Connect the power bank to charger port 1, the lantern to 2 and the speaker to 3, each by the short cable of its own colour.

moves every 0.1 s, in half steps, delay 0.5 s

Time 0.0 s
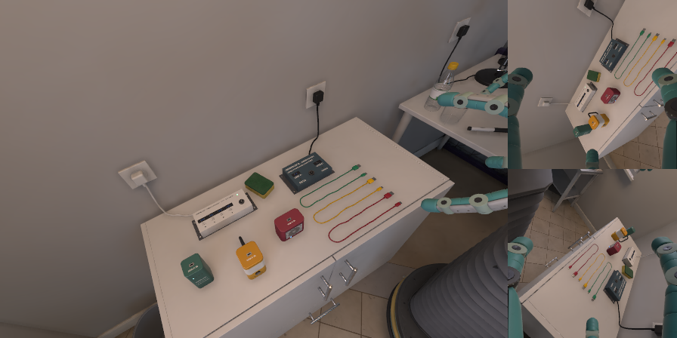C548 R639596373433548444428473564142t500418647i571541647m429541647e729617408 L562569308459561568589543515142t500582647i571459647m429459647e565554205

R502498499 L502498499
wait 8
Rt500501500i499500500m501500500 L504496498t500499500i499501500m501500500
R504494498t500509500i492496500m508496500 L504492498t500491500i492505500m508505500
R504490498t500512500i490494500m510494500 L504490498t500488500i490506500m510506500
Rt500511500i491494500m509494500 Lt500489500i490505500m510506500
Rt500508499i491495499m509495499 Lt500492500i490505500m509505500
Rt500506500i491495500m509495500 Lt500494500i490505500m510506500
Rt500505500i491495500m509495500 Lt500495500i491506500m510506500
Rt500506500i490494500m510494500 Lt500495500i491506500m510505500
Rt500507500i490494500m510494500 Lt500493500i490506500m510506500
Rt500508500i490494500m510494500 Lt500492500i490506500m510506500
Rt500508500i490494497m510494497 L503496496t500491500i490506500m510506500
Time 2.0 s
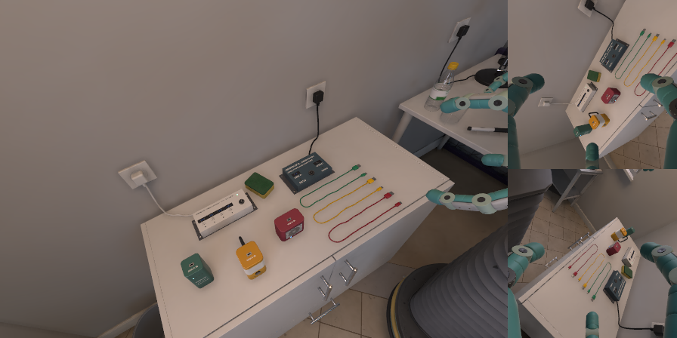C548 R639595373433548444428473564112t500434647i555532647m445532647e728616408 L563568308459561568589543515113t500566647i555468647m445468647e565553205

R504496498t500508500i490494493m510494493 L505494496t500491500i490506500m510506500
Rt500508500i490494490m510494490 Lt500492500i489506500m510506500
Rt500509500i489494489m511494489 Lt500492500i489506500m511506500
R504496498t500512493i490494492m510494492 Lt500488500i489506500m511506500
Rt500512490i491495496m509495496 Lt500488500i489506500m511506500
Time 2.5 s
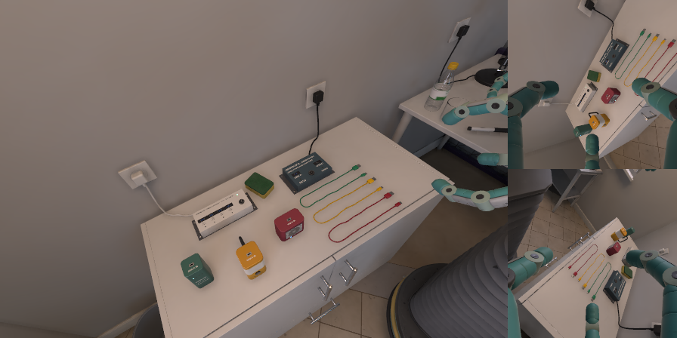C548 R639595373433548444428473564086t500444647i542524647m458524647e728616408 L563568308459561568589543515086t500556647i542476647m458476647e565553205

Rt500512488i492495499m508495499 Lt500487500i495503500m505503500
Rt500511492i495497500m505497500 Lt500487499i495503499m505503499
Rt500508496i495497500m505497500 Lt500493499i498501499m502501499
Rt500506499 Lt500492497i487508495m513508495
Rt500505500 Lt500497500i499501500m501501500
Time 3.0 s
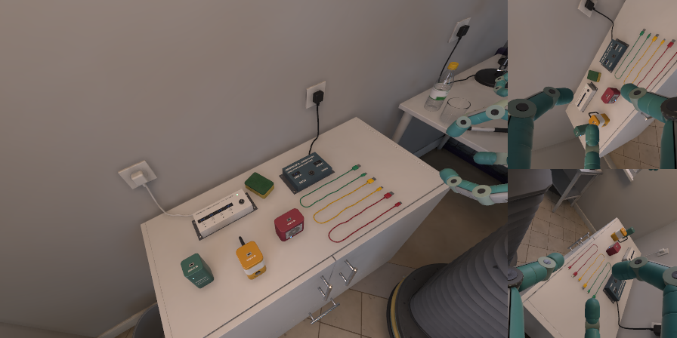C548 R639595373433548444428473564049t500460643i525515633m475515633e729616408 L563567308459561568589543515052t500541647i526485647m474485647e565553205

Rt500505500 Lt500497501 B500503499
Rt500503499i499499499m501499499 Li505497502m495497502 B500509497
Rt500505497i494497496m506497496 Lt500493497i491505496m509505496 B501517494
Rt500501499i499499499m501499499 Lt500499500i501499500m499499500 B501526492
Rt500504498i495497497m505497497 B502534489
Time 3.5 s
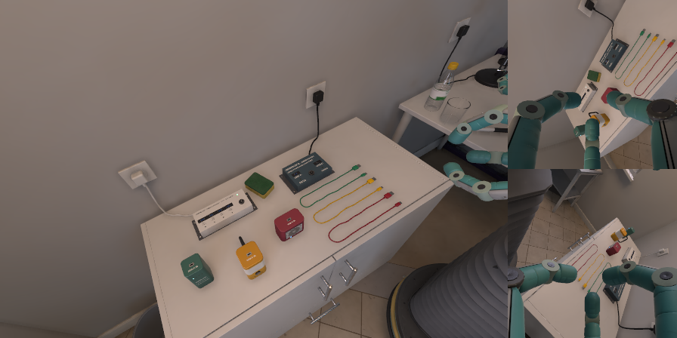C548 R639594373433548444428473564028t500474633i517510633m483510633e729616408 L563567308459561568589543515025t500525645i516491645m484491645e565553205

Rt500501501i503502502m497502502 B502541487
B502548484
B502554482
Rt500500501 B503559480
B503563480
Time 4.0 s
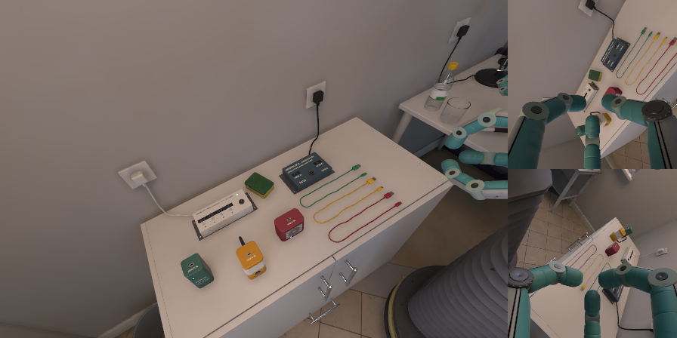C548 R635595370431548445429473565019t500480631i514508631m486508631e723616402 L558567306460561568589544513023t500522645i516491645m484491645e556554202

B504568478
R498498496 B504571477
B504572476
B503573477
B504573476
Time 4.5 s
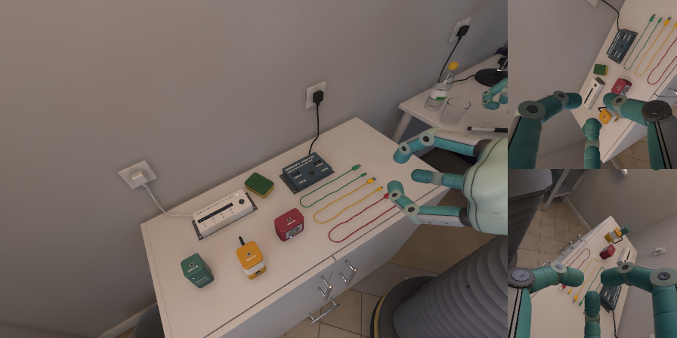C548 R618594359428548449433473569022t500481632i516510632m484510632e707616385 L537567299464561571590543508030t500523646i520489646m480489646e528553196

B504572477
B504569477
B503566478
B503562479
B503558481
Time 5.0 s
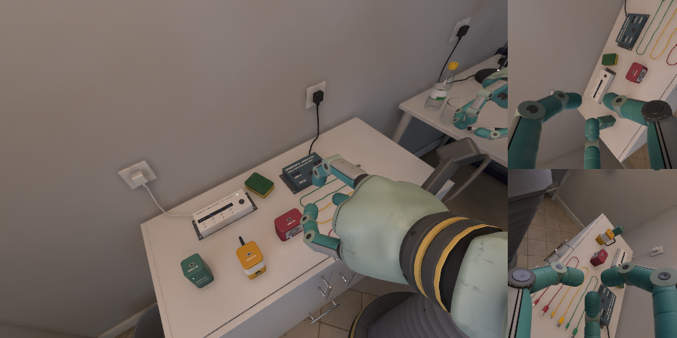C548 R593594345425548455439473574022t500481633i517510632m483510632e685616364 L507567292470561573590543501030t500523646i520489646m480489646e490553190

B503552483
B502546485
B502539488
B501532490
B501523492
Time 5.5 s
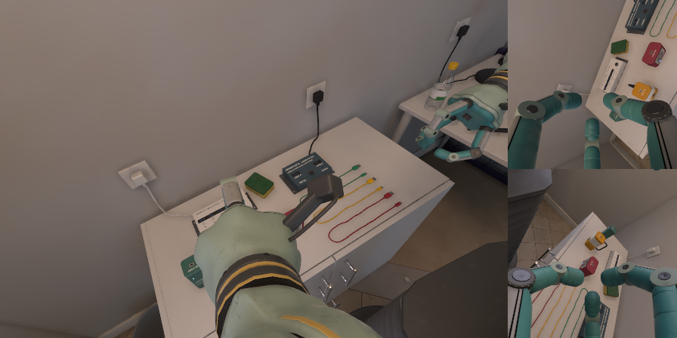C548 R570594334421548461445473579022t500481633i517510632m483510632e663616347 L480568288476561575590543494030t500523646i520489646m480489646e456553188

B500515495
hold
hold
hold
hold
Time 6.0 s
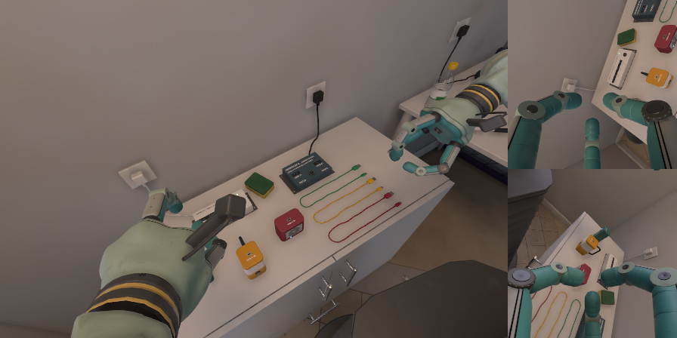C548 R554594328420548465448473581022t500481633i517510632m483510632e650616337 L462568287480561576590543490030t500523646i520489646m480489646e437553188

hold
hold
hold
hold
hold
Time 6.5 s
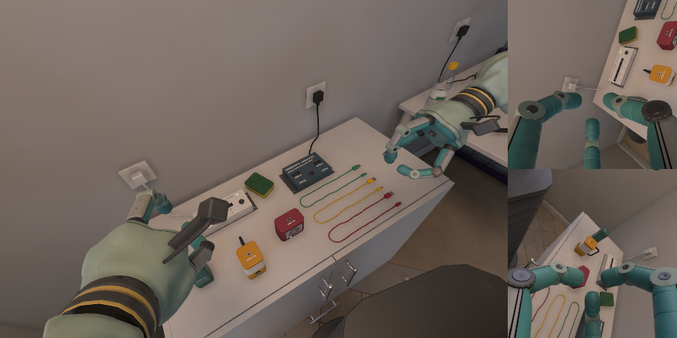C548 R554595328419548465449473582022t500481633i517510632m483510632e649616337 L462567287480561576589543489030t500523646i520489646m480489646e435553187

hold
L502498499
L497500499502498495500
L494504501503496488500
L490506503503494479500e488524503
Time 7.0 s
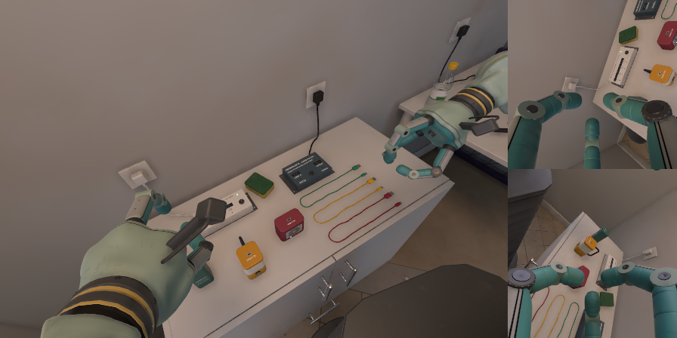C548 R553594328419548465449473582022t500481633i517510632m483510632e649616337 L461567287480561577590543489030t500523646i520489646m480489646e435553187

L487512506503492470500e486532502
L485514510503490461500e484540503
L483520515506488453500e477556509
L481526520505488445500e474566515
L482532526503486437500e473570522
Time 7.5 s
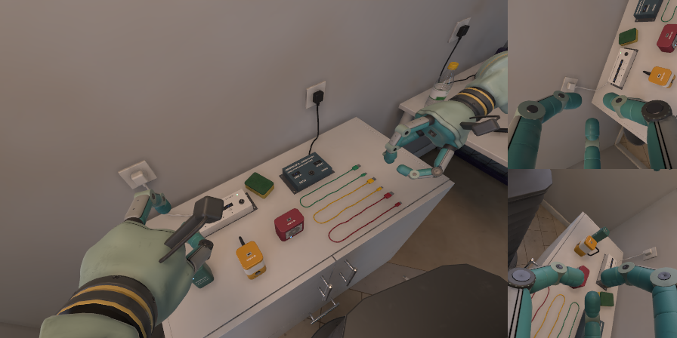C548 R553594328419548465449473582022t500481633i517510632m483510632e649616337 L460568287482561577592538491030t500523646i520489646m480489646e433556188

L483536535502486430500e470580530
L489542543500486425500e471584541
L496546553498488421500e470590552
L507550561494490418500e476592560
Re500500500 L517552572491492416500e477590573
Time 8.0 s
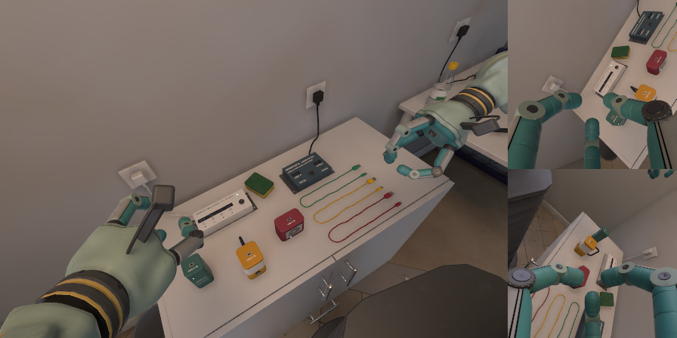C548 R553594328419548465449473582022t500481633i517510632m483510632e649616337 L457573291497562578600506499030t500523646i520489646m480489646e429567190

L529554579486494416500e480588589
L544556588480496416500e485584603
L561556595475500419500e490580613
L577554601469502422500e497568623
L592550605466504428500e505556635
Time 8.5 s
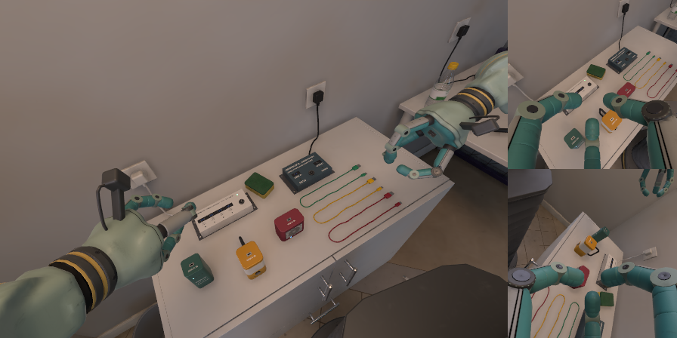C548 R553594328419548465449473582022t500481633i517510632m483510632e649616337 L457582302524558578588453508030t500523646i520489646m480488646e423585200

L605548603462506434500e512546636
L616548600458506440500e521536641
L626546593455508448500e527520640
L633544587452508456500e533506639
L633542578452506465500e540494634
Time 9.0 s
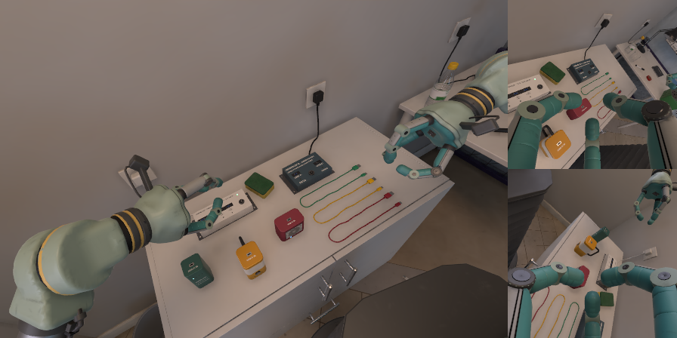C548 R553594328419548465449473582022t500481633i517510632m483510632e649616337 L471595323557547567544413523030t500523646i520489646m480488646e421600222

L631542570452506474500e543482628
L626542560454504482500e549478621
L620542551456504488500e552472613
L609540543459500493500e554468603
L599538535462500498500e552464590
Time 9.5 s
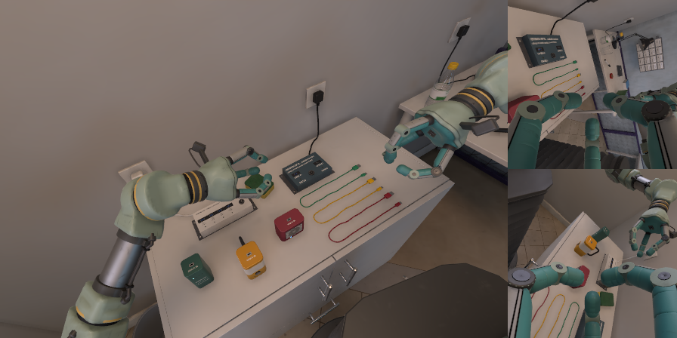C548 R553595328419548465449473582022t500481633i517510632m483510632e649616337 L494603340575543550518414547030t500523646i520489646m480488646e426604250

L585536530466498503500e548460577
L573534523471498505500e545462567
L560528520476496505500e539464554
L549524514480496505500e534470544
L536518511485496505500
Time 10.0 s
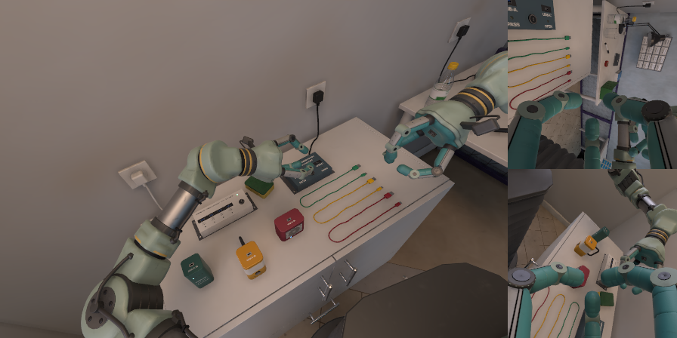C548 R553594328419548465449473582022t500481633i517510632m483510632e649616337 L518612351580549534511431571030t500523646i520489646m480488646e436598271

L526514508489498505500
L517506503
hold
hold
hold
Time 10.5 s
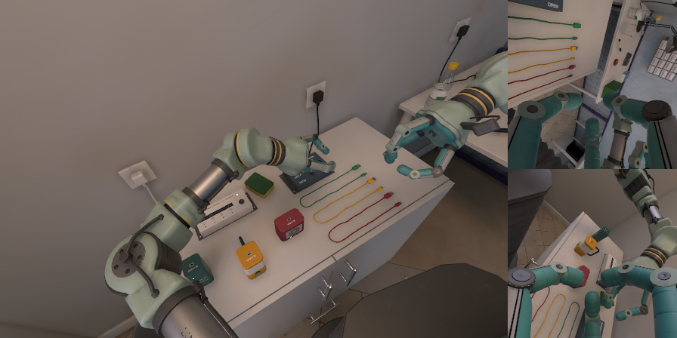C548 R554595328419548465449473582022t500481633i517510632m483510632e649616337 L530619356578556526512445583030t500523646i520489646m480488646e443591282

hold
L499498498
R501498497500502500500 L499502498500498500500
R502502499497504499500 L499510498
R506506504495510498500 L500524496
R509512509490516498500 L500540496
R513520514486524498500 L498554496
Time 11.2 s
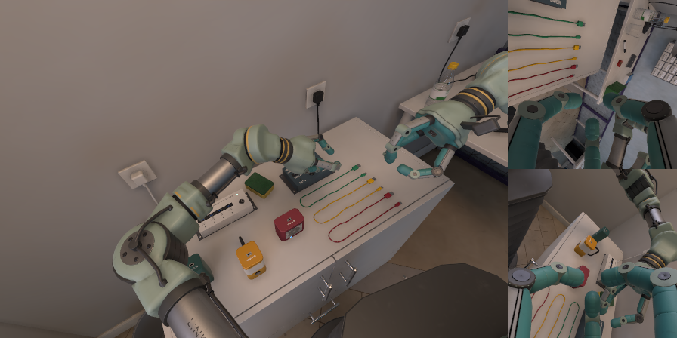C548 R554594328419548465449473582022t500481633i517510632m483510632e649616337 L532620356577558525512447584030t500523646i520489646m480488646e445590284

R518526518480532496500 L498560496
R521532521478538495500 L498558496
R523534525475540494500 L499546498
R523536525473542495500 L499532498
R523536525473542495500 L499516498
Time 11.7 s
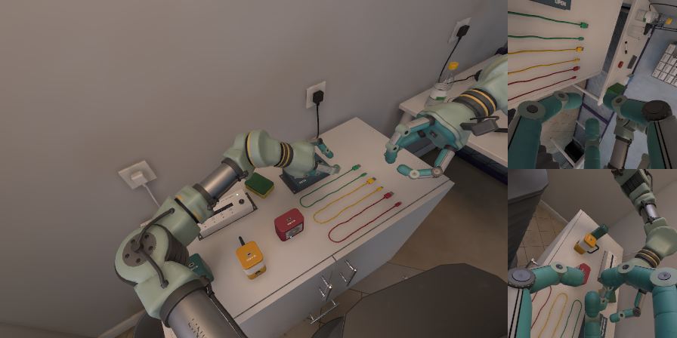C548 R555597330417547470457479588022t500481633i517510632m483510632e651618335 L532627356577558526512447584030t500523646i520489646m480488646e445593284

R523536525473544495500
R523536525473544495500
R523536525473544495500
R523536525473542495500e524522471
R521534525476542496500
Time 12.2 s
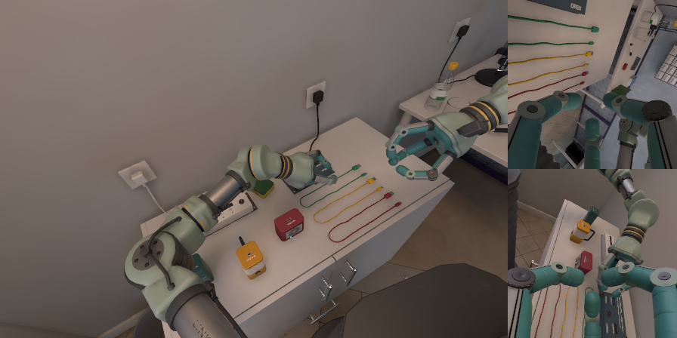C548 R559604335413546485480495598022t500481633i517510632m483510632e660623329 L532635356577558526512447584030t500523646i520489646m480488646e445599284

R521534525475542494500
R522534527475544494500
R521534525473544495500
R521536525473544495500
R521536525473542495500
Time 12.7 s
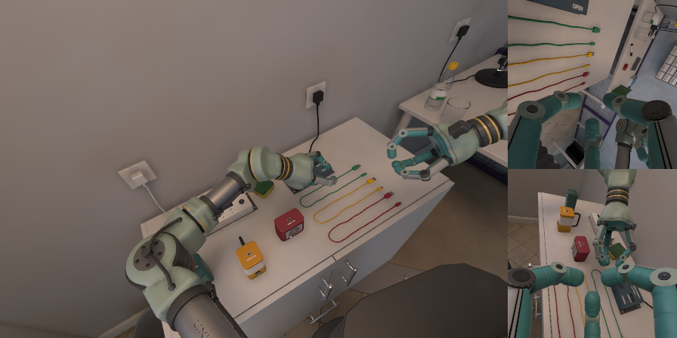C548 R563611342412548502510514599022t500481633i517510632m483510632e666627322 L532636356577558526512447584030t500523646i520489646m480488646e445599284

R521536525475542494500
R521534525475542494500
R521534525475544494500
R522534527473544495500
R522534527473544495500e492510502
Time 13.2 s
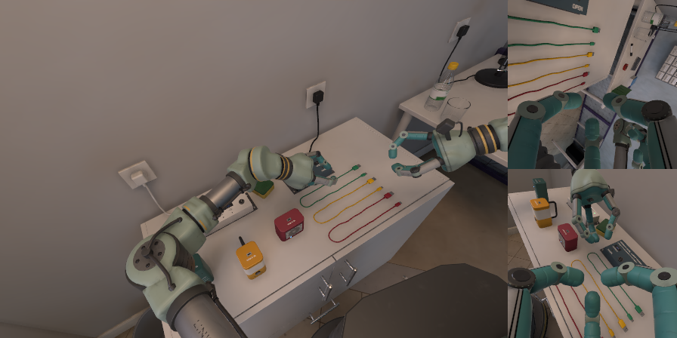C548 R568619348418553519539530587022t500481633i517510632m483510632e670629318 L532636356577558526512447584030t500523646i520489646m480488646e445599284

R522534527473544495500e488510503
R521534525473542495500
R521534525475542494500
R522534527475542494500
R522534527475544494500
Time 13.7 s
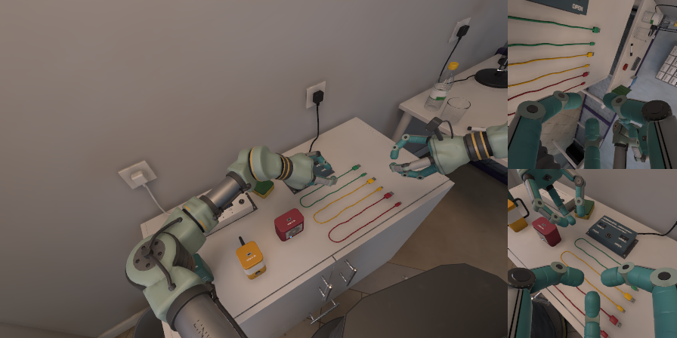C548 R573627354427561532564542564022t500481633i517510632m483510632e671629317 L532636356577558526512447584030t500523646i520489646m480488646e445599284

R520534528473544495500
R520534528473544495500
R520534528473544495500
R520534528472544493500
R522534527472542493500e484486523
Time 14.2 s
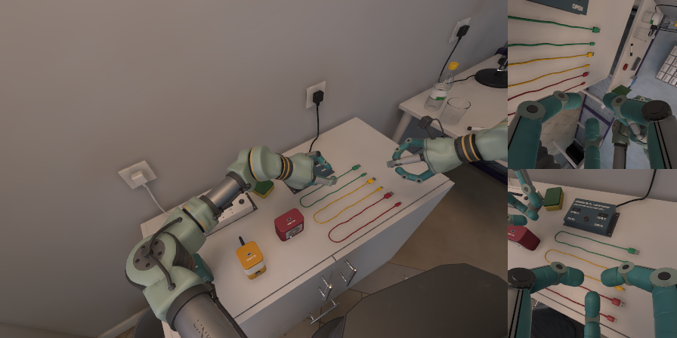C548 R577635361440570539580549534022t500481633i517510632m483510632e669630318 L532636356577558526512447584030t500523646i520489646m480488646e445599284

R520534528475542494500e492472524
R523534529475542494500e496464524
R523532529475544494500e494464525
R521530525476540496500e491470522
R517526523478536495500e491472522
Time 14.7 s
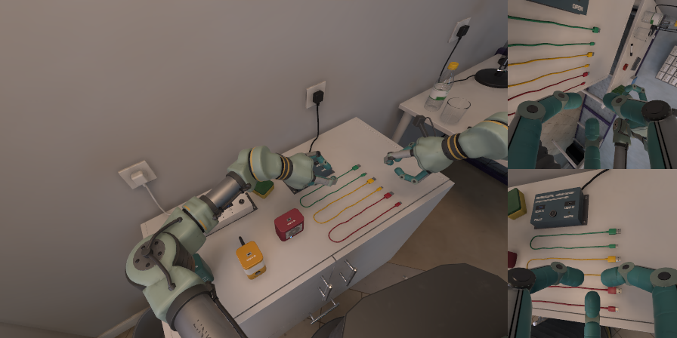C548 R582643367457581540587549495022t500481633i517510632m483510632e665629321 L532636356577558526512447584030t500523646i520489646m480488646e445599284

R513520518483528497500e491476518
R509514514488520497500
R506508508493512499500
hold
hold
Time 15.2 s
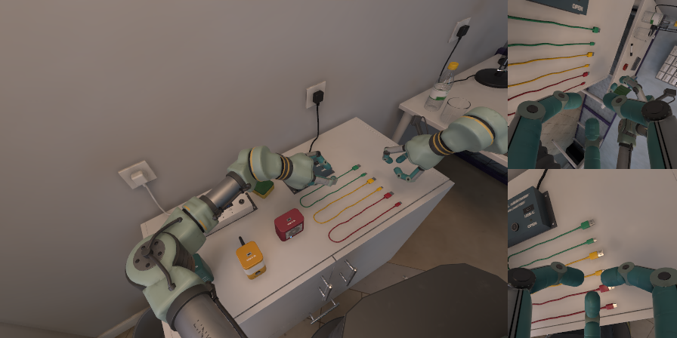C548 R587650373470588536584543466022t500481633i517510632m483510632e665623325 L532636356577558526512447584030t500523646i520489646m480488646e445599284

hold
hold
hold
R498496496
R496496497 L498498496
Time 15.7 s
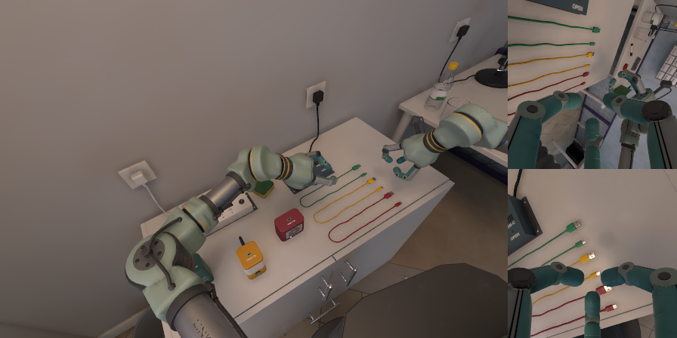C548 R588652375474591534580539456022t500481633i517510632m483510632e664621327 L532636356577558526512447584030t500523646i520489646m480488646e445599284

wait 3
R494502501496500497500
R487508506492500493500e475488523 L499496498
R475522517482500486500e453478540
R466534525475500481500e435464553
R458542533469500477500e412460562
R455546537467500473500
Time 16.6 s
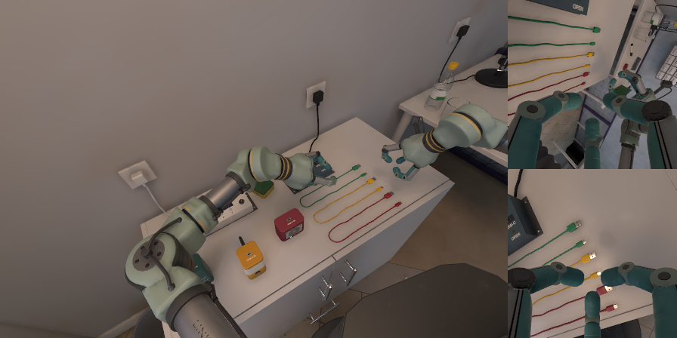C548 R588652375474591534581539456022t500481633i517510632m483510632e664621327 L531636356577558526512447584030t500523646i520489646m480488646e445599283

R455546537467500473500
R458544533468500475500e386468550
R466534525475500481500
R476522518482500486500
R487510511
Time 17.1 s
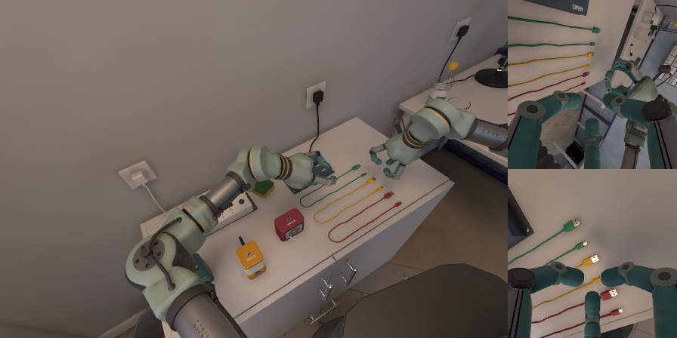C548 R581660380486597518584521451022t500481633i517510632m483510632e651615337 L531636357577558526512447584030t500523646i520489646m480488646e445599283

R495504503
R498498501499500498500
R499498498
hold
hold
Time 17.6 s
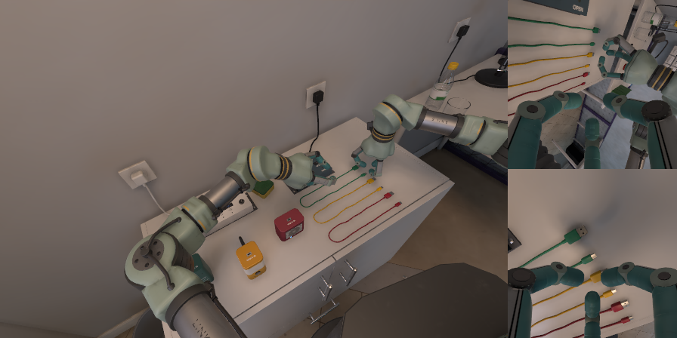C548 R575667385500600500586500449022t500481633i517510632m483510632e634610344 L531636356577558526512447584030t500523646i520489646m480488646e445599283

R503508501
R504522503
R506538508
R506546508501498502500
R505544506
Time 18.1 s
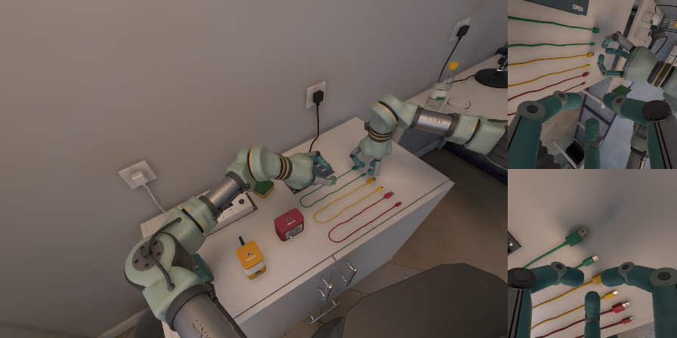C548 R575667385501600500586500449022t500481633i517510632m483510632e632610344 L531636356577558526512447584030t500523646i520489646m480488646e445599283

R504538503
R501526502
R500518500
R499510498
hold
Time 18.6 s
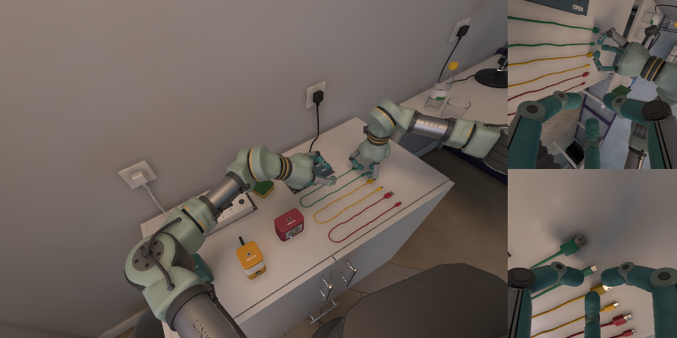C548 R576674387500600500586500450022t500481633i517510632m483510632e632613343 L531636356577558526512447584030t500523646i520489646m480488646e445599283

hold
Rm498501503
hold
hold
Rm497502504 L501498497
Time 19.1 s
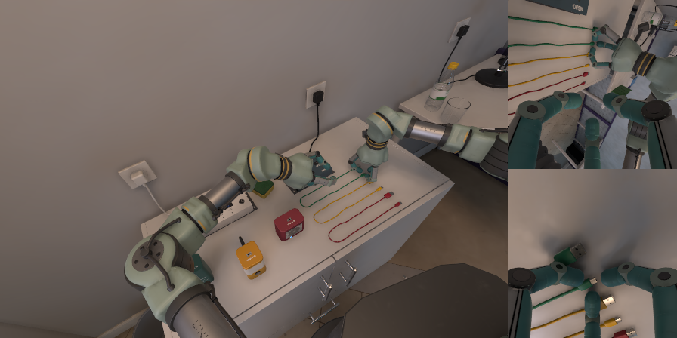C548 R576678387500600500586500450021t500481633i517510632m485509631e631615343 L531635356577558526512447584030t500523646i520489646m480488646e445599283

Rt500505500i496498500m502499502
hold
Rt500505500i496497500m503498501
Rt500505500i496497500m503498501
Rt500499500i496497500m499501501
Rt500499499i496498500
Ri495498500
Ri495498500
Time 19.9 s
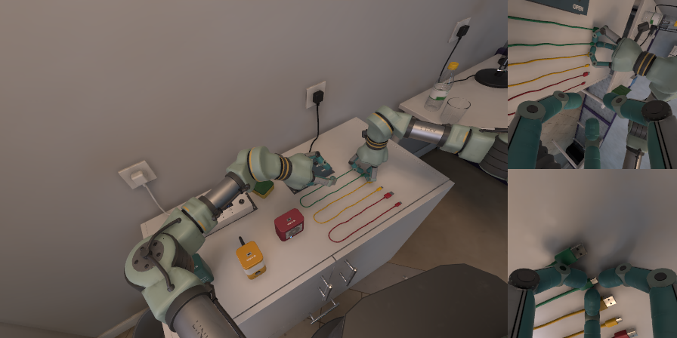C548 R575678387500600500586500450013t500486633i513508633m488507632e631615343 L531636356577558526512447584030t500523646i520489646m480488646e445599283

Ri495497500
Rt500502500i499499499m500500501
Rt500504499i497498497m503498499
Rt500504498m504498499
Ri497498497
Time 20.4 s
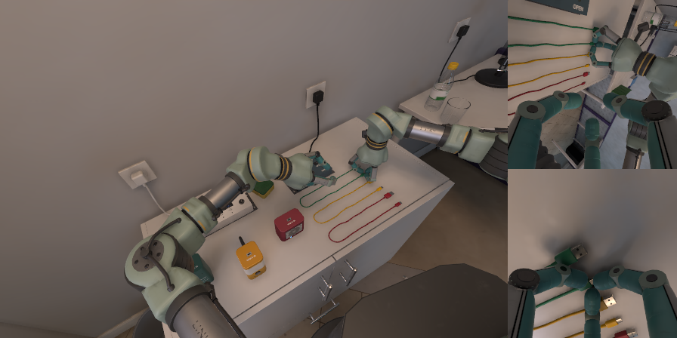C548 R575678387500600500586500450008t500485632i507504633m488507631e631615343 L531636356577558526512447584030t500523646i520489646m480488646e445599283

hold
hold
Rt500504498
R503502496
R503500496 L502498499
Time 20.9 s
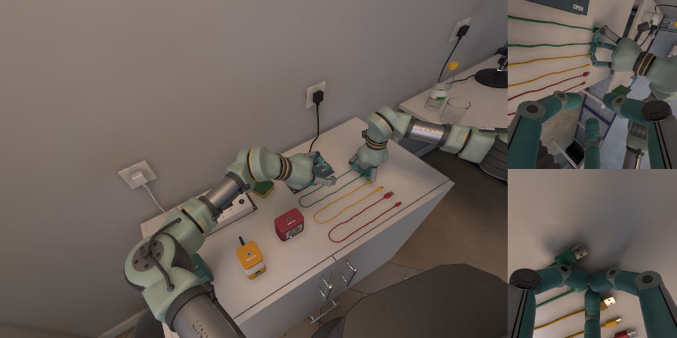C548 R575678387500600500586500450006t500486633i505503632m488507631e631615343 L531636356577558526512447584030t500523646i520489646m480488646e445599283

R503494496 L501498502
R501488497500500500500 L502498504500502500500
R498476496497498504500 L503498505500504500500
R493460495494496510500t500504497i498499499m503496497 L503498505
R489446490487492519500t500504498 L501498506500504500500
R483436488482490526500t500503499i501500501m501496499 L501498506500504500500
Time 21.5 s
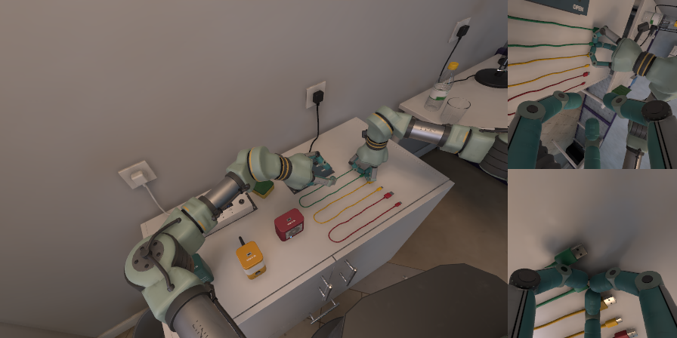C548 R576678387500600500586500450006t500486633i505503632m488507632e631615343 L531636356577558526512447584030t500523646i520489646m480488646e445599283

R477434484476488534500 L501498506500506500500
R471436481473488537500t500503498 L502498508500506500500
R465446473472486540500 L500498509500506500500
R457456465472486540500 L500498509
R451468457472486540500 L503500507500504500500
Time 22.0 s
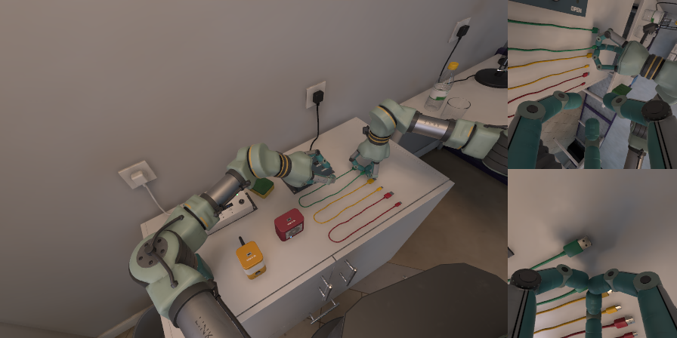C548 R574671386492599494588504452004t500487633i503502630m489508632e633612343 L531636358578558524514447584030t500523646i520489646m480488646e447599285

R444476453472486540500i500501500m503496497 L511504508500504500500
R446480452474486539500e471536496 L522514509500504500500
R450484455475486536500e469534495 L537526513
R457488461479490530500 L551536513500502500500
R468490471484492523500 L558542514
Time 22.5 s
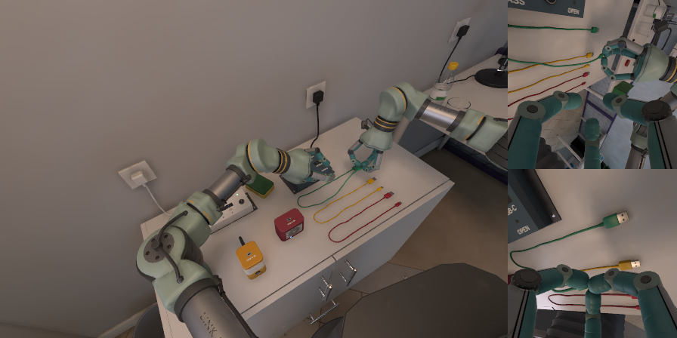C548 R566661380468591474589519459004t500487633i503502631m488508633e633611343 L531636360579558521517447583030t500523646i520489646m480488646e449600287

R479492479489496514500 L554538512
R489496487495498507500 L544530508
L529518504
hold
hold
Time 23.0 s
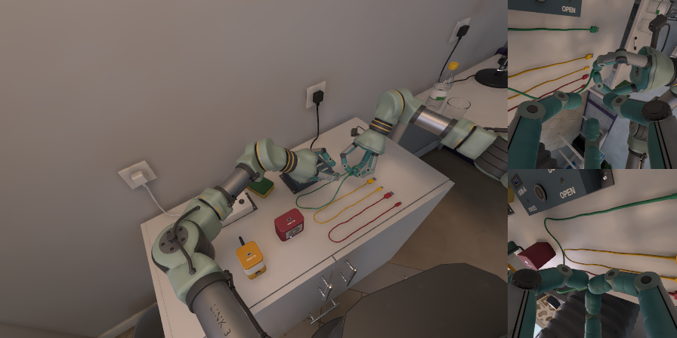C548 R555657371451575456586534462005t500487633i503502630m488508632e629618342 L540642364579558519519448583030t500523646i520489646m480488646e455603292

L501498497
hold
hold
L500502496505500497500
L501506493512498492500
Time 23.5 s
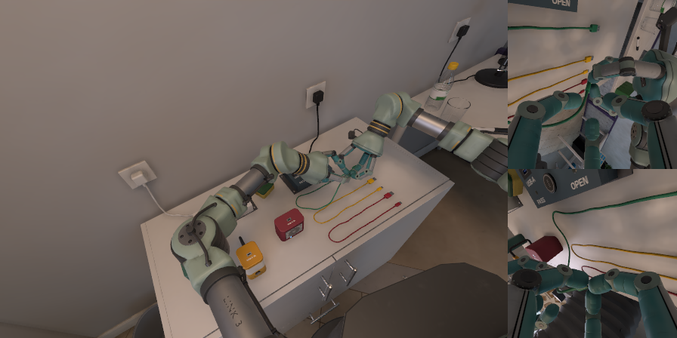C548 R554657370450573454586535462005t500487633i503502630m488508632e628619342 L545646365579558519519448583030t500523646i520489646m480488646e459606295

L504512489517498485500
L507518488520496482500
L518524496517496485500
L528528502514496491500
L533526509511492499500
L533522509509486505500
L525516506507482505500
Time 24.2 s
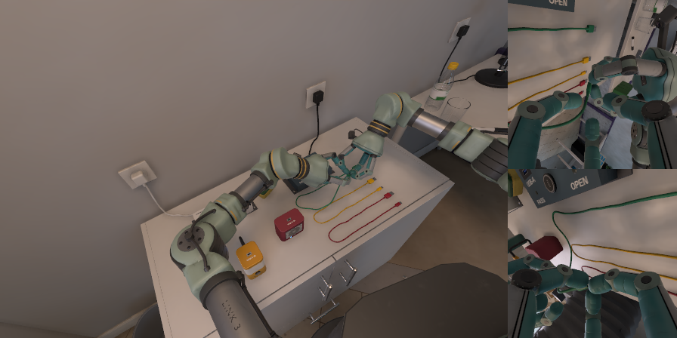C548 R554657370450573454586535462005t500487633i503502630m488508632e628619342 L546648364583550525513439578030t500523646i520489646m480488646e457611292

L517508503507484505500
hold
L504498498504494503500
hold
hold
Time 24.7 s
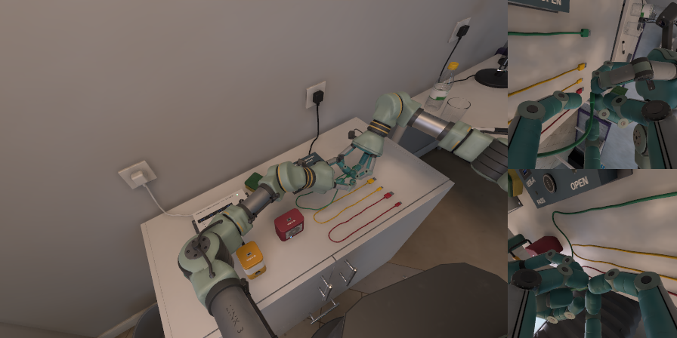C548 R554657371450573454586535462005t500487633i503502630m488508632e628619342 L551653366581548533508434575030t500523646i520489646m480488646e459616291

hold
hold
L500496496499500498500t500495500i497502500m503502500
L500494496498498496500
Lt500495500i497502500m503502500
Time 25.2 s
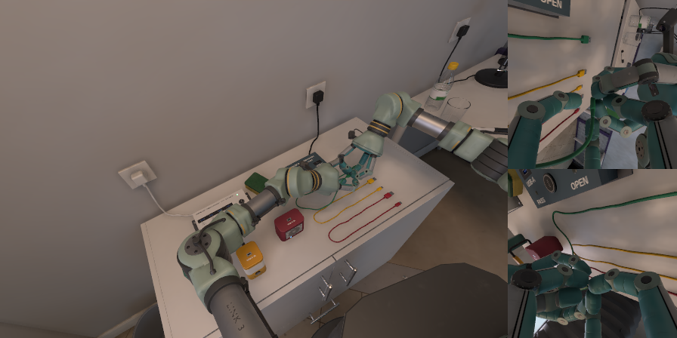C548 R554657371450573454586535462005t500487633i503502630m488508632e628618342 L552654367578549538506433574030t500523646i520489646m480488646e459614292

Lt500495500i497502500m503502500
L500496496t500495500i497502500m503502500
Lt500495500i497502500m503502500
Lt500495500i496502500m504502500
Lt500495500m504502500
Lt500495500i496502500m504503500
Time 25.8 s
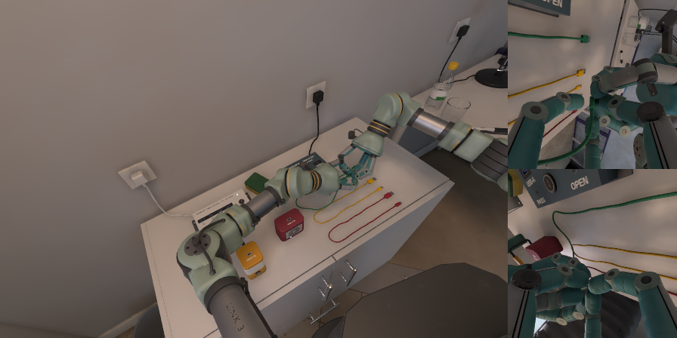C548 R554657371450573454586535462005t500487633i503502630m488508632e628619342 L552653366579548538504433574021t500517647i516491646m483490646e459615292

Lt500501500i496502500m504503500
Li496502500m504503500
Lt500501499i501500500m504503500
Lm504503500
Rm502496498 Lm504503500
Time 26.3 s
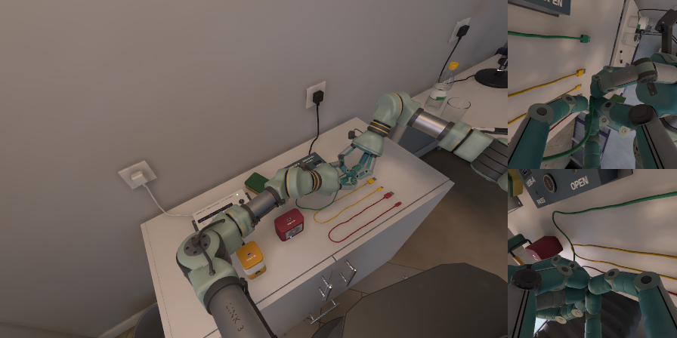C548 R554657371450573454586535462004t500487633i503502630m489508632e628618342 L552653366579548538504433574009t500510647i512493646m489492647e459615292

Rt500502498 Lt500497499i495503498m503503498
Rt500503498 Lt500493497i489506495m507505494
Rm502495497 Lt500489495i485508492m512508491
Ri500499500 Lt500490495
Li488508493
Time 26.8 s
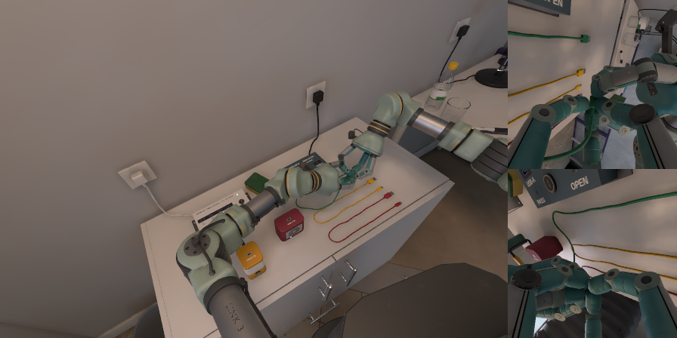C548 R554657371450573454586535462004t500487633i503502630m489508632e628618342 L552653366579548538504433575006t500512647i512493647m494495647e459615292

Rm502496498 Lt500492496i491507495m508505495
Rt500501499i500501500m501498499 Lt500494497i493506496m506504496
Rt500499500i500501500m501500500
Rt500498500i501501500m499501500 Li492506495
Rt500497500i503502500m497502500
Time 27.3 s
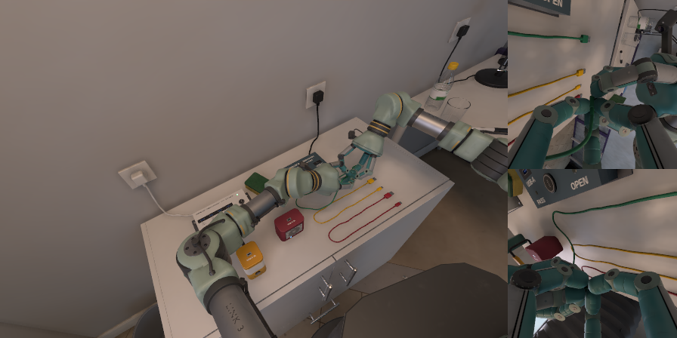C548 R554657371450573454586535462005t500486633i503502630m488507632e628618342 L552653366579548539504433574000t500509646i508494646m496497645e459615292

Rt500496500i504502500m496502500
Rt500493500i512506501m492504500
Rt500495500i512507502m491504501
Ri510506502m492504501
Rm498500500
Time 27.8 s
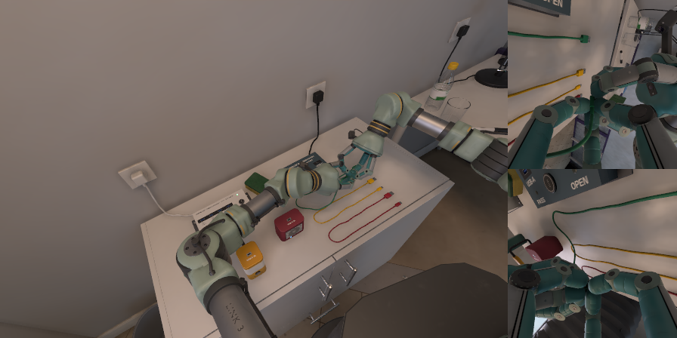C548 R554657370450573454586535462007t500485633i504503630m488508632e628619342 L552653366579548539504433574001t500510646i509495646m495497645e459615292

Rm503498500 Lm505503497
hold
Ri501500500
R501496497
R501494497
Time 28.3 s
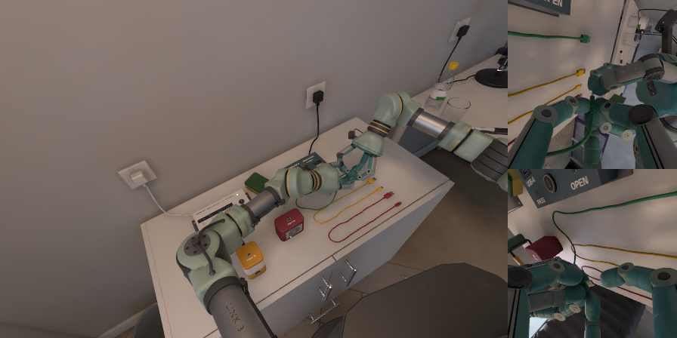C548 R554657371450573454586535462029t500478633i517510632m478513633e628619342 L552653366579548538504433574001t500510646i509495646m495497645e459615292

R505488502
R510480506
R519472517503500496500
R529466528505502493500
R540468541510506484500
R544474550517510476500 Lt499493496i492507495
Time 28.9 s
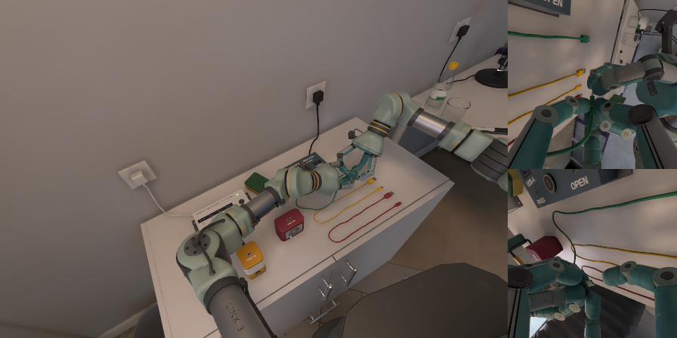C548 R555657371450573454586535462027t500478633i518511632m482511633e628618342 L552653366579548538504433574001t500510646i509495646m495497645e459615292

R545484558522512467500
R546490560527514463500
R545494561528514460500
R544496559528516460500
R538508551528514460500
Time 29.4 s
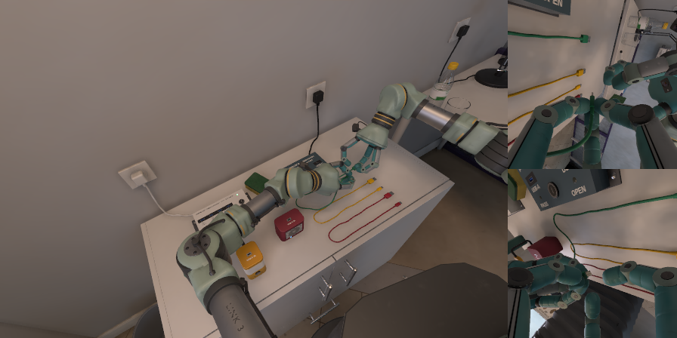C548 R560652376452577457586532461027t500478633i519511632m482511633e629611344 L552653366579548538504433574001t500510646i509495646m495496645e459615292

R527524538528514460500 Lt499493496m504503497
R513542523528514462500
R501558506528514462500
R494560496525512468500 Lt499492496i492508494
R492552493518510474500
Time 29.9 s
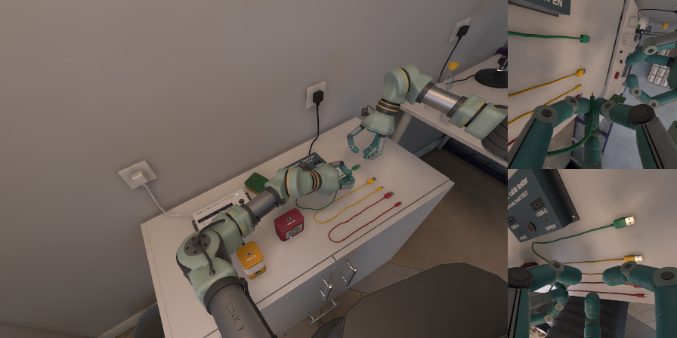C548 R570652391473594478589515456027t500478633i519511632m482511632e628602346 L552653366579548538504433574001t500510646i509495646m495496645e459615292

R495532494512508483500 Lt499492496i491508494m505503497
Lt499492496
Lt499492496m506503497
R501498497502500499500 Lt499491496
R501498497 Lt499491495i490509493m506504497
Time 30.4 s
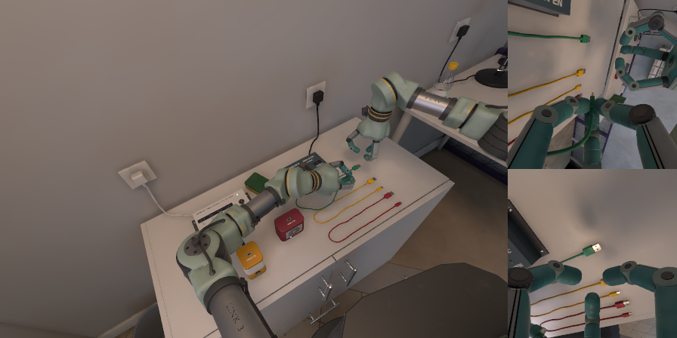C548 R572661394494600496587503451027t500478633i519511632m482511632e625604346 L552653366579548538504433574001t500510646i508495646m495497645e459615292

Lt499491495
Lt499491495
R500506500 Lt499491495i489510492m507504496
R501516502500498500500 Lt499490495
R501534506 Lt499490495
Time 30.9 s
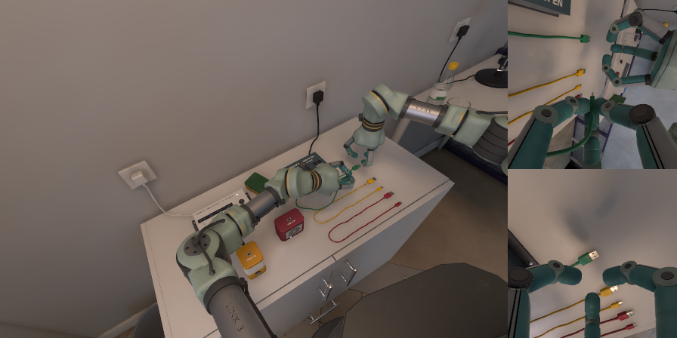C548 R572665394500600500586500448027t500478633i519511632m482511632e624605346 L552653366579548538504433574001t500509646i508495646m495497646e459615292

R502544508500496500500e474532497 Lt499490495
R503548510 Lt499490494i488510491
R502546508 Lt499490494
R502536504 Lt499490494
R500528500 Lt499490495
R501520497 Lt499490495
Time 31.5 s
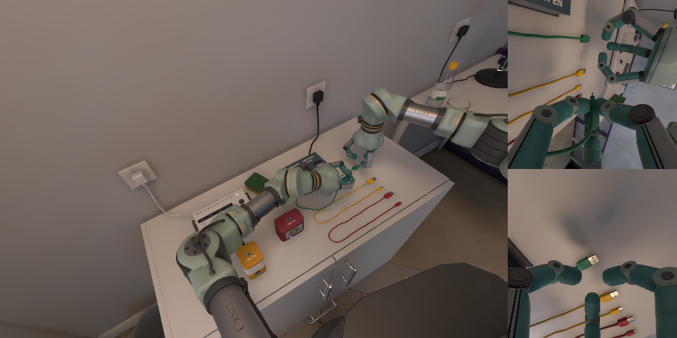C548 R572669395500600500586500449027t500478633i519511632m482511632e623608346 L552653366579548538504433574001t500509646i508495646m495497646e459615292

R501514497 Lt499490495
Lt499489495
Lt499489495
Lt498489494
Rt500500499 Lt498490494i489511492
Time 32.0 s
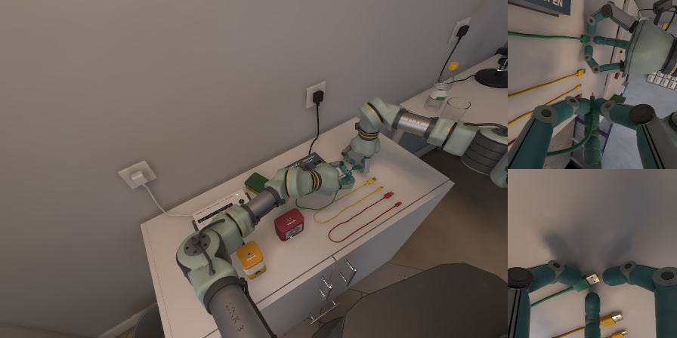C548 R572677397500600500587500450027t500478633i519511632m482511632e621613345 L552653366579548538504433574001t500510645i508495645m495497646e459615292

Lt498490494
Lt498490494
Lt498489494
Lt498489494
Lt498490495
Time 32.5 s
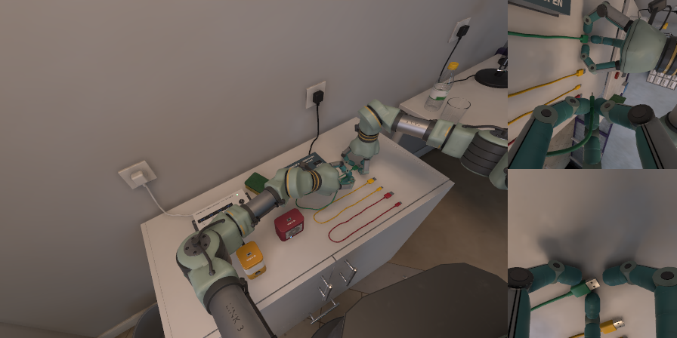C548 R572678397500600500587500450027t500478633i519511632m482511632e620613345 L552653366579548538504433574000t500509646i508495645m495497646e459615292

Lt498490495
Lt498489494
Lt498489494
Lt498489494
Lt498489494
Lt498489494
Rt500505500i496498500m504498500 Lt498489494
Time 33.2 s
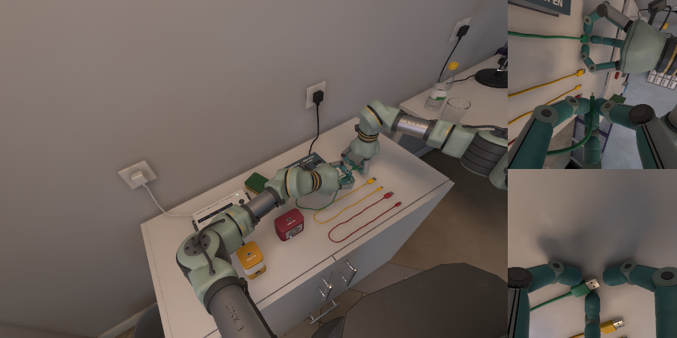C548 R572678397500600500587500450027t500478632i519511632m482511632e621613345 L552653366579548538504433574001t500509646i508495646m495497646e459615292

Lt498489494
Ri496498500m504497500 Lt498489494
Rt500504500i496498500m504497500 Lt498489494
Rt500499500i496498500m500499500 Lt498489494
Ri496498500 Lt498489494
Ri496498500m499500499 Lt498489494
Ri496497500 Lt498489494
Ri500499500m501500500 Lt498489494
Rt500503499i498499498m504498498 Lt498489494
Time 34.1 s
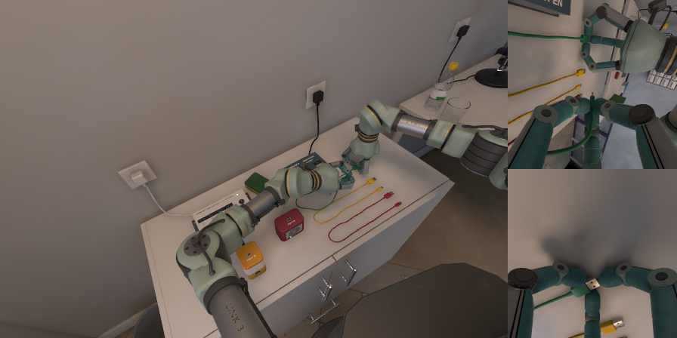C548 R572678397500600500587500450017t500483633i514508632m486509633e621613345 L552653366579548538504433574001t500509646i508495646m495497646e459615292

Rt500502499i499500498 Lt498489494
Rt500502499 Lt498489494
Rt500502499 Lt498489494
Ri499499500 Lt498489494
Rm503497498 Lt498489494
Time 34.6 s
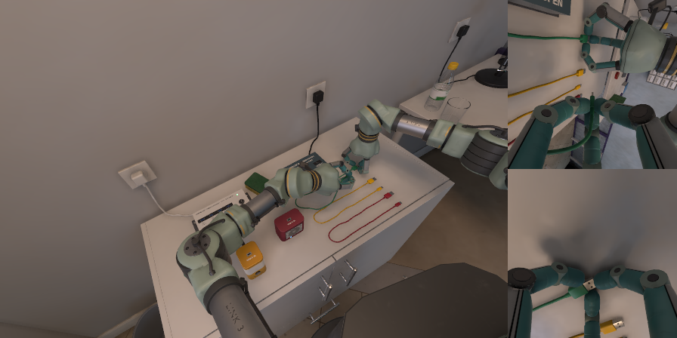C548 R572678397500600500587500450014t500482632i510505632m486508632e621613345 L552653366579548538504433574001t500509646i508495646m495497646e459615292

Lt498489494
Rt500503499 Lt498489494
Lt498489494
R501494497 Lt498489494
R500492496 L501494497t498489494
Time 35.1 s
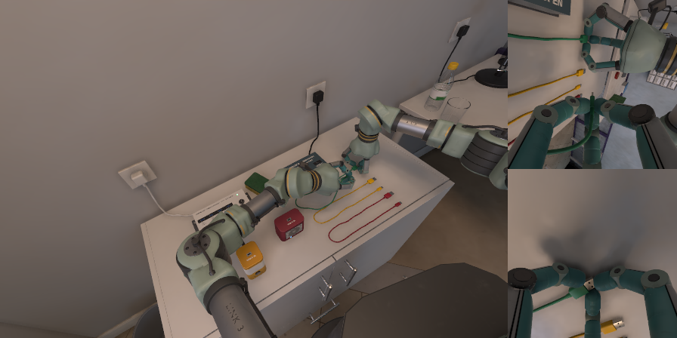C548 R572679397500600500587500450013t500483632i509505631m486508632e621613345 L552653366579548538504433574001t500509646i508495646m495497646e459615292

R500486496 L500492496t498489494
R500478496t500503498i498499499m504497497 L498486496500498500500t498489494
R499462494498498501500 L494474492498496501500t498489494
R496444491m504496497 L489460490495492503500t498489494
R490420489495498504500 L481440483491488504500t498489494
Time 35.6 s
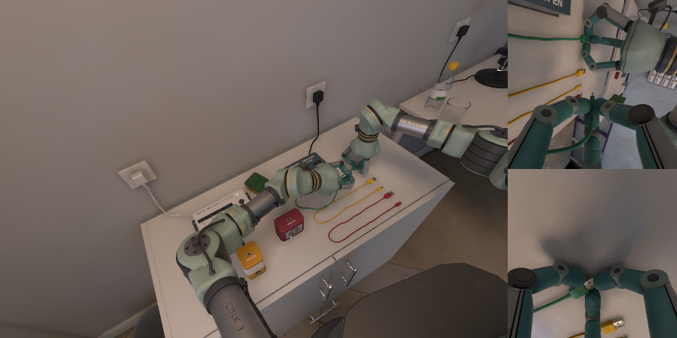C548 R572678397500600500587500450013t500483632i509505632m486508632e621613345 L552653366579548538504433574001t500509646i508495646m495497646e459615292

R488402484495498507500 L472426478488484508500t498489494i488511491e471408499
R485382483494498510500m502496498 L464410475486478507500t498489494e465390492
R485370478492496511500t500502499i501501500m501496499 L458400471482476509500t498489494e467386487
R483362477493496512500e498450505 L457394470480472509500t498489494e471388481
R482360476491496513500e495428507 L454392469478472510500t498489494e475390476
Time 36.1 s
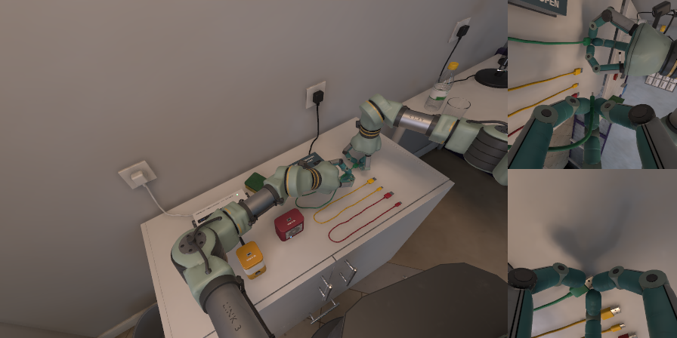C548 R572671396499600499587500451011t500483632i507504631m487509632e622609346 L550648365577550540502435576001t500509646i508495646m495497646e456609292

R475366472491496513500e488428508 L449398467478472510500t498489494
R470374470492496511500e481422507 L442406461478472510500t498489494
R456390463492496511500 L430420456478472510500t498489494
R441410455492496511500 L416434449478470510500t498489494
R424436448492496511500 L400456444478468510500t498489494
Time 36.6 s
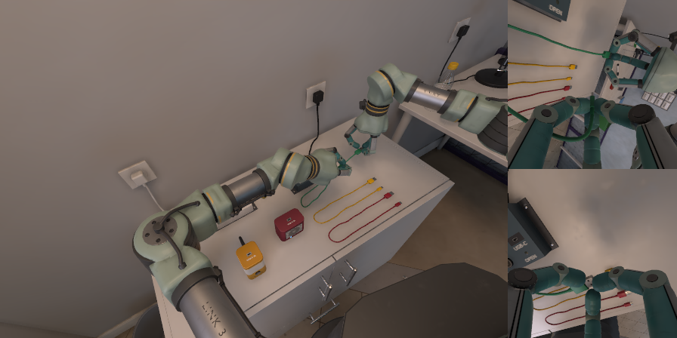C548 R568646392492599494588505453012t500483633i508505631m486508633e624597347 L542629361567559546492444583001t500509646i508495645m495497646e449586288

R412454440492496511500 L388468436477468511500t498489494
R403466436492496511500 L381478433477468511500t498489494
R397472432492496511500 L378482430475468512500t498489494
R397476432493498512500 L376484431475468512500t498489494
R396478430493498512500 L376484431475468512500t498489494
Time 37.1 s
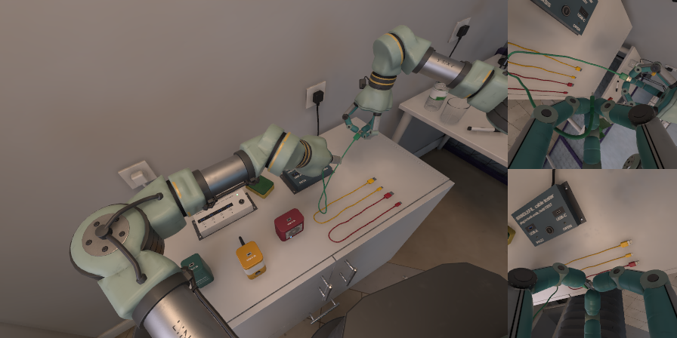C548 R559625385484598488589509455012t500483633i508505631m486508633e621585348 L527615352552570548478456587001t500509646i508495645m495497646e442569278

R397478432493498512500e422518495 L376484431477468511500t498489494
R397478432492496511500 L376484431477468511500t498489494e475482415
R397478432492496511500 L376484431477468511500t498489494
R397476432492496511500 L377484432476466514500t498489494
R397476432493496512500 L377484432476466514500t498489494
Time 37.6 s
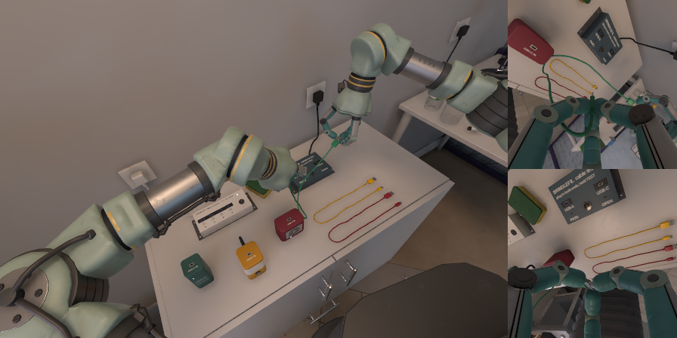C548 R538619372477596482589513456012t500483633i508505631m486508633e609585348 L501611339536581546461469587001t500509646i508495645m495497646e433563260

R399480433493496512500 L378486434476466514500t498489494i489512491
R403484436493498512500 L382494434475468512500t498489494
R409494439493498512500 L388506436475468512500t498489494
R422514448493498512500 L396528439475468512500t498489494i488511491
R435536458493496512500 L404548442476468514500t498489494e492514469
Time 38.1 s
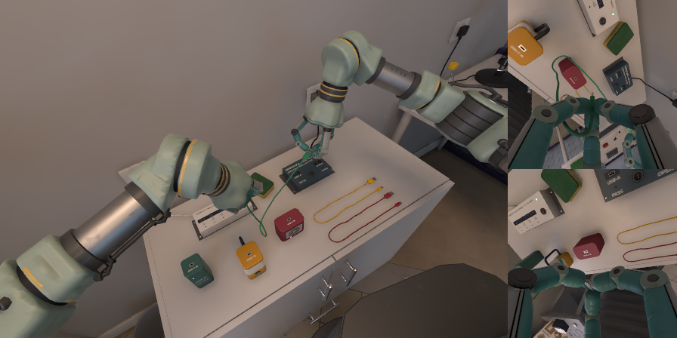C548 R516615358471593476589517458012t500483633i508505631m486508633e593587345 L475609324519590538443479580001t500509646i508495645m495497646e427560242

R454560469492496511500 L417570447477468513500t498489494e491522477
R466576476494498510500 L430584451477470513500t498489494e491522482
R479580484495498509500 L444590458480474509500t498489494
R485572487495498509500e491570486 L457588465484480508500t498489494
R492554493 L470576474490486507500t498489494
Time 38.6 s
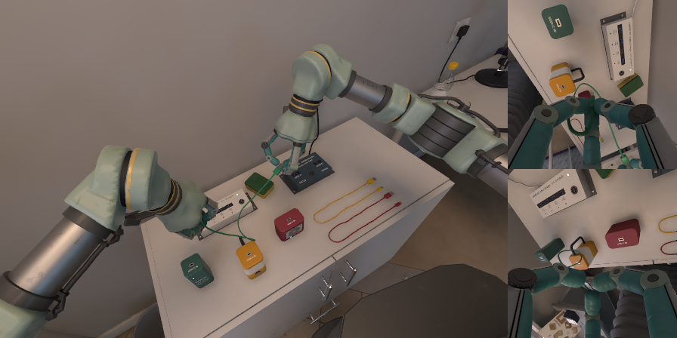C548 R498616346465589471588522459012t500483633i508505631m486508633e580590341 L452612311506597525428487568000t500509646i508495645m496497646e425562231

R495536494 L482562482494490505500t498489494
R500518496 L493542490t498489494
L500526496t498489494
R504500498 Lt498489494
L504504498t498489494
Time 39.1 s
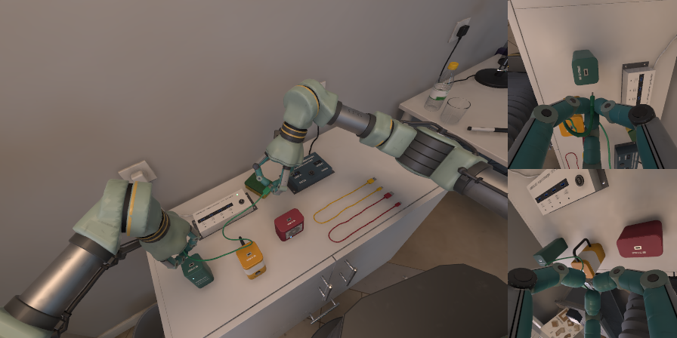C548 R492630343460585466588525459012t500483633i508505631m486508633e578604339 L440630303496599512418490556000t500509646i508495645m496497646e423568227

Lt498489494
Lt498489494
L502496499t498489494
Lt498489494m507505496
Lt498489494
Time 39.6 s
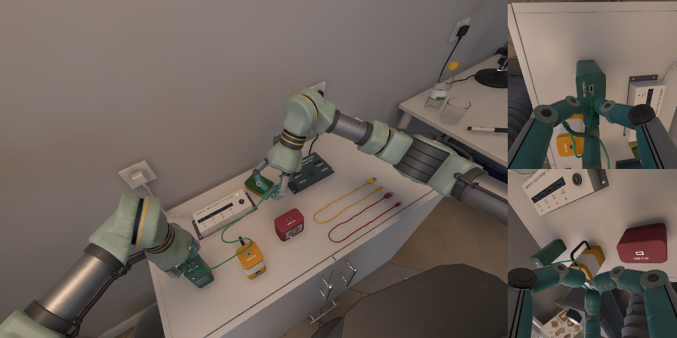C548 R492633342460585466588525459012t500483633i508505631m486508633e578606339 L439636301495599511417490554000t500509646i508495645m496497646e423570228

Lt498489494
R505498497 L504496500t498489494
Lt498489494
L506496499t498489494m507504496
Lt498489494
L504496498t498489494
Lt498489494
Lt498489494
L502502499t498485491i482515486m512508492
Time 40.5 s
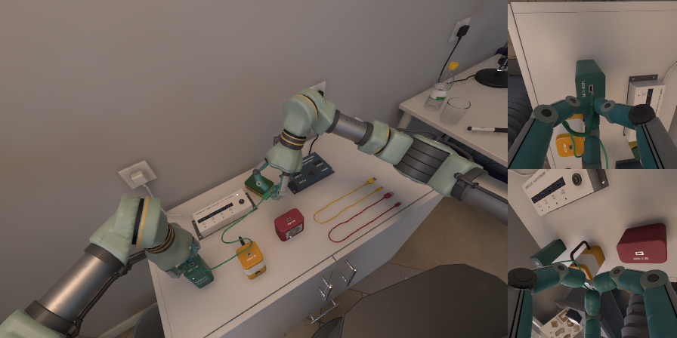C548 R492633342460585466588525459012t500483633i508505631m486508633e578606339 L439636302495599511417490554000t500509646i508495645m496497646e423570228

L503514501503496501500t498483489i480516483m514509489
L505528502504494503500t498482489i479516483m514509489
L505538502504492505500t498483489
L507536501504494505500t498483490m513508491
L507528501t498483490
R504496498 L507514501t498483490
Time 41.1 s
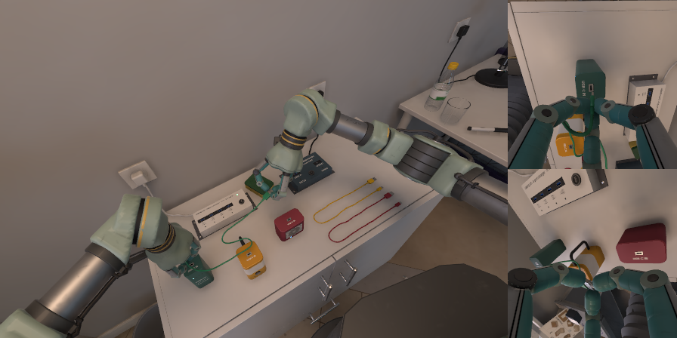C548 R492633342460585466588525459012t500483633i508505631m486508633e578606339 L439637302495599511417489554000t500509645i508495645m496497645e423570228

Lt498483490
Lt498483490
Lt498483490
Lt498483490
Lt498482489
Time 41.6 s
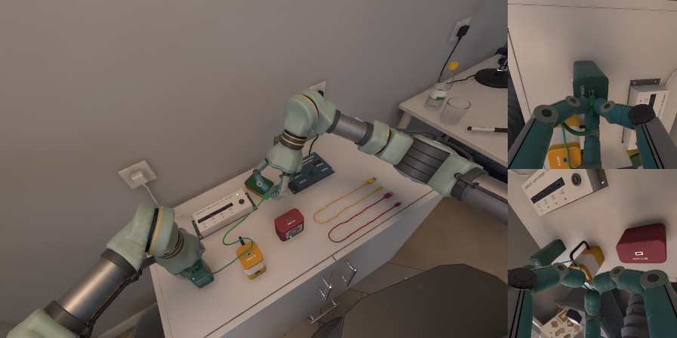C548 R492633342460585466588525459012t500483633i508505631m486508633e578606339 L439644303492599513415486551000t500509645i508495645m496497645e422573229

Lt498482489
L504500498t498482489
L504502500498500501500t498483489i480517483
L505504502496500502500t498483489e501504515
L505504502t498482489e501510521
L507504501t498483489
Lt498483489
L504502500t498483489
Lt498483489
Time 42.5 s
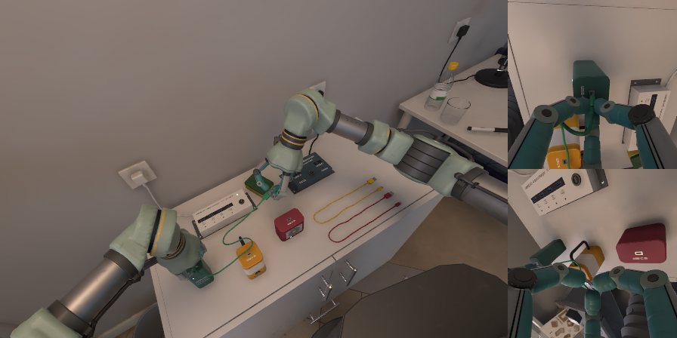C548 R492633342460585466588525459012t500483633i508505631m486508633e578606339 L440645303492599512415487551000t500509645i508495645m496497645e422573230

Lt498483489
Lt498483489
Lt498483489
Lt498483490
Lt498483490
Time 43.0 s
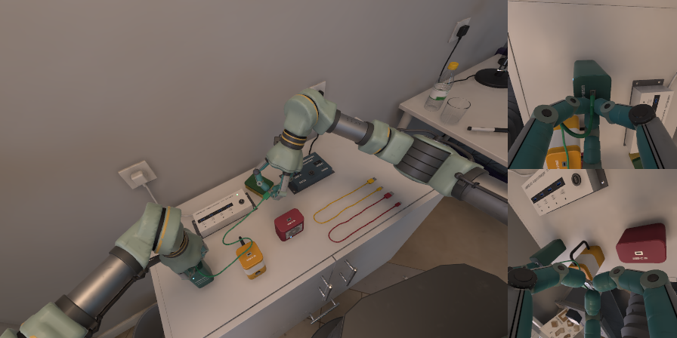C548 R492633342460585466588525459012t500483633i508505631m486508633e578606339 L440645303491599511415487551000t500509645i508495645m496497645e422575231

Lt498483490
L501498497t498483490
L501496497t498483490
L504496498t498483490m513507492
Lt498483490
L504498500499500498500t498482489i480517482
L503496501498500492500t498482489m513508491
L500496500499498483500t498482489
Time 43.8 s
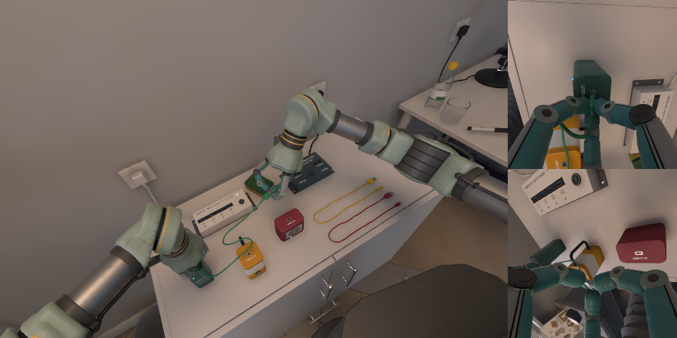C548 R492633342460585466588525459012t500483633i508505631m486508633e578606339 L440645303491599511415487551000t500509645i508496645m496497645e422575231

L498496501498498477500t498482490i480517483
L496498500498496472500t498482490m513507491
L496498500498498472500t498482489
L495500498500498471500t498482489
L496500497501498475500t498482489
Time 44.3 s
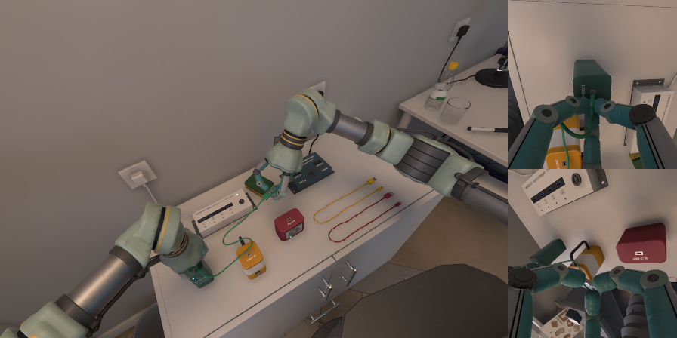C548 R492633342460585466588525459012t500483633i508505631m486508633e578606339 L441645303493599511415489551000t500509645i508496645m496497645e422575231

L496502497503498479500t498482489
L499502498504500485500t498482489
L498504496t498482489
L500508496t498482489
L500510496t498482489
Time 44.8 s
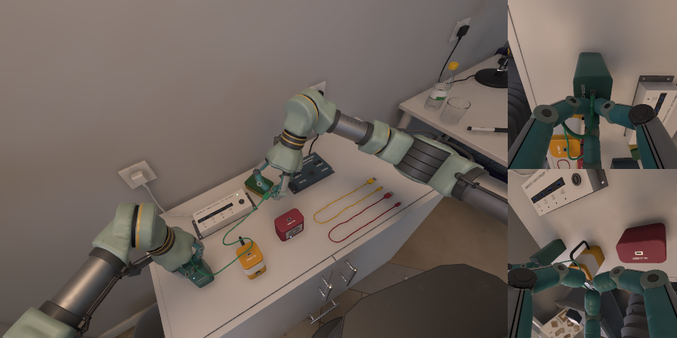C548 R492633342460585466588525459012t500483633i508505631m486508633e578606339 L440645304512599510413505549000t500509645i508496645m496497645e422577228

R502498499 L500512496t498482489
Lt498483489m513508491
Lt498483489
Lt498483489i481518483
Lt498483490
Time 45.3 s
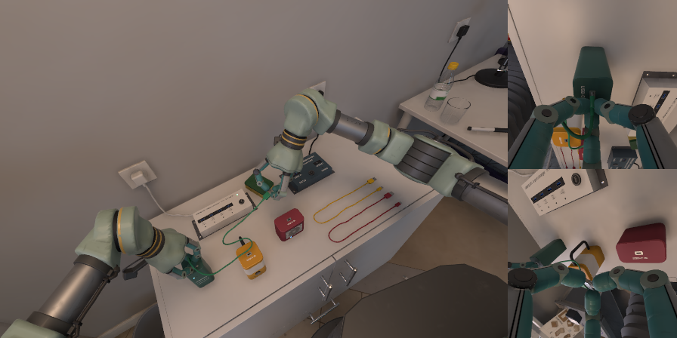C548 R492633342460585466588525459012t500483633i508505631m486508633e578606339 L439645304520597512414512549000t500509645i508495645m496497645e421579227

Lt497483490
Lt497483490
Lt497483490
L500512496t497483490
L500514496t497483490
L500518496t497483490
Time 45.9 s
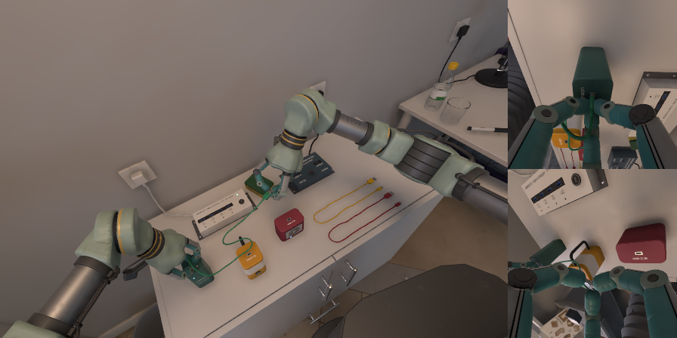C548 R492633342460585466588525459012t500483633i508505631m486508633e578606339 L439646303520597512414511550000t500509645i508495645m496497646e421579226

L500520496t497483490i482518484
L500520496t497483490
L499520494t500485492i481512487m518511485
L500516496
hold
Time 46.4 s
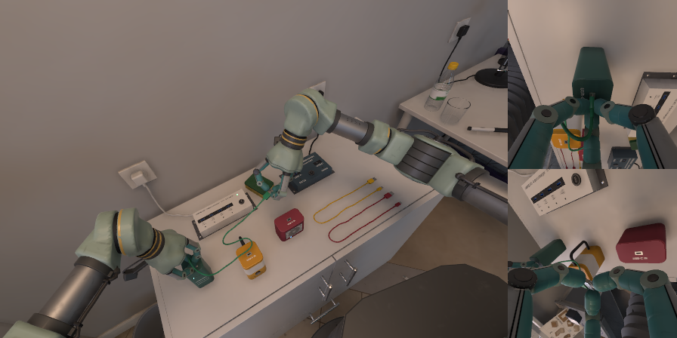C548 R492633342460585466588525459012t500483633i508505631m486508633e578606339 L439646303520597512414511550000t500508645i507495645m496497646e421579226

L502512495
L502508495
L505502496
L505498496
hold
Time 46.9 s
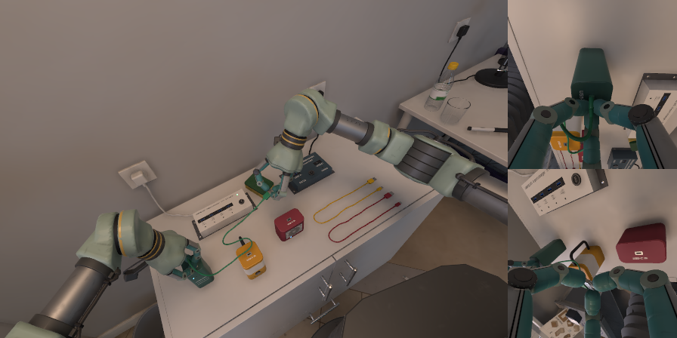C548 R492633342460585466588525459012t500483633i508505631m486508633e578606339 L439647304520597513414511550000t500507644i506493644m497497645e421580226

hold
hold
Lt500489494i485510490m514509490
Lt500496498i495504497m505503497
L504500498t500501500i501500500m499500500
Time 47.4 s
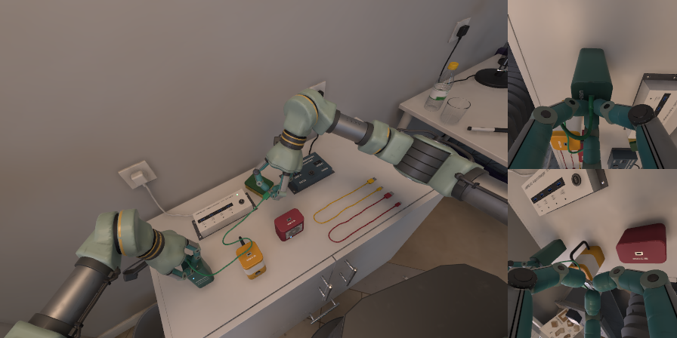C548 R492633343460585466588525459012t500483633i508505631m486508633e578606339 L439647303520597512414512550000t500508645i507493645m497497645e421579226

Lt500502500i502499500m498499500
Lt500503500i502499500m498499500
Lt500504500i503498500m497498500
Lt500513501i511495500m487493500
Lt500516502i514495501m487493501
Lt500517502i515495501
Lt500514503i512497502
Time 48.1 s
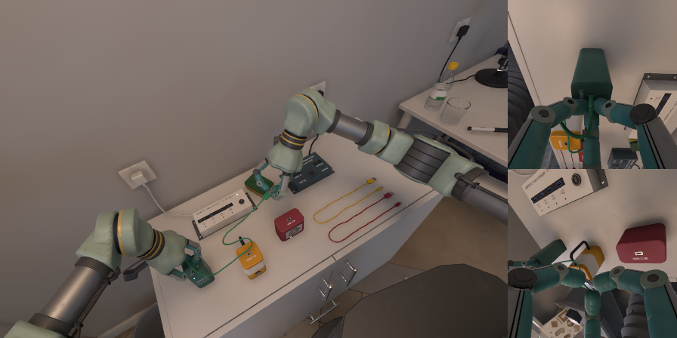C548 R492633343460585466588525459012t500483633i508505631m486508633e578606339 L439647303520597512414512549003t500510645i509492645m495496645e421579226

Lt500506503i505499502m497499501
Lt500497500i495503499m506504497
L501502497t500489497i485508495m515509493
Lt500483493i478513489m521513487
L503496496t500486494m516509490
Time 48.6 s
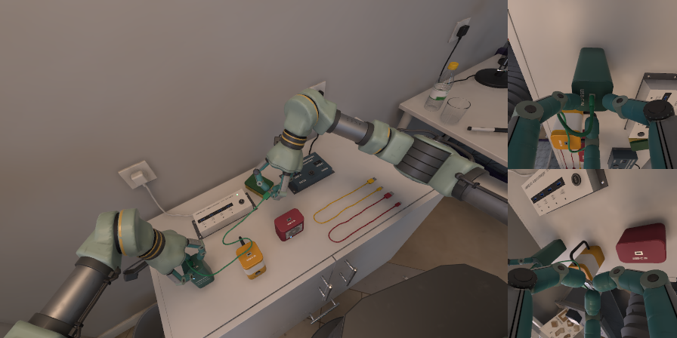C548 R492633342460585466588525459012t500483633i508505631m486508633e578606339 L439646303520597512414512549032t500525645i522487645m482489646e421579226

L504486498t500509505i511494506m486492507
L504472498t500513507i516491509m480487510
L504454498t500513506i518490508m480488509
L504438498t500504501i506497502m493496502
L504424500502500499500t500499499i499501499m500500499
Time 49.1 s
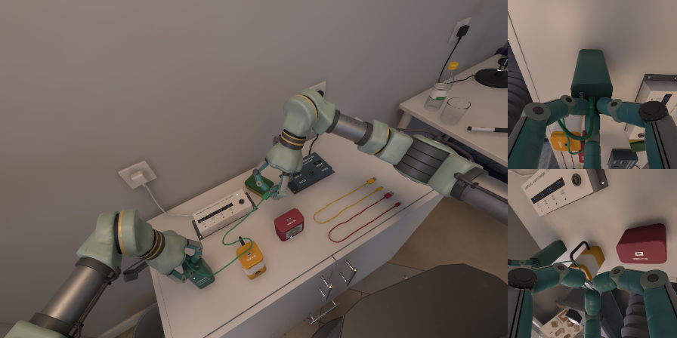C548 R492633343460585466588525459012t500483633i508505631m486508633e578606339 L439647303520597512414512549001t500512641i507495640m496499638e421579226

L505416502504504498500
L511424508507512497500
L517436512513520494500i498501499m501501500
L525452519519528493500e503484507
L526464523523534491500i499500500
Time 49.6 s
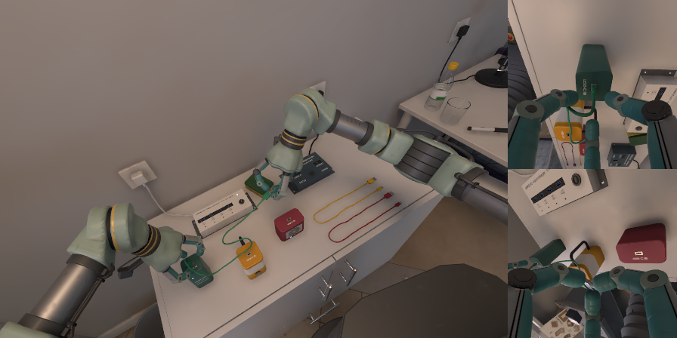C548 R492633343460585466588525459012t500483633i508505631m486508633e578606339 L439639303520597512414512549034t500524647i523487648m478487647e421577226

L530470526524538491500
L530472526526540490500
L531474527526540490500
L531474527526540490500
L531474527526540490500
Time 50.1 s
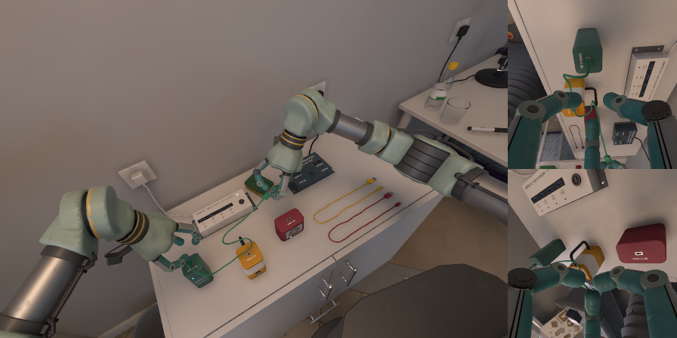C548 R492633343460585466588525459012t500483633i508505631m486508633e578606339 L442626306526595518422509562030t500523647i520489646m480489647e422574225

L531474527526540490500
L531474527528540489500
L531474527528540489500
L531474527525540488500
L532476529525538488500
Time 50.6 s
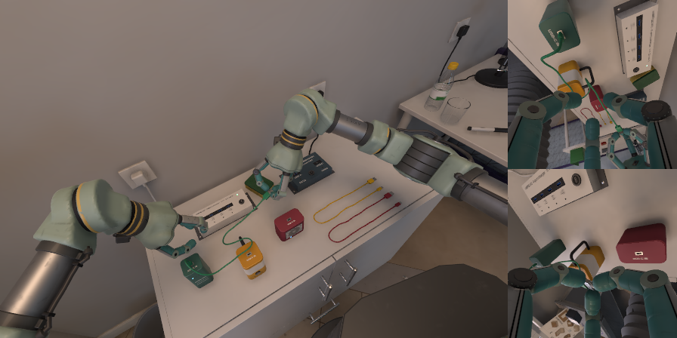C548 R492633343460585466588525459012t500483633i508505631m486508633e578606339 L448621312538589525443501582030t500523647i520488647m480489647e422574227

L533482531526538490500
L534488530526538490500
L535490532526540490500
L535492532526540490500
L535492532526540490500
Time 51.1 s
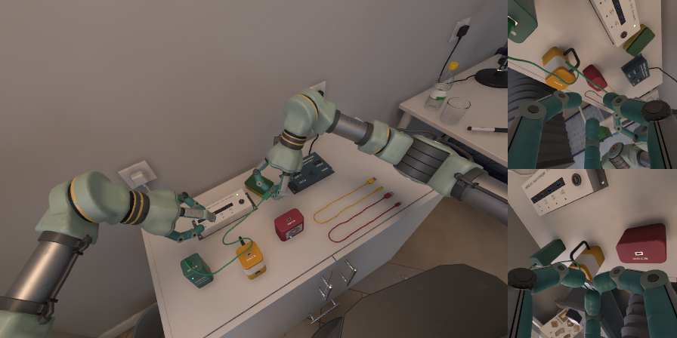C548 R492633342460585466588525459012t500483633i508505631m486508633e578606339 L454617318552580528467489594030t500523647i520488647m480489647e422575231

L535492532526538490500
L535494532525538488500
L536494534525538488500
L536494534526540490500
L538494533526538490500
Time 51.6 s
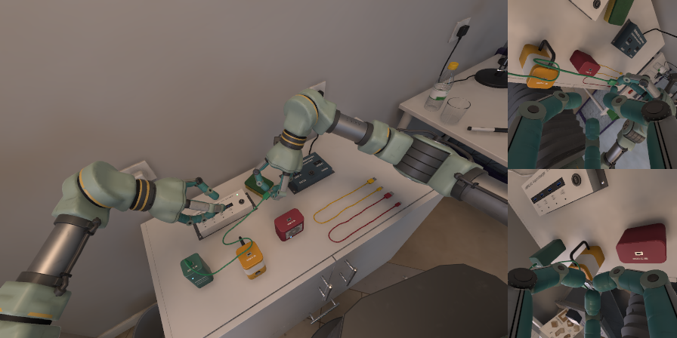C548 R492633343460585466588525459012t500483633i508505631m486508633e578606339 L461615325565571525493473596030t500523647i520488647m480489647e423577240

L541500531524536491500e523508567
L549510528521528492500
L558522523513520496500
L564534518507510497500
L558534510
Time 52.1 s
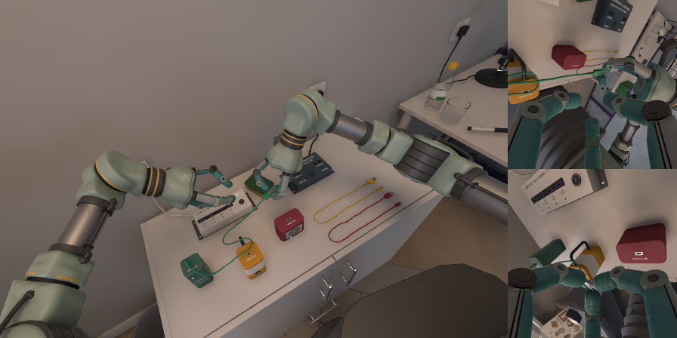C548 R492633343460585466588525459012t500483633i508505631m486508633e578606339 L467614332576562518516456588030t500523647i520488647m480489647e426579251

L547526506502502499500
L528514502
L515504499
hold
hold
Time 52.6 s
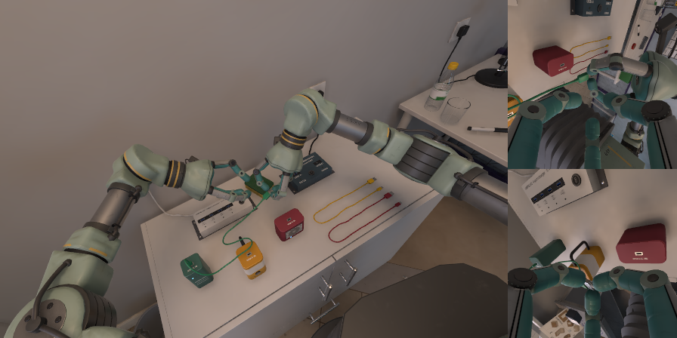C548 R492633343460585466588525459012t500483633i508505631m486508633e578606339 L478618337581557512525447581030t500523647i520488647m480489647e429582259

hold
hold
hold
L503500496
hold
hold
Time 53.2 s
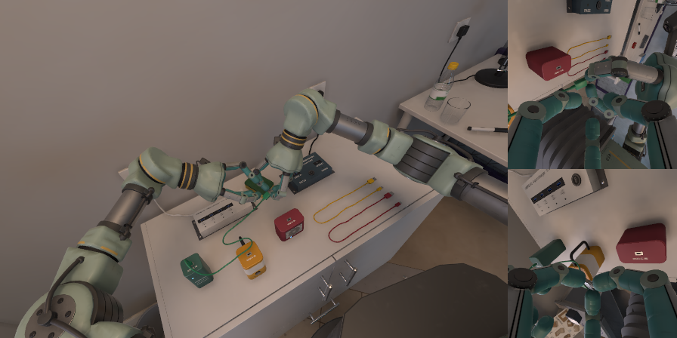C548 R492633343460585466588525459012t500483633i508505631m486508633e578606339 L481621338581557512526447580030t500523647i520488647m480489647e429583260

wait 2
R504496498497500504500 L503498496504498498500
R504496498495500507500 L502498495506498495500
R504496498488498512500 L497500490514496491500
R503496496484498517500 L496502487518496487500
R503496496479498521500 L492504484524494484500
R503496496478498524500 L492506484524494482500
R503496496476496525500 L492506484526494481500
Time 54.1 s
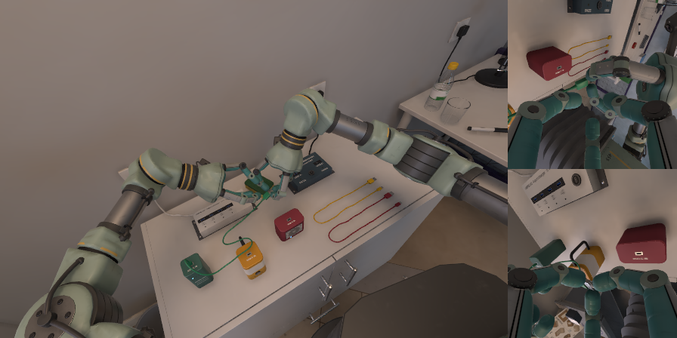C548 R492633343459585466588526459012t500483633i508505631m486508633e579607339 L481621337581557513525446580030t500523647i520488647m480489647e428584259

R501496497476496525500 L492506484526494481500
R501496497476496525500 L494506483526494481500
R500496496476498525500 L492504484524494482500
R502496495474498525500 L496504487520496486500
R502496495474498525500 L497502490515498490500
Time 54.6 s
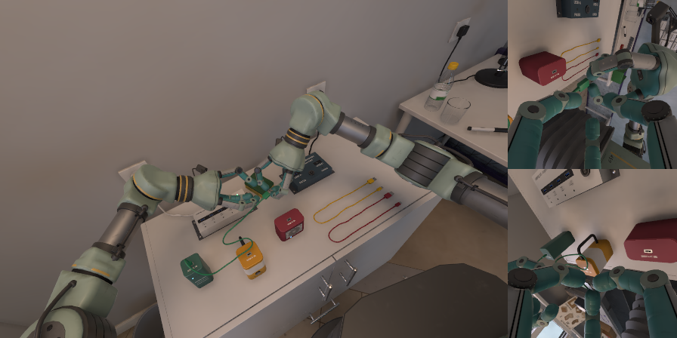C548 R492632342450574455585531457012t500483633i508505631m486508633e581613338 L480622335586547523517433573030t500523647i520488647m480489647e425590250

R503496496476498525500
R501496497479498521500
R501496497484498517500
R503498496488498512500
R503498496493498508500
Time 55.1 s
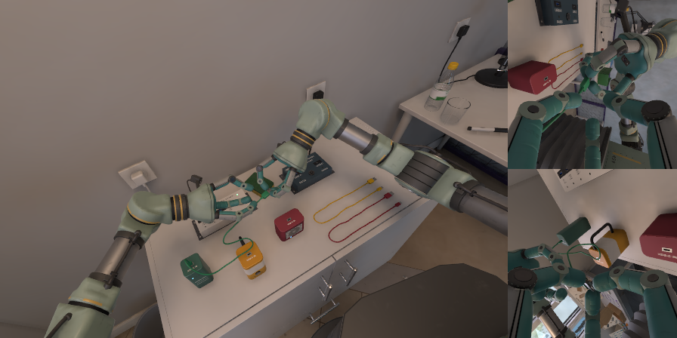C548 R491632341440556443580537453012t500483633i508505631m486508633e582620336 L478623333589531532506421561030t500523647i520488647m480489647e423597243

hold
hold
hold
L504502498501500493500
L506508499503502488500
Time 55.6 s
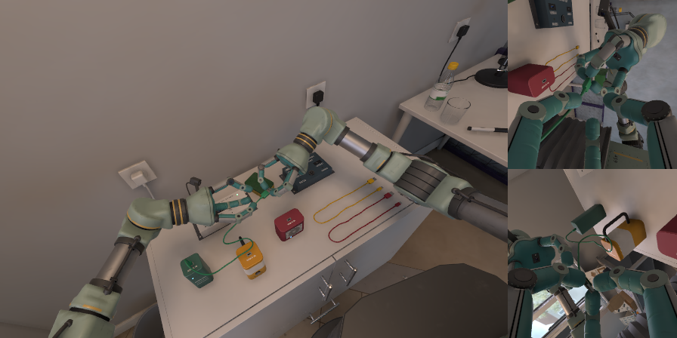C548 R491631341435540436576541449012t500483633i508505631m486508633e582624335 L478623332590529533504419559030t500523647i520488647m480489647e423597242

L514518502504502480500
L524522508506504480500
L536522514503500483500
L542516518502498490500
L543510515503492496500
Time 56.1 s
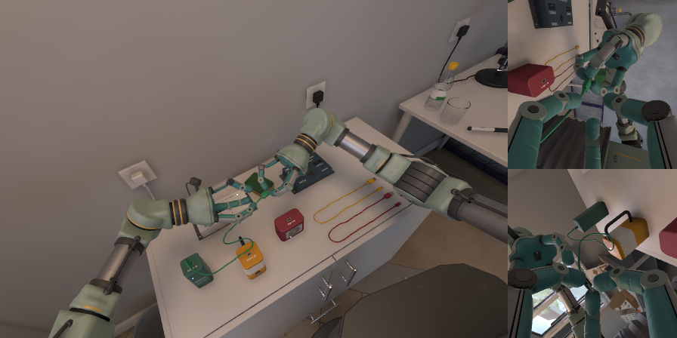C548 R491631341435539435575541449012t500483633i508505631m486508633e582624334 L478624332590527533502419558030t500523647i520488647m480489647e423599242

L536508510503486501500
L527504505504484503500
L517502503501486502500e497498488
L510498502501490502500
hold
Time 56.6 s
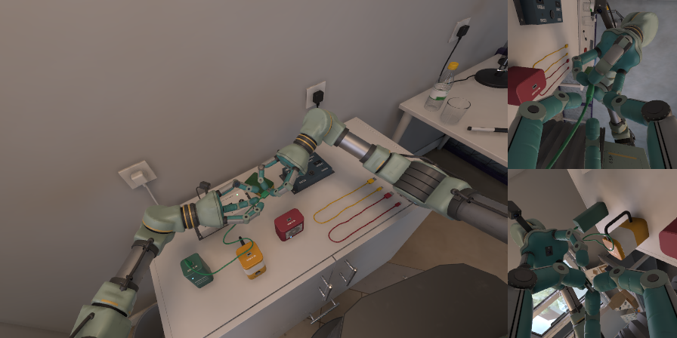C548 R491631341435539435575541449012t500483633i508505631m486508633e582624334 L484628336592516535494417556030t500523647i520488647m480489647e425605246

hold
hold
R503496496
hold
L504498498t500495500i495503500m504502500
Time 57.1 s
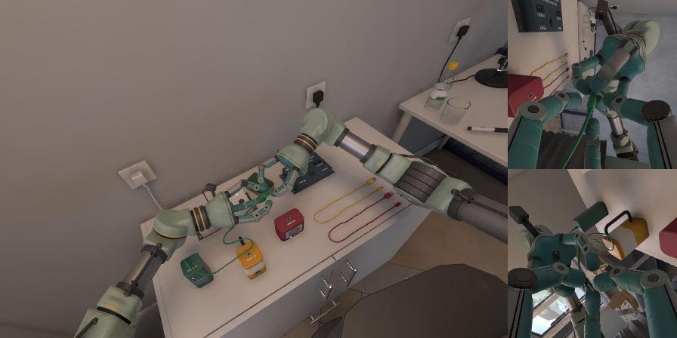C548 R491631341435539435575541449012t500483633i508505631m486508633e582624335 L487629337589517542490417555030t500523647i520488647m480489647e425605243

hold
Lt500495500i495503500m505502500
Lt500495500i495503500m505503500
L504498498t500495500i495503500m505503500
Lt500495500i495503500m505503500
Lt500495500i495503500m505503500
Lt500495500i495503500m505503500
Lt500500499i499501499m505503500
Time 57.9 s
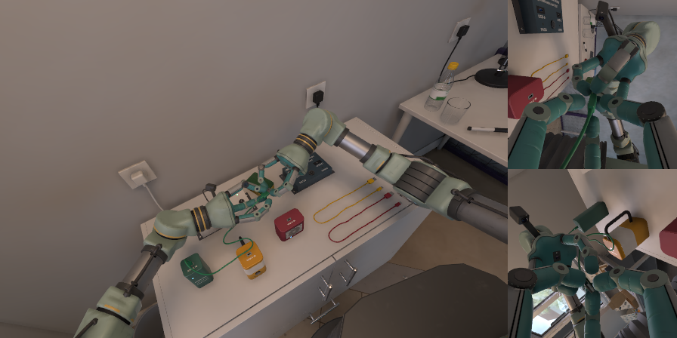C548 R490631341435539435575541449012t500483633i508505631m486508633e582624335 L487629337589517542490417555020t500518647i515491647m484491647e424605243

Lt500498499i496503498m502501499
Lt500490495i487508492m510506493
Lt500483491i479512486m518510487
Lt500479488i474515481m523513482
Lm522512483
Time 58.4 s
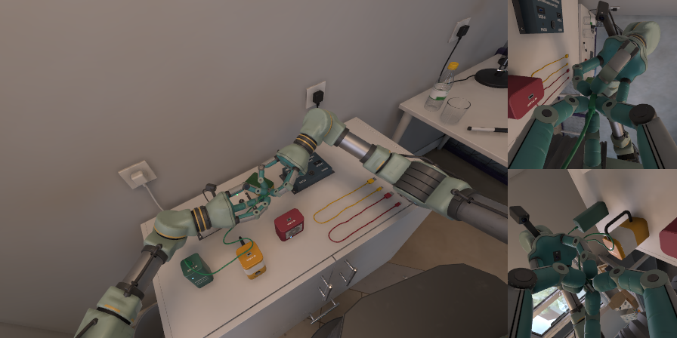C548 R491631341435539435575541449012t500483633i508505631m486508633e582624335 L487629337589517542490417555007t500512648i510494648m490494647e424605243

Lt500481489m521512484
Rt500503499i499499500 Lt500486493i482513488m515508491
Rm503498499 Lt500487493i483513488
hold
Lt500490495i487510491m512506493
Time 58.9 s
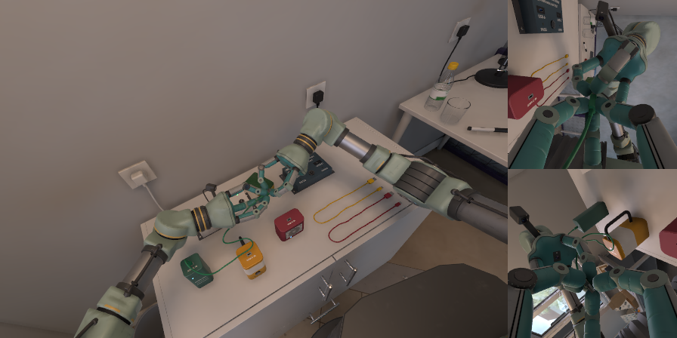C548 R490631341435539435575541449012t500483632i508505631m486508633e582624334 L487629337589517542490417555003t500510646i508494647m493496645e425605243

Lt500496499i495503498m504502498
Rm503499498 Lt500501500i500499500m499500500
Rt500502498i499499499 Lt500502500i501499500m498499500
Lt500503499i502499499m497499499
Lt500504499i503499499m497498499
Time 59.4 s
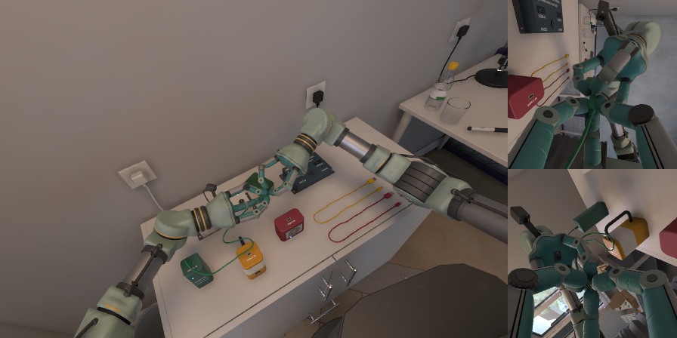C548 R490631341435539435575541449010t500484632i508504631m487506633e582624335 L487629337589517542490417555003t500510646i508494647m493496646e425605243

Lt500506500i507497499m494497500
Rt500501500i499500500m502499499 Lt500504501i505498500
Lt500502500i503499500
hold
Rm502500499 Li500501500
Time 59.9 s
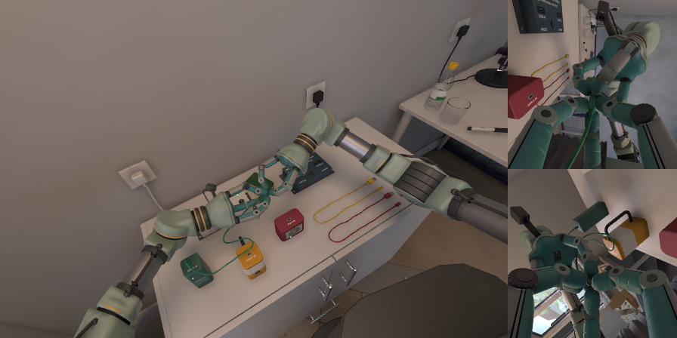C548 R490631341435539435575541449009t500485631i508504631m488506632e582624335 L487629337589517542490417555009t500514646i510492647m490494646e424605243

hold
Ri498500500
hold
hold
Rm502499499 L503496496
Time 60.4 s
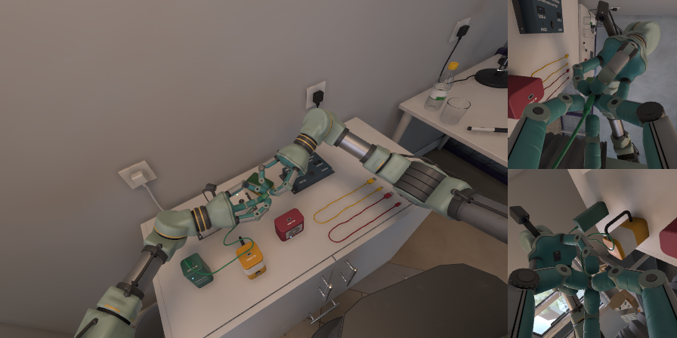C548 R490631341435539435575541449007t500486631i508504631m489506631e582624335 L487629337589517542490417555020t500518646i515490647m485491646e425605243

L500496496
hold
hold
hold
hold
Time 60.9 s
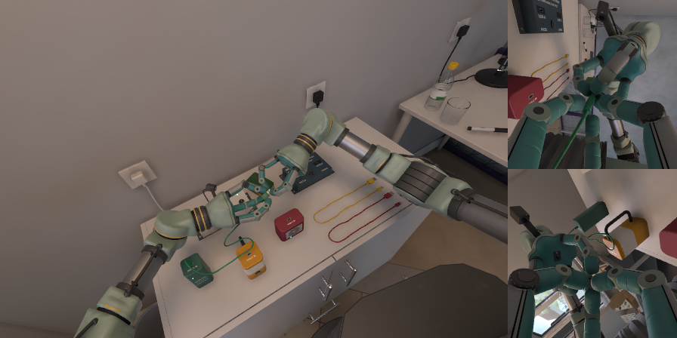C548 R490631341435539435575541449007t500486631i507503631m489506631e582624335 L487629337589517542490417555020t500518646i515491647m485491646e424605243

Lt500496500i495503500m504502500
hold
Lt500496500m504502500
Lt500496500i500500499m504502500
Lt500496500m504502500
Lt500501500m505503500
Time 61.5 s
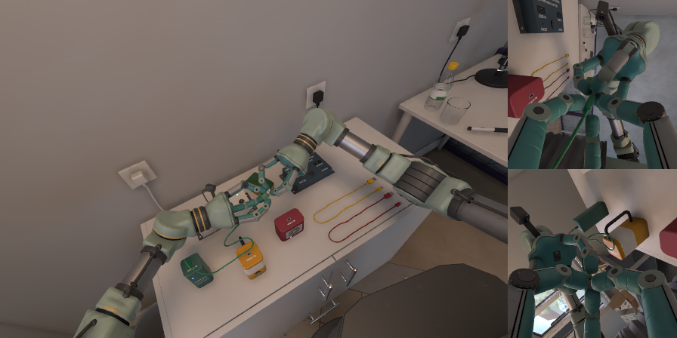C548 R490631341435539435575541449007t500486631i507503631m489506632e582624335 L487629336589517542490417555020t500518646i515491647m485491646e424605243

Lt500502500m505503500
Lt500496498i494503497m505503497
Lt500487495i485508492m513507491
Lt500482490i477513485m520511483
Rt500501500 Lt500484491i476513484m521511484
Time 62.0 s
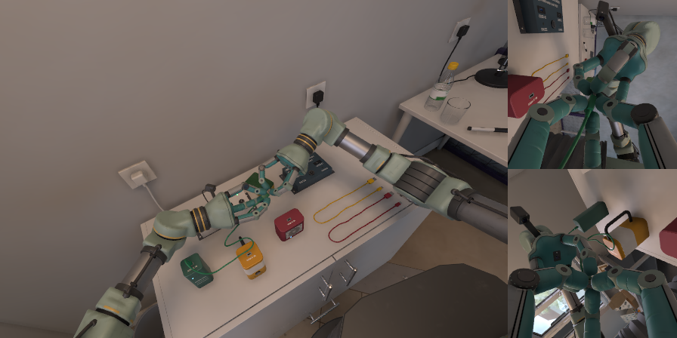C548 R491631341435539435575541449007t500486631i507503632m489506632e582624335 L487629336589517542490417555010t500512647i514492647m490494647e424605243

Li476513484m520510485
Lm520509486
hold
Rt500501500i498499499m502499499
Rm503499499
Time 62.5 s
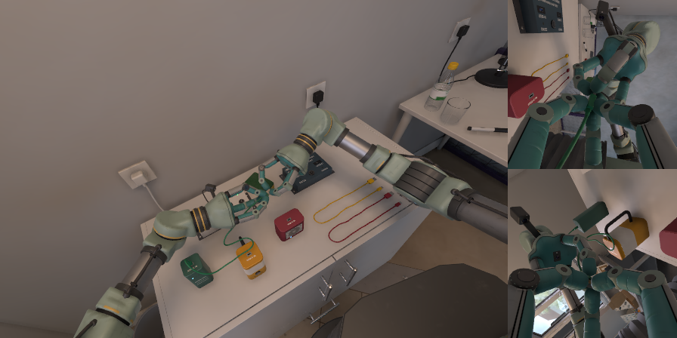C548 R490631341435539435575541449006t500486631i507504631m489506631e582624334 L487629336589517542490417555003t500508644i513493646m494498644e424605243

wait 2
Ri499500499m501499499 Li476513483m520508486
Rt500500499i500500499m500500499
Rt500498500i501501500m498501500
Rt500497500i503502500m497502500
Rt500495500i504502500m496502500
Rt500493500i510506500m494504500 Li475514483m521507486
Rt500495501i509505501
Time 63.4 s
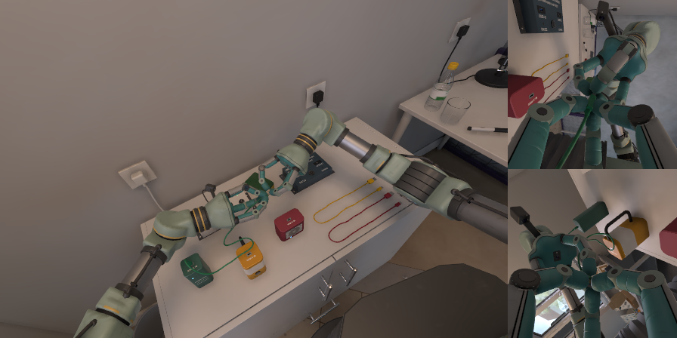C548 R490631341435539435575541449006t500487632i507504631m489506632e582624335 L487629336589517542490417555003t500507644i512493646m494498645e424605243

Rm497502501
hold
Ri502501501
Rm499500500 Li476513483m521506486
hold
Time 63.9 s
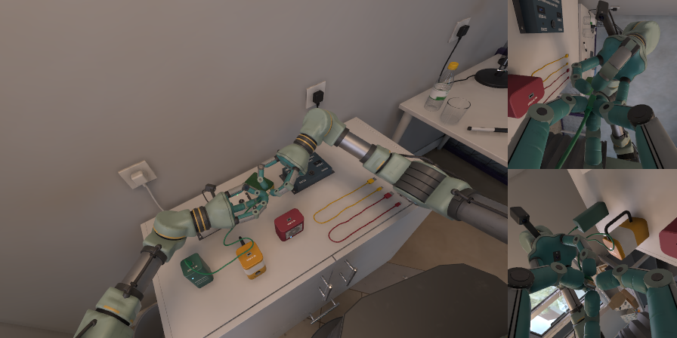C548 R490631341435539435575541449024t500479632i516509632m483510632e582624335 L487629336589517542490417555003t500507644i512493646m494498645e424605243

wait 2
R507496501
R511492504
R519488511 Lt500487492i475513483m521505487
R525484519
R529482524
R528482522
R522486514
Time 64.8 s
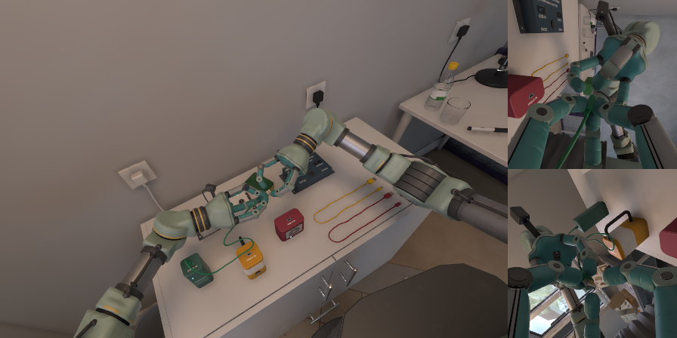C548 R491631341435539435575541449027t500478633i518510633m481510632e582624335 L487629336589517542490417555002t500507644i512493646m494497645e424605243

hold
hold
R504496498
hold
Li475514482m521504487
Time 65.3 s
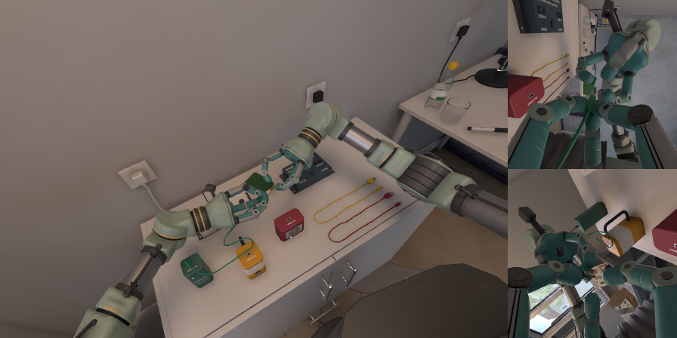C548 R495628345435539435575541449027t500478633i518510633m481510632e585621337 L487629337589517542490417555003t500507644i512493646m494497645e424605243

R505496497
R513494500502500499500 L500494500498498501500
R526492503505502496500 L494488501494494501500
R549490510510504489500e533496513 L487478504487486502500
R574490516516504481500e551492518 L479470508480480501500
R599494522519506475500 L472462511474472501500
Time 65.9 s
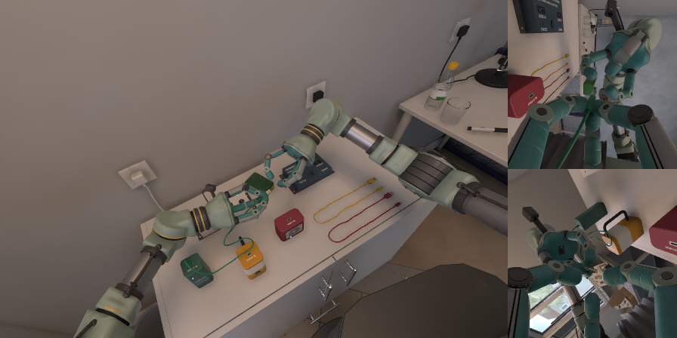C548 R496628346435539435575541449027t500478633i518510633m481510632e585620337 L487629336589517542490417555003t500507644i512493646m494497645e424605243

R614500525522506472500 L467456514470468503500
R623512526525506468500 L462452514468464502500
R627522524526506466500 L460450514468464502500t500488493i474514481m521503487
R628530523526506466500 L460450514468464502500
R628532523526506466500 L459450517468464502500
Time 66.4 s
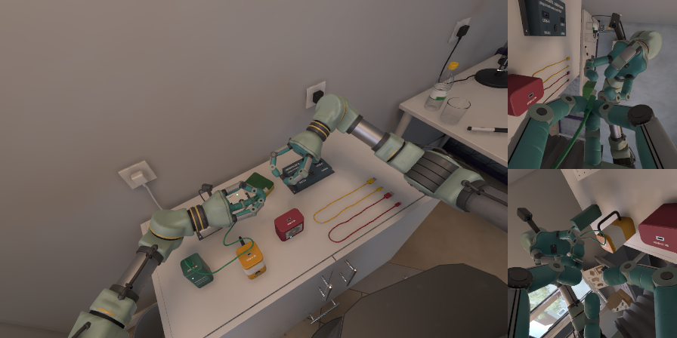C548 R503627348436547439577539450027t500479633i518510633m481510632e593620340 L484626338586521547486421560003t500507644i512493646m494497645e423600240

R628532523526506466500e591478505 L461452516468464502500
R627532524526506466500 L460456514467464500500
R626534522526506466500 L458468514466464503500
R626534522525506468500 L454482511466464503500
R626534522527506467500 L452496510466464503500
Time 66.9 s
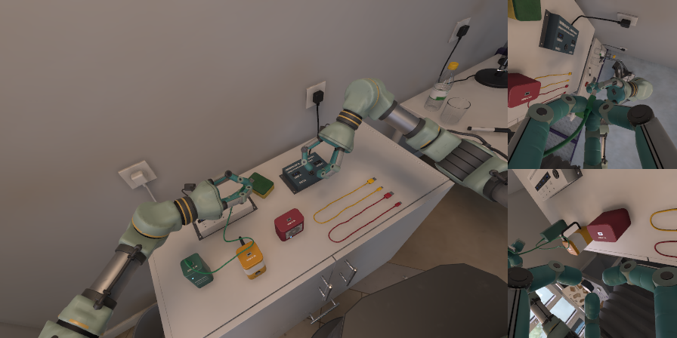C548 R528632354447569452582530452027t500479633i518510633m481510632e614616344 L475618341572534560471435571003t500507644i512493646m494497645e422589236

R627534524527506467500 L448508507468464502500e509450509
R623536521526506466500 L448516507467464500500i473514480m521502488
R616544520524506466500 L445520506466464503500
R600558519526506466500 L445520506466464503500
R584572518526506466500 L445520506466464503500e513466527
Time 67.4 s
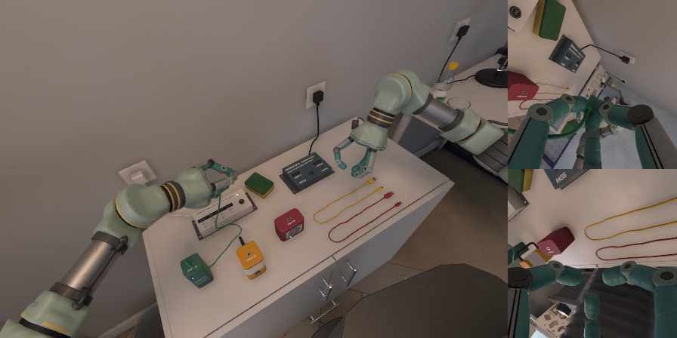C548 R554639360463587468586519452027t500479633i519510633m481510632e634612343 L466612344556549567454452574003t500507644i512493646m494497645e422577235

R560582514523506469500 L445520506468464502500e512476530
R540584510520504473500 L447520505468464502500e513480536
R522570505516504479500 L447522505466464503500e514486542
R512552503513502485500 L451526504466464503500e514488544
R505528502 L459532502466462503500t500489494e514496549
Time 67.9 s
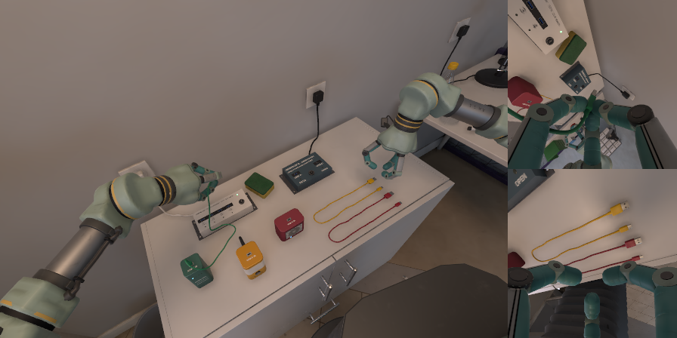C548 R577649366483598487587508451027t500479633i519510633m481510632e648608340 L454616346539565565436469570003t500507644i512492646m494497645e424569238

L467538500468464502500e514498549
L477546498468464502500e516500552
L482552495468464502500e518502556
L488556493466464503500e519508558
L488556493466464503500
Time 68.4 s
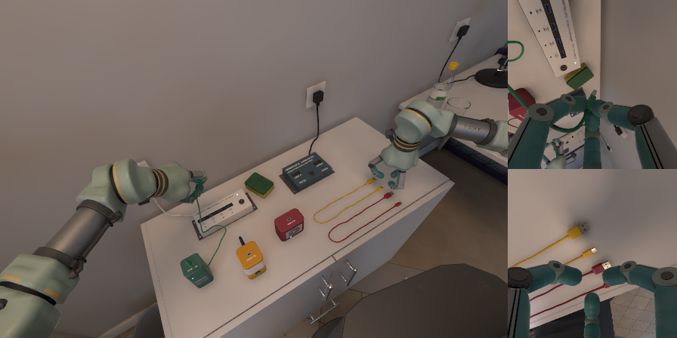C548 R585664368499600499586500449027t500479633i519510633m481510632e649612338 L443622347523580556420483557003t500507644i512492646m494497645e427566244

L490558494466464503500t500486491i477514484m520512484
L490558494469466504500e524518564
R503498496 L490560494470468503500e521530559
L492560493477474502500e518532551
L495558494483482501500
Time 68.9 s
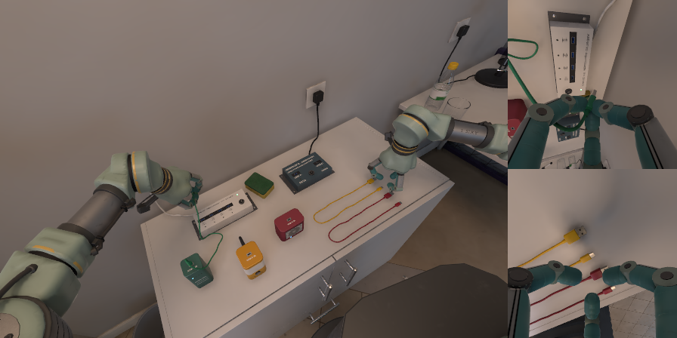C548 R585665368500600500586500449027t500479633i519510633m481510632e648612338 L437633346510591540408493538003t500507644i512492646m494497645e429566254

L497554495489488501500
L499542498
L501530497
hold
hold
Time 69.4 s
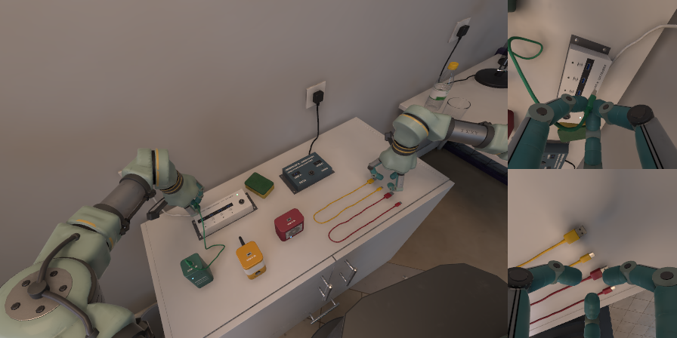C548 R585665368500600500586500449027t500479633i519510633m481510632e649612338 L435645345502598521402498517002t500507644i512493646m494498645e433570264

hold
L501498497
hold
hold
hold
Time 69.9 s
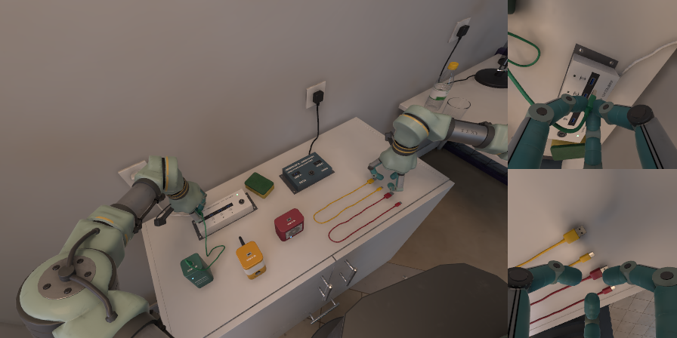C548 R585665368500600500586500449027t500479633i519510633m481510632e649612338 L434653345501598518401498514002t500507644i512493646m494498645e433573266

hold
R499498498
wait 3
R499514503t500502500i498499500m502499500 L498510501498500501500
R499530507t500502499i497498499m503499499 L496522502496498502500
R499548512t500502500i498499500m502499500 L497532504494498501500
R500556513t500502499i497499499m502499499 L497532504
R501552511500498500500t500499500i500501500m500500501 L501528502
R503542505t500500501i501500500 L503520501
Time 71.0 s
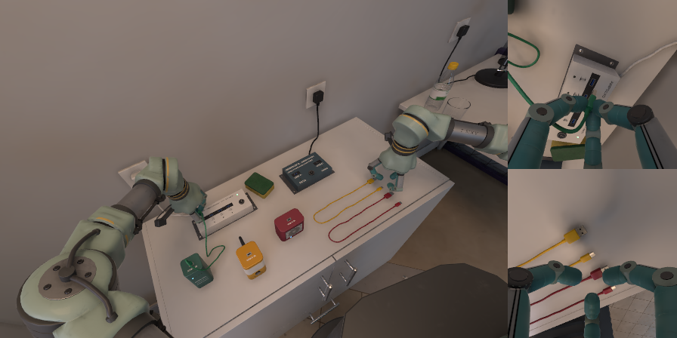C548 R585665368500600500586500449026t500479633i518510633m481510632e648613338 L434653345501598518401498514002t500507644i512493646m494498645e433574266

R503530501t500500501 L504512500501500502500
R502522499 L506508499
L507504501
L507504501
hold
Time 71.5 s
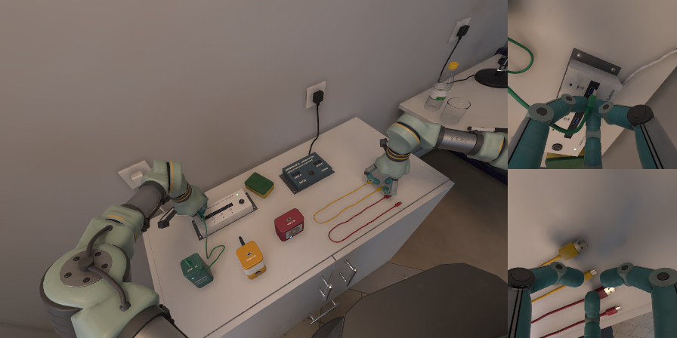C548 R584676371500600500586500449022t500480632i516510632m483510633e647618337 L434660345501599515401499513002t500507644i512493646m494498645e435577269

hold
hold
hold
Rt500504500i496498500m502499501 L499500498
Rt500505500m503499501 L498498496
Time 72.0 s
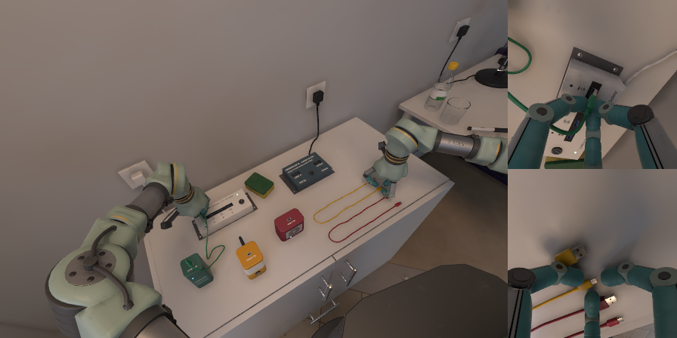C548 R584678371500600500586500450021t500481633i517509632m484509632e646619337 L434661346500599515401498513002t500507644i512493646m494498644e435578270

Ri496498500m503499501 L500496496
R503504496t500504500i496498500m503499501 L505496496
Rt500504500i496498500m504498501 L509496496
Rt500499500i496498500m499500500 L509498496499500498500
Ri496498500m499500500 L505498497497500493500
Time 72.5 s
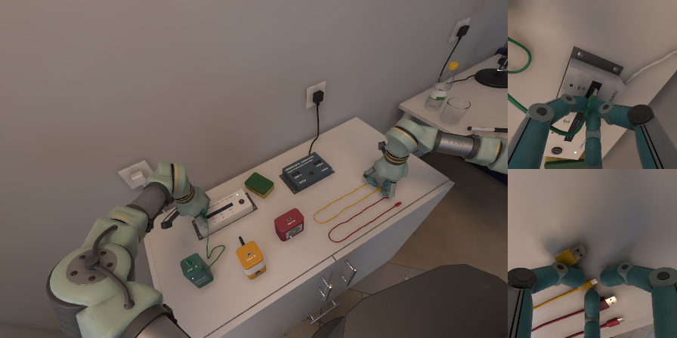C548 R584678371500600500586500450016t500484632i514508632m486508632e646619337 L434661346500599515401498513002t500507644i512493646m494498644e435578270

Ri496498500 L502498499495498485500
Rt500501500i499500500 L496500500491496476500
Rt500503499i498499498m502499499 L490502503489496468500
Rt500504498i497498497m504498498 L488504503486496462500
L488504503487498464500
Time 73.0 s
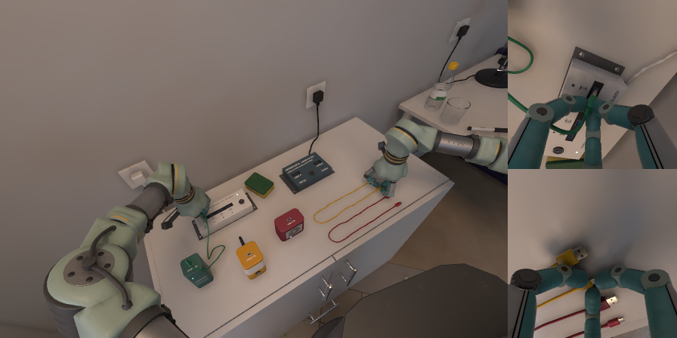C548 R584678371500600500586500449010t500485633i509505633m488507632e646619337 L435661345501599515401499513002t500507644i512493646m494498644e435578270

Rt500504498 L490504503491498471500
L494508501495500480500
L495510498
L496512497
L498510496m520510485
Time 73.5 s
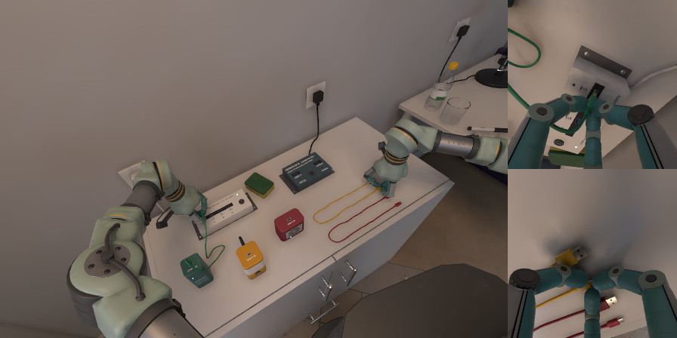C548 R584678371500600500586500450009t500486633i508504632m488507632e646619337 L433662346521597508403520510002t500507644i512493646m494498644e438584275

L499506498498500501500
hold
hold
hold
hold
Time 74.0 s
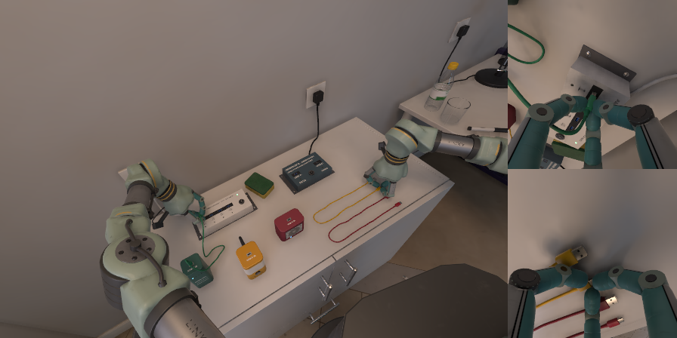C548 R584678371500600500586500449008t500486633i508504632m488507632e646619337 L432663346530595506405530509002t500507644i512492646m494498644e441589280

L502508495
L500510496
L500514496
L499518494
L499520494
L499522494
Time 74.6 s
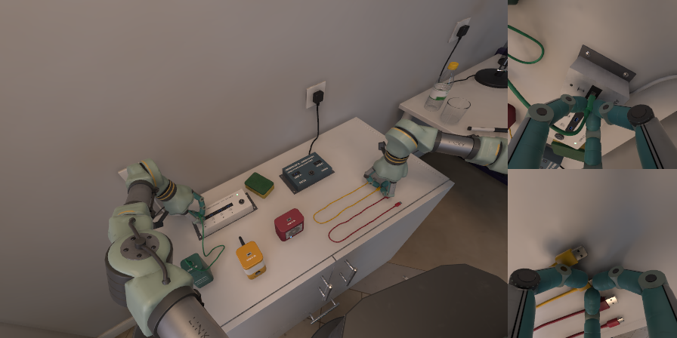C548 R584678371500600500586500449008t500486633i508504632m488507632e646619337 L432663347530595505405530509002t500507644i512492646m494498644e442589281

L499524494
hold
hold
hold
L500512496
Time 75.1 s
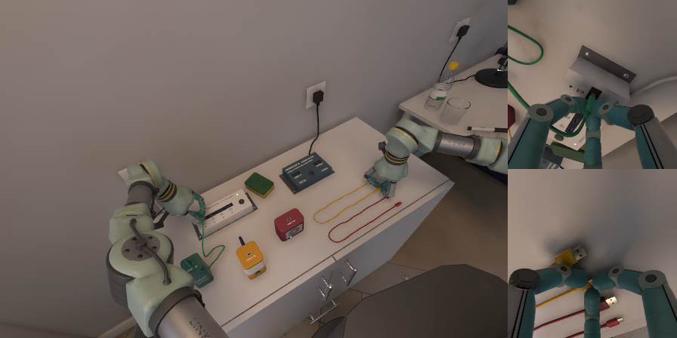C548 R584678371500600500586500449008t500486633i508504632m488507632e646619337 L432664346531595505405530509002t500506644i512492645m494498644e442590281

L501506497
L501502497
L503498496
L503496496
Rt500504497m503496498
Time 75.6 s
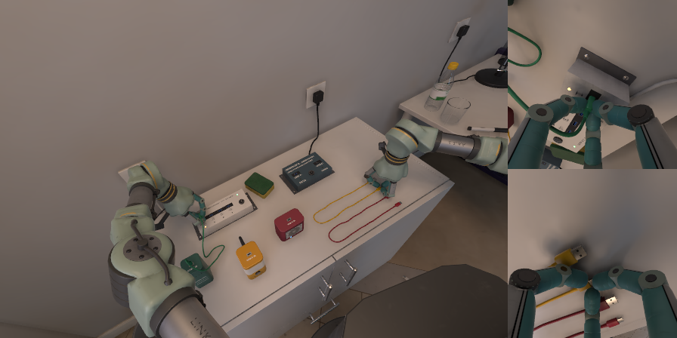C548 R584678371500600500586500449008t500486633i508504632m488507632e646619337 L432664346531595505405530509002t500506644i512492645m494498644e442591281

hold
hold
hold
R503502496 Lt500488493i480513487m517508488
R503498496 Lt500499498i490506494m506502495
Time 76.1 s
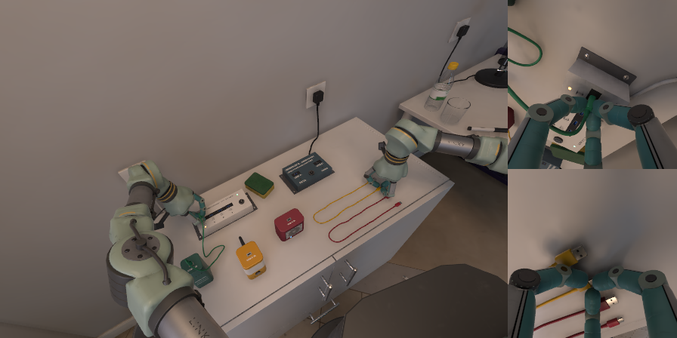C548 R584678371500600500586500449008t500486633i508505632m488507632e646619337 L432664346530595505405530509002t500507644i512492646m494498644e442590280

R501492497 Lt500512502i503499500m491493501
R501484497498500501500 Lt500516502i508496501m487490502
R498472496496498506500 L501496497i509496501m486489503
R493460495492494511500t500505497i499499499m504496497 L501494497t500511502m491494502
R488448493486488518500 L500490496t500509503i502499501m497498501
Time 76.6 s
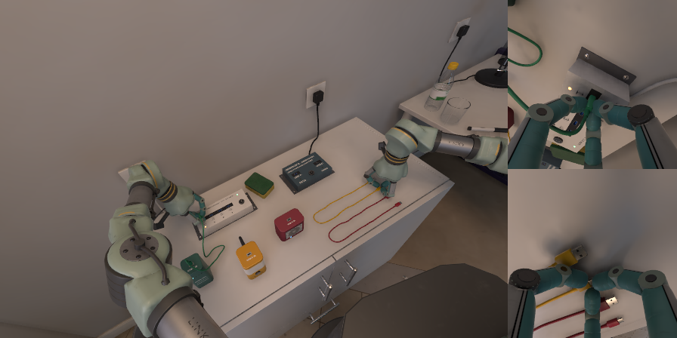C548 R584678371500600500586500450008t500486633i508504632m488507632e646619337 L432664346530595505405529509004t500508644i512492646m493498644e442590280

R482440491480484523500 L502482495t500508503
R477438489476480529500 L502468495i499500500
R472440487473478533500 L503448496
R464448489473478533500 L505426497502502499500t500498500
R456458488473478533500 L507412497504504500500t500496499
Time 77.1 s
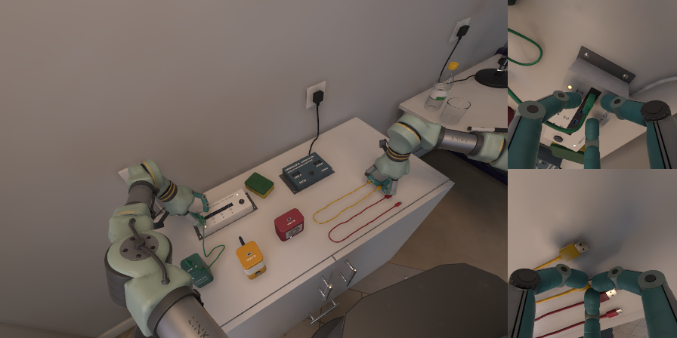C548 R583673370495600496588502452008t500486633i507504632m488507632e647617337 L432663346530595505405529509030t500522645i521488647m480488647e442589280

R446470488473478533500 L513402496509508500500
R439478489473480533500 L521398492513514500500
R434484492473480533500i499500500m504495497 L531394492520524499500
R434488492473480533500 L538396491525530497500
R438488492474480530500 L549404492530536497500
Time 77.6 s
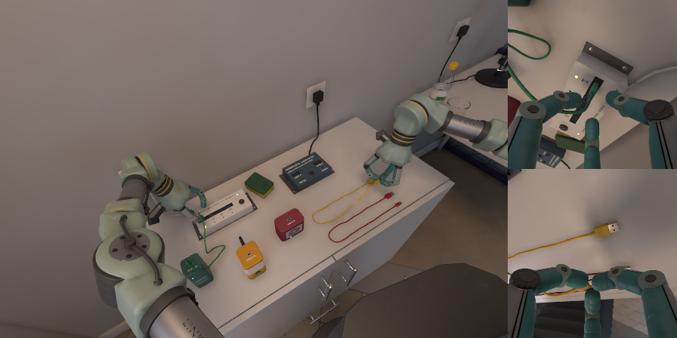C548 R576662368477595476592513464008t500486633i507504632m488507632e646614339 L432653346530595505405529510032t500525647i520489647m480488647e440583278

R447490490479482526500 L558416492530538497500
R459490493485488520500 L574436492530538499500
R472494493489492514500 L586456494532538498500
R485496496 L599474495532538498500
R494498496497498504500 L608488495532538498500e487508477
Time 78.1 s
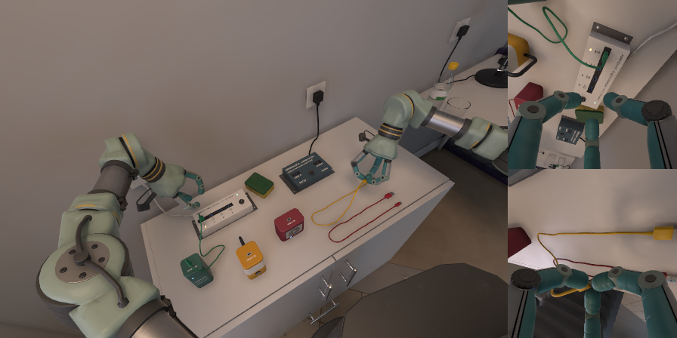C548 R563658365463581455592528473008t500486632i507504632m488507633e635616342 L438633346532594514408527529031t500523647i520488647m480488647e435571269

R499498498 L613494495532538498500e490510485
L615498494532538498500
L615498494532538498500
L615498494531538496500
L614498497531538496500
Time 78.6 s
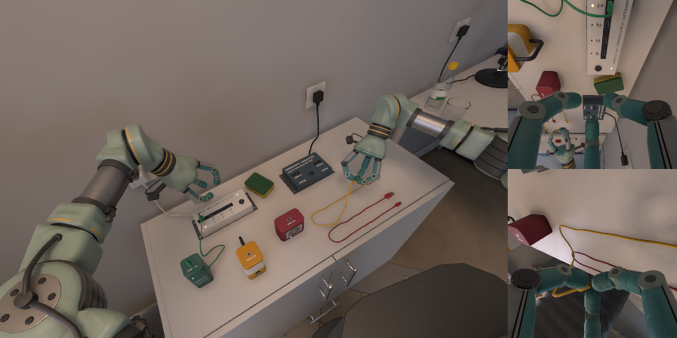C548 R557657364458573446591534476008t500486632i507504632m488507633e629616343 L455625346537589525420518557031t500523647i520488647m480488647e431569260

L614498497532538498500
L614498497532536498500
Rt500503498m505495496 L614498497532536498500
L613498495532538498500
L613498495532538498500e515520537
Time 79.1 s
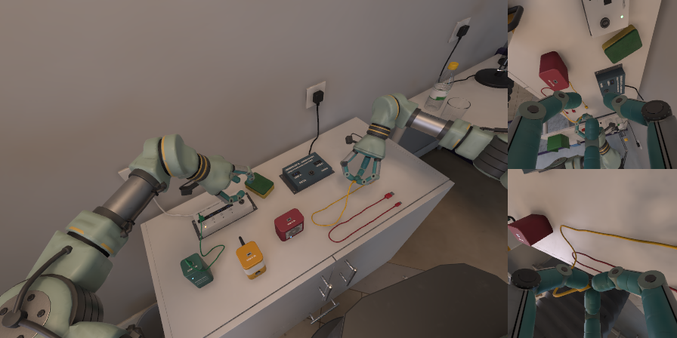C548 R557657364458573446591535477008t500486632i507504632m488507633e629616343 L480625346547582533440502580031t500523647i520488647m480488647e430572258

L613498495532538498500e520516542
L614498497532538498500
L613502499532538498500
L609508501532538498500
L602522509532538498500
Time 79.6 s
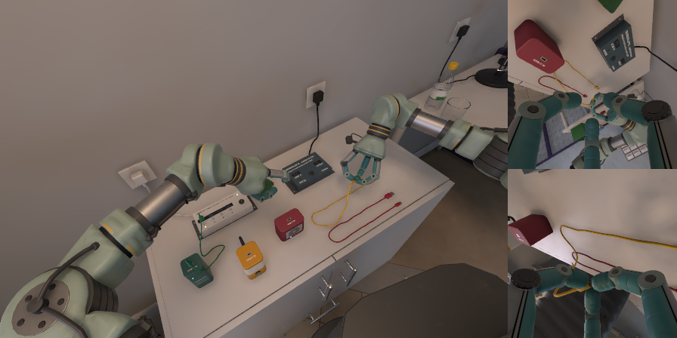C548 R557657364458573446591535477008t500486632i507504632m488507633e629616343 L500625346556574537461485591031t500523647i520488647m480488647e431576263

L594534515532536498500
L585550524530534497500
L579560531525530497500
L576564535521524497500
L576564535515518499500
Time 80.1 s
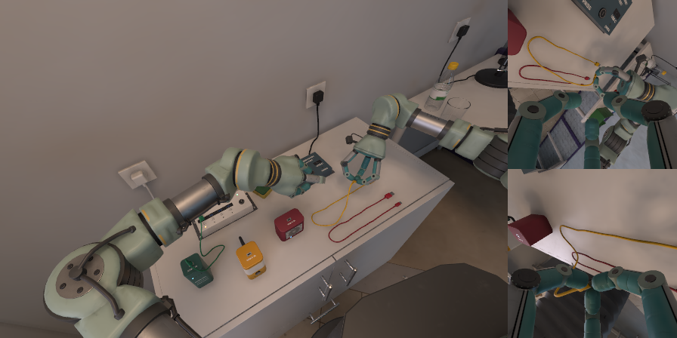C548 R557657364458573446591535477008t500486632i507504632m488507633e629616343 L523626346566566536485464592031t500523647i520488647m480488647e437580273

L572558530
L564550527
L549538519502500499500
L535524512
L518514505
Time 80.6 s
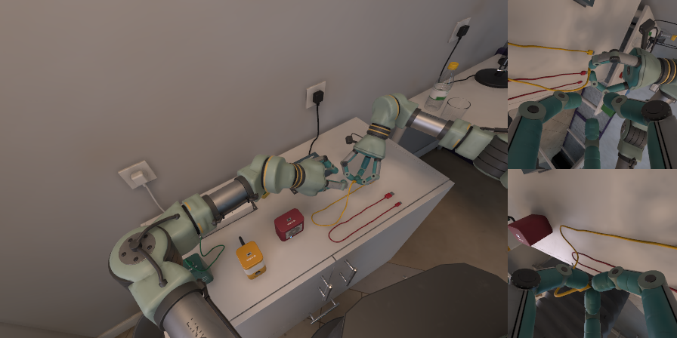C548 R557657365458573446591535477008t500486632i507504632m488507633e629616343 L539637353574559532503449586031t500523647i520488647m480488647e446593285

L509504500
hold
hold
hold
hold
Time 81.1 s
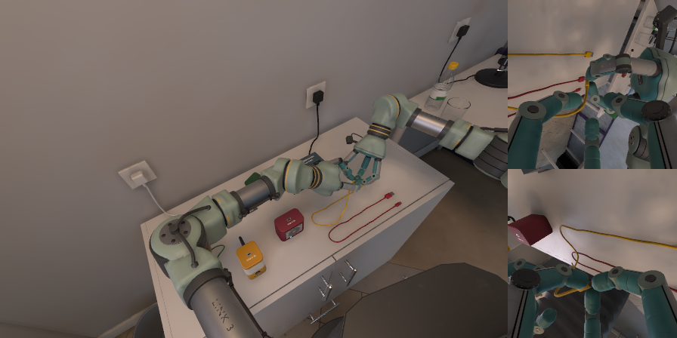C548 R557657365458573446591535477008t500486632i507504632m488507633e629616343 L549645357575558532505448585031t500523647i520488647m480488647e454598292

hold
R499496494 L498496496
hold
hold
hold
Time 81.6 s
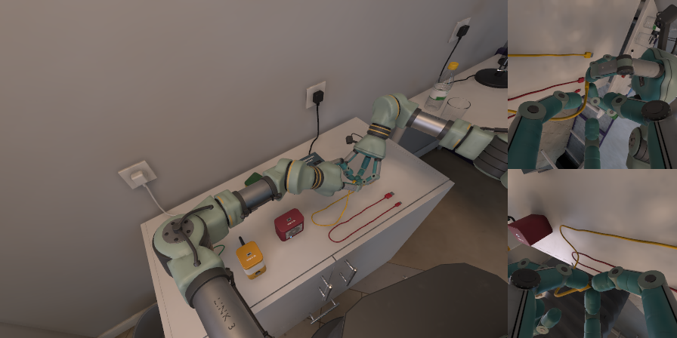C548 R557657364458573446591535477008t500486632i507504632m488507633e629616343 L550646357575558532504448585031t500523647i520488647m480488647e454598292

hold
L503504496503500501500
L508512498505500502500
L517524503506500504500
L527530509504498505500e527508520
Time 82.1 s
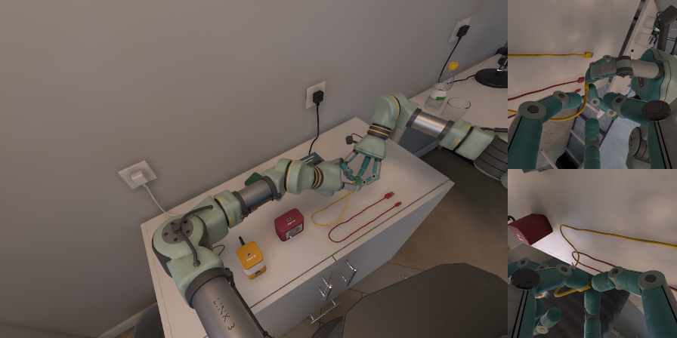C548 R557657364458573446591535477008t500486632i507504632m488507633e629616343 L549645357575558532504448585031t500523647i520488647m480488647e454598292

L528532513505492506500e532494525
L527528509507488510500e533478527
L520518506509486509500e526476521
L513510500509486509500e521482516
L508504498e511490508
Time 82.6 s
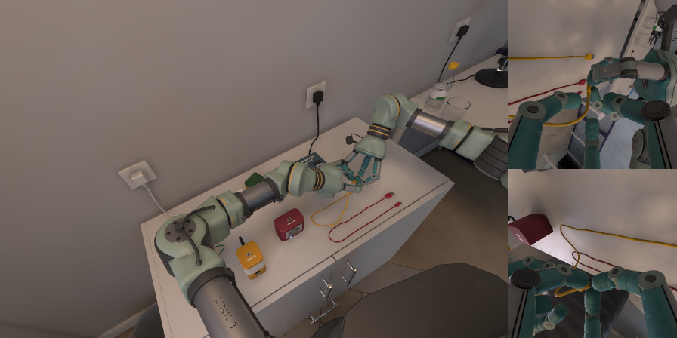C548 R557657364458573446591535477008t500486632i507504632m488507633e629616343 L551649358574558534505445584031t500523647i520488647m480488647e456599293

Lm500501500
hold
hold
hold
Lt500496500i496503500m504503500
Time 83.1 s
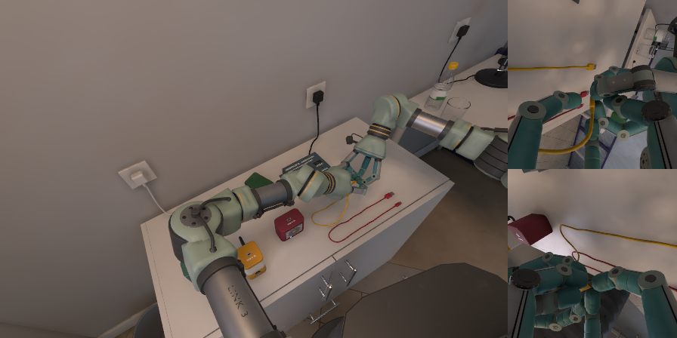C548 R557657364458573446591535477008t500486632i507504632m488507633e629616343 L555653361567561542502442581031t500523647i520488647m480488647e460596297

L503498496t500495500i495503500
Lt500495500m505504500
Lt500494500i495503500m505504500
Lt500494500i495503500m505505499
Lt500494500i495503500m506505499
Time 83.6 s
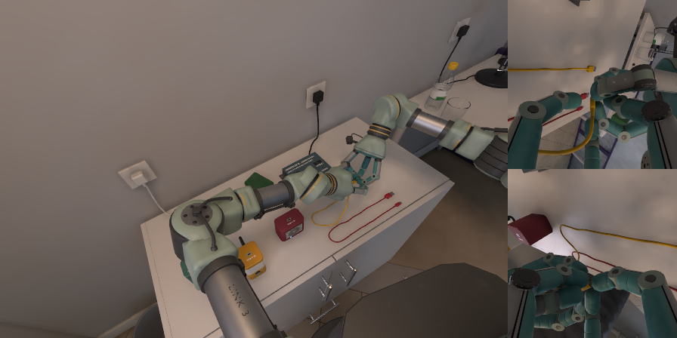C548 R557657364458573446591535477008t500486633i507504632m488507633e629616343 L555653361567561543501441581029t500522647i519489647m481488647e460595297

Lt500493500i495503500m506506499
Lt500493499i495503499m505506499
Lt500493499i497502499m505506499
Lt500498499i499500499m505506499
Lm505506499
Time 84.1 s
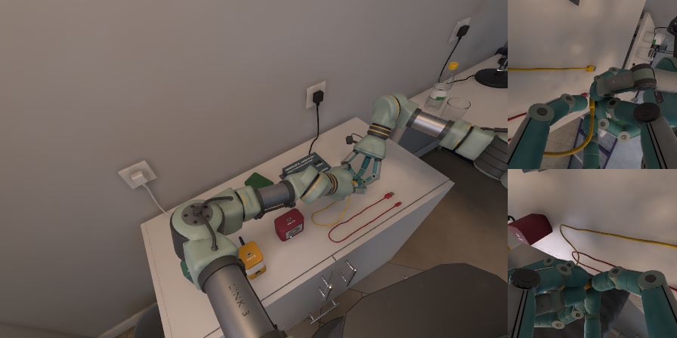C548 R557657364458573446591535477008t500486633i507504632m489507632e629616343 L555653361567561543501441581014t500515647i512493647m487490648e461595297

Lt500494497i493504497m504506497
Lt500489495i488508493m508508493
Lt500488494i487509492m510509492
Rt500505497i500499500
Rm502496498 Lm509508493
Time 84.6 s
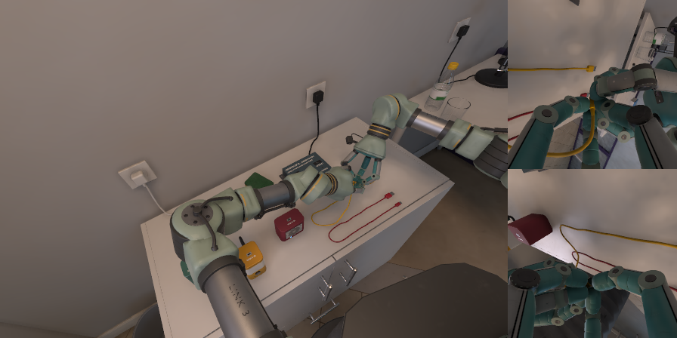C548 R557657364458573446591535477008t500485633i507504632m490507631e629616343 L555653361567561543501442581006t500511648i510494647m493493648e461595297

Ri501500500
Rt500503498i499499498m500498499 Li488509493
Rt500502499i499500499m500499500
Rt500499500i500500501m501500500
Rt500498500i502501501m499501500
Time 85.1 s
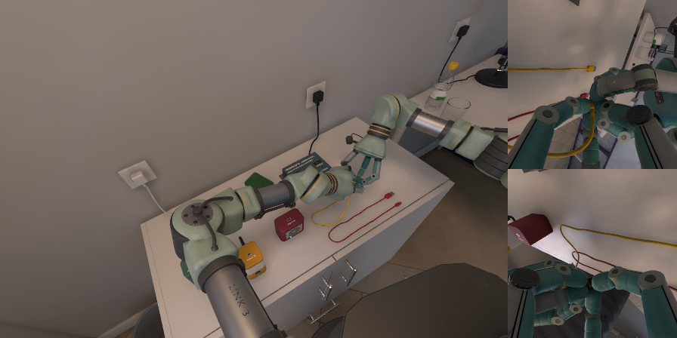C548 R557657364458573446591535477007t500485633i507504632m490507631e629616343 L555653361567561543501442581002t500509647i508494647m495494647e461596297

Rt500497500i503502500m497501500 Li489510492m508508494
Rt500496500i504502500m496502500 Lt500491496i491509494m506506496
Rt500493500i510506500m491504501
Rt500496499m489505502
Rm488505503 Lt500490495i490509493m508506495
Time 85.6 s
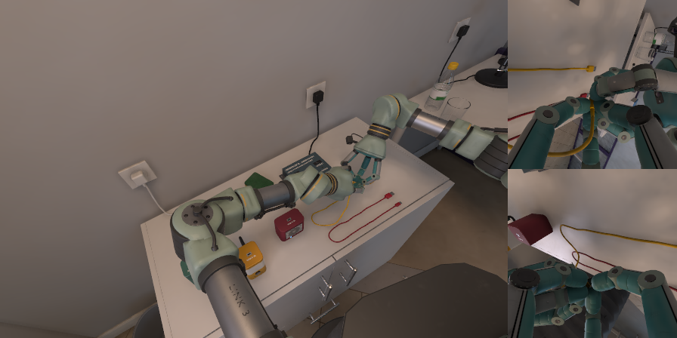C548 R557657364458573446591535477008t500484633i507504632m490507631e629616343 L555653361567561543501442581002t500509647i508495647m495494646e461596297

Rm488505504 L499498498500500500500t501489494i489510492m510506493
Rm488505505 Lt501488493i488512491m512507492
Rm488505505 Lm513508492
Rm487505505
Rm487505506 Li488513491m513508492
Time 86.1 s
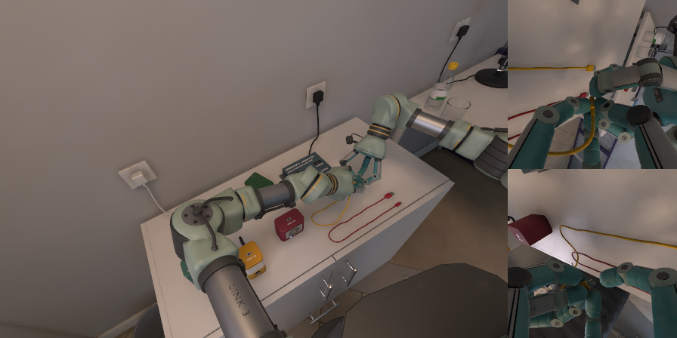C548 R557658364458573446591535477023t500478633i517510632m486510629e629616343 L556653360567561543501442581003t500509647i508495647m493494647e461595297

R499494494m486505506
R501490497m486505506
R505482502m485505506
R513472509m485505506
R526464517503502496500m485505506 Lm514506492
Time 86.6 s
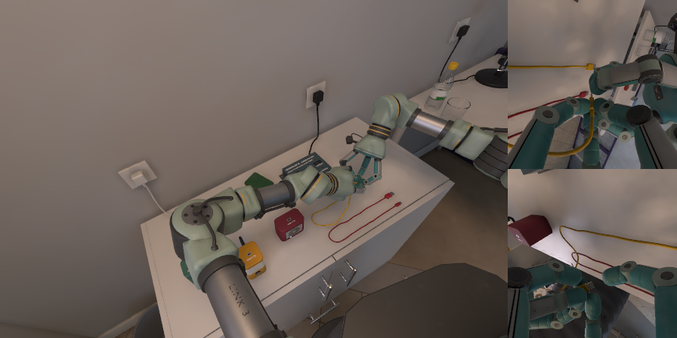C548 R557658365458573447591535477026t500478632i518510632m483511630e629616343 L556653360568561542502442581003t500509647i508494647m493494647e461595297

R539464526508506489500m492503503 Lm512504493
R550472530516512481500m508497498 Lt500491496i492511493m506501497
R557480526521518474500m512496496 Lm506501497
R560486524524520471500
R562492524526522470500m505498498 Li490511492
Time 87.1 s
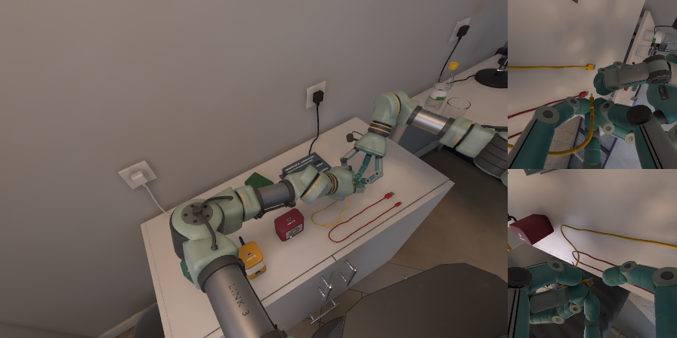C548 R559655366458573446591534477034t500478632i518511632m471515636e629614343 L555653361567561542501442581001t500509647i508495647m495496646e461595297

R562494524527522467500
R560498523527522467500
R553504519528522467500 Lt501490495i489511492m506502497
R540516514527522467500 Lt501490495
R522534505527522467500 Lt501489495i489512492m507502497
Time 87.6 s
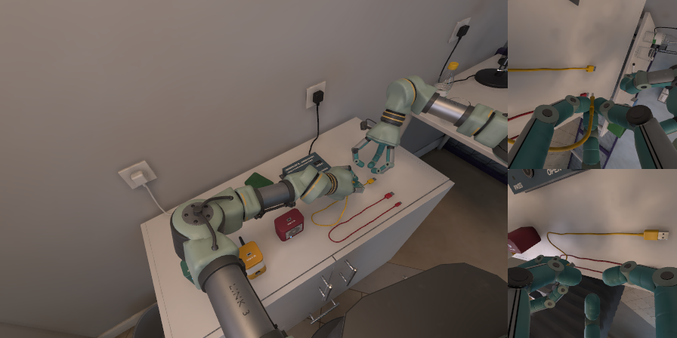C548 R570651373466586461593523470028t500478632i518511632m480511633e637608343 L555653361567561543501442581002t500509647i510495647m495495646e461595297

R508548498527522467500e492524497
R497556493526520470500 Lt501489494i488512491
R492552493523518474500 Lt501489494m507503496
R492542493518514478500 Lt501489494
R496526495513510485500 Lt501489494i487513490
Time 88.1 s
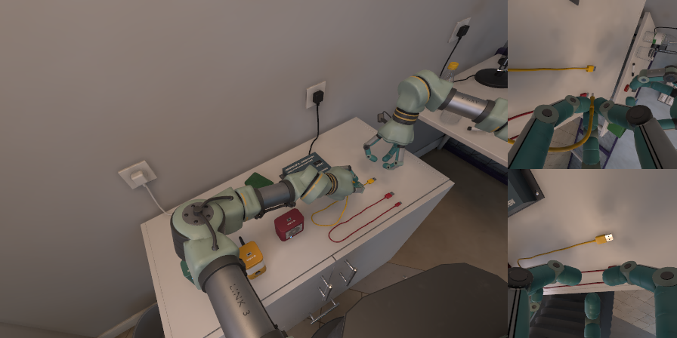C548 R581654378482597483591509459027t500478632i518511632m481511633e644604342 L555653361567561543501442581002t500509647i509495647m495494646e461595297

Lt501489494
Lt501489494i486513490m508503496
Lt501489494
Lt501488493m508503495
Lt501488493
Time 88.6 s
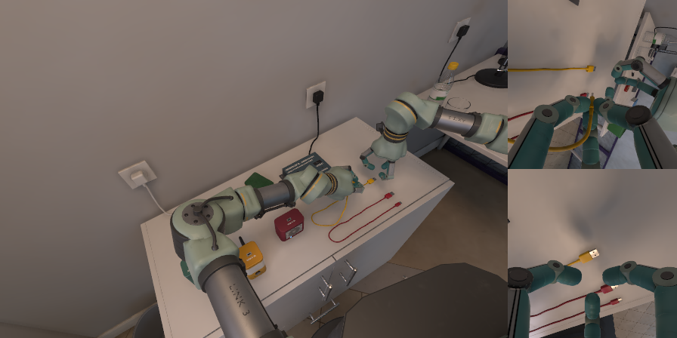C548 R580664378499600499586500449027t500478632i518511632m481511633e642609342 L555653361567561543501442581002t500508647i510495647m495494646e461595297

R499500498 Lt501488494m507503496
R499506498 Lt501489494
R500518500 Lt501489494i485513489
R500532504 Lt501488494
R499544507 Lt501488494
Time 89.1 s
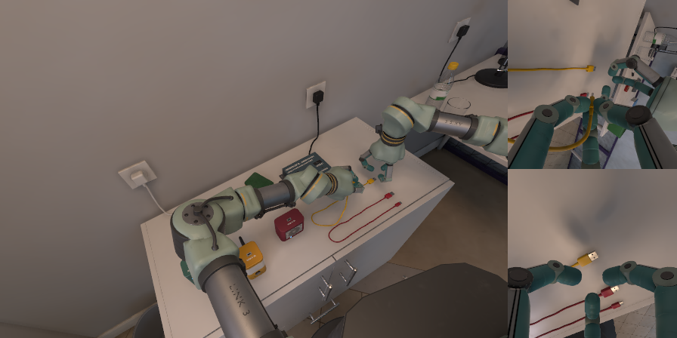C548 R580665378500600500585500448027t500478632i518511632m481511633e641609342 L555653361567561543501442581002t500508647i510495647m496494646e461595297

R500548509 Lt502488493m506503496
R501546506 Lt502488493
R499536503 Lt502489494
R500528500 Lt501489494
R499520498 Lt501489494i485514489m506502497
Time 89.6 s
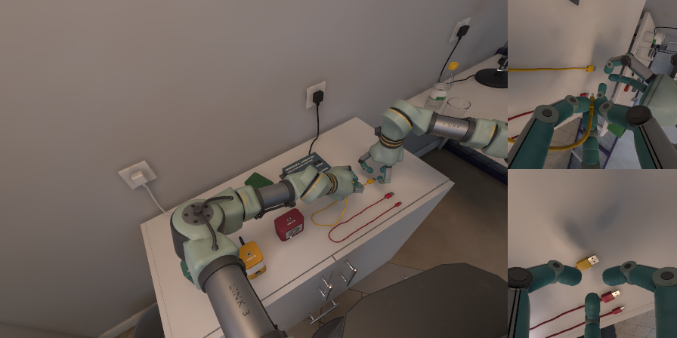C548 R580670378500600500585500448027t500478632i518511632m481511633e641612341 L555653361567561543501442581002t500508647i509495647m496494646e461595297

R499514498 Lt501489494
Lt501489494
Lt501489494
Lt501489494
Lt501489494
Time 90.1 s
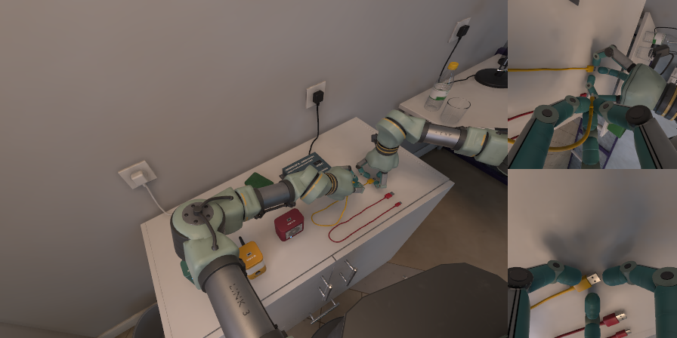C548 R581678380500600500585500448027t500478632i518511632m481511633e639616340 L555653361567561543501442581002t500508646i509495647m495494646e461595297

Lt501489494
Lt501489494
Rt500504500i496498500m504497500 Lt501489494
Lt501489494
Rt500504500i496498500m504498500 Lt501489494
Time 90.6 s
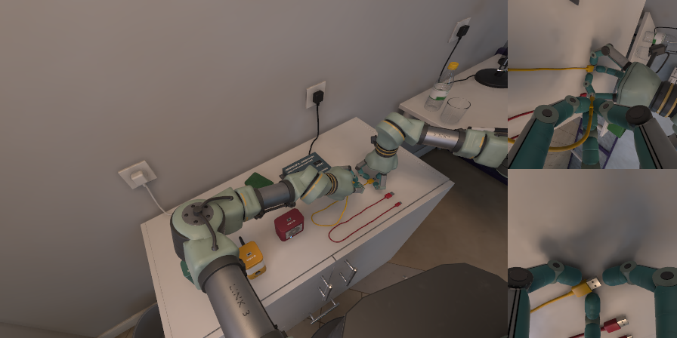C548 R580679380500600500585500448027t500478632i518511632m481511632e639617340 L555653361567561543501442581002t500508646i509495647m495494646e461595297

Rt500504500i496498500m504498500 Lt501489494
Ri496498500m504498500 Lt501489494
Rt500498500i496498500m499500500 Lt501489494
Rt500500499i499499499m502498499 Lt501489494
Rt500503498i497498497m505497497 Lt501489494i485514488
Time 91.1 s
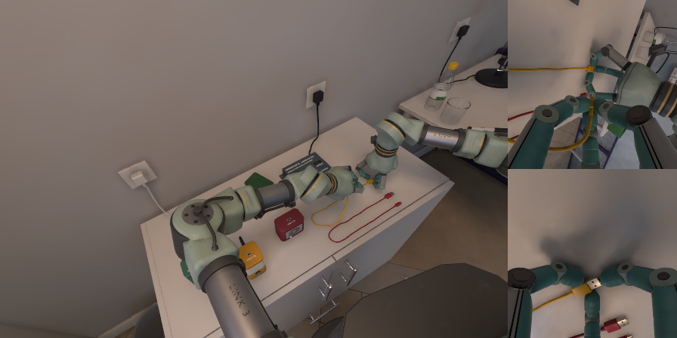C548 R580679380500600500585500448019t500482632i515509632m485509632e639617340 L555653361567561543501442581002t500508646i509495647m495494646e461595297

Lt501489494
Rt500504498 Lt501489494
Ri498499499 Lt501489494
Rm504496497 Lt501489494
Lt501489494
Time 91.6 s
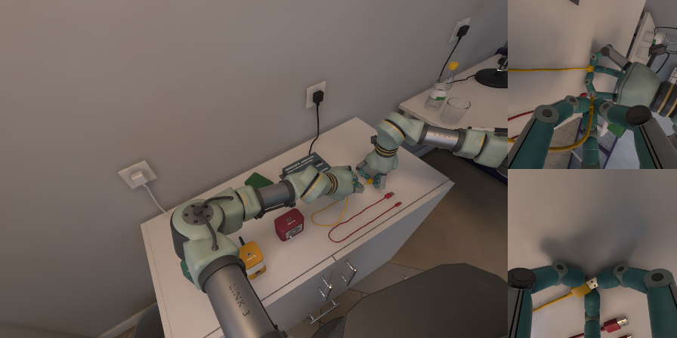C548 R580679380500600500585500448015t500482632i512507632m486508632e639617340 L555653361567561543501442581002t500508646i509495647m495494646e461595297

Lt501489494
Lt501489494
L500496496t501489494
R499494498 Lt501489494
R498488496 L500492496t501489494
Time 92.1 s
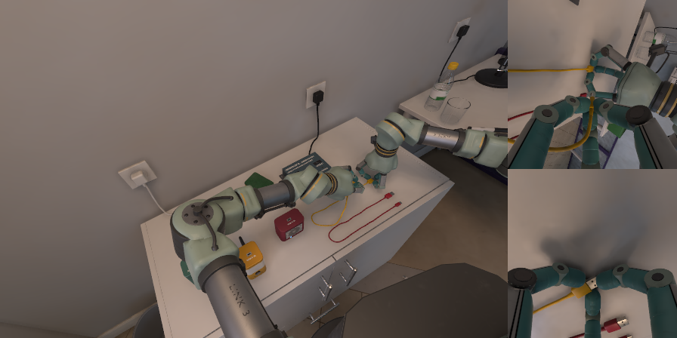C548 R580679380500600500585500448015t500483632i512507631m486508632e639617340 L555653361567561543501442581002t500508647i509495646m495494646e461595297

R498480496 L500488496498500501500t501489494
R496464497499498503500i499499500m504495497 L497476493496496502500t501489494
R496446500497498504500 L493462490495492503500t501489494
R492424502496498506500 L487444486493486503500t502489494
R487406502493496508500 L481430483489482505500t502489494
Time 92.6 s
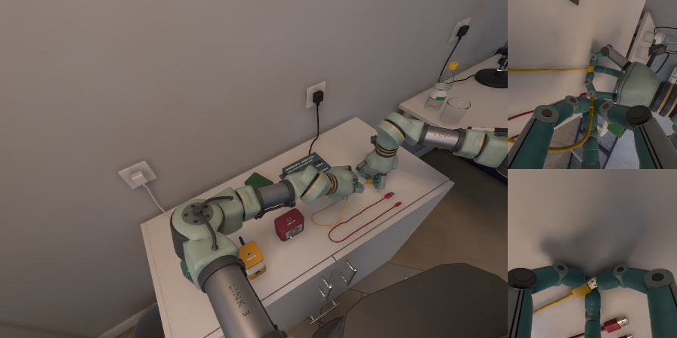C548 R580678380500600500585500448015t500483632i512507631m486508632e639617340 L555653361567561543501442581002t500508647i509495646m495494646e461595297

R484386503492496511500 L474416479487476504500t502489494e489430490
R482374504491496513500 L473404475483474506500t502489494e489416487
R480364505492496515500 L472398474481470507500t502489494e492404484
R479362503490494516500 L470396474481470507500t502489494
R477364502489494514500 L465400473479468508500t502489494
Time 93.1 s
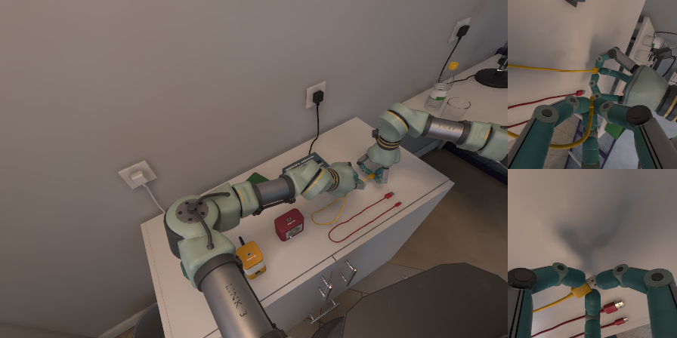C548 R579668380497600498586501449015t500483632i512506631m487508632e640611342 L553646360563564544497445583002t500508647i509495646m495494646e459590297

R471372499489494514500 L459406469479468508500t502489494i484513488
R458386496491494513500i500500501 L446418461480468509500t502489494
R446404488491494513500e449458513 L433430452479466508500t502489494
R431424480491494513500 L415446443477466509500t502489494
R416440473491496513500 L402460434476464509500t502489494
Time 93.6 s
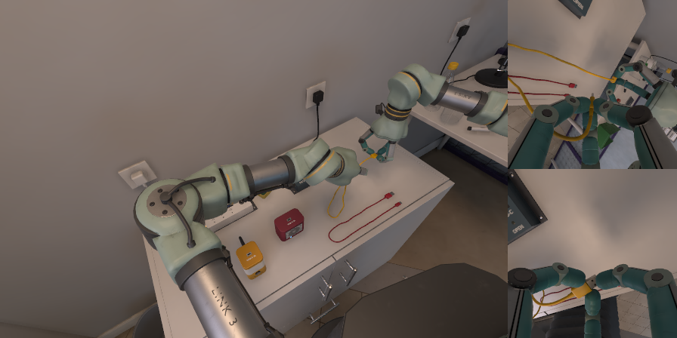C548 R575642381488599491587506452015t500483632i512506631m487508632e638597345 L547627355551572547482455588002t500508647i509495646m495494646e457571293

R408454469493496512500 L390472428476464509500t502489494
R402462467493496512500 L387478425476462509500t502489494e454462422
R399466464493496512500 L384478425476462509500t502489494e454466418
R399468464493496512500 L384480425477462511500t502489494e458468416
R400468463493496512500 L384480425477462511500t502489494e459476418
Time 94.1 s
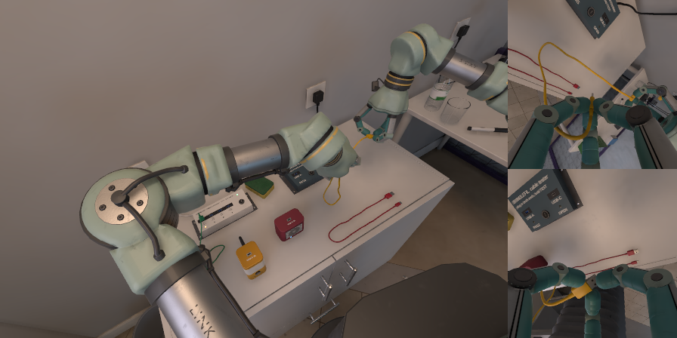C548 R564623379479596484588511455015t500483632i512506632m487508632e629587347 L533613346536581546463467587002t500508647i509495646m495494646e452557283

R401470465493496512500 L387486425476462509500t502489494e460484421
R408482466491496513500 L392498427476462509500t502489494e465492430
R416496469491496513500 L399516433474462510500t502489494e470498441
R432520475491496513500 L408538437474462510500t502489494
R448540478493496512500 L420560443474462510500t502489494
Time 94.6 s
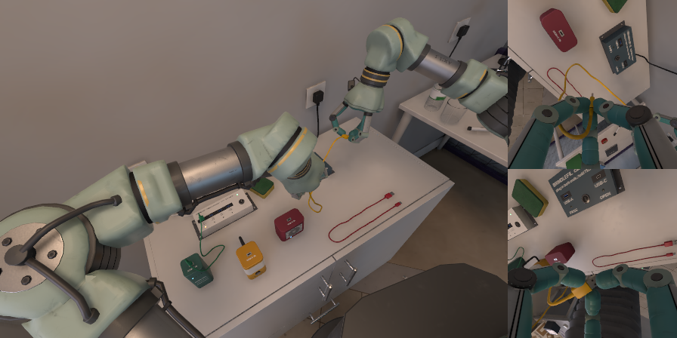C548 R544616372472593478589516456015t500483632i512506632m487508632e615586348 L509610331519590539443478579002t500508647i509495646m495494646e442550266

R463560482493496512500 L431580449477462511500t502489494
R475574485494496512500 L441594455478466510500t502489494
R483574488494496510500 L452596461482470509500t502489494
R489566490495498509500 L463590469486476507500t502489494
R492550493496498506500 L475576476489484505500t502489494
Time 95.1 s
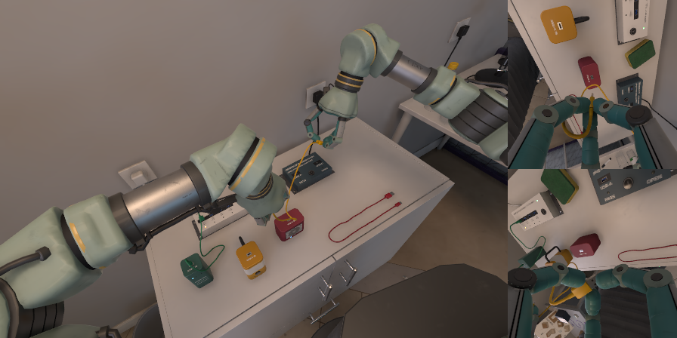C548 R527617366465589471588521458015t500483632i512506632m487508632e603590347 L488614317505596526425486564002t500508647i509495646m495494646e435550253

R497534493 L486562485493490503500t502489494
R500516496499500503500 L494542492t502489494
L498526496t502489494
Lt502489494
Lt502489494m506503497
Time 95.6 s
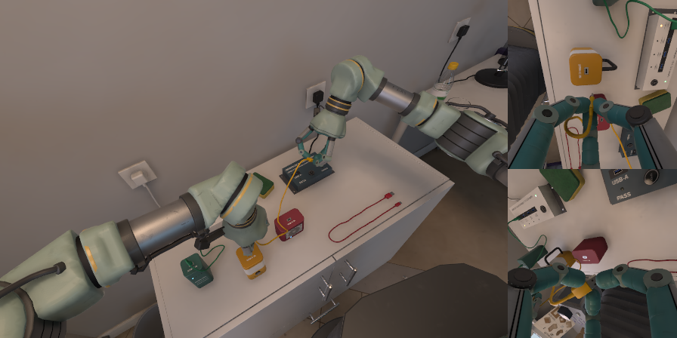C548 R522631364460585466588525459015t500483632i512506632m487508632e602601346 L478633309496599514414489549002t500508647i509495646m495494646e432558253

L504498498t502489494
L504498498t502489494
Lt502489494
Lt502489494
Lt502489494
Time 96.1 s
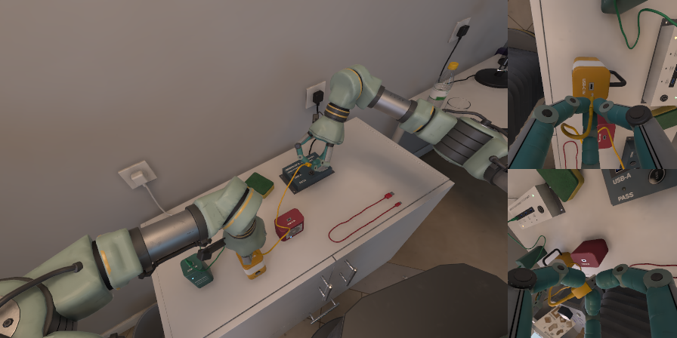C548 R522633363459585466588526459015t500483632i512506632m487508632e602603346 L477639308495599512413490548002t500508647i509495646m495494646e431561254

Lt502489494
R504498500 L504498500t502489494
Lt502489494
Lt502489494
Lt502489494m506502497
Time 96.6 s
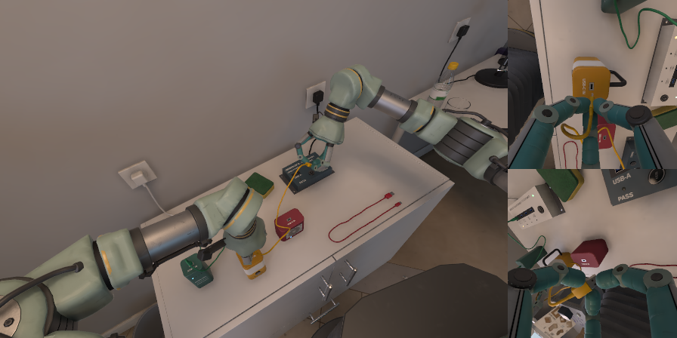C548 R522633364459585466588526459015t500483632i512506632m487508632e602603346 L477639308495599512413490548002t500508647i509495646m495494646e431561254

Lt501489494
Lt501489494
Lt501489494
L502502499501500502500t502484491i477518481m513506492e503496507
L500514500502500504500t502482489i475519478m516508490e503502510
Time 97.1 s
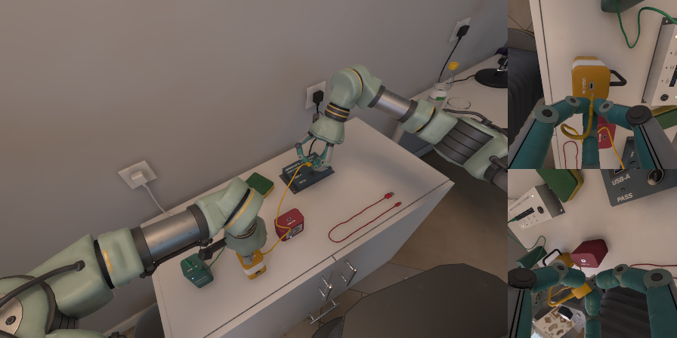C548 R522633364459585466588526459015t500483632i512506632m487508632e602603346 L477639309495599512413490548002t500508647i509495646m495494646e431561255

L498526501t502482489e502508513
L498536501503500505500t502482489i477518481m514507491
L500534500t502482489
L503526501t502482489i477518480
L504514500t502482489
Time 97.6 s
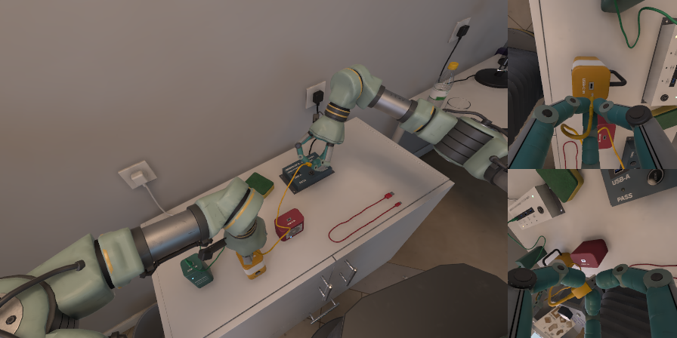C548 R522633364459585466588526459015t500483632i512506632m487508632e602603346 L477640309494599512413489548001t500508646i509495646m496494646e432561255

Lt502482489i477519480
Lt502482489
L504498498t502482489m513507492
Lt502482489
Lt502482489
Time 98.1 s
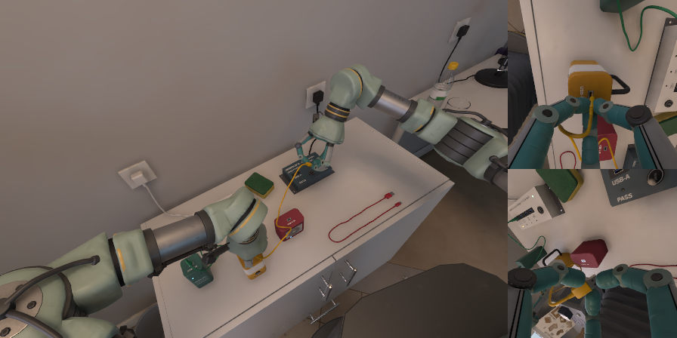C548 R522633364459585466588526459015t500483632i512506632m487508632e602603346 L476647309492599513413487548000t500508646i509495646m496494646e432564258

L502498499t502482489
L502500499500498500500t502482489m512506492
L504502500497498499500t502482489
L505504502496498500500t502482489
L506504504495498498500t502482489
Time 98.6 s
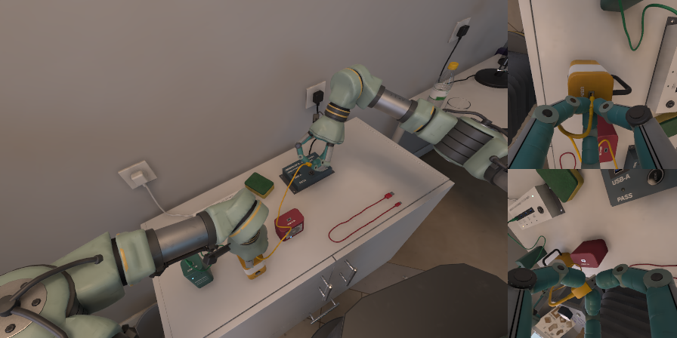C548 R522633364459585466588526459015t500483632i512506632m487508632e602603346 L477647309492599513413486548000t500508646i509495646m496494646e432564258

L506504504t503482489
L505504502t503482489
Lt503482489m511506493
Lt503482489
Lt503482490
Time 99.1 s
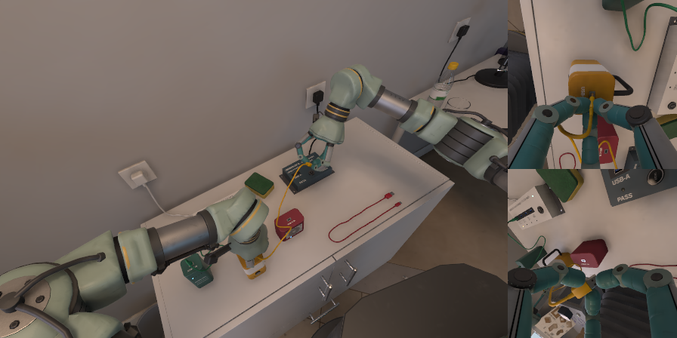C548 R522633364459585466588526459015t500483632i512506632m487508632e602603346 L477648310492599511412488547000t500508646i509495646m496494646e432564259

Lt503482490
Lt503482490
Lt503482489
Lt503482489
Lt503482489
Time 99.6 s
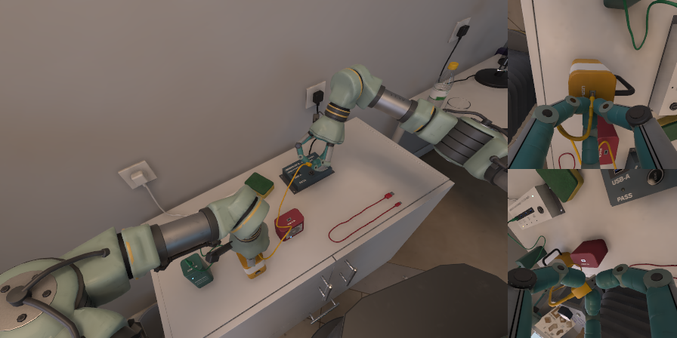C548 R522633364459585466588526459015t500483632i512506632m487508632e602603346 L477648310492599511412488547001t500508646i509495646m496494646e433565260

L501498497t503482489m511505493
Lt503482489
L502496499t503482489i477520479
Lt503482489
L504498500499500498500t503482489
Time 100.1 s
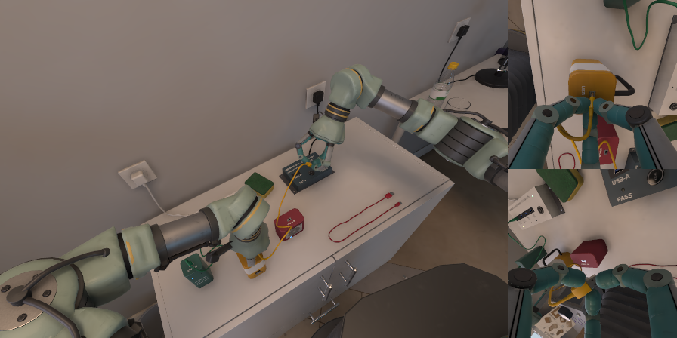C548 R522633364459585466587526459015t500483632i512506632m487508632e602603346 L477648310492599511412488547001t500508646i509495646m496494646e433565260

L503498501500500491500t503482489
L500498500499498485500t503482489
L496496500500498476500t503482489
L495498498498498472500t503482489
L494498501499498470500t503482489
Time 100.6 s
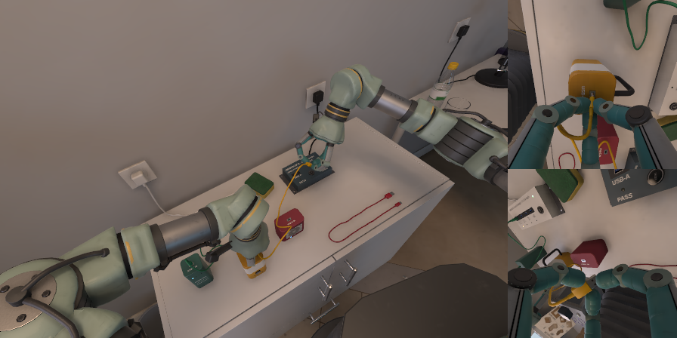C548 R522633364459585466588526459015t500483632i512506632m487508632e602603346 L477648310493599510412489547001t500508646i509495646m496494646e433564260

L496500500500498473500t503482489
L497502499501498475500t503482489
L496502497504500480500t503482489
L498504496504500485500t503482489
L498506496t503482489
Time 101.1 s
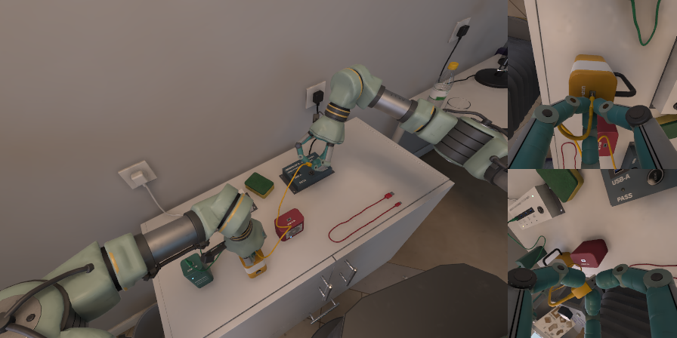C548 R522633364459585466588526459015t500483632i512506632m487508632e602603346 L477648310508599510411502546001t500508646i509495646m496494646e429569253

L501508497t503482489m511505494
L501510497t503482489
L500512496t503482490
L498512496t503483489
Lt503483489i477521479
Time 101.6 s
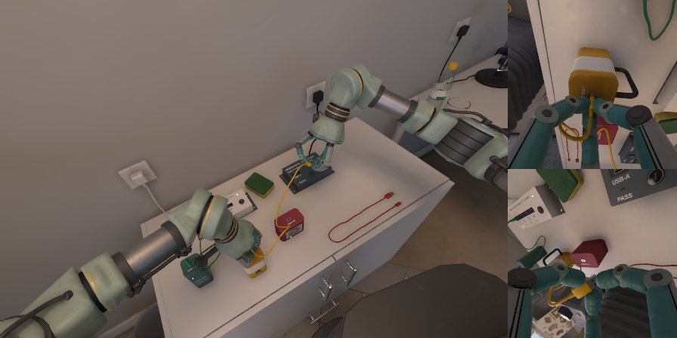C548 R522633364459585466587526459015t500483632i512506632m487508632e602603346 L476648310521597512412513545001t500508646i509495646m496494646e425573247

Lt503483490
Lt502483490
Lt502483490
Lt502483490
Lt502483490
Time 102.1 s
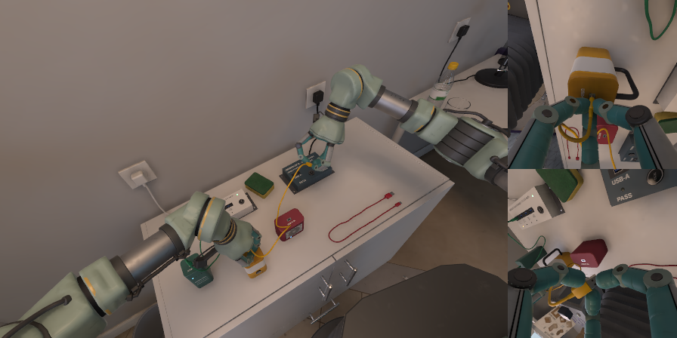C548 R522633364459585466587526459015t500483632i512506632m487508632e602603346 L476649310521597512412514546001t500507646i508494646m496493646e425574246

L501512497t502483490
L501514497t502483490
L501518497t502483490
L501520497t502483490m511506493
L501518497t502483490
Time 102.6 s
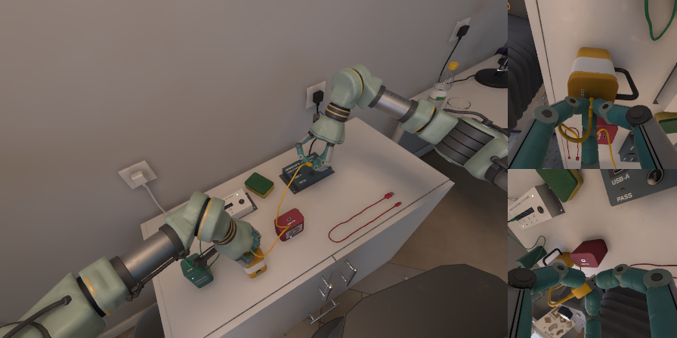C548 R522633364459585466587526459015t500483632i512506632m487508632e602603346 L476649310521597512412514545001t500507646i508494646m496493646e425574246

L501518497t502483490
Li478514484m519515483
R502498499
L503514496
L503510496
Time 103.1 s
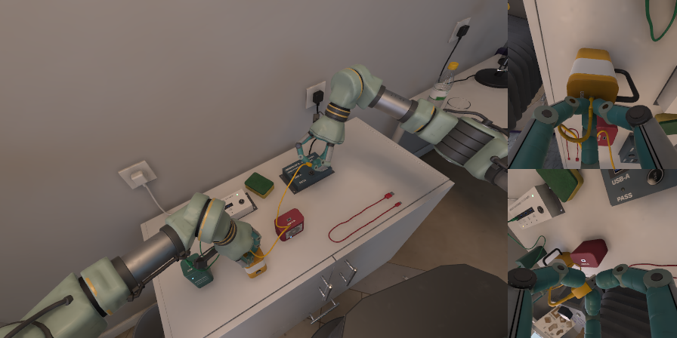C548 R522633364459585466587526459015t500483632i512506632m487508632e602603346 L476650310521597512412514545000t500507645i508494646m496493646e425575247

L505504497
L505500497
hold
hold
Lm518514485
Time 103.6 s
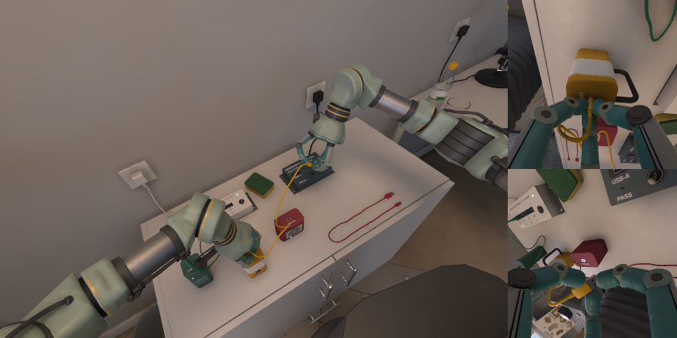C548 R522633364459585466587526459015t500483632i512506632m487508632e602603346 L476650310521597512412513545000t500507645i508493646m497494645e425575247

hold
hold
hold
hold
Lt500491495i488508493m510507493
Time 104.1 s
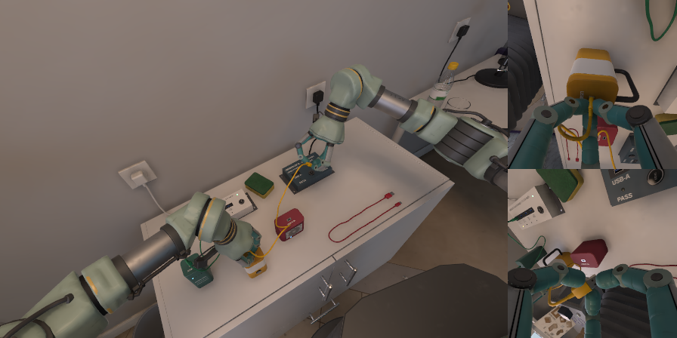C548 R522633364459585466588526459015t500483632i512506632m487508632e602603346 L476649310521597512412514545000t500507646i508494646m497495645e425574247

Lt500501500i499500500m501500500
Lt500502500i501499500m499499500
Lt500503500i502499500m498499500
Lt500504500i503499499m497499499
Lt500509501i508497500m491496500
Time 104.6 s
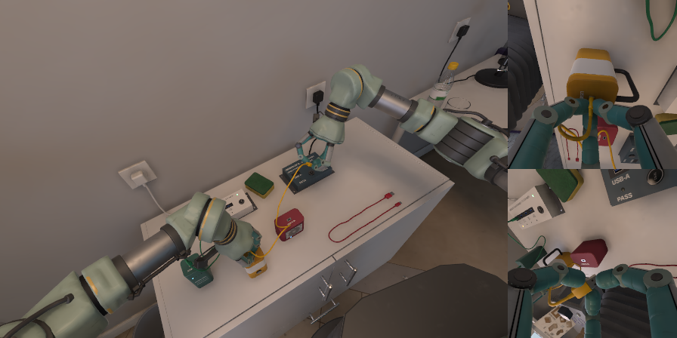C548 R522633364459585466588526459015t500483632i512506632m487508632e603603346 L476649310521597512412514545000t500507646i508493646m496494645e425574247

Lt500516502i513494501m487495501
Lt500517502i515494501
L501500497t500516502i513495501m493498501
Lt500513502i510497501
Lt500507502i504499501m498500500
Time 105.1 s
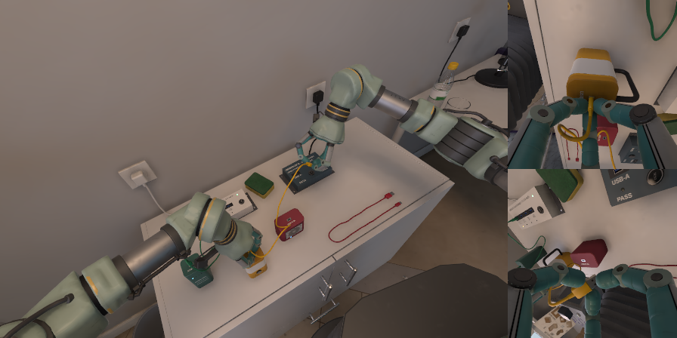C548 R522633364459585466587526459015t500483632i512506632m487508632e603603346 L476650310521597512412514545011t500512644i512491645m490491645e425575247

L501502497t500501502i500501501
Lt500499502i498501501
L501500497t500499502
L503496496i497502501
L505488496t500498500i496503499m505503498
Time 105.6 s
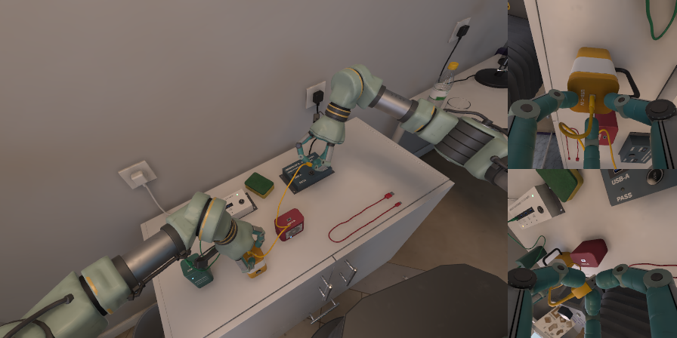C548 R522633364459585466587526459015t500483632i512506632m487508632e602603346 L476649310521597512412514545034t500525645i524486645m481488647e425574247

L505472497t500491497i488507495m512507494e503482501
L504448498t500501500i499501500m499500500
L504428500t500503501
L504416500502502499500
L508418507505508497500
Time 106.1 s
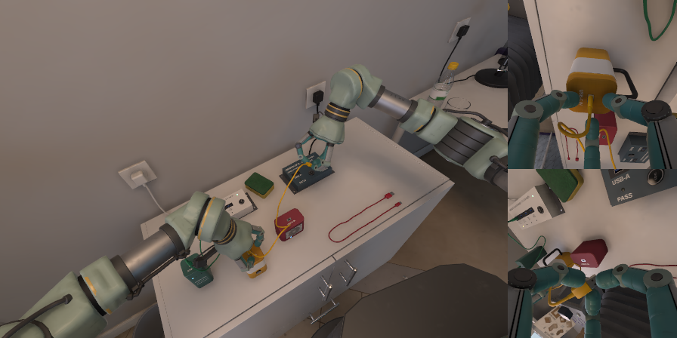C548 R522633364459585466588526459015t500483632i512506632m487508632e602603346 L476649310521597512412514545030t500522646i521488646m481489646e425574247

L511428515511518495500
L517442525517526494500
L520456533521534492500
L523464538524538491500
L524468537526540490500
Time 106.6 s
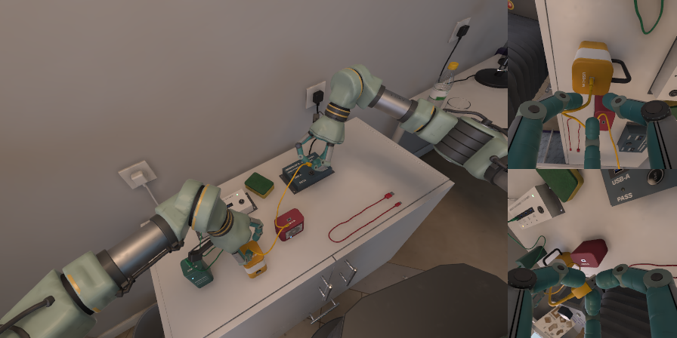C548 R522633364459585466588526459015t500483632i512506632m487508632e603603346 L476636311522597512412514546029t500523646i519489646m481489646e426568245

L525468539527540492500
L524468537527540492500
L523468540527540492500
L523470540528540489500e504508518
L523470540528540489500
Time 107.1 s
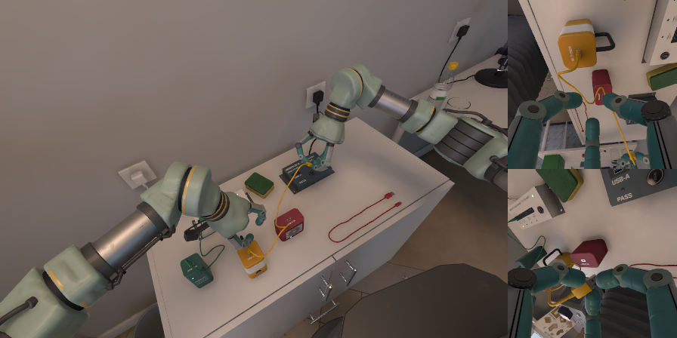C548 R522633364459585466588526459015t500483632i512506632m487508632e603603346 L480627318531593520426510566029t500523647i520489646m481489646e426567245

L525470539528540489500
L523470540526540490500
L524470542527540492500
L525474543527540492500
L528480544527540492500
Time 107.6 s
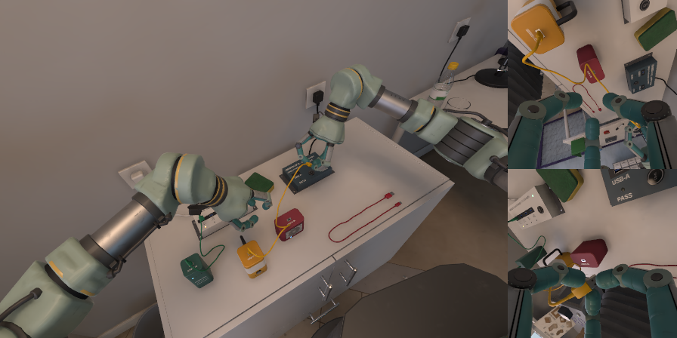C548 R522633364459585466588526459015t500483632i512506632m487508632e603603346 L484621326543586526448500585029t500523647i520489646m481489646e427569248

L528488544526540490500
L529490546528540489500
L527494547528540489500
L528494549528540489500
L528494549526540490500
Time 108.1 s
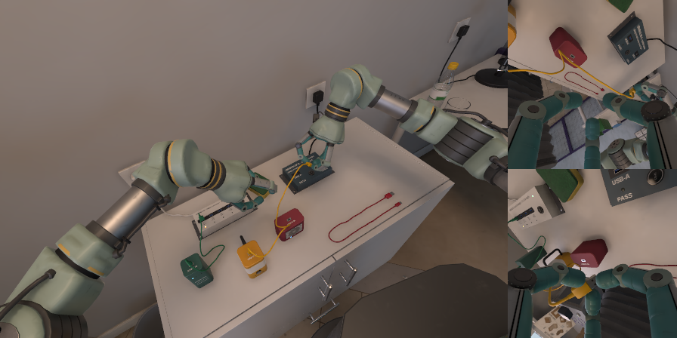C548 R522633364459585466588526459015t500483632i512506632m487508632e603603346 L489616335556578527473486595029t500523647i520489646m481489646e428571254

L530494548526540490500
L530492548527540492500
L530492548529540491500
L533496546527536492500
L539504544523532491500
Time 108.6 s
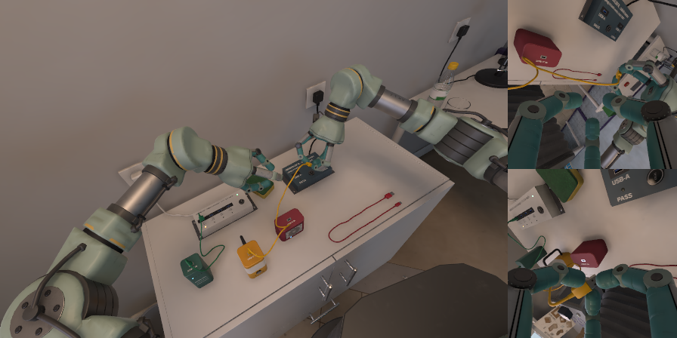C548 R522633364459585466588526459015t500483632i512506632m487508632e603603346 L494614345569569523499469595029t500523647i520489646m481489646e432577264

L550516536517526494500
L559530527512516497500
L561536517
L553532508504502498500
L537520502
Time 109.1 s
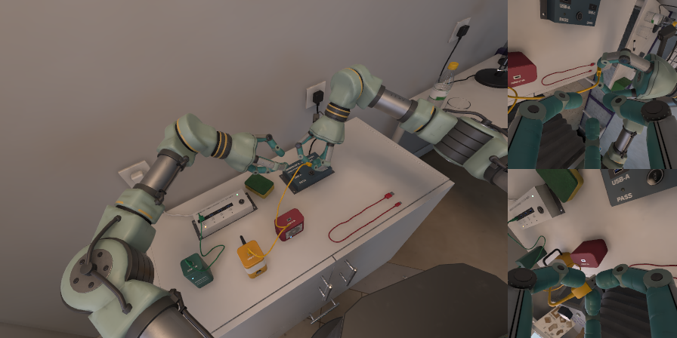C548 R522633364459585466588526459015t500483632i512506632m487508632e603603346 L500614354578560515521452585029t500523647i520489646m481489646e439582276

L520510499
L509502500500500500500
L504500498
hold
hold
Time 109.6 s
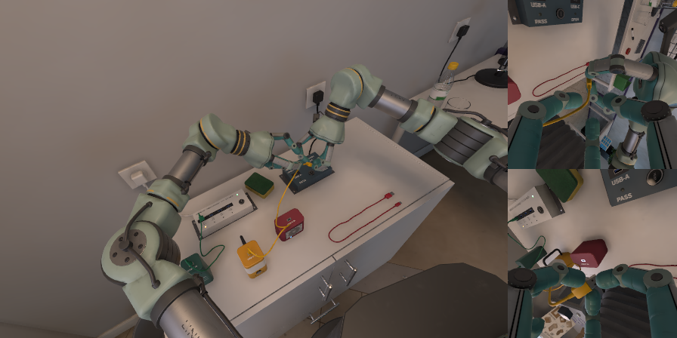C548 R522633364459585466588526459015t500483632i512506632m487508632e603603346 L511620359580558512526447581029t500523647i520489646m481489646e444587283

hold
hold
hold
hold
hold
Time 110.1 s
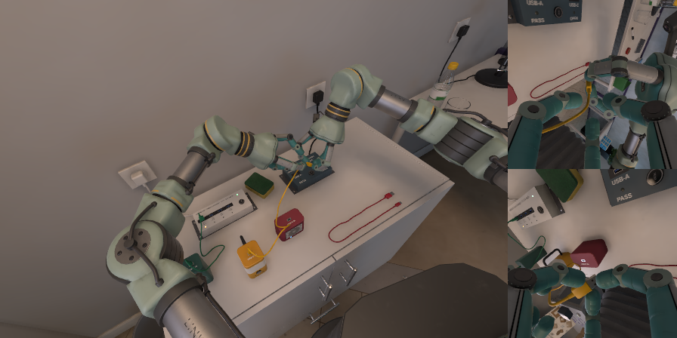C548 R522633364459585466587526459015t500483632i512506632m487508632e603603346 L512621359581558512526447581029t500523647i520489646m481489646e444588284

L508502498496502502500
L514508502495504503500
L528520507494506505500
L535528508
L538532506501498506500
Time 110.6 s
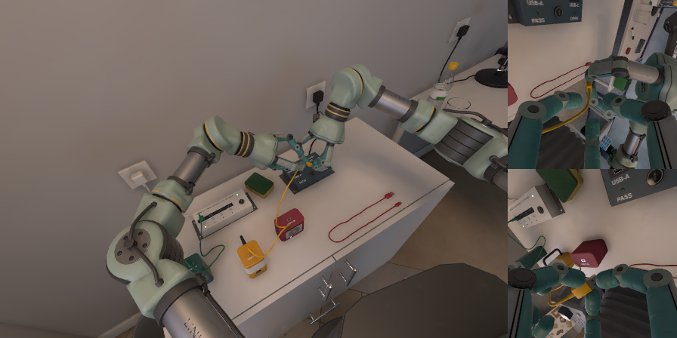C548 R522633364459585466587526459015t500483632i512506632m487508632e603603346 L512621359581558512526447581029t500523647i520489646m481489646e444588284

Re491498500 L532528502505490506500e504506505
L524520500508488507500
L516512497510488506500
L510504497506492504500
hold
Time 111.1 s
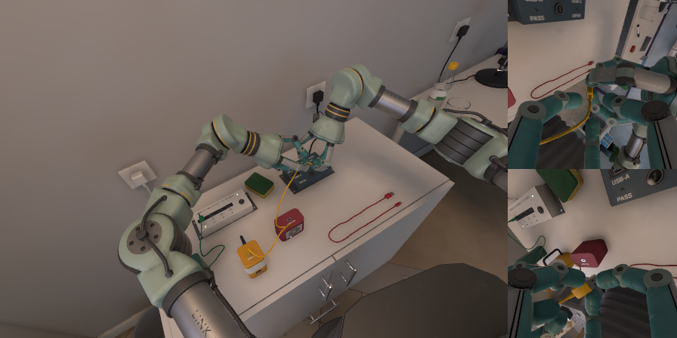C548 R522633364459585466587526459015t500483632i512506632m487508632e603603346 L516625360579560508529450582029t500523647i520489646m481489646e448588287

Lm499499501
hold
Lm498499501
hold
L505500497t500495500i496502500m503502501
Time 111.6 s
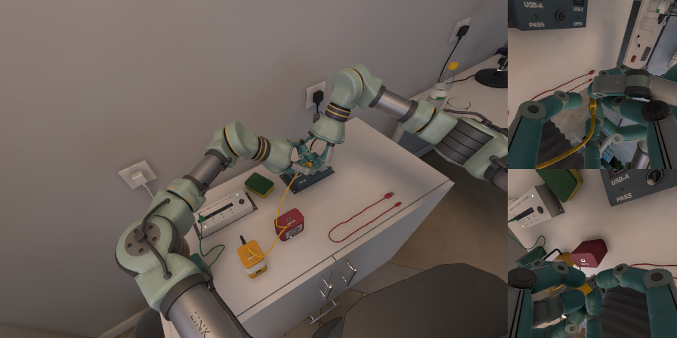C548 R522633364459585466588526459014t500483632i512506633m488509632e603604346 L519628361576563516526447581029t500523647i520489646m481489646e447588286

L508500498498498501500
Lt500495500i496502500
Ri499500499m501493497 Lt500495500i496502500m503503500
Lt500495500i496502500m503504500
Lt500495500i496502500m502505500
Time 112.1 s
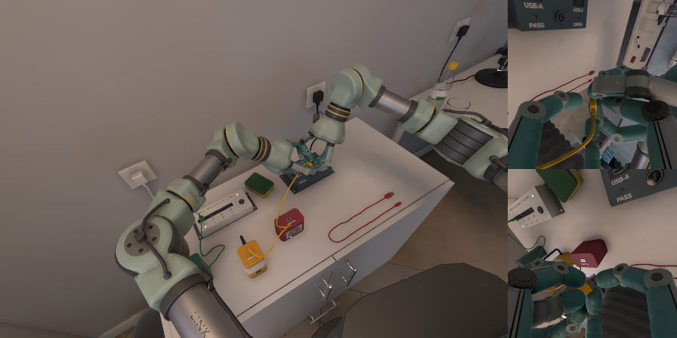C548 R522633364459585466588526459014t500483632i512506633m488509632e603604346 L519628361576563517525447581027t500522647i519489646m481489646e447588286

Lt500500499i496502500m502505500
Lt500501500i496502500m503506500
Li496503500m503506500
Li495503500m503506500
Li495503500m503506500
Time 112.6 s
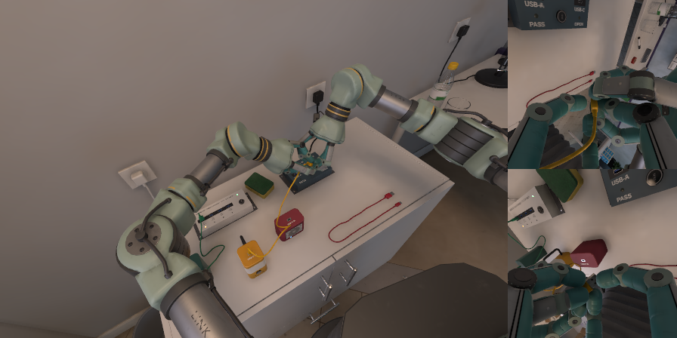C548 R522633364459585466588526459014t500483632i513506632m489509632e603603346 L520628361576563517525448582014t500514647i512493647m488489647e447588286

Li499500499m504506499
Lt500498499i497502498m501505498
Lt500490496i489507493m509509493
Lt500484491i480512486m517514486
Ri497499497m501495498 Lt500480489i475514481m522517482
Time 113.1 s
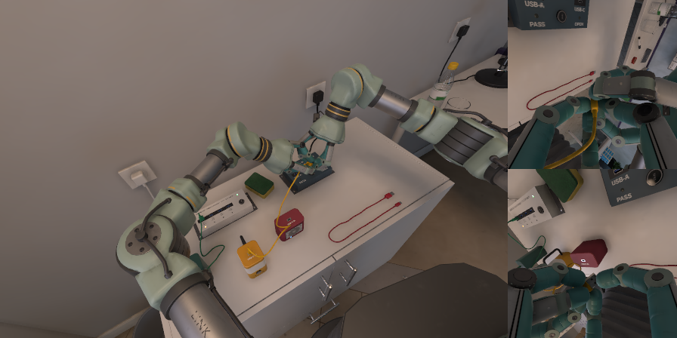C548 R522633364459585466588526459014t500483632i513506632m489509631e603603346 L520629361576563516525448582008t500516647i508495648m493491648e447588286

Li476514482
Lt500482490m520516483
Ri498499499m501495499
Rt500503498i499499499m501496499 Li477514482
Rt500501500i499500500m500499500
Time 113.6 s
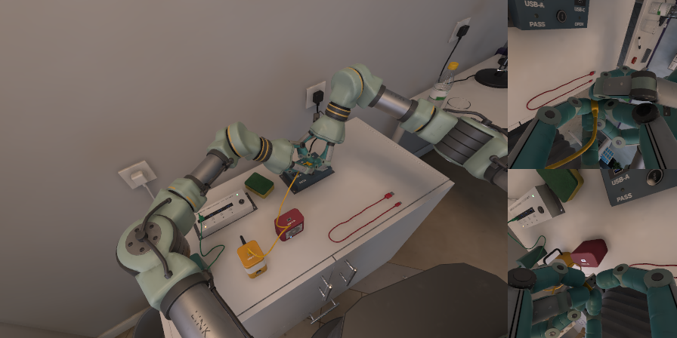C548 R522633364459585466587526459014t500482632i512507632m488509631e603603346 L520629361576563516525448582004t500513646i506496646m495493646e447588286

Rt500499500i501500500m499500500
Rt500498500i502501500m498501500
Rt500496500i504502500m496502500
Lt500484491i480512485m516514487
Rm496502501 Lt500487494i484510489m513512491
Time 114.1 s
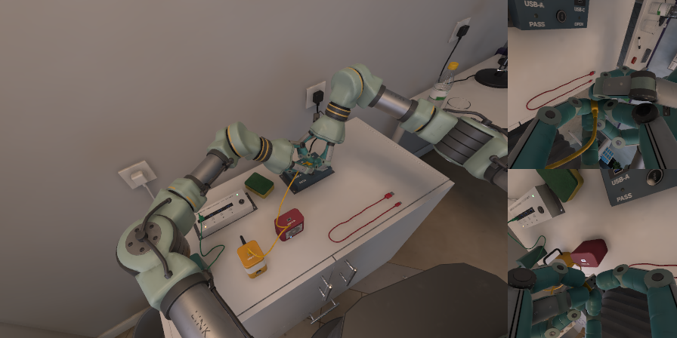C548 R522633364459585466587526459015t500482632i512507631m488509631e603603346 L520629361576563517525448582003t500513646i506496646m496493646e447588286

Rm496501502
Lt500487493i483511488m513512490
Rm496500502 Lt500484491i481512486m515513488
Lt500486492i483511488m513512490
Lt500486493
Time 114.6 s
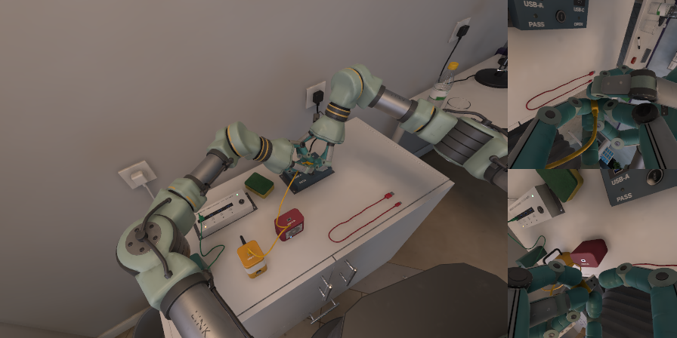C548 R522633364459585466588526459022t500478633i515509631m486511630e603603346 L520628361576563517525448582003t500513646i506496646m495493646e447588286

R504494498 Lm513511490
R507488501m498499501
R511480504
R525468510501500497500
R544460517503502496500i502501500m500499500 L501496497501498502500
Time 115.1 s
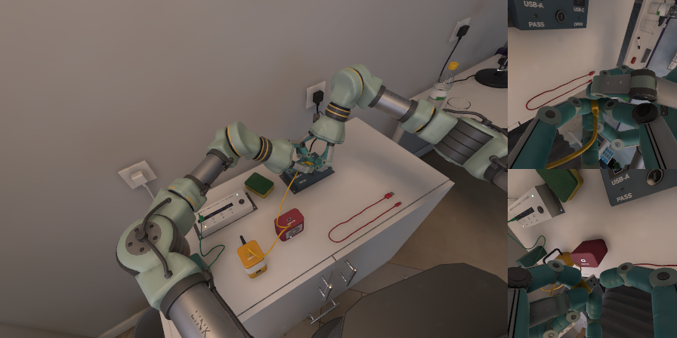C548 R522633364459585466588526459024t500478633i515509631m484512631e603603346 L520628361576563517525448582003t500514646i507497646m495493646e447588286

R569460520505502493500 L492490497499494503500
R590468517508504489500t500501500m501500500 L479482497495488504500
R608488504510506484500i501501501 L459466497492480506500
R618508488513506481500i501501501m499500500e597502498 L443454496489472510500
R623528470514508478500e605518492 L426442498486464513500
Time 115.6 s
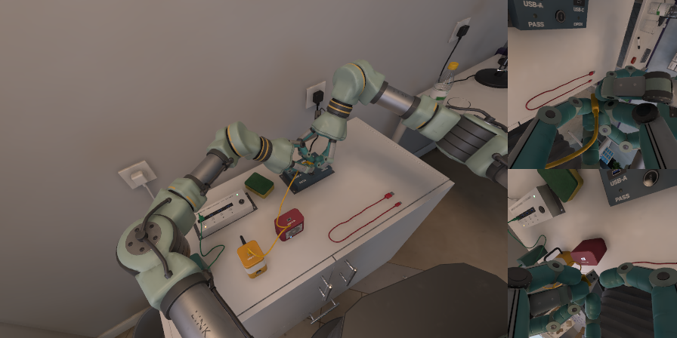C548 R525629366460585466588525459025t500478633i516509631m482511632e604600347 L520628361576563517525448582003t500514647i507497646m495494646e447588286

R624542458514506478500e608532484 L417438498485460514500
R623548450513506481500 L412438496483458515500
R624550448513506481500 L409446495483456515500t501484491i482512487m515511489
R622550449513506481500 L404462490481456516500i483511488m514511490
R622550449514508478500 L403480487481456516500
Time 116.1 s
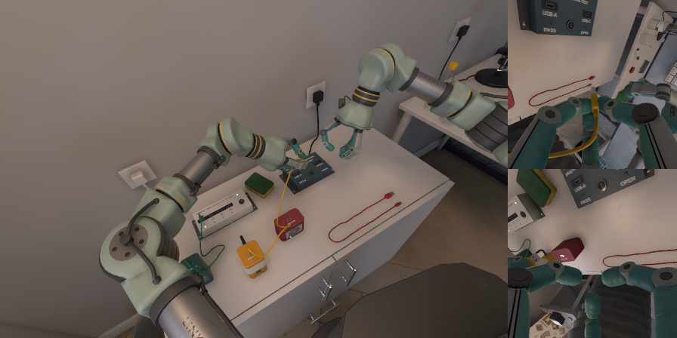C548 R546628367468591475588519457026t500479633i518510632m482511632e622598347 L511622361570568524515454587003t500514647i507497646m495494646e443581281

R620552449514508478500 L399502479481456516500t501486493i484511489m513510491
R614558452512508479500 L398516476484456517500
R603568460512506479500 L396524472484456517500
R586580470512506479500 L396526472484456517500
R563592483513506481500 L396528472481454516500t501485492
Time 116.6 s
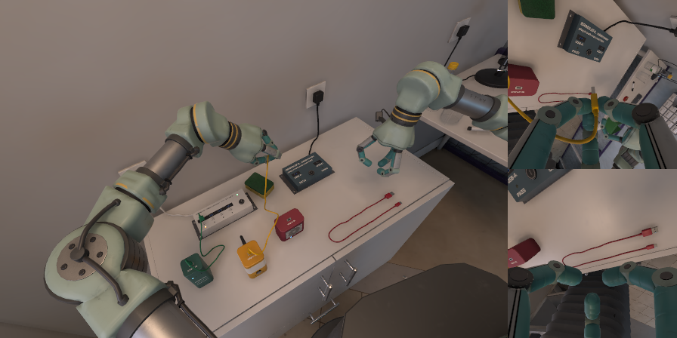C548 R571638358480597486588512454026t500479633i518511632m481511632e645604342 L492613360554578533491466594003t500514646i507497646m495494646e439570273

R544592495512506483500 L395530475481454516500
R525578501509504487500 L398530476481454516500e497484484
R514558502506504490500 L402534476484456517500
R507532501 L414544477484456517500
L429558476484456517500i483512488m514510490
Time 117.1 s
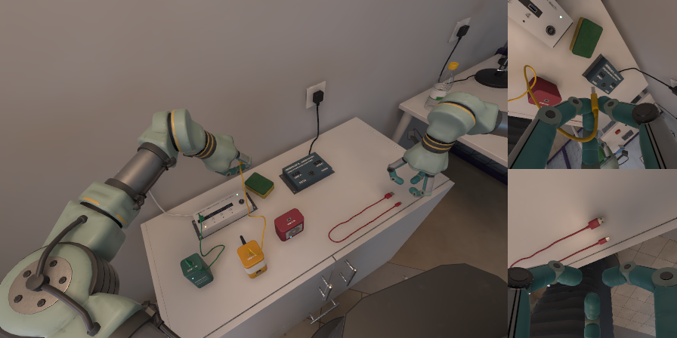C548 R592655351495600496587503450026t500479633i518511632m481511632e661607333 L468619355532587537463476590003t500514646i507497646m495494646e434566265

L446576479481456516500t501485492i484511489m513509491
L461588483483458515500t501485492
L473596486485462514500t501485492
L481596487486466513500
L488586488491476509500
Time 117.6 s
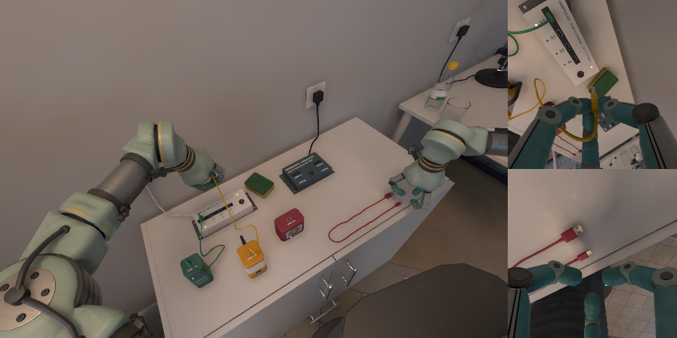C548 R595665352500600500586500448026t500479633i518511632m481511632e662612331 L451627351513593533441481578003t500514646i507497646m495494646e433564261

L492572493494484505500
L496552495
L498534496
hold
L501506497501500502500
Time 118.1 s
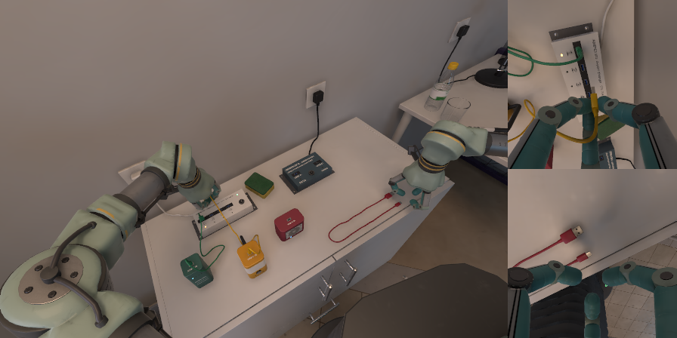C548 R595665352500600500586500448026t500479633i518511632m481511632e662612331 L444646348497597524424482563004t500514646i507497646m495494646e435569266

hold
hold
hold
hold
hold
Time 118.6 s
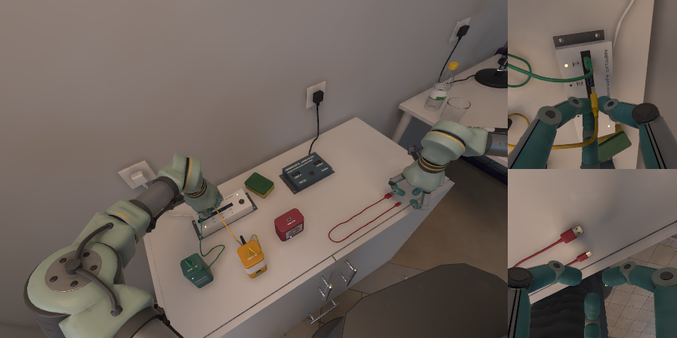C548 R595665352500600500586500448026t500479633i518511632m481511632e662612331 L443654348495597522422482560004t500514646i507497646m495494646e435573268

R499498498
hold
hold
R497514504t500501500i499499500m501500500 L498510496509500496500
R495530507500498500500t500504498i496498498m504498498 L496522495517500494500t501485492i484512489
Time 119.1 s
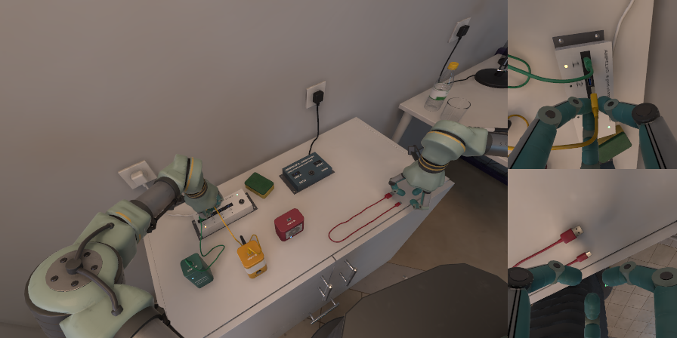C548 R595665352500600500586500448026t500479633i518511632m481511632e662612331 L443654348495597522422482560004t500514646i507497646m495494646e435573268

R493548512t500501500i499499500m501500500 L493532495521500492500
R491554513t500503499i497498499m503498499e481538498 L496532495519500493500
R494550510t500499500i500500501m500500501 L498528496
R496544506t500502499i497498499m503498499 L502522499t501485492i484512488m512508492
R501532502t500499501i501501501m499500501 L504514500
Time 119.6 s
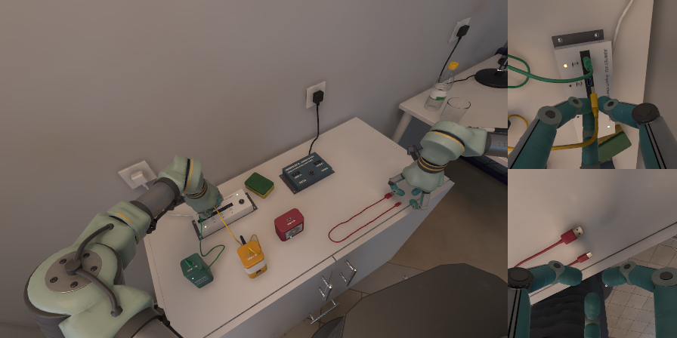C548 R595667352500600500586500448024t500480632i517510632m482510632e662613331 L443655347496597526422481560004t500514646i507497646m495494646e433574266

R502522499 L505508502503500501500
R502512499t500499501i502501501 L507506501
hold
Lt501483490i482514486m515510490
Lt501481489i480515484m517511488
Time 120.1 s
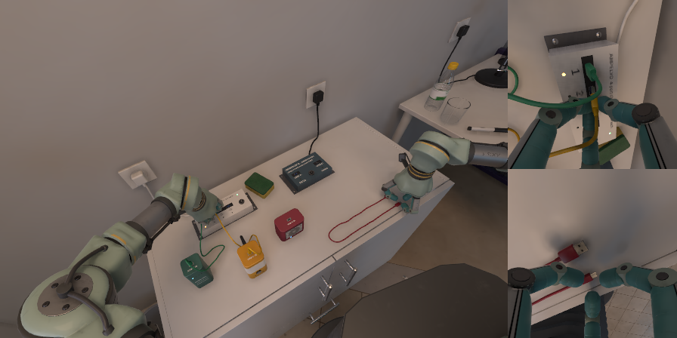C548 R593677355500600500586500449019t500482632i514508632m485509631e660619330 L442661348499594533422479558004t500514646i506497646m495493646e431579263

R501504497 L502504499t501480488i478516482m519513486
R501504497499500498500 Lt501480488i479516482
Rt500498502 Lt501480488
Lt501480488
Rt500504501i496498500m504498500 L502502499
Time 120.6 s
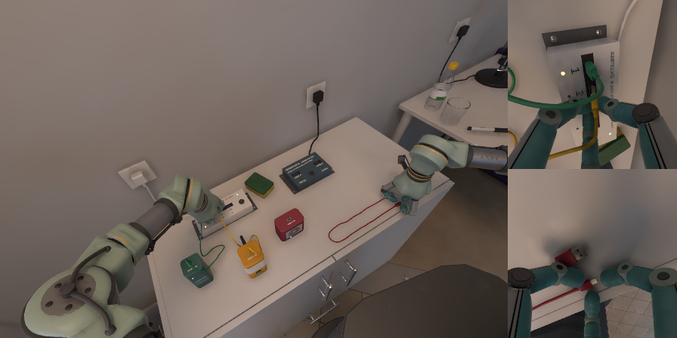C548 R593678355499600500586501449021t500482632i516509632m483509632e660620330 L443662348498594535422477558003t500513646i506497646m495493646e431580263

L501500497
Rt500504501i496498500m504498500 L500496496
Rt500504501i496497500m504498500
Ri496497500m504498500 L502494495
Rt500499500i496497500m500500501 L505496496t501482490i482514485m515510489e503496507
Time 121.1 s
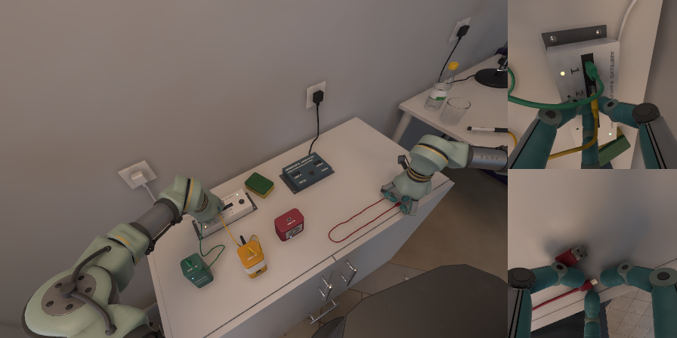C548 R593678355499600501586501449020t500483632i515509633m484509632e660620330 L443662348498594535422477558003t500513646i506497646m495493646e431580263

Ri498499500m499500500 L507496497t501485492i485512489m511508493e504492505
Rt500503498i497499498m503497497 L510496497t501485492
Rt500505498i496498497m506496496 L505496497497500493500t501485492
L500496500494498483500t501485492i484513487
L494498501490496474500
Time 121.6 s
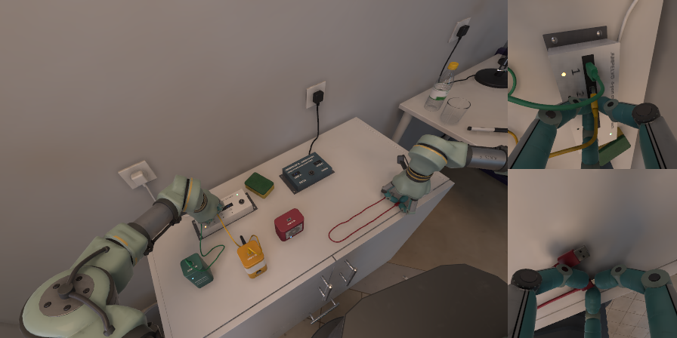C548 R593678355499600501586501449010t500486633i509505633m488507633e660620330 L443661347499594534422478558003t500513646i506497646m495493646e431580263

Rm505496497 L490500503489496468500
Ri497499498 L488500503488496466500
L488500503487498464500
L490502503490498469500t501484491i483514486m513509491
L491506500494500478500i480511485m518514485
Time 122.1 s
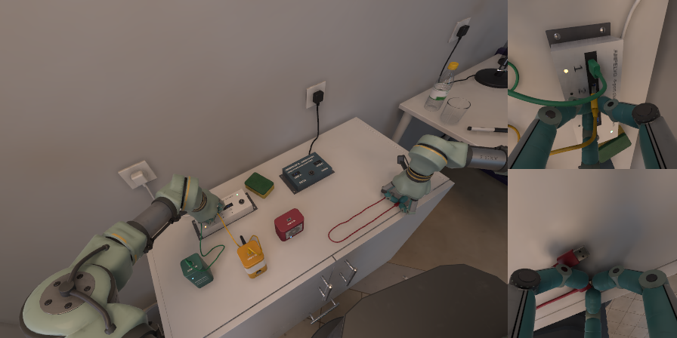C548 R593678355499600501586501449008t500486633i508504632m489508633e660620330 L443661347507595531419487558004t500513646i506497646m495493646e431580263

L495508498497500488500t500482490i477513483m520516483
L496512497i477513482m521516482
hold
hold
L498508496
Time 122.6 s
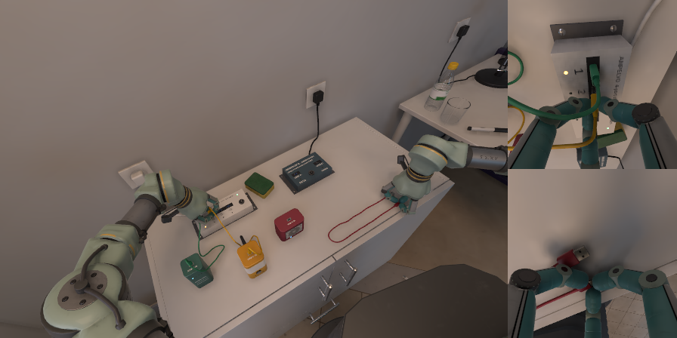C548 R593678355499600501586501449008t500486633i508504632m489508633e660620330 L441661348525593525418507557003t500513646i506497646m495493646e432585266

Ri498499498m504495496
hold
hold
L500508496
L498512496
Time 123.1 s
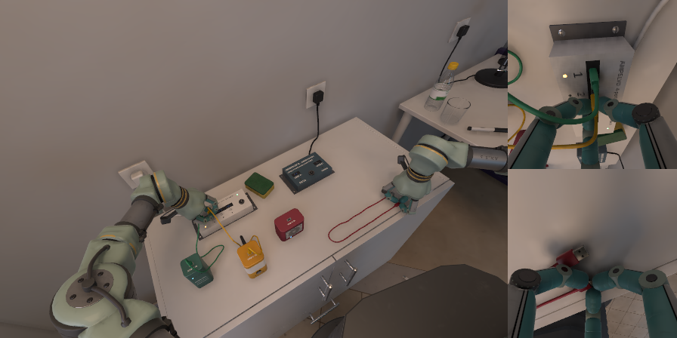C548 R593678355499600501586501449008t500486633i508504632m489508633e660620330 L441662348528593525418509557003t500513646i506497646m495494646e432587266

L498516496
L498518496
L497522495
Rt500505497i499499499m504494496 L497524495
L497524495
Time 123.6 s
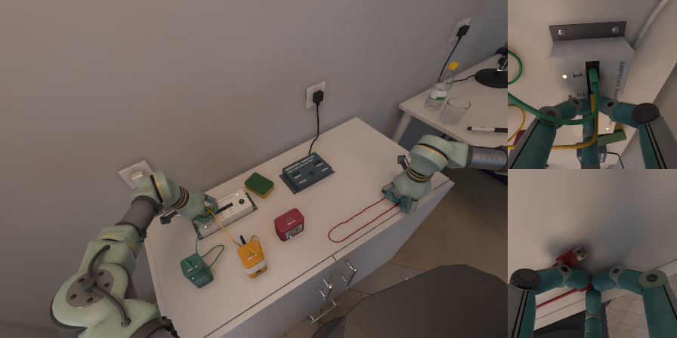C548 R593678355499600501586501449008t500486633i508504632m489508633e660620330 L441662348528593525418509557003t500513646i506497646m495494646e432587266

L497524495
hold
hold
L499512494
L500508496
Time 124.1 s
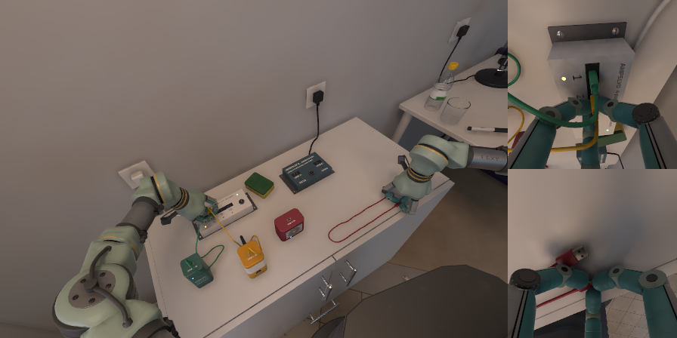C548 R593678355499600501586501449008t500486632i508504632m489508633e660620330 L441664348528593525418509557002t500513646i505496646m495494646e432588267

Ri499500500 L500502496
L500498496
L500496496
hold
hold
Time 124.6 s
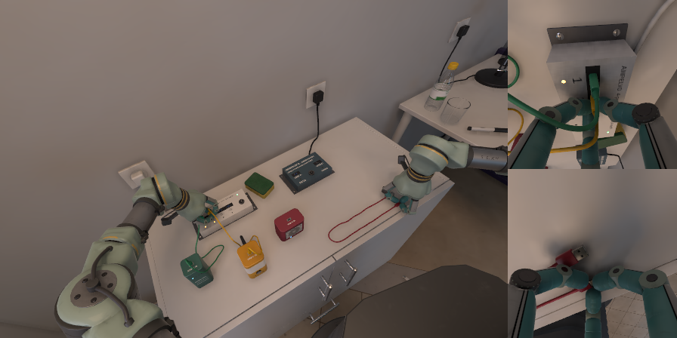C548 R593678355499600501586501449008t500487632i508505632m489508633e660620330 L441664348528593525418509557002t500513646i506496646m495494646e432588267

R503500496 L501498497i478513483m520515483
R503498496 Lt500488493i486508489m512511489
R501490497 Lt500500498i501499497m497502497
R501482497498498501500 Lt500508501i513493501m486495501
R496470495495496504500 L501496497t500509501i515492502m485495502
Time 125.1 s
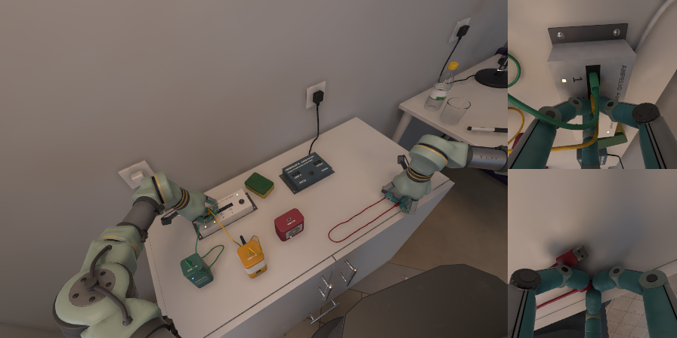C548 R593678355499600501586501449008t500487632i508505632m489508633e660620330 L441664348528593524418509557003t500513646i506497646m495494646e432588267

R492456493492492511500 L500492496t500509501i514492502m486494502
R487444491485488516500 L501488497m494497501
R481436489480484523500 L501482497t500501500i507496501m499499500
R472434491475482527500 L502466499t500499500i504498501
R462440494473480531500 L502448499i500501501
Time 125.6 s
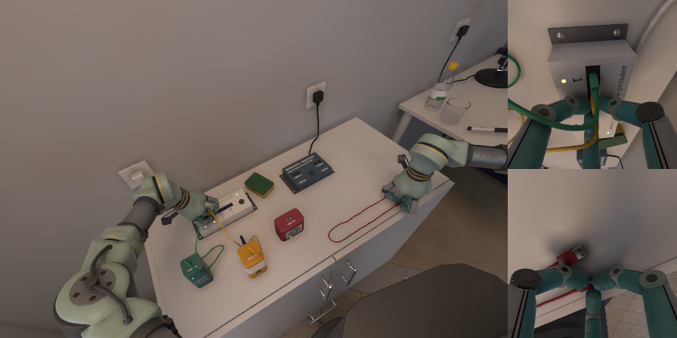C548 R593676355499600499587501450008t500487632i508505632m489508633e660619331 L441664348527593524418509557019t500520646i514492645m485491646e432587266

R450450502473478533500 L504428498i498502500
R442462508472478533500 L507414497502502499500
R433474512473478533500 L513400496506508499500i498501500
R426482517472478533500 L522390494511514499500
R423488519473478533500 L535384494516522497500
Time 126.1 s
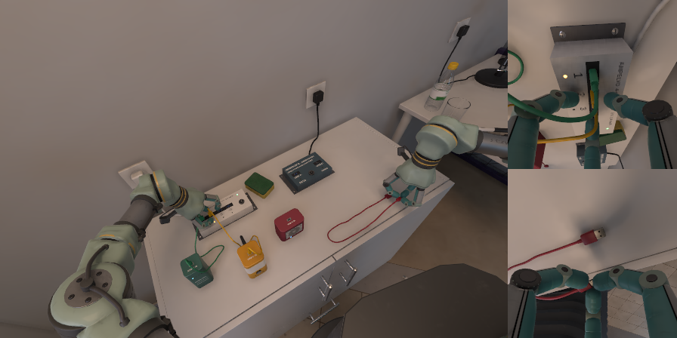C548 R587664352483597483591509460008t500487632i508505632m489508633e660615332 L441658348527593524418509557033t500523646i522487647m480488647e432585266

R423488519473480533500 L548384493521528497500
R428490517477482531500 L566398490524532495500
R438490514480484527500 L583416487527536496500
R452492512484486521500 L603444484527536496500e492488479
R468494507489490514500 L620468483527536496500e494498487
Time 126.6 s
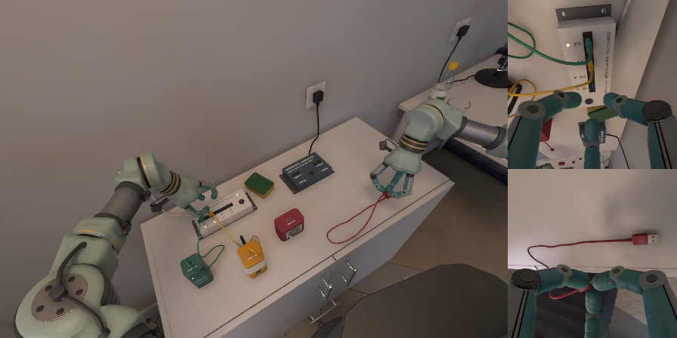C548 R572659355467586461593523471008t500487632i508505632m489508633e650617336 L444638348530591528423506563031t500523646i520489647m480488647e431576262

R482496504 L633486481526536494500
L639494480528536493500
L639496480528536493500
L640498482528536493500
L640498482526536494500
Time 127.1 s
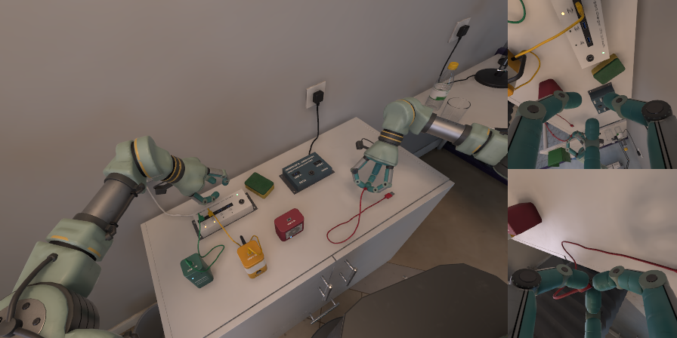C548 R561657357459574446591534477008t500487632i508505632m489508633e637618340 L463625346540585535441494580031t500523646i520489647m480488647e429571255

L642500481526536494500
L640498482526536494500e519512544
L642498481528536493500
L638500483529536495500
L636504484529536495500
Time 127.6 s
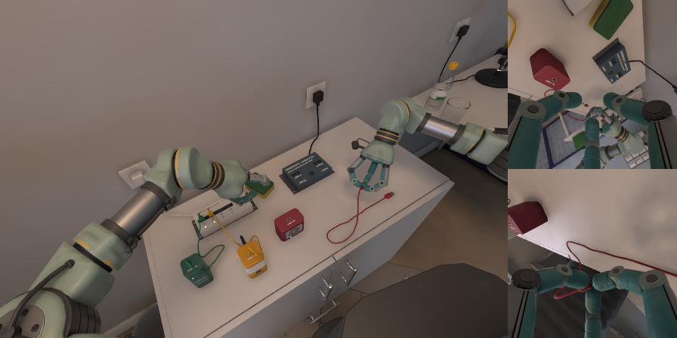C548 R560657358459573446591535478008t500487632i508505632m489508633e636618341 L488624343551577539460481590031t500523646i520489647m480488647e429575256

L632514493527536496500
L623528503526536494500
L612548517524534495500
L602564529522530496500
L594570535518524496500e561562577
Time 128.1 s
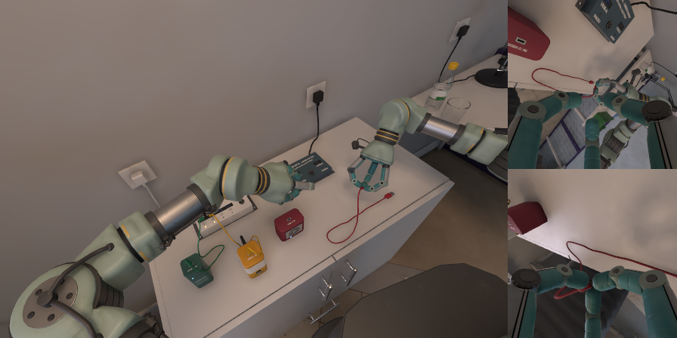C548 R561657358459573446591535477008t500487632i508505632m489508633e636618341 L517625341563568538482465592031t500523646i520489647m480488647e433577266

Re494500501 L586570536513516496500e562558570
L577560532e560548560
L566552526e555540551
L549536519
L532526511
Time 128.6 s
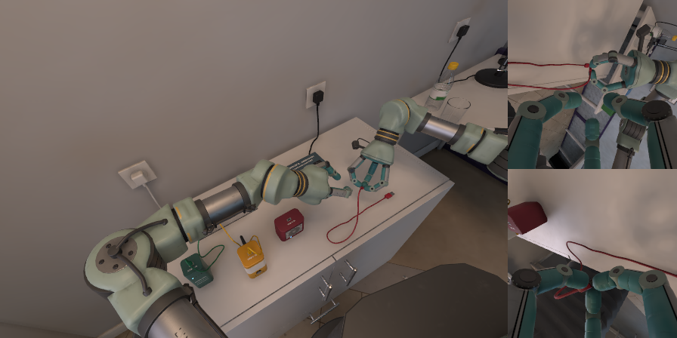C548 R561657358459573446591535477008t500487632i508505632m489508633e636618341 L540634345573560533502450587031t500523646i520489647m480488647e443587281

L518512505
hold
hold
hold
hold
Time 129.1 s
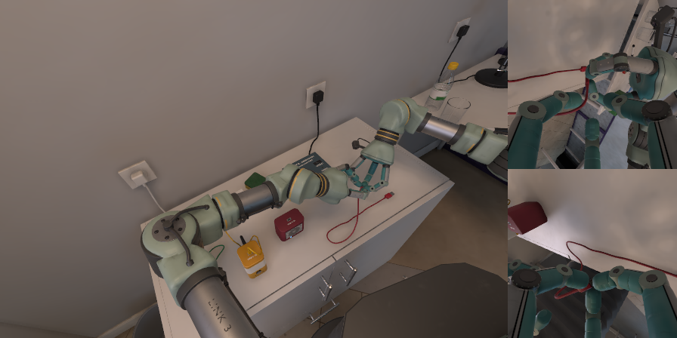C548 R561657358459573446591535477008t500487632i508505632m489508633e636618341 L552644350575558532504448585031t500523646i520489647m480488647e453594291

hold
L502504499500504500500
L506512504501508497500
L515524508
L524532513
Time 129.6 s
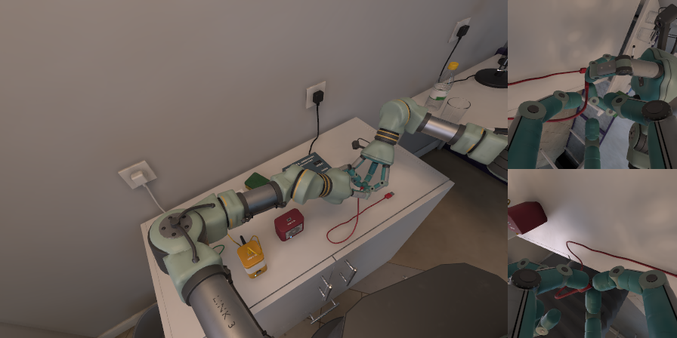C548 R561657358459573446591535477008t500487632i508505632m489508633e636618341 L553645351575558532504448585031t500523646i520489647m480488647e454594292

L528532513503496505500
L528528511506490508500
R500496496 L522518505508486512500e530464526
L515510499509486509500e522470518
hold
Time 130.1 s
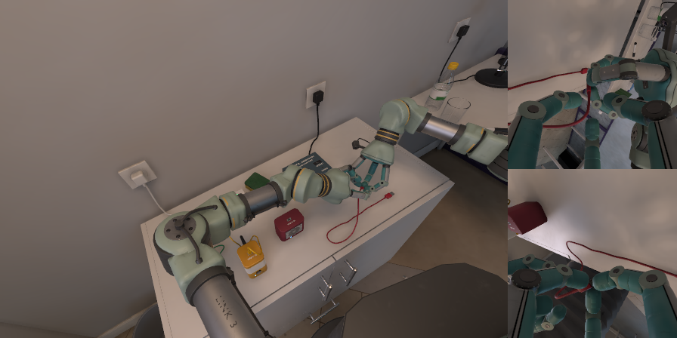C548 R561657358459573446591535477008t500487632i508505632m489508633e636618341 L555649352577557530506448585031t500523646i520489647m480488647e456599293

hold
L501498497m499502500
hold
hold
hold
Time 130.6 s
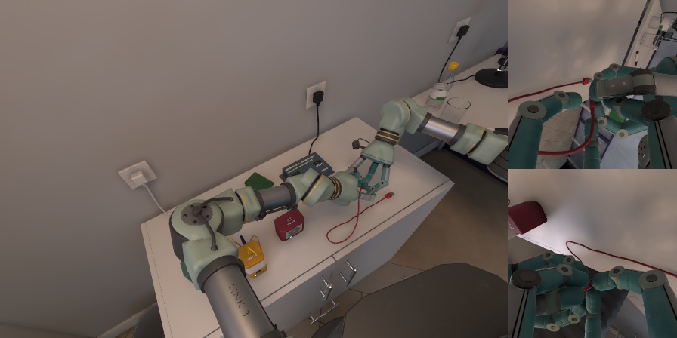C548 R561657358459573446591535477008t500487632i508505632m489508633e636618341 L559653355571560537503444583031t500523646i520489647m481487646e461595297

L503496496498500501500t500495500i495502500m503504500
L505496496496498500500
Lt500495500i495503500m504504500
L503498496t500495500i495503500m504505500
L501498497498500501500t500495500i495503500m504505500
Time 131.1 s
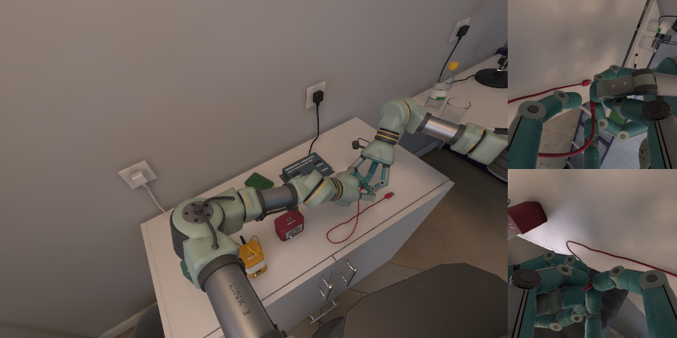C548 R561657358459573446591535477008t500487632i508505632m489508633e636618341 L559653355570560538503444583030t500523646i520489647m480487647e461594298

L501498497t500494500i495503500m504506500
Lt500494500i495503500m505506499
Lt500494500i495503500m506507499
Lt500494499i499501499m506507498
Lt500498499m506507498
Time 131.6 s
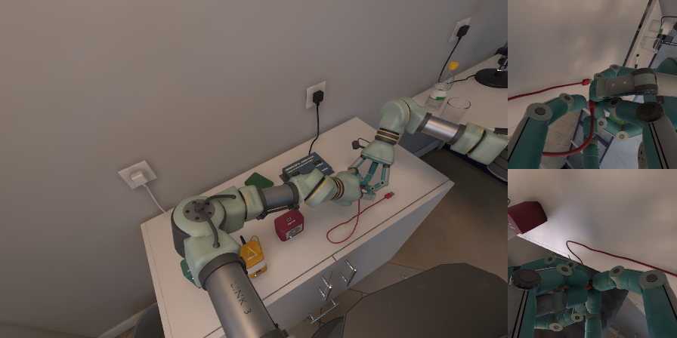C548 R561657358459573446591535478008t500486633i508505632m489508633e636618341 L560653355570561537503446584018t500517647i513492647m485488648e461594298

Lm506508498
hold
Lt500498499
Rm502493497 Lt500494497i494504497m505508496
Lt500490495i489507494m509510493
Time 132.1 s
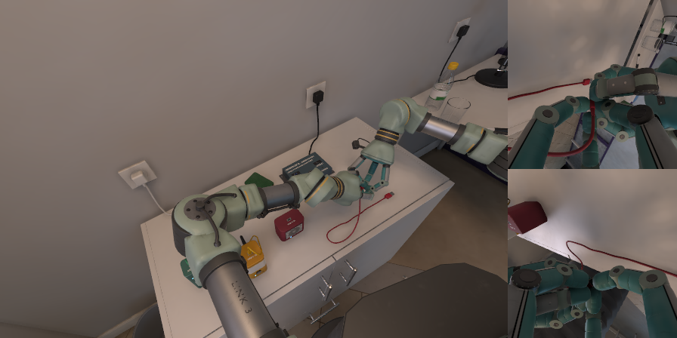C548 R561657358459573446591535478008t500486633i508505632m489508633e636618341 L560653355570562537503446584008t500511648i510494647m491490648e462593298

Lt500487493i486509491m512512490
Lt500488494i487508492m510512492
Lm509511493
Rt500503498m501497499 Li488508492m508511493
Rt500501500i501500500m500500501
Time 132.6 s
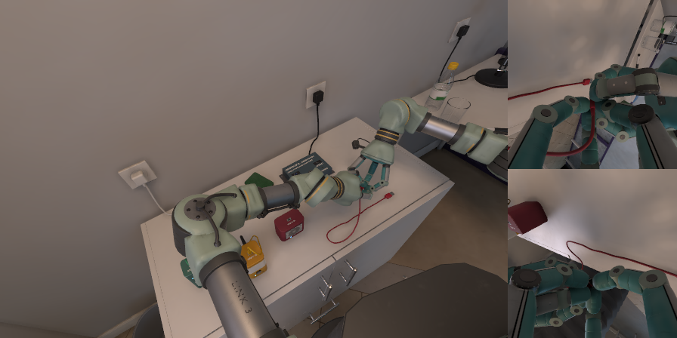C548 R561657358459573446591535478008t500486633i508505632m489508633e636618341 L560653355570562537503446584004t500511647i509495646m495492647e462593298

Rt500498500i501501500m499501500
Rt500497500i503502500m497502500
Rt500496499i504502500m495502500
Rt500492500i509505500m491504501 Lt500492496i492507495m506509494
Rt500495500m489505502 Lt500491496m508509494
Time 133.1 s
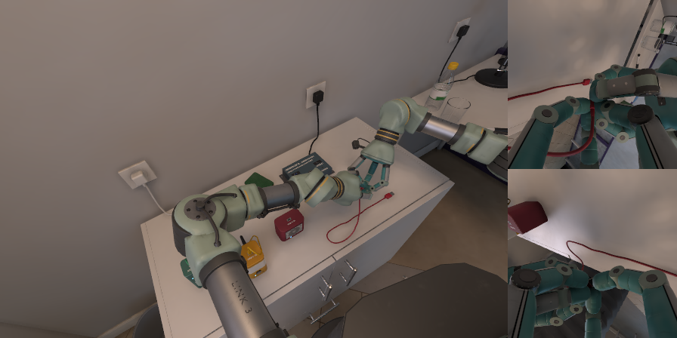C548 R561657358459573446591535478008t500486633i508505632m489508632e636618341 L560653355570562537503446584003t500510646i508495646m496492646e462593298

Rm488505503 Lt500490495i490508493m510510493
Rm488504504 Lt500489494i489509492m512511491
Rm488504505
Rm488504505
Rm487505505 Lt500490495
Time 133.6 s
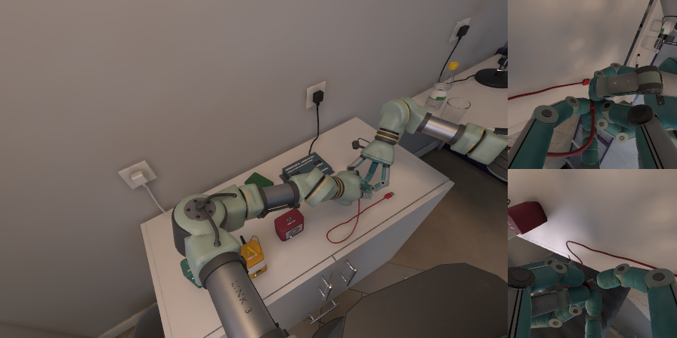C548 R561657358459573446591535477021t500478633i516509632m487509630e636618341 L560653355570561537503446584003t500510646i508495646m495493646e462593298

Rm487505506
R499494494m486505506
R503490496m486505506
R505484502m485505507
R514474507
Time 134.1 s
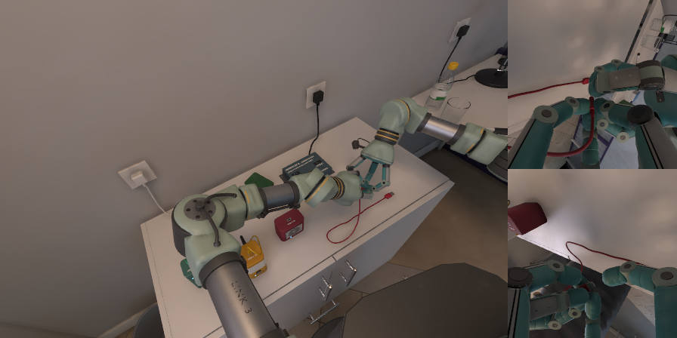C548 R561658358459574446591535477025t500478633i518510632m484510630e636618341 L560653354570561536503446584002t500509646i508494646m495493646e462593298

R524464513503502496500m485505506 Li490510493m514509490
R540462514506506490500m485505505 Lm516507490
R556470511514512482500m502499499 Lt500492496i492509495m511503494
R566480504520516477500m510497497 Lt500493497i493508496m509501496
R574488498524520471500m511496496 Li493508495
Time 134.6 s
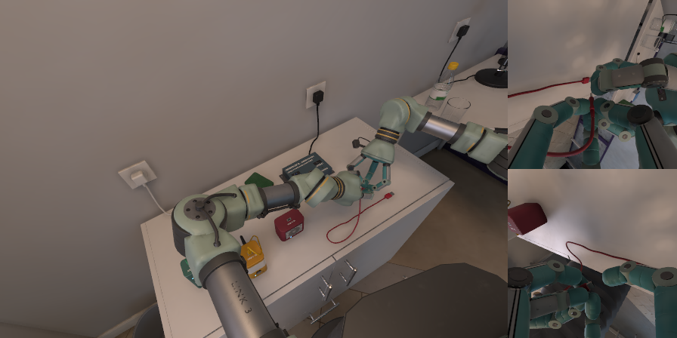C548 R562656359459574446591535477026t500478633i518510632m482511632e636617341 L560653354570561536503446584002t500509646i507494646m493495647e462593298

R577492494527522469500e564482481
R577494494527522467500m504499499e560484478
R574496493527522467500
R570498493527522467500m501500500
R558510492528522467500
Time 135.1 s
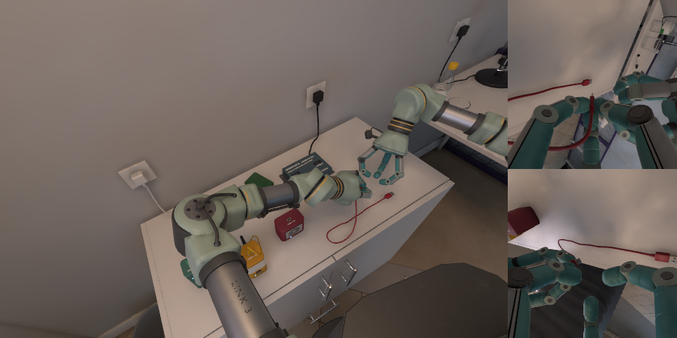C548 R573652362464582457593527473029t500478633i518510632m478512634e646612340 L560653355570562537503446584001t500509646i509495647m496495645e462593298

R542528491528522467500 Li491509494m508502495
R522546490527522467500
R505558491525522468500
R497558493523518474500
R493546495518514478500
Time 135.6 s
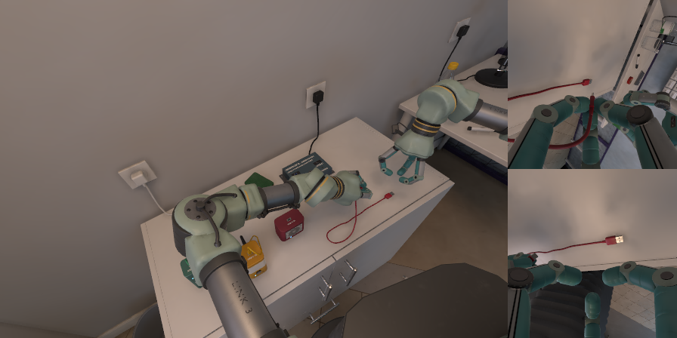C548 R589653362481596481591511461027t500478633i518510632m481511633e658608335 L560653355570562537503446584002t500509646i510495647m497495645e462593298

R495530494514508487500
hold
Li490509493m507502496
hold
hold
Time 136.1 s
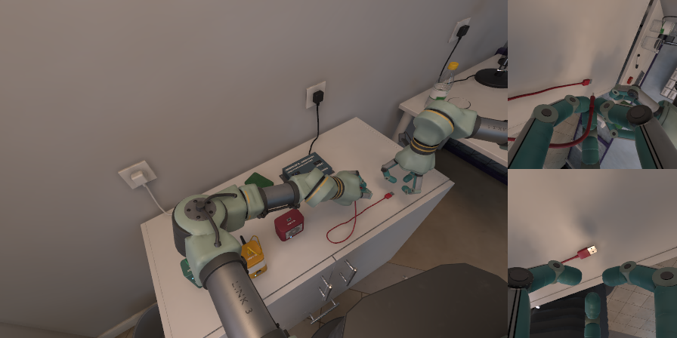C548 R591663361497600497587501450027t500478633i518510632m481511633e657610335 L560653355570562537503446584002t500509647i510495647m497494645e462593298

R498506501
R497518504499502498500
R495534507
R494544510
R494548510
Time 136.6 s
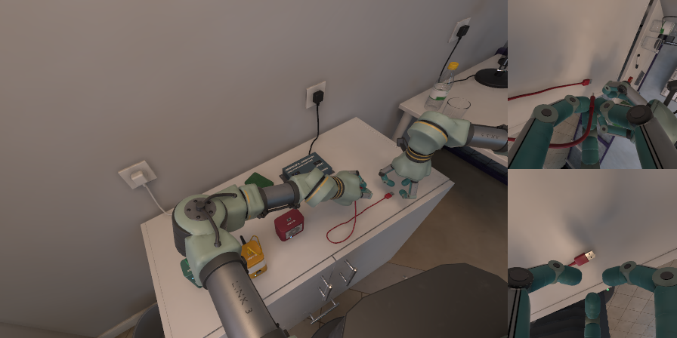C548 R591665361500600500586500449027t500478633i518510632m481511633e656611335 L560653355570562537503446584002t500509647i510495646m497494645e462593298

R496546506
R497536504 Lt501494497i489508493m506502497
R497530499
R499520498
R499514498
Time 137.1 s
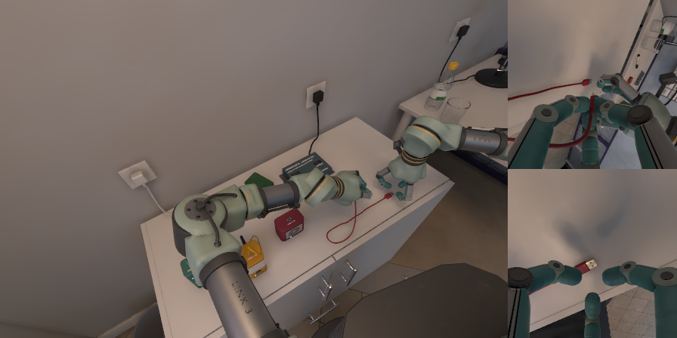C548 R590672363501600500586499448027t500478633i518510632m481511633e654614335 L560653355570562537503446584002t500509647i510495646m497494645e462593298

hold
hold
hold
Rt500505500i496498500m504497500 Lt501494497i489509493
hold
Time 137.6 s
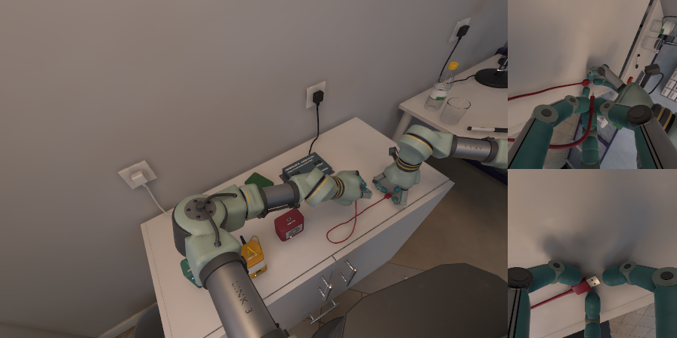C548 R590678364501600500586499448026t500478633i518510632m481511633e654618334 L560653355570562537503446584002t500509647i510495646m497494645e462593298

Ri496498500m504497500
Rt500504500i496498500m504498500
Rt500499500i496498500m500501500
Ri496498500m499500500
Rt500500499i500499500m501499500
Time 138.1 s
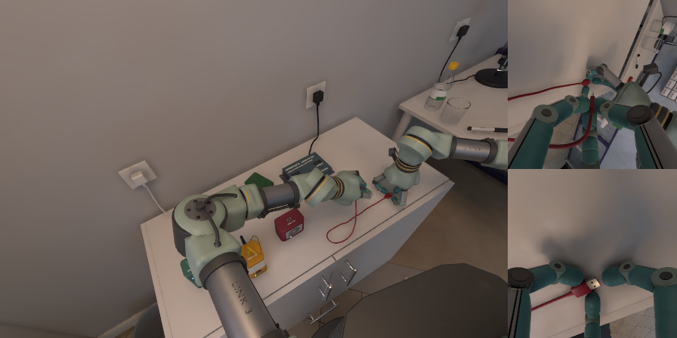C548 R590679364500600500586500448020t500482633i516509632m484509633e654618334 L560653355570562537503446584002t500509647i510495646m497494645e462593298

Rt500503499i499499498m504497498
Rt500504498i497498497m506497497
Rm505497497
hold
hold
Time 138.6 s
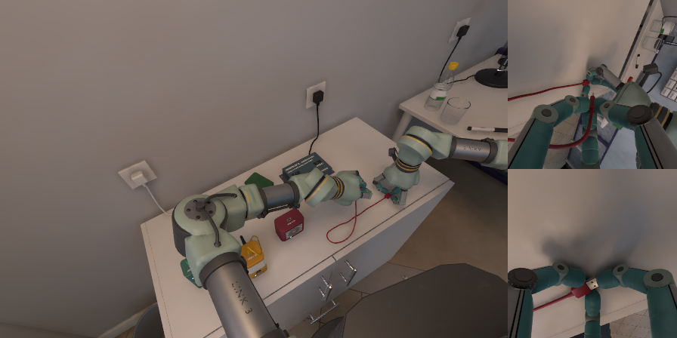C548 R590679364501600500586499448016t500482632i511507633m485509633e654618334 L560653355570562537503446584002t500509647i510495646m497494645e462593298

Ri498499499m504496497
R499494498t500504498 L500496496
R499488498 L500492496
R499480498498500501500 L500486496500498500500
R496462500499500503500 L497474495498494501500
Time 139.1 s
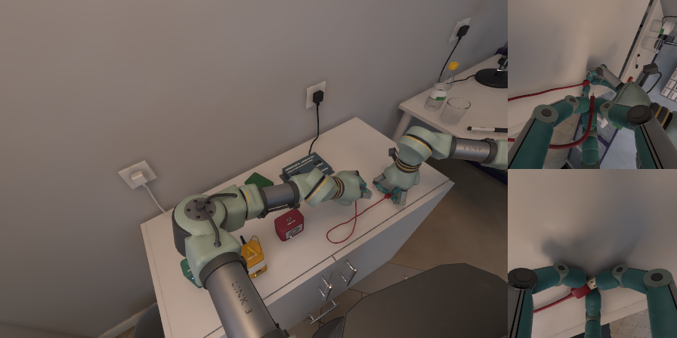C548 R590679364501600500586499448014t500483632i511506631m486509632e654618334 L560653355570562537503446584002t500509647i510495646m497494645e462593298

R493446503498498505500 L495462494495490503500
R491422509495498509500 L489444492489484505500
R488404512492496511500 L487428491486478509500e499434498
R484384519489496514500 L486414489483472510500e504418498
R481372520488494517500i498500500m504495497 L483402488481468511500t501493496i488510492e506404495
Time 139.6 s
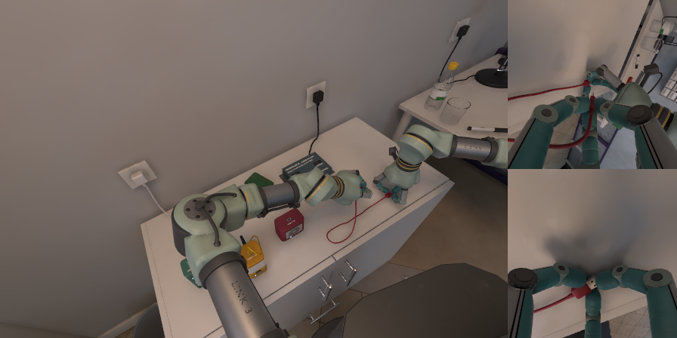C548 R590676364500600499586499448014t500483632i511506631m486509632e654617335 L560652355569562537502446584002t500509647i510495646m497494645e462592298

R478364524488494517500 L481398487477466513500t501492496i487510491m508503495e515400495
R478362524488494517500 L479394488477464511500t501491495i486511490m509504494e517394490
R474364524488494517500 L474398488477464513500t501491495m510504494
R471370523489494519500 L467404487477462513500t501491495i487510491
R462384523489494519500e454444524 L453416485476462514500t501491495
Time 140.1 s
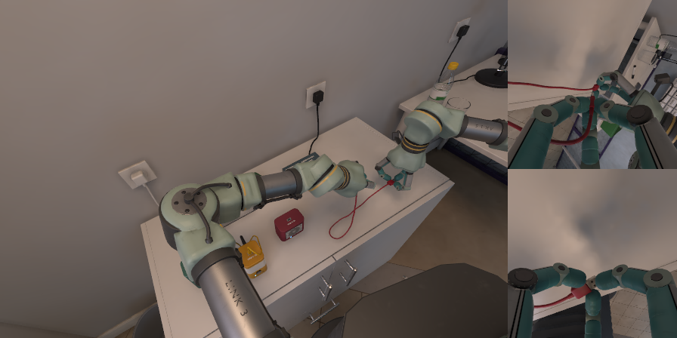C548 R587658367493600494587503450014t500483632i511506631m486509633e654607337 L557638354560569541492454589002t500509646i510495646m497494645e461580298

R452398521490494516500e441450526 L437428484476462514500t501491495
R439416520489494514500e431462526 L417444480475462512500t501491495
R427430519491494513500 L402454480475462512500t501494497i491508494m505502497
R421442520491496513500 L392466478475462512500t501494497
R417452517493496512500 L391474477474462515500t501494497
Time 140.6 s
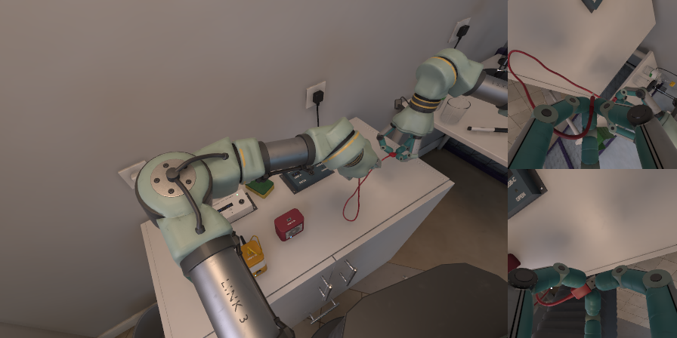C548 R582631372481597485588510453014t500483632i510507631m486509633e649594341 L551619352543580542472467590001t500509646i509495646m497494645e464559294

R423462515493496512500 L397486474474460515500t501494497i488509492
R428474512493496512500 L406502474474460515500
R442496508493496512500 L418528473476460514500t501494497
R453516505494496512500 L432550473476460514500t501494497i489509493
R466538498494496512500t500504497i500499500m505494495 L445574473476460514500t501494497
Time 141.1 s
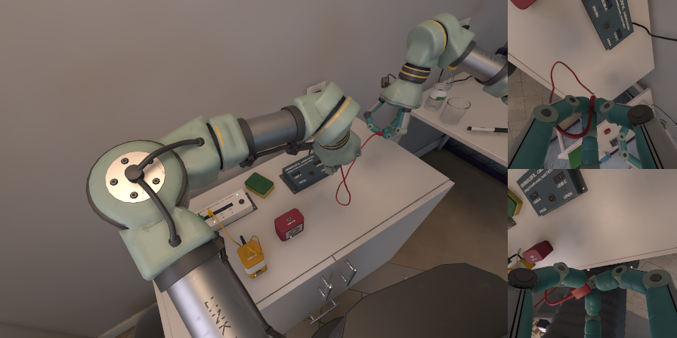C548 R567617376472593477588515456014t500483632i510507631m486509633e634586346 L531611348525590536450480584002t500509646i510495646m497494645e460548286

R476554496494498512500 L458592471474460515500t501494497e517522527
R482564491494498510500 L464604471474462515500
R487566491494498510500 L468606471476464516500
R489560490495498509500 L473600475479468512500
R489550492495498509500 L476592478485474510500
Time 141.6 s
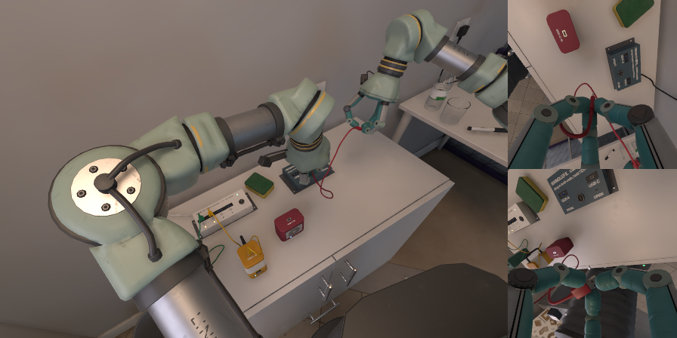C548 R555617378466590472588520458014t500483632i510506631m486509633e624587348 L514617343508597524430488570002t500509646i509495646m497494645e458546282

R492536493 L483578484490482507500
R495524494 L490562489494488505500
R497512495 L495542494
L498526496
hold
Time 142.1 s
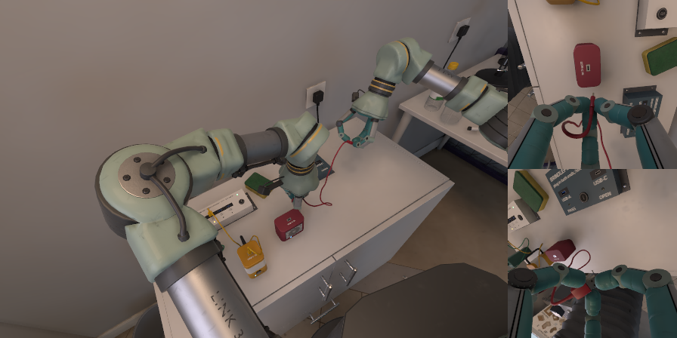C548 R552630377460586467587524458014t500483632i510506631m486509632e624597347 L508638337495600508416491553002t500509646i509495646m497494645e461553289

hold
hold
hold
L497510499502504499500t501490495i485512489m510504494
L493522499502506499500t501488494i483513487m512505492
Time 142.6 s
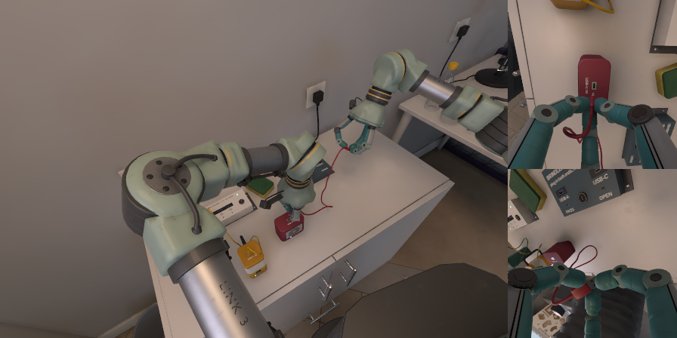C548 R551633376459585466587525458014t500483632i510506631m486509632e624600347 L506647336492600505413491549002t500509646i509495646m497494645e462559292

L491534500502508499500t501488494
L492538502502508499500t501489494m511505493
L496532502t501489494
L500522500t501489494
Lt501489494i482513487
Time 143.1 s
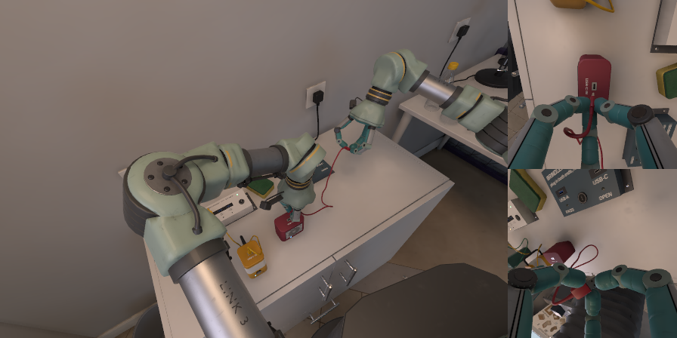C548 R552633376459585466587525458014t500483632i510506631m486509632e624600347 L506649336493600505414491550001t500509646i509495646m498495645e461560292

Rt500505497i499500500m504494496 Lt501489494
Lt501489494
Lt501489494
Lt501489494
Lt501489494m510504494
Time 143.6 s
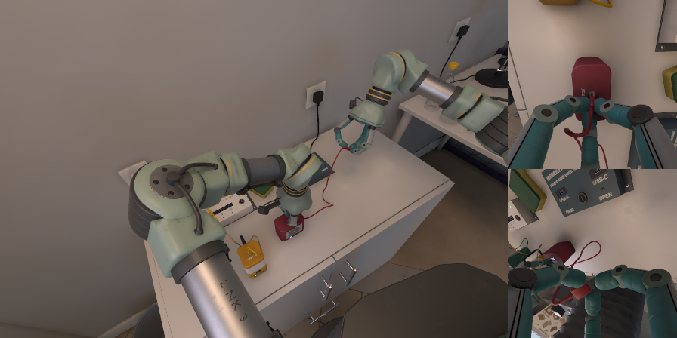C548 R551633376459585466587525458014t500483632i510506631m486509632e624600347 L505655337493600506416491553001t500509646i509495646m498495645e460564293

L502498499498500501500t501489494
L503500501497500504500t502489494
L505502502496500506500t502489494
L505504502496500506500t502489494
L505504502498500505500t502489494
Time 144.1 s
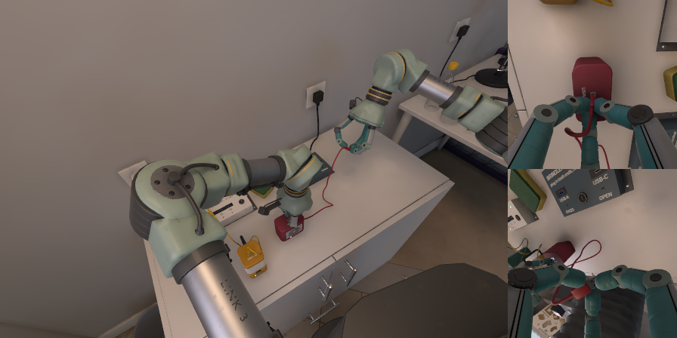C548 R551633376459585466587525458014t500483632i510506632m486509632e624600347 L505655337493600506416491553001t500509646i509495646m498495645e460564293

L504504500t502489494
L502504499t502488494i481514486m511505493
Lt502486493i479515484m513506491
L499504498t502485491i477516481m515508489
Lt502484490i477516482m516508488
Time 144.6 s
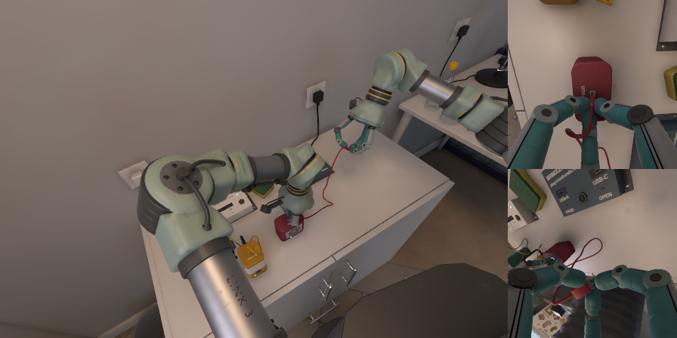C548 R552633376459585466587525458014t500483632i510506632m486509632e624600347 L506656337490599504416489553001t500509646i509495646m498494645e463564295

Lt502484491i479515484m516508489
Lt502484491
Lt502484491m515508489
L500500496t502484491
Lt502484491
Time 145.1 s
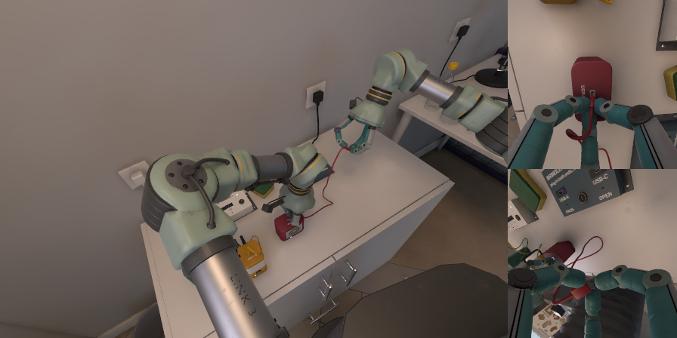C548 R551633376459585466587525458014t500483632i510506632m486509632e624600347 L506656338489599504416489553000t500508646i509495645m498495644e464564296

L498498496t502484491
L498496496t502484491m515508490
L501496497t502484491
Lt502484491m514508490
L502498499499500494500t502489494i485512489m509504494
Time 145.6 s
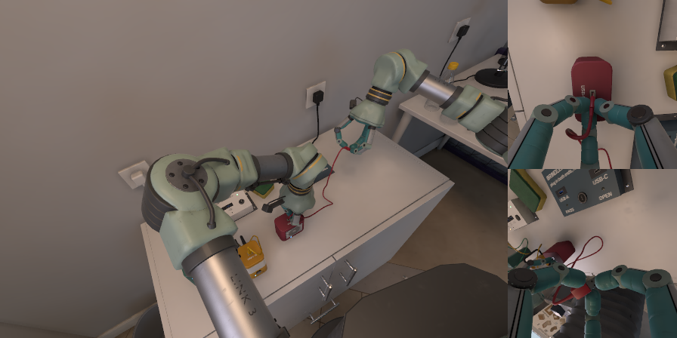C548 R551633376459585466587525458014t500483632i510506632m486509632e624600347 L506656338489599504416489553000t500508646i509495646m499495644e464564296

L497498499498498487500t502489494
L494498501497498479500t502489495i483513488
L491498500499496474500t502489494i481514486m509504494
L493498499497498470500t502489494
L492500497500498471500t502487492i479515484m511505492
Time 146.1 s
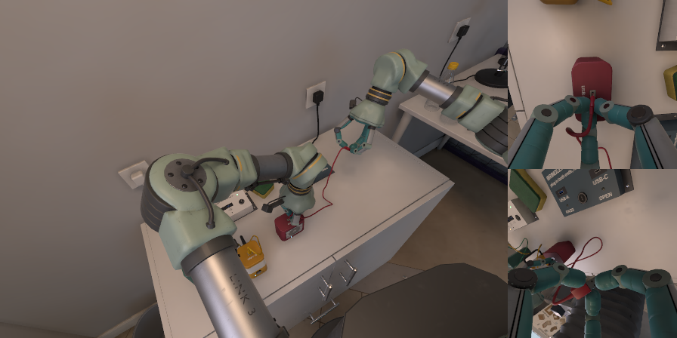C548 R552633376459585466587525458014t500483632i510506632m486509632e624600347 L506656338491599504416490553001t500509646i509495646m498494645e464564296

L493500499500498473500t502485492i478516483m513507491
L494502496502498477500t502487493i480514486m511505493
L495502498503500483500t502486492m513506491
L496504495503500488500t502484491i478515483m515508489
L496506497t502484491
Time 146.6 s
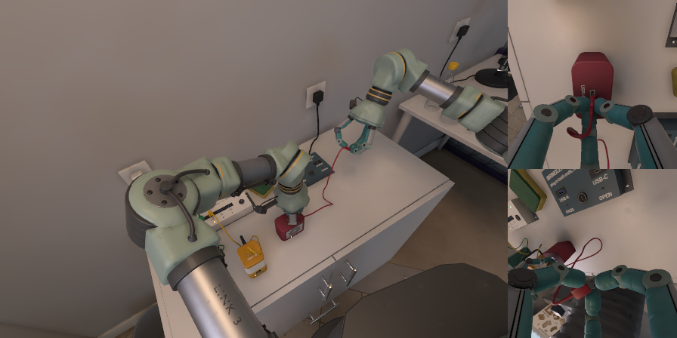C548 R551633376459585466587525458014t500483632i510506632m486509632e624600347 L506655338506600502415504552001t500509646i509496646m498494645e455569291

L498508496t502484491
L498510496t502485491m514508490
L497512495t502485491
Lt502485491
Lt502485491
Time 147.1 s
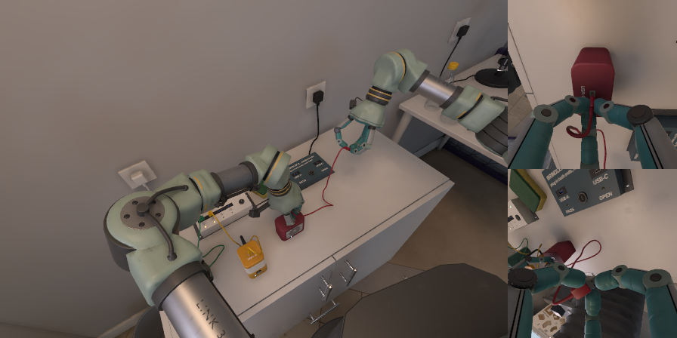C548 R551633376459585466587525458014t500483632i510506632m486509632e624600347 L505655338518598504415514551000t500508646i509495646m499494644e449573286

Lt502485491
Lt502485491
Lt502485491
Lt503485491
L498508496t503485492
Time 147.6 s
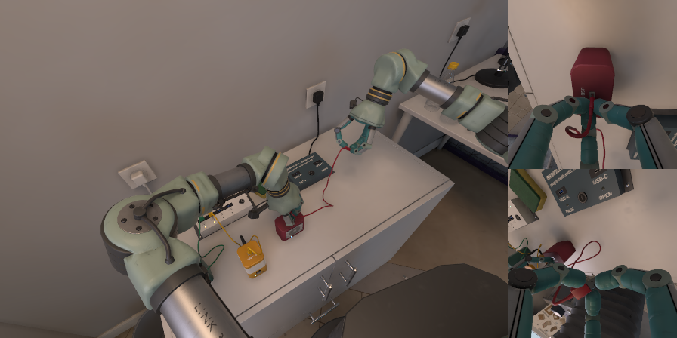C548 R552633376459585466587525458014t500483632i510506632m486509632e624600347 L505656338519598505415514552000t500508645i509495645m499494644e449573286

L500504496t503485492
L500498496t503485492m513508491
L500492496t503485491
L500490496500500504500t503485491i479516483
L503490496500500513500t503485491
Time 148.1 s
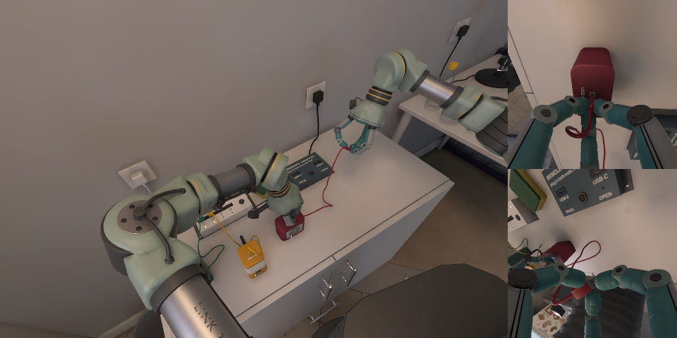C548 R552633376459585466587525458014t500483632i510506632m486509632e624600347 L505656338519598505415514552000t500508645i509495645m499494644e449573286

L507492497500502524500t502490494i485513489m508504495
L512496497501502535500t502490494e562456541
L512498497501504539500t502489494i484514488
L512498497501502539500t502489494i481515485
L507496497499502531500t502489494
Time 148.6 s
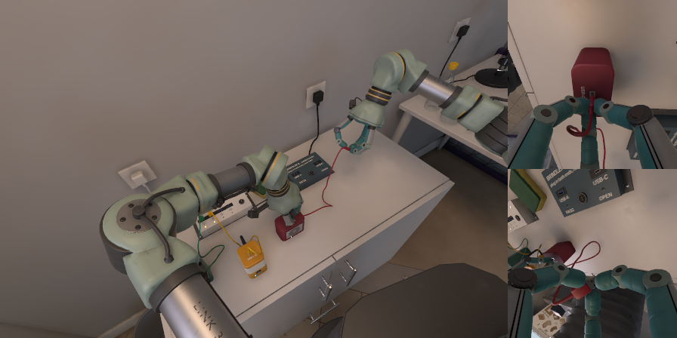C548 R551633376459585466587525458014t500483632i510506632m486509632e624600347 L504655338517598504415512551000t500508646i509495645m499494644e449572286

Lt502489494i482514486
Lt502488494m508503495
Lt502488494
Lt502488494i481514486
Lt502488494
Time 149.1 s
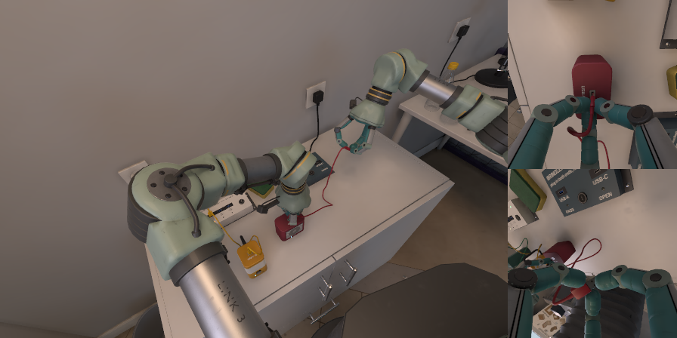C548 R552633376459585466587525458014t500483632i510506632m486509632e624600347 L506655337493600504416492553001t500509646i509496646m498494644e462563294

Lt502488494
L502500499503498501500t502488494
L502504499504496500500t502488494
L502506499506496499500t502488493
L503508496506496499500t502488493i482514486
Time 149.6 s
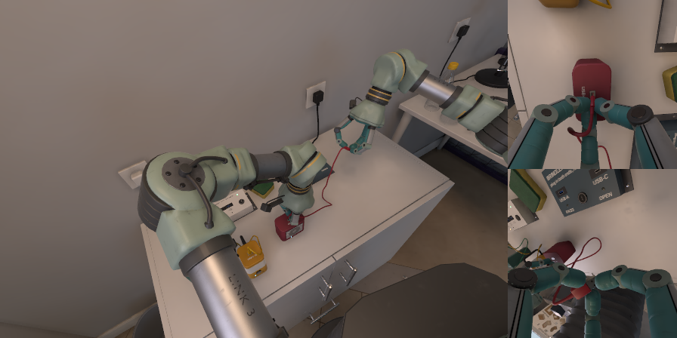C548 R551633376459585466587525458014t500483632i510506632m486509632e624600347 L506654337489599504416489553001t500509646i509496646m498494644e464562295

L501506497t502488493
L502504499t502488494i484513488
Lt502488493i482514486m509504494
Lt502486492i480515484m511506492
Lt502484491i478516483m513507491
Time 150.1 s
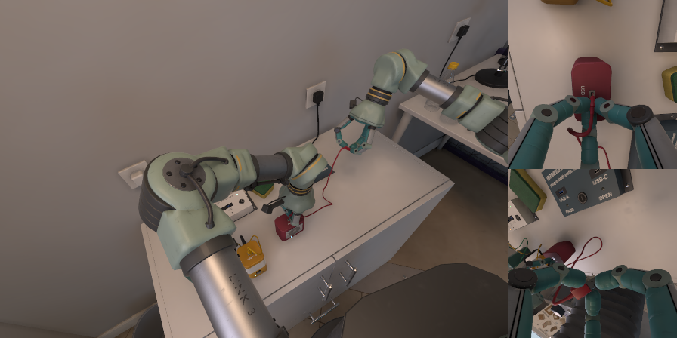C548 R551633376459585466587525458014t500483632i510506632m486509632e624600347 L506656338489599507415487551001t500509646i509496646m498494645e464563295

Lt502483490i479516483m514508490
Lt502484490
Lt502484490
Lt502484490
L500500496t502484491
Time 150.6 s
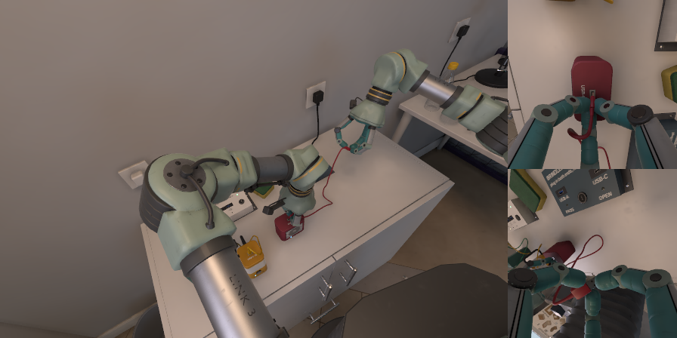C548 R552633376459585466587525458014t500483632i510506632m486509632e624600347 L506656338489599507415487551000t500509646i509496645m499494644e464563295

L500498496t502484491
Lt502484491m513507491
Lt502484491
L501498497t502484491
L502498499500498496500t502484491
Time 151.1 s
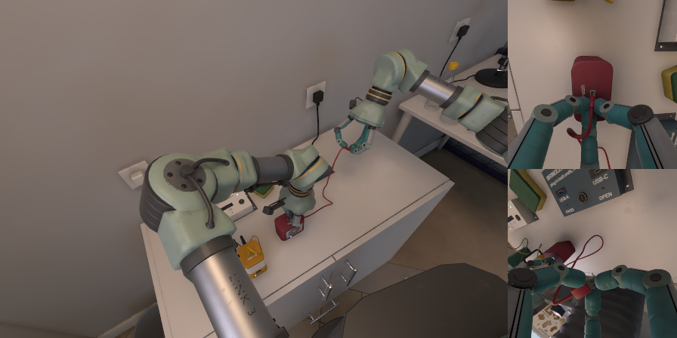C548 R551633376459585466587525458014t500483632i510506632m486509632e624600347 L506656338489599507415487551000t500508646i509496645m499494644e464563295

L500498500500498491500t502484490
L497498499499498483500t502486492i481514486m510506493
L493498499498498477500t502489494i485513489m507503496
L491498500498498472500t502489494
L491500500499498470500t502488494i482514487m508504495
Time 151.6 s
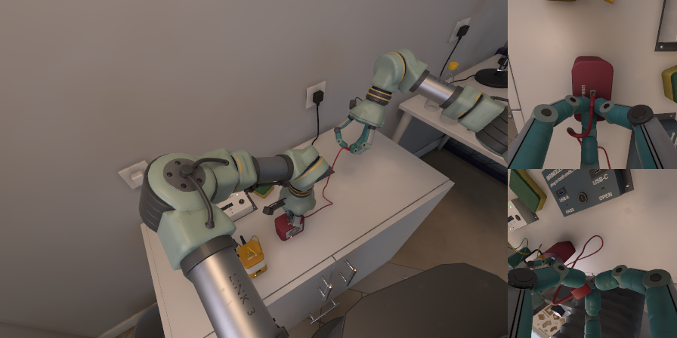C548 R551633376459585466587525458014t500483632i510506632m486509632e624600347 L507656338489599507415487550000t500509646i509496645m499494644e464563295

L493500499500498471500t502486492i479516483m511506492
L493502499501498475500t502484491i477517482m513507491
L495502498503500479500t502483490i478516482m514508490
L496504497504500485500t502483490i479516483
L497506495t502483490
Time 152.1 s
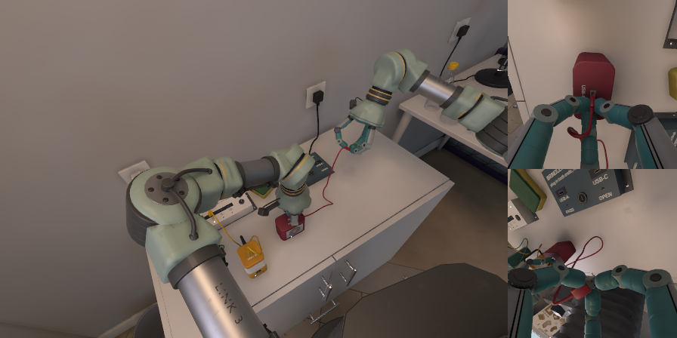C548 R551633376459585466587525458014t500483632i510506632m486509632e624600347 L506656338504600506413501549001t500509646i509496646m498494645e456568291

L497508495t502484490
L497510495t502484491m513508491
L496512495t502484491
Lt502484491
Lt502484491
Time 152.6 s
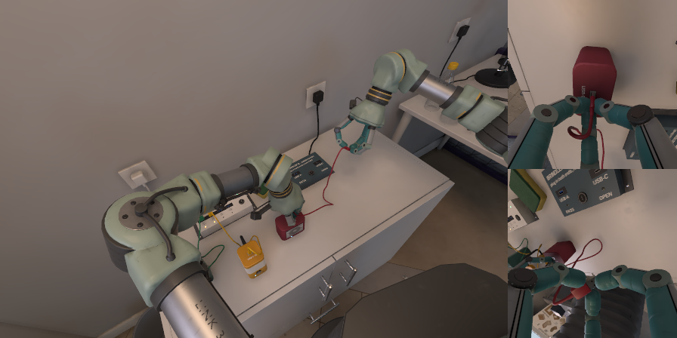C548 R551633376459585466587525458014t500483632i510506632m486509632e624600347 L505656338518598507414512549000t500508646i509496645m499494644e449573286

L498510496t502484491i479516483
L498510496500500500500t502484491
Lt502484491
Lt502484491
Lt503484491
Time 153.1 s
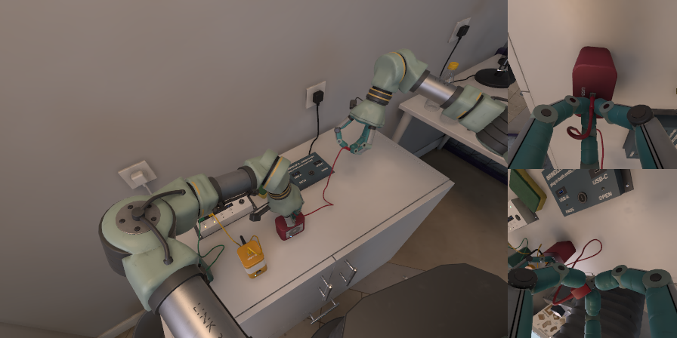C548 R552633376459585466587525458014t500483632i510506632m486509632e624600347 L505656338518598508414512549000t500508645i509495645m499494644e448573286

L498512496t503484491
L497514495t503484491m512508491
L497518495t503484491
L497520495t503484491
L497522495t503485491
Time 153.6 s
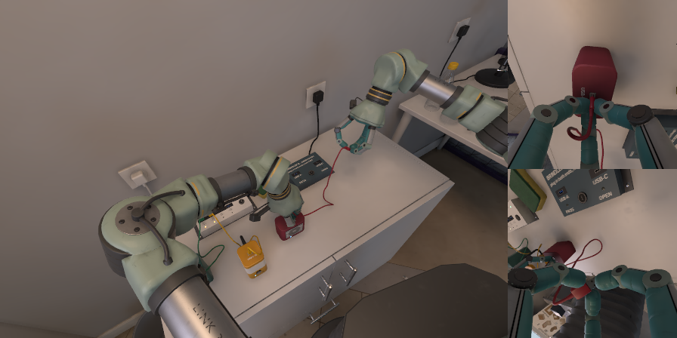C548 R552633376459585466587525458014t500483632i510506632m486509632e624600347 L505656338519598508414512549000t500508645i509495645m499494644e448573286

Lt503485491
L497518495t500484491i479513485m516515486
R499498498
L499514494
L500510496
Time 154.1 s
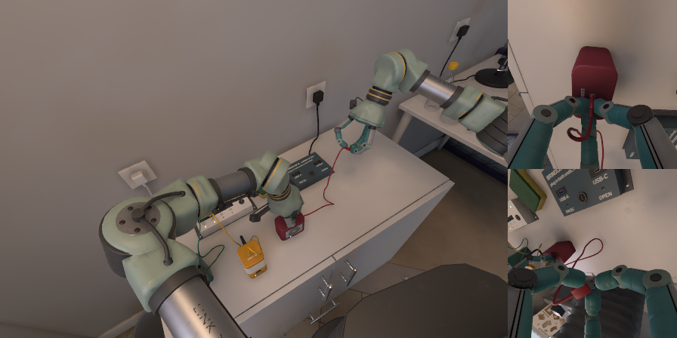C548 R552633376459585466587525458014t500483632i510506632m486509632e624600347 L505657338519598509414512549000t500507645i509495645m499494644e448574286

L502506495
L503502496
L503500496
hold
hold
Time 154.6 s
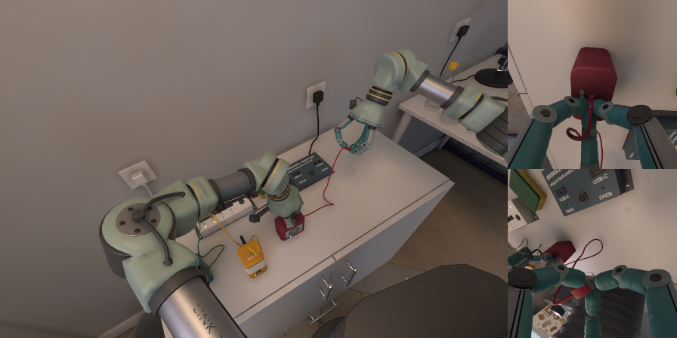C548 R551633376459585466587525458014t500483632i510506632m486509632e623600347 L505657338519598509414512549000t500507645i508494645m499494644e448574286

Lt500488493i483510490m512510490
Lt500496498i494503497m504503497
Lt500501500i500499500m499500500
Lt500502500i502499500m498499500
Lt500503500i502499500m497499500
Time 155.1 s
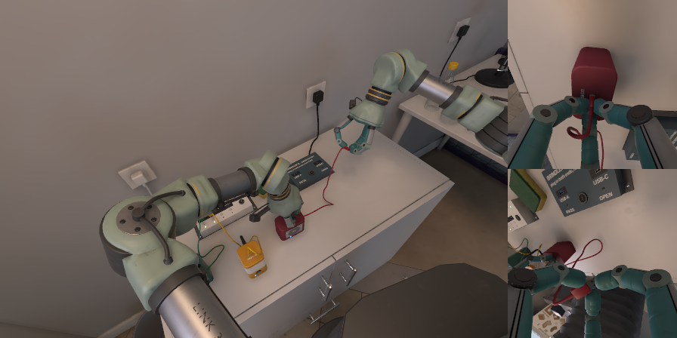C548 R551633376459585466587525458014t500483632i510506632m486509632e624600347 L505657338519598508414512549000t500508645i509495645m499495644e448574286

L500502496t500504500i503499500m497498500
Lt500514501i511494500m486494501
Lt500516502i514493501m486495502
Lt500517502i514493501
Lt500514502i511495501m494499501
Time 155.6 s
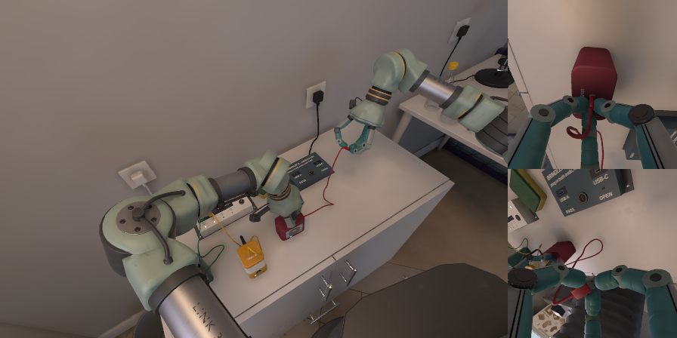C548 R551633376459585466587525458014t500483632i510506632m486509632e624600347 L505657338519598508414512549004t500510645i511493646m496493645e448574286

Lt500511502
Lt500502502i500500501m498500500
Lt500500502
L499502498t500499502
L501500497t500499501i497502500
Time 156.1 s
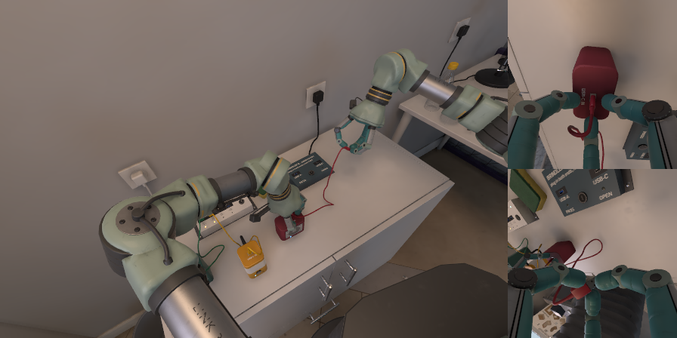C548 R552633376459585466587525458014t500483632i510506632m486509632e624600347 L505657338519598508414512549032t500524645i524486646m482488646e448574286

L503494496i496503500
L502482495i498501499m502501499
L502460495t500493498i491505497m510506496
L501438497t500487495i485509493m517510492
L502420499502502499500t500501500i500500501m497498501
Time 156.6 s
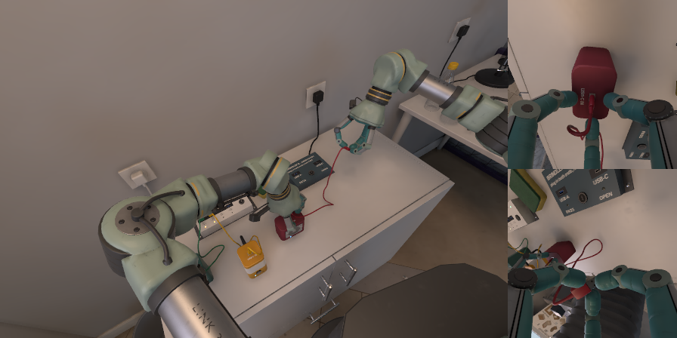C548 R551633376459585466587525458014t500483632i510506632m486509632e624600347 L505657338518598508413512549033t500523646i523486646m480488647e448573286

L504414500504506498500t500507502
L507420505507512497500t500508503i508495504
L511428510513522494500i504498502
L514444515518530491500m498499501
L518452518523536489500i500500499
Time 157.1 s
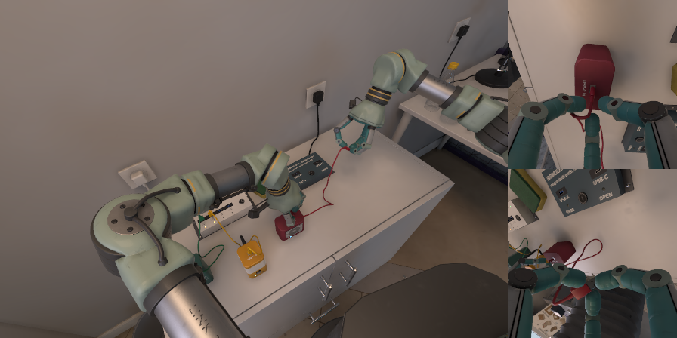C548 R551633376459585466587525458014t500483632i510506632m486509632e624600347 L505647338519598508414512549017t500518644i516491645m488493644e448569284

L518458520525538488500i499501499e491502491
L519460522527540487500
L519460522527540487500i499500500
L520460524527540487500
L520462524527540487500
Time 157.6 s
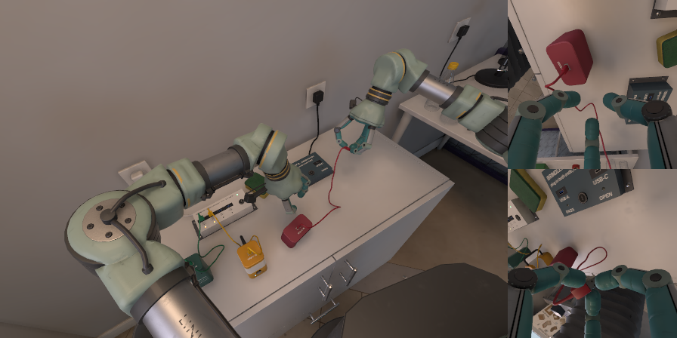C548 R551633376459585466587525458014t500483632i510506632m486509632e624600347 L507635340524596514422511562031t500523646i521488647m480488647e447564281

L520460524528540489500
L519462522528540489500
L519460522527540487500
L519460522527538487500
L520462524527538487500
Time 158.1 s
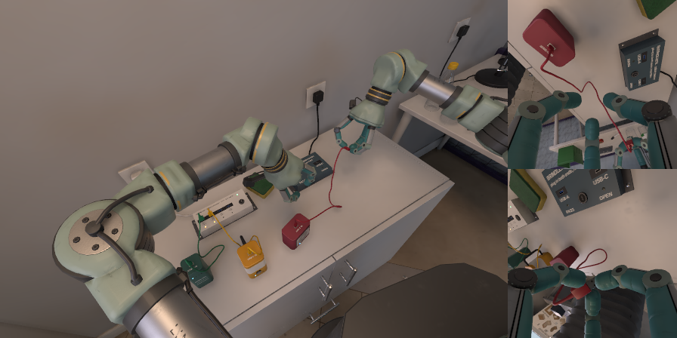C548 R551633376459585466587525458014t500483632i510506632m486509632e624600347 L511628346538590522444503583031t500523646i520488647m480488647e444565279

L521466525527540487500
L525470528525540488500
L525478530525540488500
L529484533525540488500
L530490535527540487500
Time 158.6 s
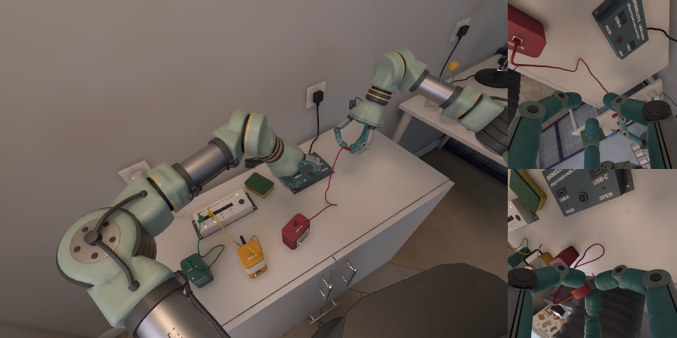C548 R551633376459585466587525458014t500483632i510506632m486509632e624600347 L515620351551582526468490594031t500523646i520488647m480488647e443570279

L531492536527540487500
L531492536527538487500
L531492536527538487500
L531492536528538489500
L532494535528538489500
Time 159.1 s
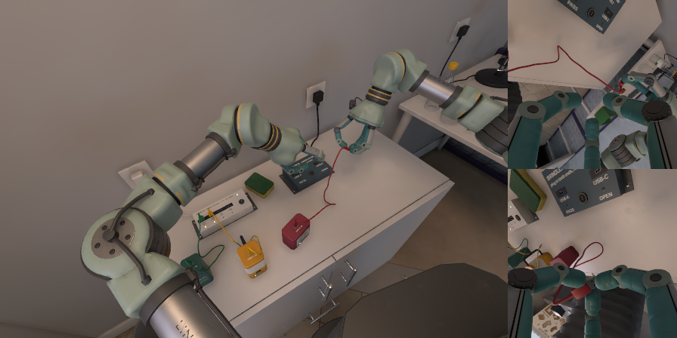C548 R551633376459585466587525458014t500483632i510506632m486509632e624600347 L521616358565572523494474596031t500523646i520488647m480488647e446576283

L539500535524536491500
L545510529520530491500
L556522524514520493500
L561534517509512496500
L556534511
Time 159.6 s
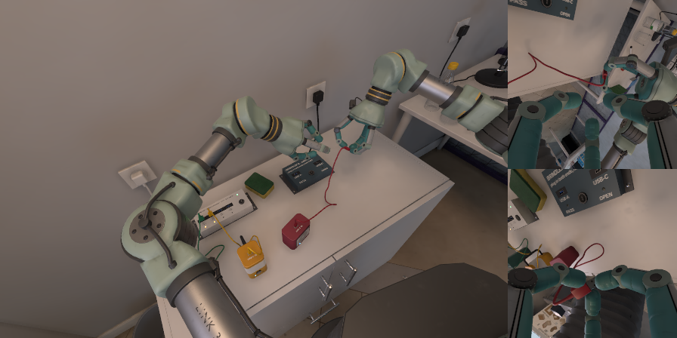C548 R551633376459585466587525458014t500483632i510506632m486509632e624600347 L528614366577562516519455587031t500523646i520488647m480488647e453584291

L542528504
L525516501
hold
hold
hold
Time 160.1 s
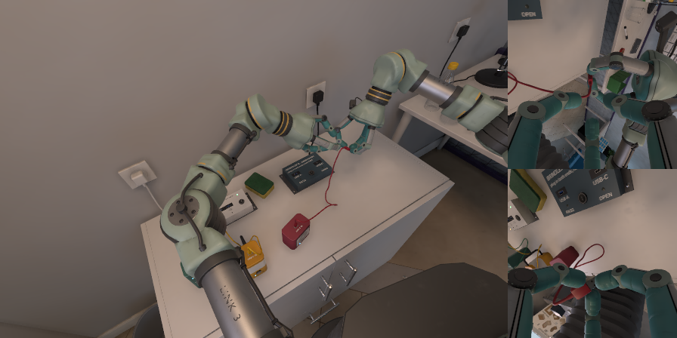C548 R551633376459585466587525458014t500483632i510506632m486509632e624600347 L538619371581558511527447580031t500523646i520488647m480488647e463589299

L500496496
hold
L503498496498500501500
L509502500495500503500
L521512501493500503500
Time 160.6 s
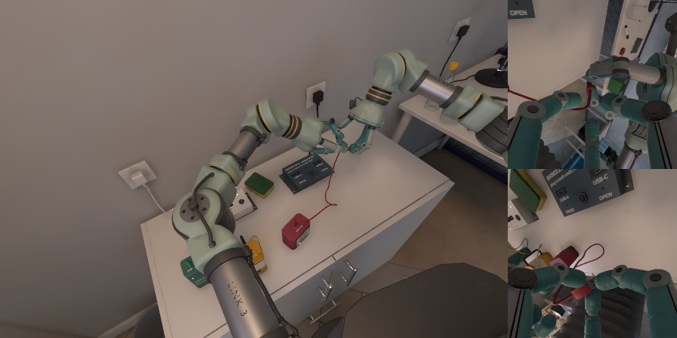C548 R551633376459585466587525458014t500483632i510506632m486509632e624600347 L541621372581558511527447580031t500523646i520488647m480488647e465591300

L530522503495498503500
L535530503498496505500
L532528502503490507500
L525522501508488507500
L517514499510488506500
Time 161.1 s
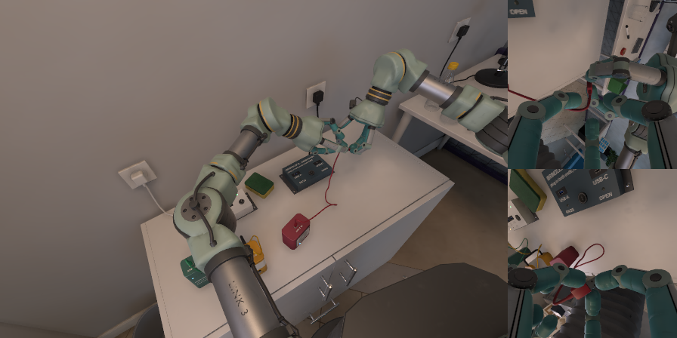C548 R551633376459585466587525458014t500483632i510506632m486509632e624600347 L542622372581559510527449581031t500523646i520488647m480488647e466591301

L510508497506490504500
L505502496504494503500
hold
hold
hold
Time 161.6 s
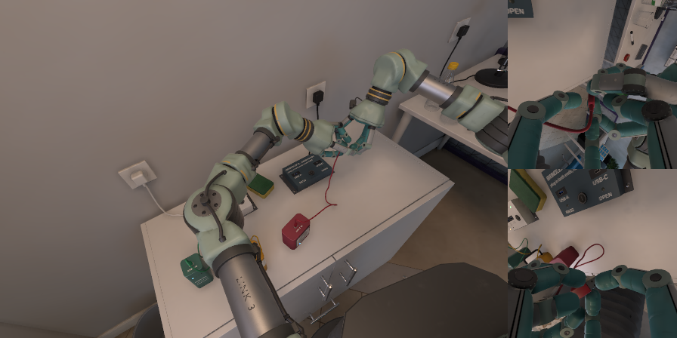C548 R552633376459585466587525458014t500483632i510506632m486509632e624600347 L548627373577561515525449582030t500523646i520488647m480488647e468592302

L505500497497498508500
L510500497496496515500
L511500499494496516500
Lm498500501
Rm501492497
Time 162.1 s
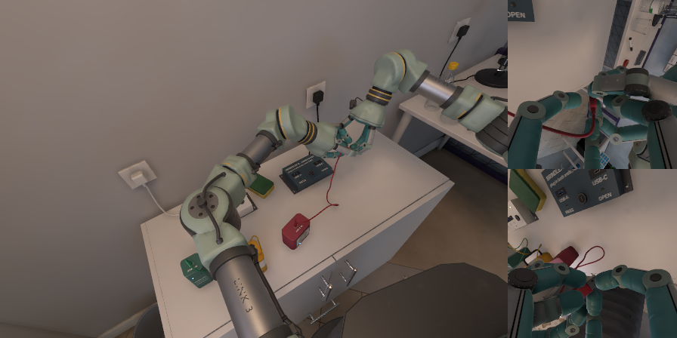C548 R552634377459585466587525458013t500484632i510506632m487510632e624600347 L548628373576562518523448582030t500523646i520488647m481489646e467592302

Ri499501500 Lm497500502
L503500496m496500502
Rm500492498
hold
Lm495500502
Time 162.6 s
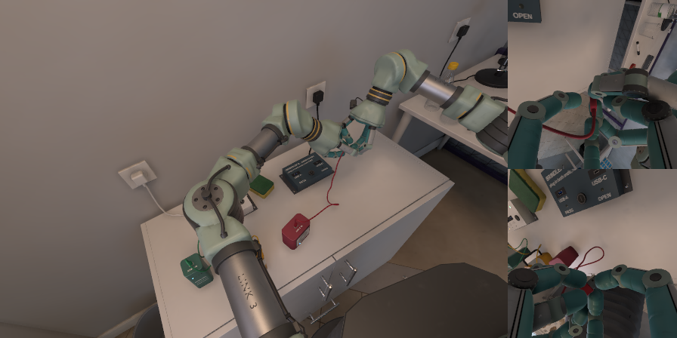C548 R552634377459585467587525458013t500484632i511506632m489511632e624600347 L549628374571568517526452584029t500523646i520488647m482488646e470588303

Lt500495500i496503500m502503501
hold
Lt500495500i495503500m503503501
Lt500495500i495503500m503503500
Lt500495500i495502500m502504501
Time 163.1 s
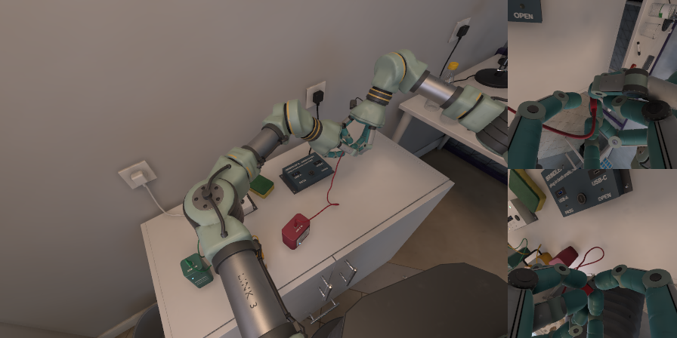C548 R552634377459585467587525458013t500485632i511506632m489511632e624600347 L549628373571568517526452584029t500523646i520488647m482488646e470588303

Lt500495500i495503500m502505501
Lt500501500i495503500m502505500
Lt500501500i495503500m503507500
Li495503500m503507500
Li495503500m503507500
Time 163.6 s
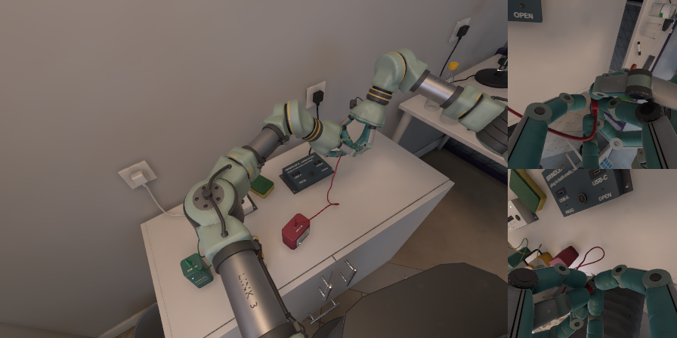C548 R552633377459585466587525458013t500484632i510506632m489511632e624600347 L549629373571568517526452584015t500515647i513492647m488489646e470588303

Li499500499m504507499
Lt500495498i493504496m504508496
Lt500487494i484509489m513512490
Lt500481490i476514482m520516483
Lt500481489i475514481m520517482
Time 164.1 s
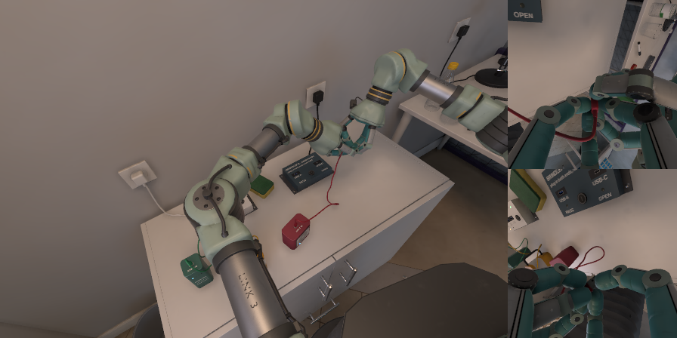C548 R552633377459585466587525458013t500484632i510506632m489511632e624600347 L550629373571568517526452584008t500516647i508496648m493491648e470588303

Lt500482490i476514481m520517482
hold
hold
Rt500502499m501496499 Li476513482
Rt500499500m501500500
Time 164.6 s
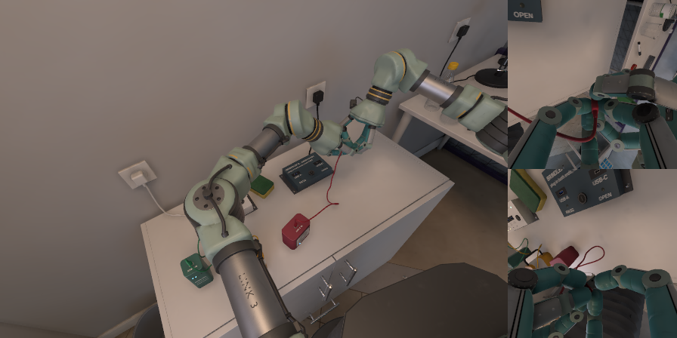C548 R552633377459585466587525458013t500484632i510506632m488510632e624600347 L550629373571568517526452584003t500513646i507496647m496493646e470588303

Rt500498500i501501500m499501500
Rt500497500i503502500m497502500
Rt500496500i504502500m495502500 Lt500485492i479512485m517515486
Ri508504500m493502501 Lt500488493i483509488m513513489
Ri506503501m492501502
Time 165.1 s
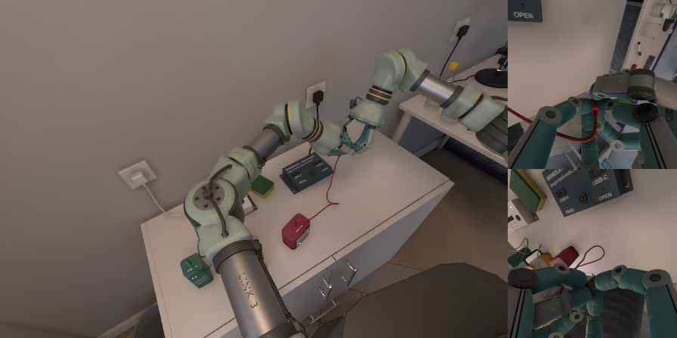C548 R552633377459585466587525458013t500484632i510506632m488510632e624600347 L550629373571568517526452584003t500513646i507497646m496493646e470588303

Rm492500503 Lt500486492i481511486m516514487
Rm493499503 Lt500483491i479512484m518515485
Rm494498502 Lt500482490i476512482m520516483
Rm494497502
R498496496
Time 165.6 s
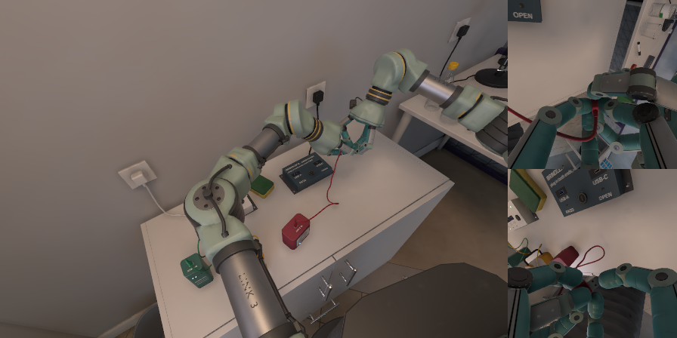C548 R552633376459585466587525458024t500479632i517510632m484513631e624600347 L550629373571568517526452584004t500514646i507497646m496493646e470588303

R501490497m494497502
R504482500
R513472500m495497502
R528462498500500500500
R549456486 L496496495500498500500
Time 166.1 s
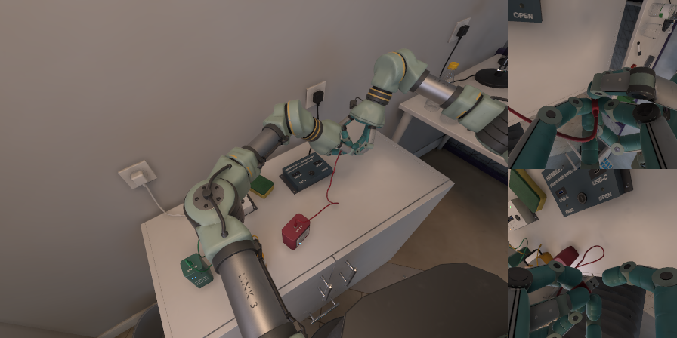C548 R552633377459585466587525458027t500479632i518510632m481513632e624600347 L549628373571568517526452584003t500514646i506497646m496493646e470588303

R572452470m503499499 L482490495498492501500
R593452453m505501499e591498481 L456480497495484504500
R608456438t500503499m505501499 L433462494492476506500
R609464432t500501500 L412448491489468510500t500487494i483509489m514512489
R603468433 L393438489485462511500t500488494
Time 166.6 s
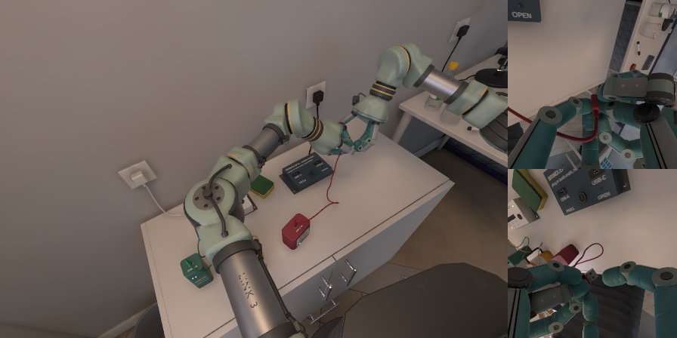C548 R557628377460585467587525458032t500475634i518510632m476510634e627597347 L550628373571568517526452584003t500513645i506497646m496494646e470588303

R585474442t500499500 L382436490484458512500e450426455
R563480456 L377440488484456512500t500485492i481510487m516513487
R540488472 L375452484484454512500t500483491i479511485m518514485
R519492484 L374470478485454514500t500481490i477512483m520515483
L372488473485454514500
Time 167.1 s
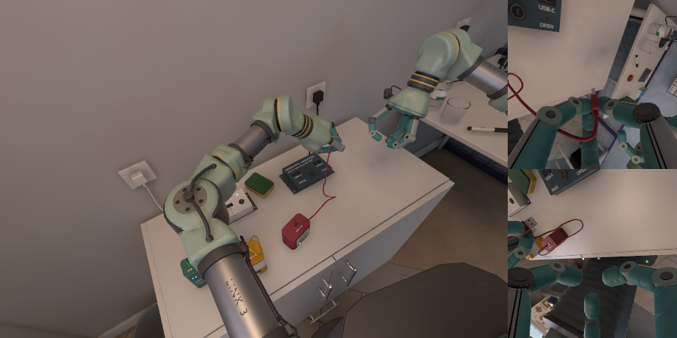C548 R576621367459585467587526458026t500479632i518510632m481511633e648597341 L537622373565572525513457589003t500514646i506497646m496494646e461580298

L371506466485456514500
L369518463482456513500
L370524460482456513500
L370526460484454512500
L370526460485454514500t500484492i480510486m517514486
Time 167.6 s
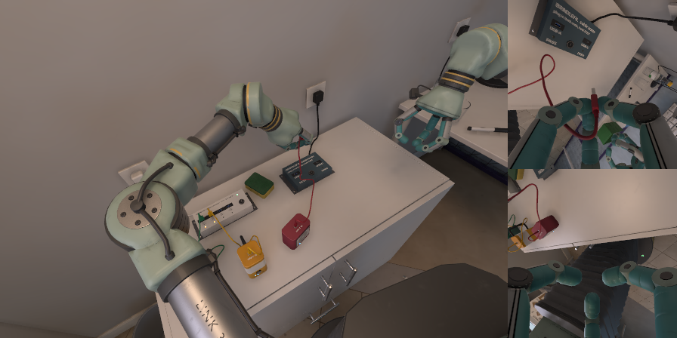C548 R584619361459585466587525458027t500478632i518510632m481511633e657596338 L511613370548581534487468594003t500514646i506497646m496494646e451568286

L368526461485454514500t500486493i482509488m515513488
L370526460483456515500t500487493i483508489m514512489
L375532462483456515500t500486493i482509488m515512488
L386542466485454514500t500487493i483508489m514512489e486500480
L403562469485454514500e492506493
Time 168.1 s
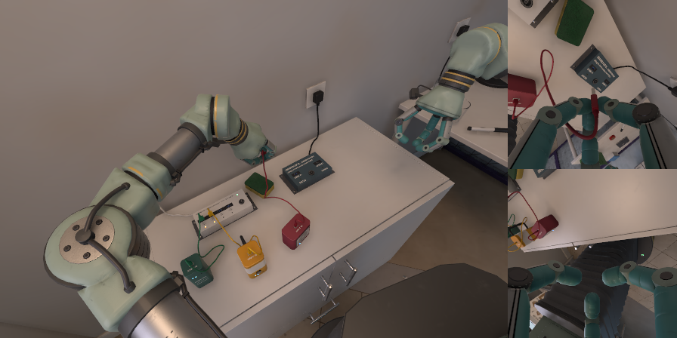C548 R584619361459585466587525458027t500478632i518510632m481511633e657596338 L485618363530588537460476589003t500514646i506497646m496494646e442564275

L423582473485454514500
L444600476484458512500
L462610481485462511500
L475604485489470510500
R501498497 L484590490493480508500
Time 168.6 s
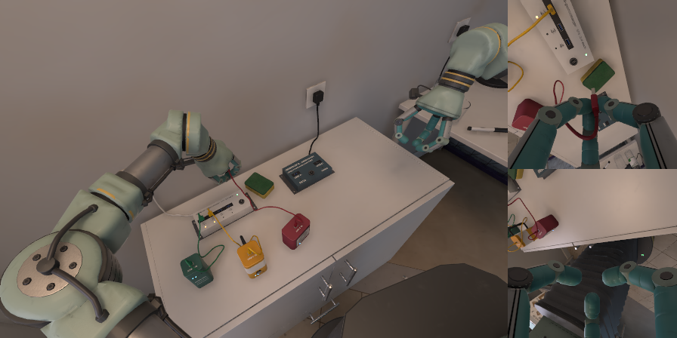C548 R584618361459585466587525458027t500478632i518510632m481511633e657596338 L460627356510594533436481574003t500514646i506497646m496494646e437564268

L493566495497488504500
L498546496
L500526496
hold
L501502497
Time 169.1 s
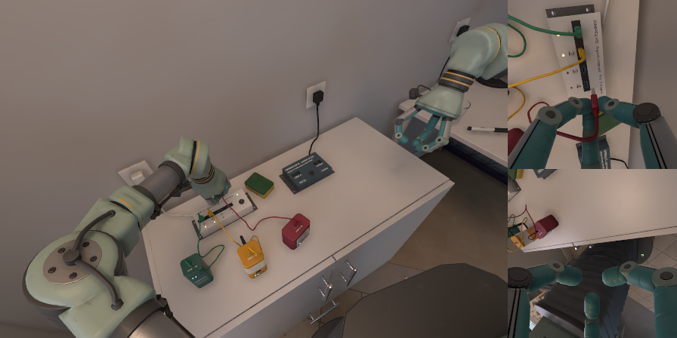C548 R584619361459585466587525458027t500478632i518510632m481511633e657596338 L451647352496597524421482558003t500514646i506497646m496494646e437570271

hold
hold
L498510496504504505500
L495524494508508507500
L494536492511510508500
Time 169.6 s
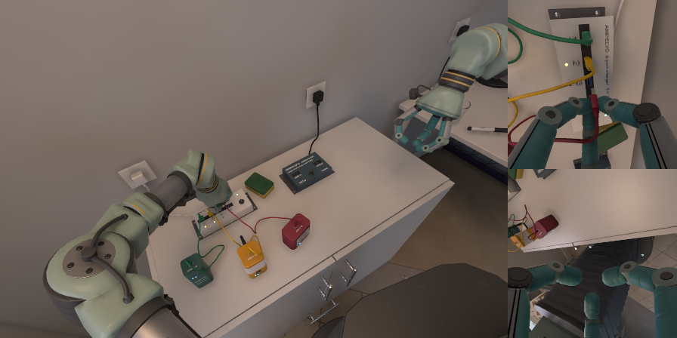C548 R584619361459585466587525458027t500478632i518510632m481511633e657596338 L450654352495597524419482556003t500514646i506497646m496494646e437574272

L496536495
L499528498506504504500
L502522499i483509488
L504514500
L504510500
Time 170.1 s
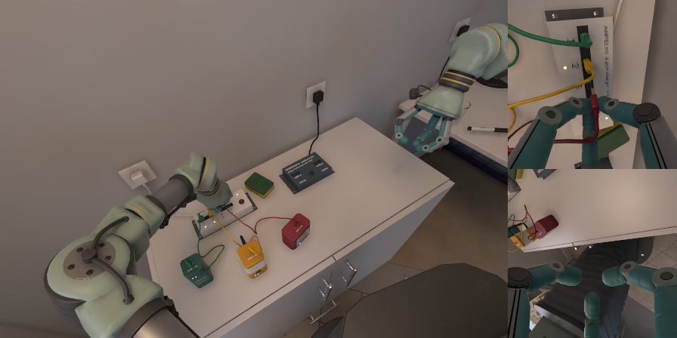C548 R584619361459585466587525458027t500478632i518510632m481511633e657596338 L449657351493596527422478558003t500514646i506497646m495494646e436576271

L504506500
L504506500t500485492i481510486m516513487
Lt500483491i479512484m519514485
L502506499t500481490i477513482m521515483
hold
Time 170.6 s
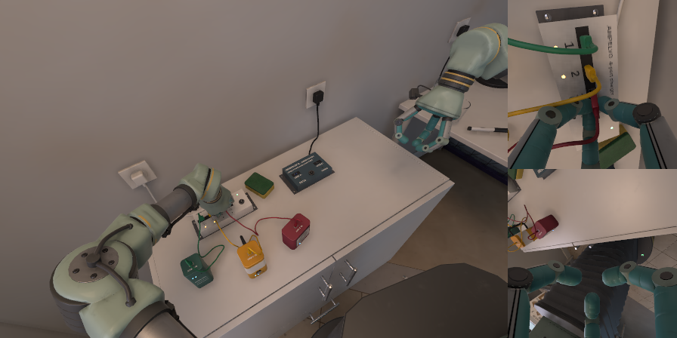C548 R584619361459585466587525458027t500478632i518510632m481511633e657596338 L449662352492595529423475559003t500514646i506497646m495494646e436578271

hold
L500502496
L497500495
L499498494
L502496495
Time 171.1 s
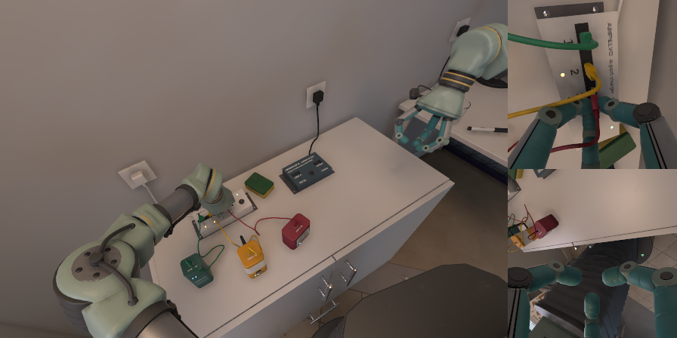C548 R584619361459585466587525458027t500478632i518510632m481511633e657596338 L450662352491595530423475559003t500514646i506497646m496494646e436579272

hold
L506498495499500498500
L505498496498500496500t500487493i483509488m514512489
L505498497497500490500i483509489
L497498499492498479500
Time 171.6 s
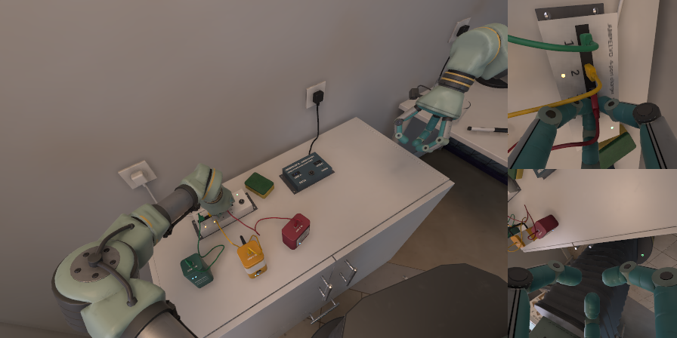C548 R584619361459585466587525458027t500478632i518510632m481511633e657596338 L450662352491595530423475559003t500514646i506497646m496494646e436578271

L491498500488496470500m514511489
L486498502486496462500
L484500503486496460500t500485493i482509487m515512488
L487504502488498466500t500483491i480511485m517513486
L489506501492500475500t500482490i478512483m519514484
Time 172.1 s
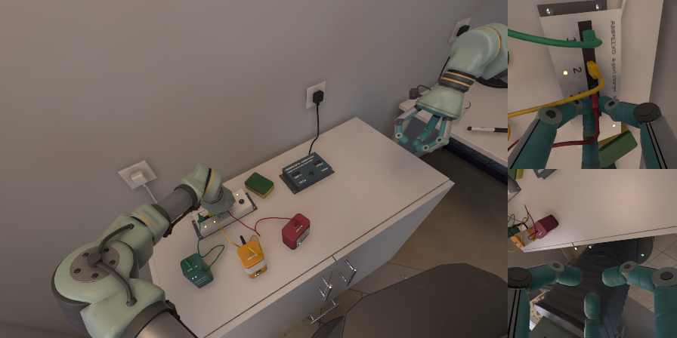C548 R584619361459585466587525458027t500478632i518510632m481511633e657596338 L451662351496596528422479559003t500515646i506497646m496494646e435579271

L493510499496500487500t500481490i477513482m520515483
L494512496
hold
hold
hold
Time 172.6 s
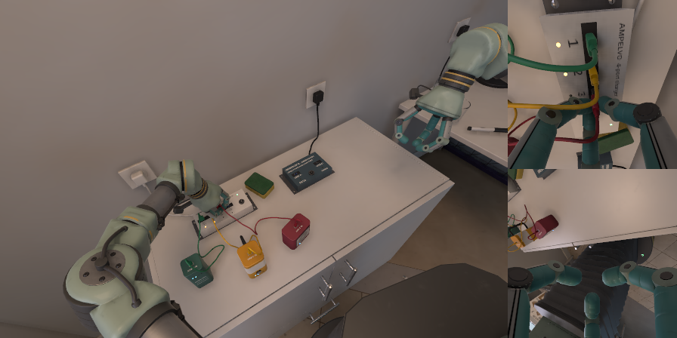C548 R584619361459585466587525458027t500478632i518510632m481511633e657596338 L448662352518596520419504558003t500514646i506497646m496494645e436585272

L498510496
L496512497
L496516497
L496520495
L496522495
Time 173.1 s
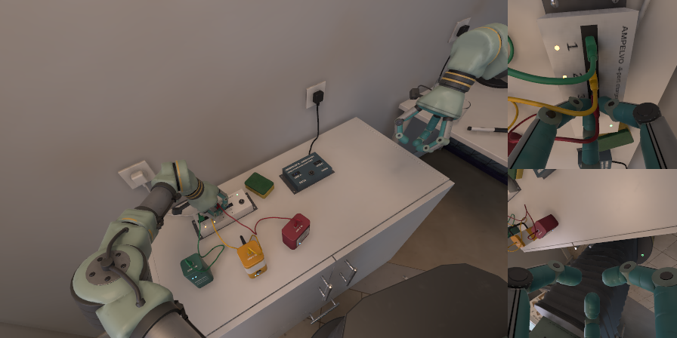C548 R585619361459585466587525458027t500478632i518510632m481511633e657596338 L448663352521596519419506558002t500514646i506497646m496494645e436586273

L496524495
L496524495
L496524495
L496520495
hold
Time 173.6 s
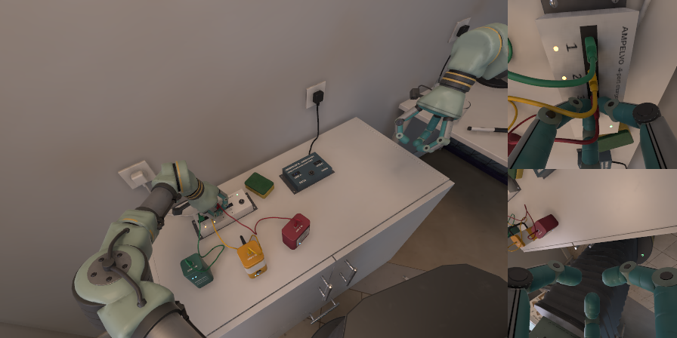C548 R585618361459585466587525458027t500478632i518510632m481511633e657596338 L448663352521596520419506558002t500514646i506497646m496494645e436587273

L497514495
L497508495
L498504496
L498500496
L498498496
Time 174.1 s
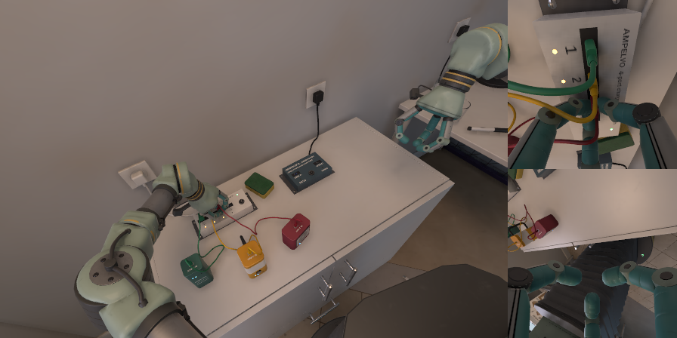C548 R585619361459585466587525458027t500478632i518510632m481511633e657596338 L448665352521596520419506558002t500513645i506496646m495494645e436587273

hold
hold
Li478513483
Lt500488493i486508489m512511489
Lt500500498i501499497m497502497
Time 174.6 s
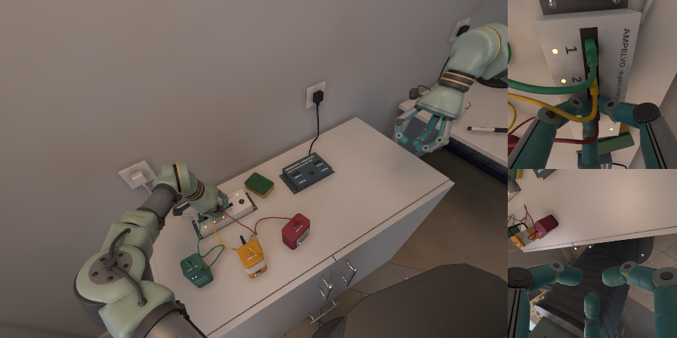C548 R584619361459585466587525458027t500478632i518510632m481511633e657596338 L448664352521596519419506558003t500514646i506497646m496494646e436587273

Lt500508501i513493501m486496501
Lt500509502i515492502m486495502
Lt500510502i515492502m487495502
Lt500508501m494497501
Li509495502m498499500
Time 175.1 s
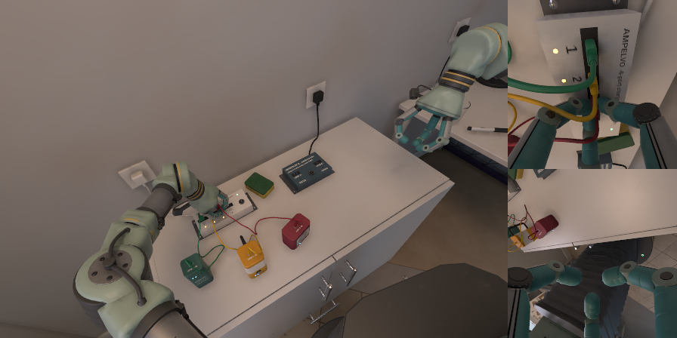C548 R584619361459585466587525458027t500478632i518510632m481511633e657596338 L448664352521596519419506558004t500514645i506496645m495493645e436587273

Li508496502
Lt500496499i501500501m504502499
Lt500489496i492505497m511506495
L503500496t500483493i484510492m519511490
L501496497t500485493i482511490m518510489
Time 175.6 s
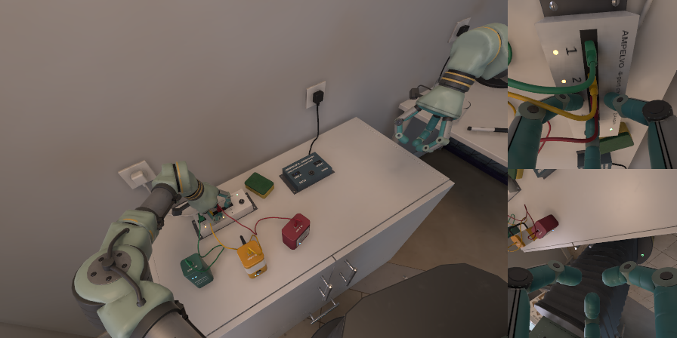C548 R584619361459585466587525458027t500478632i518510632m481511633e657596338 L447664352521596519419506558031t500526647i518489645m480489647e436587273

L502488499t500508504i508496505m490494505
L501480497t500511505i515492508m486493506
L501466497t500512505i517491508m484492506
L503452496t500503501i507496502m494497502
L501432497i501500500m500500499
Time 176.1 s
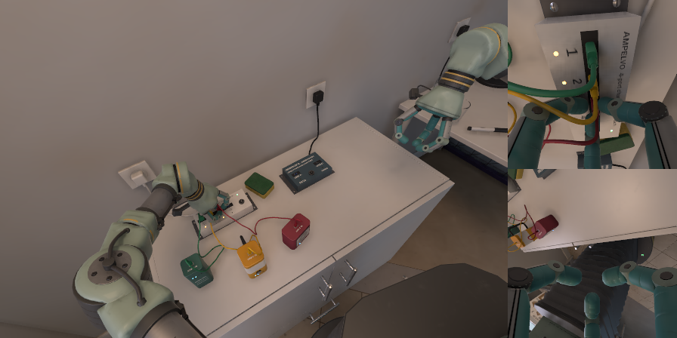C548 R584619361459585466587525458027t500478632i518510632m481511633e657596338 L448665352521596519419506558006t500514642i507495640m491494641e436587273

L502418495501500502500t500498499i498501499m503501499
L503404492504498509500e500436487
L507396486507498514500e498428477
L509392473513498523500
L510396455516496530500
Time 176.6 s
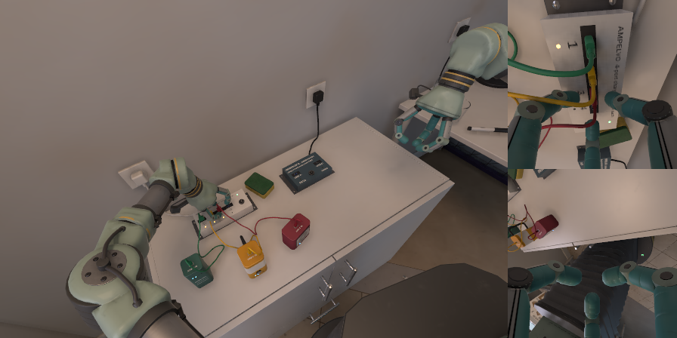C548 R584619361459585466587525458027t500478632i518510632m481511633e657596338 L448658352521596519419506558034t500524647i522487647m478487647e436583272

L508406434520496537500
L507418417521494539500
L505432409520496537500
L504444412516496534500
L504458429513498527500
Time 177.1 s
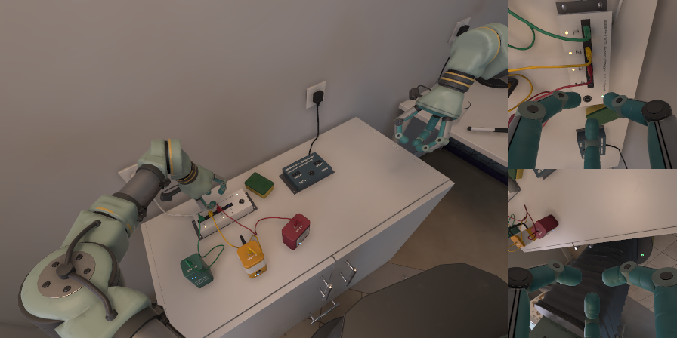C548 R584619361459585466587525458027t500478632i518510632m481511633e657596338 L448638349510596525418494557031t500523647i521488647m480488647e434569265

L503470450509498518500
L502484472
L500492487
L502496495501500502500
hold
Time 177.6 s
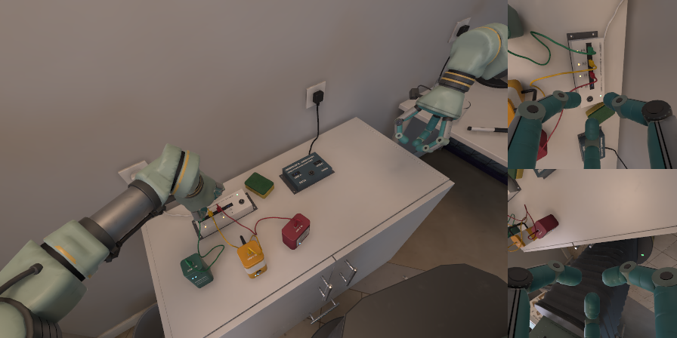C548 R584618361459585466587525458027t500478632i518510632m481511633e657596338 L449625333485591537422466552031t500523647i521488647m480488647e429559247

L501496497
hold
hold
hold
hold
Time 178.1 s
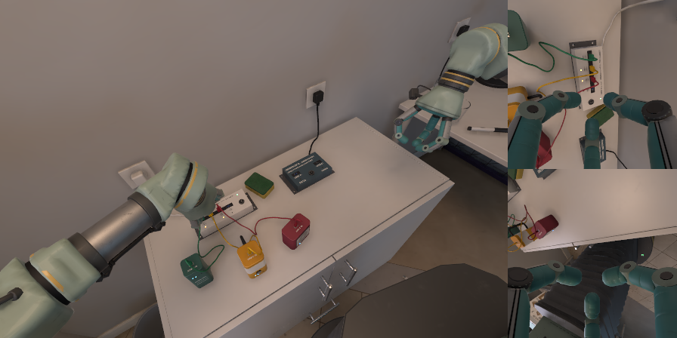C548 R584619361459585466587525458027t500478632i518510632m481511633e657596338 L449623330481590539423461551031t500523647i520488647m480488647e429558244

hold
hold
hold
hold
hold
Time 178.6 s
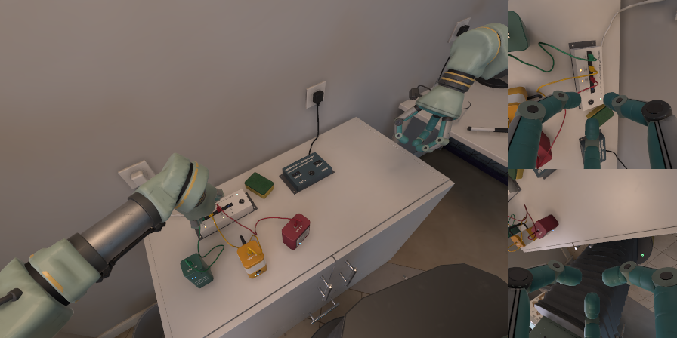C548 R584619361459585466587525458027t500478632i518510632m481511633e657596338 L449623330481590539423461551031t500523647i520488647m480488647e429558244

hold
hold
hold
hold
hold
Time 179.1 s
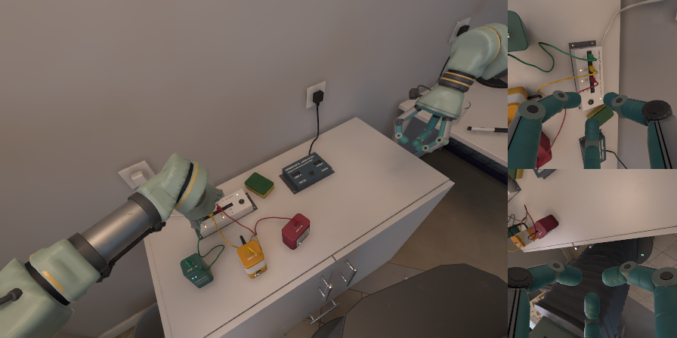C548 R584619361459585466587525458027t500478632i518510632m481511633e657596338 L449623330481590539423461551031t500523647i521488647m480488647e429558244

hold
hold
hold
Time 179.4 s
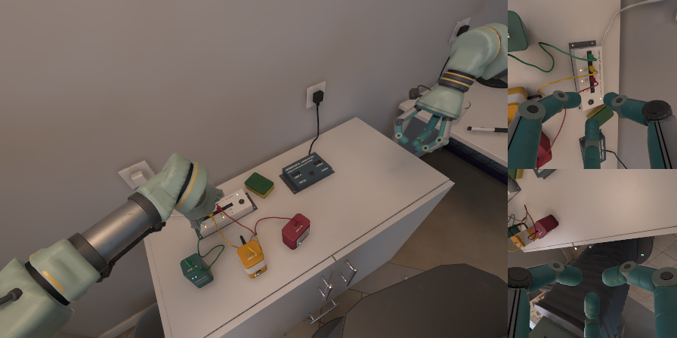C548 R584619361459585466587525458027t500478632i518510632m481511633e657596338 L449623330481590539423461551031t500523647i521488647m480488647e429558244

hold
hold
hold
hold
hold
L501498497
done
